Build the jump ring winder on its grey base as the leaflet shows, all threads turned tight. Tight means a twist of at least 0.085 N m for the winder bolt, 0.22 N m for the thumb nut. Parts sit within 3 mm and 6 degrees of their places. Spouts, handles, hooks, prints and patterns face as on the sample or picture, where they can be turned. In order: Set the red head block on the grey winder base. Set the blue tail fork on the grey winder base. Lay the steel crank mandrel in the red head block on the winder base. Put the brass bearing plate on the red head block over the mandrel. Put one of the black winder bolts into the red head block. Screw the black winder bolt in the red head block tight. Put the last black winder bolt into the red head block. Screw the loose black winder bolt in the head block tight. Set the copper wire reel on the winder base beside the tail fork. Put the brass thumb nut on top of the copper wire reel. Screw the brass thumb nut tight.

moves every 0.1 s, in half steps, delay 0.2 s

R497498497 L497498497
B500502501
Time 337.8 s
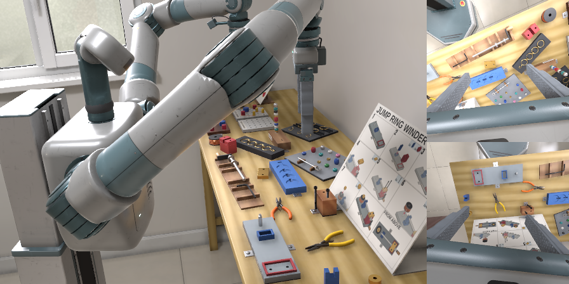C522 R543604521500600500511500599128e504551446 L513615641500600500510500599128e438562678

B499508502
B497517505
B495526508
B493534510
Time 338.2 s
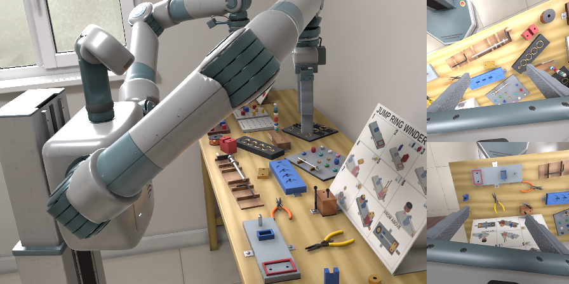C522 R543604524500600500510500600128e505551450 L512614644500600500510500600128e437562682

B492541512
B491547514
B490552516
B489557517
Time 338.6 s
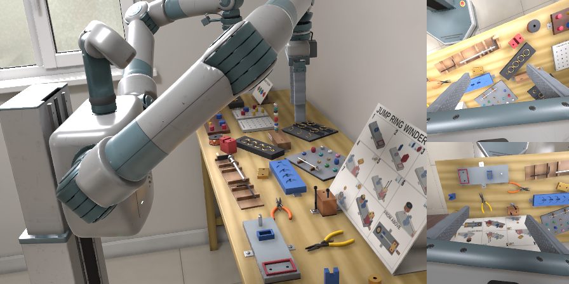C522 R541604543500600500507500600128e506551464 L507615663500600500507500600128e432562694

B488561518
L498498501 B487564519
B487566520
B487567520
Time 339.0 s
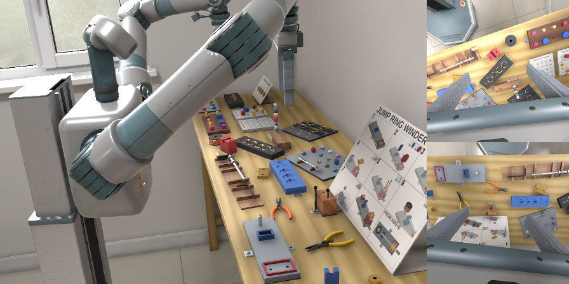C522 R538604575500600500502500600128e506551494 L498615693500600500501500600128e421562720

B487566520
B487564520
B488561519
B489558517
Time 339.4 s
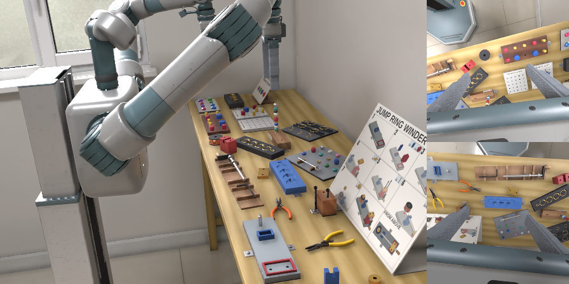C522 R532604612500600500496500600128e505551528 L485615728500600500495500600128e407562749

B490553516
B491548514
B492541513
B493534510
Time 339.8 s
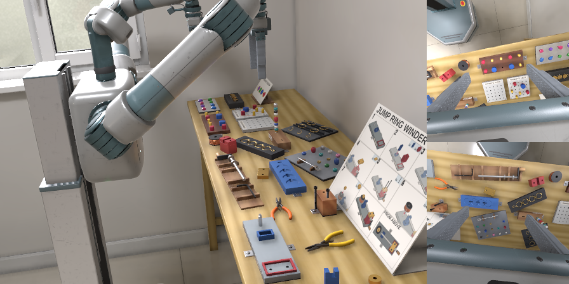C522 R524604646500600500490500599128e502551564 L471615758500600500490500599128e390562779

B495526508
L498496493 B497518505
B498509503
hold
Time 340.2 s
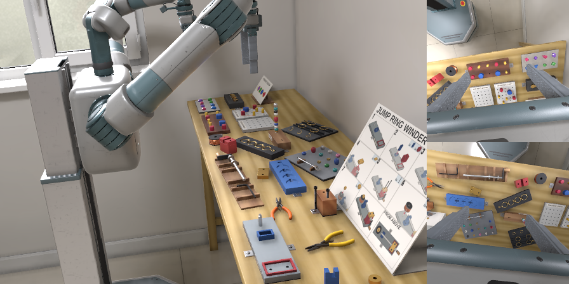C522 R520603660500600500488500599128e500551577 L464615771500600500487500599128e383562788

hold
R497498497
hold
hold
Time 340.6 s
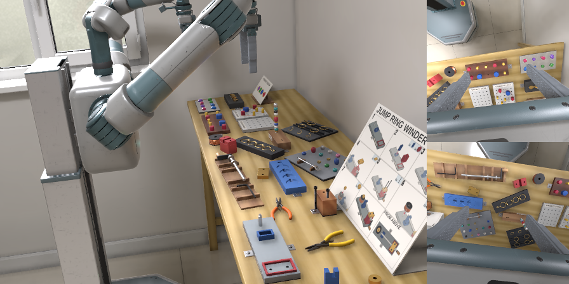C522 R520604660500600500487500599128e500551579 L463614772500600500487500599128e382562791

hold
hold
hold
R494510500500498500460
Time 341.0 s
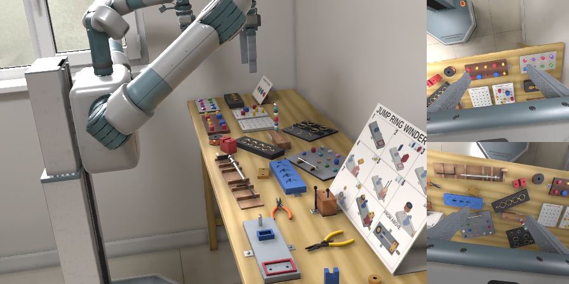C522 R520604662500600500487500599128e500551580 L463615772500600500487500599128e382562791

R487526509500494500460
R475556522500488500460
R465582531500482500483
R457602537500478500500e528536525
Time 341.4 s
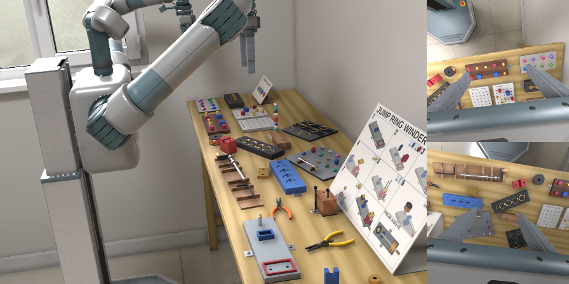C522 R519606662500600500486500599088e500551580 L463615772500600500487500599128e382562791

R454614541502476501500e529542530
R451618544502474501500e529544536
R451622544502474501500
R449622543500474500500
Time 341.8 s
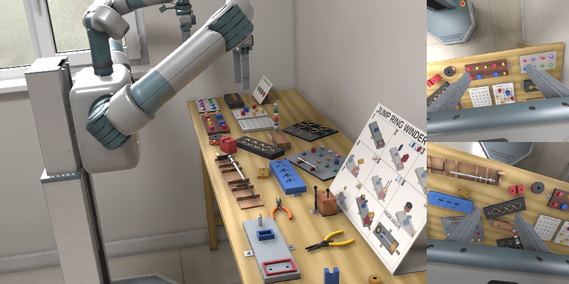C522 R512625670500600500472500596077e505559585 L463615772500600500487500599128e382562791

R449622543500474500500
R449622543502474501500e526558558
R451622544502474501500e524558559
R460622536502478499500
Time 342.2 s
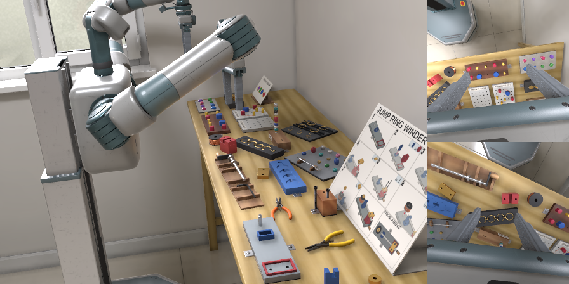C522 R505643676500600499460501591077e509565591 L463615772500600500487500599128e382562791

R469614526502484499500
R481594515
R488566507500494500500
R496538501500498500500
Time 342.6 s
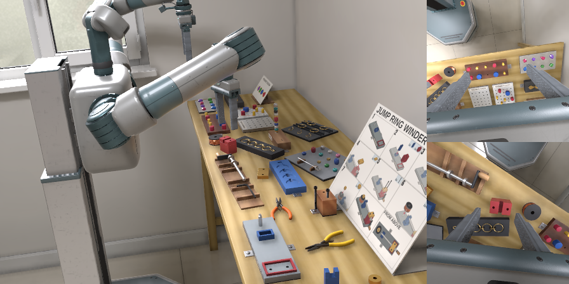C522 R499663682500600500449500586077e513575600 L463615772500600500487500599128e382562791

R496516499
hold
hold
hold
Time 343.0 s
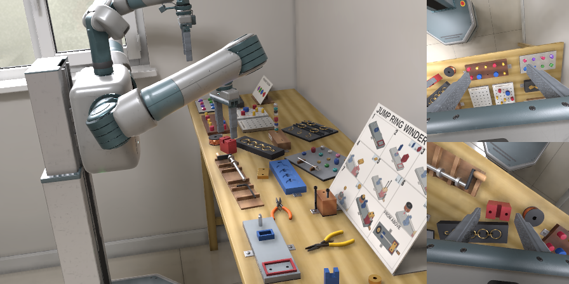C522 R498670683500600500448500585077e515580603 L463615772500600500487500599128e382562791

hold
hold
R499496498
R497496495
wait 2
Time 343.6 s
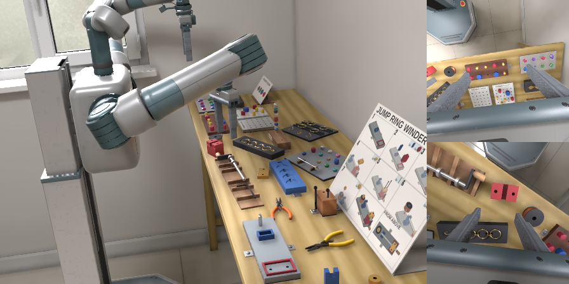C522 R498670683500600500448500585077e515580603 L463615772500600500487500599128e382562791

hold
R487498494
R476498489
R456498480e494486498
R440498476e492480498
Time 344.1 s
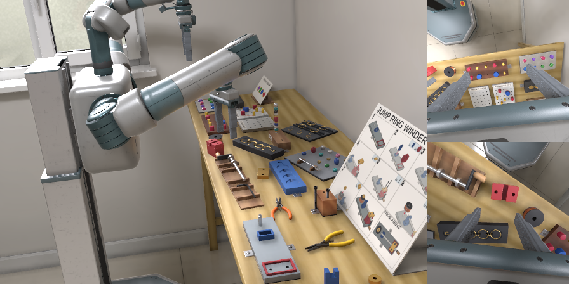C522 R497670682500600500448500585077e514579602 L463615772500600500487500599128e382562791

R441498474
R452498479
R471500487
hold
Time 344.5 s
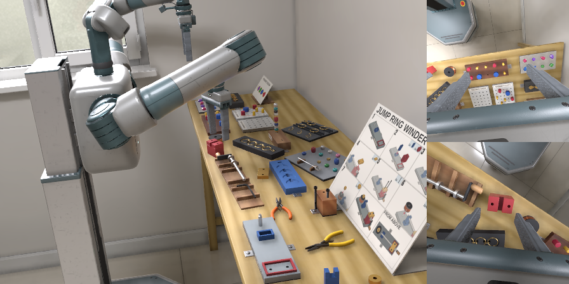C522 R489670679500600500448500585077e513576602 L463615772500600500487500599128e382562791

hold
R497498497
hold
hold
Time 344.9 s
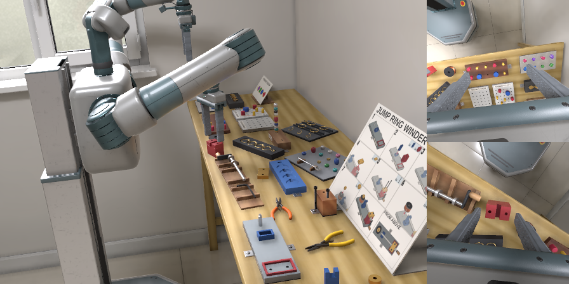C522 R486670678500600500448500585077e513576602 L463615772500600500487500599128e382562791

R499508498
R499520498
R499536498
R499544498
R496544499
R496536499
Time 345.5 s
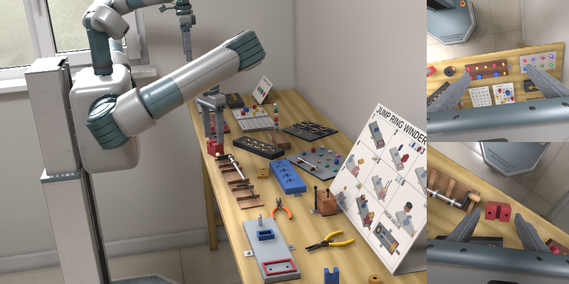C522 R486673678500600500448500586077e514578602 L463615772500600500487500599128e382562791

R496524499
hold
hold
R499498498502498501460
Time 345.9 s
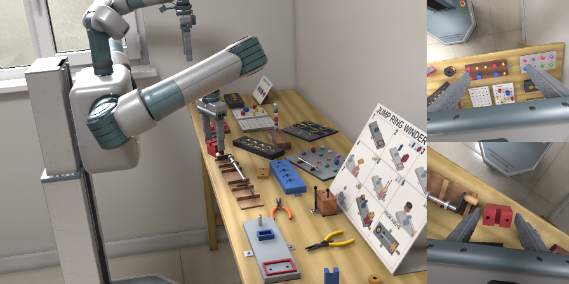C522 R486680678500600500448500586077e515582604 L463615772500600500487500599128e382562791

R499498498502498501460
R499498498502500501460
R499498498500500500490
R499498498501500498490
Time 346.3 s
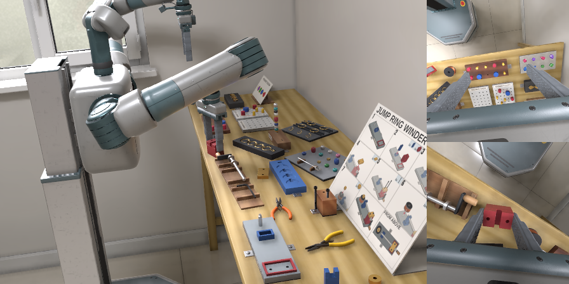C522 R486680678500600500448499585059e515582604 L463615772500600500487500599128e382562791

R499498498501500498490
hold
hold
hold
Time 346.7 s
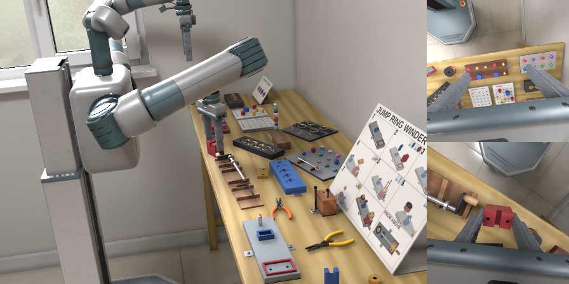C522 R486680678500600500448500585060e515582604 L463615772500600500487500599128e382562791

hold
R498476499e494484498
R499450498e490470491
R500410494500502500500e484448478
R501382484500504500500e480436463
R508378454500514500500e478432433
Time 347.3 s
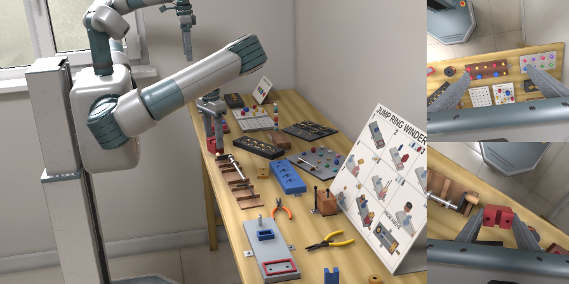C522 R486674678500600500448500585060e514578602 L463615772500600500487500599128e382562791

R514394421500524500500e481438402
R520430387500534500500e485456376
R523462367500540500500e487472362
R524484357499542502500e486486354
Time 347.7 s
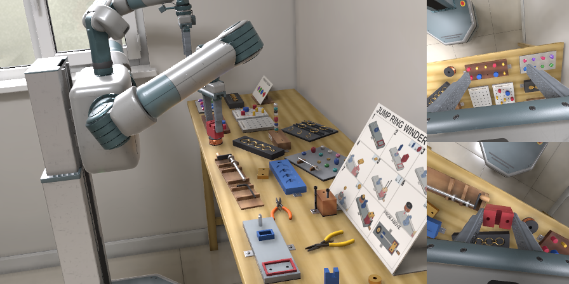C522 R488656668501600501458500591060e511567588 L463615772500600500487500599128e382562791

R525494355499544502500e481494350
R526496353499546502500e473500348
R526498353500546500500e465508347
R526498351498546499500e456514347
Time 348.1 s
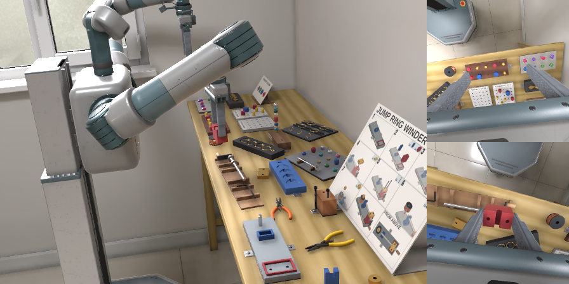C522 R492655647500600501478499598060e509566569 L463615772500600500487500599128e382562791

R526500351498544499500e448520348
R526498351498544499500e441526350
R526498353500546500500e432534352
R526498353500546500500e424540356
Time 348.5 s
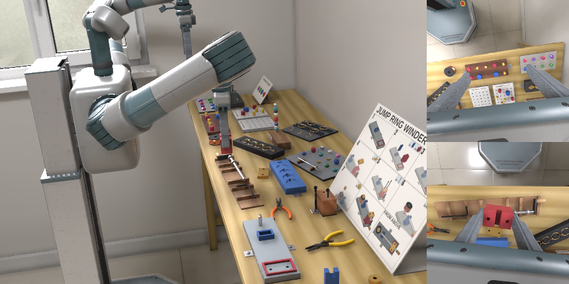C522 R498655621500600501507499600060e500568537 L463615772500600500487500599128e382562791

R526500351500546500500e414546361
R528498352498544499500e412550371
R528498352498546499500e407556380
R528498352498546499500e406562390
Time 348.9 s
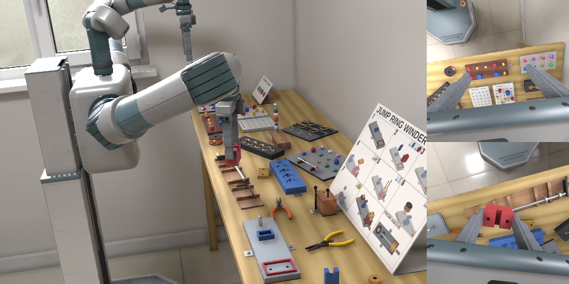C522 R502655597500600501532499595060e486576513 L463615772500600500487500599128e382562791

R528498352498546501500e405564400
R528498352498546501500e406568411
R528498352498546499500e409570422
R528498352498544499500e412570432
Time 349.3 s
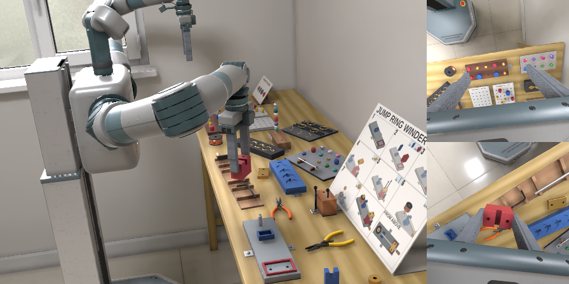C522 R507655573500600501555499583060e470586496 L463615772500600500487500599128e382562791

R526498351498544499500e419568444
R528498352498546499500e426562455
R528498352498546499500
R528498352498546499500
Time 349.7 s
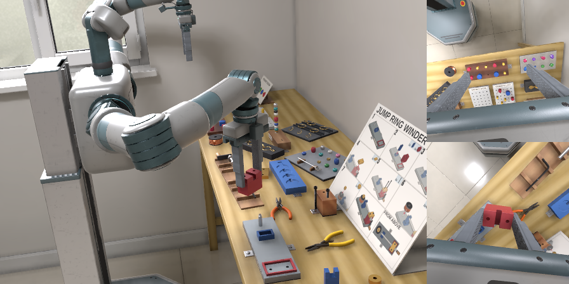C522 R512655549500600501574499567060e456598485 L463615772500600500487500599128e382562791

R528498352498546499500
R528498352498546499500
R528498352498546501500
R528500352498544501500
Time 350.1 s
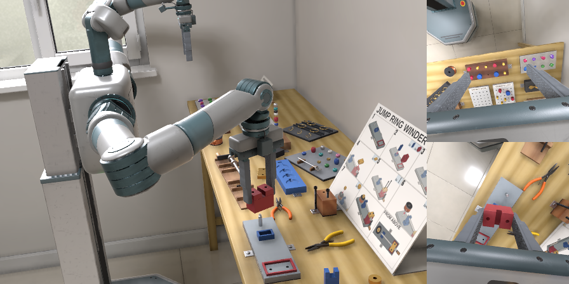C522 R516656528500600502588499548060e448606481 L463614772500600500487500599128e382562791

R526510358498544501500
R522538377496538499500
R517564403496530499500
R510570438496518499500
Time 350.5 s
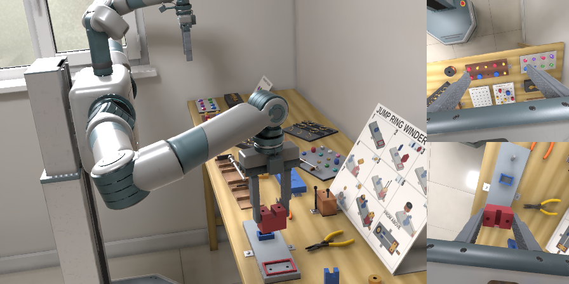C522 R521658502499600502597500522060e442612479 L463614772500600500487500599128e382562791

R506558466
R502534488
L497500503
R500502500
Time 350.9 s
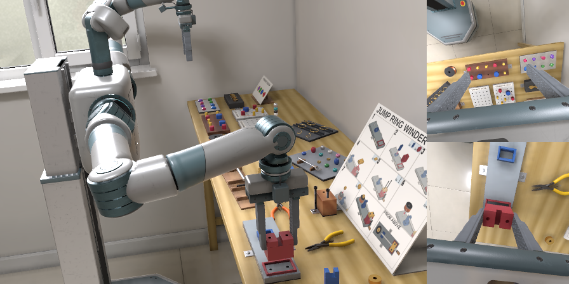C522 R522669494500600501599500515060e440615478 L463614772500600500487500599128e382562791

hold
hold
hold
hold
R498494501
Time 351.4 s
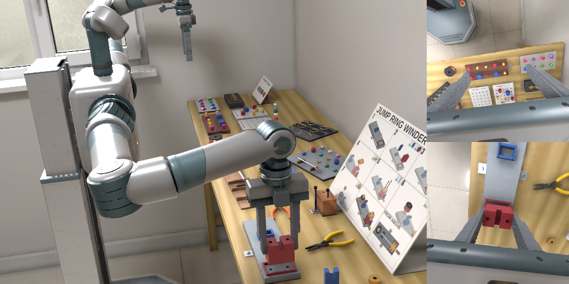C522 R523670494500600500599500515060e440615478 L463614772500600500487500599128e382562791

R497494503
R498494506
hold
hold
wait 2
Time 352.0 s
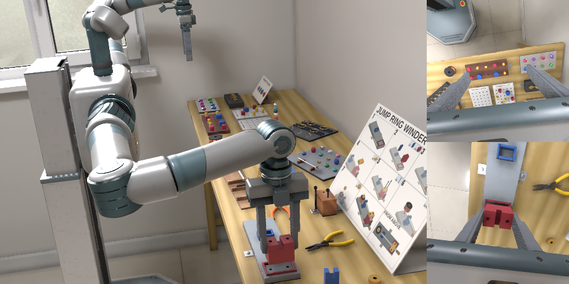C522 R523670495500600500599500515060e440615478 L463614772500600500487500599128e382562791

R494506498500502500500
R492516498
R492522498
R496522501
R498520501
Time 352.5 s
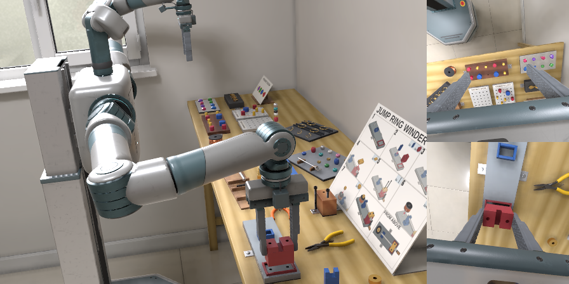C522 R522672494500600500599500514060e440616478 L463614772500600500487500599128e382562791

R498520501
R498512501
hold
hold
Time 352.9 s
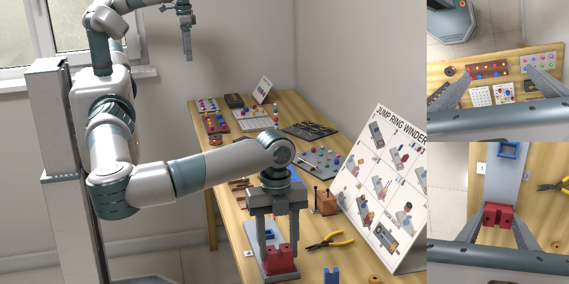C522 R522676494500600500599500514060e439617478 L463614772500600500487500599128e382562791

hold
R498500501500500500513
hold
hold
hold
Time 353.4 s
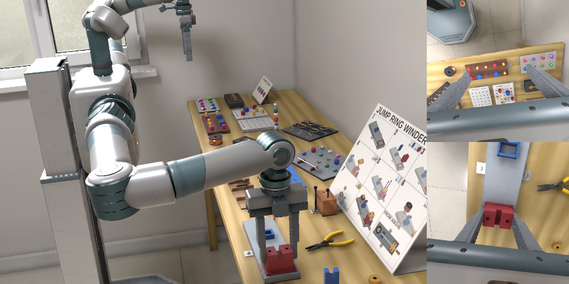C522 R522676495500600500599500514069e439617478 L463615772500600500487500599128e382562791

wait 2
R498464499
R502430499
R520410489500502500500
R539416474500506500500
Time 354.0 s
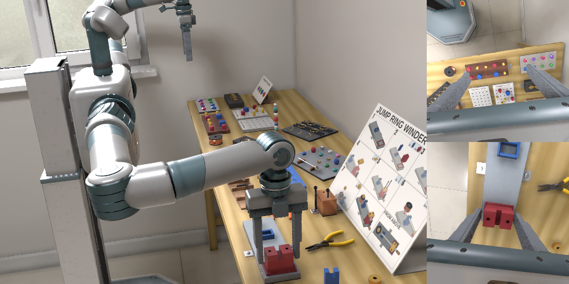C522 R522675494500600500599500514073e439617478 L463615772500600500487500599128e382562791

R567442458500510500500e561448520
R585468446500512500500e575446527
R596490439498512499500e586444534
R598502438498512499475e592452540
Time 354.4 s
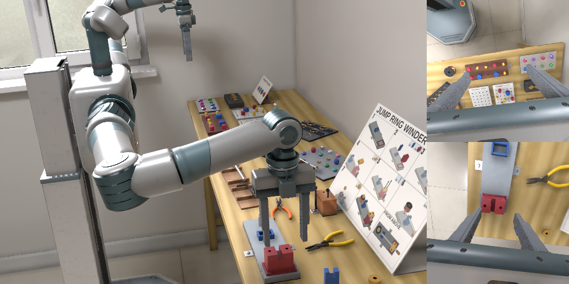C522 R529662490500600501599500510073e448609481 L463615772500600500487500599128e382562791

R586524444498510499500e580468539
R566542455499508498500e566486530
R540550472
R519542485
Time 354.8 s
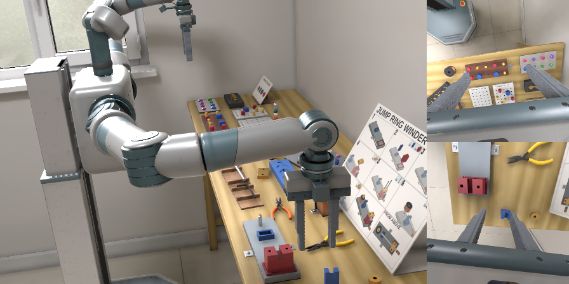C522 R543662482499600501600501504048e459603485 L463614772500600500487500599128e382562791

R506526493
R501512498
hold
hold
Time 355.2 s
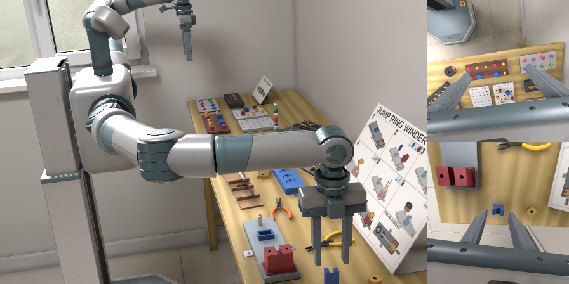C522 R549669478500600501600500502048e464603488 L463614772500600500487500599128e382562791

hold
hold
R498508501500502500500
R498520501
R498534501
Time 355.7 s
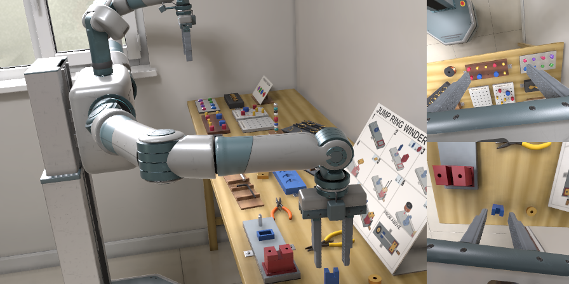C522 R549670478500600501600500502048e464604488 L463615772500600500487500599128e382562791

R498544501500502500500
R498544501
R498538501500502500500
R498522501
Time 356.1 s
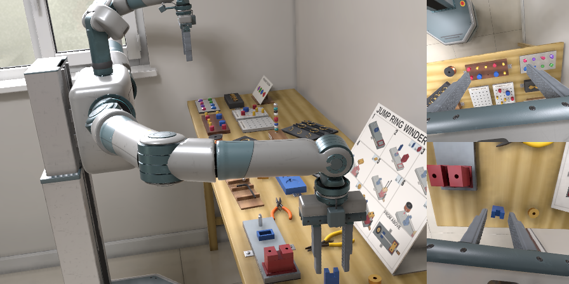C522 R549675478500600501600500501048e464605487 L463615772500600500487500599128e382562791

hold
hold
R498498501498500499460
R498498501498500499460
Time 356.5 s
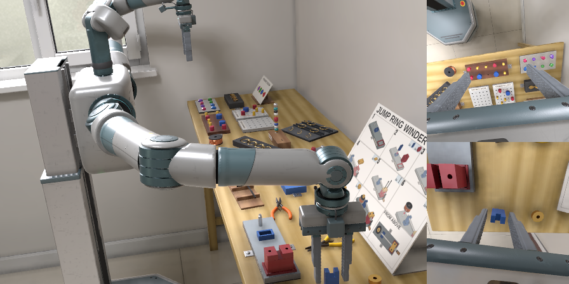C522 R549680478500600501600500501048e464607487 L463614772500600500487500599128e382562791

R498498501500500500470
hold
hold
hold
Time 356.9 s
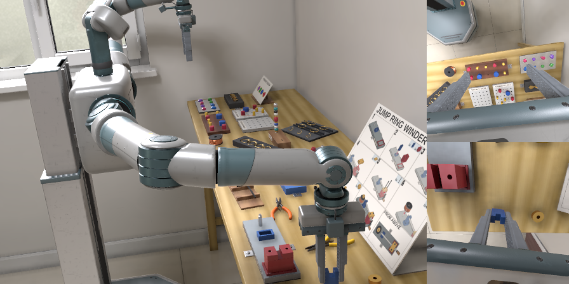C522 R548680478500600500600500501029e464607487 L463614772500600500487500599128e382562791

R499476502
R498452501
R497416503
R493392510
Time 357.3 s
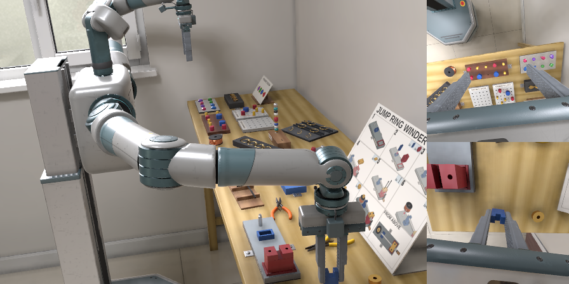C522 R548680478500600500600500501029e464607487 L463615772500600500487500599128e382562791

R481384530500498500500e484466499
R465394554498496499500e473472492
R447424580500494500500e459488483
R434454599499492502500
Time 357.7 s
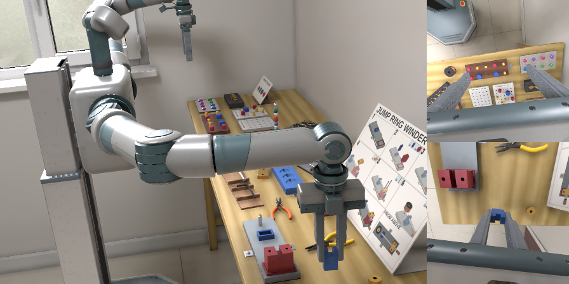C522 R547663481500600501600500501029e461602487 L463615772500600500487500599128e382562791

R427478612501492502500
R425492617502492501500
R424498619502492501500
R424500619502490501500
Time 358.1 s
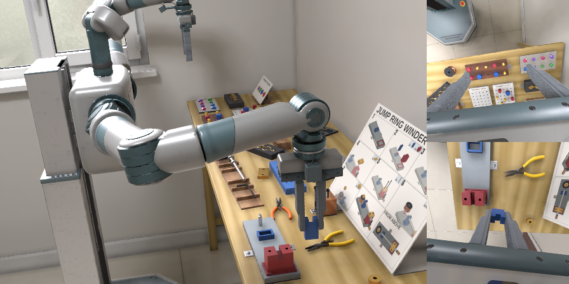C522 R539655494501600499600500505029e455603484 L463614772500600500487500599128e382562791

R424504619501490502500
R425512615503490503500
R434536599e487510494
R450560577504494501500e487514494
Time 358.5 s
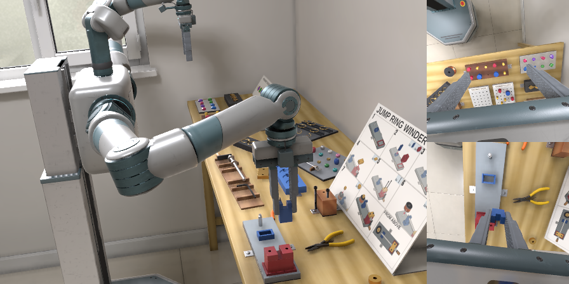C522 R526655515501600499599499510029e450607481 L463614772500600500487500599128e382562791

R467566548e494512498
R482556526502498501500
R491534510
hold
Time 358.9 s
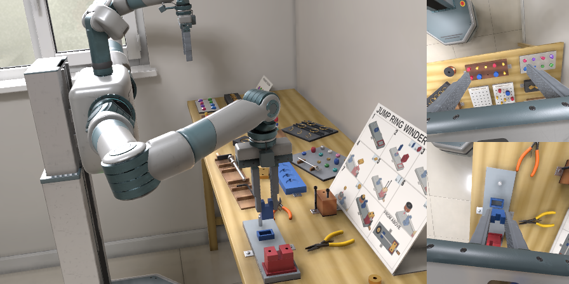C522 R518664527500600500599500514029e448609480 L463615772500600500487500599128e382562791

R498504501
hold
hold
R500512500
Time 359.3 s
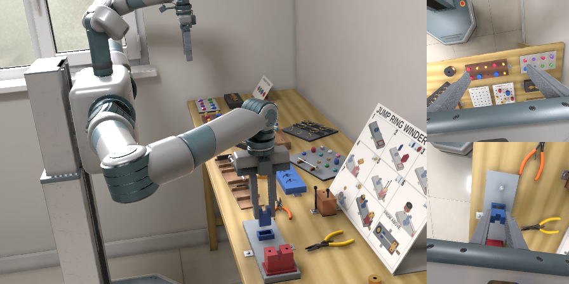C522 R517667528500600500599500514029e448609480 L463615772500600500487500599128e382562791

R500526500
R498532499
R498528499
R498524499
R498522499
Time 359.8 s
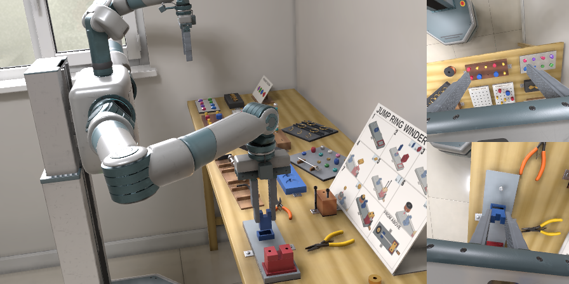C522 R518670528500600500599500514029e448610480 L463615772500600500487500599128e382562791

R498524501
R498524501
R498516501
hold
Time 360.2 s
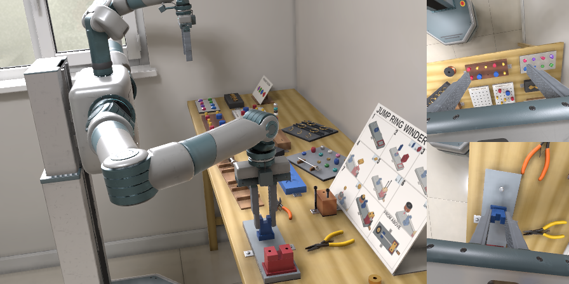C522 R518675528500600500599500514029e447611480 L463615772500600500487500599128e382562791

hold
R498504501500500500513
hold
R498502499
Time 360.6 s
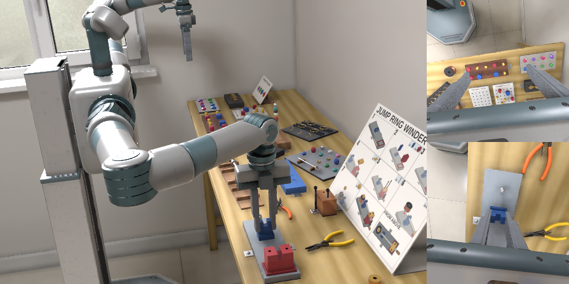C522 R518676528500600500599500514029e447611480 L463615772500600500487500599128e382562791

hold
hold
hold
hold
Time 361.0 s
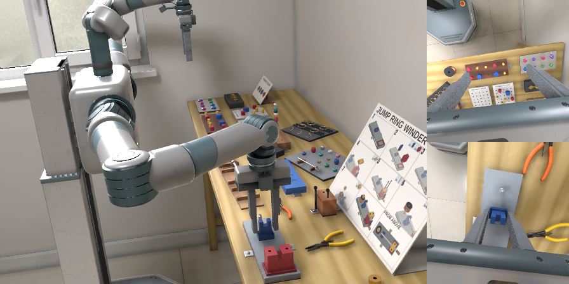C522 R517677528500600500599500514042e447612480 L463615772500600500487500599128e382562791

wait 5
R498464499
R499430504
R496410528
R491414558
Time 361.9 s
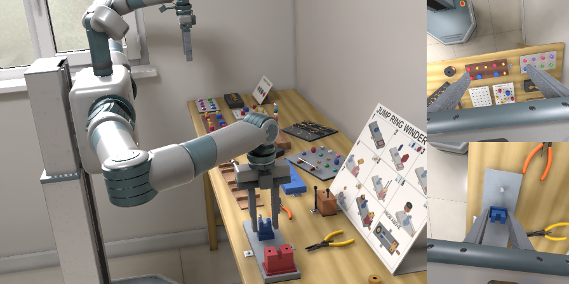C522 R518673528500600500599500514042e447611480 L463615772500600500487500599128e382562791

R486440594500498500500e547444523
R483466618
R481486632
R479496638502498501486
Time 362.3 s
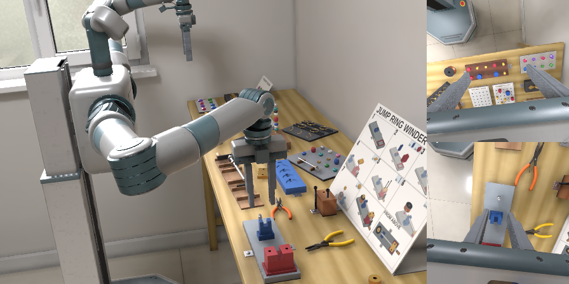C522 R516662540501600500599499514042e454603483 L463614772500600500487500599128e382562791

R479498640502496501500
R478500642e590434567
R478500642502496501500
R480500642
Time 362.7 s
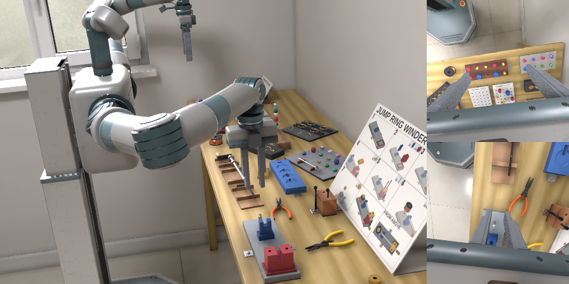C522 R513661563501600499599500516028e467593492 L463615772500600500487500599128e382562791

R481500640502498501500
R480500642502498501500e596442604
R480500642502496501500e593444614
R480498642e588448618
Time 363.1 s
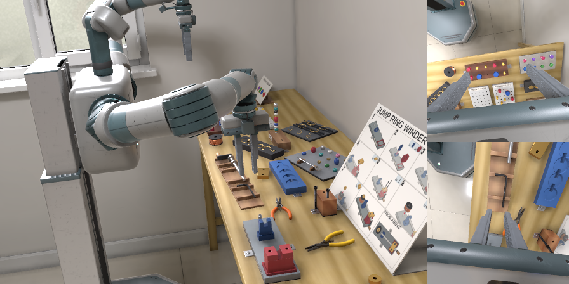C522 R511661583500600499599500517028e479585502 L463615772500600500487500599128e382562791

R480500642e583456625
R479500640504498501500e575462631
R481506638504496501500e570470636
R482516635
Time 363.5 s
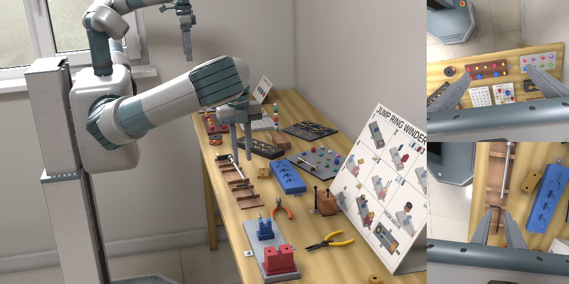C522 R508661606500600499598500518028e494576522 L463615772500600500487500599128e382562791

R482544614
R487568586
R491572552
R495560524
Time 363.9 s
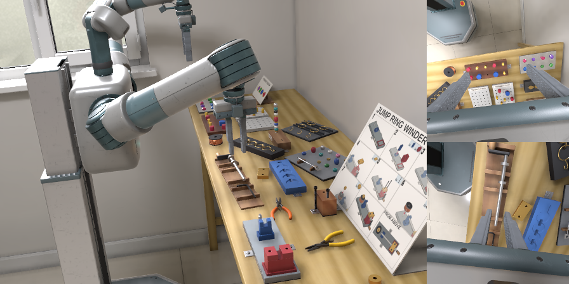C522 R505667629500600499598500520028e507573548 L463615773500600500487500599128e382562791

R496536505
hold
R498504499
hold
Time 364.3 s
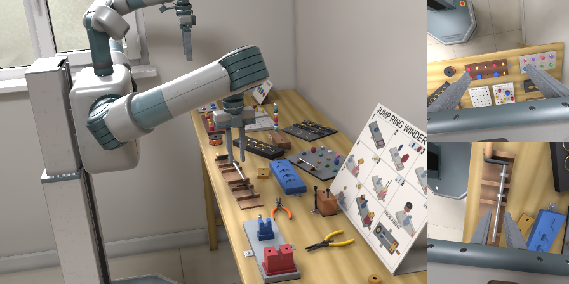C522 R504675632500600500598500520028e511578552 L463615772500600500487500599128e382562791

hold
hold
R499508498
R499516498e504504507
R499532498500498500500
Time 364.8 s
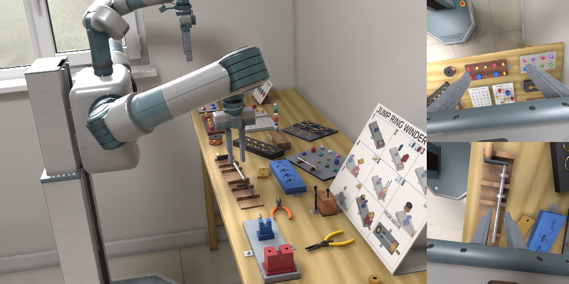C522 R504675632500600500598500520028e511578552 L463615772500600500487500599128e382562791

R499540498
R499540498
R499532498
R499520498
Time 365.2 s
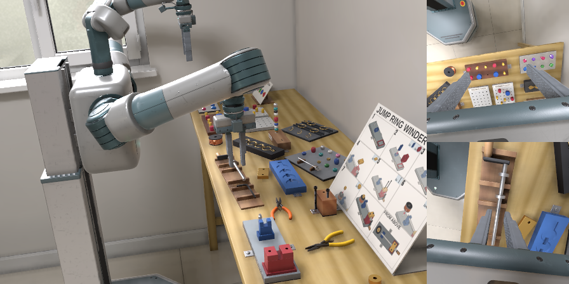C522 R504680632500600500598500521028e513581554 L463615772500600500487500599128e382562791

hold
hold
R499498498500500500472
hold
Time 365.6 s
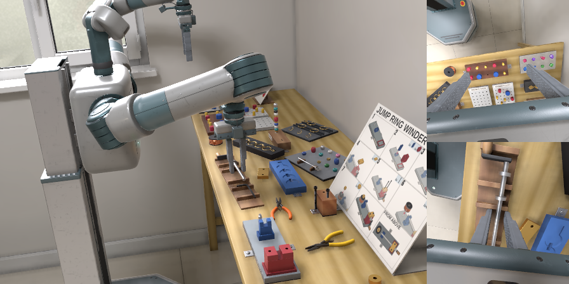C522 R504684632500600500598500521028e514583554 L463615772500600500487500599128e382562791

hold
hold
hold
hold
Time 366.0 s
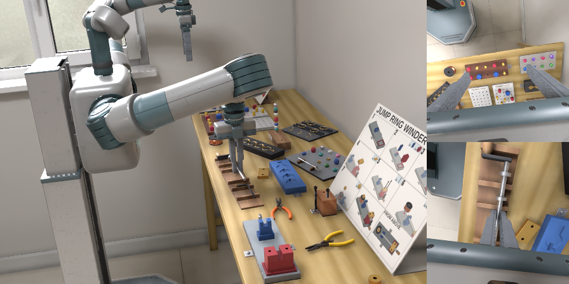C522 R504684632500600500598500521008e514583554 L463615772500600500487500599128e382562791

hold
hold
R499498498
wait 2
R497476497
R497450497
R497412495501502498500e472446483
R498386491500506500500e462434474
R501380475500518500500e454432459
R503396457500532500500e452446444
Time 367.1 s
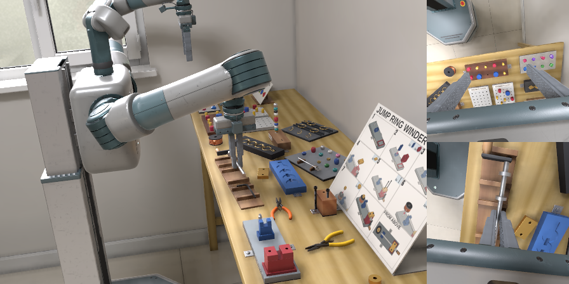C522 R504675631500600500598500520008e510576551 L463615772500600500487500599128e382562791

R505430441500542500500e455466436
R507464435500548500500e461484434
R506486431500550500500e465496437
R506494433500550500500e467500438
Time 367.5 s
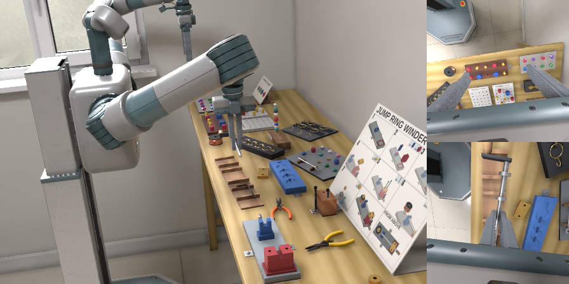C522 R505659625500600500600500503008e502569542 L463615772500600500487500599128e382562791

R506498431500550500500e467504438
R506498431500550500500e465506437
R506498431500552500500e464508439
R506498431500552500500e462508440
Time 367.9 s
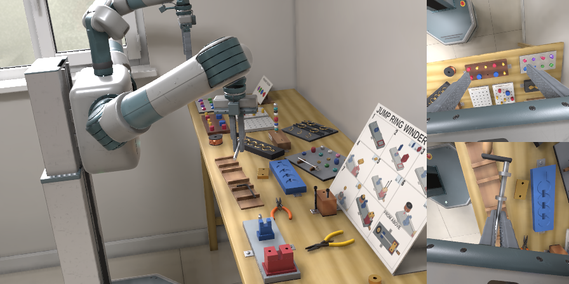C522 R507658614500600500597500474008e496569531 L463615772500600500487500599128e382562791

R506498431500552500500e462510440
R506498431500550500500e461512442
R506500431500550500500e460514444
R506498431500550500500e458514446
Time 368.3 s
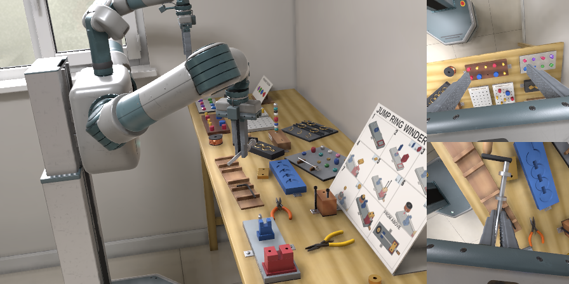C522 R508659604500600500587500450008e492570523 L463615772500600500487500599128e382562791

R506498431500550500500e458516446
R508498431500550500500e457516447
R508498431500552500500
R508498431500552500500e460534446
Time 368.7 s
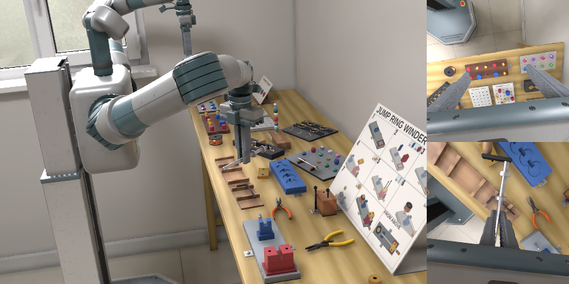C522 R509659592500600500567500425008e483573512 L463615772500600500487500599128e382562791

R506498433501550498500e464548447
R506498433498550499500
R506498433498550499500
R508498431500550500500
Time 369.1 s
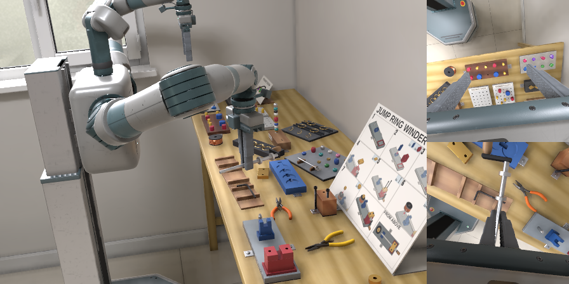C522 R511659581500600501542501409008e476579502 L463615772500600500487500599128e382562791

R506498431500550500500e459546454
R506498431501552498500e459550456
R506498433498552499500
R506498433498550499500
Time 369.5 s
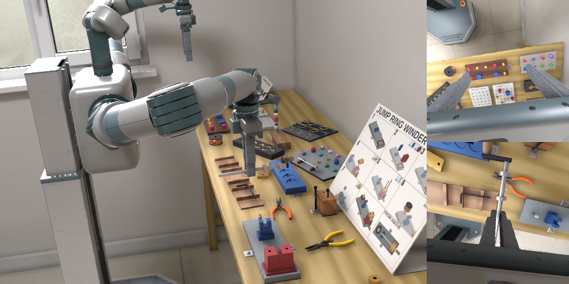C522 R512659571499600501518501402008e471584497 L463615772500600500487500599128e382562791

R508498433498550499500
R508498433500550500500
R506498431500552500500
R506498431500552500500
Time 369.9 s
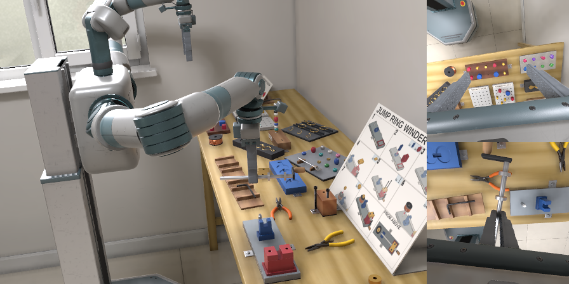C522 R514659559500600500485500401008e463592489 L463615772500600500487500599128e382562791

R506498431498550499500
R506498433498550499500
R508498433498550499500
R506498433498550499500
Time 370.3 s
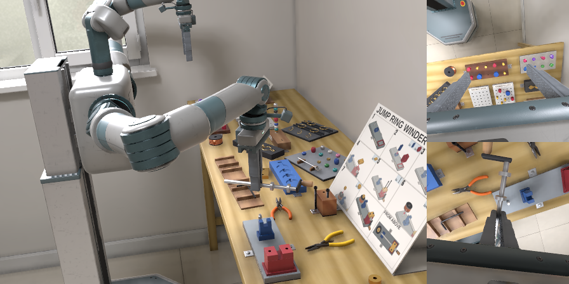C522 R515659547499600501457500410008e456598485 L463615772500600500487500599128e382562791

R508498433499550498500e467522484
R506498433499550498500
R506498433500552500500
R506498433500552500500
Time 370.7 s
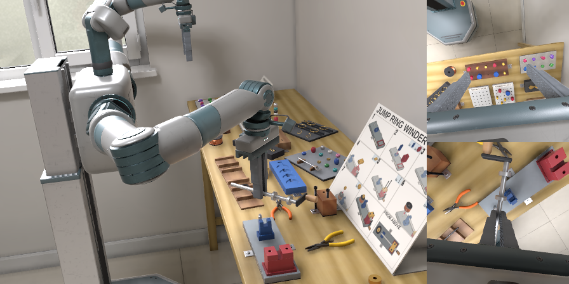C522 R517659536500600500433500426008e451602482 L463615772500600500487500599128e382562791

R508498433498552499500
R508498433498550499500
R506498433498550499500
R506498433498550499500
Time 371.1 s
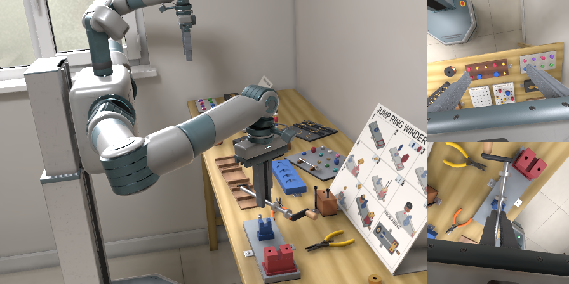C522 R518659525500600501414500449008e447606480 L463615772500600500487500599128e382562791

R507502435498548499500
R506506439498546499500
R504506457498532499500
R501502477
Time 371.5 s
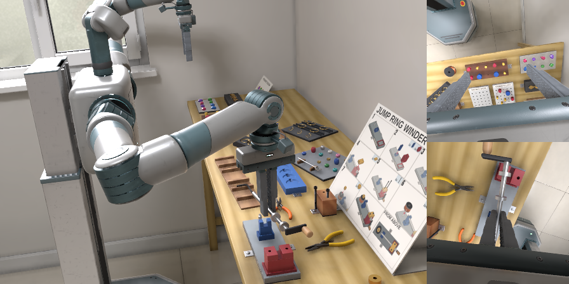C522 R519659514500600501403500475008e444610479 L463615772500600500487500599128e382562791

hold
hold
hold
hold
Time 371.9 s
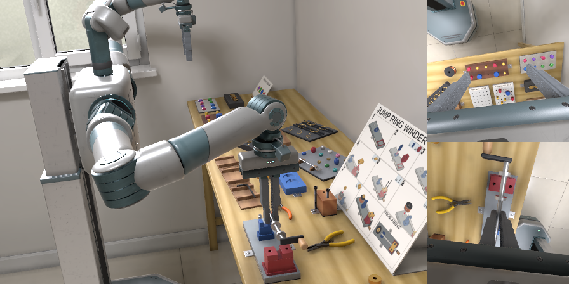C522 R520660510500600500401500485008e443611479 L463614772500600500487500599128e382562791

hold
R497498503
hold
hold
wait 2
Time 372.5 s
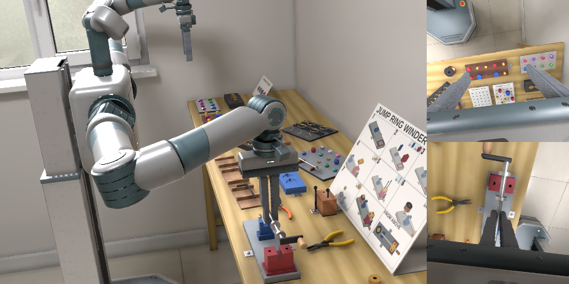C522 R520660510500600500401500485008e443611479 L463615772500600500487500599128e382562791

R499512498500502500500
R499524496
R499524496
hold
hold
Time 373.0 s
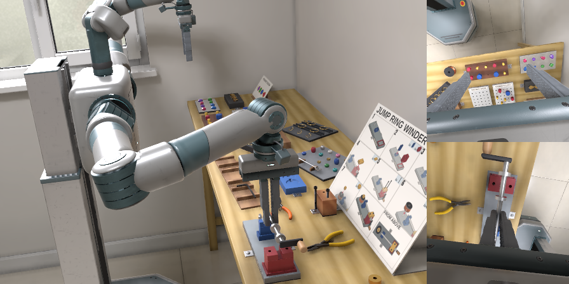C522 R520663510500600500401500486008e443611479 L463615772500600500487500599128e382562791

R498498501
hold
hold
R498512501
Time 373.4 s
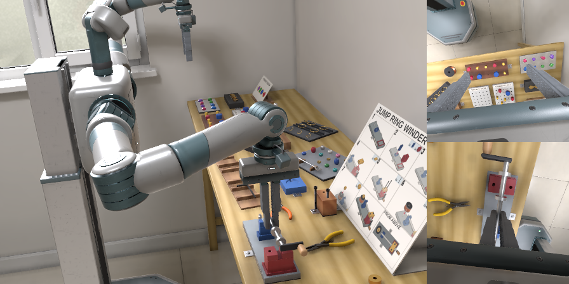C522 R520664510500600500401500486008e443612479 L463615772500600500487500599128e382562791

R498526501
R498532501
R498528501
R498522501
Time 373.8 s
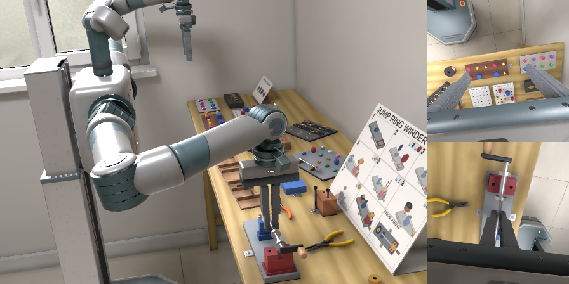C522 R520667510500600500401500486008e442613479 L463615772500600500487500599128e382562791

R498518501
hold
R498504499
hold
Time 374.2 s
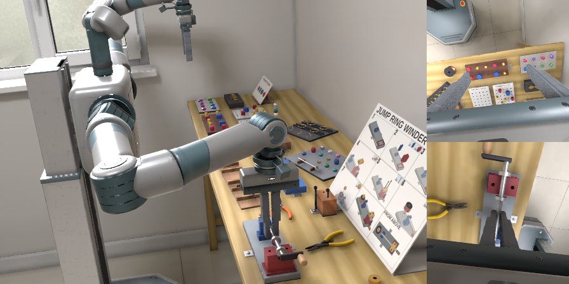C522 R520671510500600500401500486008e442614479 L463615772500600500487500599128e382562791

hold
hold
R498506501
R498514501
R498520501
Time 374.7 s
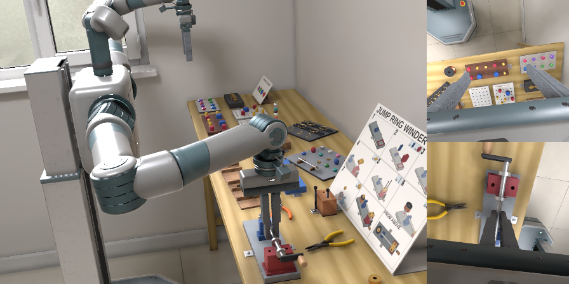C522 R520671510500600500401500486008e442614478 L463615772500600500487500599128e382562791

R500520500
R498514499
hold
R498500501
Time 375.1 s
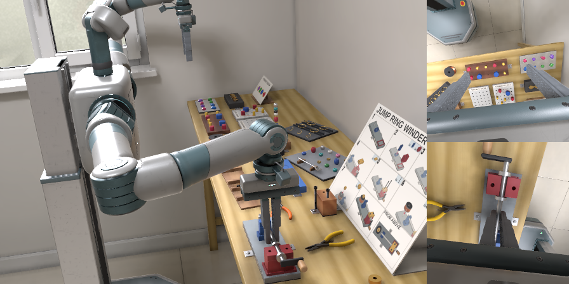C522 R520675510500600500401500486008e442614478 L463615772500600500487500599128e382562791

hold
hold
R498500501500500500513
hold
hold
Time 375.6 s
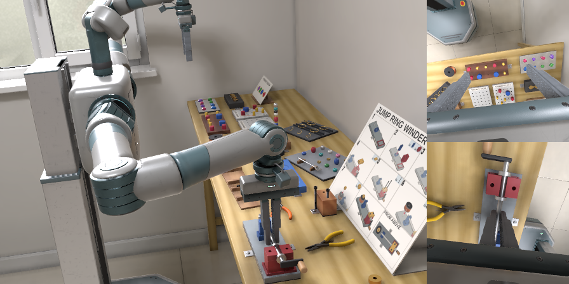C522 R520675510500600500401500486008e442615478 L463615772500600500487500599128e382562791

hold
hold
hold
R500498500
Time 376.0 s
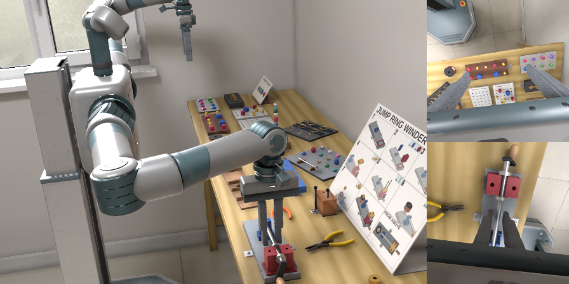C522 R520675510500600500401500486021e442615478 L463615772500600500487500599128e382562791

hold
R498482499
R498454499
R499430518501496498500
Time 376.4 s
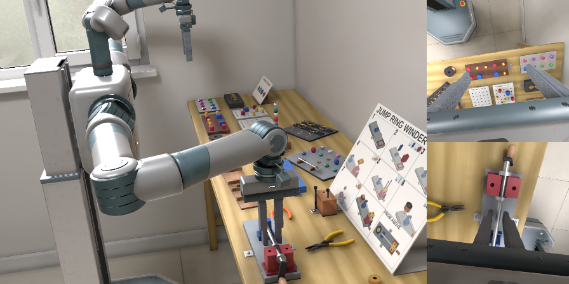C522 R520675510500600500401500486021e442614478 L463615772500600500487500599128e382562791

R499416546500488500540
R501430580500476500540
R504454612500466500540
R504480631500458500523
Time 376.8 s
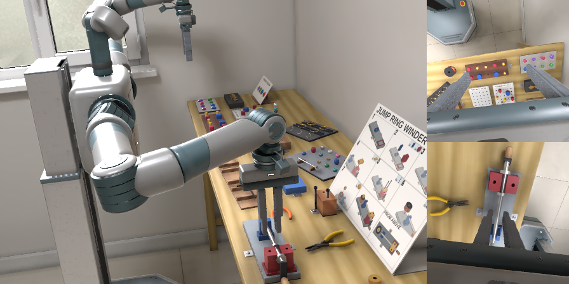C522 R520665514500600500402500483040e445610479 L463614772500600500487500599128e382562791

R503494641500456500500e573438535
R505498643502454501500
R503498643502454501500
R505498643502454501500
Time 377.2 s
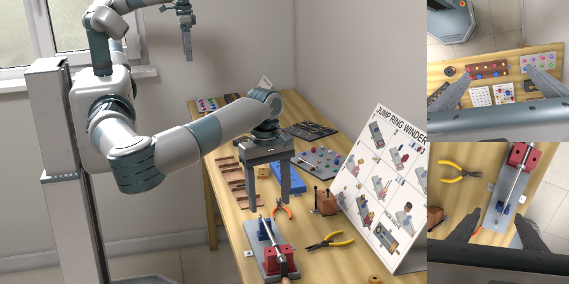C522 R521661535500600499408500461078e456601484 L463615772500600500487500599128e382562791

R504500645502454501500
R504500645502456501500e595440573
R504500645502456501500
R504498645502456501500
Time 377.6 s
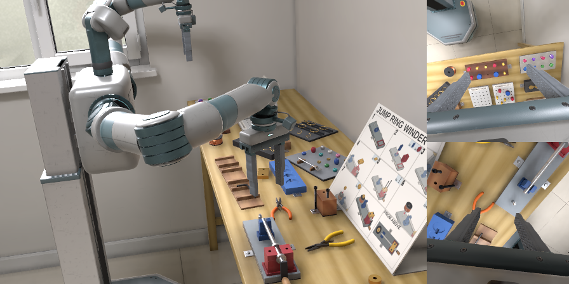C522 R522661555500600499419500441078e467594491 L463615772500600500487500599128e382562791

R505498643502454501500
R505498643502454499500e591460601
R505500643502454499500e588464608
R505498643502456499500e584468615
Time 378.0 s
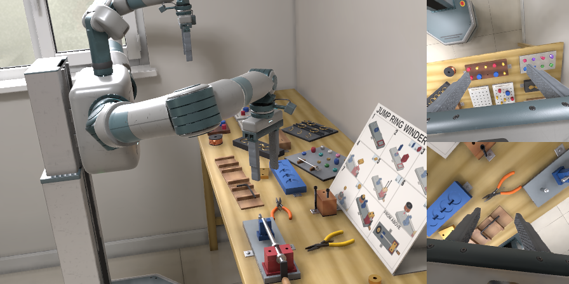C522 R523661579500600499437499422078e483585505 L463615772500600500487500599128e382562791

R503500643502456501500e581476619
R503506641502456501500e576486621
R504516639502456501500e572496622
R503540620502460499500
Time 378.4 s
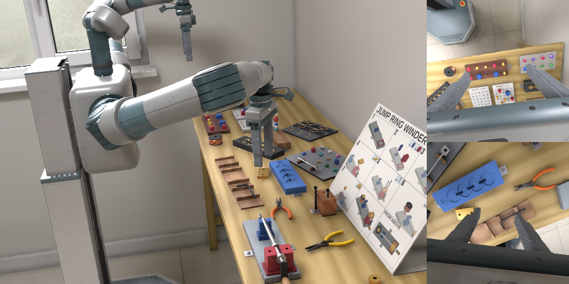C522 R524661606500600499462499408078e500578529 L463615772500600500487500599128e382562791

R503568595502470499500
R501578559502480499500
R499570531
R499548510
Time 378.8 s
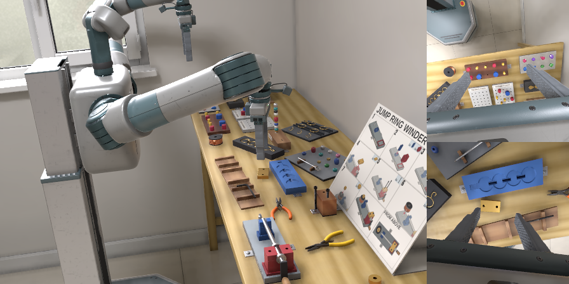C522 R525668625500600499482499402078e510582545 L463615773500600500487500599128e382562791

hold
hold
hold
hold
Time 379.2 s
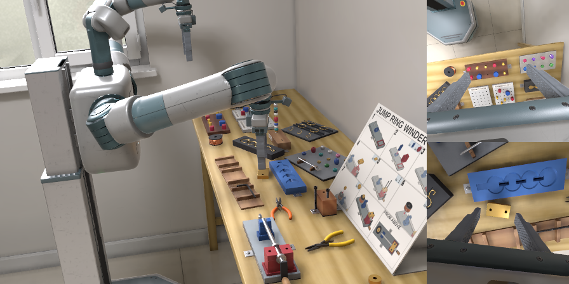C522 R525676628500600500485500401078e512585547 L463615772500600500487500599128e382562791

hold
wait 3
R497500495
hold
hold
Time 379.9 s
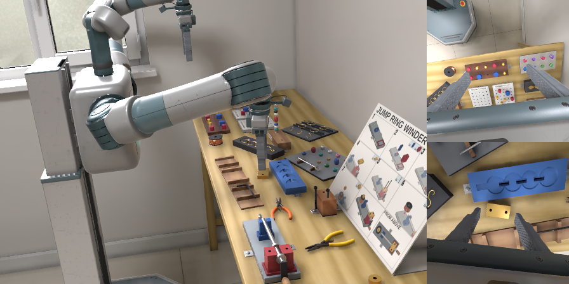C522 R525676628500600500485500401078e512586547 L463615772500600500487500599128e382562791

hold
hold
R498506499
R498516499
R498530499
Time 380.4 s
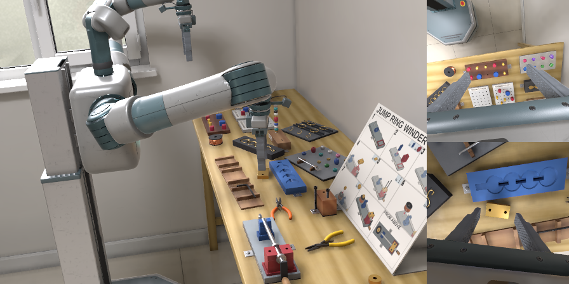C522 R525677627500600500485500401078e512586546 L463615772500600500487500599128e382562791

R501540498
R501540498
R499532498500498500500
R499520498
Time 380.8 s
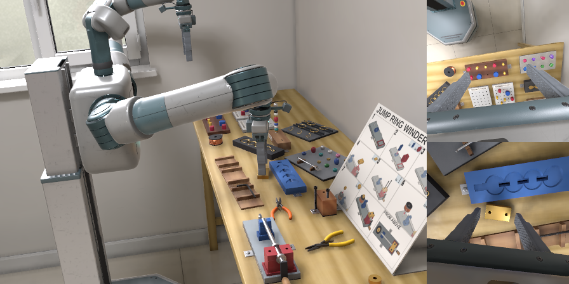C522 R525682627500600500485500401078e513588547 L463615772500600500487500599128e382562791

hold
hold
R498498499500500500460
R498498499500500500460
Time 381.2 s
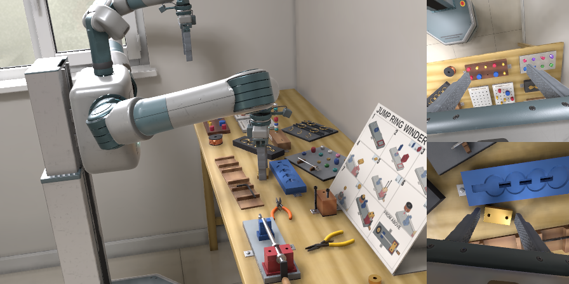C522 R525685627500600500486500401078e514591547 L463615772500600500487500599128e382562791

R499498498500500500460
R499498498500500500490
R499498498500500500490
R499498498500500500490
hold
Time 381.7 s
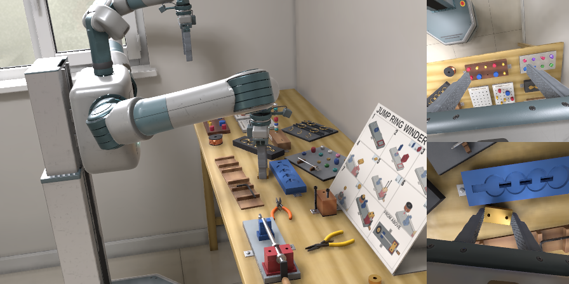C522 R525685627500600500486500401059e514591548 L463615772500600500487500599128e382562791

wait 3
R498476499e496482501
R499452498e490468497
R498412493501502498500e480448492
R496384484500504500500e470440476
R495380455500512500500e457442449
R497394422500522500500e446454423
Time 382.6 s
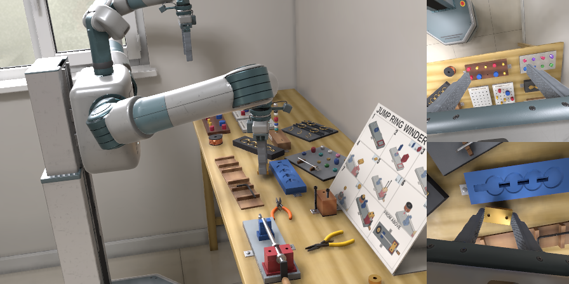C522 R525677627500600500485500401059e511584546 L463615772500600500487500599128e382562791

R496428388500532500500e438476395
R495460365500536500500e431496383
R494484354500540500500e426512379
R493494352500540500500e421522380
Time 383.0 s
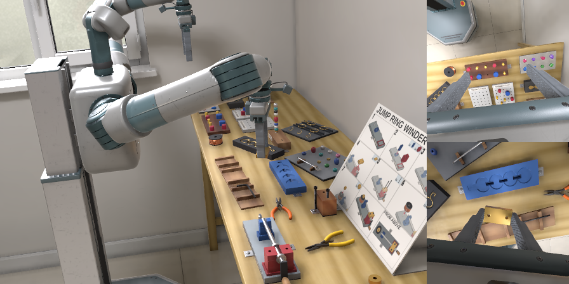C522 R525662617500600500475500403059e504578536 L463615772500600500487500599128e382562791

R493496350500542500500e416530385
R493498350499542502500e414536390
R493498350498542501500e410542396
R493500350498540501500e409544406
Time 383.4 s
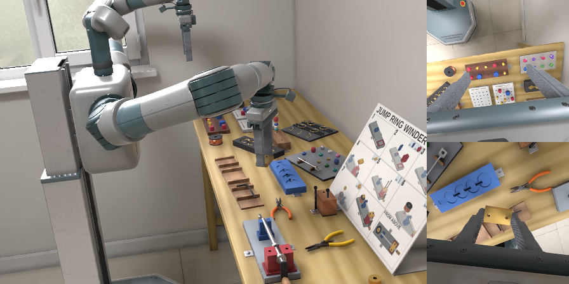C522 R525660593500600501454501411059e491581515 L463615772500600500487500599128e382562791

R493498350498540499500e407548413
R495498350498540499500e405550419
R495498350498542499500e409554429
R495498350498542499500e412556438
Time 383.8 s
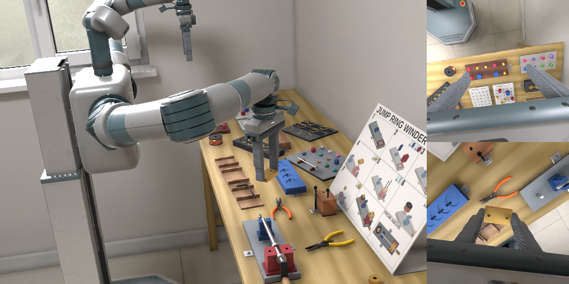C522 R524660566500600501433501426059e472591495 L463615772500600500487500599128e382562791

R495498350498542499500e414558445
R493498350498542499500e422554455
R493498350498542499500
R493496350498542501500
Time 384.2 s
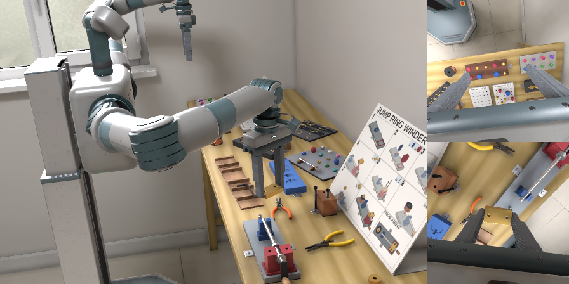C522 R523660544500600501419501442059e460598487 L463615772500600500487500599128e382562791

R495496350498542501500
R495496350498540501500
R496498355498540499500
R495500363498536499500
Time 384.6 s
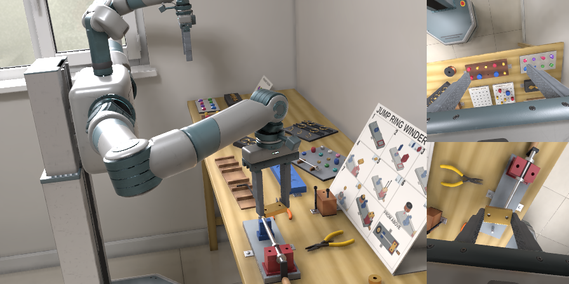C522 R523660520500600501407500462059e448607481 L463614772500600500487500599128e382562791

R495510398498528499500
R497520434498518499500
R499518468
hold
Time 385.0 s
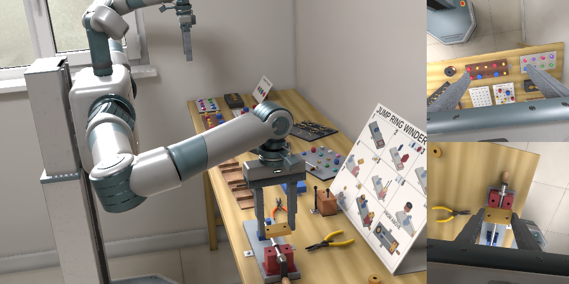C522 R522662497500600501401500484059e441614478 L463614772500600500487500599128e382562791

hold
hold
hold
hold
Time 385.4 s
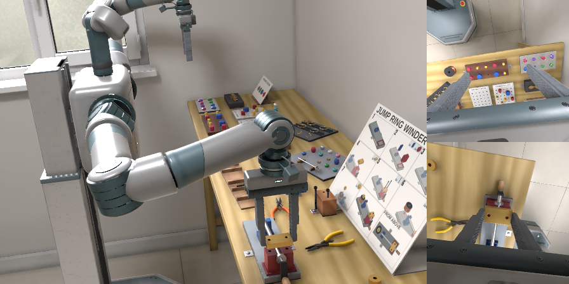C522 R522664494500600500401500486059e440614478 L463614772500600500487500599128e382562791

hold
R498496506
hold
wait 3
R498502499
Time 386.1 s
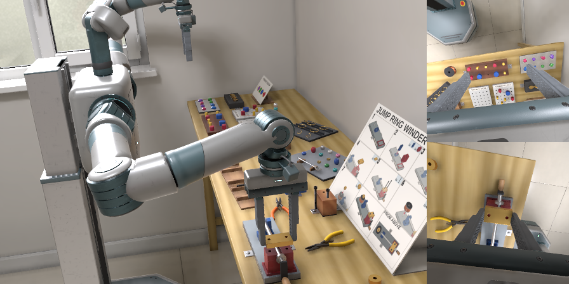C522 R522664494500600500401500486059e441614478 L463614772500600500487500599128e382562791

R498510499
R498514499
R499516502
R499514502
R498514501
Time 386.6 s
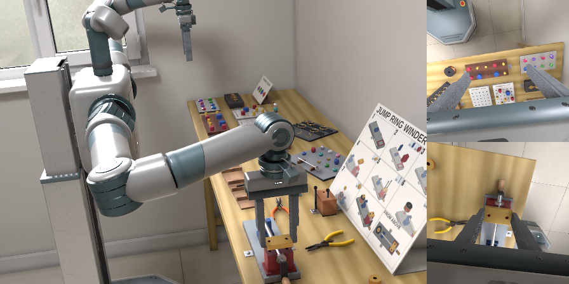C522 R522666494500600500401500486059e440615478 L463614772500600500487500599128e382562791

hold
R498504501
hold
hold
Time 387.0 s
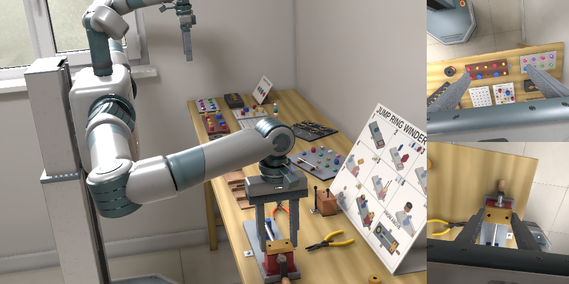C522 R522669494500600500401500486059e440615478 L463614772500600500487500599128e382562791

hold
R498498499500500500513
hold
hold
hold
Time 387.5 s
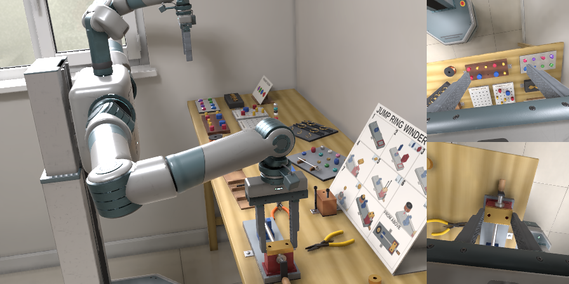C522 R522669494500600500401500486065e440615478 L463614772500600500487500599128e382562791

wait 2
R498472501
R500450506500498500500
R512438531500488500500
R526446558500476500500e542454515
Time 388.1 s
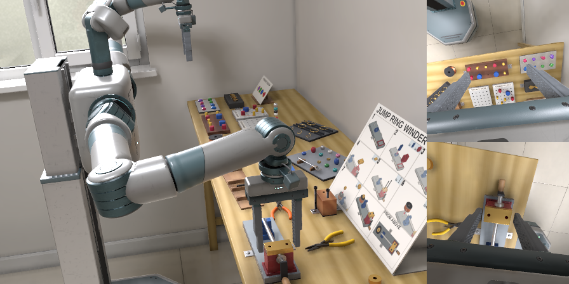C522 R522667494500600500401500486072e440615478 L463615772500600500487500599128e382562791

R539464585500464500500
R547480600500458500500
R551490607500454500500
R552496612500452500460
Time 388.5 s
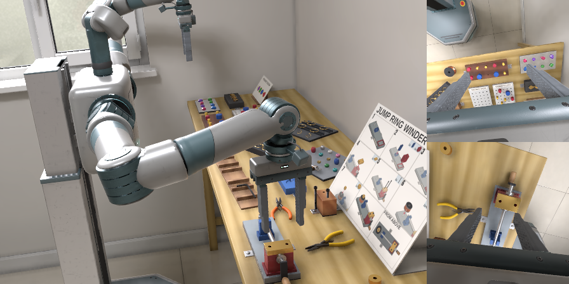C522 R528659506500600500405500470072e448607481 L463615772500600500487500599128e382562791

R552498612500452500460
R552498612501452498460
R552498612501452498500e579452549
R552498612502452499500
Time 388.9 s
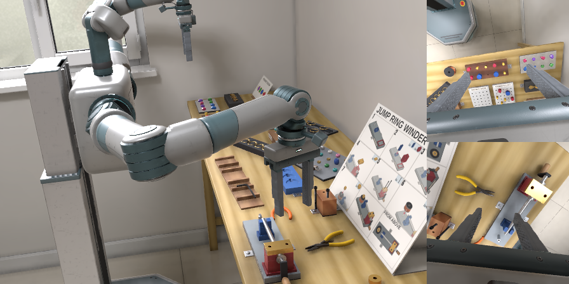C522 R537659524500600499416499445072e461599487 L463615772500600500487500599128e382562791

R552498612502452499500
R552498610502452501483
R552498610501452498500
R551500609500454500500
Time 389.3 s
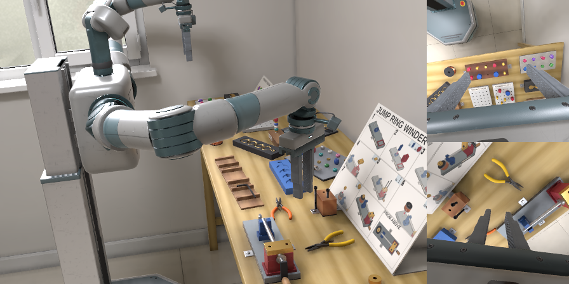C522 R545659540500600500432500427032e471593494 L463615772500600500487500599128e382562791

R548508604501456498500e575478571
R543516592501460498500
R530528566501472498500
R516532536502484499500
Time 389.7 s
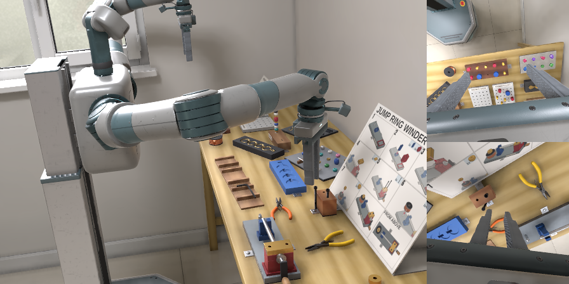C522 R553659558500600499453499411028e484589505 L463615772500600500487500599128e382562791

R506524514
hold
hold
R498500499500500500500
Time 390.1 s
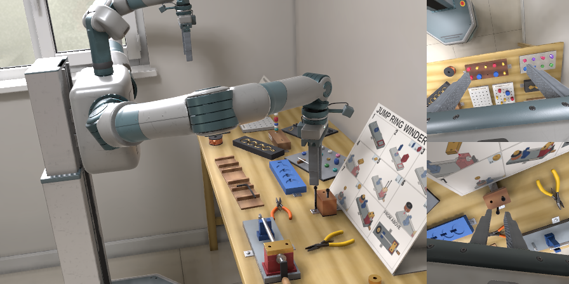C522 R556664564500600500462500407028e490589511 L463615772500600500487500599128e382562791

hold
hold
hold
hold
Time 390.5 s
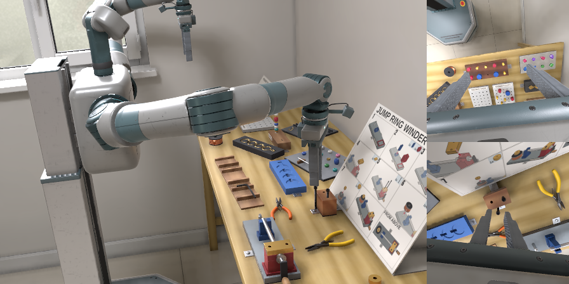C522 R557664564500600500462500407028e490590511 L463615772500600500487500599128e382562791

R497500497
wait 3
R499508498
R498516499
R498524499
R498524499
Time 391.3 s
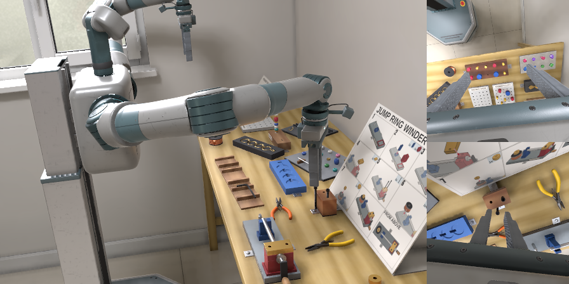C522 R556665564500600500462500407028e490590510 L463615772500600500487500599128e382562791

R498518499
hold
hold
R498500499500500500472
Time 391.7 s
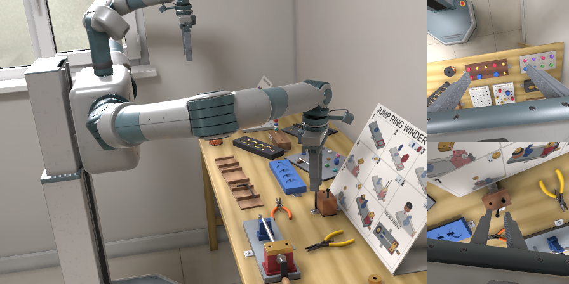C522 R556669564500600500462500407028e491592510 L463615772500600500487500599128e382562791

hold
R498498499
hold
hold
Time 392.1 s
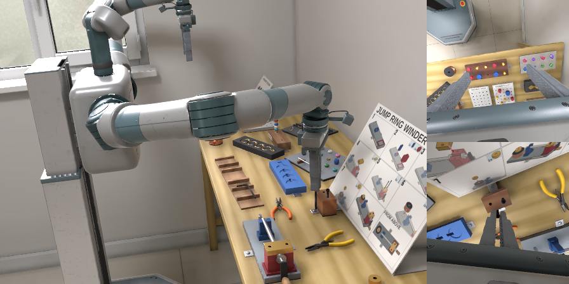C522 R556669564500600500462500407008e491592510 L463615772500600500487500599128e382562791

hold
R498482499
R498460499
R498432499
R497408497e491460508
R495386490500494500500
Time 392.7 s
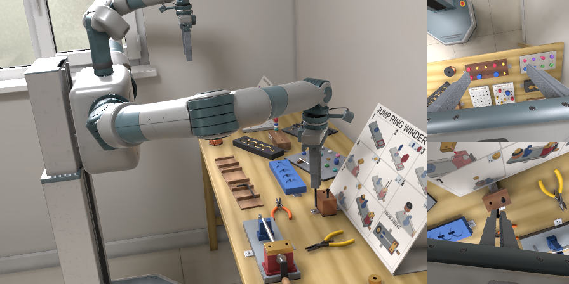C522 R556664564500600500462500407008e490590510 L463615772500600500487500599128e382562791

R489378480500484500500
R482402463500472500500
R476438447500460500500
R471472437500454500500
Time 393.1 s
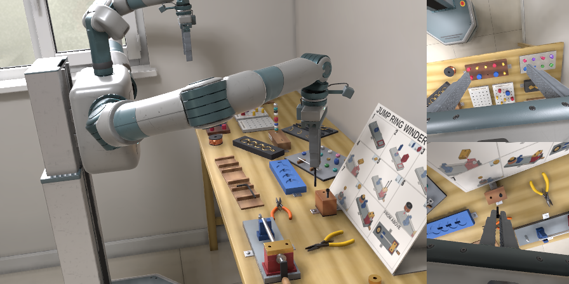C522 R556648562500600500467500406008e488584511 L463615772500600500487500599128e382562791

R470488433500450500500
R470496433498450499500
R470498433500450500500
R470498434500450500500e462514466
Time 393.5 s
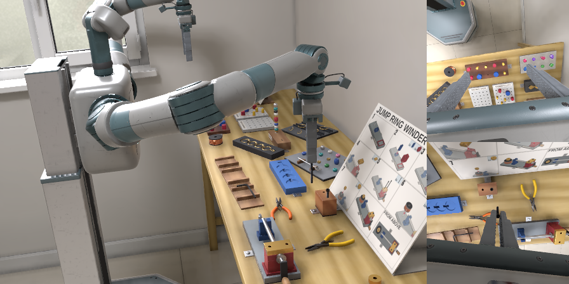C522 R551643552500600500492500400008e482585505 L463615772500600500487500599128e382562791

R470498434499450502500e460518465
R468500434498450501500e462518468
R468500432498450499500
R470498433500450500500
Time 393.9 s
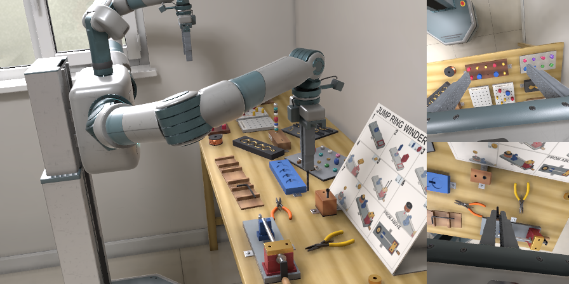C522 R547643541500600500521500402008e476588498 L463615772500600500487500599128e382562791

R470498433500450500500
R470498434500448500500
R470498434500448500500
R468498434498448501500
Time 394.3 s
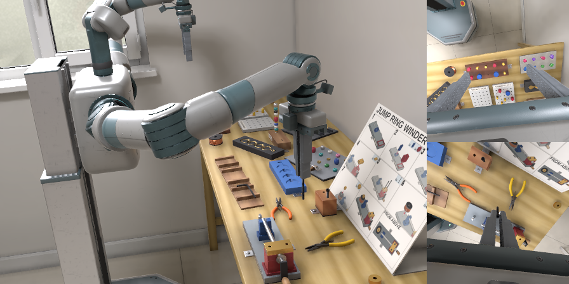C522 R542643530500600500548500412008e469592493 L463615772500600500487500599128e382562791

R470498433498450501500
R470498434500450500500
R470498434500450500500
R468498434500450500500
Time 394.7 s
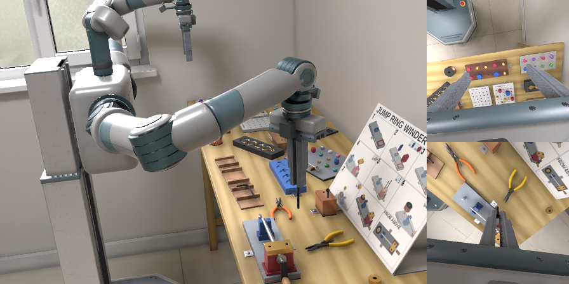C522 R537643518500600500574500432008e461598487 L463615772500600500487500599128e382562791

R468498434500450500500
R470498434500450500500
R470498434498450499500
R471498437498450499500
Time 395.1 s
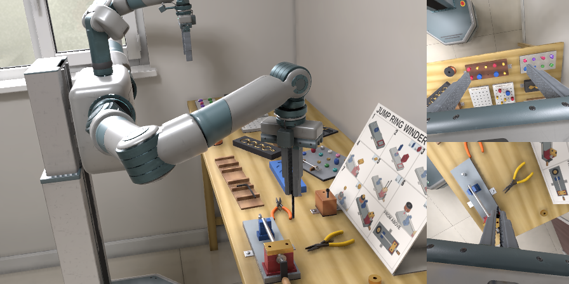C522 R533643509500600501588500453008e456601485 L463615772500600500487500599128e382562791

R472500439498454501500
R477498451499462502500
R483498466499474502500
R489498480500484500500
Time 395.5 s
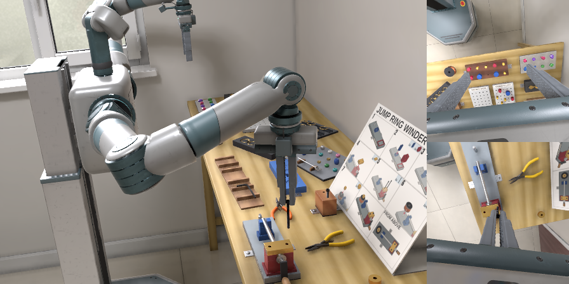C522 R528643498500600500598500478008e451605482 L463614772500600500487500599128e382562791

R494498492
hold
hold
hold
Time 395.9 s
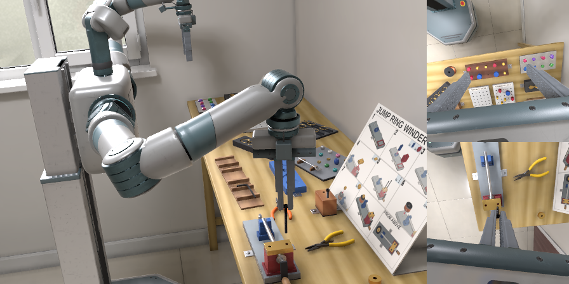C522 R527643495500600500599500488008e449606481 L463615772500600500487500599128e382562791

hold
hold
R497498503
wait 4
R499514502
R501530502
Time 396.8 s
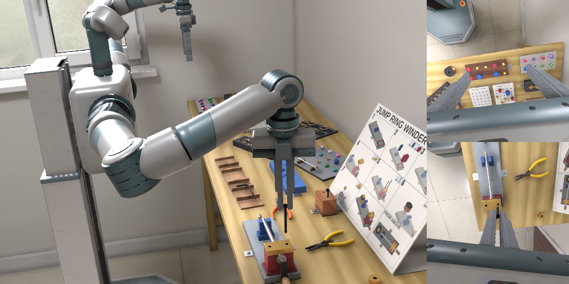C522 R527643495500600500599500488008e449606481 L463615772500600500487500599128e382562791

R501534502
R499526502
R499518502
R498516501
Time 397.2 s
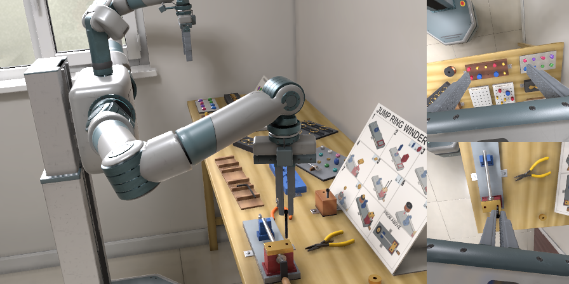C522 R527647495499600500599501488008e449607481 L463615772500600500487500599128e382562791

R498516501
R498514499
hold
R498504499
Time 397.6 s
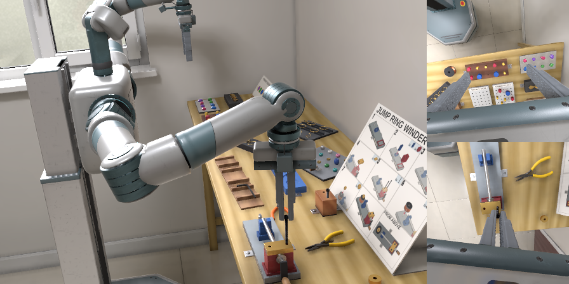C522 R527651495500600500599500488008e448609480 L463615772500600500487500599128e382562791

hold
hold
hold
R498506499
R498516499
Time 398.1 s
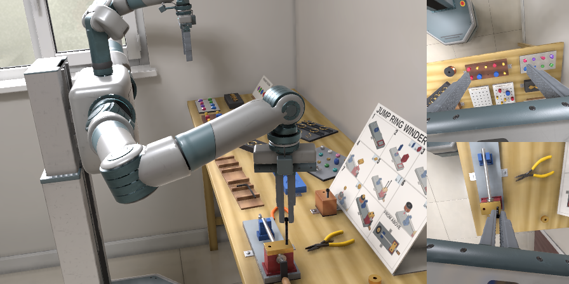C522 R527652495500600500599500488008e448609480 L463615772500600500487500599128e382562791

R498534499
R496550499
R496558499
R496558501
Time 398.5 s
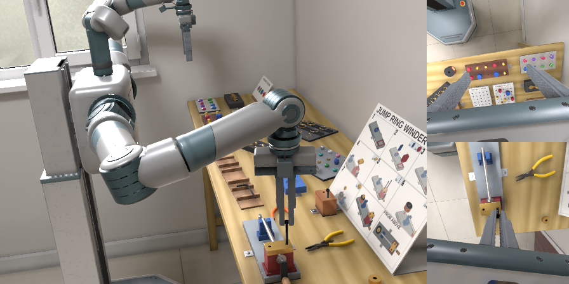C522 R527654495500600500599500488008e447610480 L463615772500600500487500599128e382562791

R498548501
R498534501
R498518501
hold
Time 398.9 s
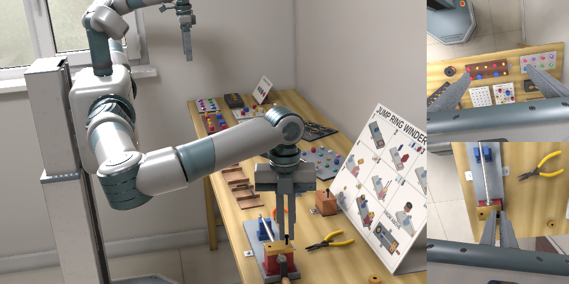C522 R527665495500600500599500488008e445613479 L463614772500600500487500599128e382562791

hold
hold
R498500501500546500500e499496502
R498500501500592500500
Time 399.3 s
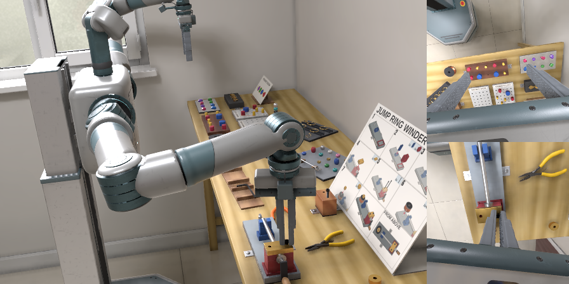C522 R527666495500600500599500488008e445613479 L463615772500600500487500599128e382562791

R498500501500626500500
R498500501500640500500
R498500501500644500500
R498500501500646500500
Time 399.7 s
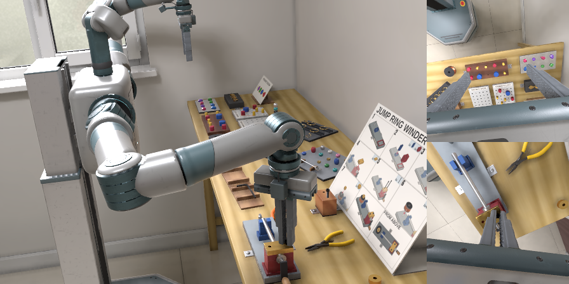C522 R527666495500600500582500443008e445613479 L463615772500600500487500599128e382562791

R498500501500644500500e499496502
R498500501500644500500
R498500501500646500500
R498500501500646500500
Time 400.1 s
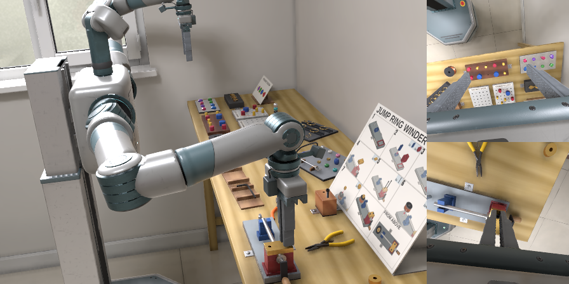C522 R527666495500600500515500401008e445613479 L463614772500600500487500599128e382562791

R498500501500646500500
R498500501500644500500
R498500501500644500500
R498500501500644500500
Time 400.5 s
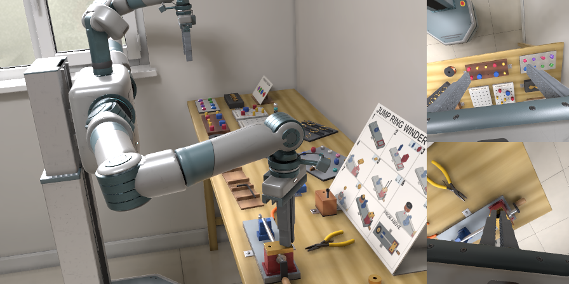C522 R527666495500600500430500428008e445613479 L463615772500600500487500599128e382562791

R498500501500646500500e500494500 Le502502501
R498500501500646500500
R498500501500646500500
R498500501500646500500
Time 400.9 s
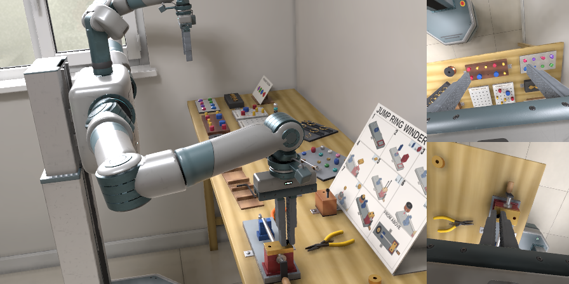C522 R527666495500600500400500491008e445613479 L463615772500600500487500599128e382562791

R498500501500644500500
R498500501500638500500
R498500501500600500500
hold
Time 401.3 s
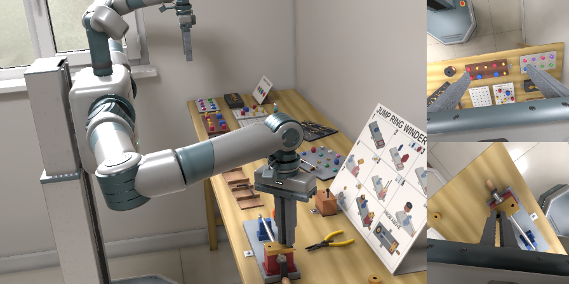C522 R527666495500600500426500567008e445613479 L463614772500600500487500599128e382562791

hold
hold
hold
hold
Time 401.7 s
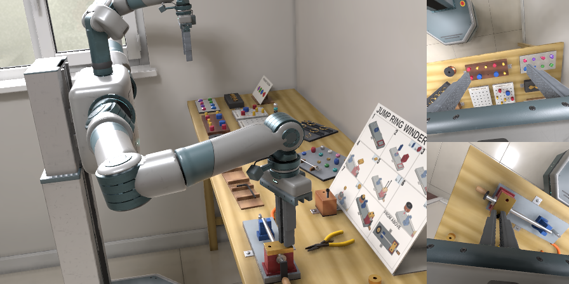C522 R527666495500600500452500588008e445613479 L463615772500600500487500599128e382562791

R499500502500500500510
hold
hold
hold
R498498501501474498500
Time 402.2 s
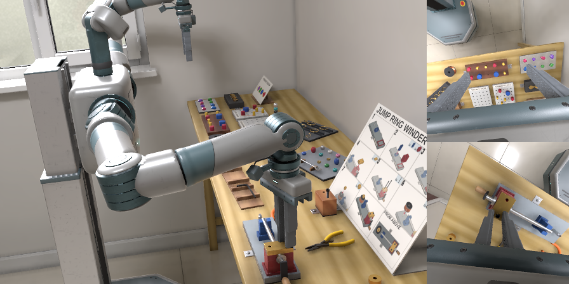C522 R527666495500600500453500588018e445613479 L463615772500600500487500599128e382562791

R498498501501430498500
R498498499500390500500
R498498499500366500500e501494502
R498498499500356500500
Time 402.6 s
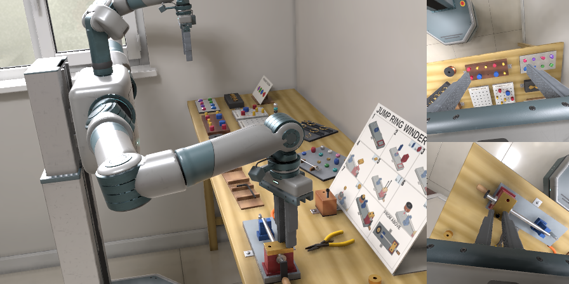C522 R527667495500600500435500576018e445613479 L463614772500600500487500599128e382562791

R498496501500354500500
R498498501500352500500
R498498501500352500500
R498498499500352500500
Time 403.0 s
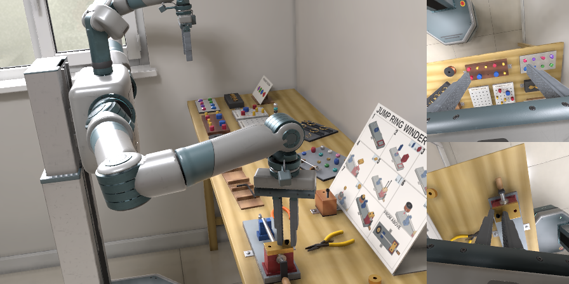C522 R527666495500600500401500517018e445612479 L463614772500600500487500599128e382562791

R498496499501352498500
R498496499501354498500
R498498501501354498500
R498498501498354499500e500494500 Le502498499
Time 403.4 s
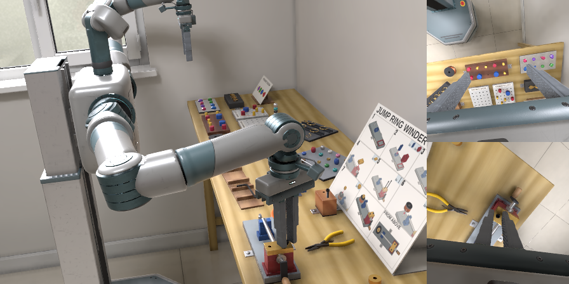C522 R527666495500600500422500438018e445613479 L463615772500600500487500599128e382562791

R498498501498352499500
R500496500500352500500
R498498499500352500500
R498498499500352500500
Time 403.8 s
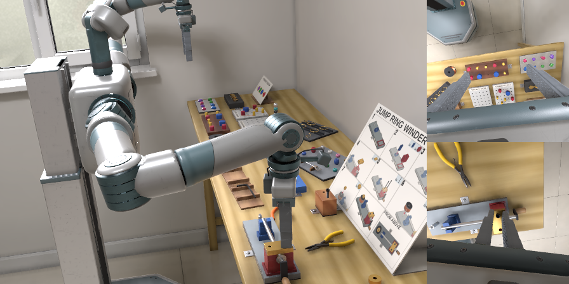C522 R527666495500600500493500400018e445612479 L463614772500600500487500599128e382562791

R498498501500352500500
R498496501500352500500
R498496501500354500500
R498498501500354500500
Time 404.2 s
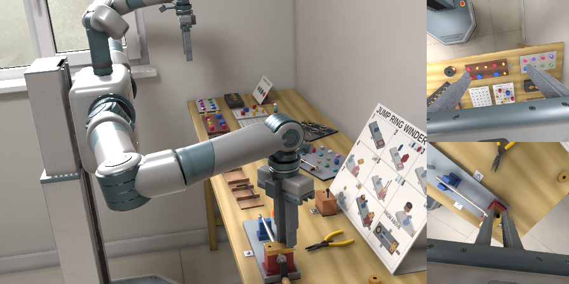C522 R527666495500600500577500436018e445613479 L463614772500600500487500599128e382562791

R498498499500354500500
R498498499500352500500e500494500 Le502500499
R498498499500352500500
R498496501500350500500
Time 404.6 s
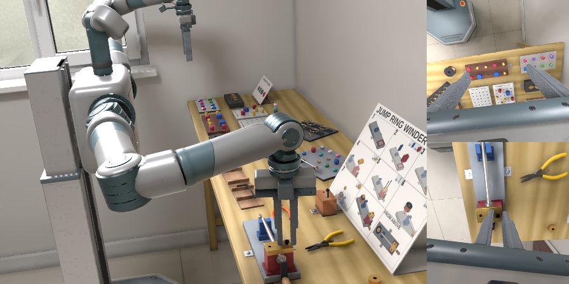C522 R527666495500600500600500503018e445613479 L463615772500600500487500599128e382562791

R498496501500350500500
R498498501500352500500
R498498499500352500500
R498498499500378500500
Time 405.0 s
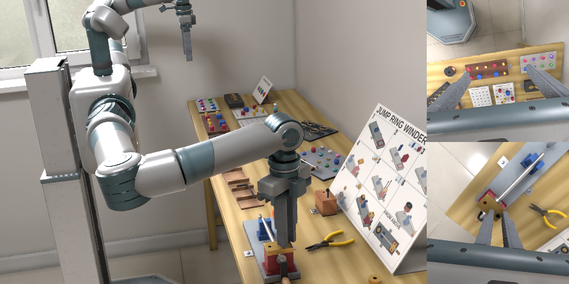C522 R527666495500600500565500576018e445613479 L463614772500600500487500599128e382562791

R498498499500422500500
hold
hold
R499498502498498499482
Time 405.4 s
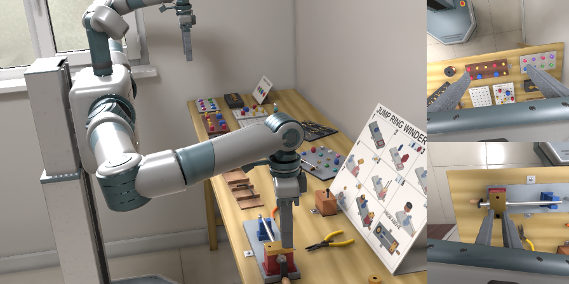C522 R527666495500600500500500600018e445613479 L463614772500600500487500599128e382562791

hold
hold
R498498501501500498500
hold
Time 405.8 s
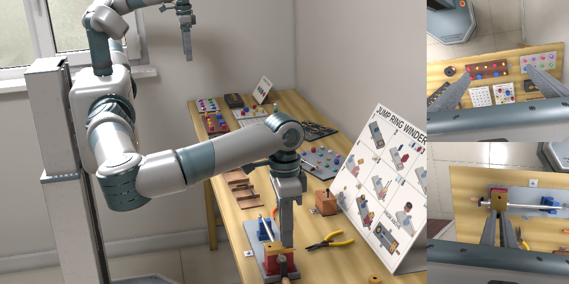C522 R527666495500600500495500600008e445613479 L463614772500600500487500599128e382562791

hold
R498498501500500500500
hold
hold
R498498501500546500500
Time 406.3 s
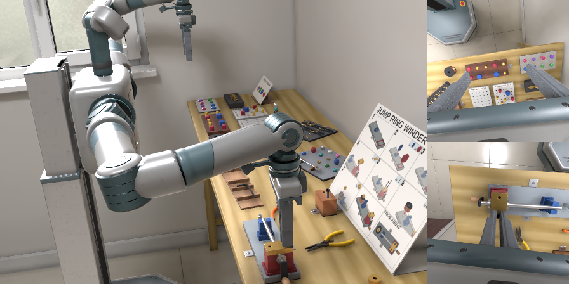C522 R527666495500600500495500600008e445613479 L463614772500600500487500599128e382562791

R498498501500592500500
R498498501500628500500e501494502
R498498501500642500500
R498498501500646500500
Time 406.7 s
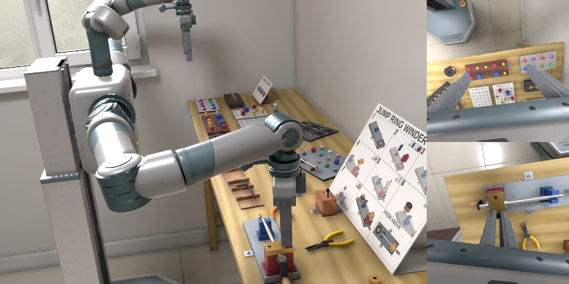C522 R527666495500600500533500594008e445613479 L463614772500600500487500599128e382562791

R498498501500646500500
R498498501500646500500
R498498501500648500500
R498498501501648498500
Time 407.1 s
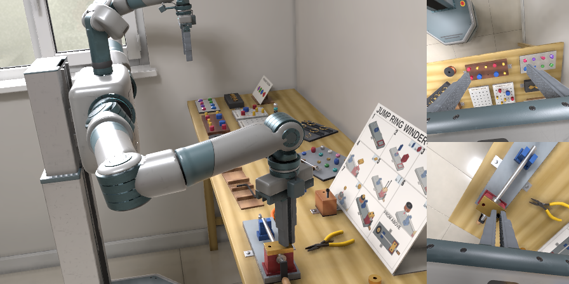C522 R527666495500600500587500549008e445613479 L463614772500600500487500599128e382562791

R498498501501648498500
R498498501501646498500e500494500 Le502498499
R498498501500646500500
R498498501500648500500
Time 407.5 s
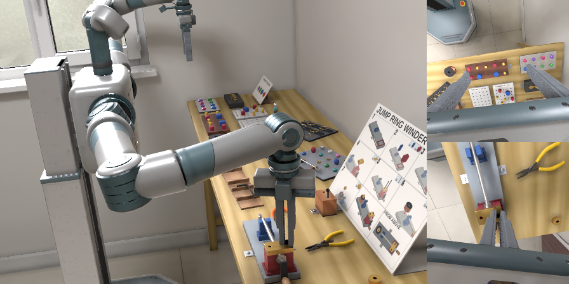C522 R527666495500600500595500468008e445613479 L463615772500600500487500599128e382562791

R498498501500648500500
R498498501501648498500
R498498501501648498500
R498498501500648500500
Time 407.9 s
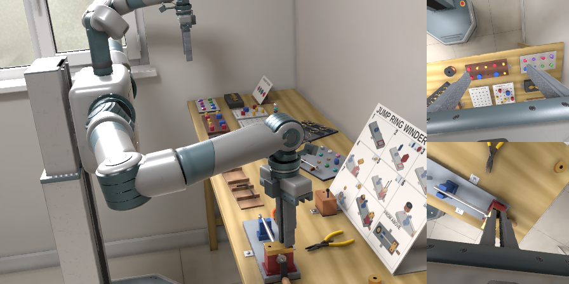C522 R527666495500600500530500405008e445612479 L463614772500600500487500599128e382562791

R498498501500648500500
R498498501500646500500
R498498501500646500500
R498498501500646500500e500494500 Le502498499
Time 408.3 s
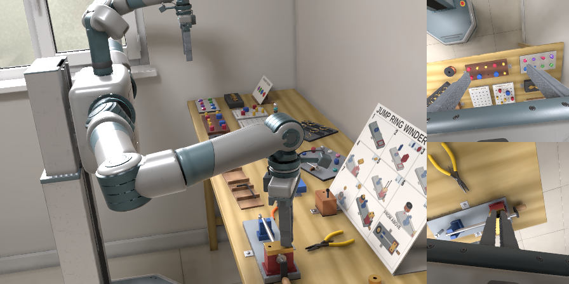C522 R527666495500600500450500414008e445613479 L463614772500600500487500599128e382562791

R498498501500648500500
R498498501500648500500
R498498501500648500500
R498498501501648498500
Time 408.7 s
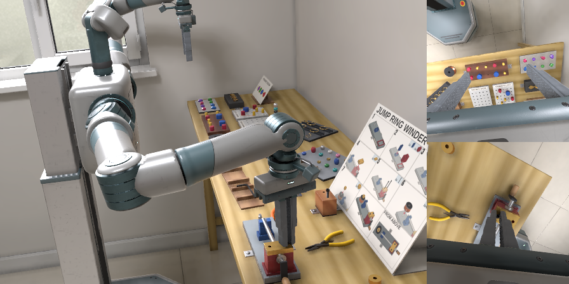C522 R527666495500600500405500469008e445612479 L463615772500600500487500599128e382562791

R498498501501648498500
R498498501500646500500
R498498501500640500500
R498498501500600500500
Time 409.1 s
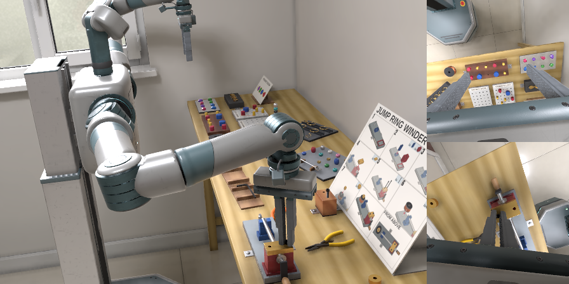C522 R527666495500600500419500558008e445613479 L463614772500600500487500599128e382562791

R498498501500556500500
hold
hold
hold
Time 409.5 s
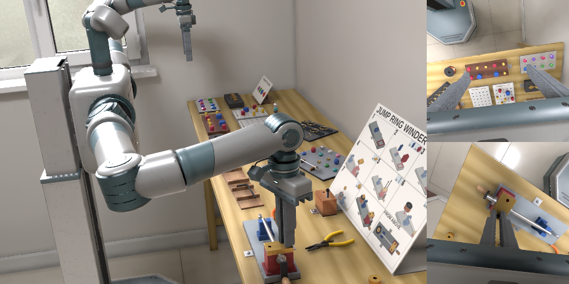C522 R527666495500600500450500587008e445613479 L463614772500600500487500599128e382562791

hold
R498496501500500500510
hold
hold
hold
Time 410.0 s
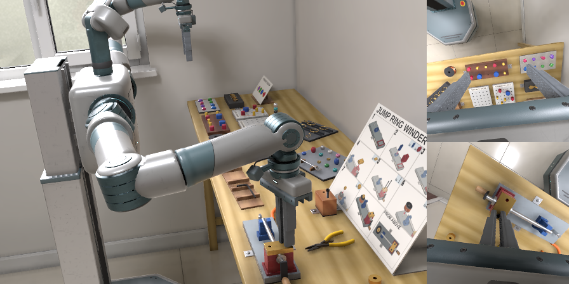C522 R527666495500600500452500588008e445613479 L463614772500600500487500599128e382562791

R500498500500476500500
R500498500500432500500
R498498499500390500500
R498498501500366500500
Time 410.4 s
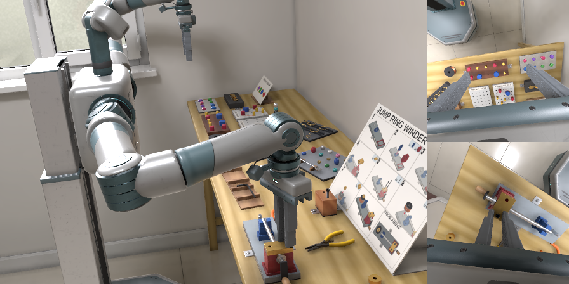C522 R527666495500600500449500586018e445613479 L463614772500600500487500599128e382562791

R498498501500356500500
R498498501500354500500
R498498499500352500500
R498498499500352500500
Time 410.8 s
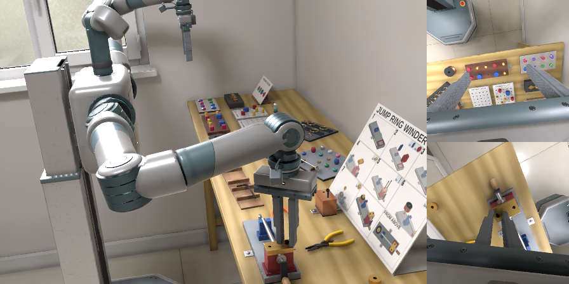C522 R527666495500600500407500536018e445613479 L463615772500600500487500599128e382562791

R498498499500352500500
R498498501500354500500
R498498501501354498500e499496502
R498498501500352500500
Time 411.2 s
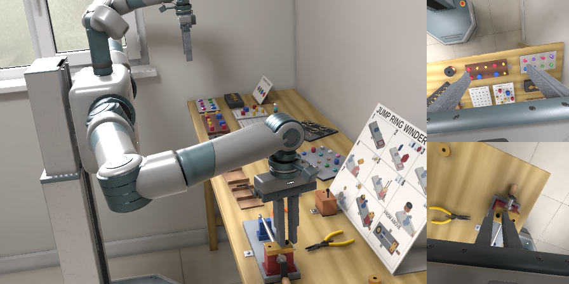C522 R527666495500600500411500455018e445614479 L463615772500600500487500599128e382562791

R498498499500352500500
R498498501500352500500
R498498501500352500500
R498498501500352500500
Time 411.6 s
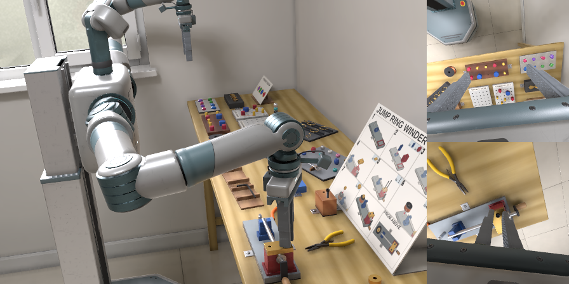C522 R527666495500600500483500401018e445613479 L463614772500600500487500599128e382562791

R498498499500354500500
R498498499500354500500
R498498499500354500500
R498498501500352500500
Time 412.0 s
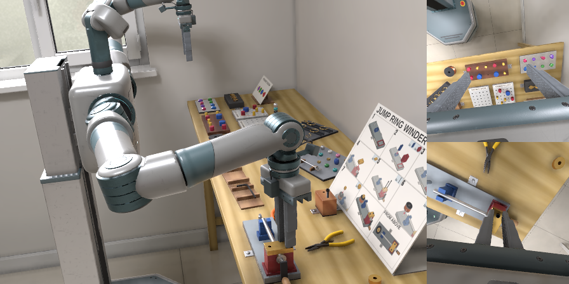C522 R527666495500600500553500415018e445614479 L463615772500600500487500599128e382562791

R498498501500352500500e500494500 Le502498499
R498498501500352500500
R499496502500352500500
R499498502500352500500
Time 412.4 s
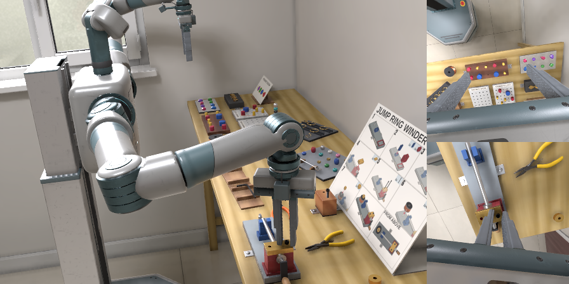C522 R527666495500600500600500492018e445613479 L463615772500600500487500599128e382562791

R498498499500352500500
R498498499500352500500
R498498499500352500500
R498498501500354500500
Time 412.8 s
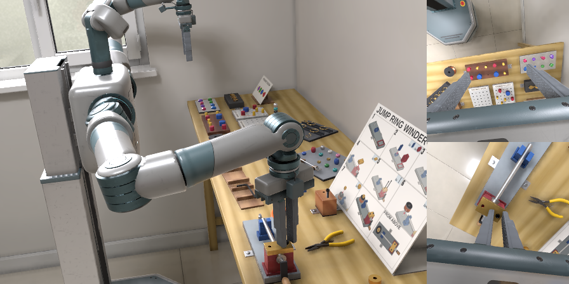C522 R527666495500600500579500561018e445613479 L463615772500600500487500599128e382562791

R498498501498378499500
R498498501498422499500
hold
R498496499500488500500
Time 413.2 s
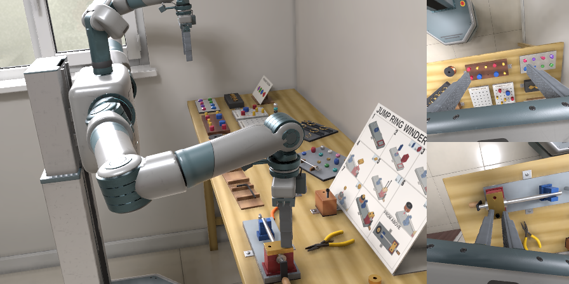C522 R527666495500600500511500599018e445614479 L463614772500600500487500599128e382562791

R498496499500496500482
hold
R499498502500500500500
hold
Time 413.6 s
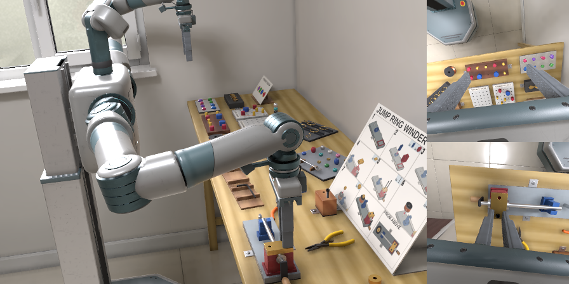C522 R527666495500600500494500600016e445614479 L463615772500600500487500599128e382562791

hold
hold
R498498501500546500500
R498498501500594500500
R498498501500630500500
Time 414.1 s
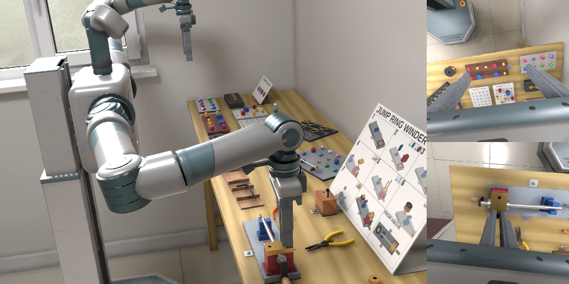C522 R527666495500600500499500600008e445614479 L463614772500600500487500599128e382562791

R498498501500642500500
R498498501500644500500
R498498501500646500500
R498498501501648498500
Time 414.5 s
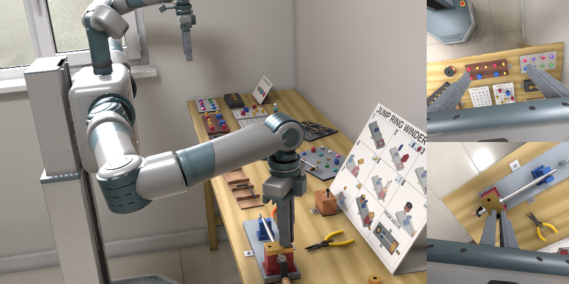C522 R527666495500600500568500573008e445614479 L463614772500600500487500599128e382562791

R498498501501648498500
R498498501501648498500
R498498501500646500500
R498498501500646500500
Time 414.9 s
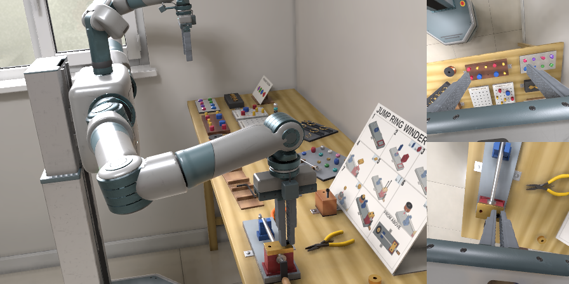C522 R527666495500600500600500499008e445614479 L463614772500600500487500599128e382562791

R498498501500648500500
R498498501500648500500e500494500 Le502500501
R498498501500648500500
R498498501501648498500
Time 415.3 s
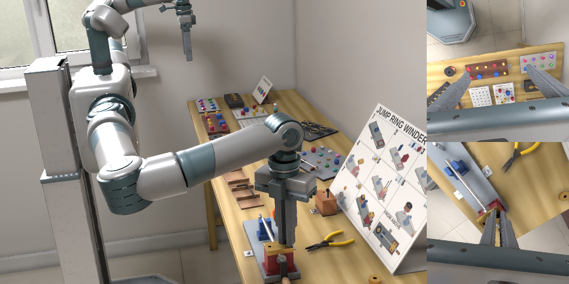C522 R527666495500600500574500433008e445615479 L463614772500600500487500599128e382562791

R498498501501648498500
R498498501501646498500
R498498501500646500500
R498498501502646501500
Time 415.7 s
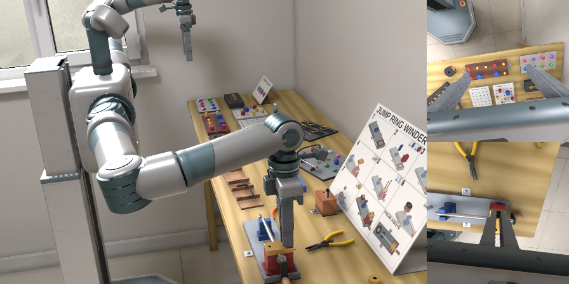C522 R527666495500600500499500400008e445614479 L463614772500600500487500599128e382562791

R498498501502648501500
R498498501500648500500
R498498501500648500500
R498498501500648500500
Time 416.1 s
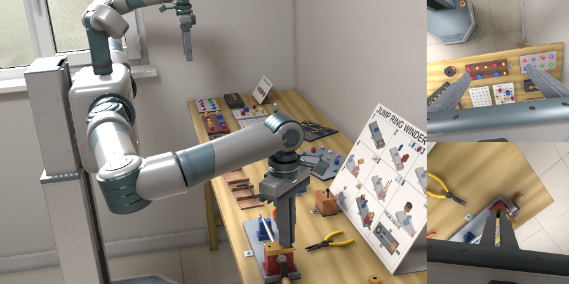C522 R527666495500600500426500433008e445614479 L463614772500600500487500599128e382562791

R498498501500648500500
R498498501500648500500e500494500 Le502500501
R498498501500646500500
R498498501500646500500
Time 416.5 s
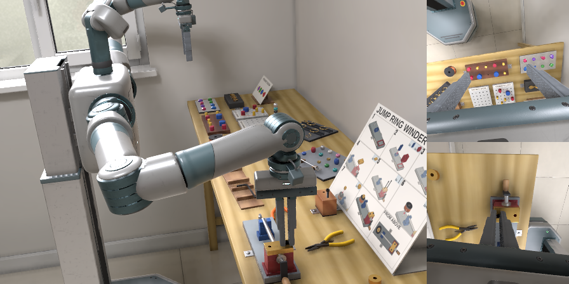C522 R527666495500600500402500521008e445614479 L463614772500600500487500599128e382562791

R498498501500640500500
R498498501500602500500
hold
hold
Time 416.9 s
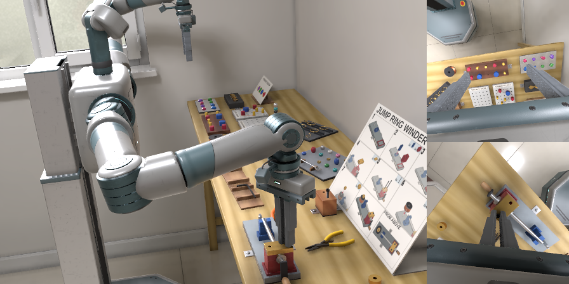C522 R527666495500600500444500583008e445614479 L463614772500600500487500599128e382562791

hold
hold
hold
R498498501500500500510
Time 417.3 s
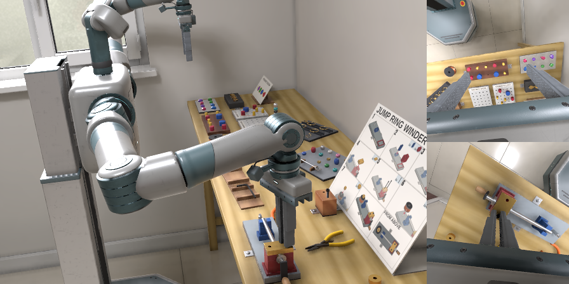C522 R527666495500600500452500588008e445614479 L463614772500600500487500599128e382562791

hold
hold
hold
R500498500500476500500
R500498500500432500500
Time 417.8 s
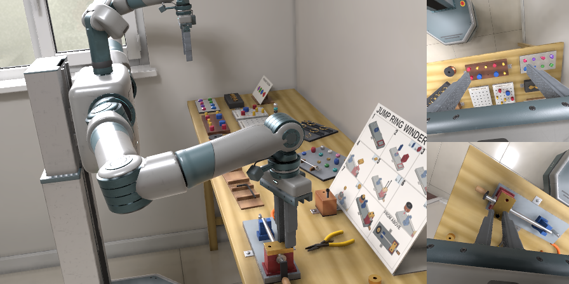C522 R527666495500600500452500588018e445614479 L463615772500600500487500599128e382562791

R498498501501390498500
R498498501501366498500
R498496501501356498500
R498498499500354500500
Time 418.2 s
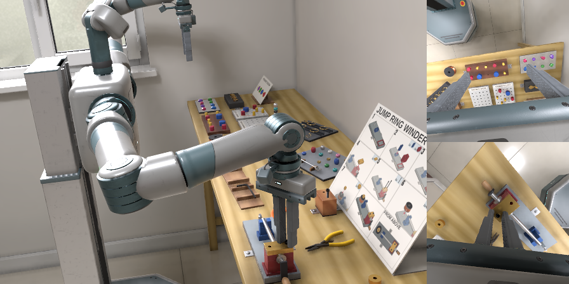C522 R527666495500600500416500554018e445614479 L463615772500600500487500599128e382562791

R498496499498352499500
R498498499498352499500
R498498501500352500500e502494501 Le502500501
R498498501500354500500
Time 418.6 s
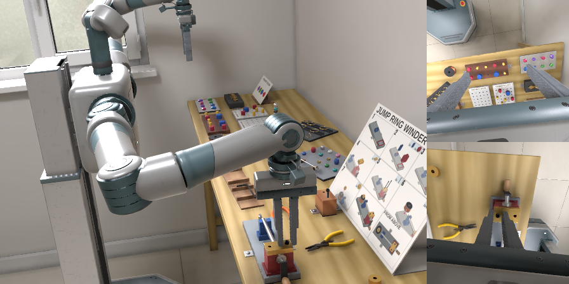C522 R527666495500600500403500475018e445615479 L463615772500600500487500599128e382562791

R499496502500354500500
R498498501500354500500
R498498499500352500500
R498498499500352500500
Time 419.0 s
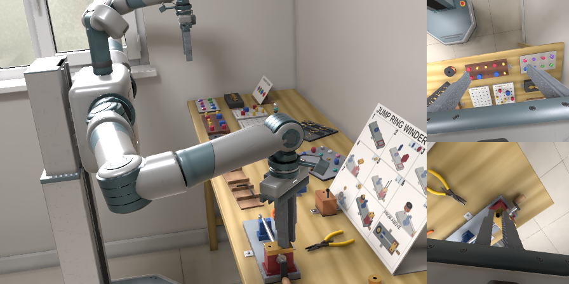C522 R527666495500600500453500412018e445614479 L463614772500600500487500599128e382562791

R498498499500352500500
R498496501501352498500
R498498501500352500500
R498498501500354500500
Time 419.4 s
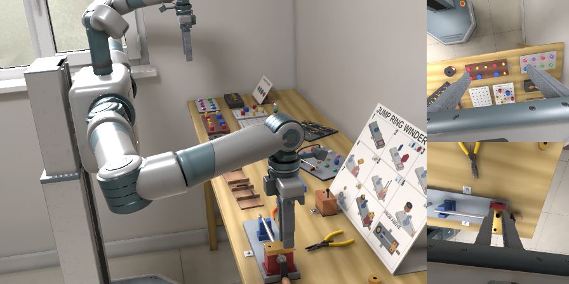C522 R527666495500600500525500403018e445614479 L463614772500600500487500599128e382562791

R500498500500354500500
R498498499500352500500
R498496499500352500500e500494500 Le500500500
R498498501500352500500
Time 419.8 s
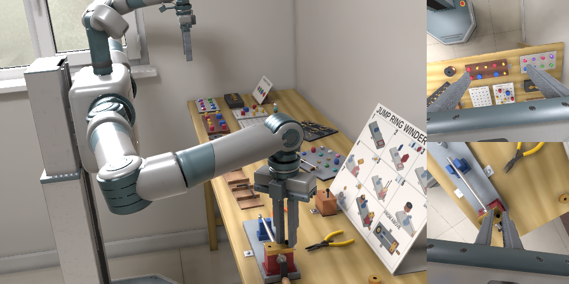C522 R527666495500600500593500462018e445615479 L463615772500600500487500599128e382562791

R498496501500352500500
R498498501500352500500
R498498499500352500500
R498498499500354500500
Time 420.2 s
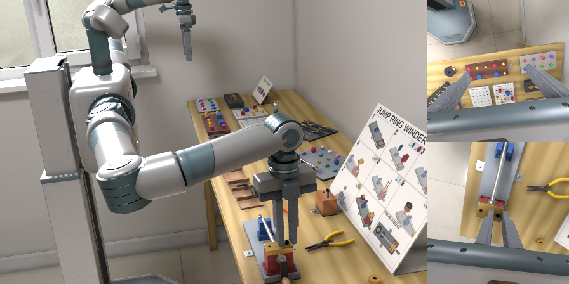C522 R527666495500600500594500534018e445614479 L463615772500600500487500599128e382562791

R498498499500354500500
R498498501500352500500
R498498501500378500500
R498498501498422499500
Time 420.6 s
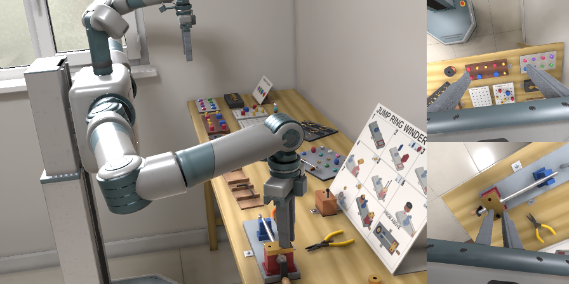C522 R527666495500600500528500596018e445614479 L463614772500600500487500599128e382562791

hold
hold
R498498501500496500482
hold
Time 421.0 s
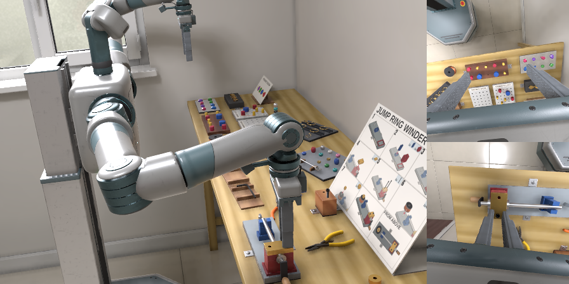C522 R527666495500600500495500600018e445614479 L463615772500600500487500599128e382562791

hold
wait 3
R499498502500546500500
R499498502500594500500
R498498501500630500500
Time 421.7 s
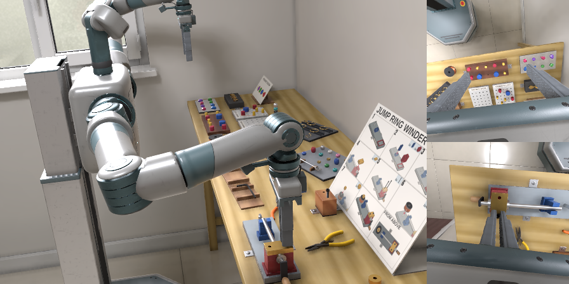C522 R527666495500600500494500600008e445614479 L463614772500600500487500599128e382562791

R498498501501642498500e500494500
R498498499501644498500
R498498499501646498500
R498498499501648498500
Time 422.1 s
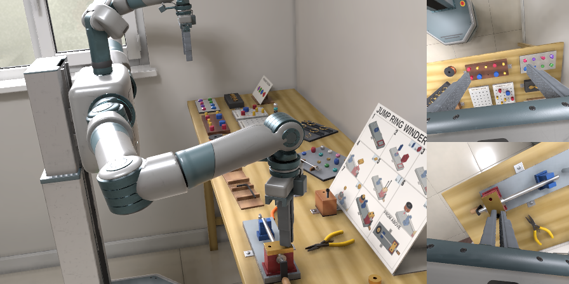C522 R527666495500600500560500580008e445614479 L463614772500600500487500599128e382561791

R498498499501648498500
R498498499501648498500
R498498499501648498500
R498498499501648498500
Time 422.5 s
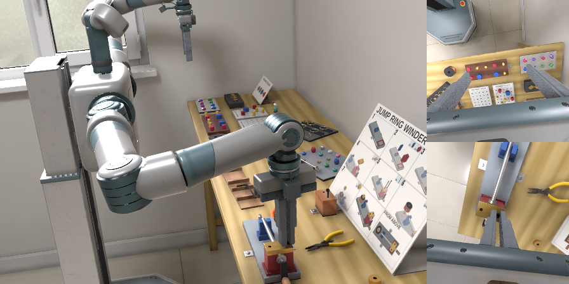C522 R527666495500600500598500520008e445614479 L463615772500600500487500599128e382561792

R498498499500646500500
R498498501500646500500
R498498501500646500500
R498498501500648500500
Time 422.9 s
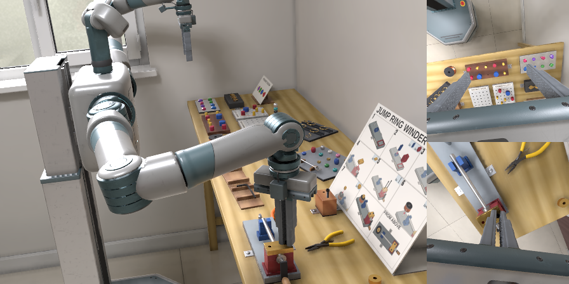C522 R527666495500600500580500441008e445614479 L463615772500600500487500599128e382561792

R498498501500648500500
R498498501500648500500e500494500 Le502498499
R498498501500648500500
R498498501500648500500
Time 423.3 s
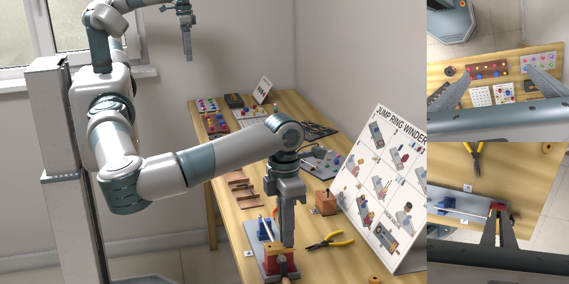C522 R527666495500600500510500401008e445615479 L463614772500600500487500599128e382561792

R498498501500650500500
R498498501500648500500
R498498501500648500500
R498498501500646500500
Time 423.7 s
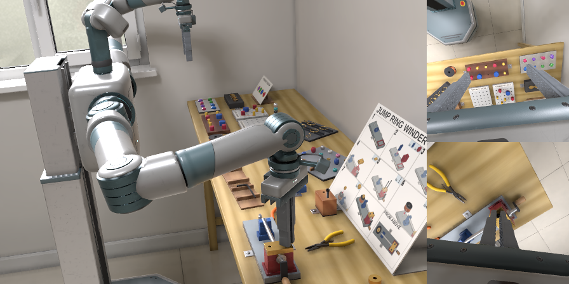C522 R527666495500600500426500433008e445614479 L463614772500600500487500599128e382561791

R498498501500646500500
R498498501500648500500
R498498501500648500500
R498498501500648500500
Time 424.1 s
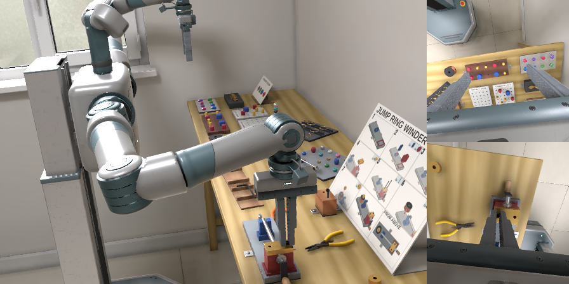C522 R527666495500600500400500510008e445614479 L463614772500600500487500599128e382561791

R498498501500640500500
R498498501500600500500
R499498502500556500500
hold
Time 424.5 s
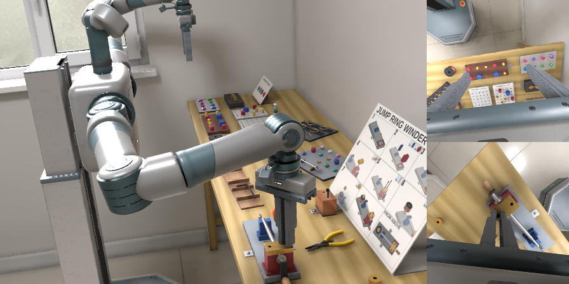C522 R527666495500600500439500579008e445614479 L463614772500600500487500599128e382561791

hold
hold
hold
R498498501501500498510
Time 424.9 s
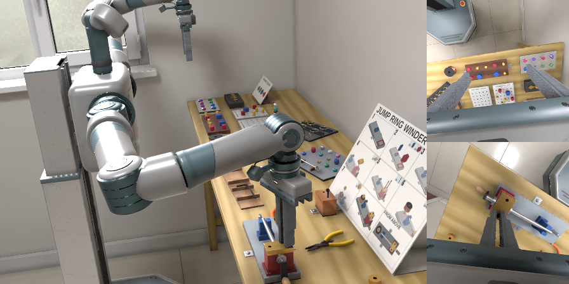C522 R527666495500600500452500588008e445614479 L463614772500600500487500599128e382561791

hold
hold
hold
R498498499500474500500
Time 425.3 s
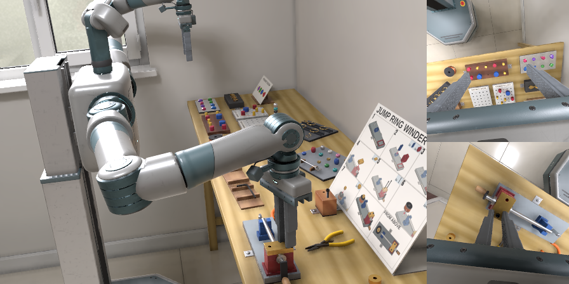C522 R527666495500600500452500588018e445615479 L463615772500600500487500599128e382561791

R498498499500430500500
R498498499498390499500
R498498501498366499500
R499496502498358499500
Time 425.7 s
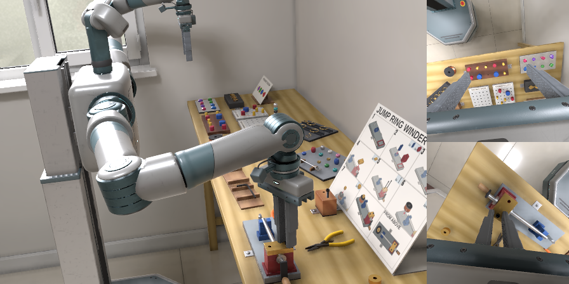C522 R527667495500600500428500569018e445615479 L463615772500600500487500599128e382561791

R498498501500354500500
R498498499500352500500
R498498499500352500500
R498498499500352500500
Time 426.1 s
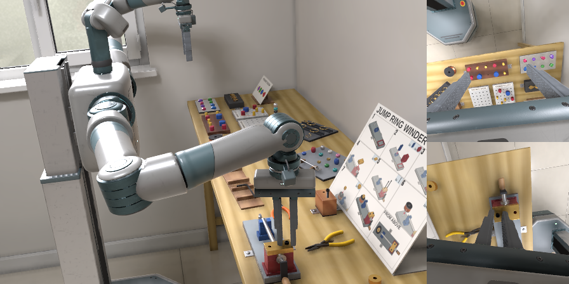C522 R527666495500600500400500495018e445615479 L463615772500600500487500599128e382561791

R498498501500354500500
R499496502500354500500
R499496502500352500500
R498498499501352498500
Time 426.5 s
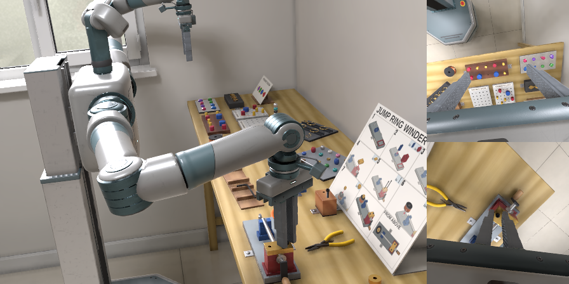C522 R527666495500600500429500430018e445615479 L463615772500600500487500599128e382561791

R498498499501352498500
R498498499501354498500
R498498501500354500500e500494500 Le502500501
R498498501498352499500
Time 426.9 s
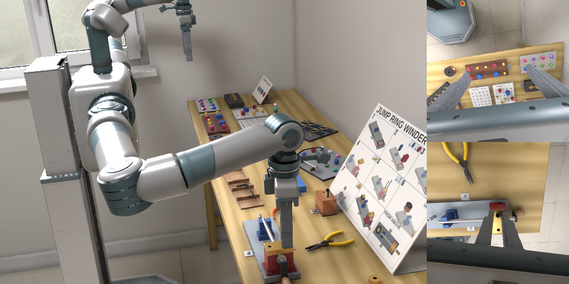C522 R527666495500600500504500400018e445615479 L463615772500600500487500599128e382561791

R498496501498352499500
R498498501500352500500
R498498499500352500500
R498498499500352500500
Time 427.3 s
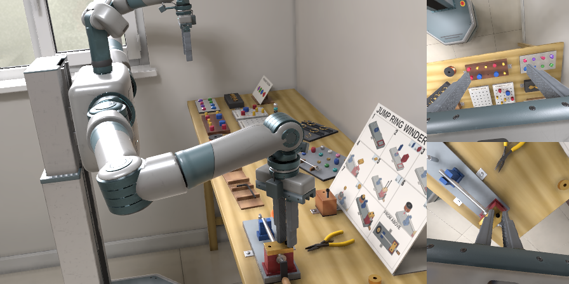C522 R527666495500600500583500444018e445615479 L463615772500600500487500599128e382561791

R498498499500354500500
R498498501500354500500
R498498501500354500500
R499498502500352500500
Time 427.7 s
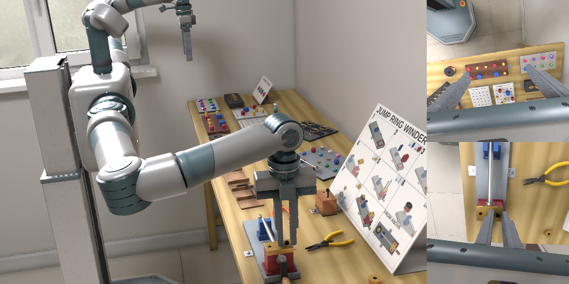C522 R527666495500600500599500514018e445615479 L463615772500600500487500599128e382561791

R500498500500352500500
R498498499498352499500
R498498499498352499500
R498496501498378499500
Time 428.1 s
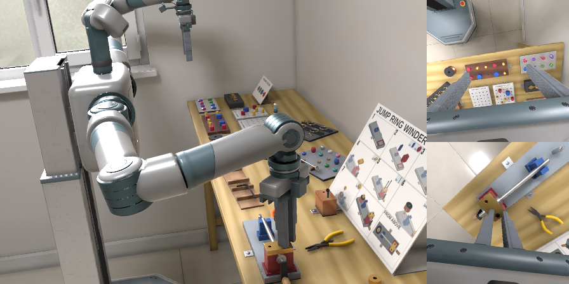C522 R527666495500600500548500588018e445615479 L463615772500600500487500599128e382561791

R498498501500422500500
hold
hold
R498498499500498500482
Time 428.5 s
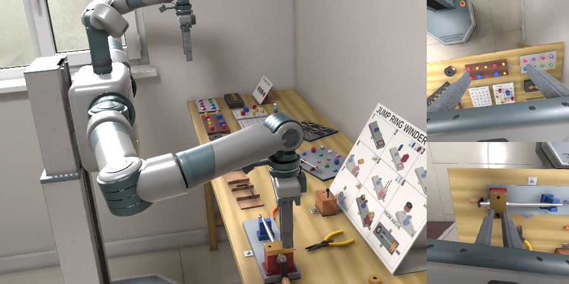C522 R527666495500600500497500600018e445615479 L463615772500600500487500599128e382561791

hold
hold
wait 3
R498496501500544500500
R498498501500588500500
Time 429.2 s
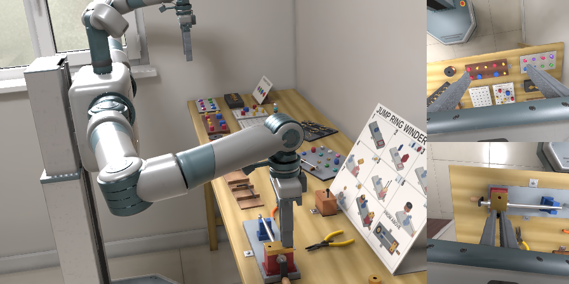C522 R527666495500600500495500600008e445615479 L463615772500600500487500599128e382561791

R498498501500622500500
R498496501500634500500
R498498501500640500500
R498498501500640500500
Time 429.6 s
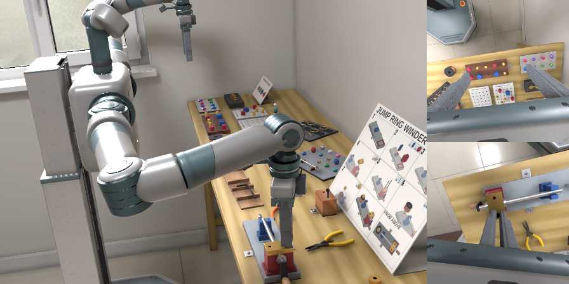C522 R527666495500600500532500595008e445615479 L463614772500600500487500599128e382561791

R498496501500642500500
R498496501500640500500
R498496501500640500500
R498496501500640500500
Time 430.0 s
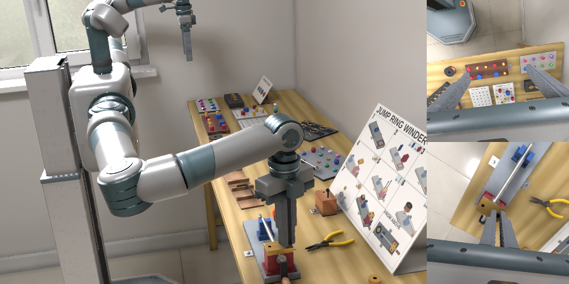C522 R527666495500600500594500535008e445616479 L463614772500600500487500599128e382561791

R498496501500642500500
R498496501500642500500
R498496501500642500500
R498496501500640500500
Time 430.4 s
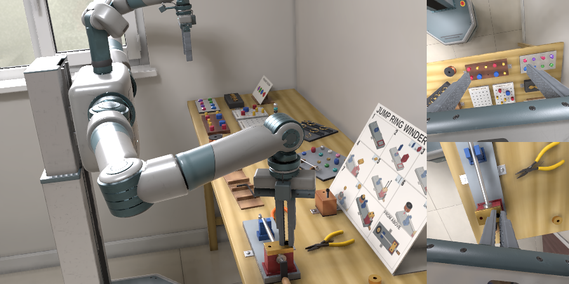C522 R527666495500600500591500458008e445616479 L463614772500600500487500599128e382561791

R498496501500640500500
R498496501500640500500
R498496501500642500500e500494500 Le502500501
R498496501500642500500
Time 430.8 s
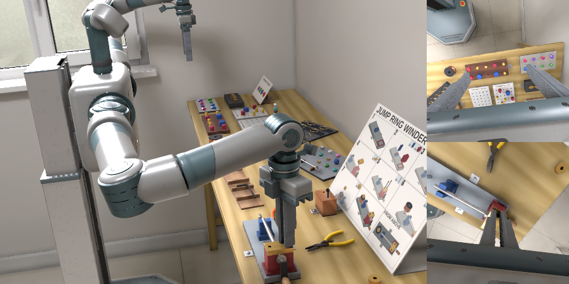C522 R527666495500600500542500409008e445616479 L463614772500600500487500599128e382561791

R498496501501642498500
R498496501501642498500
R498496501500642500500
R498498499500642500500
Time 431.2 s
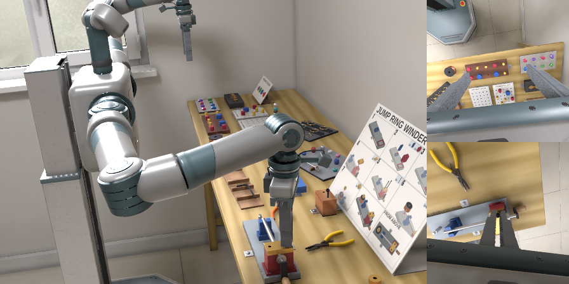C522 R527667495500600500465500407008e445615479 L463614772500600500487500599128e382562792

R498498499500642500500
R498498499500642500500
R498498499500642500500
R498498499500636500500
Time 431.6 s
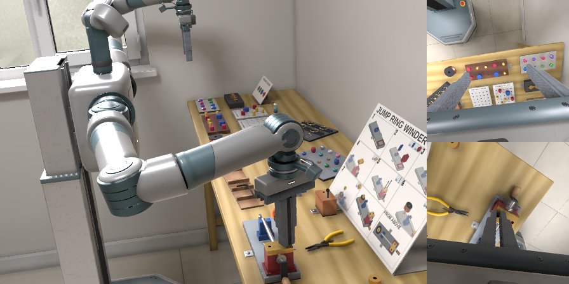C522 R527666495500600500408500460008e445616479 L463615772500600500487500599128e382562792

R498498499500598500500
R498500501500556500500
hold
hold
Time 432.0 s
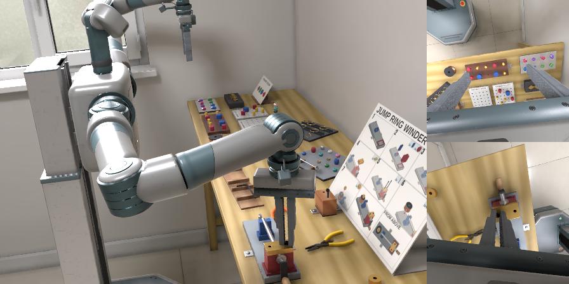C522 R527666495500600500405500532008e445616479 L463615772500600500487500599128e382562792

hold
hold
R498500501500546500500
R498500501500584500500
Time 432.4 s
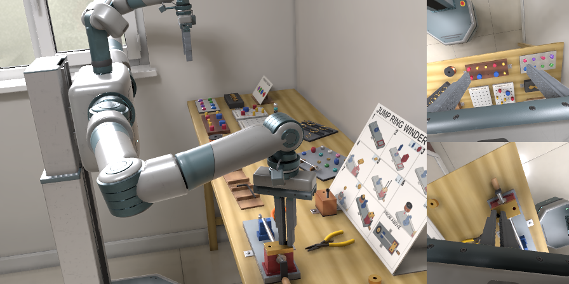C522 R527666495500600500409500541008e445616479 L463615772500600500487500599128e382562792

R498500501500582500500
R498500501500550500500
hold
hold
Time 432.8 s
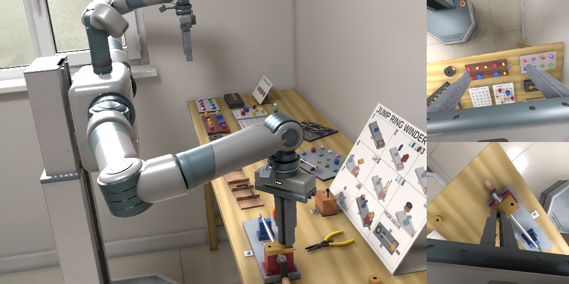C522 R527666495500600500427500568007e445616479 L463615772500600500487500599128e382562792

hold
hold
R498500501502500501511
hold
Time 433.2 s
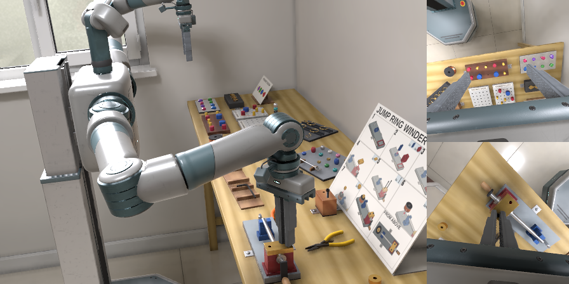C522 R527666495500600500433501574007e445616479 L463615772500600500487500599128e382562792

hold
hold
R498496499498476499500
R498496499498432499500
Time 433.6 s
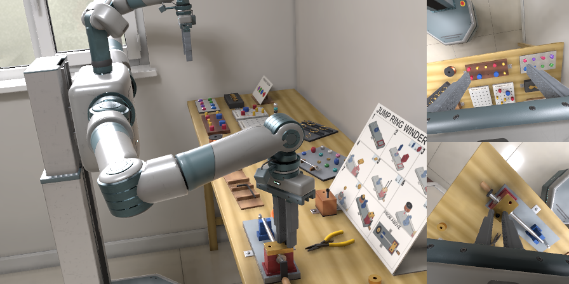C522 R527667495500600500433500574018e445616479 L463615772500600500487500599128e382562792

R498498499500390500500
R498498501500366500500
R498498501500382500500
R498498501500422500500
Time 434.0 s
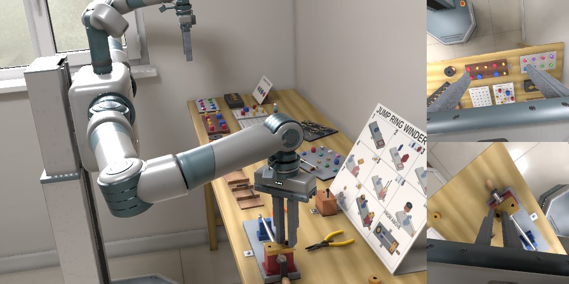C522 R527666495500600500410500543018e445616479 L463615772500600500487500599128e382562792

hold
hold
R498498499500498500482
hold
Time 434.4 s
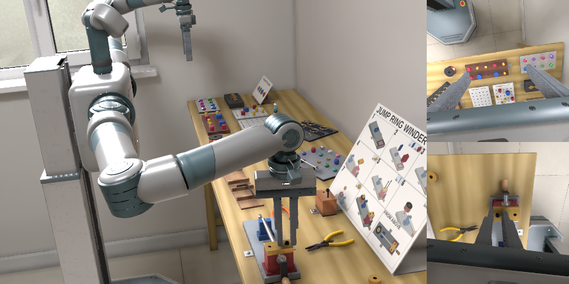C522 R527666495500600500400500501018e445616479 L463614772500600500487500599128e382562792

hold
hold
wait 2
R498498499500546500500
R498498499500586500500
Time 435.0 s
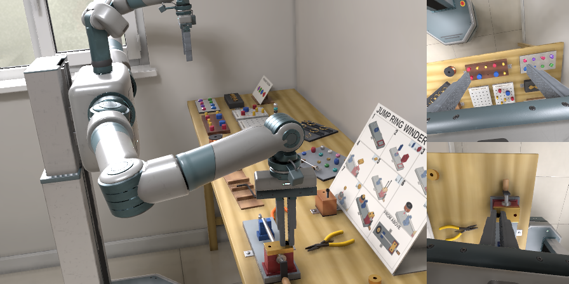C522 R527667495500600500400500500008e446616479 L463615772500600500487500599128e382562792

R498498501500584500500
hold
hold
R498498501500506500500
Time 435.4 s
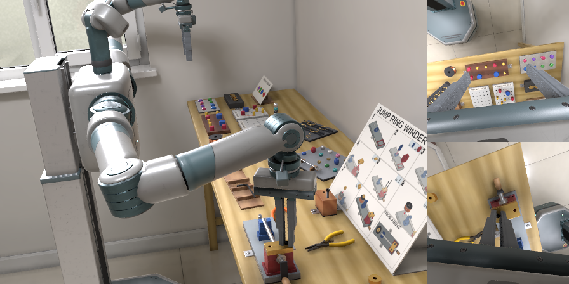C522 R527667495500600500408500538008e445616479 L463614772500600500487500599128e382562792

hold
hold
R498498501500548500500
R498498501500586500500
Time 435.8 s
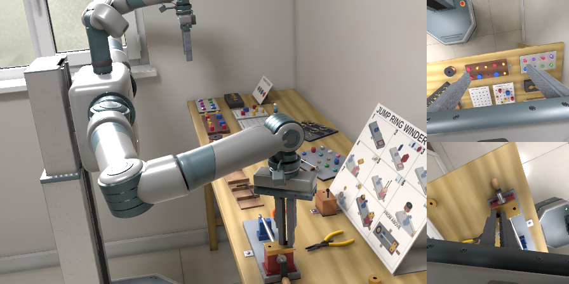C522 R527667495500600500409500540008e445616479 L463615772500600500487500599128e382562792

R498498499500584500500
hold
hold
hold
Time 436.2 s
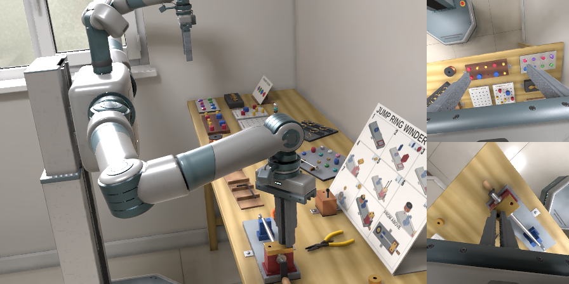C522 R527667495500600500431500572008e445616479 L463615772500600500487500599128e382562792

hold
hold
R498498501500502500513
hold
hold
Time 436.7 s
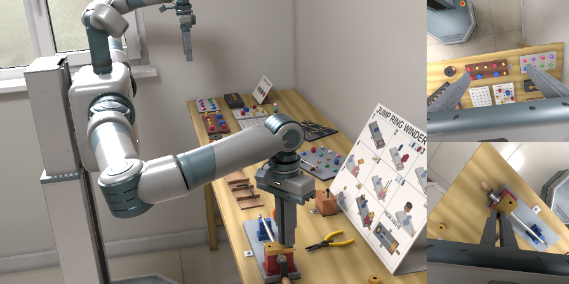C522 R527667495500600500433500574011e446617479 L463615772500600500487500599128e382562792

hold
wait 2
R498480499
R501464504498498499507
R513454527498490499500
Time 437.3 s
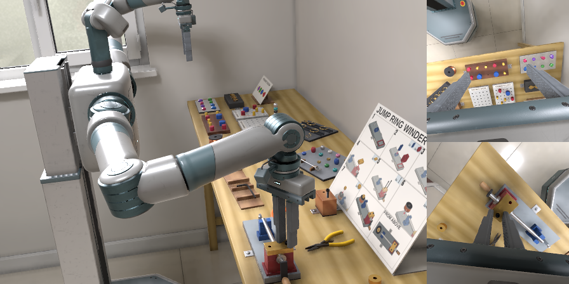C522 R527667495500600500433499574021e446617479 L463615772500600500487500599128e382562792

R529456555500480500500
R548468583500470500500
R559482603500464500500
R565492616500460500500e593502538
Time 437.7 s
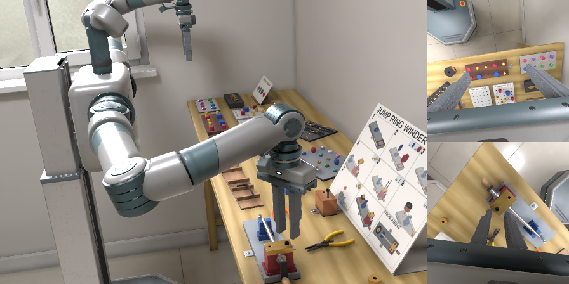C522 R529661498500600500430500571028e449616480 L463614772500600500487500599128e382562792

R566496620500458500500
R566496620501458498500
R566498620501458498500
R566498620501458498500
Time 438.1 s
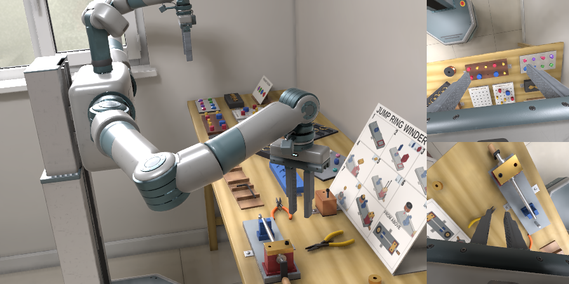C522 R541659518500600500415500552028e468617489 L463614772500600500487500599128e382561792

R566498620500458500500e595486566 Le503498497
R566498620500458500500e591476571
R564498620500458500500e583464571
R561506610501462498500e579474572
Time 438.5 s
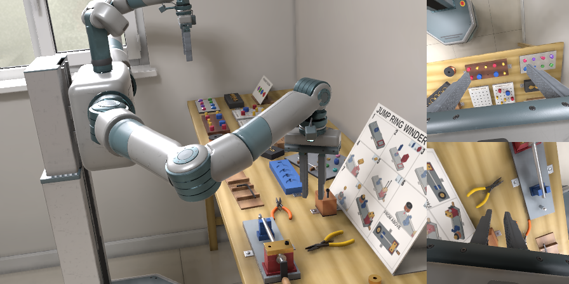C522 R550659536500600500406500533028e480617496 L463615772500600500487500599128e382561792

R554516598501466498500
R538528568501476498500
R522534538
R506526514
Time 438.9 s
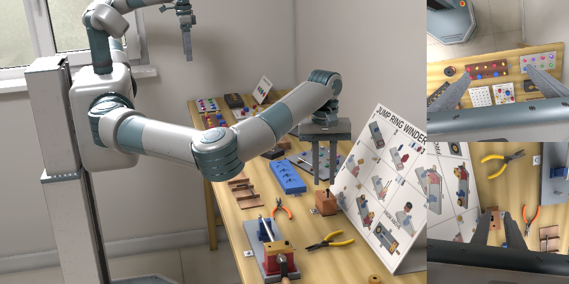C522 R561660554499600500401500511028e493613508 L463615772500600500487500599128e382562791

hold
hold
hold
hold
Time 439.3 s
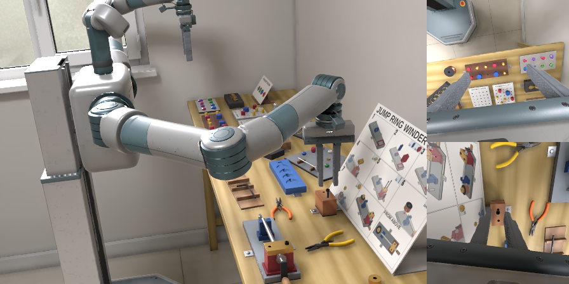C522 R564664559500600500400500506028e496615511 L463615772500600500487500599128e381562791

hold
hold
R499498498
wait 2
R499508498
R499518498
R497526497
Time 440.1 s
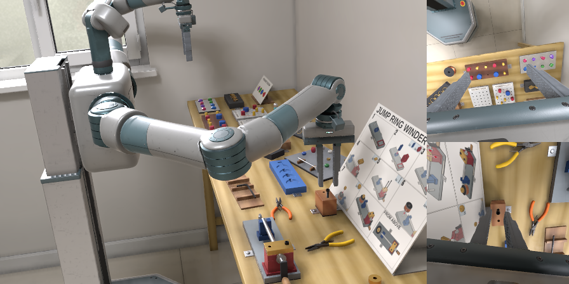C522 R564664559500600500400500506028e496615511 L463615772500600500487500599128e382562791

R497526497
R499518498
hold
hold
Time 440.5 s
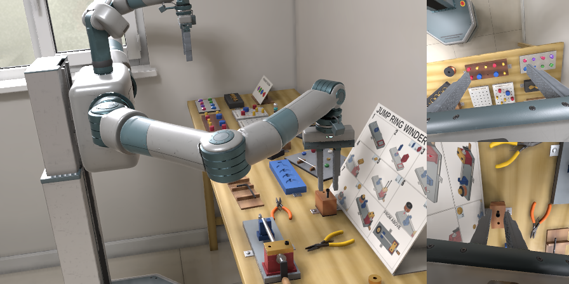C522 R564669559500600500400500506028e496617510 L463615772500600500487500599128e382562791

R498498499500498500472
hold
hold
hold
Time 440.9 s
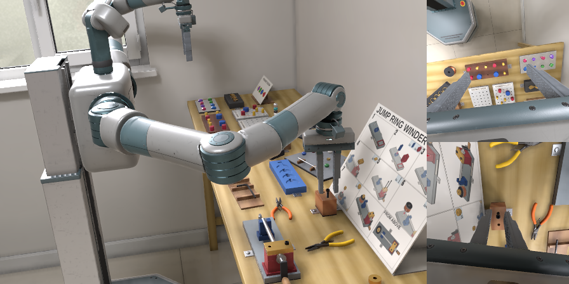C522 R564669559500600500400500505011e496617510 L463615772500600500487500599128e382562791

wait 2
R498482499
R498462499
R498432499
R498408499e507450511
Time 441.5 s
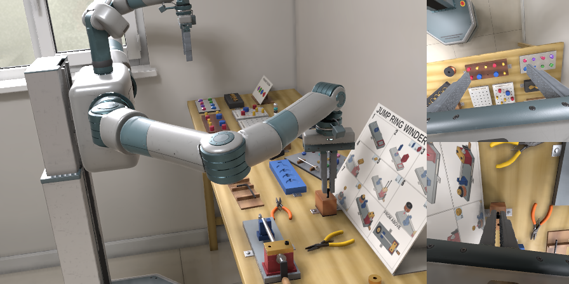C522 R564668559500600500400500505008e496616510 L463615772500600500487500599128e382562791

R493386494500494500500e502424509
R489378488500484500500e493408504
R480402477500472500500e483418495
R474436467500460500500e474442484
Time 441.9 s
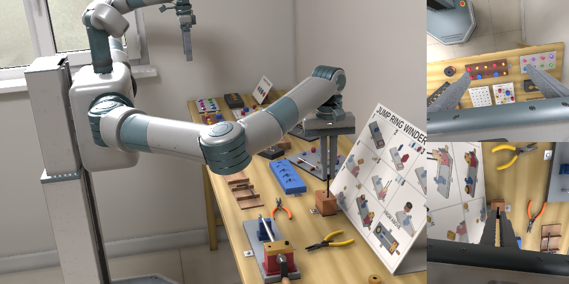C522 R564653558500600500400500503008e496606511 L463615772500600500487500599128e382561791

R470472460500454500500e468472474
R471488458500450500500
R469496457500450500500
R468498459500450500500
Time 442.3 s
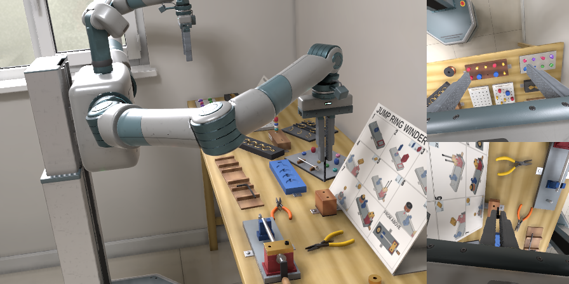C522 R561643554500600500401500485008e492599509 L463615772500600500487500599128e382562791

R468498459500450500500
R468498461499448502500
R468498459499448502500
R468498459500448500500
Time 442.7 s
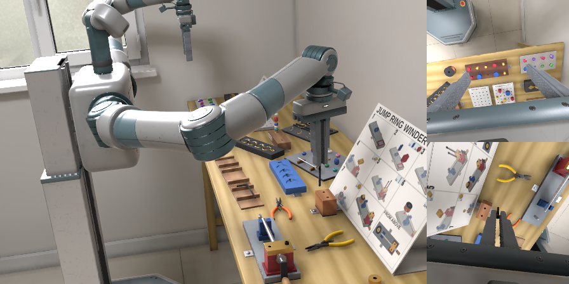C522 R555643546500600500411500454008e485600502 L463615772500600500487500599128e382561791

R468500459500450500500
R468498459500450500500
R470498460500450500500
R470498460500448500500
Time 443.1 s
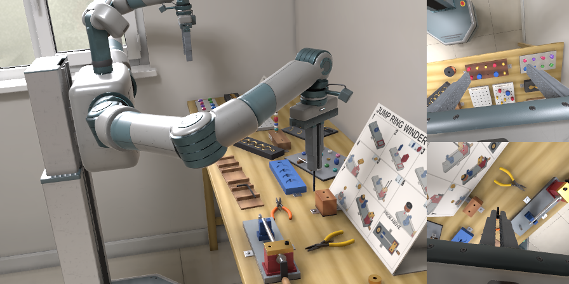C522 R551643541500600500426500433008e482601499 L463615772500600500487500599128e382561791

R470498462500448500500
R468498459500448500500
R468498459500450500500
R468498459500450500500
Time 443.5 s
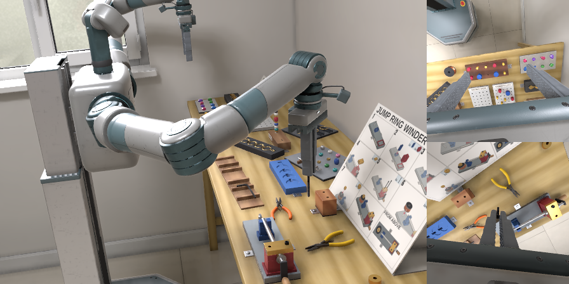C522 R546643533500600500452500412008e475603494 L463615772500600500487500599128e382561791

R468498461500450500500
R468498461500448500500
R468500459499448502500
R468500459499448502500e464502481
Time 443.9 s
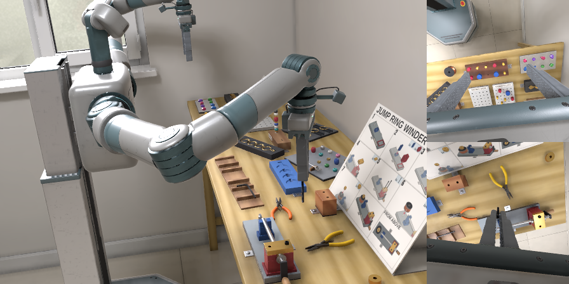C522 R541643527500600500479500402008e469605490 L463615772500600500487500599128e382561791

R470498460500450500500
R470498462500450500500
R470498462500450500500
R468498459500448500500
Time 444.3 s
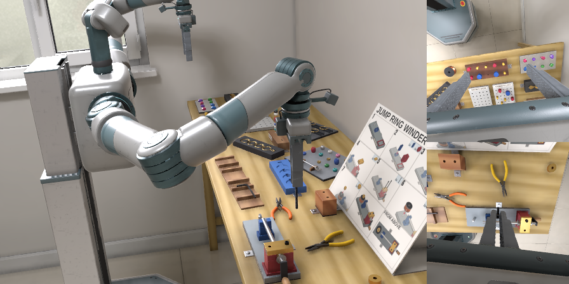C522 R536643520500600500508500400008e463606487 L463615772500600500487500599128e382561791

R468498459500448500500
R468498459500448500500
R468498461500450500500
R468498459498450499500
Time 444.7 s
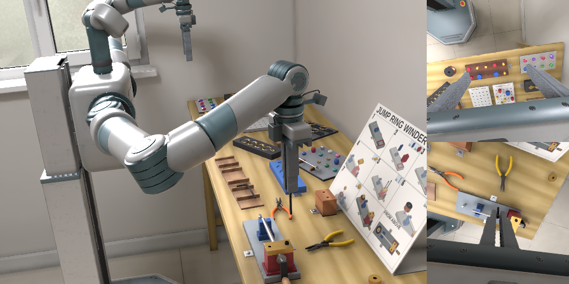C522 R532643513500600500537500407008e458607484 L463615772500600500487500599128e382561791

R470498460498450499500
R470498460500448500500
R470498462500448500500
R468498461500448500500
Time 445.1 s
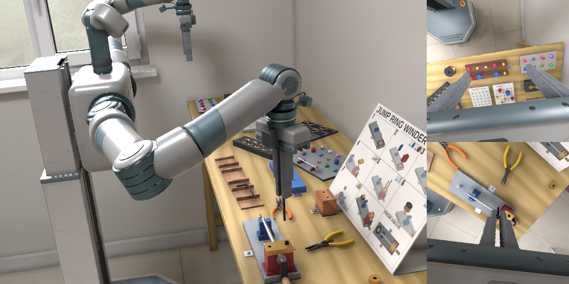C522 R527643507500600500562500421008e452609482 L463615772500600500487500599128e382561791

R468498461500450500500
R468498461500450500500
R470498462499450502500
R473498465500454500500
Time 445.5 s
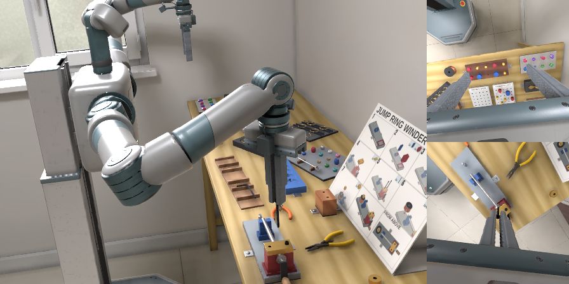C522 R522643500500600500582500443008e446611480 L463615772500600500487500599128e382561791

R478498470498462499500
R484498478498474499500
R489498488
R493498496500492500500
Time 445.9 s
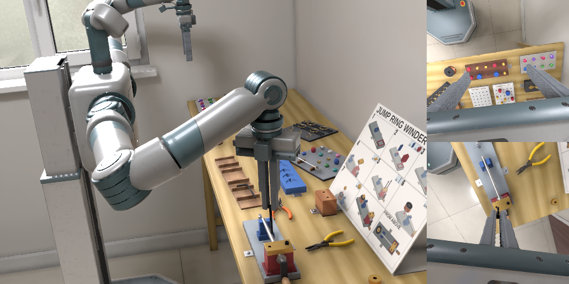C522 R518643495500600500594500465008e443612479 L463615772500600500487500599128e382561791

hold
hold
hold
hold
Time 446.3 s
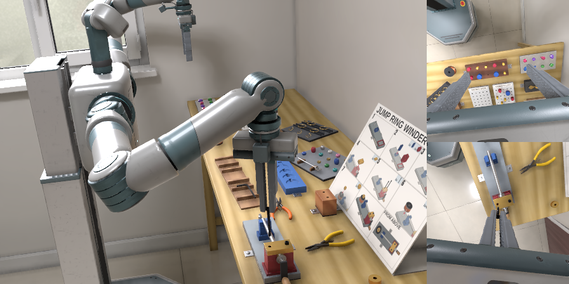C522 R517643494500600500595500469008e442612478 L463615772500600500487500599128e382561791

hold
hold
R498496501
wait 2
R498514506
R498530506
R498534506
R497528503
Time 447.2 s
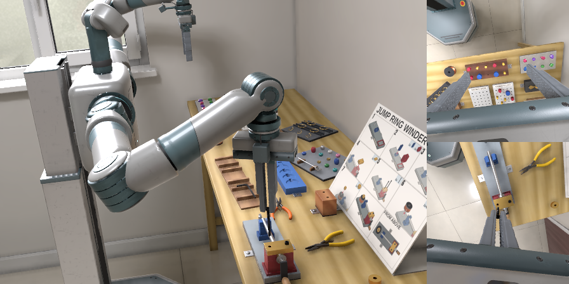C522 R517645494500600500595500469008e441612478 L463615772500600500487500599128e382561791

R498520501
R498518501
R498516501
R498514501
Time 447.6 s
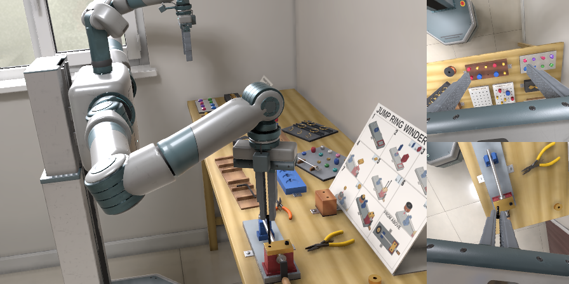C522 R517649494500600500595500469008e440613478 L463614772500600500487500599128e382561791

hold
hold
hold
hold
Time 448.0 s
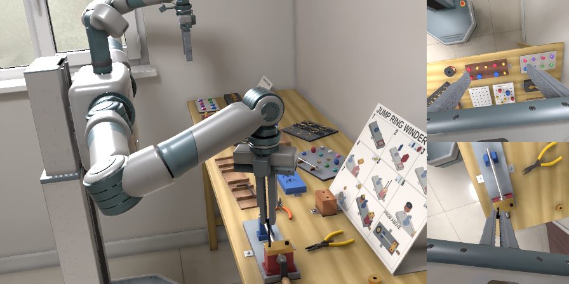C522 R517652494500600500595500469008e439614478 L463615772500600500487500599128e382561791

R498506499
R498518499
R498536499
R498550499
R498558499
R498558499
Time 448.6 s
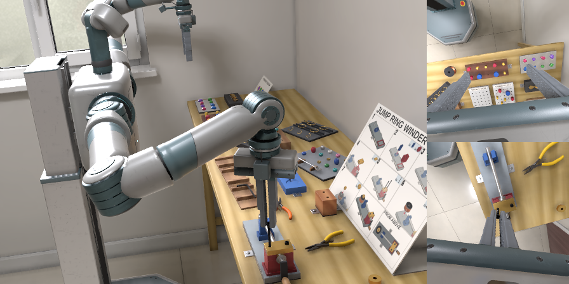C522 R517654494500600500595500469008e439614478 L463615772500600500487500599128e382561791

R498548499
R498534499
R498518499
hold
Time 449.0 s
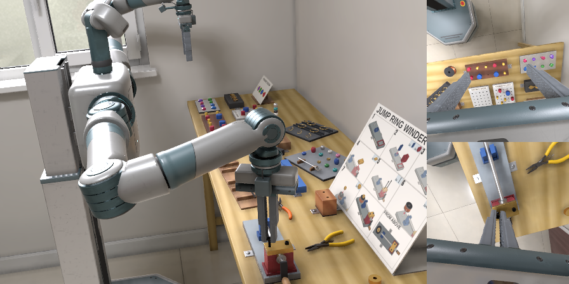C522 R517665494500600500595500469008e436615477 L463614772500600500487500599128e382561791

hold
hold
R498500501500544500500
R498500501500586500500
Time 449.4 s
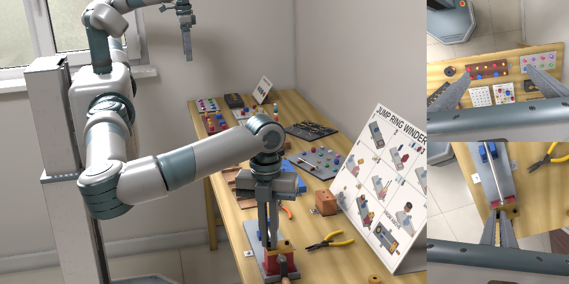C522 R517666494500600500595500469008e436615477 L463615772500600500487500599128e382561791

R498500501500620500500
R498500501500632500500
R496500501500636500500
R496500501500638500500
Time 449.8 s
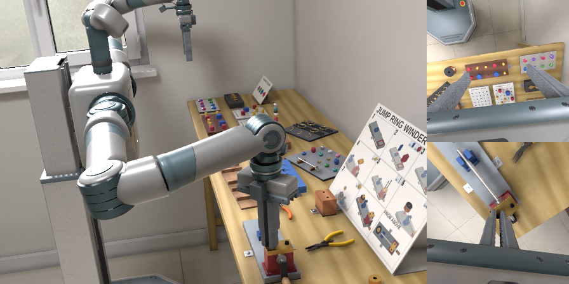C522 R517666494500600500572500431008e436615477 L463615772500600500487500599128e382561791

R496500501500638500500
R495500503500638500500
R495500503500638500500
R495500503502638501500
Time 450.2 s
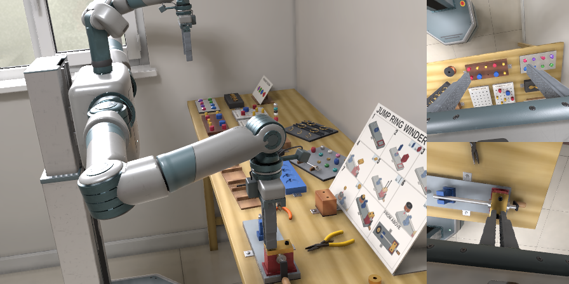C522 R518666494500600500493500400008e436615477 L463614772500600500487500599128e382561791

R495500503502638501500
R494500505502640501500
R494500505500640500500
R496500505502638501500
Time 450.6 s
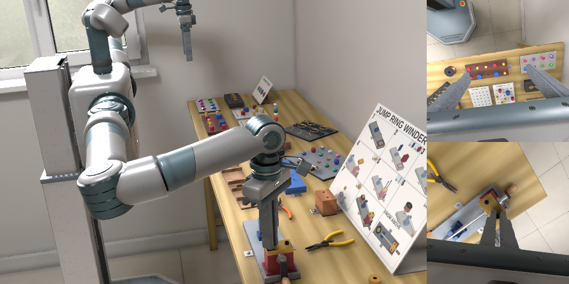C522 R517666493500600500425500434008e436615477 L463614772500600500487500599128e382561791

R496500505502638501500
R496500505502638501500
R496500505502638501500
R498500506502638501500
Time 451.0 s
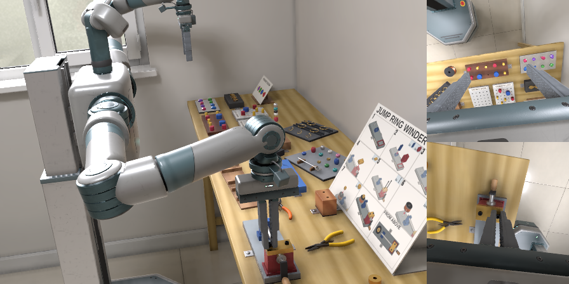C522 R517666493500600500400500505008e435615477 L463614772500600500487500599128e382561791

R499500504502638501500
R499500504500630500500
R499500504501594498500
R499500504501554498500
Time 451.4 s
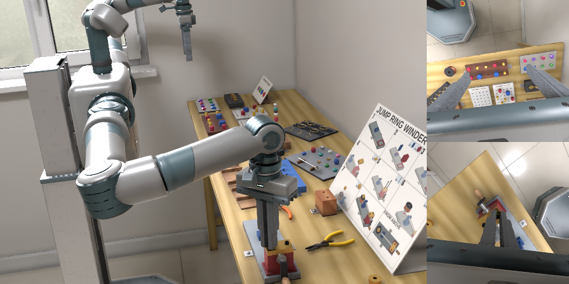C522 R517666493500600500432500573008e435615477 L463614772500600500487500599128e382561791

hold
hold
hold
hold
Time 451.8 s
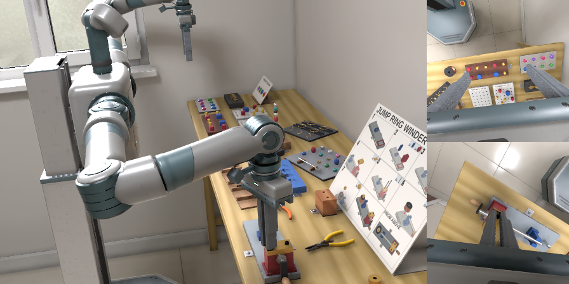C522 R517666493500600500451500587008e435615477 L463614772500600500487500599128e382561791

R501500504502500501510
hold
hold
hold
R498496499498474499500
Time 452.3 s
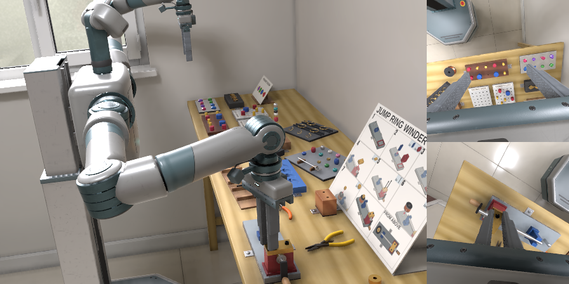C522 R517667494500600500451500587018e436615477 L463615772500600500487500599128e382561791

R498496499498430499500
R498498499500390500500
R498498501500366500500
R498498501500356500500
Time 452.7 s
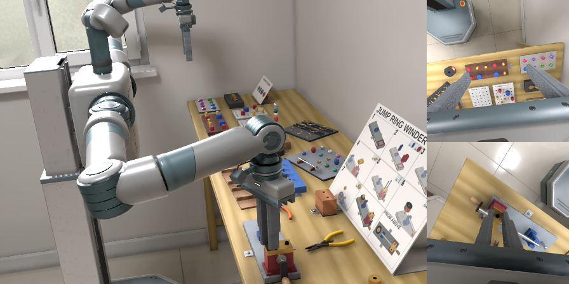C522 R517666494500600500440500580018e436615477 L463614772500600500487500599128e382561791

R498498501500354500500
R498498499500352500500
R498498499500352500500
R498498499500352500500
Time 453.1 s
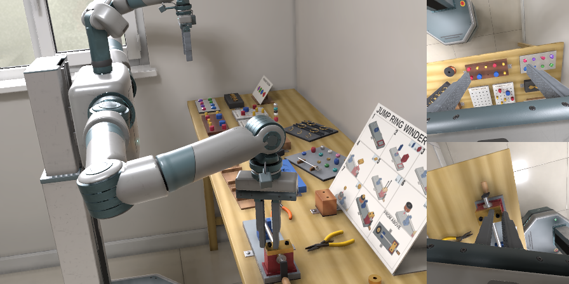C522 R517666494500600500400500505018e436615477 L463614772500600500487500599128e382561791

R498496501500354500500
R498496501501354498500
R498498501500352500500
R498498499500352500500
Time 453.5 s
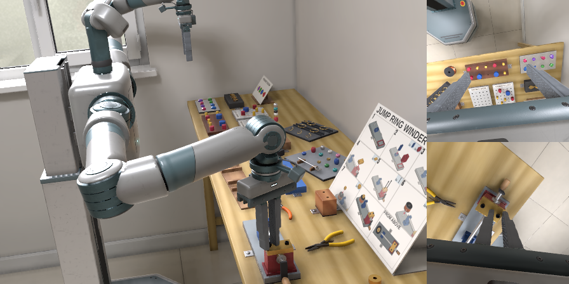C522 R517666494500600500423500437018e436615477 L463614772500600500487500599128e382561791

R498498499500352500500
R498498499500354500500
R498498501500354500500
R498496501500352500500
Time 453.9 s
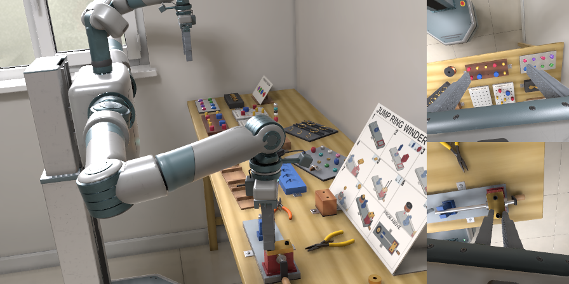C522 R517666494500600500505500400018e435615477 L463615772500600500487500599128e382561791

R499496502500352500500
R498498501500352500500
R498498499500352500500
R498498499500352500500
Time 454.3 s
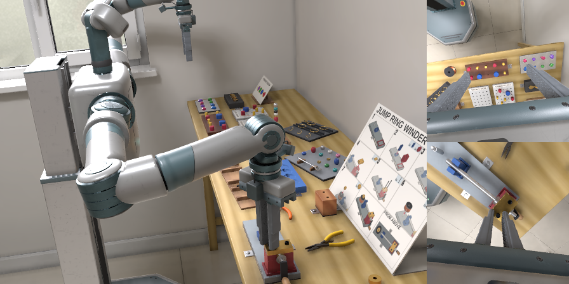C522 R517666494500600500571500429018e435615477 L463615772500600500487500599128e382561791

R498498499500354500500
R498498501500354500500
R498498501500354500500
R498496501500352500500
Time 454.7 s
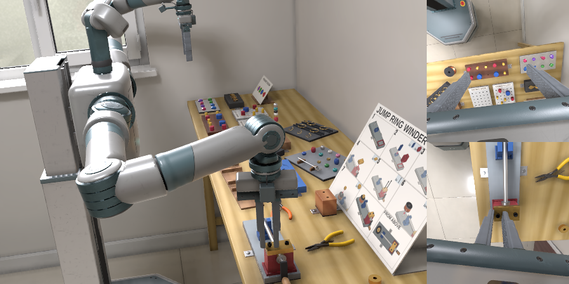C522 R517666494500600500599500515018e435614477 L463614772500600500487500599128e382561791

R498496499500352500500
R498498499500352500500
R499498502500352500500
R499498502498378499500
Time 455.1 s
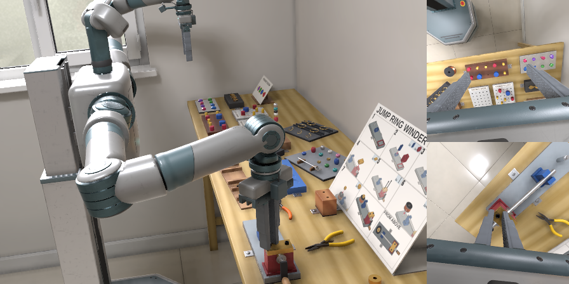C522 R517666494500600500555500583018e435614477 L463615772500600500487500599128e382561791

R498498501498422499500
hold
R498498499500488500500
R498498499500498500482
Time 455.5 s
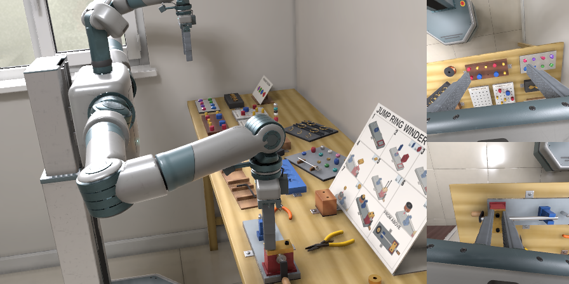C522 R517666494500600500498500600018e435614477 L463615772500600500487500599128e382561791

hold
R498498501500500500500
hold
hold
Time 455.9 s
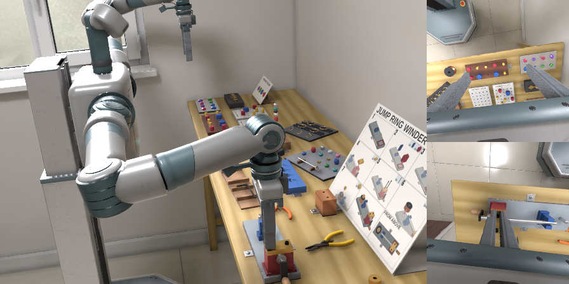C522 R517666494500600500493500600008e435614477 L463614772500600500487500599128e382561791

hold
R498498501500546500500
R498498501500592500500
R498498501500628500500
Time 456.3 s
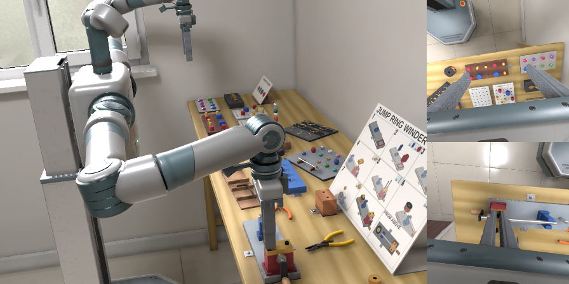C522 R517666494500600500498500600008e435614477 L463614772500600500487500599128e382561791

R498498501500642500500
R498498501500646500500
R498498501500648500500
R498498501500648500500
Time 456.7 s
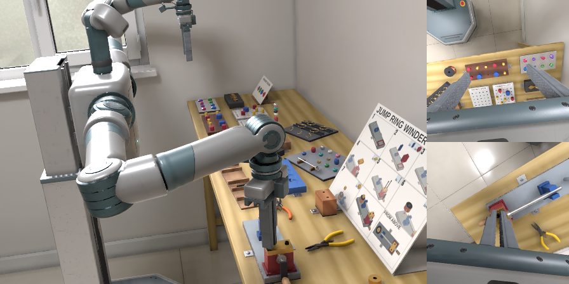C522 R517666494500600500559500581008e435614477 L463614772500600500487500599128e382561791

R498498501501648498500
R498498501501646498500
R498498501500646500500
R498498501500646500500
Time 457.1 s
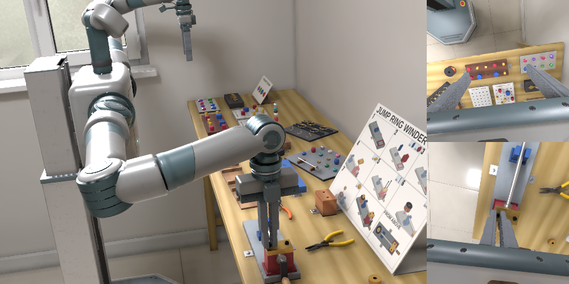C522 R517666494500600500600500500008e435614477 L463614772500600500487500599128e382561791

R498498501500648500500
R498498501501648498500
R498498501500648500500
R498498501500648500500
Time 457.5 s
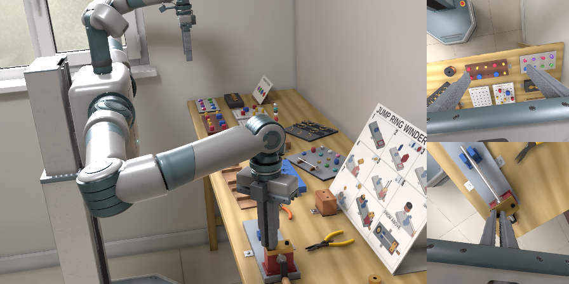C522 R517666494500600500567500426008e435614477 L463614772500600500487500599128e382561791

R498498501500648500500
R498498501500648500500
R498498501500646500500
R498498501500646500500
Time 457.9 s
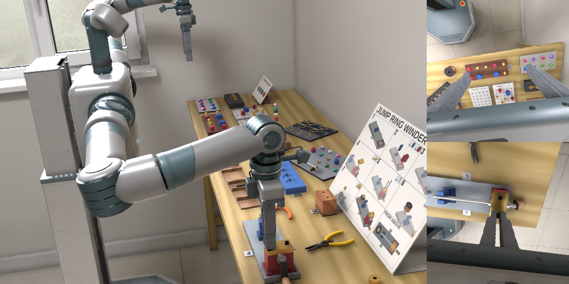C522 R517666494500600500501500400008e435614477 L463614772500600500487500599128e382561791

R498498501500646500500
R498498501500648500500
R498498501500648500500
R498498501500648500500
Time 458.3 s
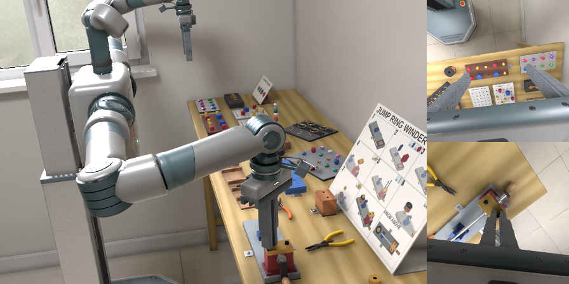C522 R517666493500600500420500440008e435614477 L463614772500600500487500599128e382561791

R498498501500648500500
R498498501500648500500
R498498501500648500500
R498498501500646500500
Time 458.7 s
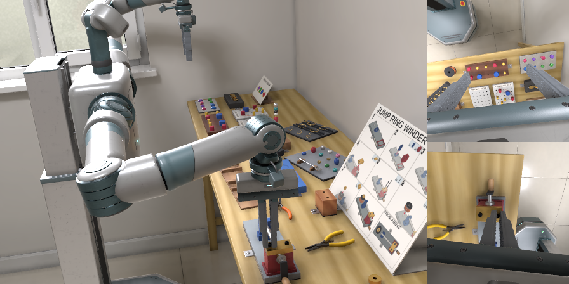C522 R517666494500600500400500509008e435614477 L463614772500600500487500599128e382561791

R498498501500638500500
R498498501500600500500
R498498501500556500500
hold
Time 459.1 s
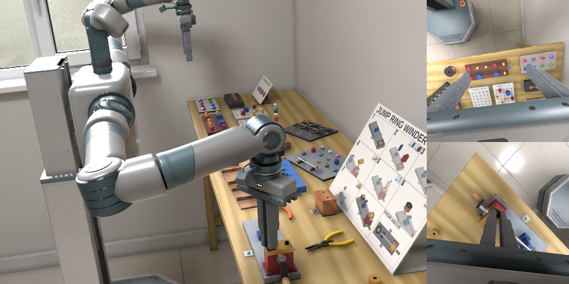C522 R517666494500600500442500582008e435614477 L463614772500600500487500599128e382561791

hold
R498498501500502500500
hold
hold
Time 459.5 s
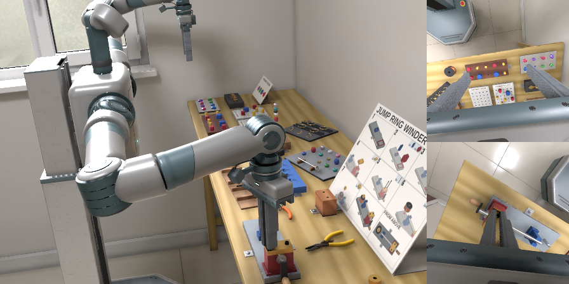C522 R517666494500600500451500587008e435614477 L463614772500600500487500599128e382561791

R498498501500500500510
hold
hold
hold
R498498499500476500500
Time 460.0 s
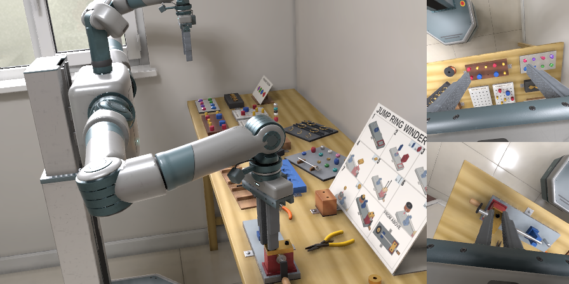C522 R517666494500600500451500587018e435614477 L463615772500600500487500599128e382561791

R498498499500432500500
R498498499500390500500
R499498502500366500500
R499498502500356500500
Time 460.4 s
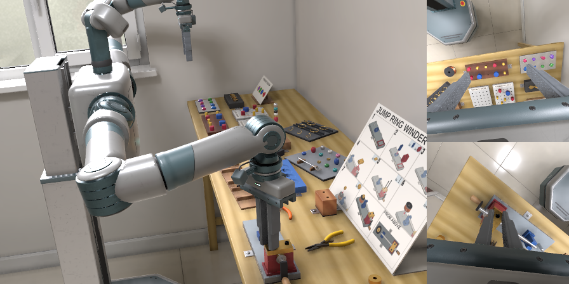C522 R517666493500600500427500569018e435614477 L463614772500600500487500599128e382561791

R499498502501354498500
R498498499501352498500
R496498499501352498500
R498498501498352499500
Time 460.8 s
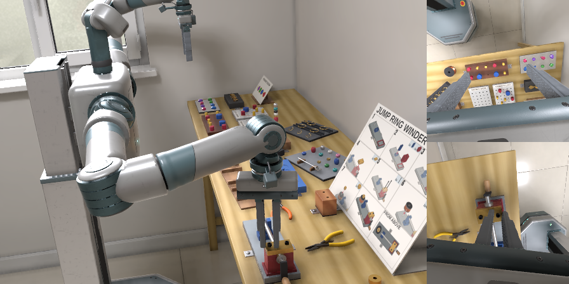C522 R517666494500600500400500505018e436614477 L463615772500600500487500599128e382561791

R498498501498352499500
R499498502500352500500
R498496499500354500500
R498498499500354500500
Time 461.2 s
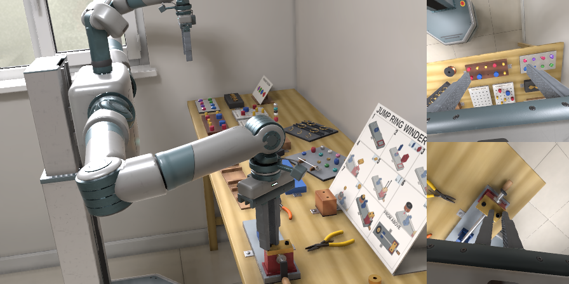C522 R517666494500600500438500422018e435613477 L463615772500600500487500599128e382561791

R498498499500354500500
R498498501500352500500
R498498501500352500500
R498498501500352500500
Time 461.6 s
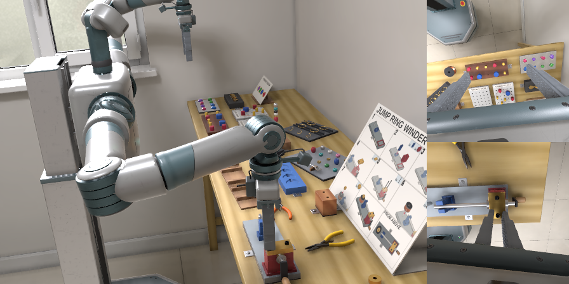C522 R517666493500600500505500400018e435613477 L463615772500600500487500599128e382561791

R498498499500352500500
R498498499500352500500
R498498499500352500500
R498498501500354500500
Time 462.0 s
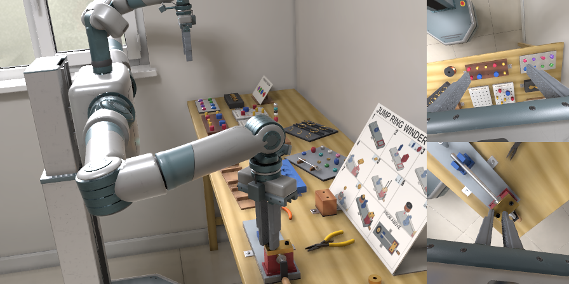C522 R517666494500600500578500437018e435613477 L463615772500600500487500599128e382561791

R498498501500354500500
R499498502500354500500
R499498502500352500500
R498498501500352500500
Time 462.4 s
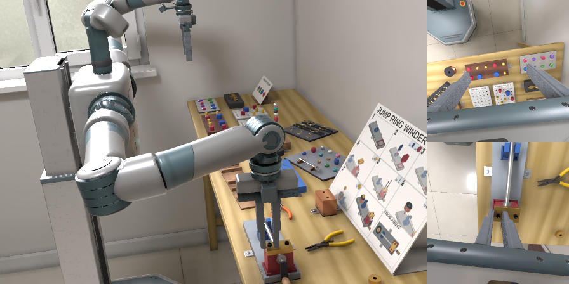C522 R517666494500600500597500525018e435613477 L463615772500600500487500599128e382561791

R498498499500352500500
R498498499500352500500
R498498499500352500500
R498498501500378500500
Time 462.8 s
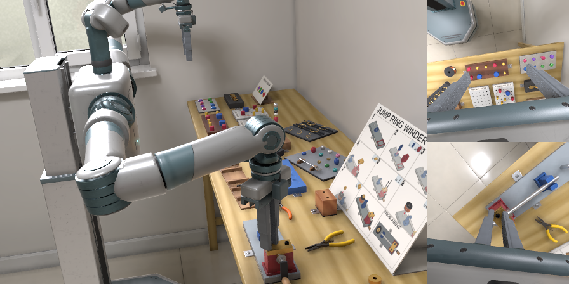C522 R517666494500600500546500589018e435613477 L463615772500600500487500599128e382561791

R498498501500422500500
hold
hold
R498498501498498499482
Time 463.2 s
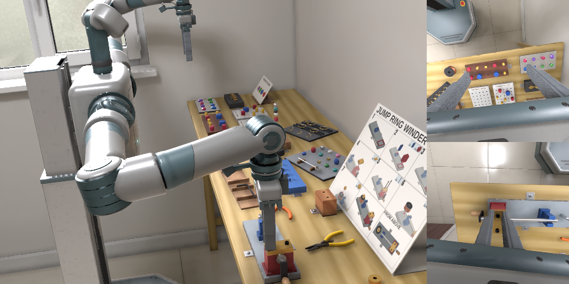C522 R517666494500600500494500600018e435613477 L463615772500600500487500599128e382561791

hold
hold
R498498501500500500500
hold
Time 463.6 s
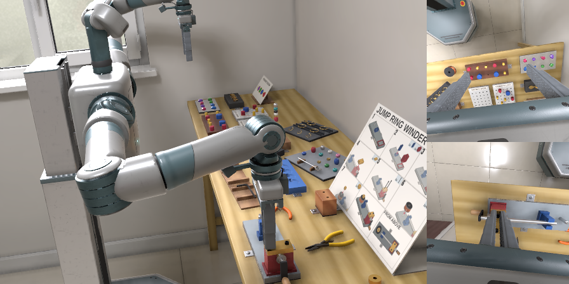C522 R517666494500600500493500600008e435613477 L463614772500600500487500599128e382561791

hold
R498498501500546500500
R498498501500592500500
R498498501500628500500
R498498501500642500500
R498498501500646500500
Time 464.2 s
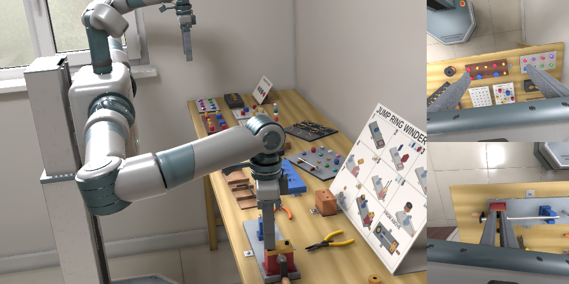C522 R517666494500600500513500599008e435613477 L463614772500600500487500599128e382561791

R498498501500648500500
R498498501500648500500
R498498501501648498500
R498498501500646500500
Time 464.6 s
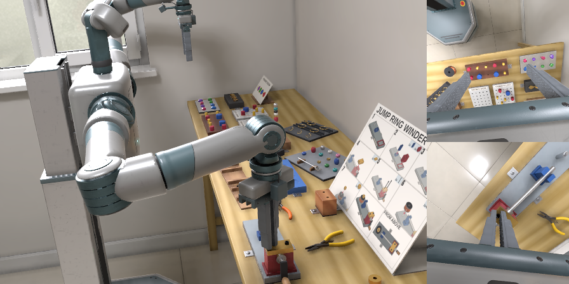C522 R517666494500600500581500559008e435613477 L463614772500600500487500599128e382561791

R498498501500646500500
R498498501500646500500
R498498501500648500500
R498498501500648500500
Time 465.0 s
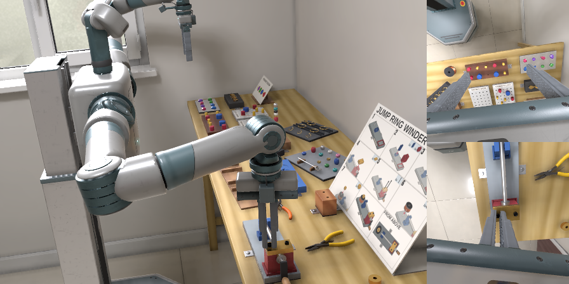C522 R517666494500600500598500480008e435613477 L463615772500600500487500599128e382561791

R498498501500648500500
R498498501500648500500
R498498501500648500500
R498498501500648500500
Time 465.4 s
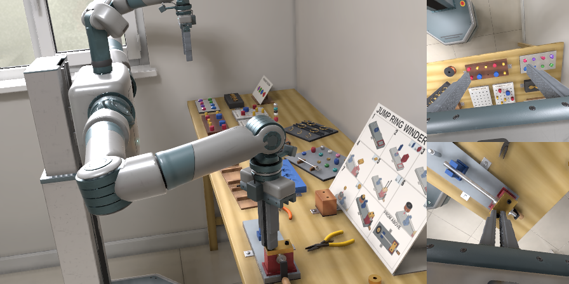C522 R517666494500600500551500414008e435613477 L463614772500600500487500599128e382561791

R498498501500646500500
R498498501500646500500
R498498501500646500500
R498498501500648500500
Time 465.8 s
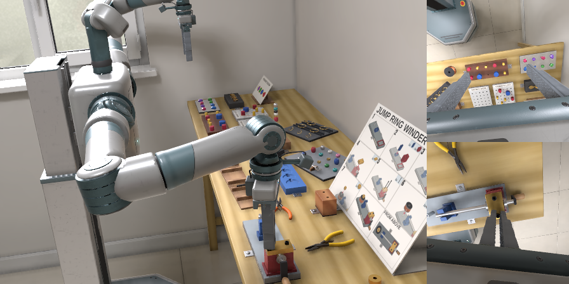C522 R517666494500600500470500405008e435613477 L463614772500600500487500599128e382561791

R498498501500648500500
R498498501500648500500
R498498501500648500500
R498498501500648500500
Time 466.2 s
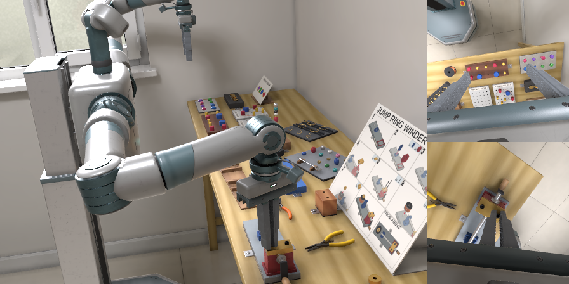C522 R517666493500600500409500458008e435612477 L463614772500600500487500599128e382561791

R498498501500646500500
R498498501500646500500
R498498501500640500500
R498498501500602500500
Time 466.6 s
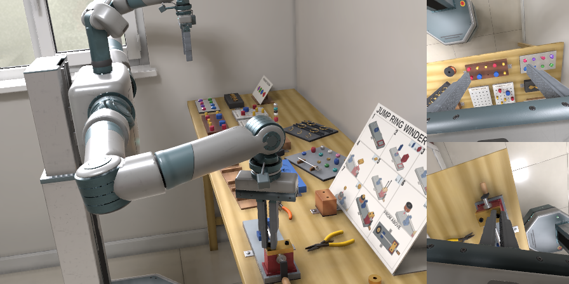C522 R517666493500600500412500548008e435612477 L463614772500600500487500599128e382561791

hold
R498496501500522500500
hold
hold
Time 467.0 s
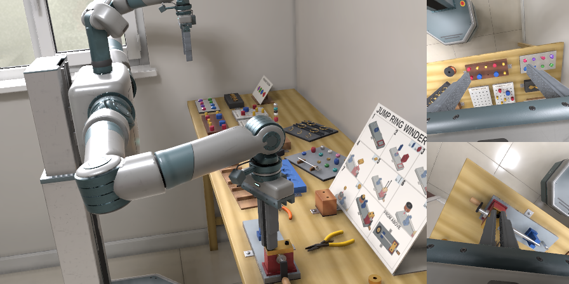C522 R517666494500600500448500586008e435612477 L463614772500600500487500599128e382561791

hold
R498496501500500500510
hold
hold
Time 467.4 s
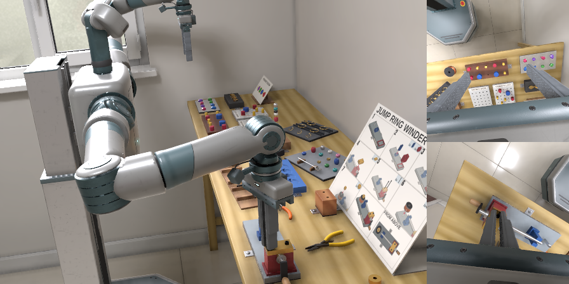C522 R517666494500600500451500587011e435612477 L463614772500600500487500599128e382561791

hold
R498500499500474500500
R498500499500430500500
R498498501500390500500
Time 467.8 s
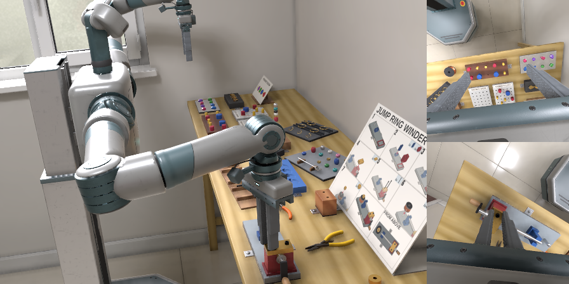C522 R517666494500600500451500587018e435612477 L463614772500600500487500599128e382561791

R498498501500366500500
R498498501500356500500
R499498502500354500500
R500498500500352500500
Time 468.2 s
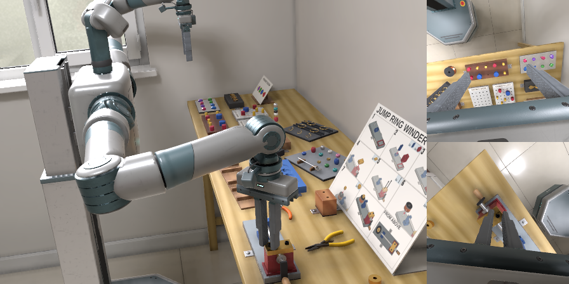C522 R517666494500600500410500544018e435612477 L463615772500600500487500599128e382561791

R500498500501352498500
R498498499501352498500
R498496501501354498500
R498496501498354499500
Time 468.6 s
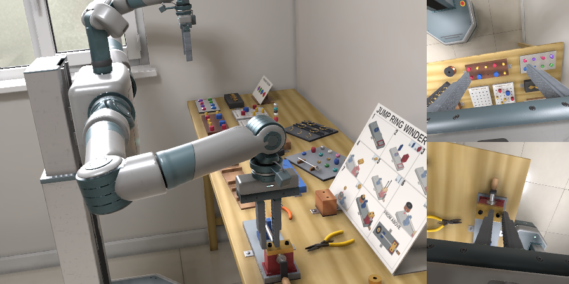C522 R517666494500600500407500463018e435612477 L463615772500600500487500599128e382561791

R498498501498354499500
R498498499500352500500
R498498499500352500500
R498498499500352500500
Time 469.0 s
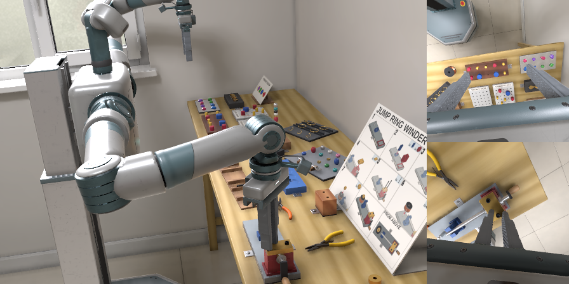C522 R517666494500600500464500407018e435612477 L463615772500600500487500599128e382561791

R498498501500352500500e502506499
R498498501500352500500
R498498501500354500500
R498498499500354500500
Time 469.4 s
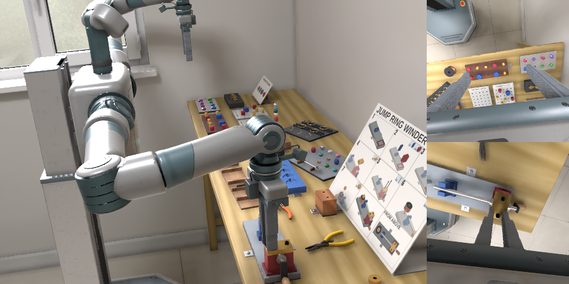C522 R517666494500600500545500411018e435612477 L463615772500600500487500599128e382561791

R498498499500354500500
R498498501500352500500
R498498501500352500500
R498498501500352500500
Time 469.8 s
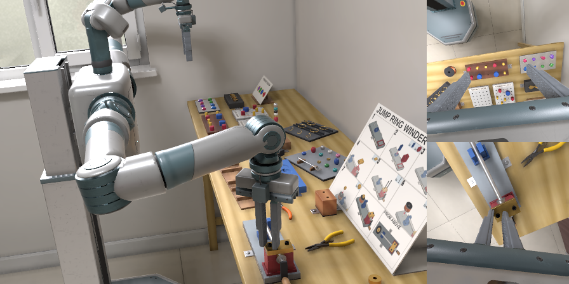C522 R517666494500600500593500463018e435612477 L463614772500600500487500599128e382561791

R498496499500352500500
R498496499500352500500
R498498501500352500500
R498498501500354500500
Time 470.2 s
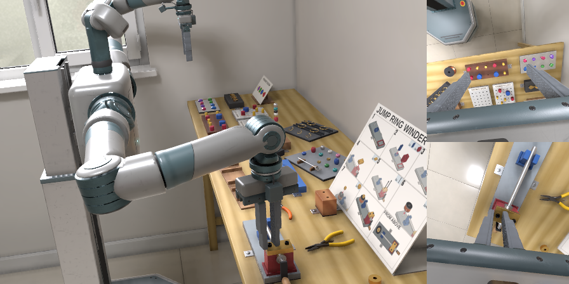C522 R517666494500600500589500545018e435612477 L463615772500600500487500599128e382561791

R498498501500354500500
R498498499500378500500
R498498499500422500500
hold
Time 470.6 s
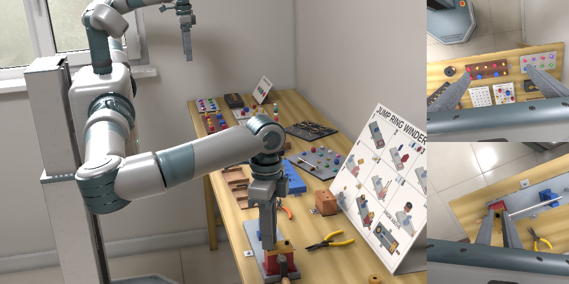C522 R517666494500600500527500596018e435612477 L463615772500600500487500599128e382561791

hold
R498498501498496499481
hold
hold
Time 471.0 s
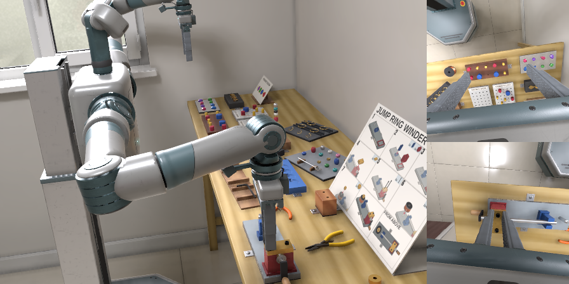C522 R517666493500600500493500600017e435612477 L463615772500600500487500599128e382561791

hold
hold
hold
R498500501501548498500
R498500501501594498500
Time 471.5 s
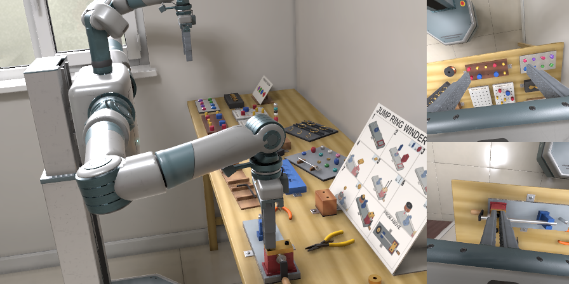C522 R517666494500600499493501600007e435612477 L463615772500600500487500599128e382561791

R498500501500630500500
R498500501502642501500
R498500501502646501500
R498500501502646501500
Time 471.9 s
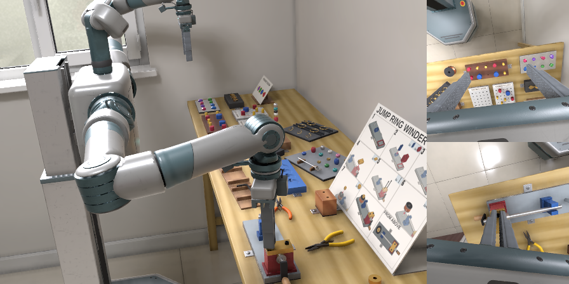C522 R517666494500600499532501595007e435612477 L463615772500600500487500599128e382561791

R498500501500646500500
R498500501500646500500
R498500501500648500500
R498500501501648498500
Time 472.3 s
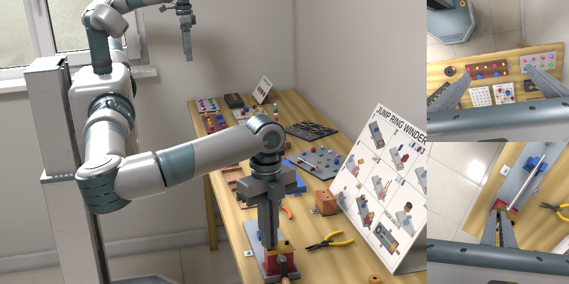C522 R517666494500600500595500531007e435612477 L463615772500600500487500599128e382561791

R498500501501648498500
R498500501501646498500
R498500501500646500500
R498500501500648500500
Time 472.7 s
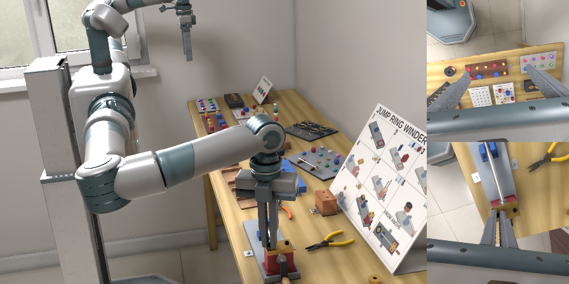C522 R517666494500600500591500460007e435612477 L463615772500600500487500599128e382561791

R498500501500648500500
R498500501500648500500
R498500501500648500500
R498500501501648498500
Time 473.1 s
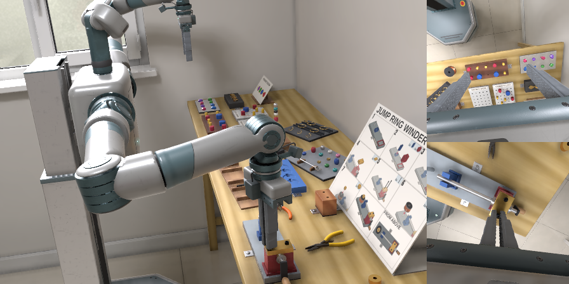C522 R517666494500600500522500402007e435612477 L463614772500600500487500599128e382561791

R498500501501646498500
R498500501501646498500
R498500501500646500500
R498500501502648501500
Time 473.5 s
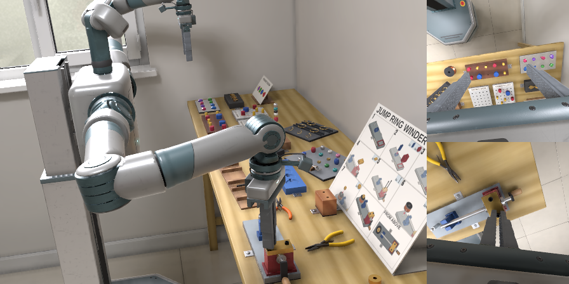C522 R517666494500600500442500418007e435611477 L463615772500600500487500599128e382561791

R498500501502648501500
R498500501502648501500
R498500501500648500500
R498500501500648500500
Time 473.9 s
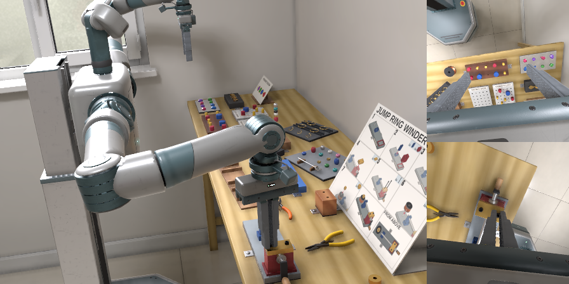C522 R517666494500600500403500478007e435611477 L463615772500600500487500599128e382561791

R498500501500646500500
R498500501500640500500
R498500501500600500500
R498500501500556500500
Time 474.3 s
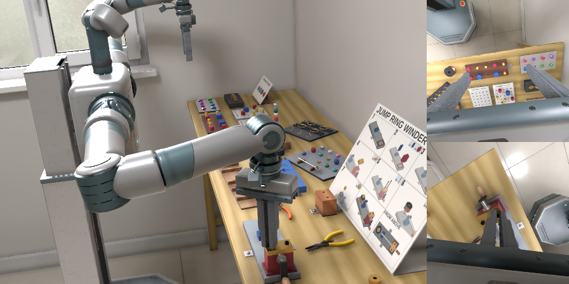C522 R517666494500600500418500557007e435611477 L463614772500600500487500599128e382561791

hold
hold
hold
hold
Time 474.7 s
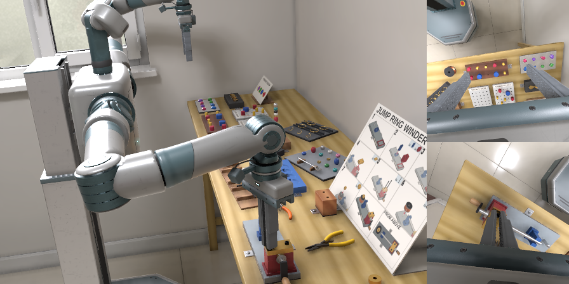C522 R517666494500600500450500587007e435611477 L463615772500600500487500599128e382561791

R498500501500500500511
hold
hold
hold
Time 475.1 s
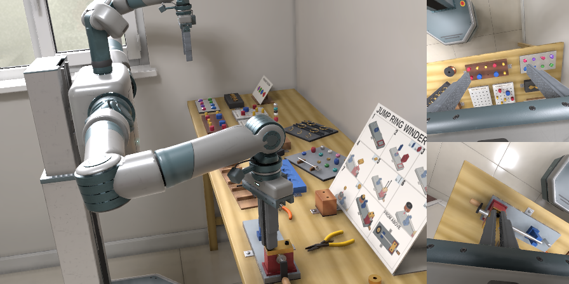C522 R517666494500600500451500587018e435611477 L463615772500600500487500599128e382561791

R498496499500474500500
R498496499500430500500
R498496499500390500500
R498498501500366500500
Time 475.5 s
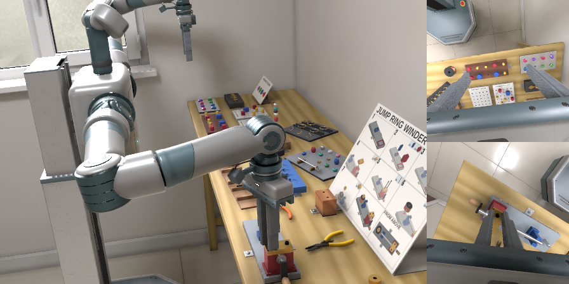C522 R517666494500600500449500586018e435611477 L463614772500600500487500599128e382561791

R498498501500356500500
R498498501500354500500
R498498499500352500500
R498498499500352500500
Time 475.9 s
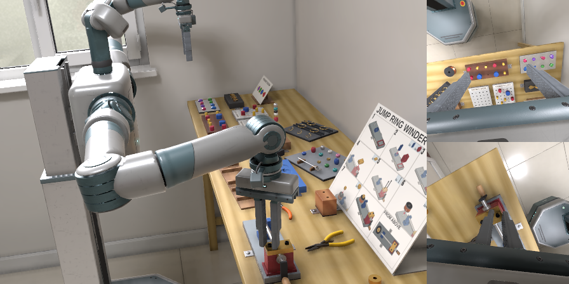C522 R517666494500600500403500525018e435611477 L463614772500600500487500599128e382561791

R498498499500352500500
R498498501501352498500
R498498501501354498500
R498498501500354500500e502506499
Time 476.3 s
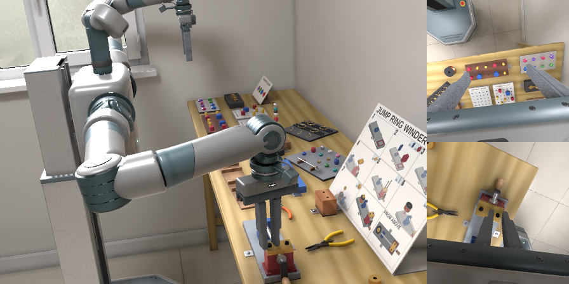C522 R517666494500600500417500445018e435611477 L463614772500600500487500599128e382561791

R499498502500354500500
R499498502500352500500
R498498499500352500500
R498498499500352500500
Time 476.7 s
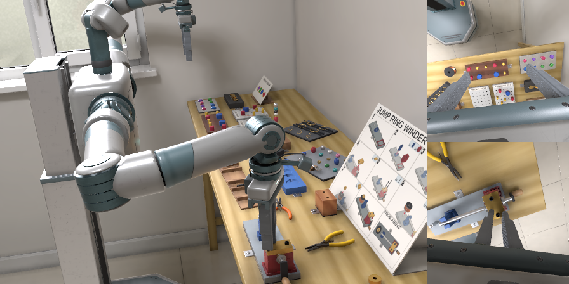C522 R517666494500600500484500401018e435612477 L463615772500600500487500599128e382561791

R498498499500352500500
R498498501500352500500
R498498501500352500500
R498498501500354500500
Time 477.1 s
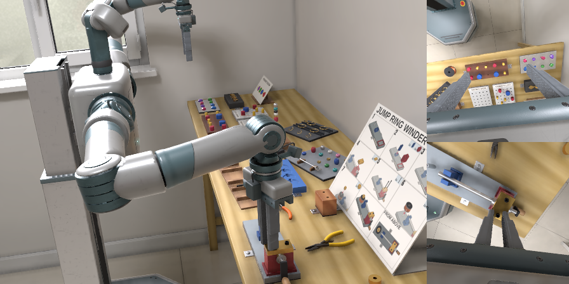C522 R517666494500600500554500416018e435612477 L463614772500600500487500599128e382561791

R498498499500354500500
R498498499500354500500
R498498499500352500500
R498498501500352500500
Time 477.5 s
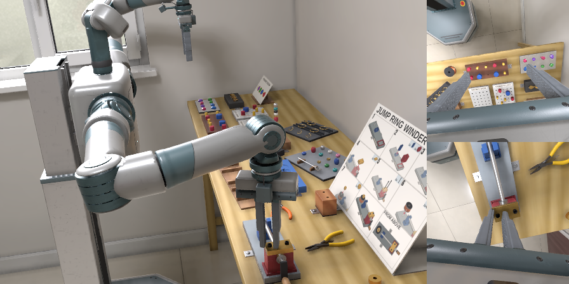C522 R517666494500600500600500494018e435612477 L463615772500600500487500599128e382561791

R498498501500352500500
R498498501500352500500
R498498501500352500500
R498496499500354500500
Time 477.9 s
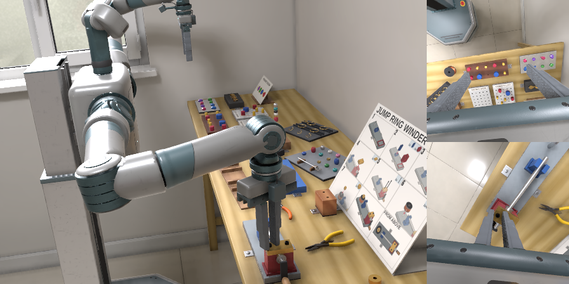C522 R517666494500600500578500562018e435612477 L463614772500600500487500599128e382561791

R498498499500378500500
R498498499500422500500
hold
hold
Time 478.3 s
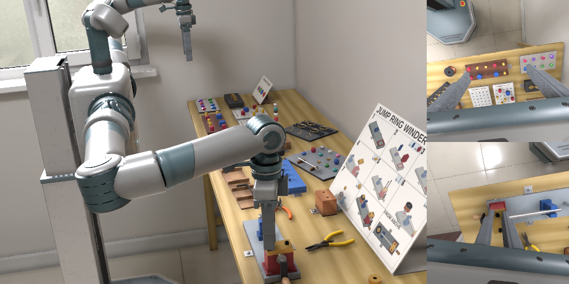C522 R517666494500600500503500600018e435612477 L463615772500600500487500599128e382561791

R498498501500498500482
hold
hold
hold
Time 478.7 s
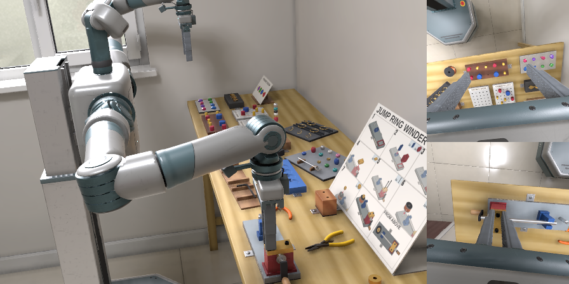C522 R517666494500600500493500600009e435612477 L463615772500600500487500599128e382561791

hold
hold
R498498501500546500500
R498498501500592500500
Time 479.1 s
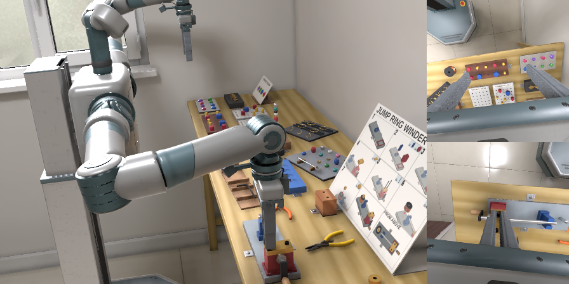C522 R517666494500600500493500600008e435612477 L463614772500600500487500599128e382561791

R498498501500628500500
R498498501500640500500
R498498501501644498500
R498498501501646498500e501504498
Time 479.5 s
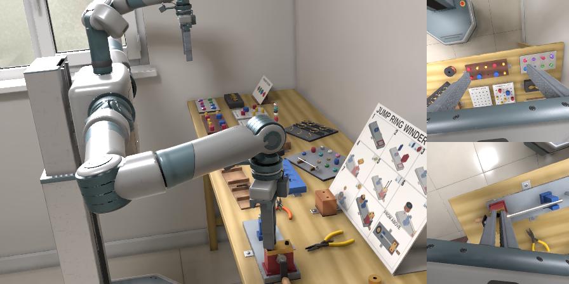C522 R517666493500600500541500591008e435612477 L463614772500600500487500599128e382561791

R498498501500646500500
R498498501500646500500
R498498501500646500500
R498498501500646500500
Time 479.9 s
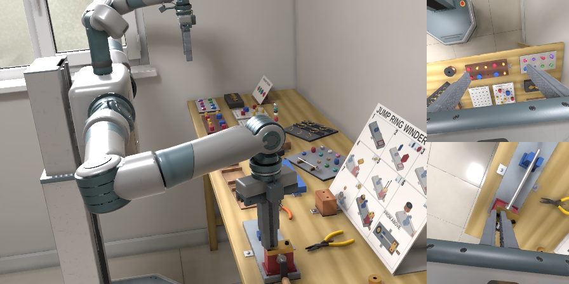C522 R517666493500600500595500532008e435612477 L463615772500600500487500599128e382562791

R498498501500646500500
R498498501500646500500
R498498501500648500500
R498498501500648500500
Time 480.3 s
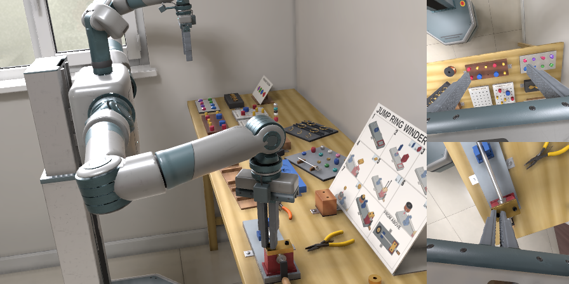C522 R517666493500600500588500452008e435612477 L463614772500600500487500599128e382562791

R498498501500646500500
R499498502500646500500
R499498502500646500500
R499498502500646500500
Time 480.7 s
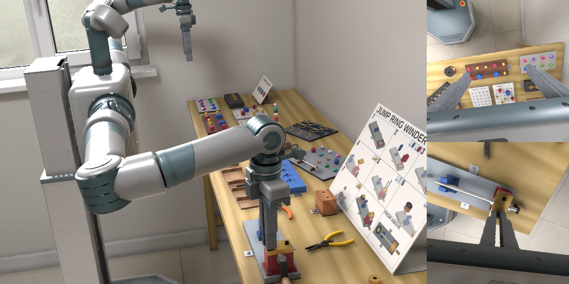C522 R517666494500600500523500403008e435612477 L463614772500600500487500599128e382562791

R498498501499646498500
R498498501498646499500
R498498501500648500500
R498498501500648500500
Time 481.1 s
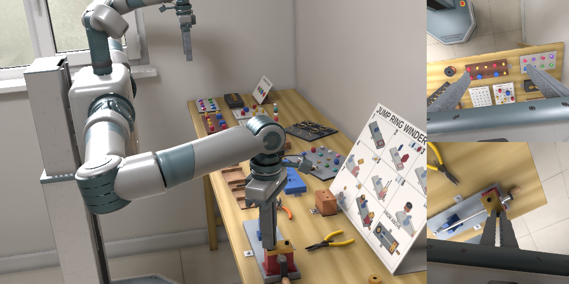C522 R517666494500600500444500417008e435612477 L463614772500600500487500599128e382562791

R498498501500648500500
R498498499500646500500
R498498499500646500500
R498498499500640500500
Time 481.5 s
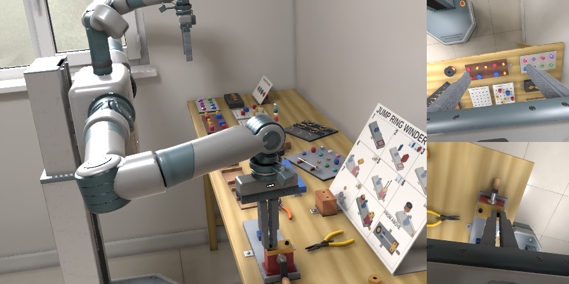C522 R517666494500600500401500485007e435612477 L463615772500600500487500599128e382562791

R498498499500604500500
hold
hold
R498498501500508500500
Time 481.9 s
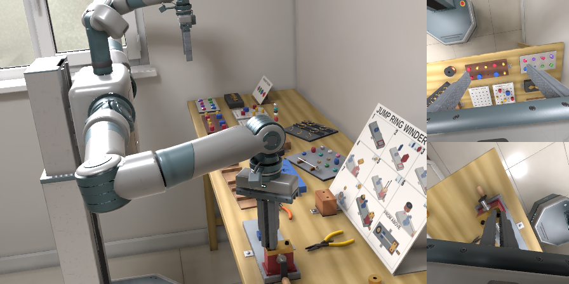C522 R517666494500600500416500554008e435612477 L463614772500600500487500599128e382562791

hold
hold
hold
R498498501500548500500
R498498499500586500500
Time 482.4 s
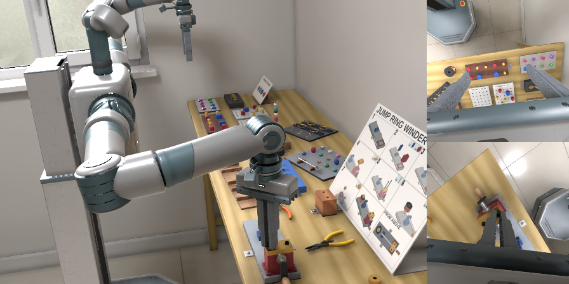C522 R517666494500600500418500557008e435612477 L463614772500600500487500599128e382562791

R498498499500584500500
hold
R498498501500520500500
hold
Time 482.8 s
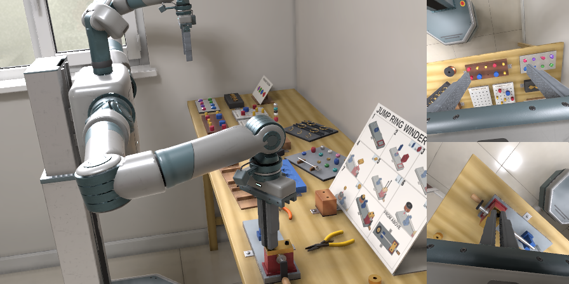C522 R517666494500600500441500581008e435612477 L463615772500600500487500599128e382562791

hold
hold
R498498501500500500510
hold
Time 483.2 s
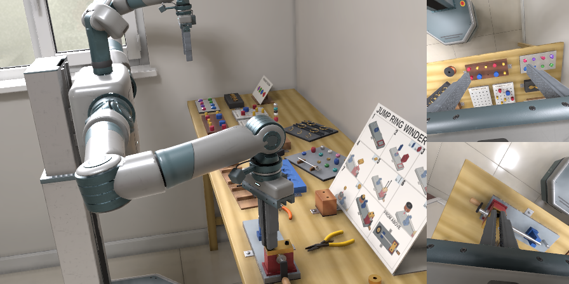C522 R517666494500600500448500586007e435612477 L463614772500600500487500599128e382562791

hold
hold
R498498499500474500500
R498498499500430500500
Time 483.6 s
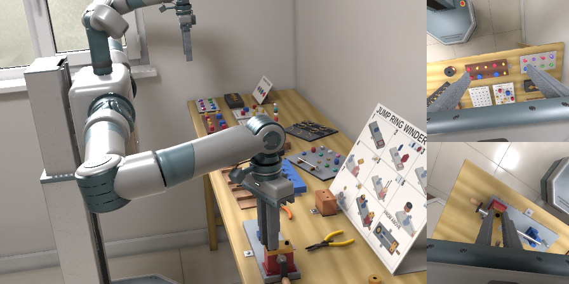C522 R517666494500600500449500586018e435612477 L463615772500600500487500599128e382562791

R498498499500390500500
R498498501500366500500
R498498501500382500500
R498498501500422500500
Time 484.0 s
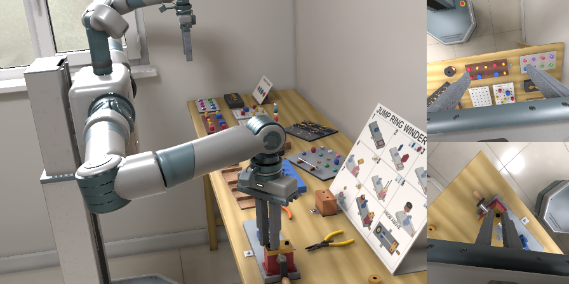C522 R517666494500600500414500551018e435612477 L463615772500600500487500599128e382562791

hold
hold
R498498499501496498482
hold
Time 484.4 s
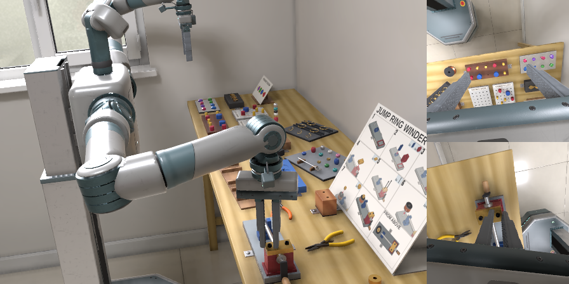C522 R517666494499600500402499520018e435612477 L463615772500600500487500599128e382562791

hold
hold
hold
hold
R498498499500548500500
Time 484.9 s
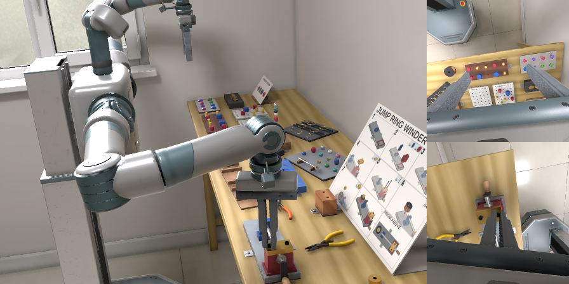C522 R517666494500600500402500519007e435611477 L463615772500600500487500599128e382562791

R498498499500586500500
R498498499500584500500
R498498501500554500500
hold
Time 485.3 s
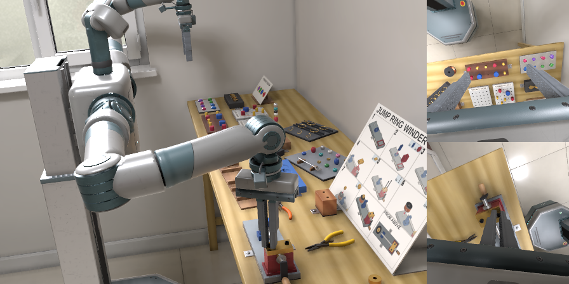C522 R517666493500600500413500549008e435611477 L463614772500600500487500599128e382562791

hold
hold
hold
R498498501500500500514
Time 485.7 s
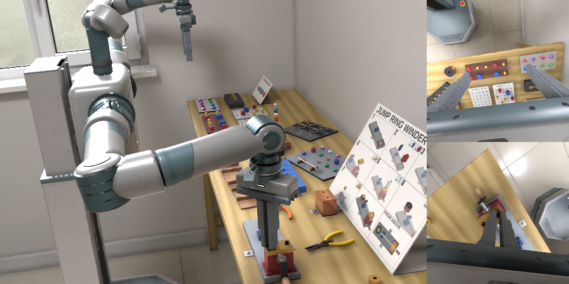C522 R517666493500600500418500557008e435611477 L463614772500600500487500599128e382562791

hold
hold
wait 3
R498482499
R498466506500500500540
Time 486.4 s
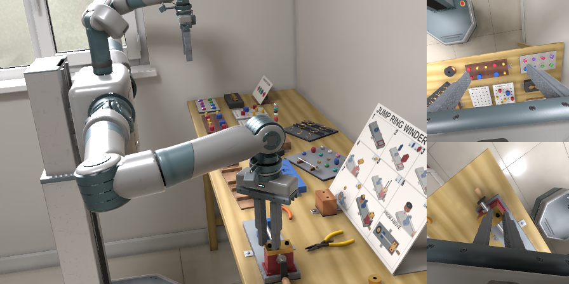C522 R517666494500600500418500557022e435611477 L463615772500600500487500599128e382562791

R495456532500492500540
R489456565500484500538
R483468604500474500500
R479482625500470500500
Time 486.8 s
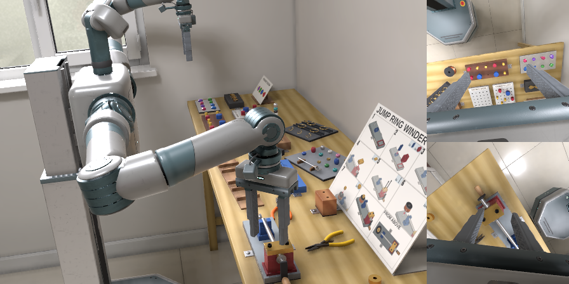C522 R517661496500600500417500555072e436613477 L463614772500600500487500599128e382562791

R477492639500466500500e564560517
R477498644500464500500e571550521
R477498646500464500500e576536525
R477498646500464500500e581522529
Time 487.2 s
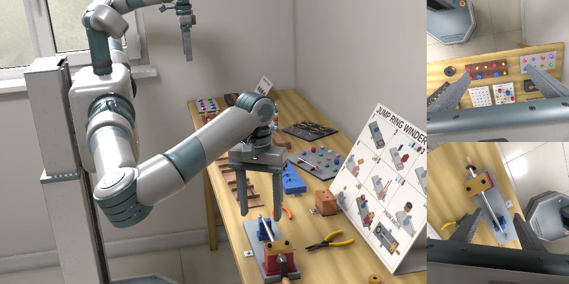C522 R514659516500600500409500541072e443621479 L463615772500600500487500599128e382562791

R476498647502464501500e590512535
R476498647502464501500e593500538
R476498647501464502500e603490548
R476498647501464502500e605480553
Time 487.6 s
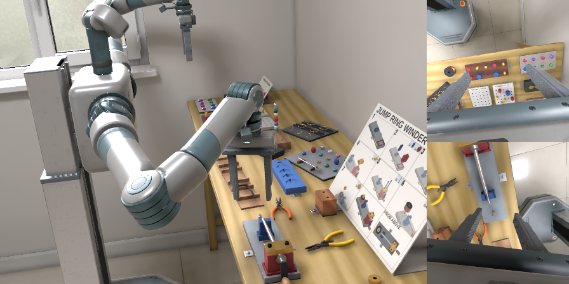C522 R511659540501600499402501521072e456626483 L463615772500600500487500599128e382561791

R476500647501464502500e607468560
R476500647502464501500e606454565
R477498646502464501500e605442574 Le502498499
R475498645502464501500e603434581
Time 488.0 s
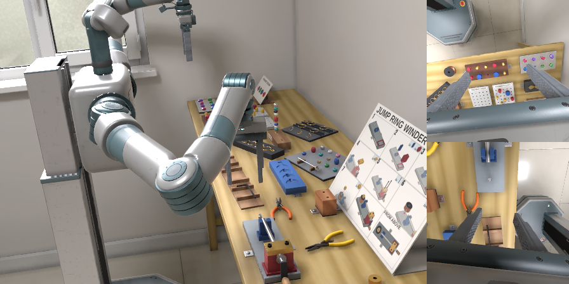C522 R507659567500600499400500498072e477622494 L463615772500600500487500599128e382562791

R475498645502464501500e600422591
R474500647501464502500e600418605
R475500645501464502500e596426617
R477500646502464501500
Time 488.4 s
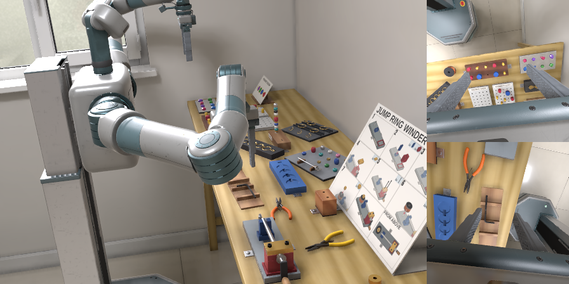C522 R504658587501600499402501481072e490614505 L463615772500600500487500599128e382561791

R477498646502464501500
R477498646502464501500
R477498646502464501500
R476500643502464501500
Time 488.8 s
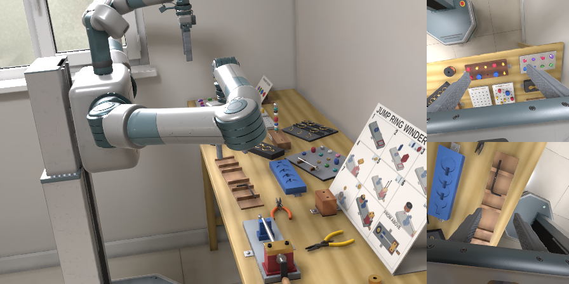C522 R501658611500600499408500461072e506604525 L463615772500600500487500599128e382561791

R476500643502464501500
R476500643502464501500
R477500644502464501500
R477500644502464501500
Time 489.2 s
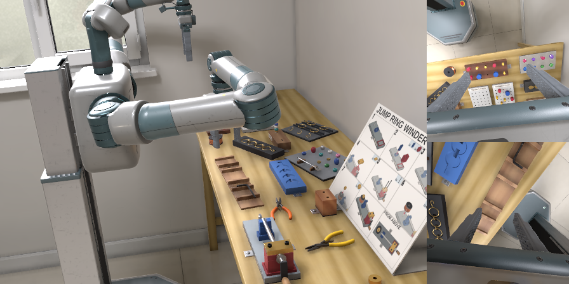C522 R497659638500600499419499441072e520601558 L463615772500600500487500599128e382561791

R477498644502464499500
R477498644502464499500
R476498641502464499500
R476498641502464499500
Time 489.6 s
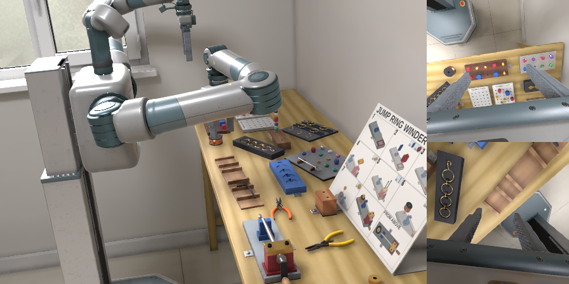C522 R493659662500600499433499426072e522601584 L463615772500600500487500599128e382561791

R478498642502466499500
R478500642502466499500
R479514640502466501500
R479532632502468501500
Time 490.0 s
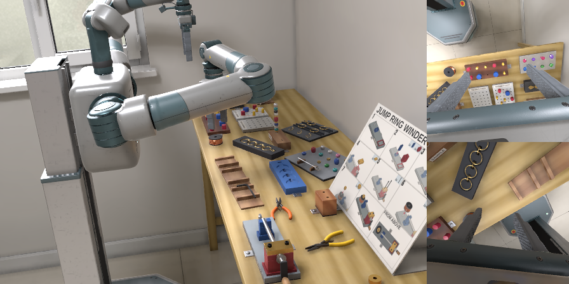C522 R490659686500600499449499414072e519601608 L463615772500600500487500599128e382561791

R485562604502474499500
R491584572502482499500
R495584538502490499500
R497568516
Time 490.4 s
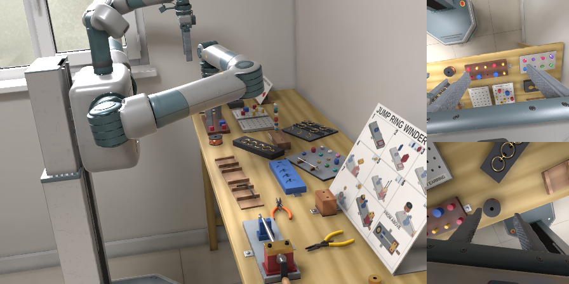C522 R487667705500600498464498407072e514606625 L463615773500600500487500599128e382561791

R499540504502498499500
hold
hold
R499500498
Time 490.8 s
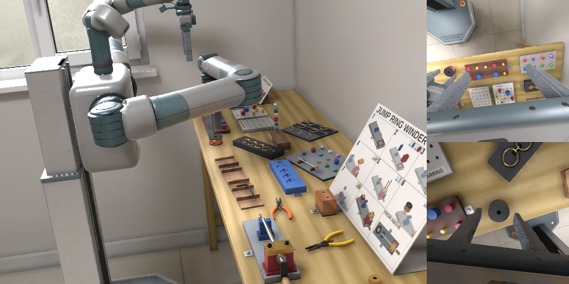C522 R487676707500600499466499406072e514611627 L463615772500600500487500599128e382561791

hold
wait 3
R499498496
hold
hold
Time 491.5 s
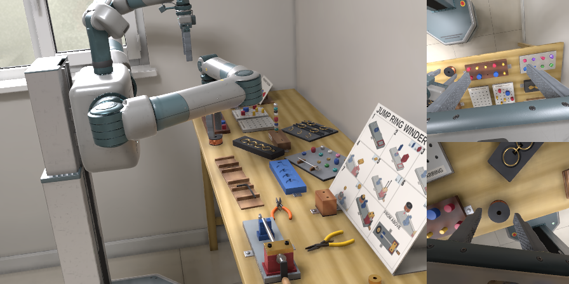C522 R487676707500600500466500406072e514611627 L463615772500600500487500599128e382561791

hold
R497498497
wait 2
R499506498
R499516498
R499532496
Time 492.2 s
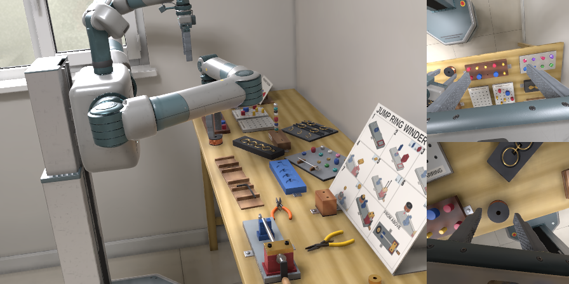C522 R487676707500600500466500406072e514611627 L463615772500600500487500599128e382561791

R497542495
R497542495
R497534497
R499520498
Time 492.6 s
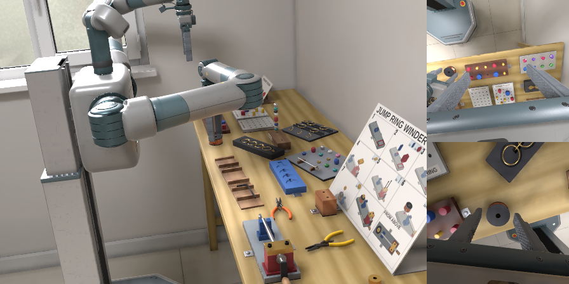C522 R487682706500600499466500406072e514614626 L463615772500600500487500599128e382561791

hold
hold
R497500497502500501460
R497498497502500501460
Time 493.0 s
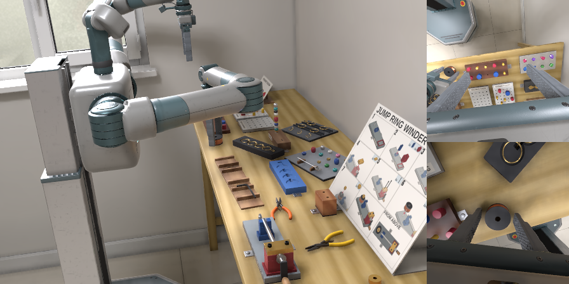C522 R487685706500600500466500406072e514617626 L463615772500600500487500599128e382561791

R499498498500500500460
R499498498500500500490
R499498498500500500490
R499498498500500500490
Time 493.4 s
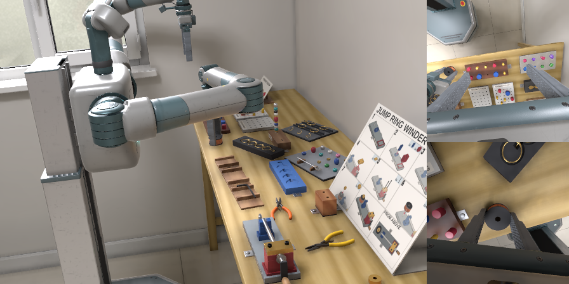C522 R486685706500600500466500406053e515617626 L463615772500600500487500599128e382561791

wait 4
R499476498
R499450498
R500412494
R500384485
R505380456500504500500
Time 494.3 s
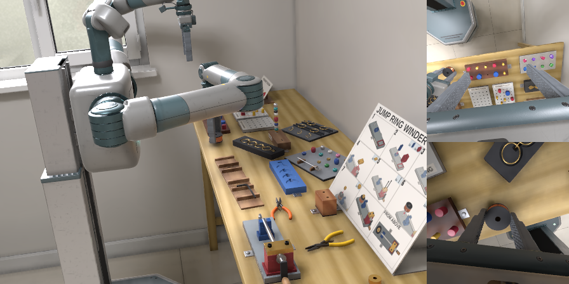C522 R487681706500600500466500406053e515615626 L463615772500600500487500599128e382561791

R510392424500506500500
R516426390500510500500
R521458368500512500500
R523482356500514500500
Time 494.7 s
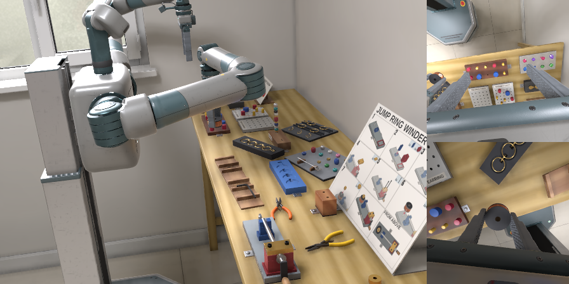C522 R488662696500600500463500407053e517602617 L463615772500600500487500599128e382561791

R524492351499514502500
R522496350498514501500
R522498350498514501500
R522500350498514499500
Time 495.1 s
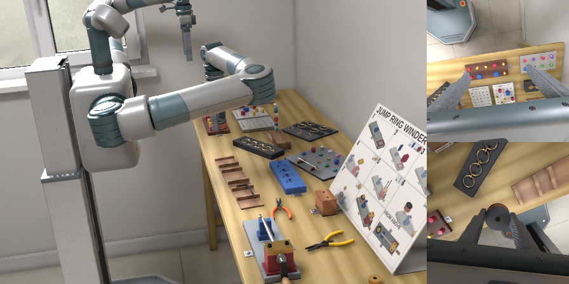C522 R492660676500600501457501410053e521601600 L463615772500600500487500599128e382561791

R522500350498514499500
R522500350500514500500
R522498350499512502500
R524498351499512502500
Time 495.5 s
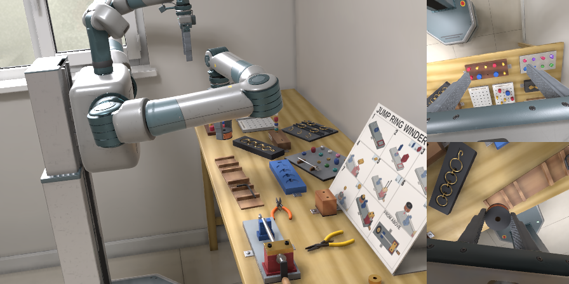C522 R496660652501600500450501413053e522602575 L463615772500600500487500599128e381562791

R522498350498514501500
R522498350498514499500
R524498351498514499500
R524498351498514499500
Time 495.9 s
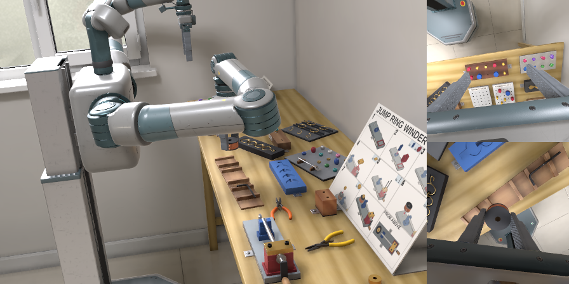C522 R500660628500600501444500417053e517605549 L463615772500600500487500599128e381562791

R524498353500514500500
R522498352500514500500
R522498352498512499500
R522498352498512499500
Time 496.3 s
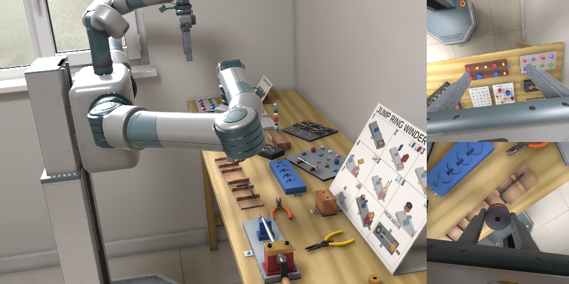C522 R505660601500600501437500423053e501609517 L463615772500600500487500599128e381562791

R524496353498514499500
R524496353498514499500
R524496353498514499500
R524498353498514499500
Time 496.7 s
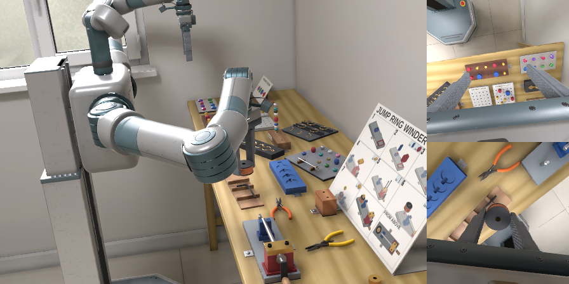C522 R509660580500600500432500427053e488612503 L463615772500600500487500599128e382562791

R523500354500514500500
R521510362500512500500
R519520376498510499500
R514532412498508499500
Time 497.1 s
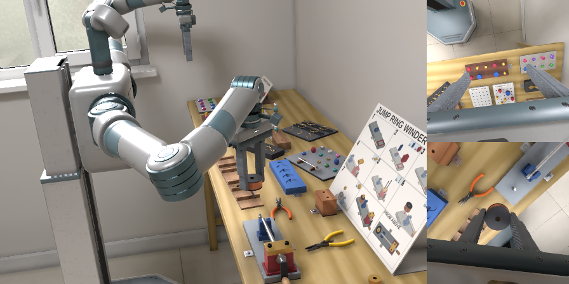C522 R514661553499600501426500433053e465615487 L463615772500600500487500599128e382562791

R509536450
R503528482
hold
hold
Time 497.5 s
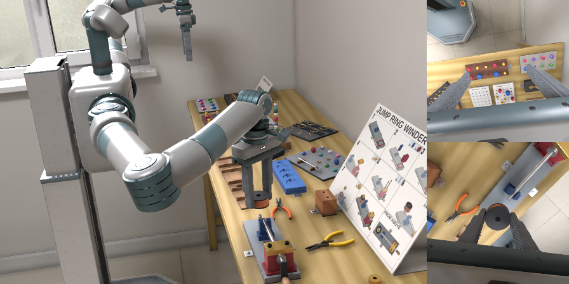C522 R516667542499600500424500436053e457617483 L463614772500600500487500599128e382562791

hold
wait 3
R497496503
hold
hold
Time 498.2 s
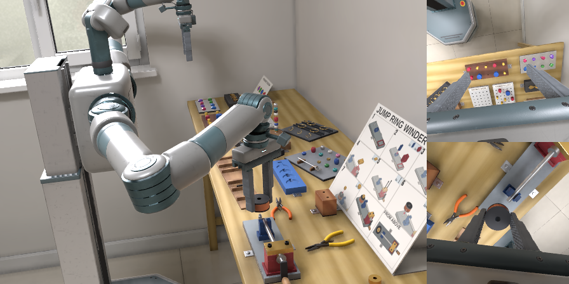C522 R516667542500600500424500436053e457617483 L463615772500600500487500599128e382562791

hold
hold
R499510502
R499522502e496500501
R498526501e496502501
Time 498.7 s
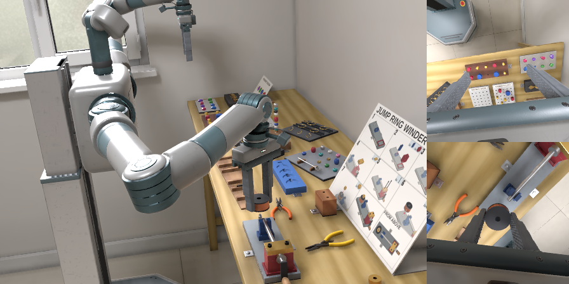C522 R515668542500600500424500436053e457617483 L463615772500600500487500599128e382562791

R498522499e494502500
R498520501e496504499
R498518499e497504497
R498518499e499504498
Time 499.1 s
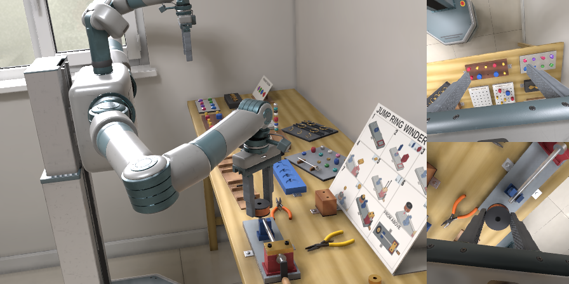C522 R516672542500600500424500436053e456617483 L463615772500600500487500599128e382561791

R498516499e500504500
Re498504499
hold
hold
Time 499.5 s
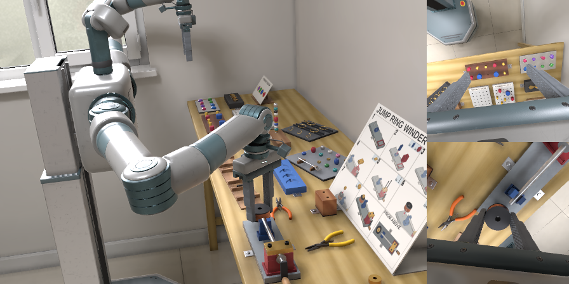C522 R516675542500600500424500436053e456618483 L463615772500600500487500599128e382562791

hold
R498508501
R498520501
R498530499
R498532501
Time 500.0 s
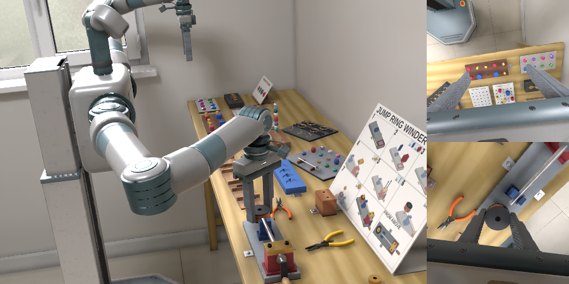C522 R515676542500600500424500436053e456618483 L463615772500600500487500599128e382562791

R498522499
hold
hold
hold
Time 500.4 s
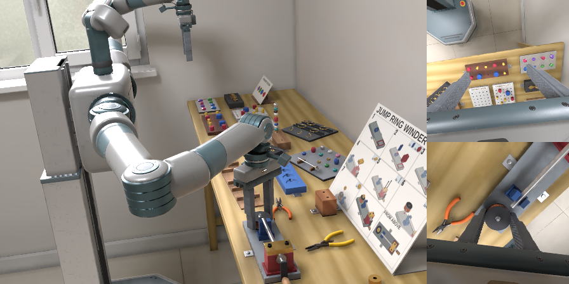C522 R516681542500600500424500436053e455619483 L463615772500600500487500599128e382562791

R498500501500500500513
hold
hold
R498500499
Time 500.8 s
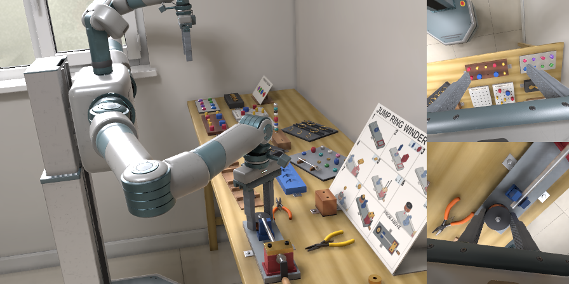C522 R515681542500600500424500436055e455619483 L463615772500600500487500599128e382562791

hold
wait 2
R498466499
R501432498
R509400490501498498500
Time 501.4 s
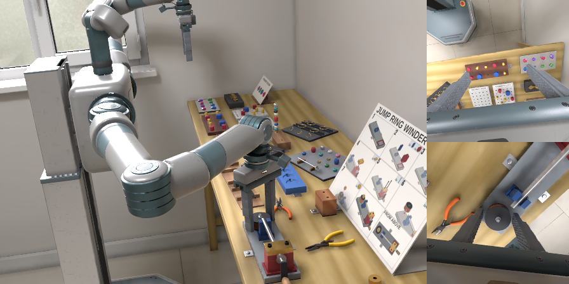C522 R515682542500600500424500436066e455619483 L463615772500600500487500599128e382562791

R520390477500494500500
R542410450500488500500
R564438427500482500500e516484509
R580468409500478500500e517490507
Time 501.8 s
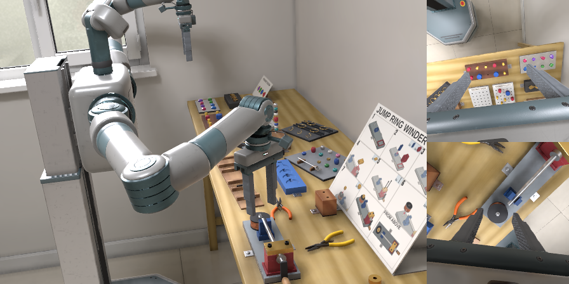C522 R518667540500600500425500434066e456617483 L463615772500600500487500599128e382562791

R586486403500476500480e520494508
R589494399498476499500e529500513
R589498397498476499500e535498517
R591500398497476497500
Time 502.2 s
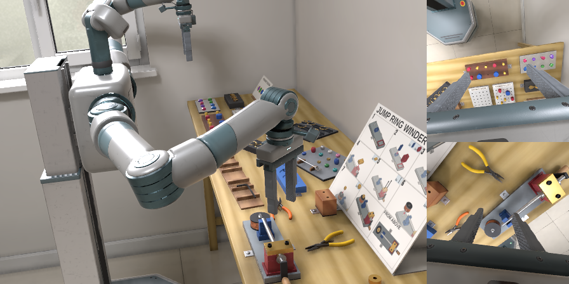C522 R531661526499600501433500426051e459615484 L463614772500600500487500599128e382562791

R591500398499476498500
R591500398497476497500
R592500396497476497500
R591500398497476497500
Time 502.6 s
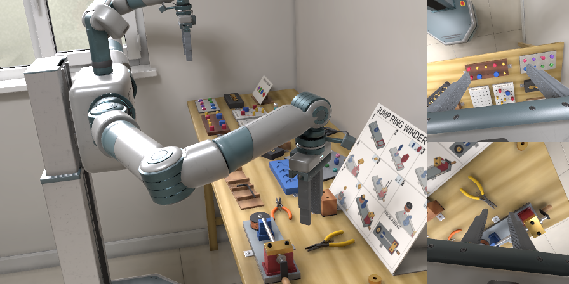C522 R547661507499600501445501416046e468615488 L463615772500600500487500599128e382562791

R591502398497476497500
R585510405496476499500
R580522409496478499500
R564546425496482499500
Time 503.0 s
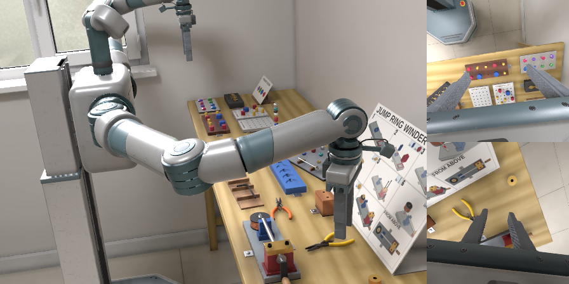C522 R561661493500600501456501410046e476614494 L463614772500600500487500599128e382562791

R549572442497486497500
R530578463
R515566477
R505542491496498499500
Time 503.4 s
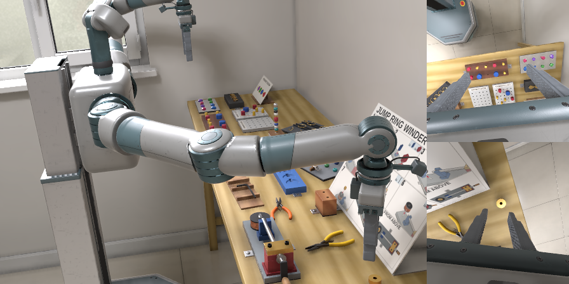C522 R571669482499600501465501406046e490613505 L464615772500600500487500599128e382562791

R501520496
hold
hold
hold
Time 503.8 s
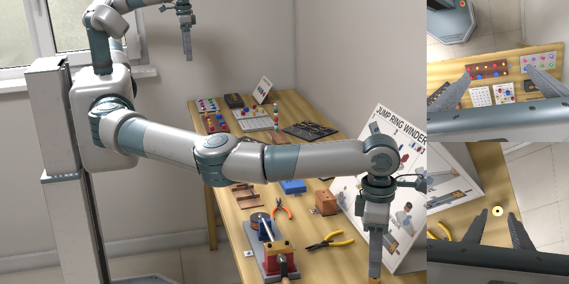C522 R573676480500600500466500406046e492616507 L463614772500600500487500599128e381562791

R498506501
R498516501
R498530501
R498540501
R498540501
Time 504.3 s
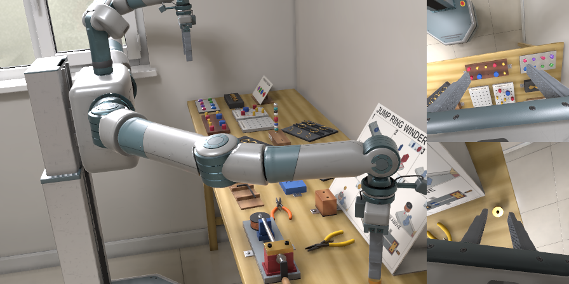C522 R573678480500600500466500406046e492617507 L463615772500600500487500599128e381562791

R498532499
R498520499
hold
hold
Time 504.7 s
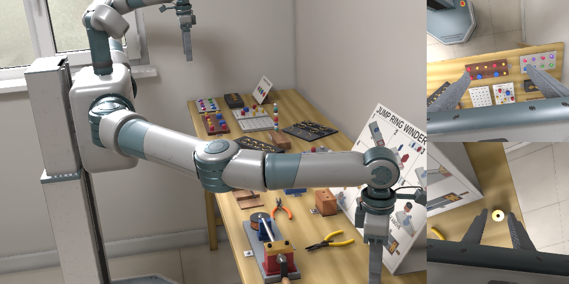C522 R573684480500600500466500406046e492620507 L463615772500600500487500599128e381562791

R498498501500500500460
R498496501500500500460
R498496501500500500472
hold
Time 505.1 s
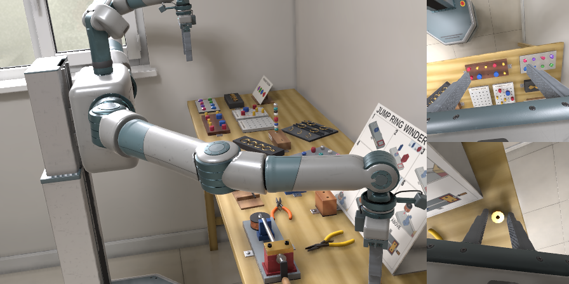C522 R573686480500600500466500406027e492621507 L463615772500600500487500599128e381562791

hold
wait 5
R498476501
R496450501
R494416505
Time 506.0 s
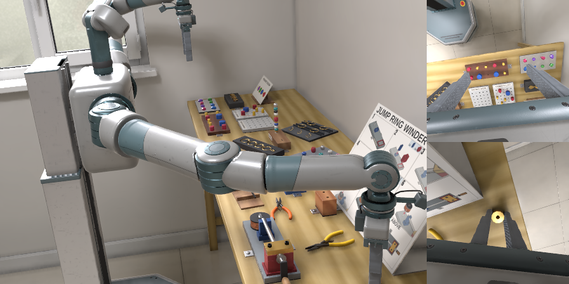C522 R573685480500600500466500406027e492621507 L463615772500600500487500599128e381562791

R489390509500496500500
R472384529500486500500
R454394549500476500500
R432426572500466500500
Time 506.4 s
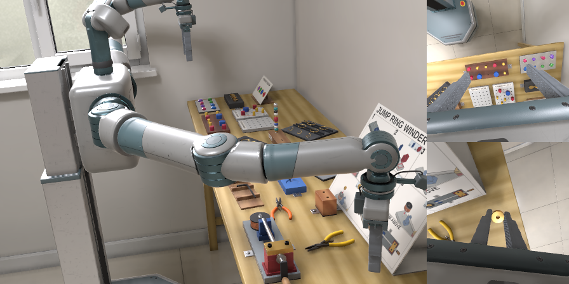C522 R572672480500600500467500406027e492616506 L463614772500600500487500599128e381562791

R418456584502460501500
R408480596502456501500
R405492601503452503500e419506449
R404496605503452503500
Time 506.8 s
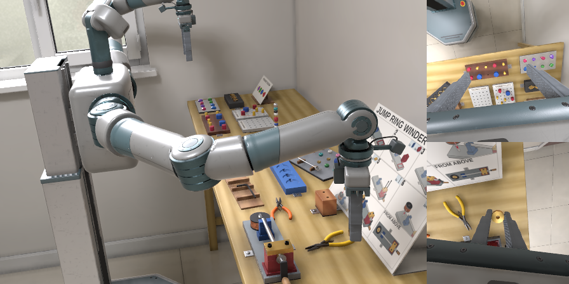C522 R560660493501600499488499401027e477613494 L463614772500600500487500599128e382562791

R403500607503450503500
R403500607503450503500
R403500607503450503500
R404500605501450502500
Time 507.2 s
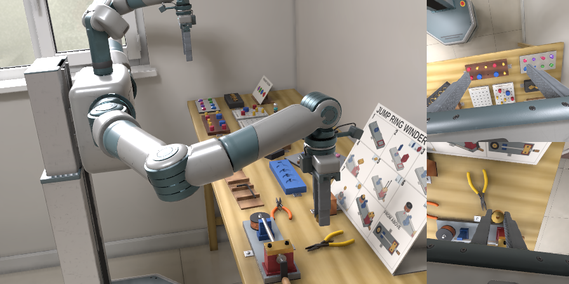C522 R545660510501600499516499401027e466614487 L463615772500600500487500599128e382562791

R404500605501450502500
R404500605502450501500
R404502603504452501500
R410516596503456503500
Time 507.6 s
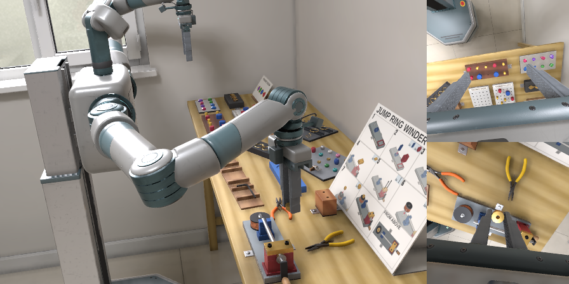C522 R532660524501600499539498408027e461615485 L463615772500600500487500599128e382562791

R422532585503460503500
R445542559501472502500
R469542534
R485530514502492501500
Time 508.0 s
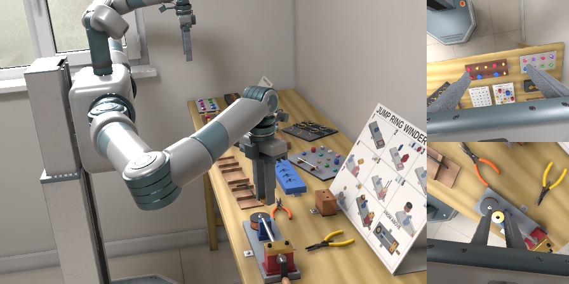C522 R517664540501600499562499421027e457616483 L463615772500600500487500599128e382562791

R494516507
hold
R498500501500500500500
hold
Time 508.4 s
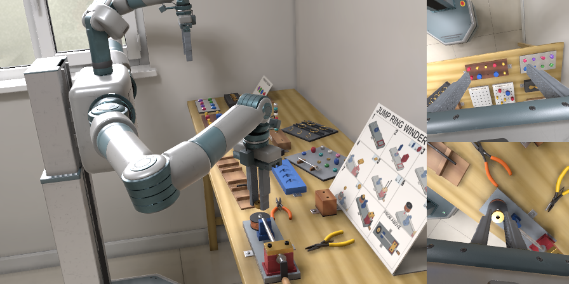C522 R516668542500600500565500424027e457617483 L463615772500600500487500599128e382562791

hold
hold
R498498499
R498500499
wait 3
R499508498503500497500
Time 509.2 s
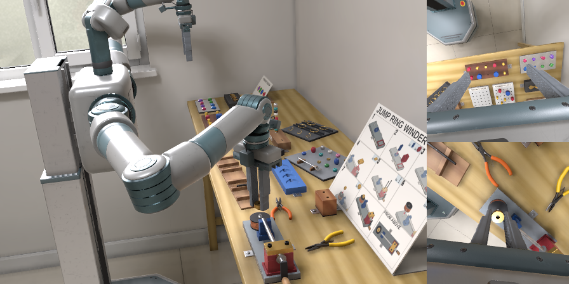C522 R516668542500600500564500424027e457617483 L463615772500600500487500599128e382562791

R501516498504500493500
R498520499
R498520499
R498520499502500499500
R500520500
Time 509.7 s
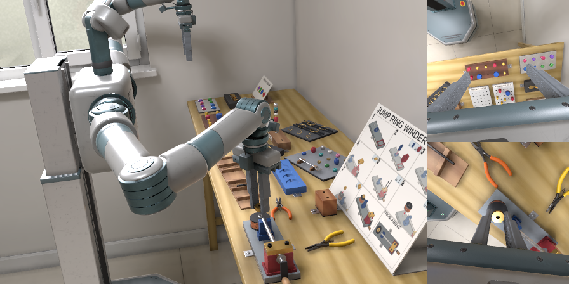C522 R516671542503600501564499424027e454617482 L463615772500600500487500599128e382562791

R500514500
hold
hold
hold
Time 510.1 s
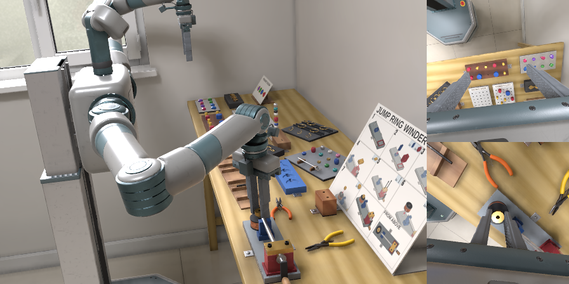C522 R516674542503600502564500424027e454618482 L463615772500600500487500599128e382562791

R498502499500500500510
hold
R498502499
hold
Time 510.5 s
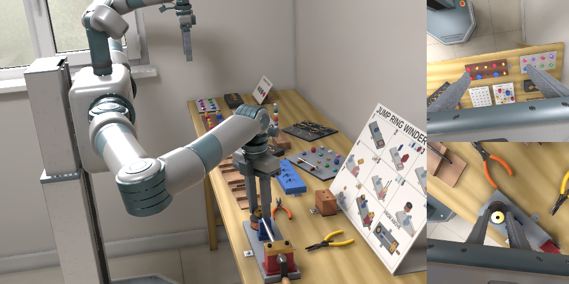C522 R516674542503600502564500424037e454618482 L463615772500600500487500599128e382562791

R498496499
R498488499498500501500
R498482499497500503500
R498490501496500505500
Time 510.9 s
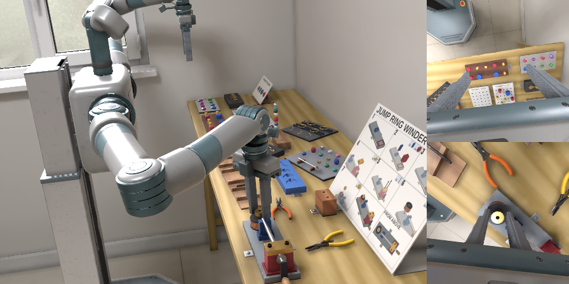C522 R516674542503600502564500424037e454618482 L463615772500600500487500599128e382562791

R498500501496494505500e513496504
R498506499497456503500
R498504499498412499500
R498502499500378500500
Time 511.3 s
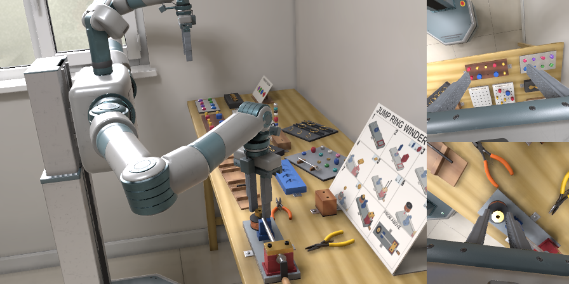C522 R516673542500600500569500428037e456618483 L463614772500600500487500599128e382561791

R498498499500362500500
R498498499500358500500
R498498499500356500500e500496500 Le502498499
R498498499500356500500
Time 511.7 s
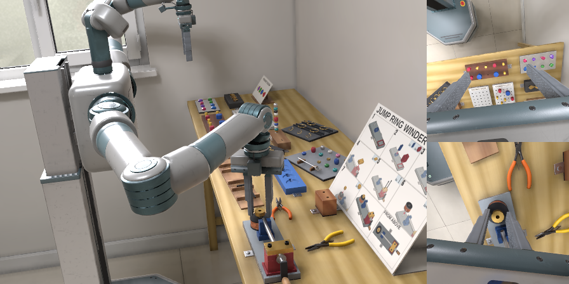C522 R516674542500600500600500491037e456618483 L463615772500600500487500599128e382561791

R498498499500356500500
R498498499500356500500
R498498499500356500500
R498500501500356500500
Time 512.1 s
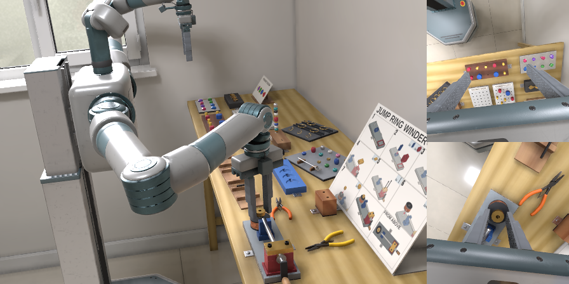C522 R516674542500600500575500567037e456618483 L463615772500600500487500599128e382561791

R498500501500356500500
R498498501500356500500
R498498499500364500500e500496500 Le502498499
R498498499500402500500
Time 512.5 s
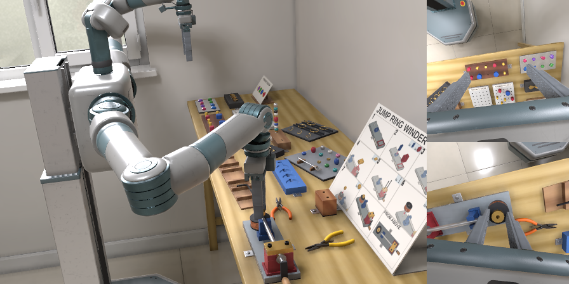C522 R516674542500600500513500599037e456618483 L463615772500600500487500599128e382561791

hold
hold
R498498499501494498463
hold
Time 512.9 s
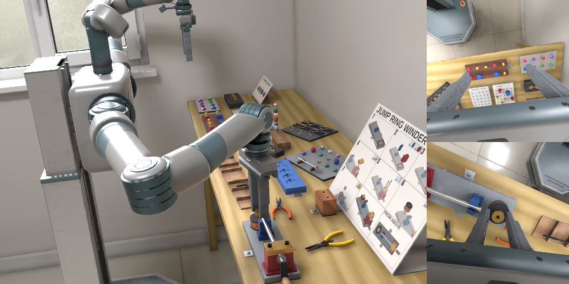C522 R516674542499600500461500592037e456618483 L463615772500600500487500599128e382561791

hold
hold
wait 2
R498498499500544500500
R498498499500588500500
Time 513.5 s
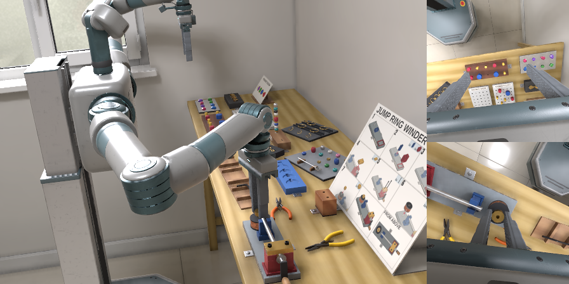C522 R516674542500600500460500592027e456618483 L463615772500600500487500599128e382561791

R498498499500624500500
R498500499500636500500
R498500499500640500500
R498500499500640500500
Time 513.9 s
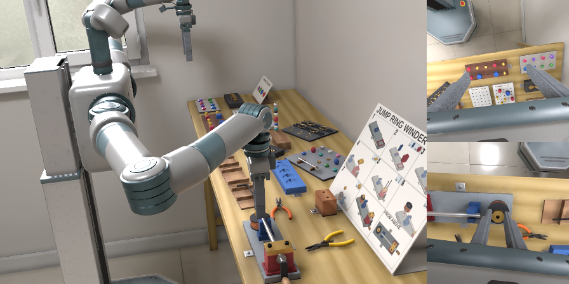C522 R516674542500600500507500600027e456618483 L463615772500600500487500599128e382561791

R498500499500642500500e504496501
R498500499500642500500
R498500499500642500500
R498500499500642500500
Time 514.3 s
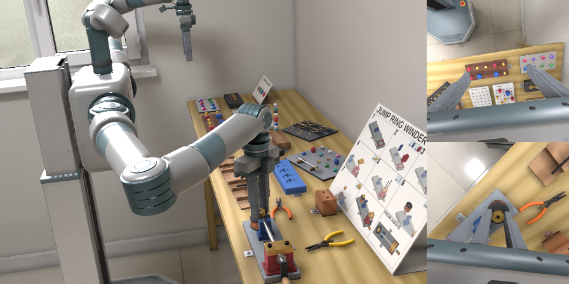C522 R516674542500600500582500557027e456618483 L463614772500600500487500599128e382561791

R498500499500642500500
R498500499500640500500
R498500499502640501500
R500500500502642501500e502494501 Le502498499
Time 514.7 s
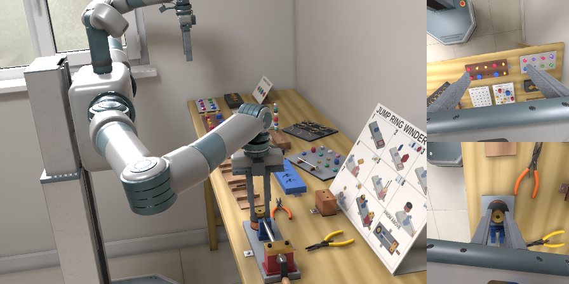C522 R516674542500600500600500490027e456618483 L463615772500600500487500599128e382561791

R500500500500642500500
R500500500500642500500
R500500500500642500500
R500500500500642500500
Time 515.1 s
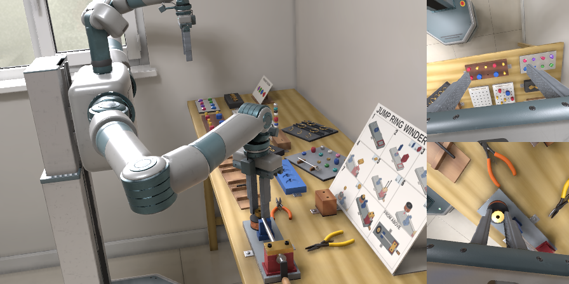C522 R516674542500600500555500416027e456617483 L463615772500600500487500599128e382561791

R500500500500642500500
R500500500501640498500
R500500500501640498500
R500502500501642498500
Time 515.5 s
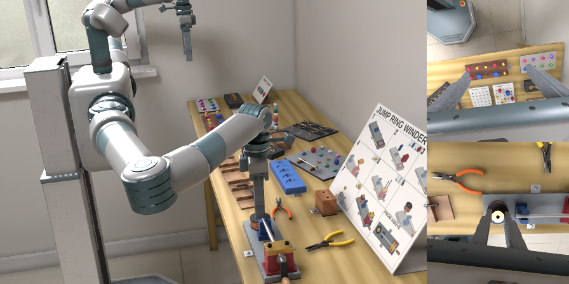C522 R516674542500600500478500402027e456618483 L463615772500600500487500599128e382561791

R500502500501642498500e498494499 Le502500499
R500502500501642498500
R501502498501642498500
R501502498501642498500
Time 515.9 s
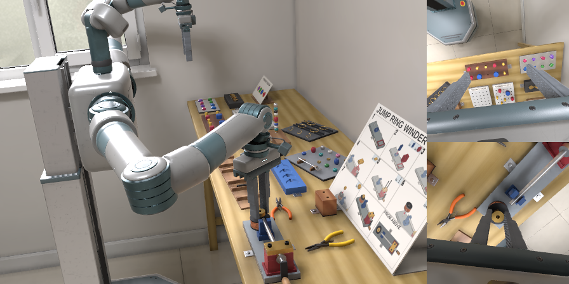C522 R516674542500600500415500448027e456617483 L463615772500600500487500599128e382561791

R499502498501642498500
R499502498501634498500
R499502498501596498500
R498502499501554498500
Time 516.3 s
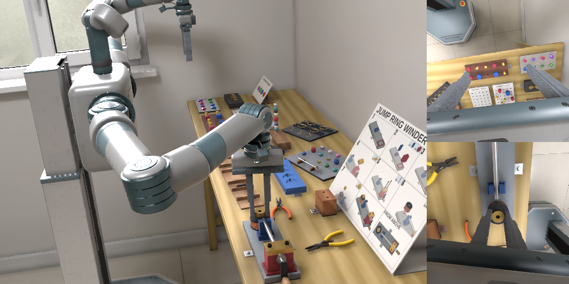C522 R516674542500600500403500524027e456617483 L463615772500600500487500599128e382561791

hold
hold
hold
hold
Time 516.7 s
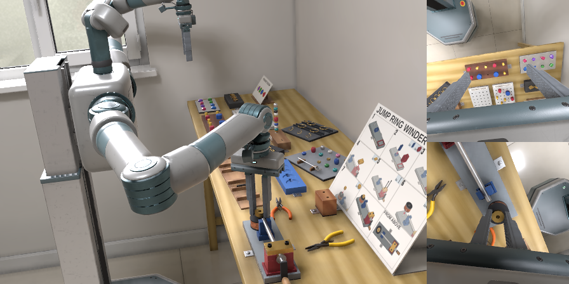C522 R516674542500600500411500546027e456618483 L463615772500600500487500599128e382561791

R499502498500498500510
hold
hold
R498498499
R498496501501476498500
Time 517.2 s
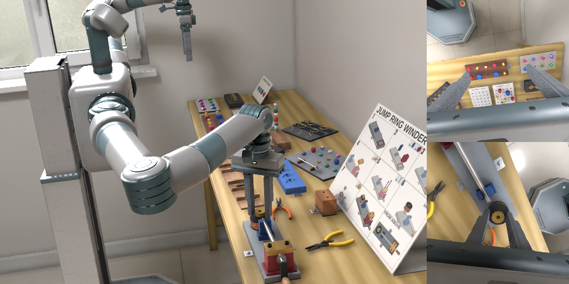C522 R516674542499600500411499546037e456618483 L463615772500600500487500599128e382561791

R498496501501432498500
R498498499500390500500
R498498499498366499500e504496501 Le502498499
R498498499498356499500
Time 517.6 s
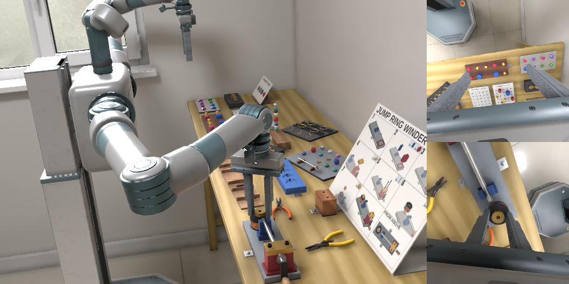C522 R516674542500600500404500527037e456618483 L463615772500600500487500599128e382561791

R499498502500354500500
R498498499500352500500
R498498499500352500500
R498498499500352500500
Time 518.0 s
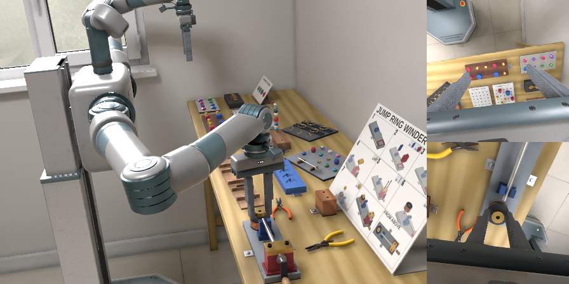C522 R516674542500600500409500459037e456617483 L463615772500600500487500599128e382561791

R498498499500352500500
R498500501500354500500e500496500 Le502498499
R498498499500354500500 Le503506503
R498498499500354500500
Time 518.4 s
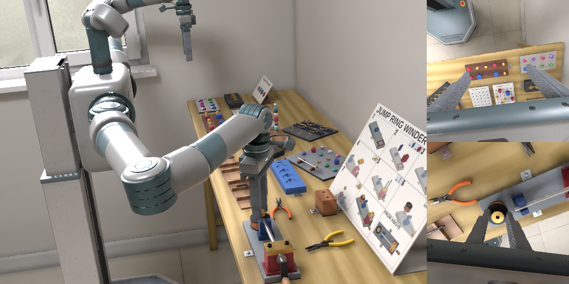C522 R516674542500600500480500402037e456618483 L463615772500600500487500599128e382561791

R498498499500352500500
R498498499500352500500
R498498499500352500500
R498498499500352500500
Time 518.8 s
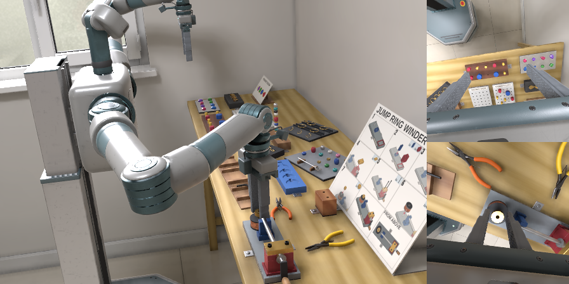C522 R516674542500600500550500413037e456618483 L463615772500600500487500599128e382562791

R498498501500352500500e502498501
R498498501500354500500
R500498500500354500500
R500498500500354500500
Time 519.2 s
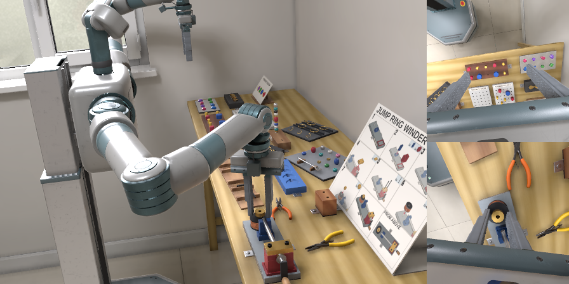C522 R516674542500600500598500479037e456618483 L463615772500600500487500599128e382562791

R498498499500352500500
R498498499500352500500
R498498499500352500500e502496501 Le502498499
R498498499500352500500
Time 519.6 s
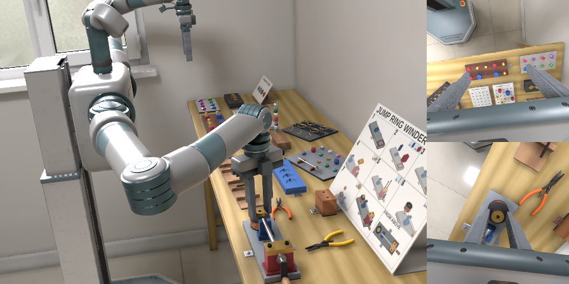C522 R516674542500600500575500566037e456618483 L463615772500600500487500599128e382561791

R498498499500352500500
R498498499500354500500
R498498499498354499500
R498498501498378499500
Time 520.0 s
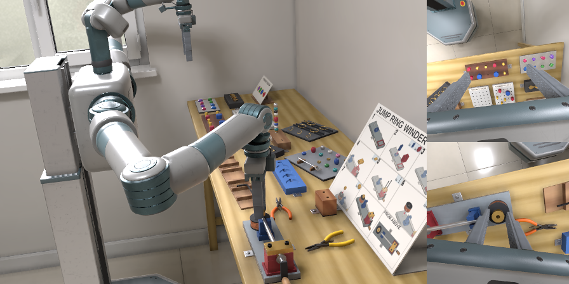C522 R516674542500600500501500600037e456618483 L463615772500600500487500599128e382561791

R498500501500422500500
R498498499500462500500
R498498499
R498498499500496500463
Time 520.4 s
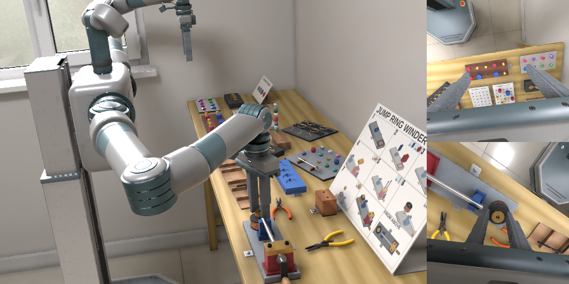C522 R516674542500600500444500583037e456618483 L463615772500600500487500599128e382561791

R498498499500500500500
hold
hold
hold
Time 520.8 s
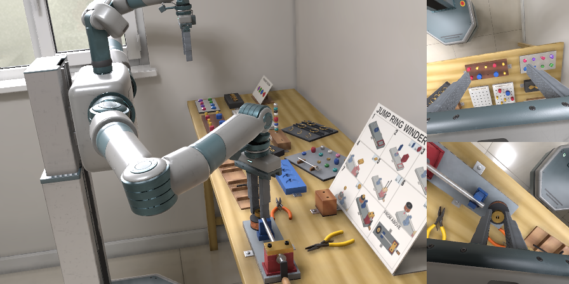C522 R516674542500600500440500580027e456618483 L463615772500600500487500599128e382561791

hold
R500498500500546500500
R500498500500594500500
R500498500500630500500e500494500 Le502500499
R500498500500642500500
R500498500500646500500
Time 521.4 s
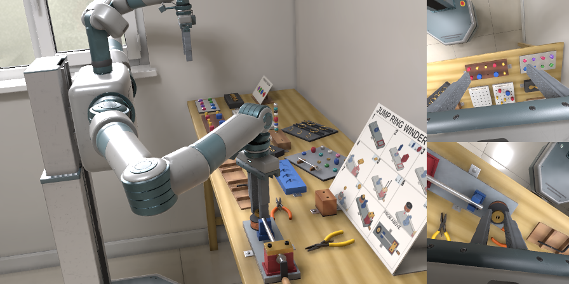C522 R516674542500600500457500590027e456618483 L463615772500600500487500599128e382561791

R500498500500648500500
R500498500500650500500
R498498499500650500500
R498498499500650500500
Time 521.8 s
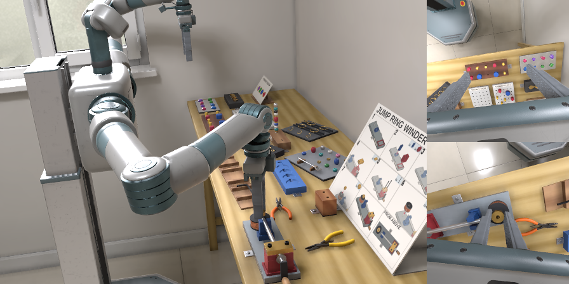C522 R516674542500600500545500590027e456618483 L463615772500600500487500599128e382561791

R498498499500648500500
R498498499500648500500e500494500 Le502500499
R498498499500648500500
R498498499500648500500
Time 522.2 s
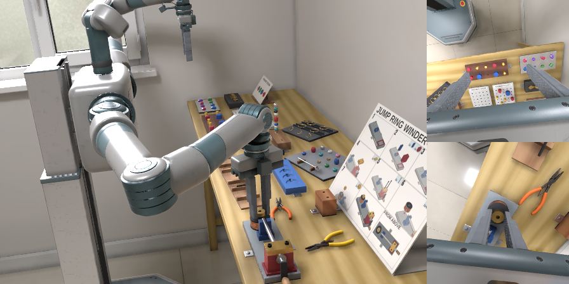C522 R516674542500600500596500526027e456618483 L463615772500600500487500599128e382561791

R498498499500648500500
R498498499500646500500
R498498499500646500500
R498498499500648500500
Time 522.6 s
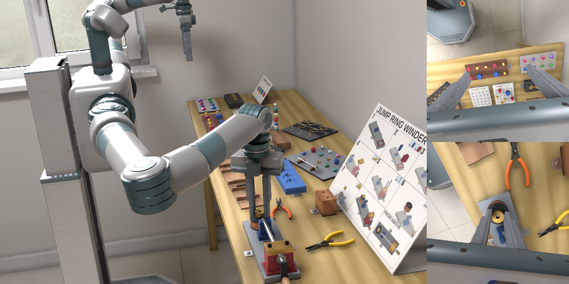C522 R516674542500600500584500446027e456618483 L463615772500600500487500599128e382562791

R498498499500648500500
R498498499500648500500e500494500 Le502500501
R498498499500648500500
R498498499500648500500
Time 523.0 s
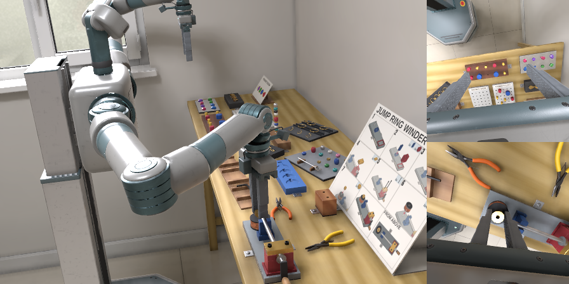C522 R516674542500600500517500401027e456618483 L463615772500600500487500599128e382562791

R498498499500648500500
R498498499500646500500
R498498499500646500500
R498498499500648500500
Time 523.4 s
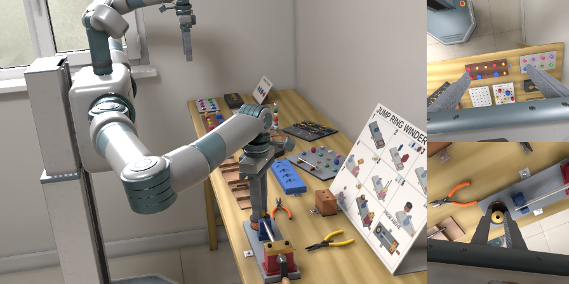C522 R516674542500600500447500415027e456617483 L463615772500600500487500599128e382562791

R498498499500648500500
R498498499500648500500e500494500 Le502500501
R498498499500640500500
R500498500500602500500
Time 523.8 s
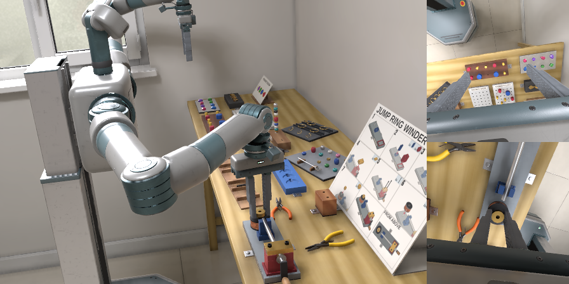C522 R516674542500600500400500493027e456618483 L463615772500600500487500599128e382562791

hold
hold
hold
hold
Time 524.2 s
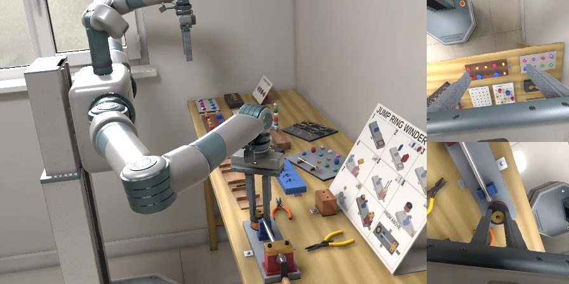C522 R516674542500600500411500545027e456617483 L463615772500600500487500599128e382562791

hold
R498498499500500500510
hold
hold
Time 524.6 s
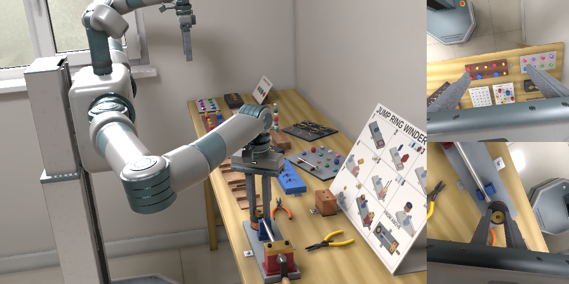C522 R516674542500600500411500546028e456617483 L463615772500600500487500599128e382562791

hold
R498498499501474498500
R498500499501430498500
R498500499500390500500
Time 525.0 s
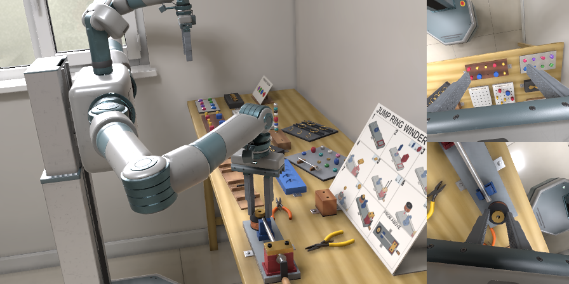C522 R516674542500600500410500544037e456617483 L463615772500600500487500599128e382562791

R498500499500366500500
R500498500500356500500
R498498499500354500500
R498498501500352500500e502498499
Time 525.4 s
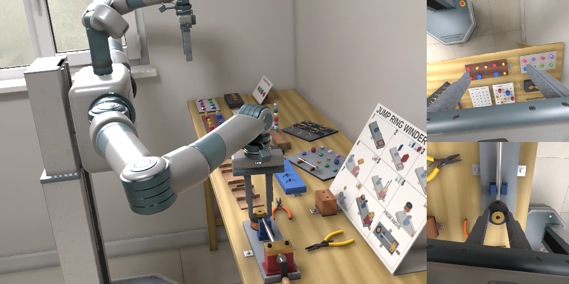C522 R516674542500600500402500478037e456618483 L463615772500600500487500599128e382562791

R498498501501352498500
R498498501501352498500
R498498499501354498500
R498498499500354500500
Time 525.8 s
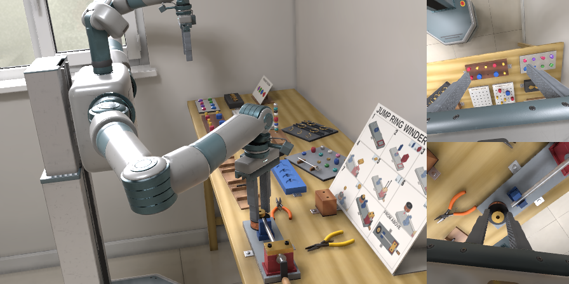C522 R516674542500600500451500413037e456617483 L463615772500600500487500599128e382561791

R498498499500354500500
R498498499500352500500e502496501 Le502498499
R498498499500352500500
R498498499501352498500
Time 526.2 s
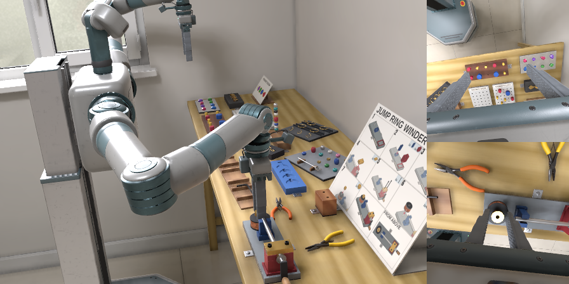C522 R516674542500600500531500405037e456618483 L463615772500600500487500599128e382561791

R498498499500352500500
R498500499500352500500
R500500500500354500500
R500498500500354500500
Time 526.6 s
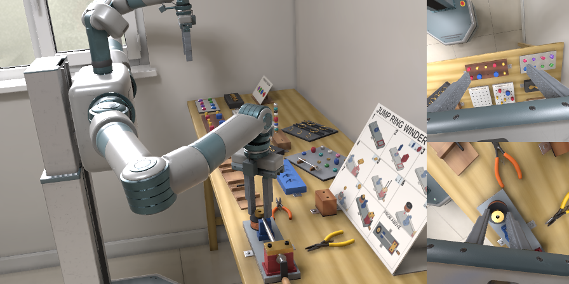C522 R516674542500600500591500459037e456618483 L463615772500600500487500599128e382561791

R498498499500354500500
R498498501500352500500e500496500 Le502498499
R498498501500352500500
R498498499500352500500
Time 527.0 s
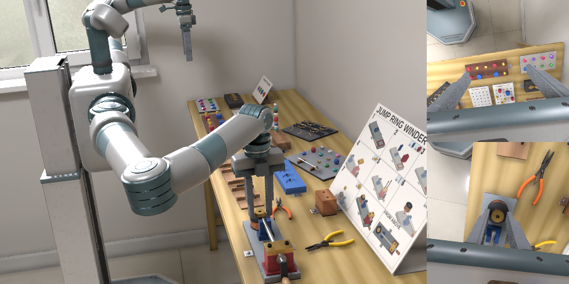C522 R516674542500600500595500530037e456618483 L463615772500600500487500599128e382561791

R498498499500352500500
R498498499500352500500
R498498499500354500500
R498498499500354500500
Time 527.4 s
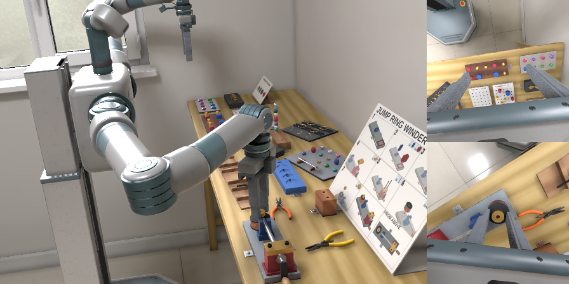C522 R516674542500600500541500591037e456618483 L463615772500600500487500599128e382561791

R498498499500354500500e502498499
R498500499500378500500
R498500501501422498500
R498498501501462498500
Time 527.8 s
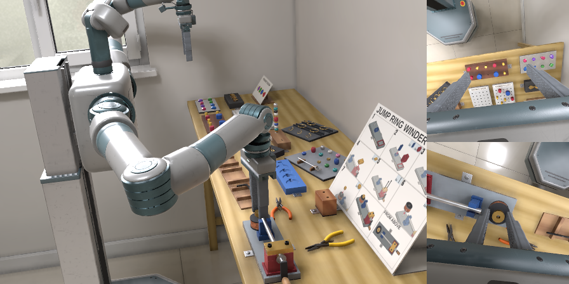C522 R516674542500600500461500592037e456618483 L463615772500600500487500599128e382561791

R498498499
R498498499500496500463
hold
hold
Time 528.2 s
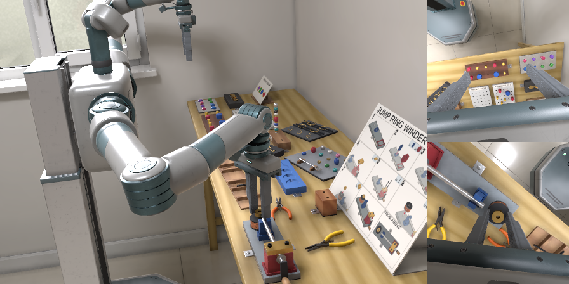C522 R516674542500600500440500580035e456618483 L463615772500600500487500599128e382561791

hold
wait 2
R500498500500548500500
R500498500500594500500
R500498500500630500500
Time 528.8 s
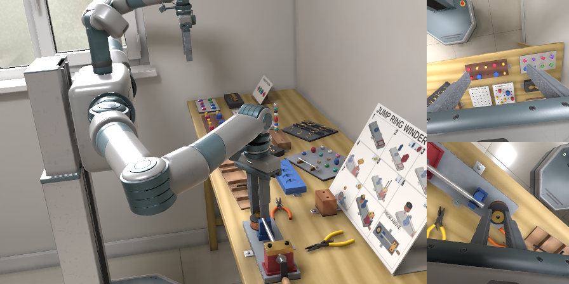C522 R516674542500600500444500583027e456618483 L463615772500600500487500599128e382561791

R498498499500642500500
R498498499500646500500e502496501 Le502498499
R498498499500648500500
R498498499500648500500
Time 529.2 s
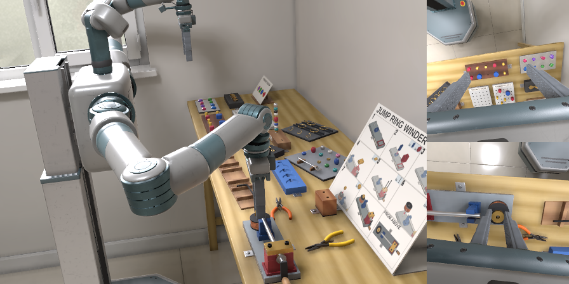C522 R516674542500600500516500599027e456618483 L463615772500600500487500599128e382561791

R498498499500648500500
R500498500500646500500
R500498500500646500500
R500498500500648500500
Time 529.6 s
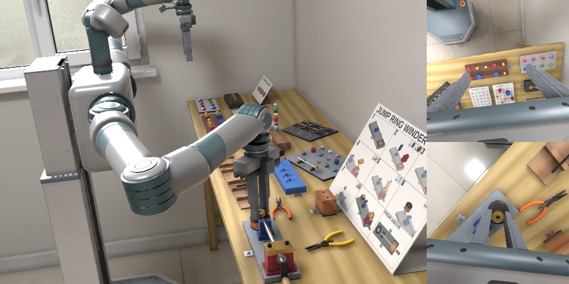C522 R516674542500600500578500563027e456618483 L463615772500600500487500599128e382561791

R498498499500648500500e500494500 Le502500499
R498498499501648498500
R498498499501648498500
R498498499501648498500
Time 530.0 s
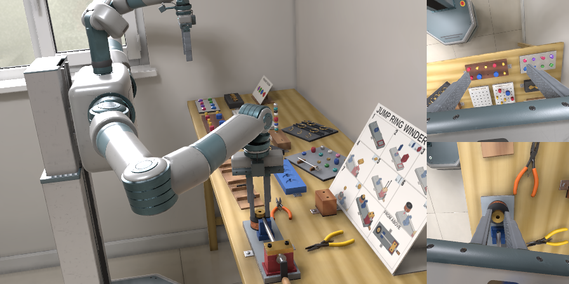C522 R516674542500600500597500475027e456618483 L463615772500600500487500599128e382561791

R498498499501648498500
R498498499501646498500
R498498499501646498500
R498498499500648500500
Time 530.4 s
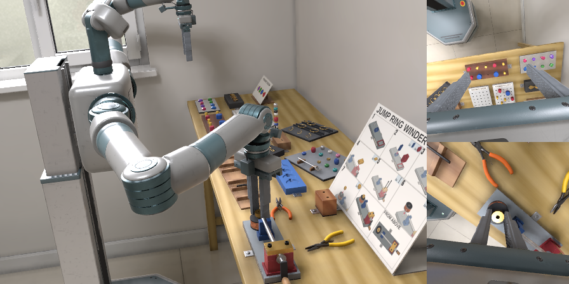C522 R516674542500600500546500411027e456618483 L463615772500600500487500599128e382561791

R498498499500648500500e500494500 Le502500501
R498498499500648500500
R498498499500648500500
R498498499500648500500
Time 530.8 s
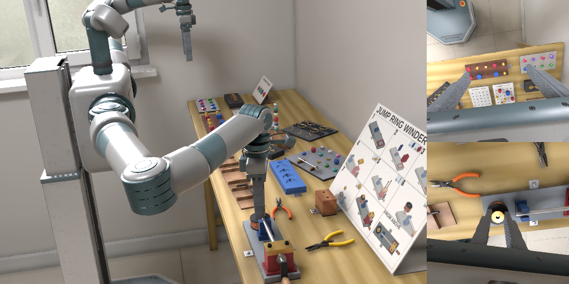C522 R516674542500600500465500406027e456617483 L463615772500600500487500599128e382561791

R498498499500648500500
R498498499500646500500
R498498499500646500500
R498498499500646500500
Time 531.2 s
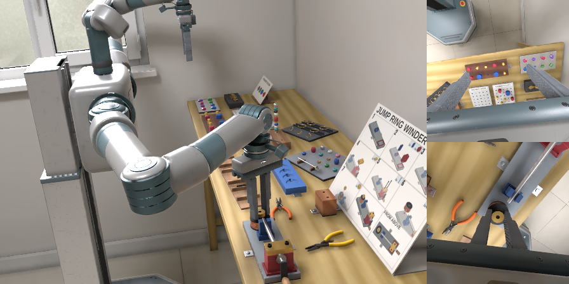C522 R516675542500600500407500463027e456618483 L463615772500600500487500599128e382561791

R498498499500640500500e502494501 Le502500501
R498498499500602500500
R500498500500558500500
hold
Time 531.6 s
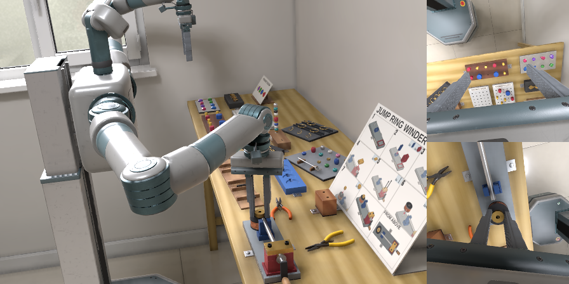C522 R516675542500600500405500531027e456618483 L463615772500600500487500599128e382561791

hold
hold
hold
R498498499500500500510
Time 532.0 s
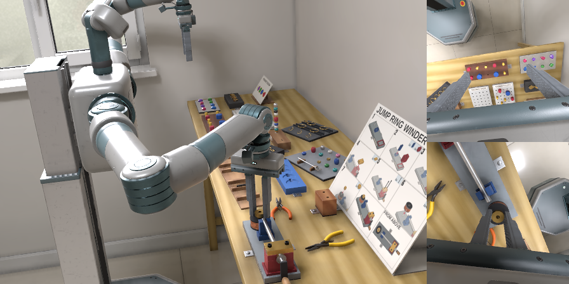C522 R516675542500600500412500547027e456617483 L463615772500600500487500599128e382562791

hold
hold
hold
R498498499500474500500
R498498499500430500500
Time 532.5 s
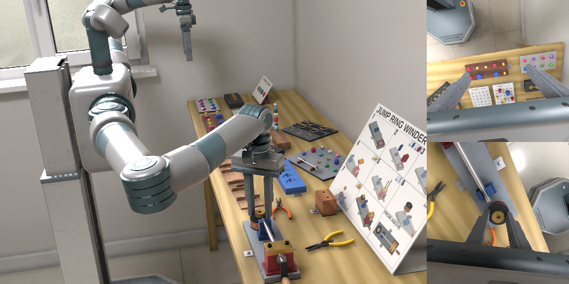C522 R516675542500600500412500547037e456617483 L463615772500600500487500599128e382562791

R498500499500390500500
R498500499501366498500
R498500499501356498500
R498498499501354498500
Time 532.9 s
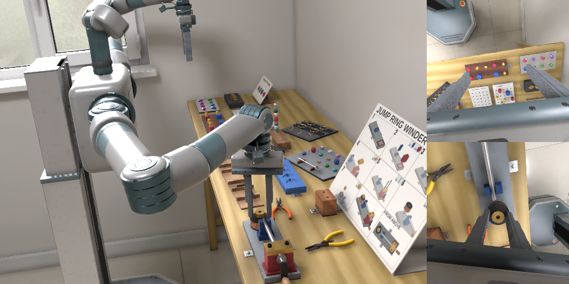C522 R516675542500600500400500499037e456617483 L463615772500600500487500599128e382562791

R498498499498352499500
R498498499498352499500e504496501
R498498501500352500500
R499498502500354500500
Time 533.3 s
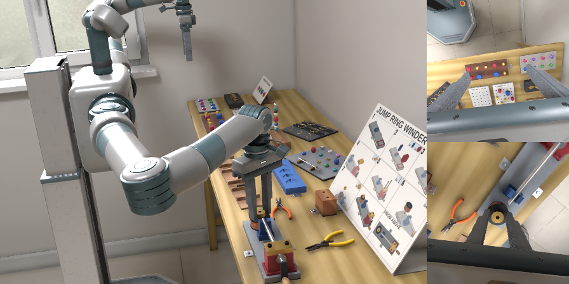C522 R516675542500600500426500433037e456618483 L463615772500600500487500599128e382562791

R498498499500354500500
R498498499500352500500
R498498499500378500500
R498500499500422500500
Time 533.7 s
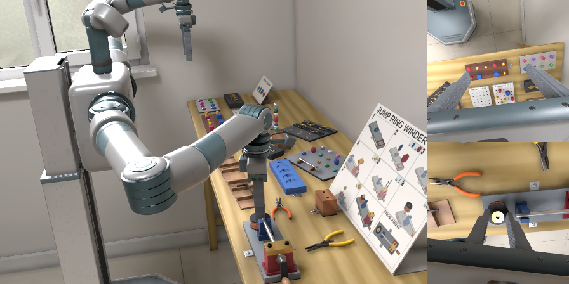C522 R516674542500600500510500401037e456618483 L463615772500600500487500599128e382561791

hold
hold
R498498499500496500463
hold
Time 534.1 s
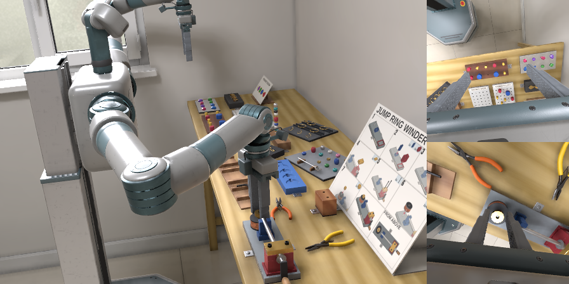C522 R516675542500600500543500410037e456618483 L463615772500600500487500599128e382561791

hold
hold
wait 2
R500498500500542500500
R500498500500586500500
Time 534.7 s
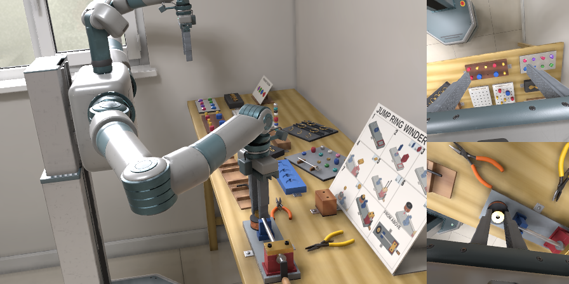C522 R516675542500600500544500410027e456618483 L463615772500600500487500599128e382561791

R500498500501618498500e500494500 Le502498499
R498498499501630498500
R498498499500634500500
R498498499500636500500
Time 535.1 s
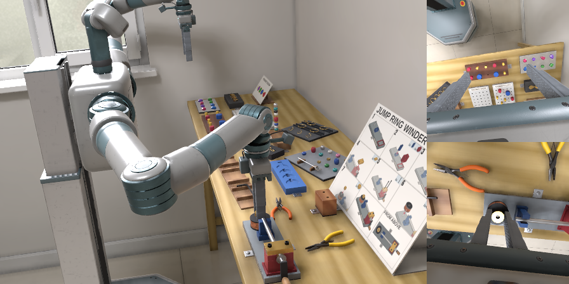C522 R516675542500600500491500400027e456618483 L463615772500600500487500599128e382561791

R498498499500634500500
R500498500500634500500
R498498499500634500500
R498498499500628500500
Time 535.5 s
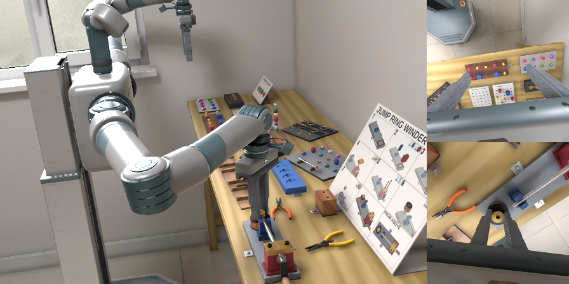C522 R516675542500600500425500434027e456618483 L463615772500600500487500599128e382561791

R498498499500594500500
R498498499500554500500
hold
hold
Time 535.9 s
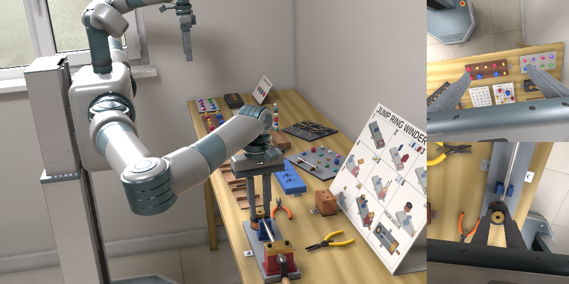C522 R516675542500600500401500483027e456618483 L463615772500600500487500599128e382561791

hold
hold
R500498500500506500513
hold
hold
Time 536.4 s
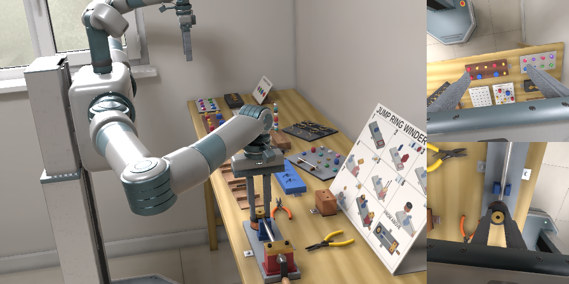C522 R516675542500600500401500486027e456618483 L463615772500600500487500599128e382561791

hold
hold
hold
R498486499
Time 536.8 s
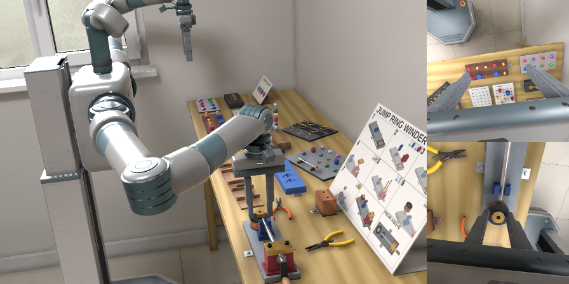C522 R516675542500600500401500489040e456618483 L463615772500600500487500599128e382561791

R498470499
R498442499e508480502 Le502498499
R498416501500498500540
R498392501500500500540
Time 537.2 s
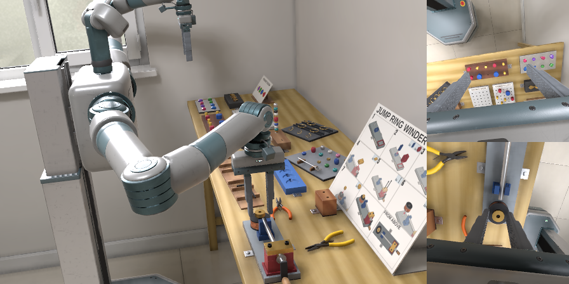C522 R516672542500600500401500489040e456618483 L463615772500600500487500599128e382561791

R498378501500500500540
R498376499500500500527
R496386499
R496410499
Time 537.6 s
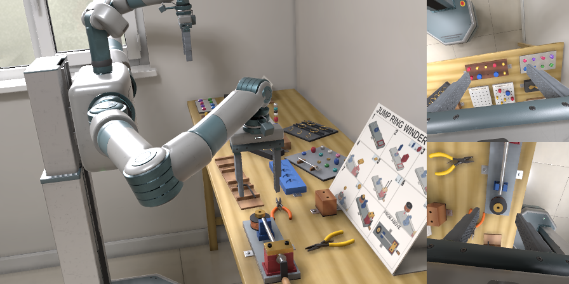C522 R516655542500600500401500489097e458614484 L463615772500600500487500599128e382561791

R496436499
R498464499
R498482499
hold
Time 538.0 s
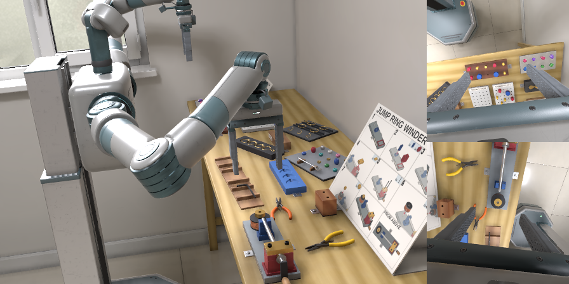C522 R516640542500600500401500488100e463609486 L463615772500600500487500599128e382561791

hold
hold
hold
hold
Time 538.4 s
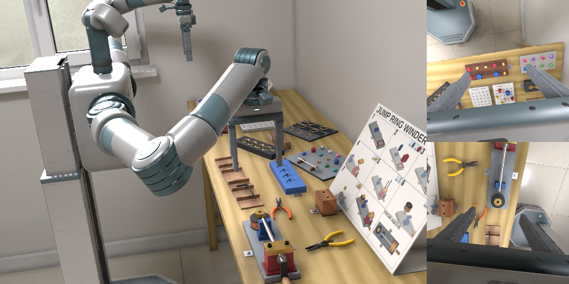C522 R516640542500600500401500488100e463609486 L463615772500600500487500599128e382561791

hold
hold
hold
hold
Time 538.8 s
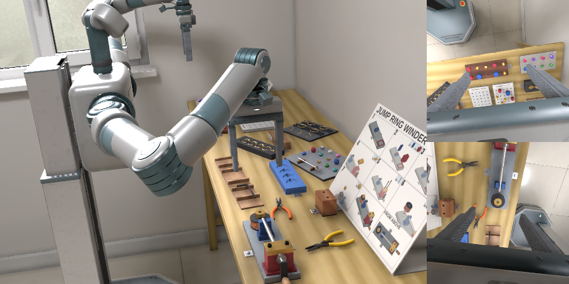C522 R516640542500600500401500488100e463609486 L463615772500600500487500599128e382561791

hold
hold
hold
hold
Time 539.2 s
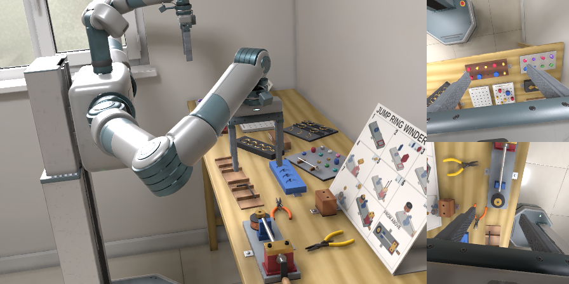C522 R516640542500600500401500488100e463609486 L463615772500600500487500599128e382561791

done
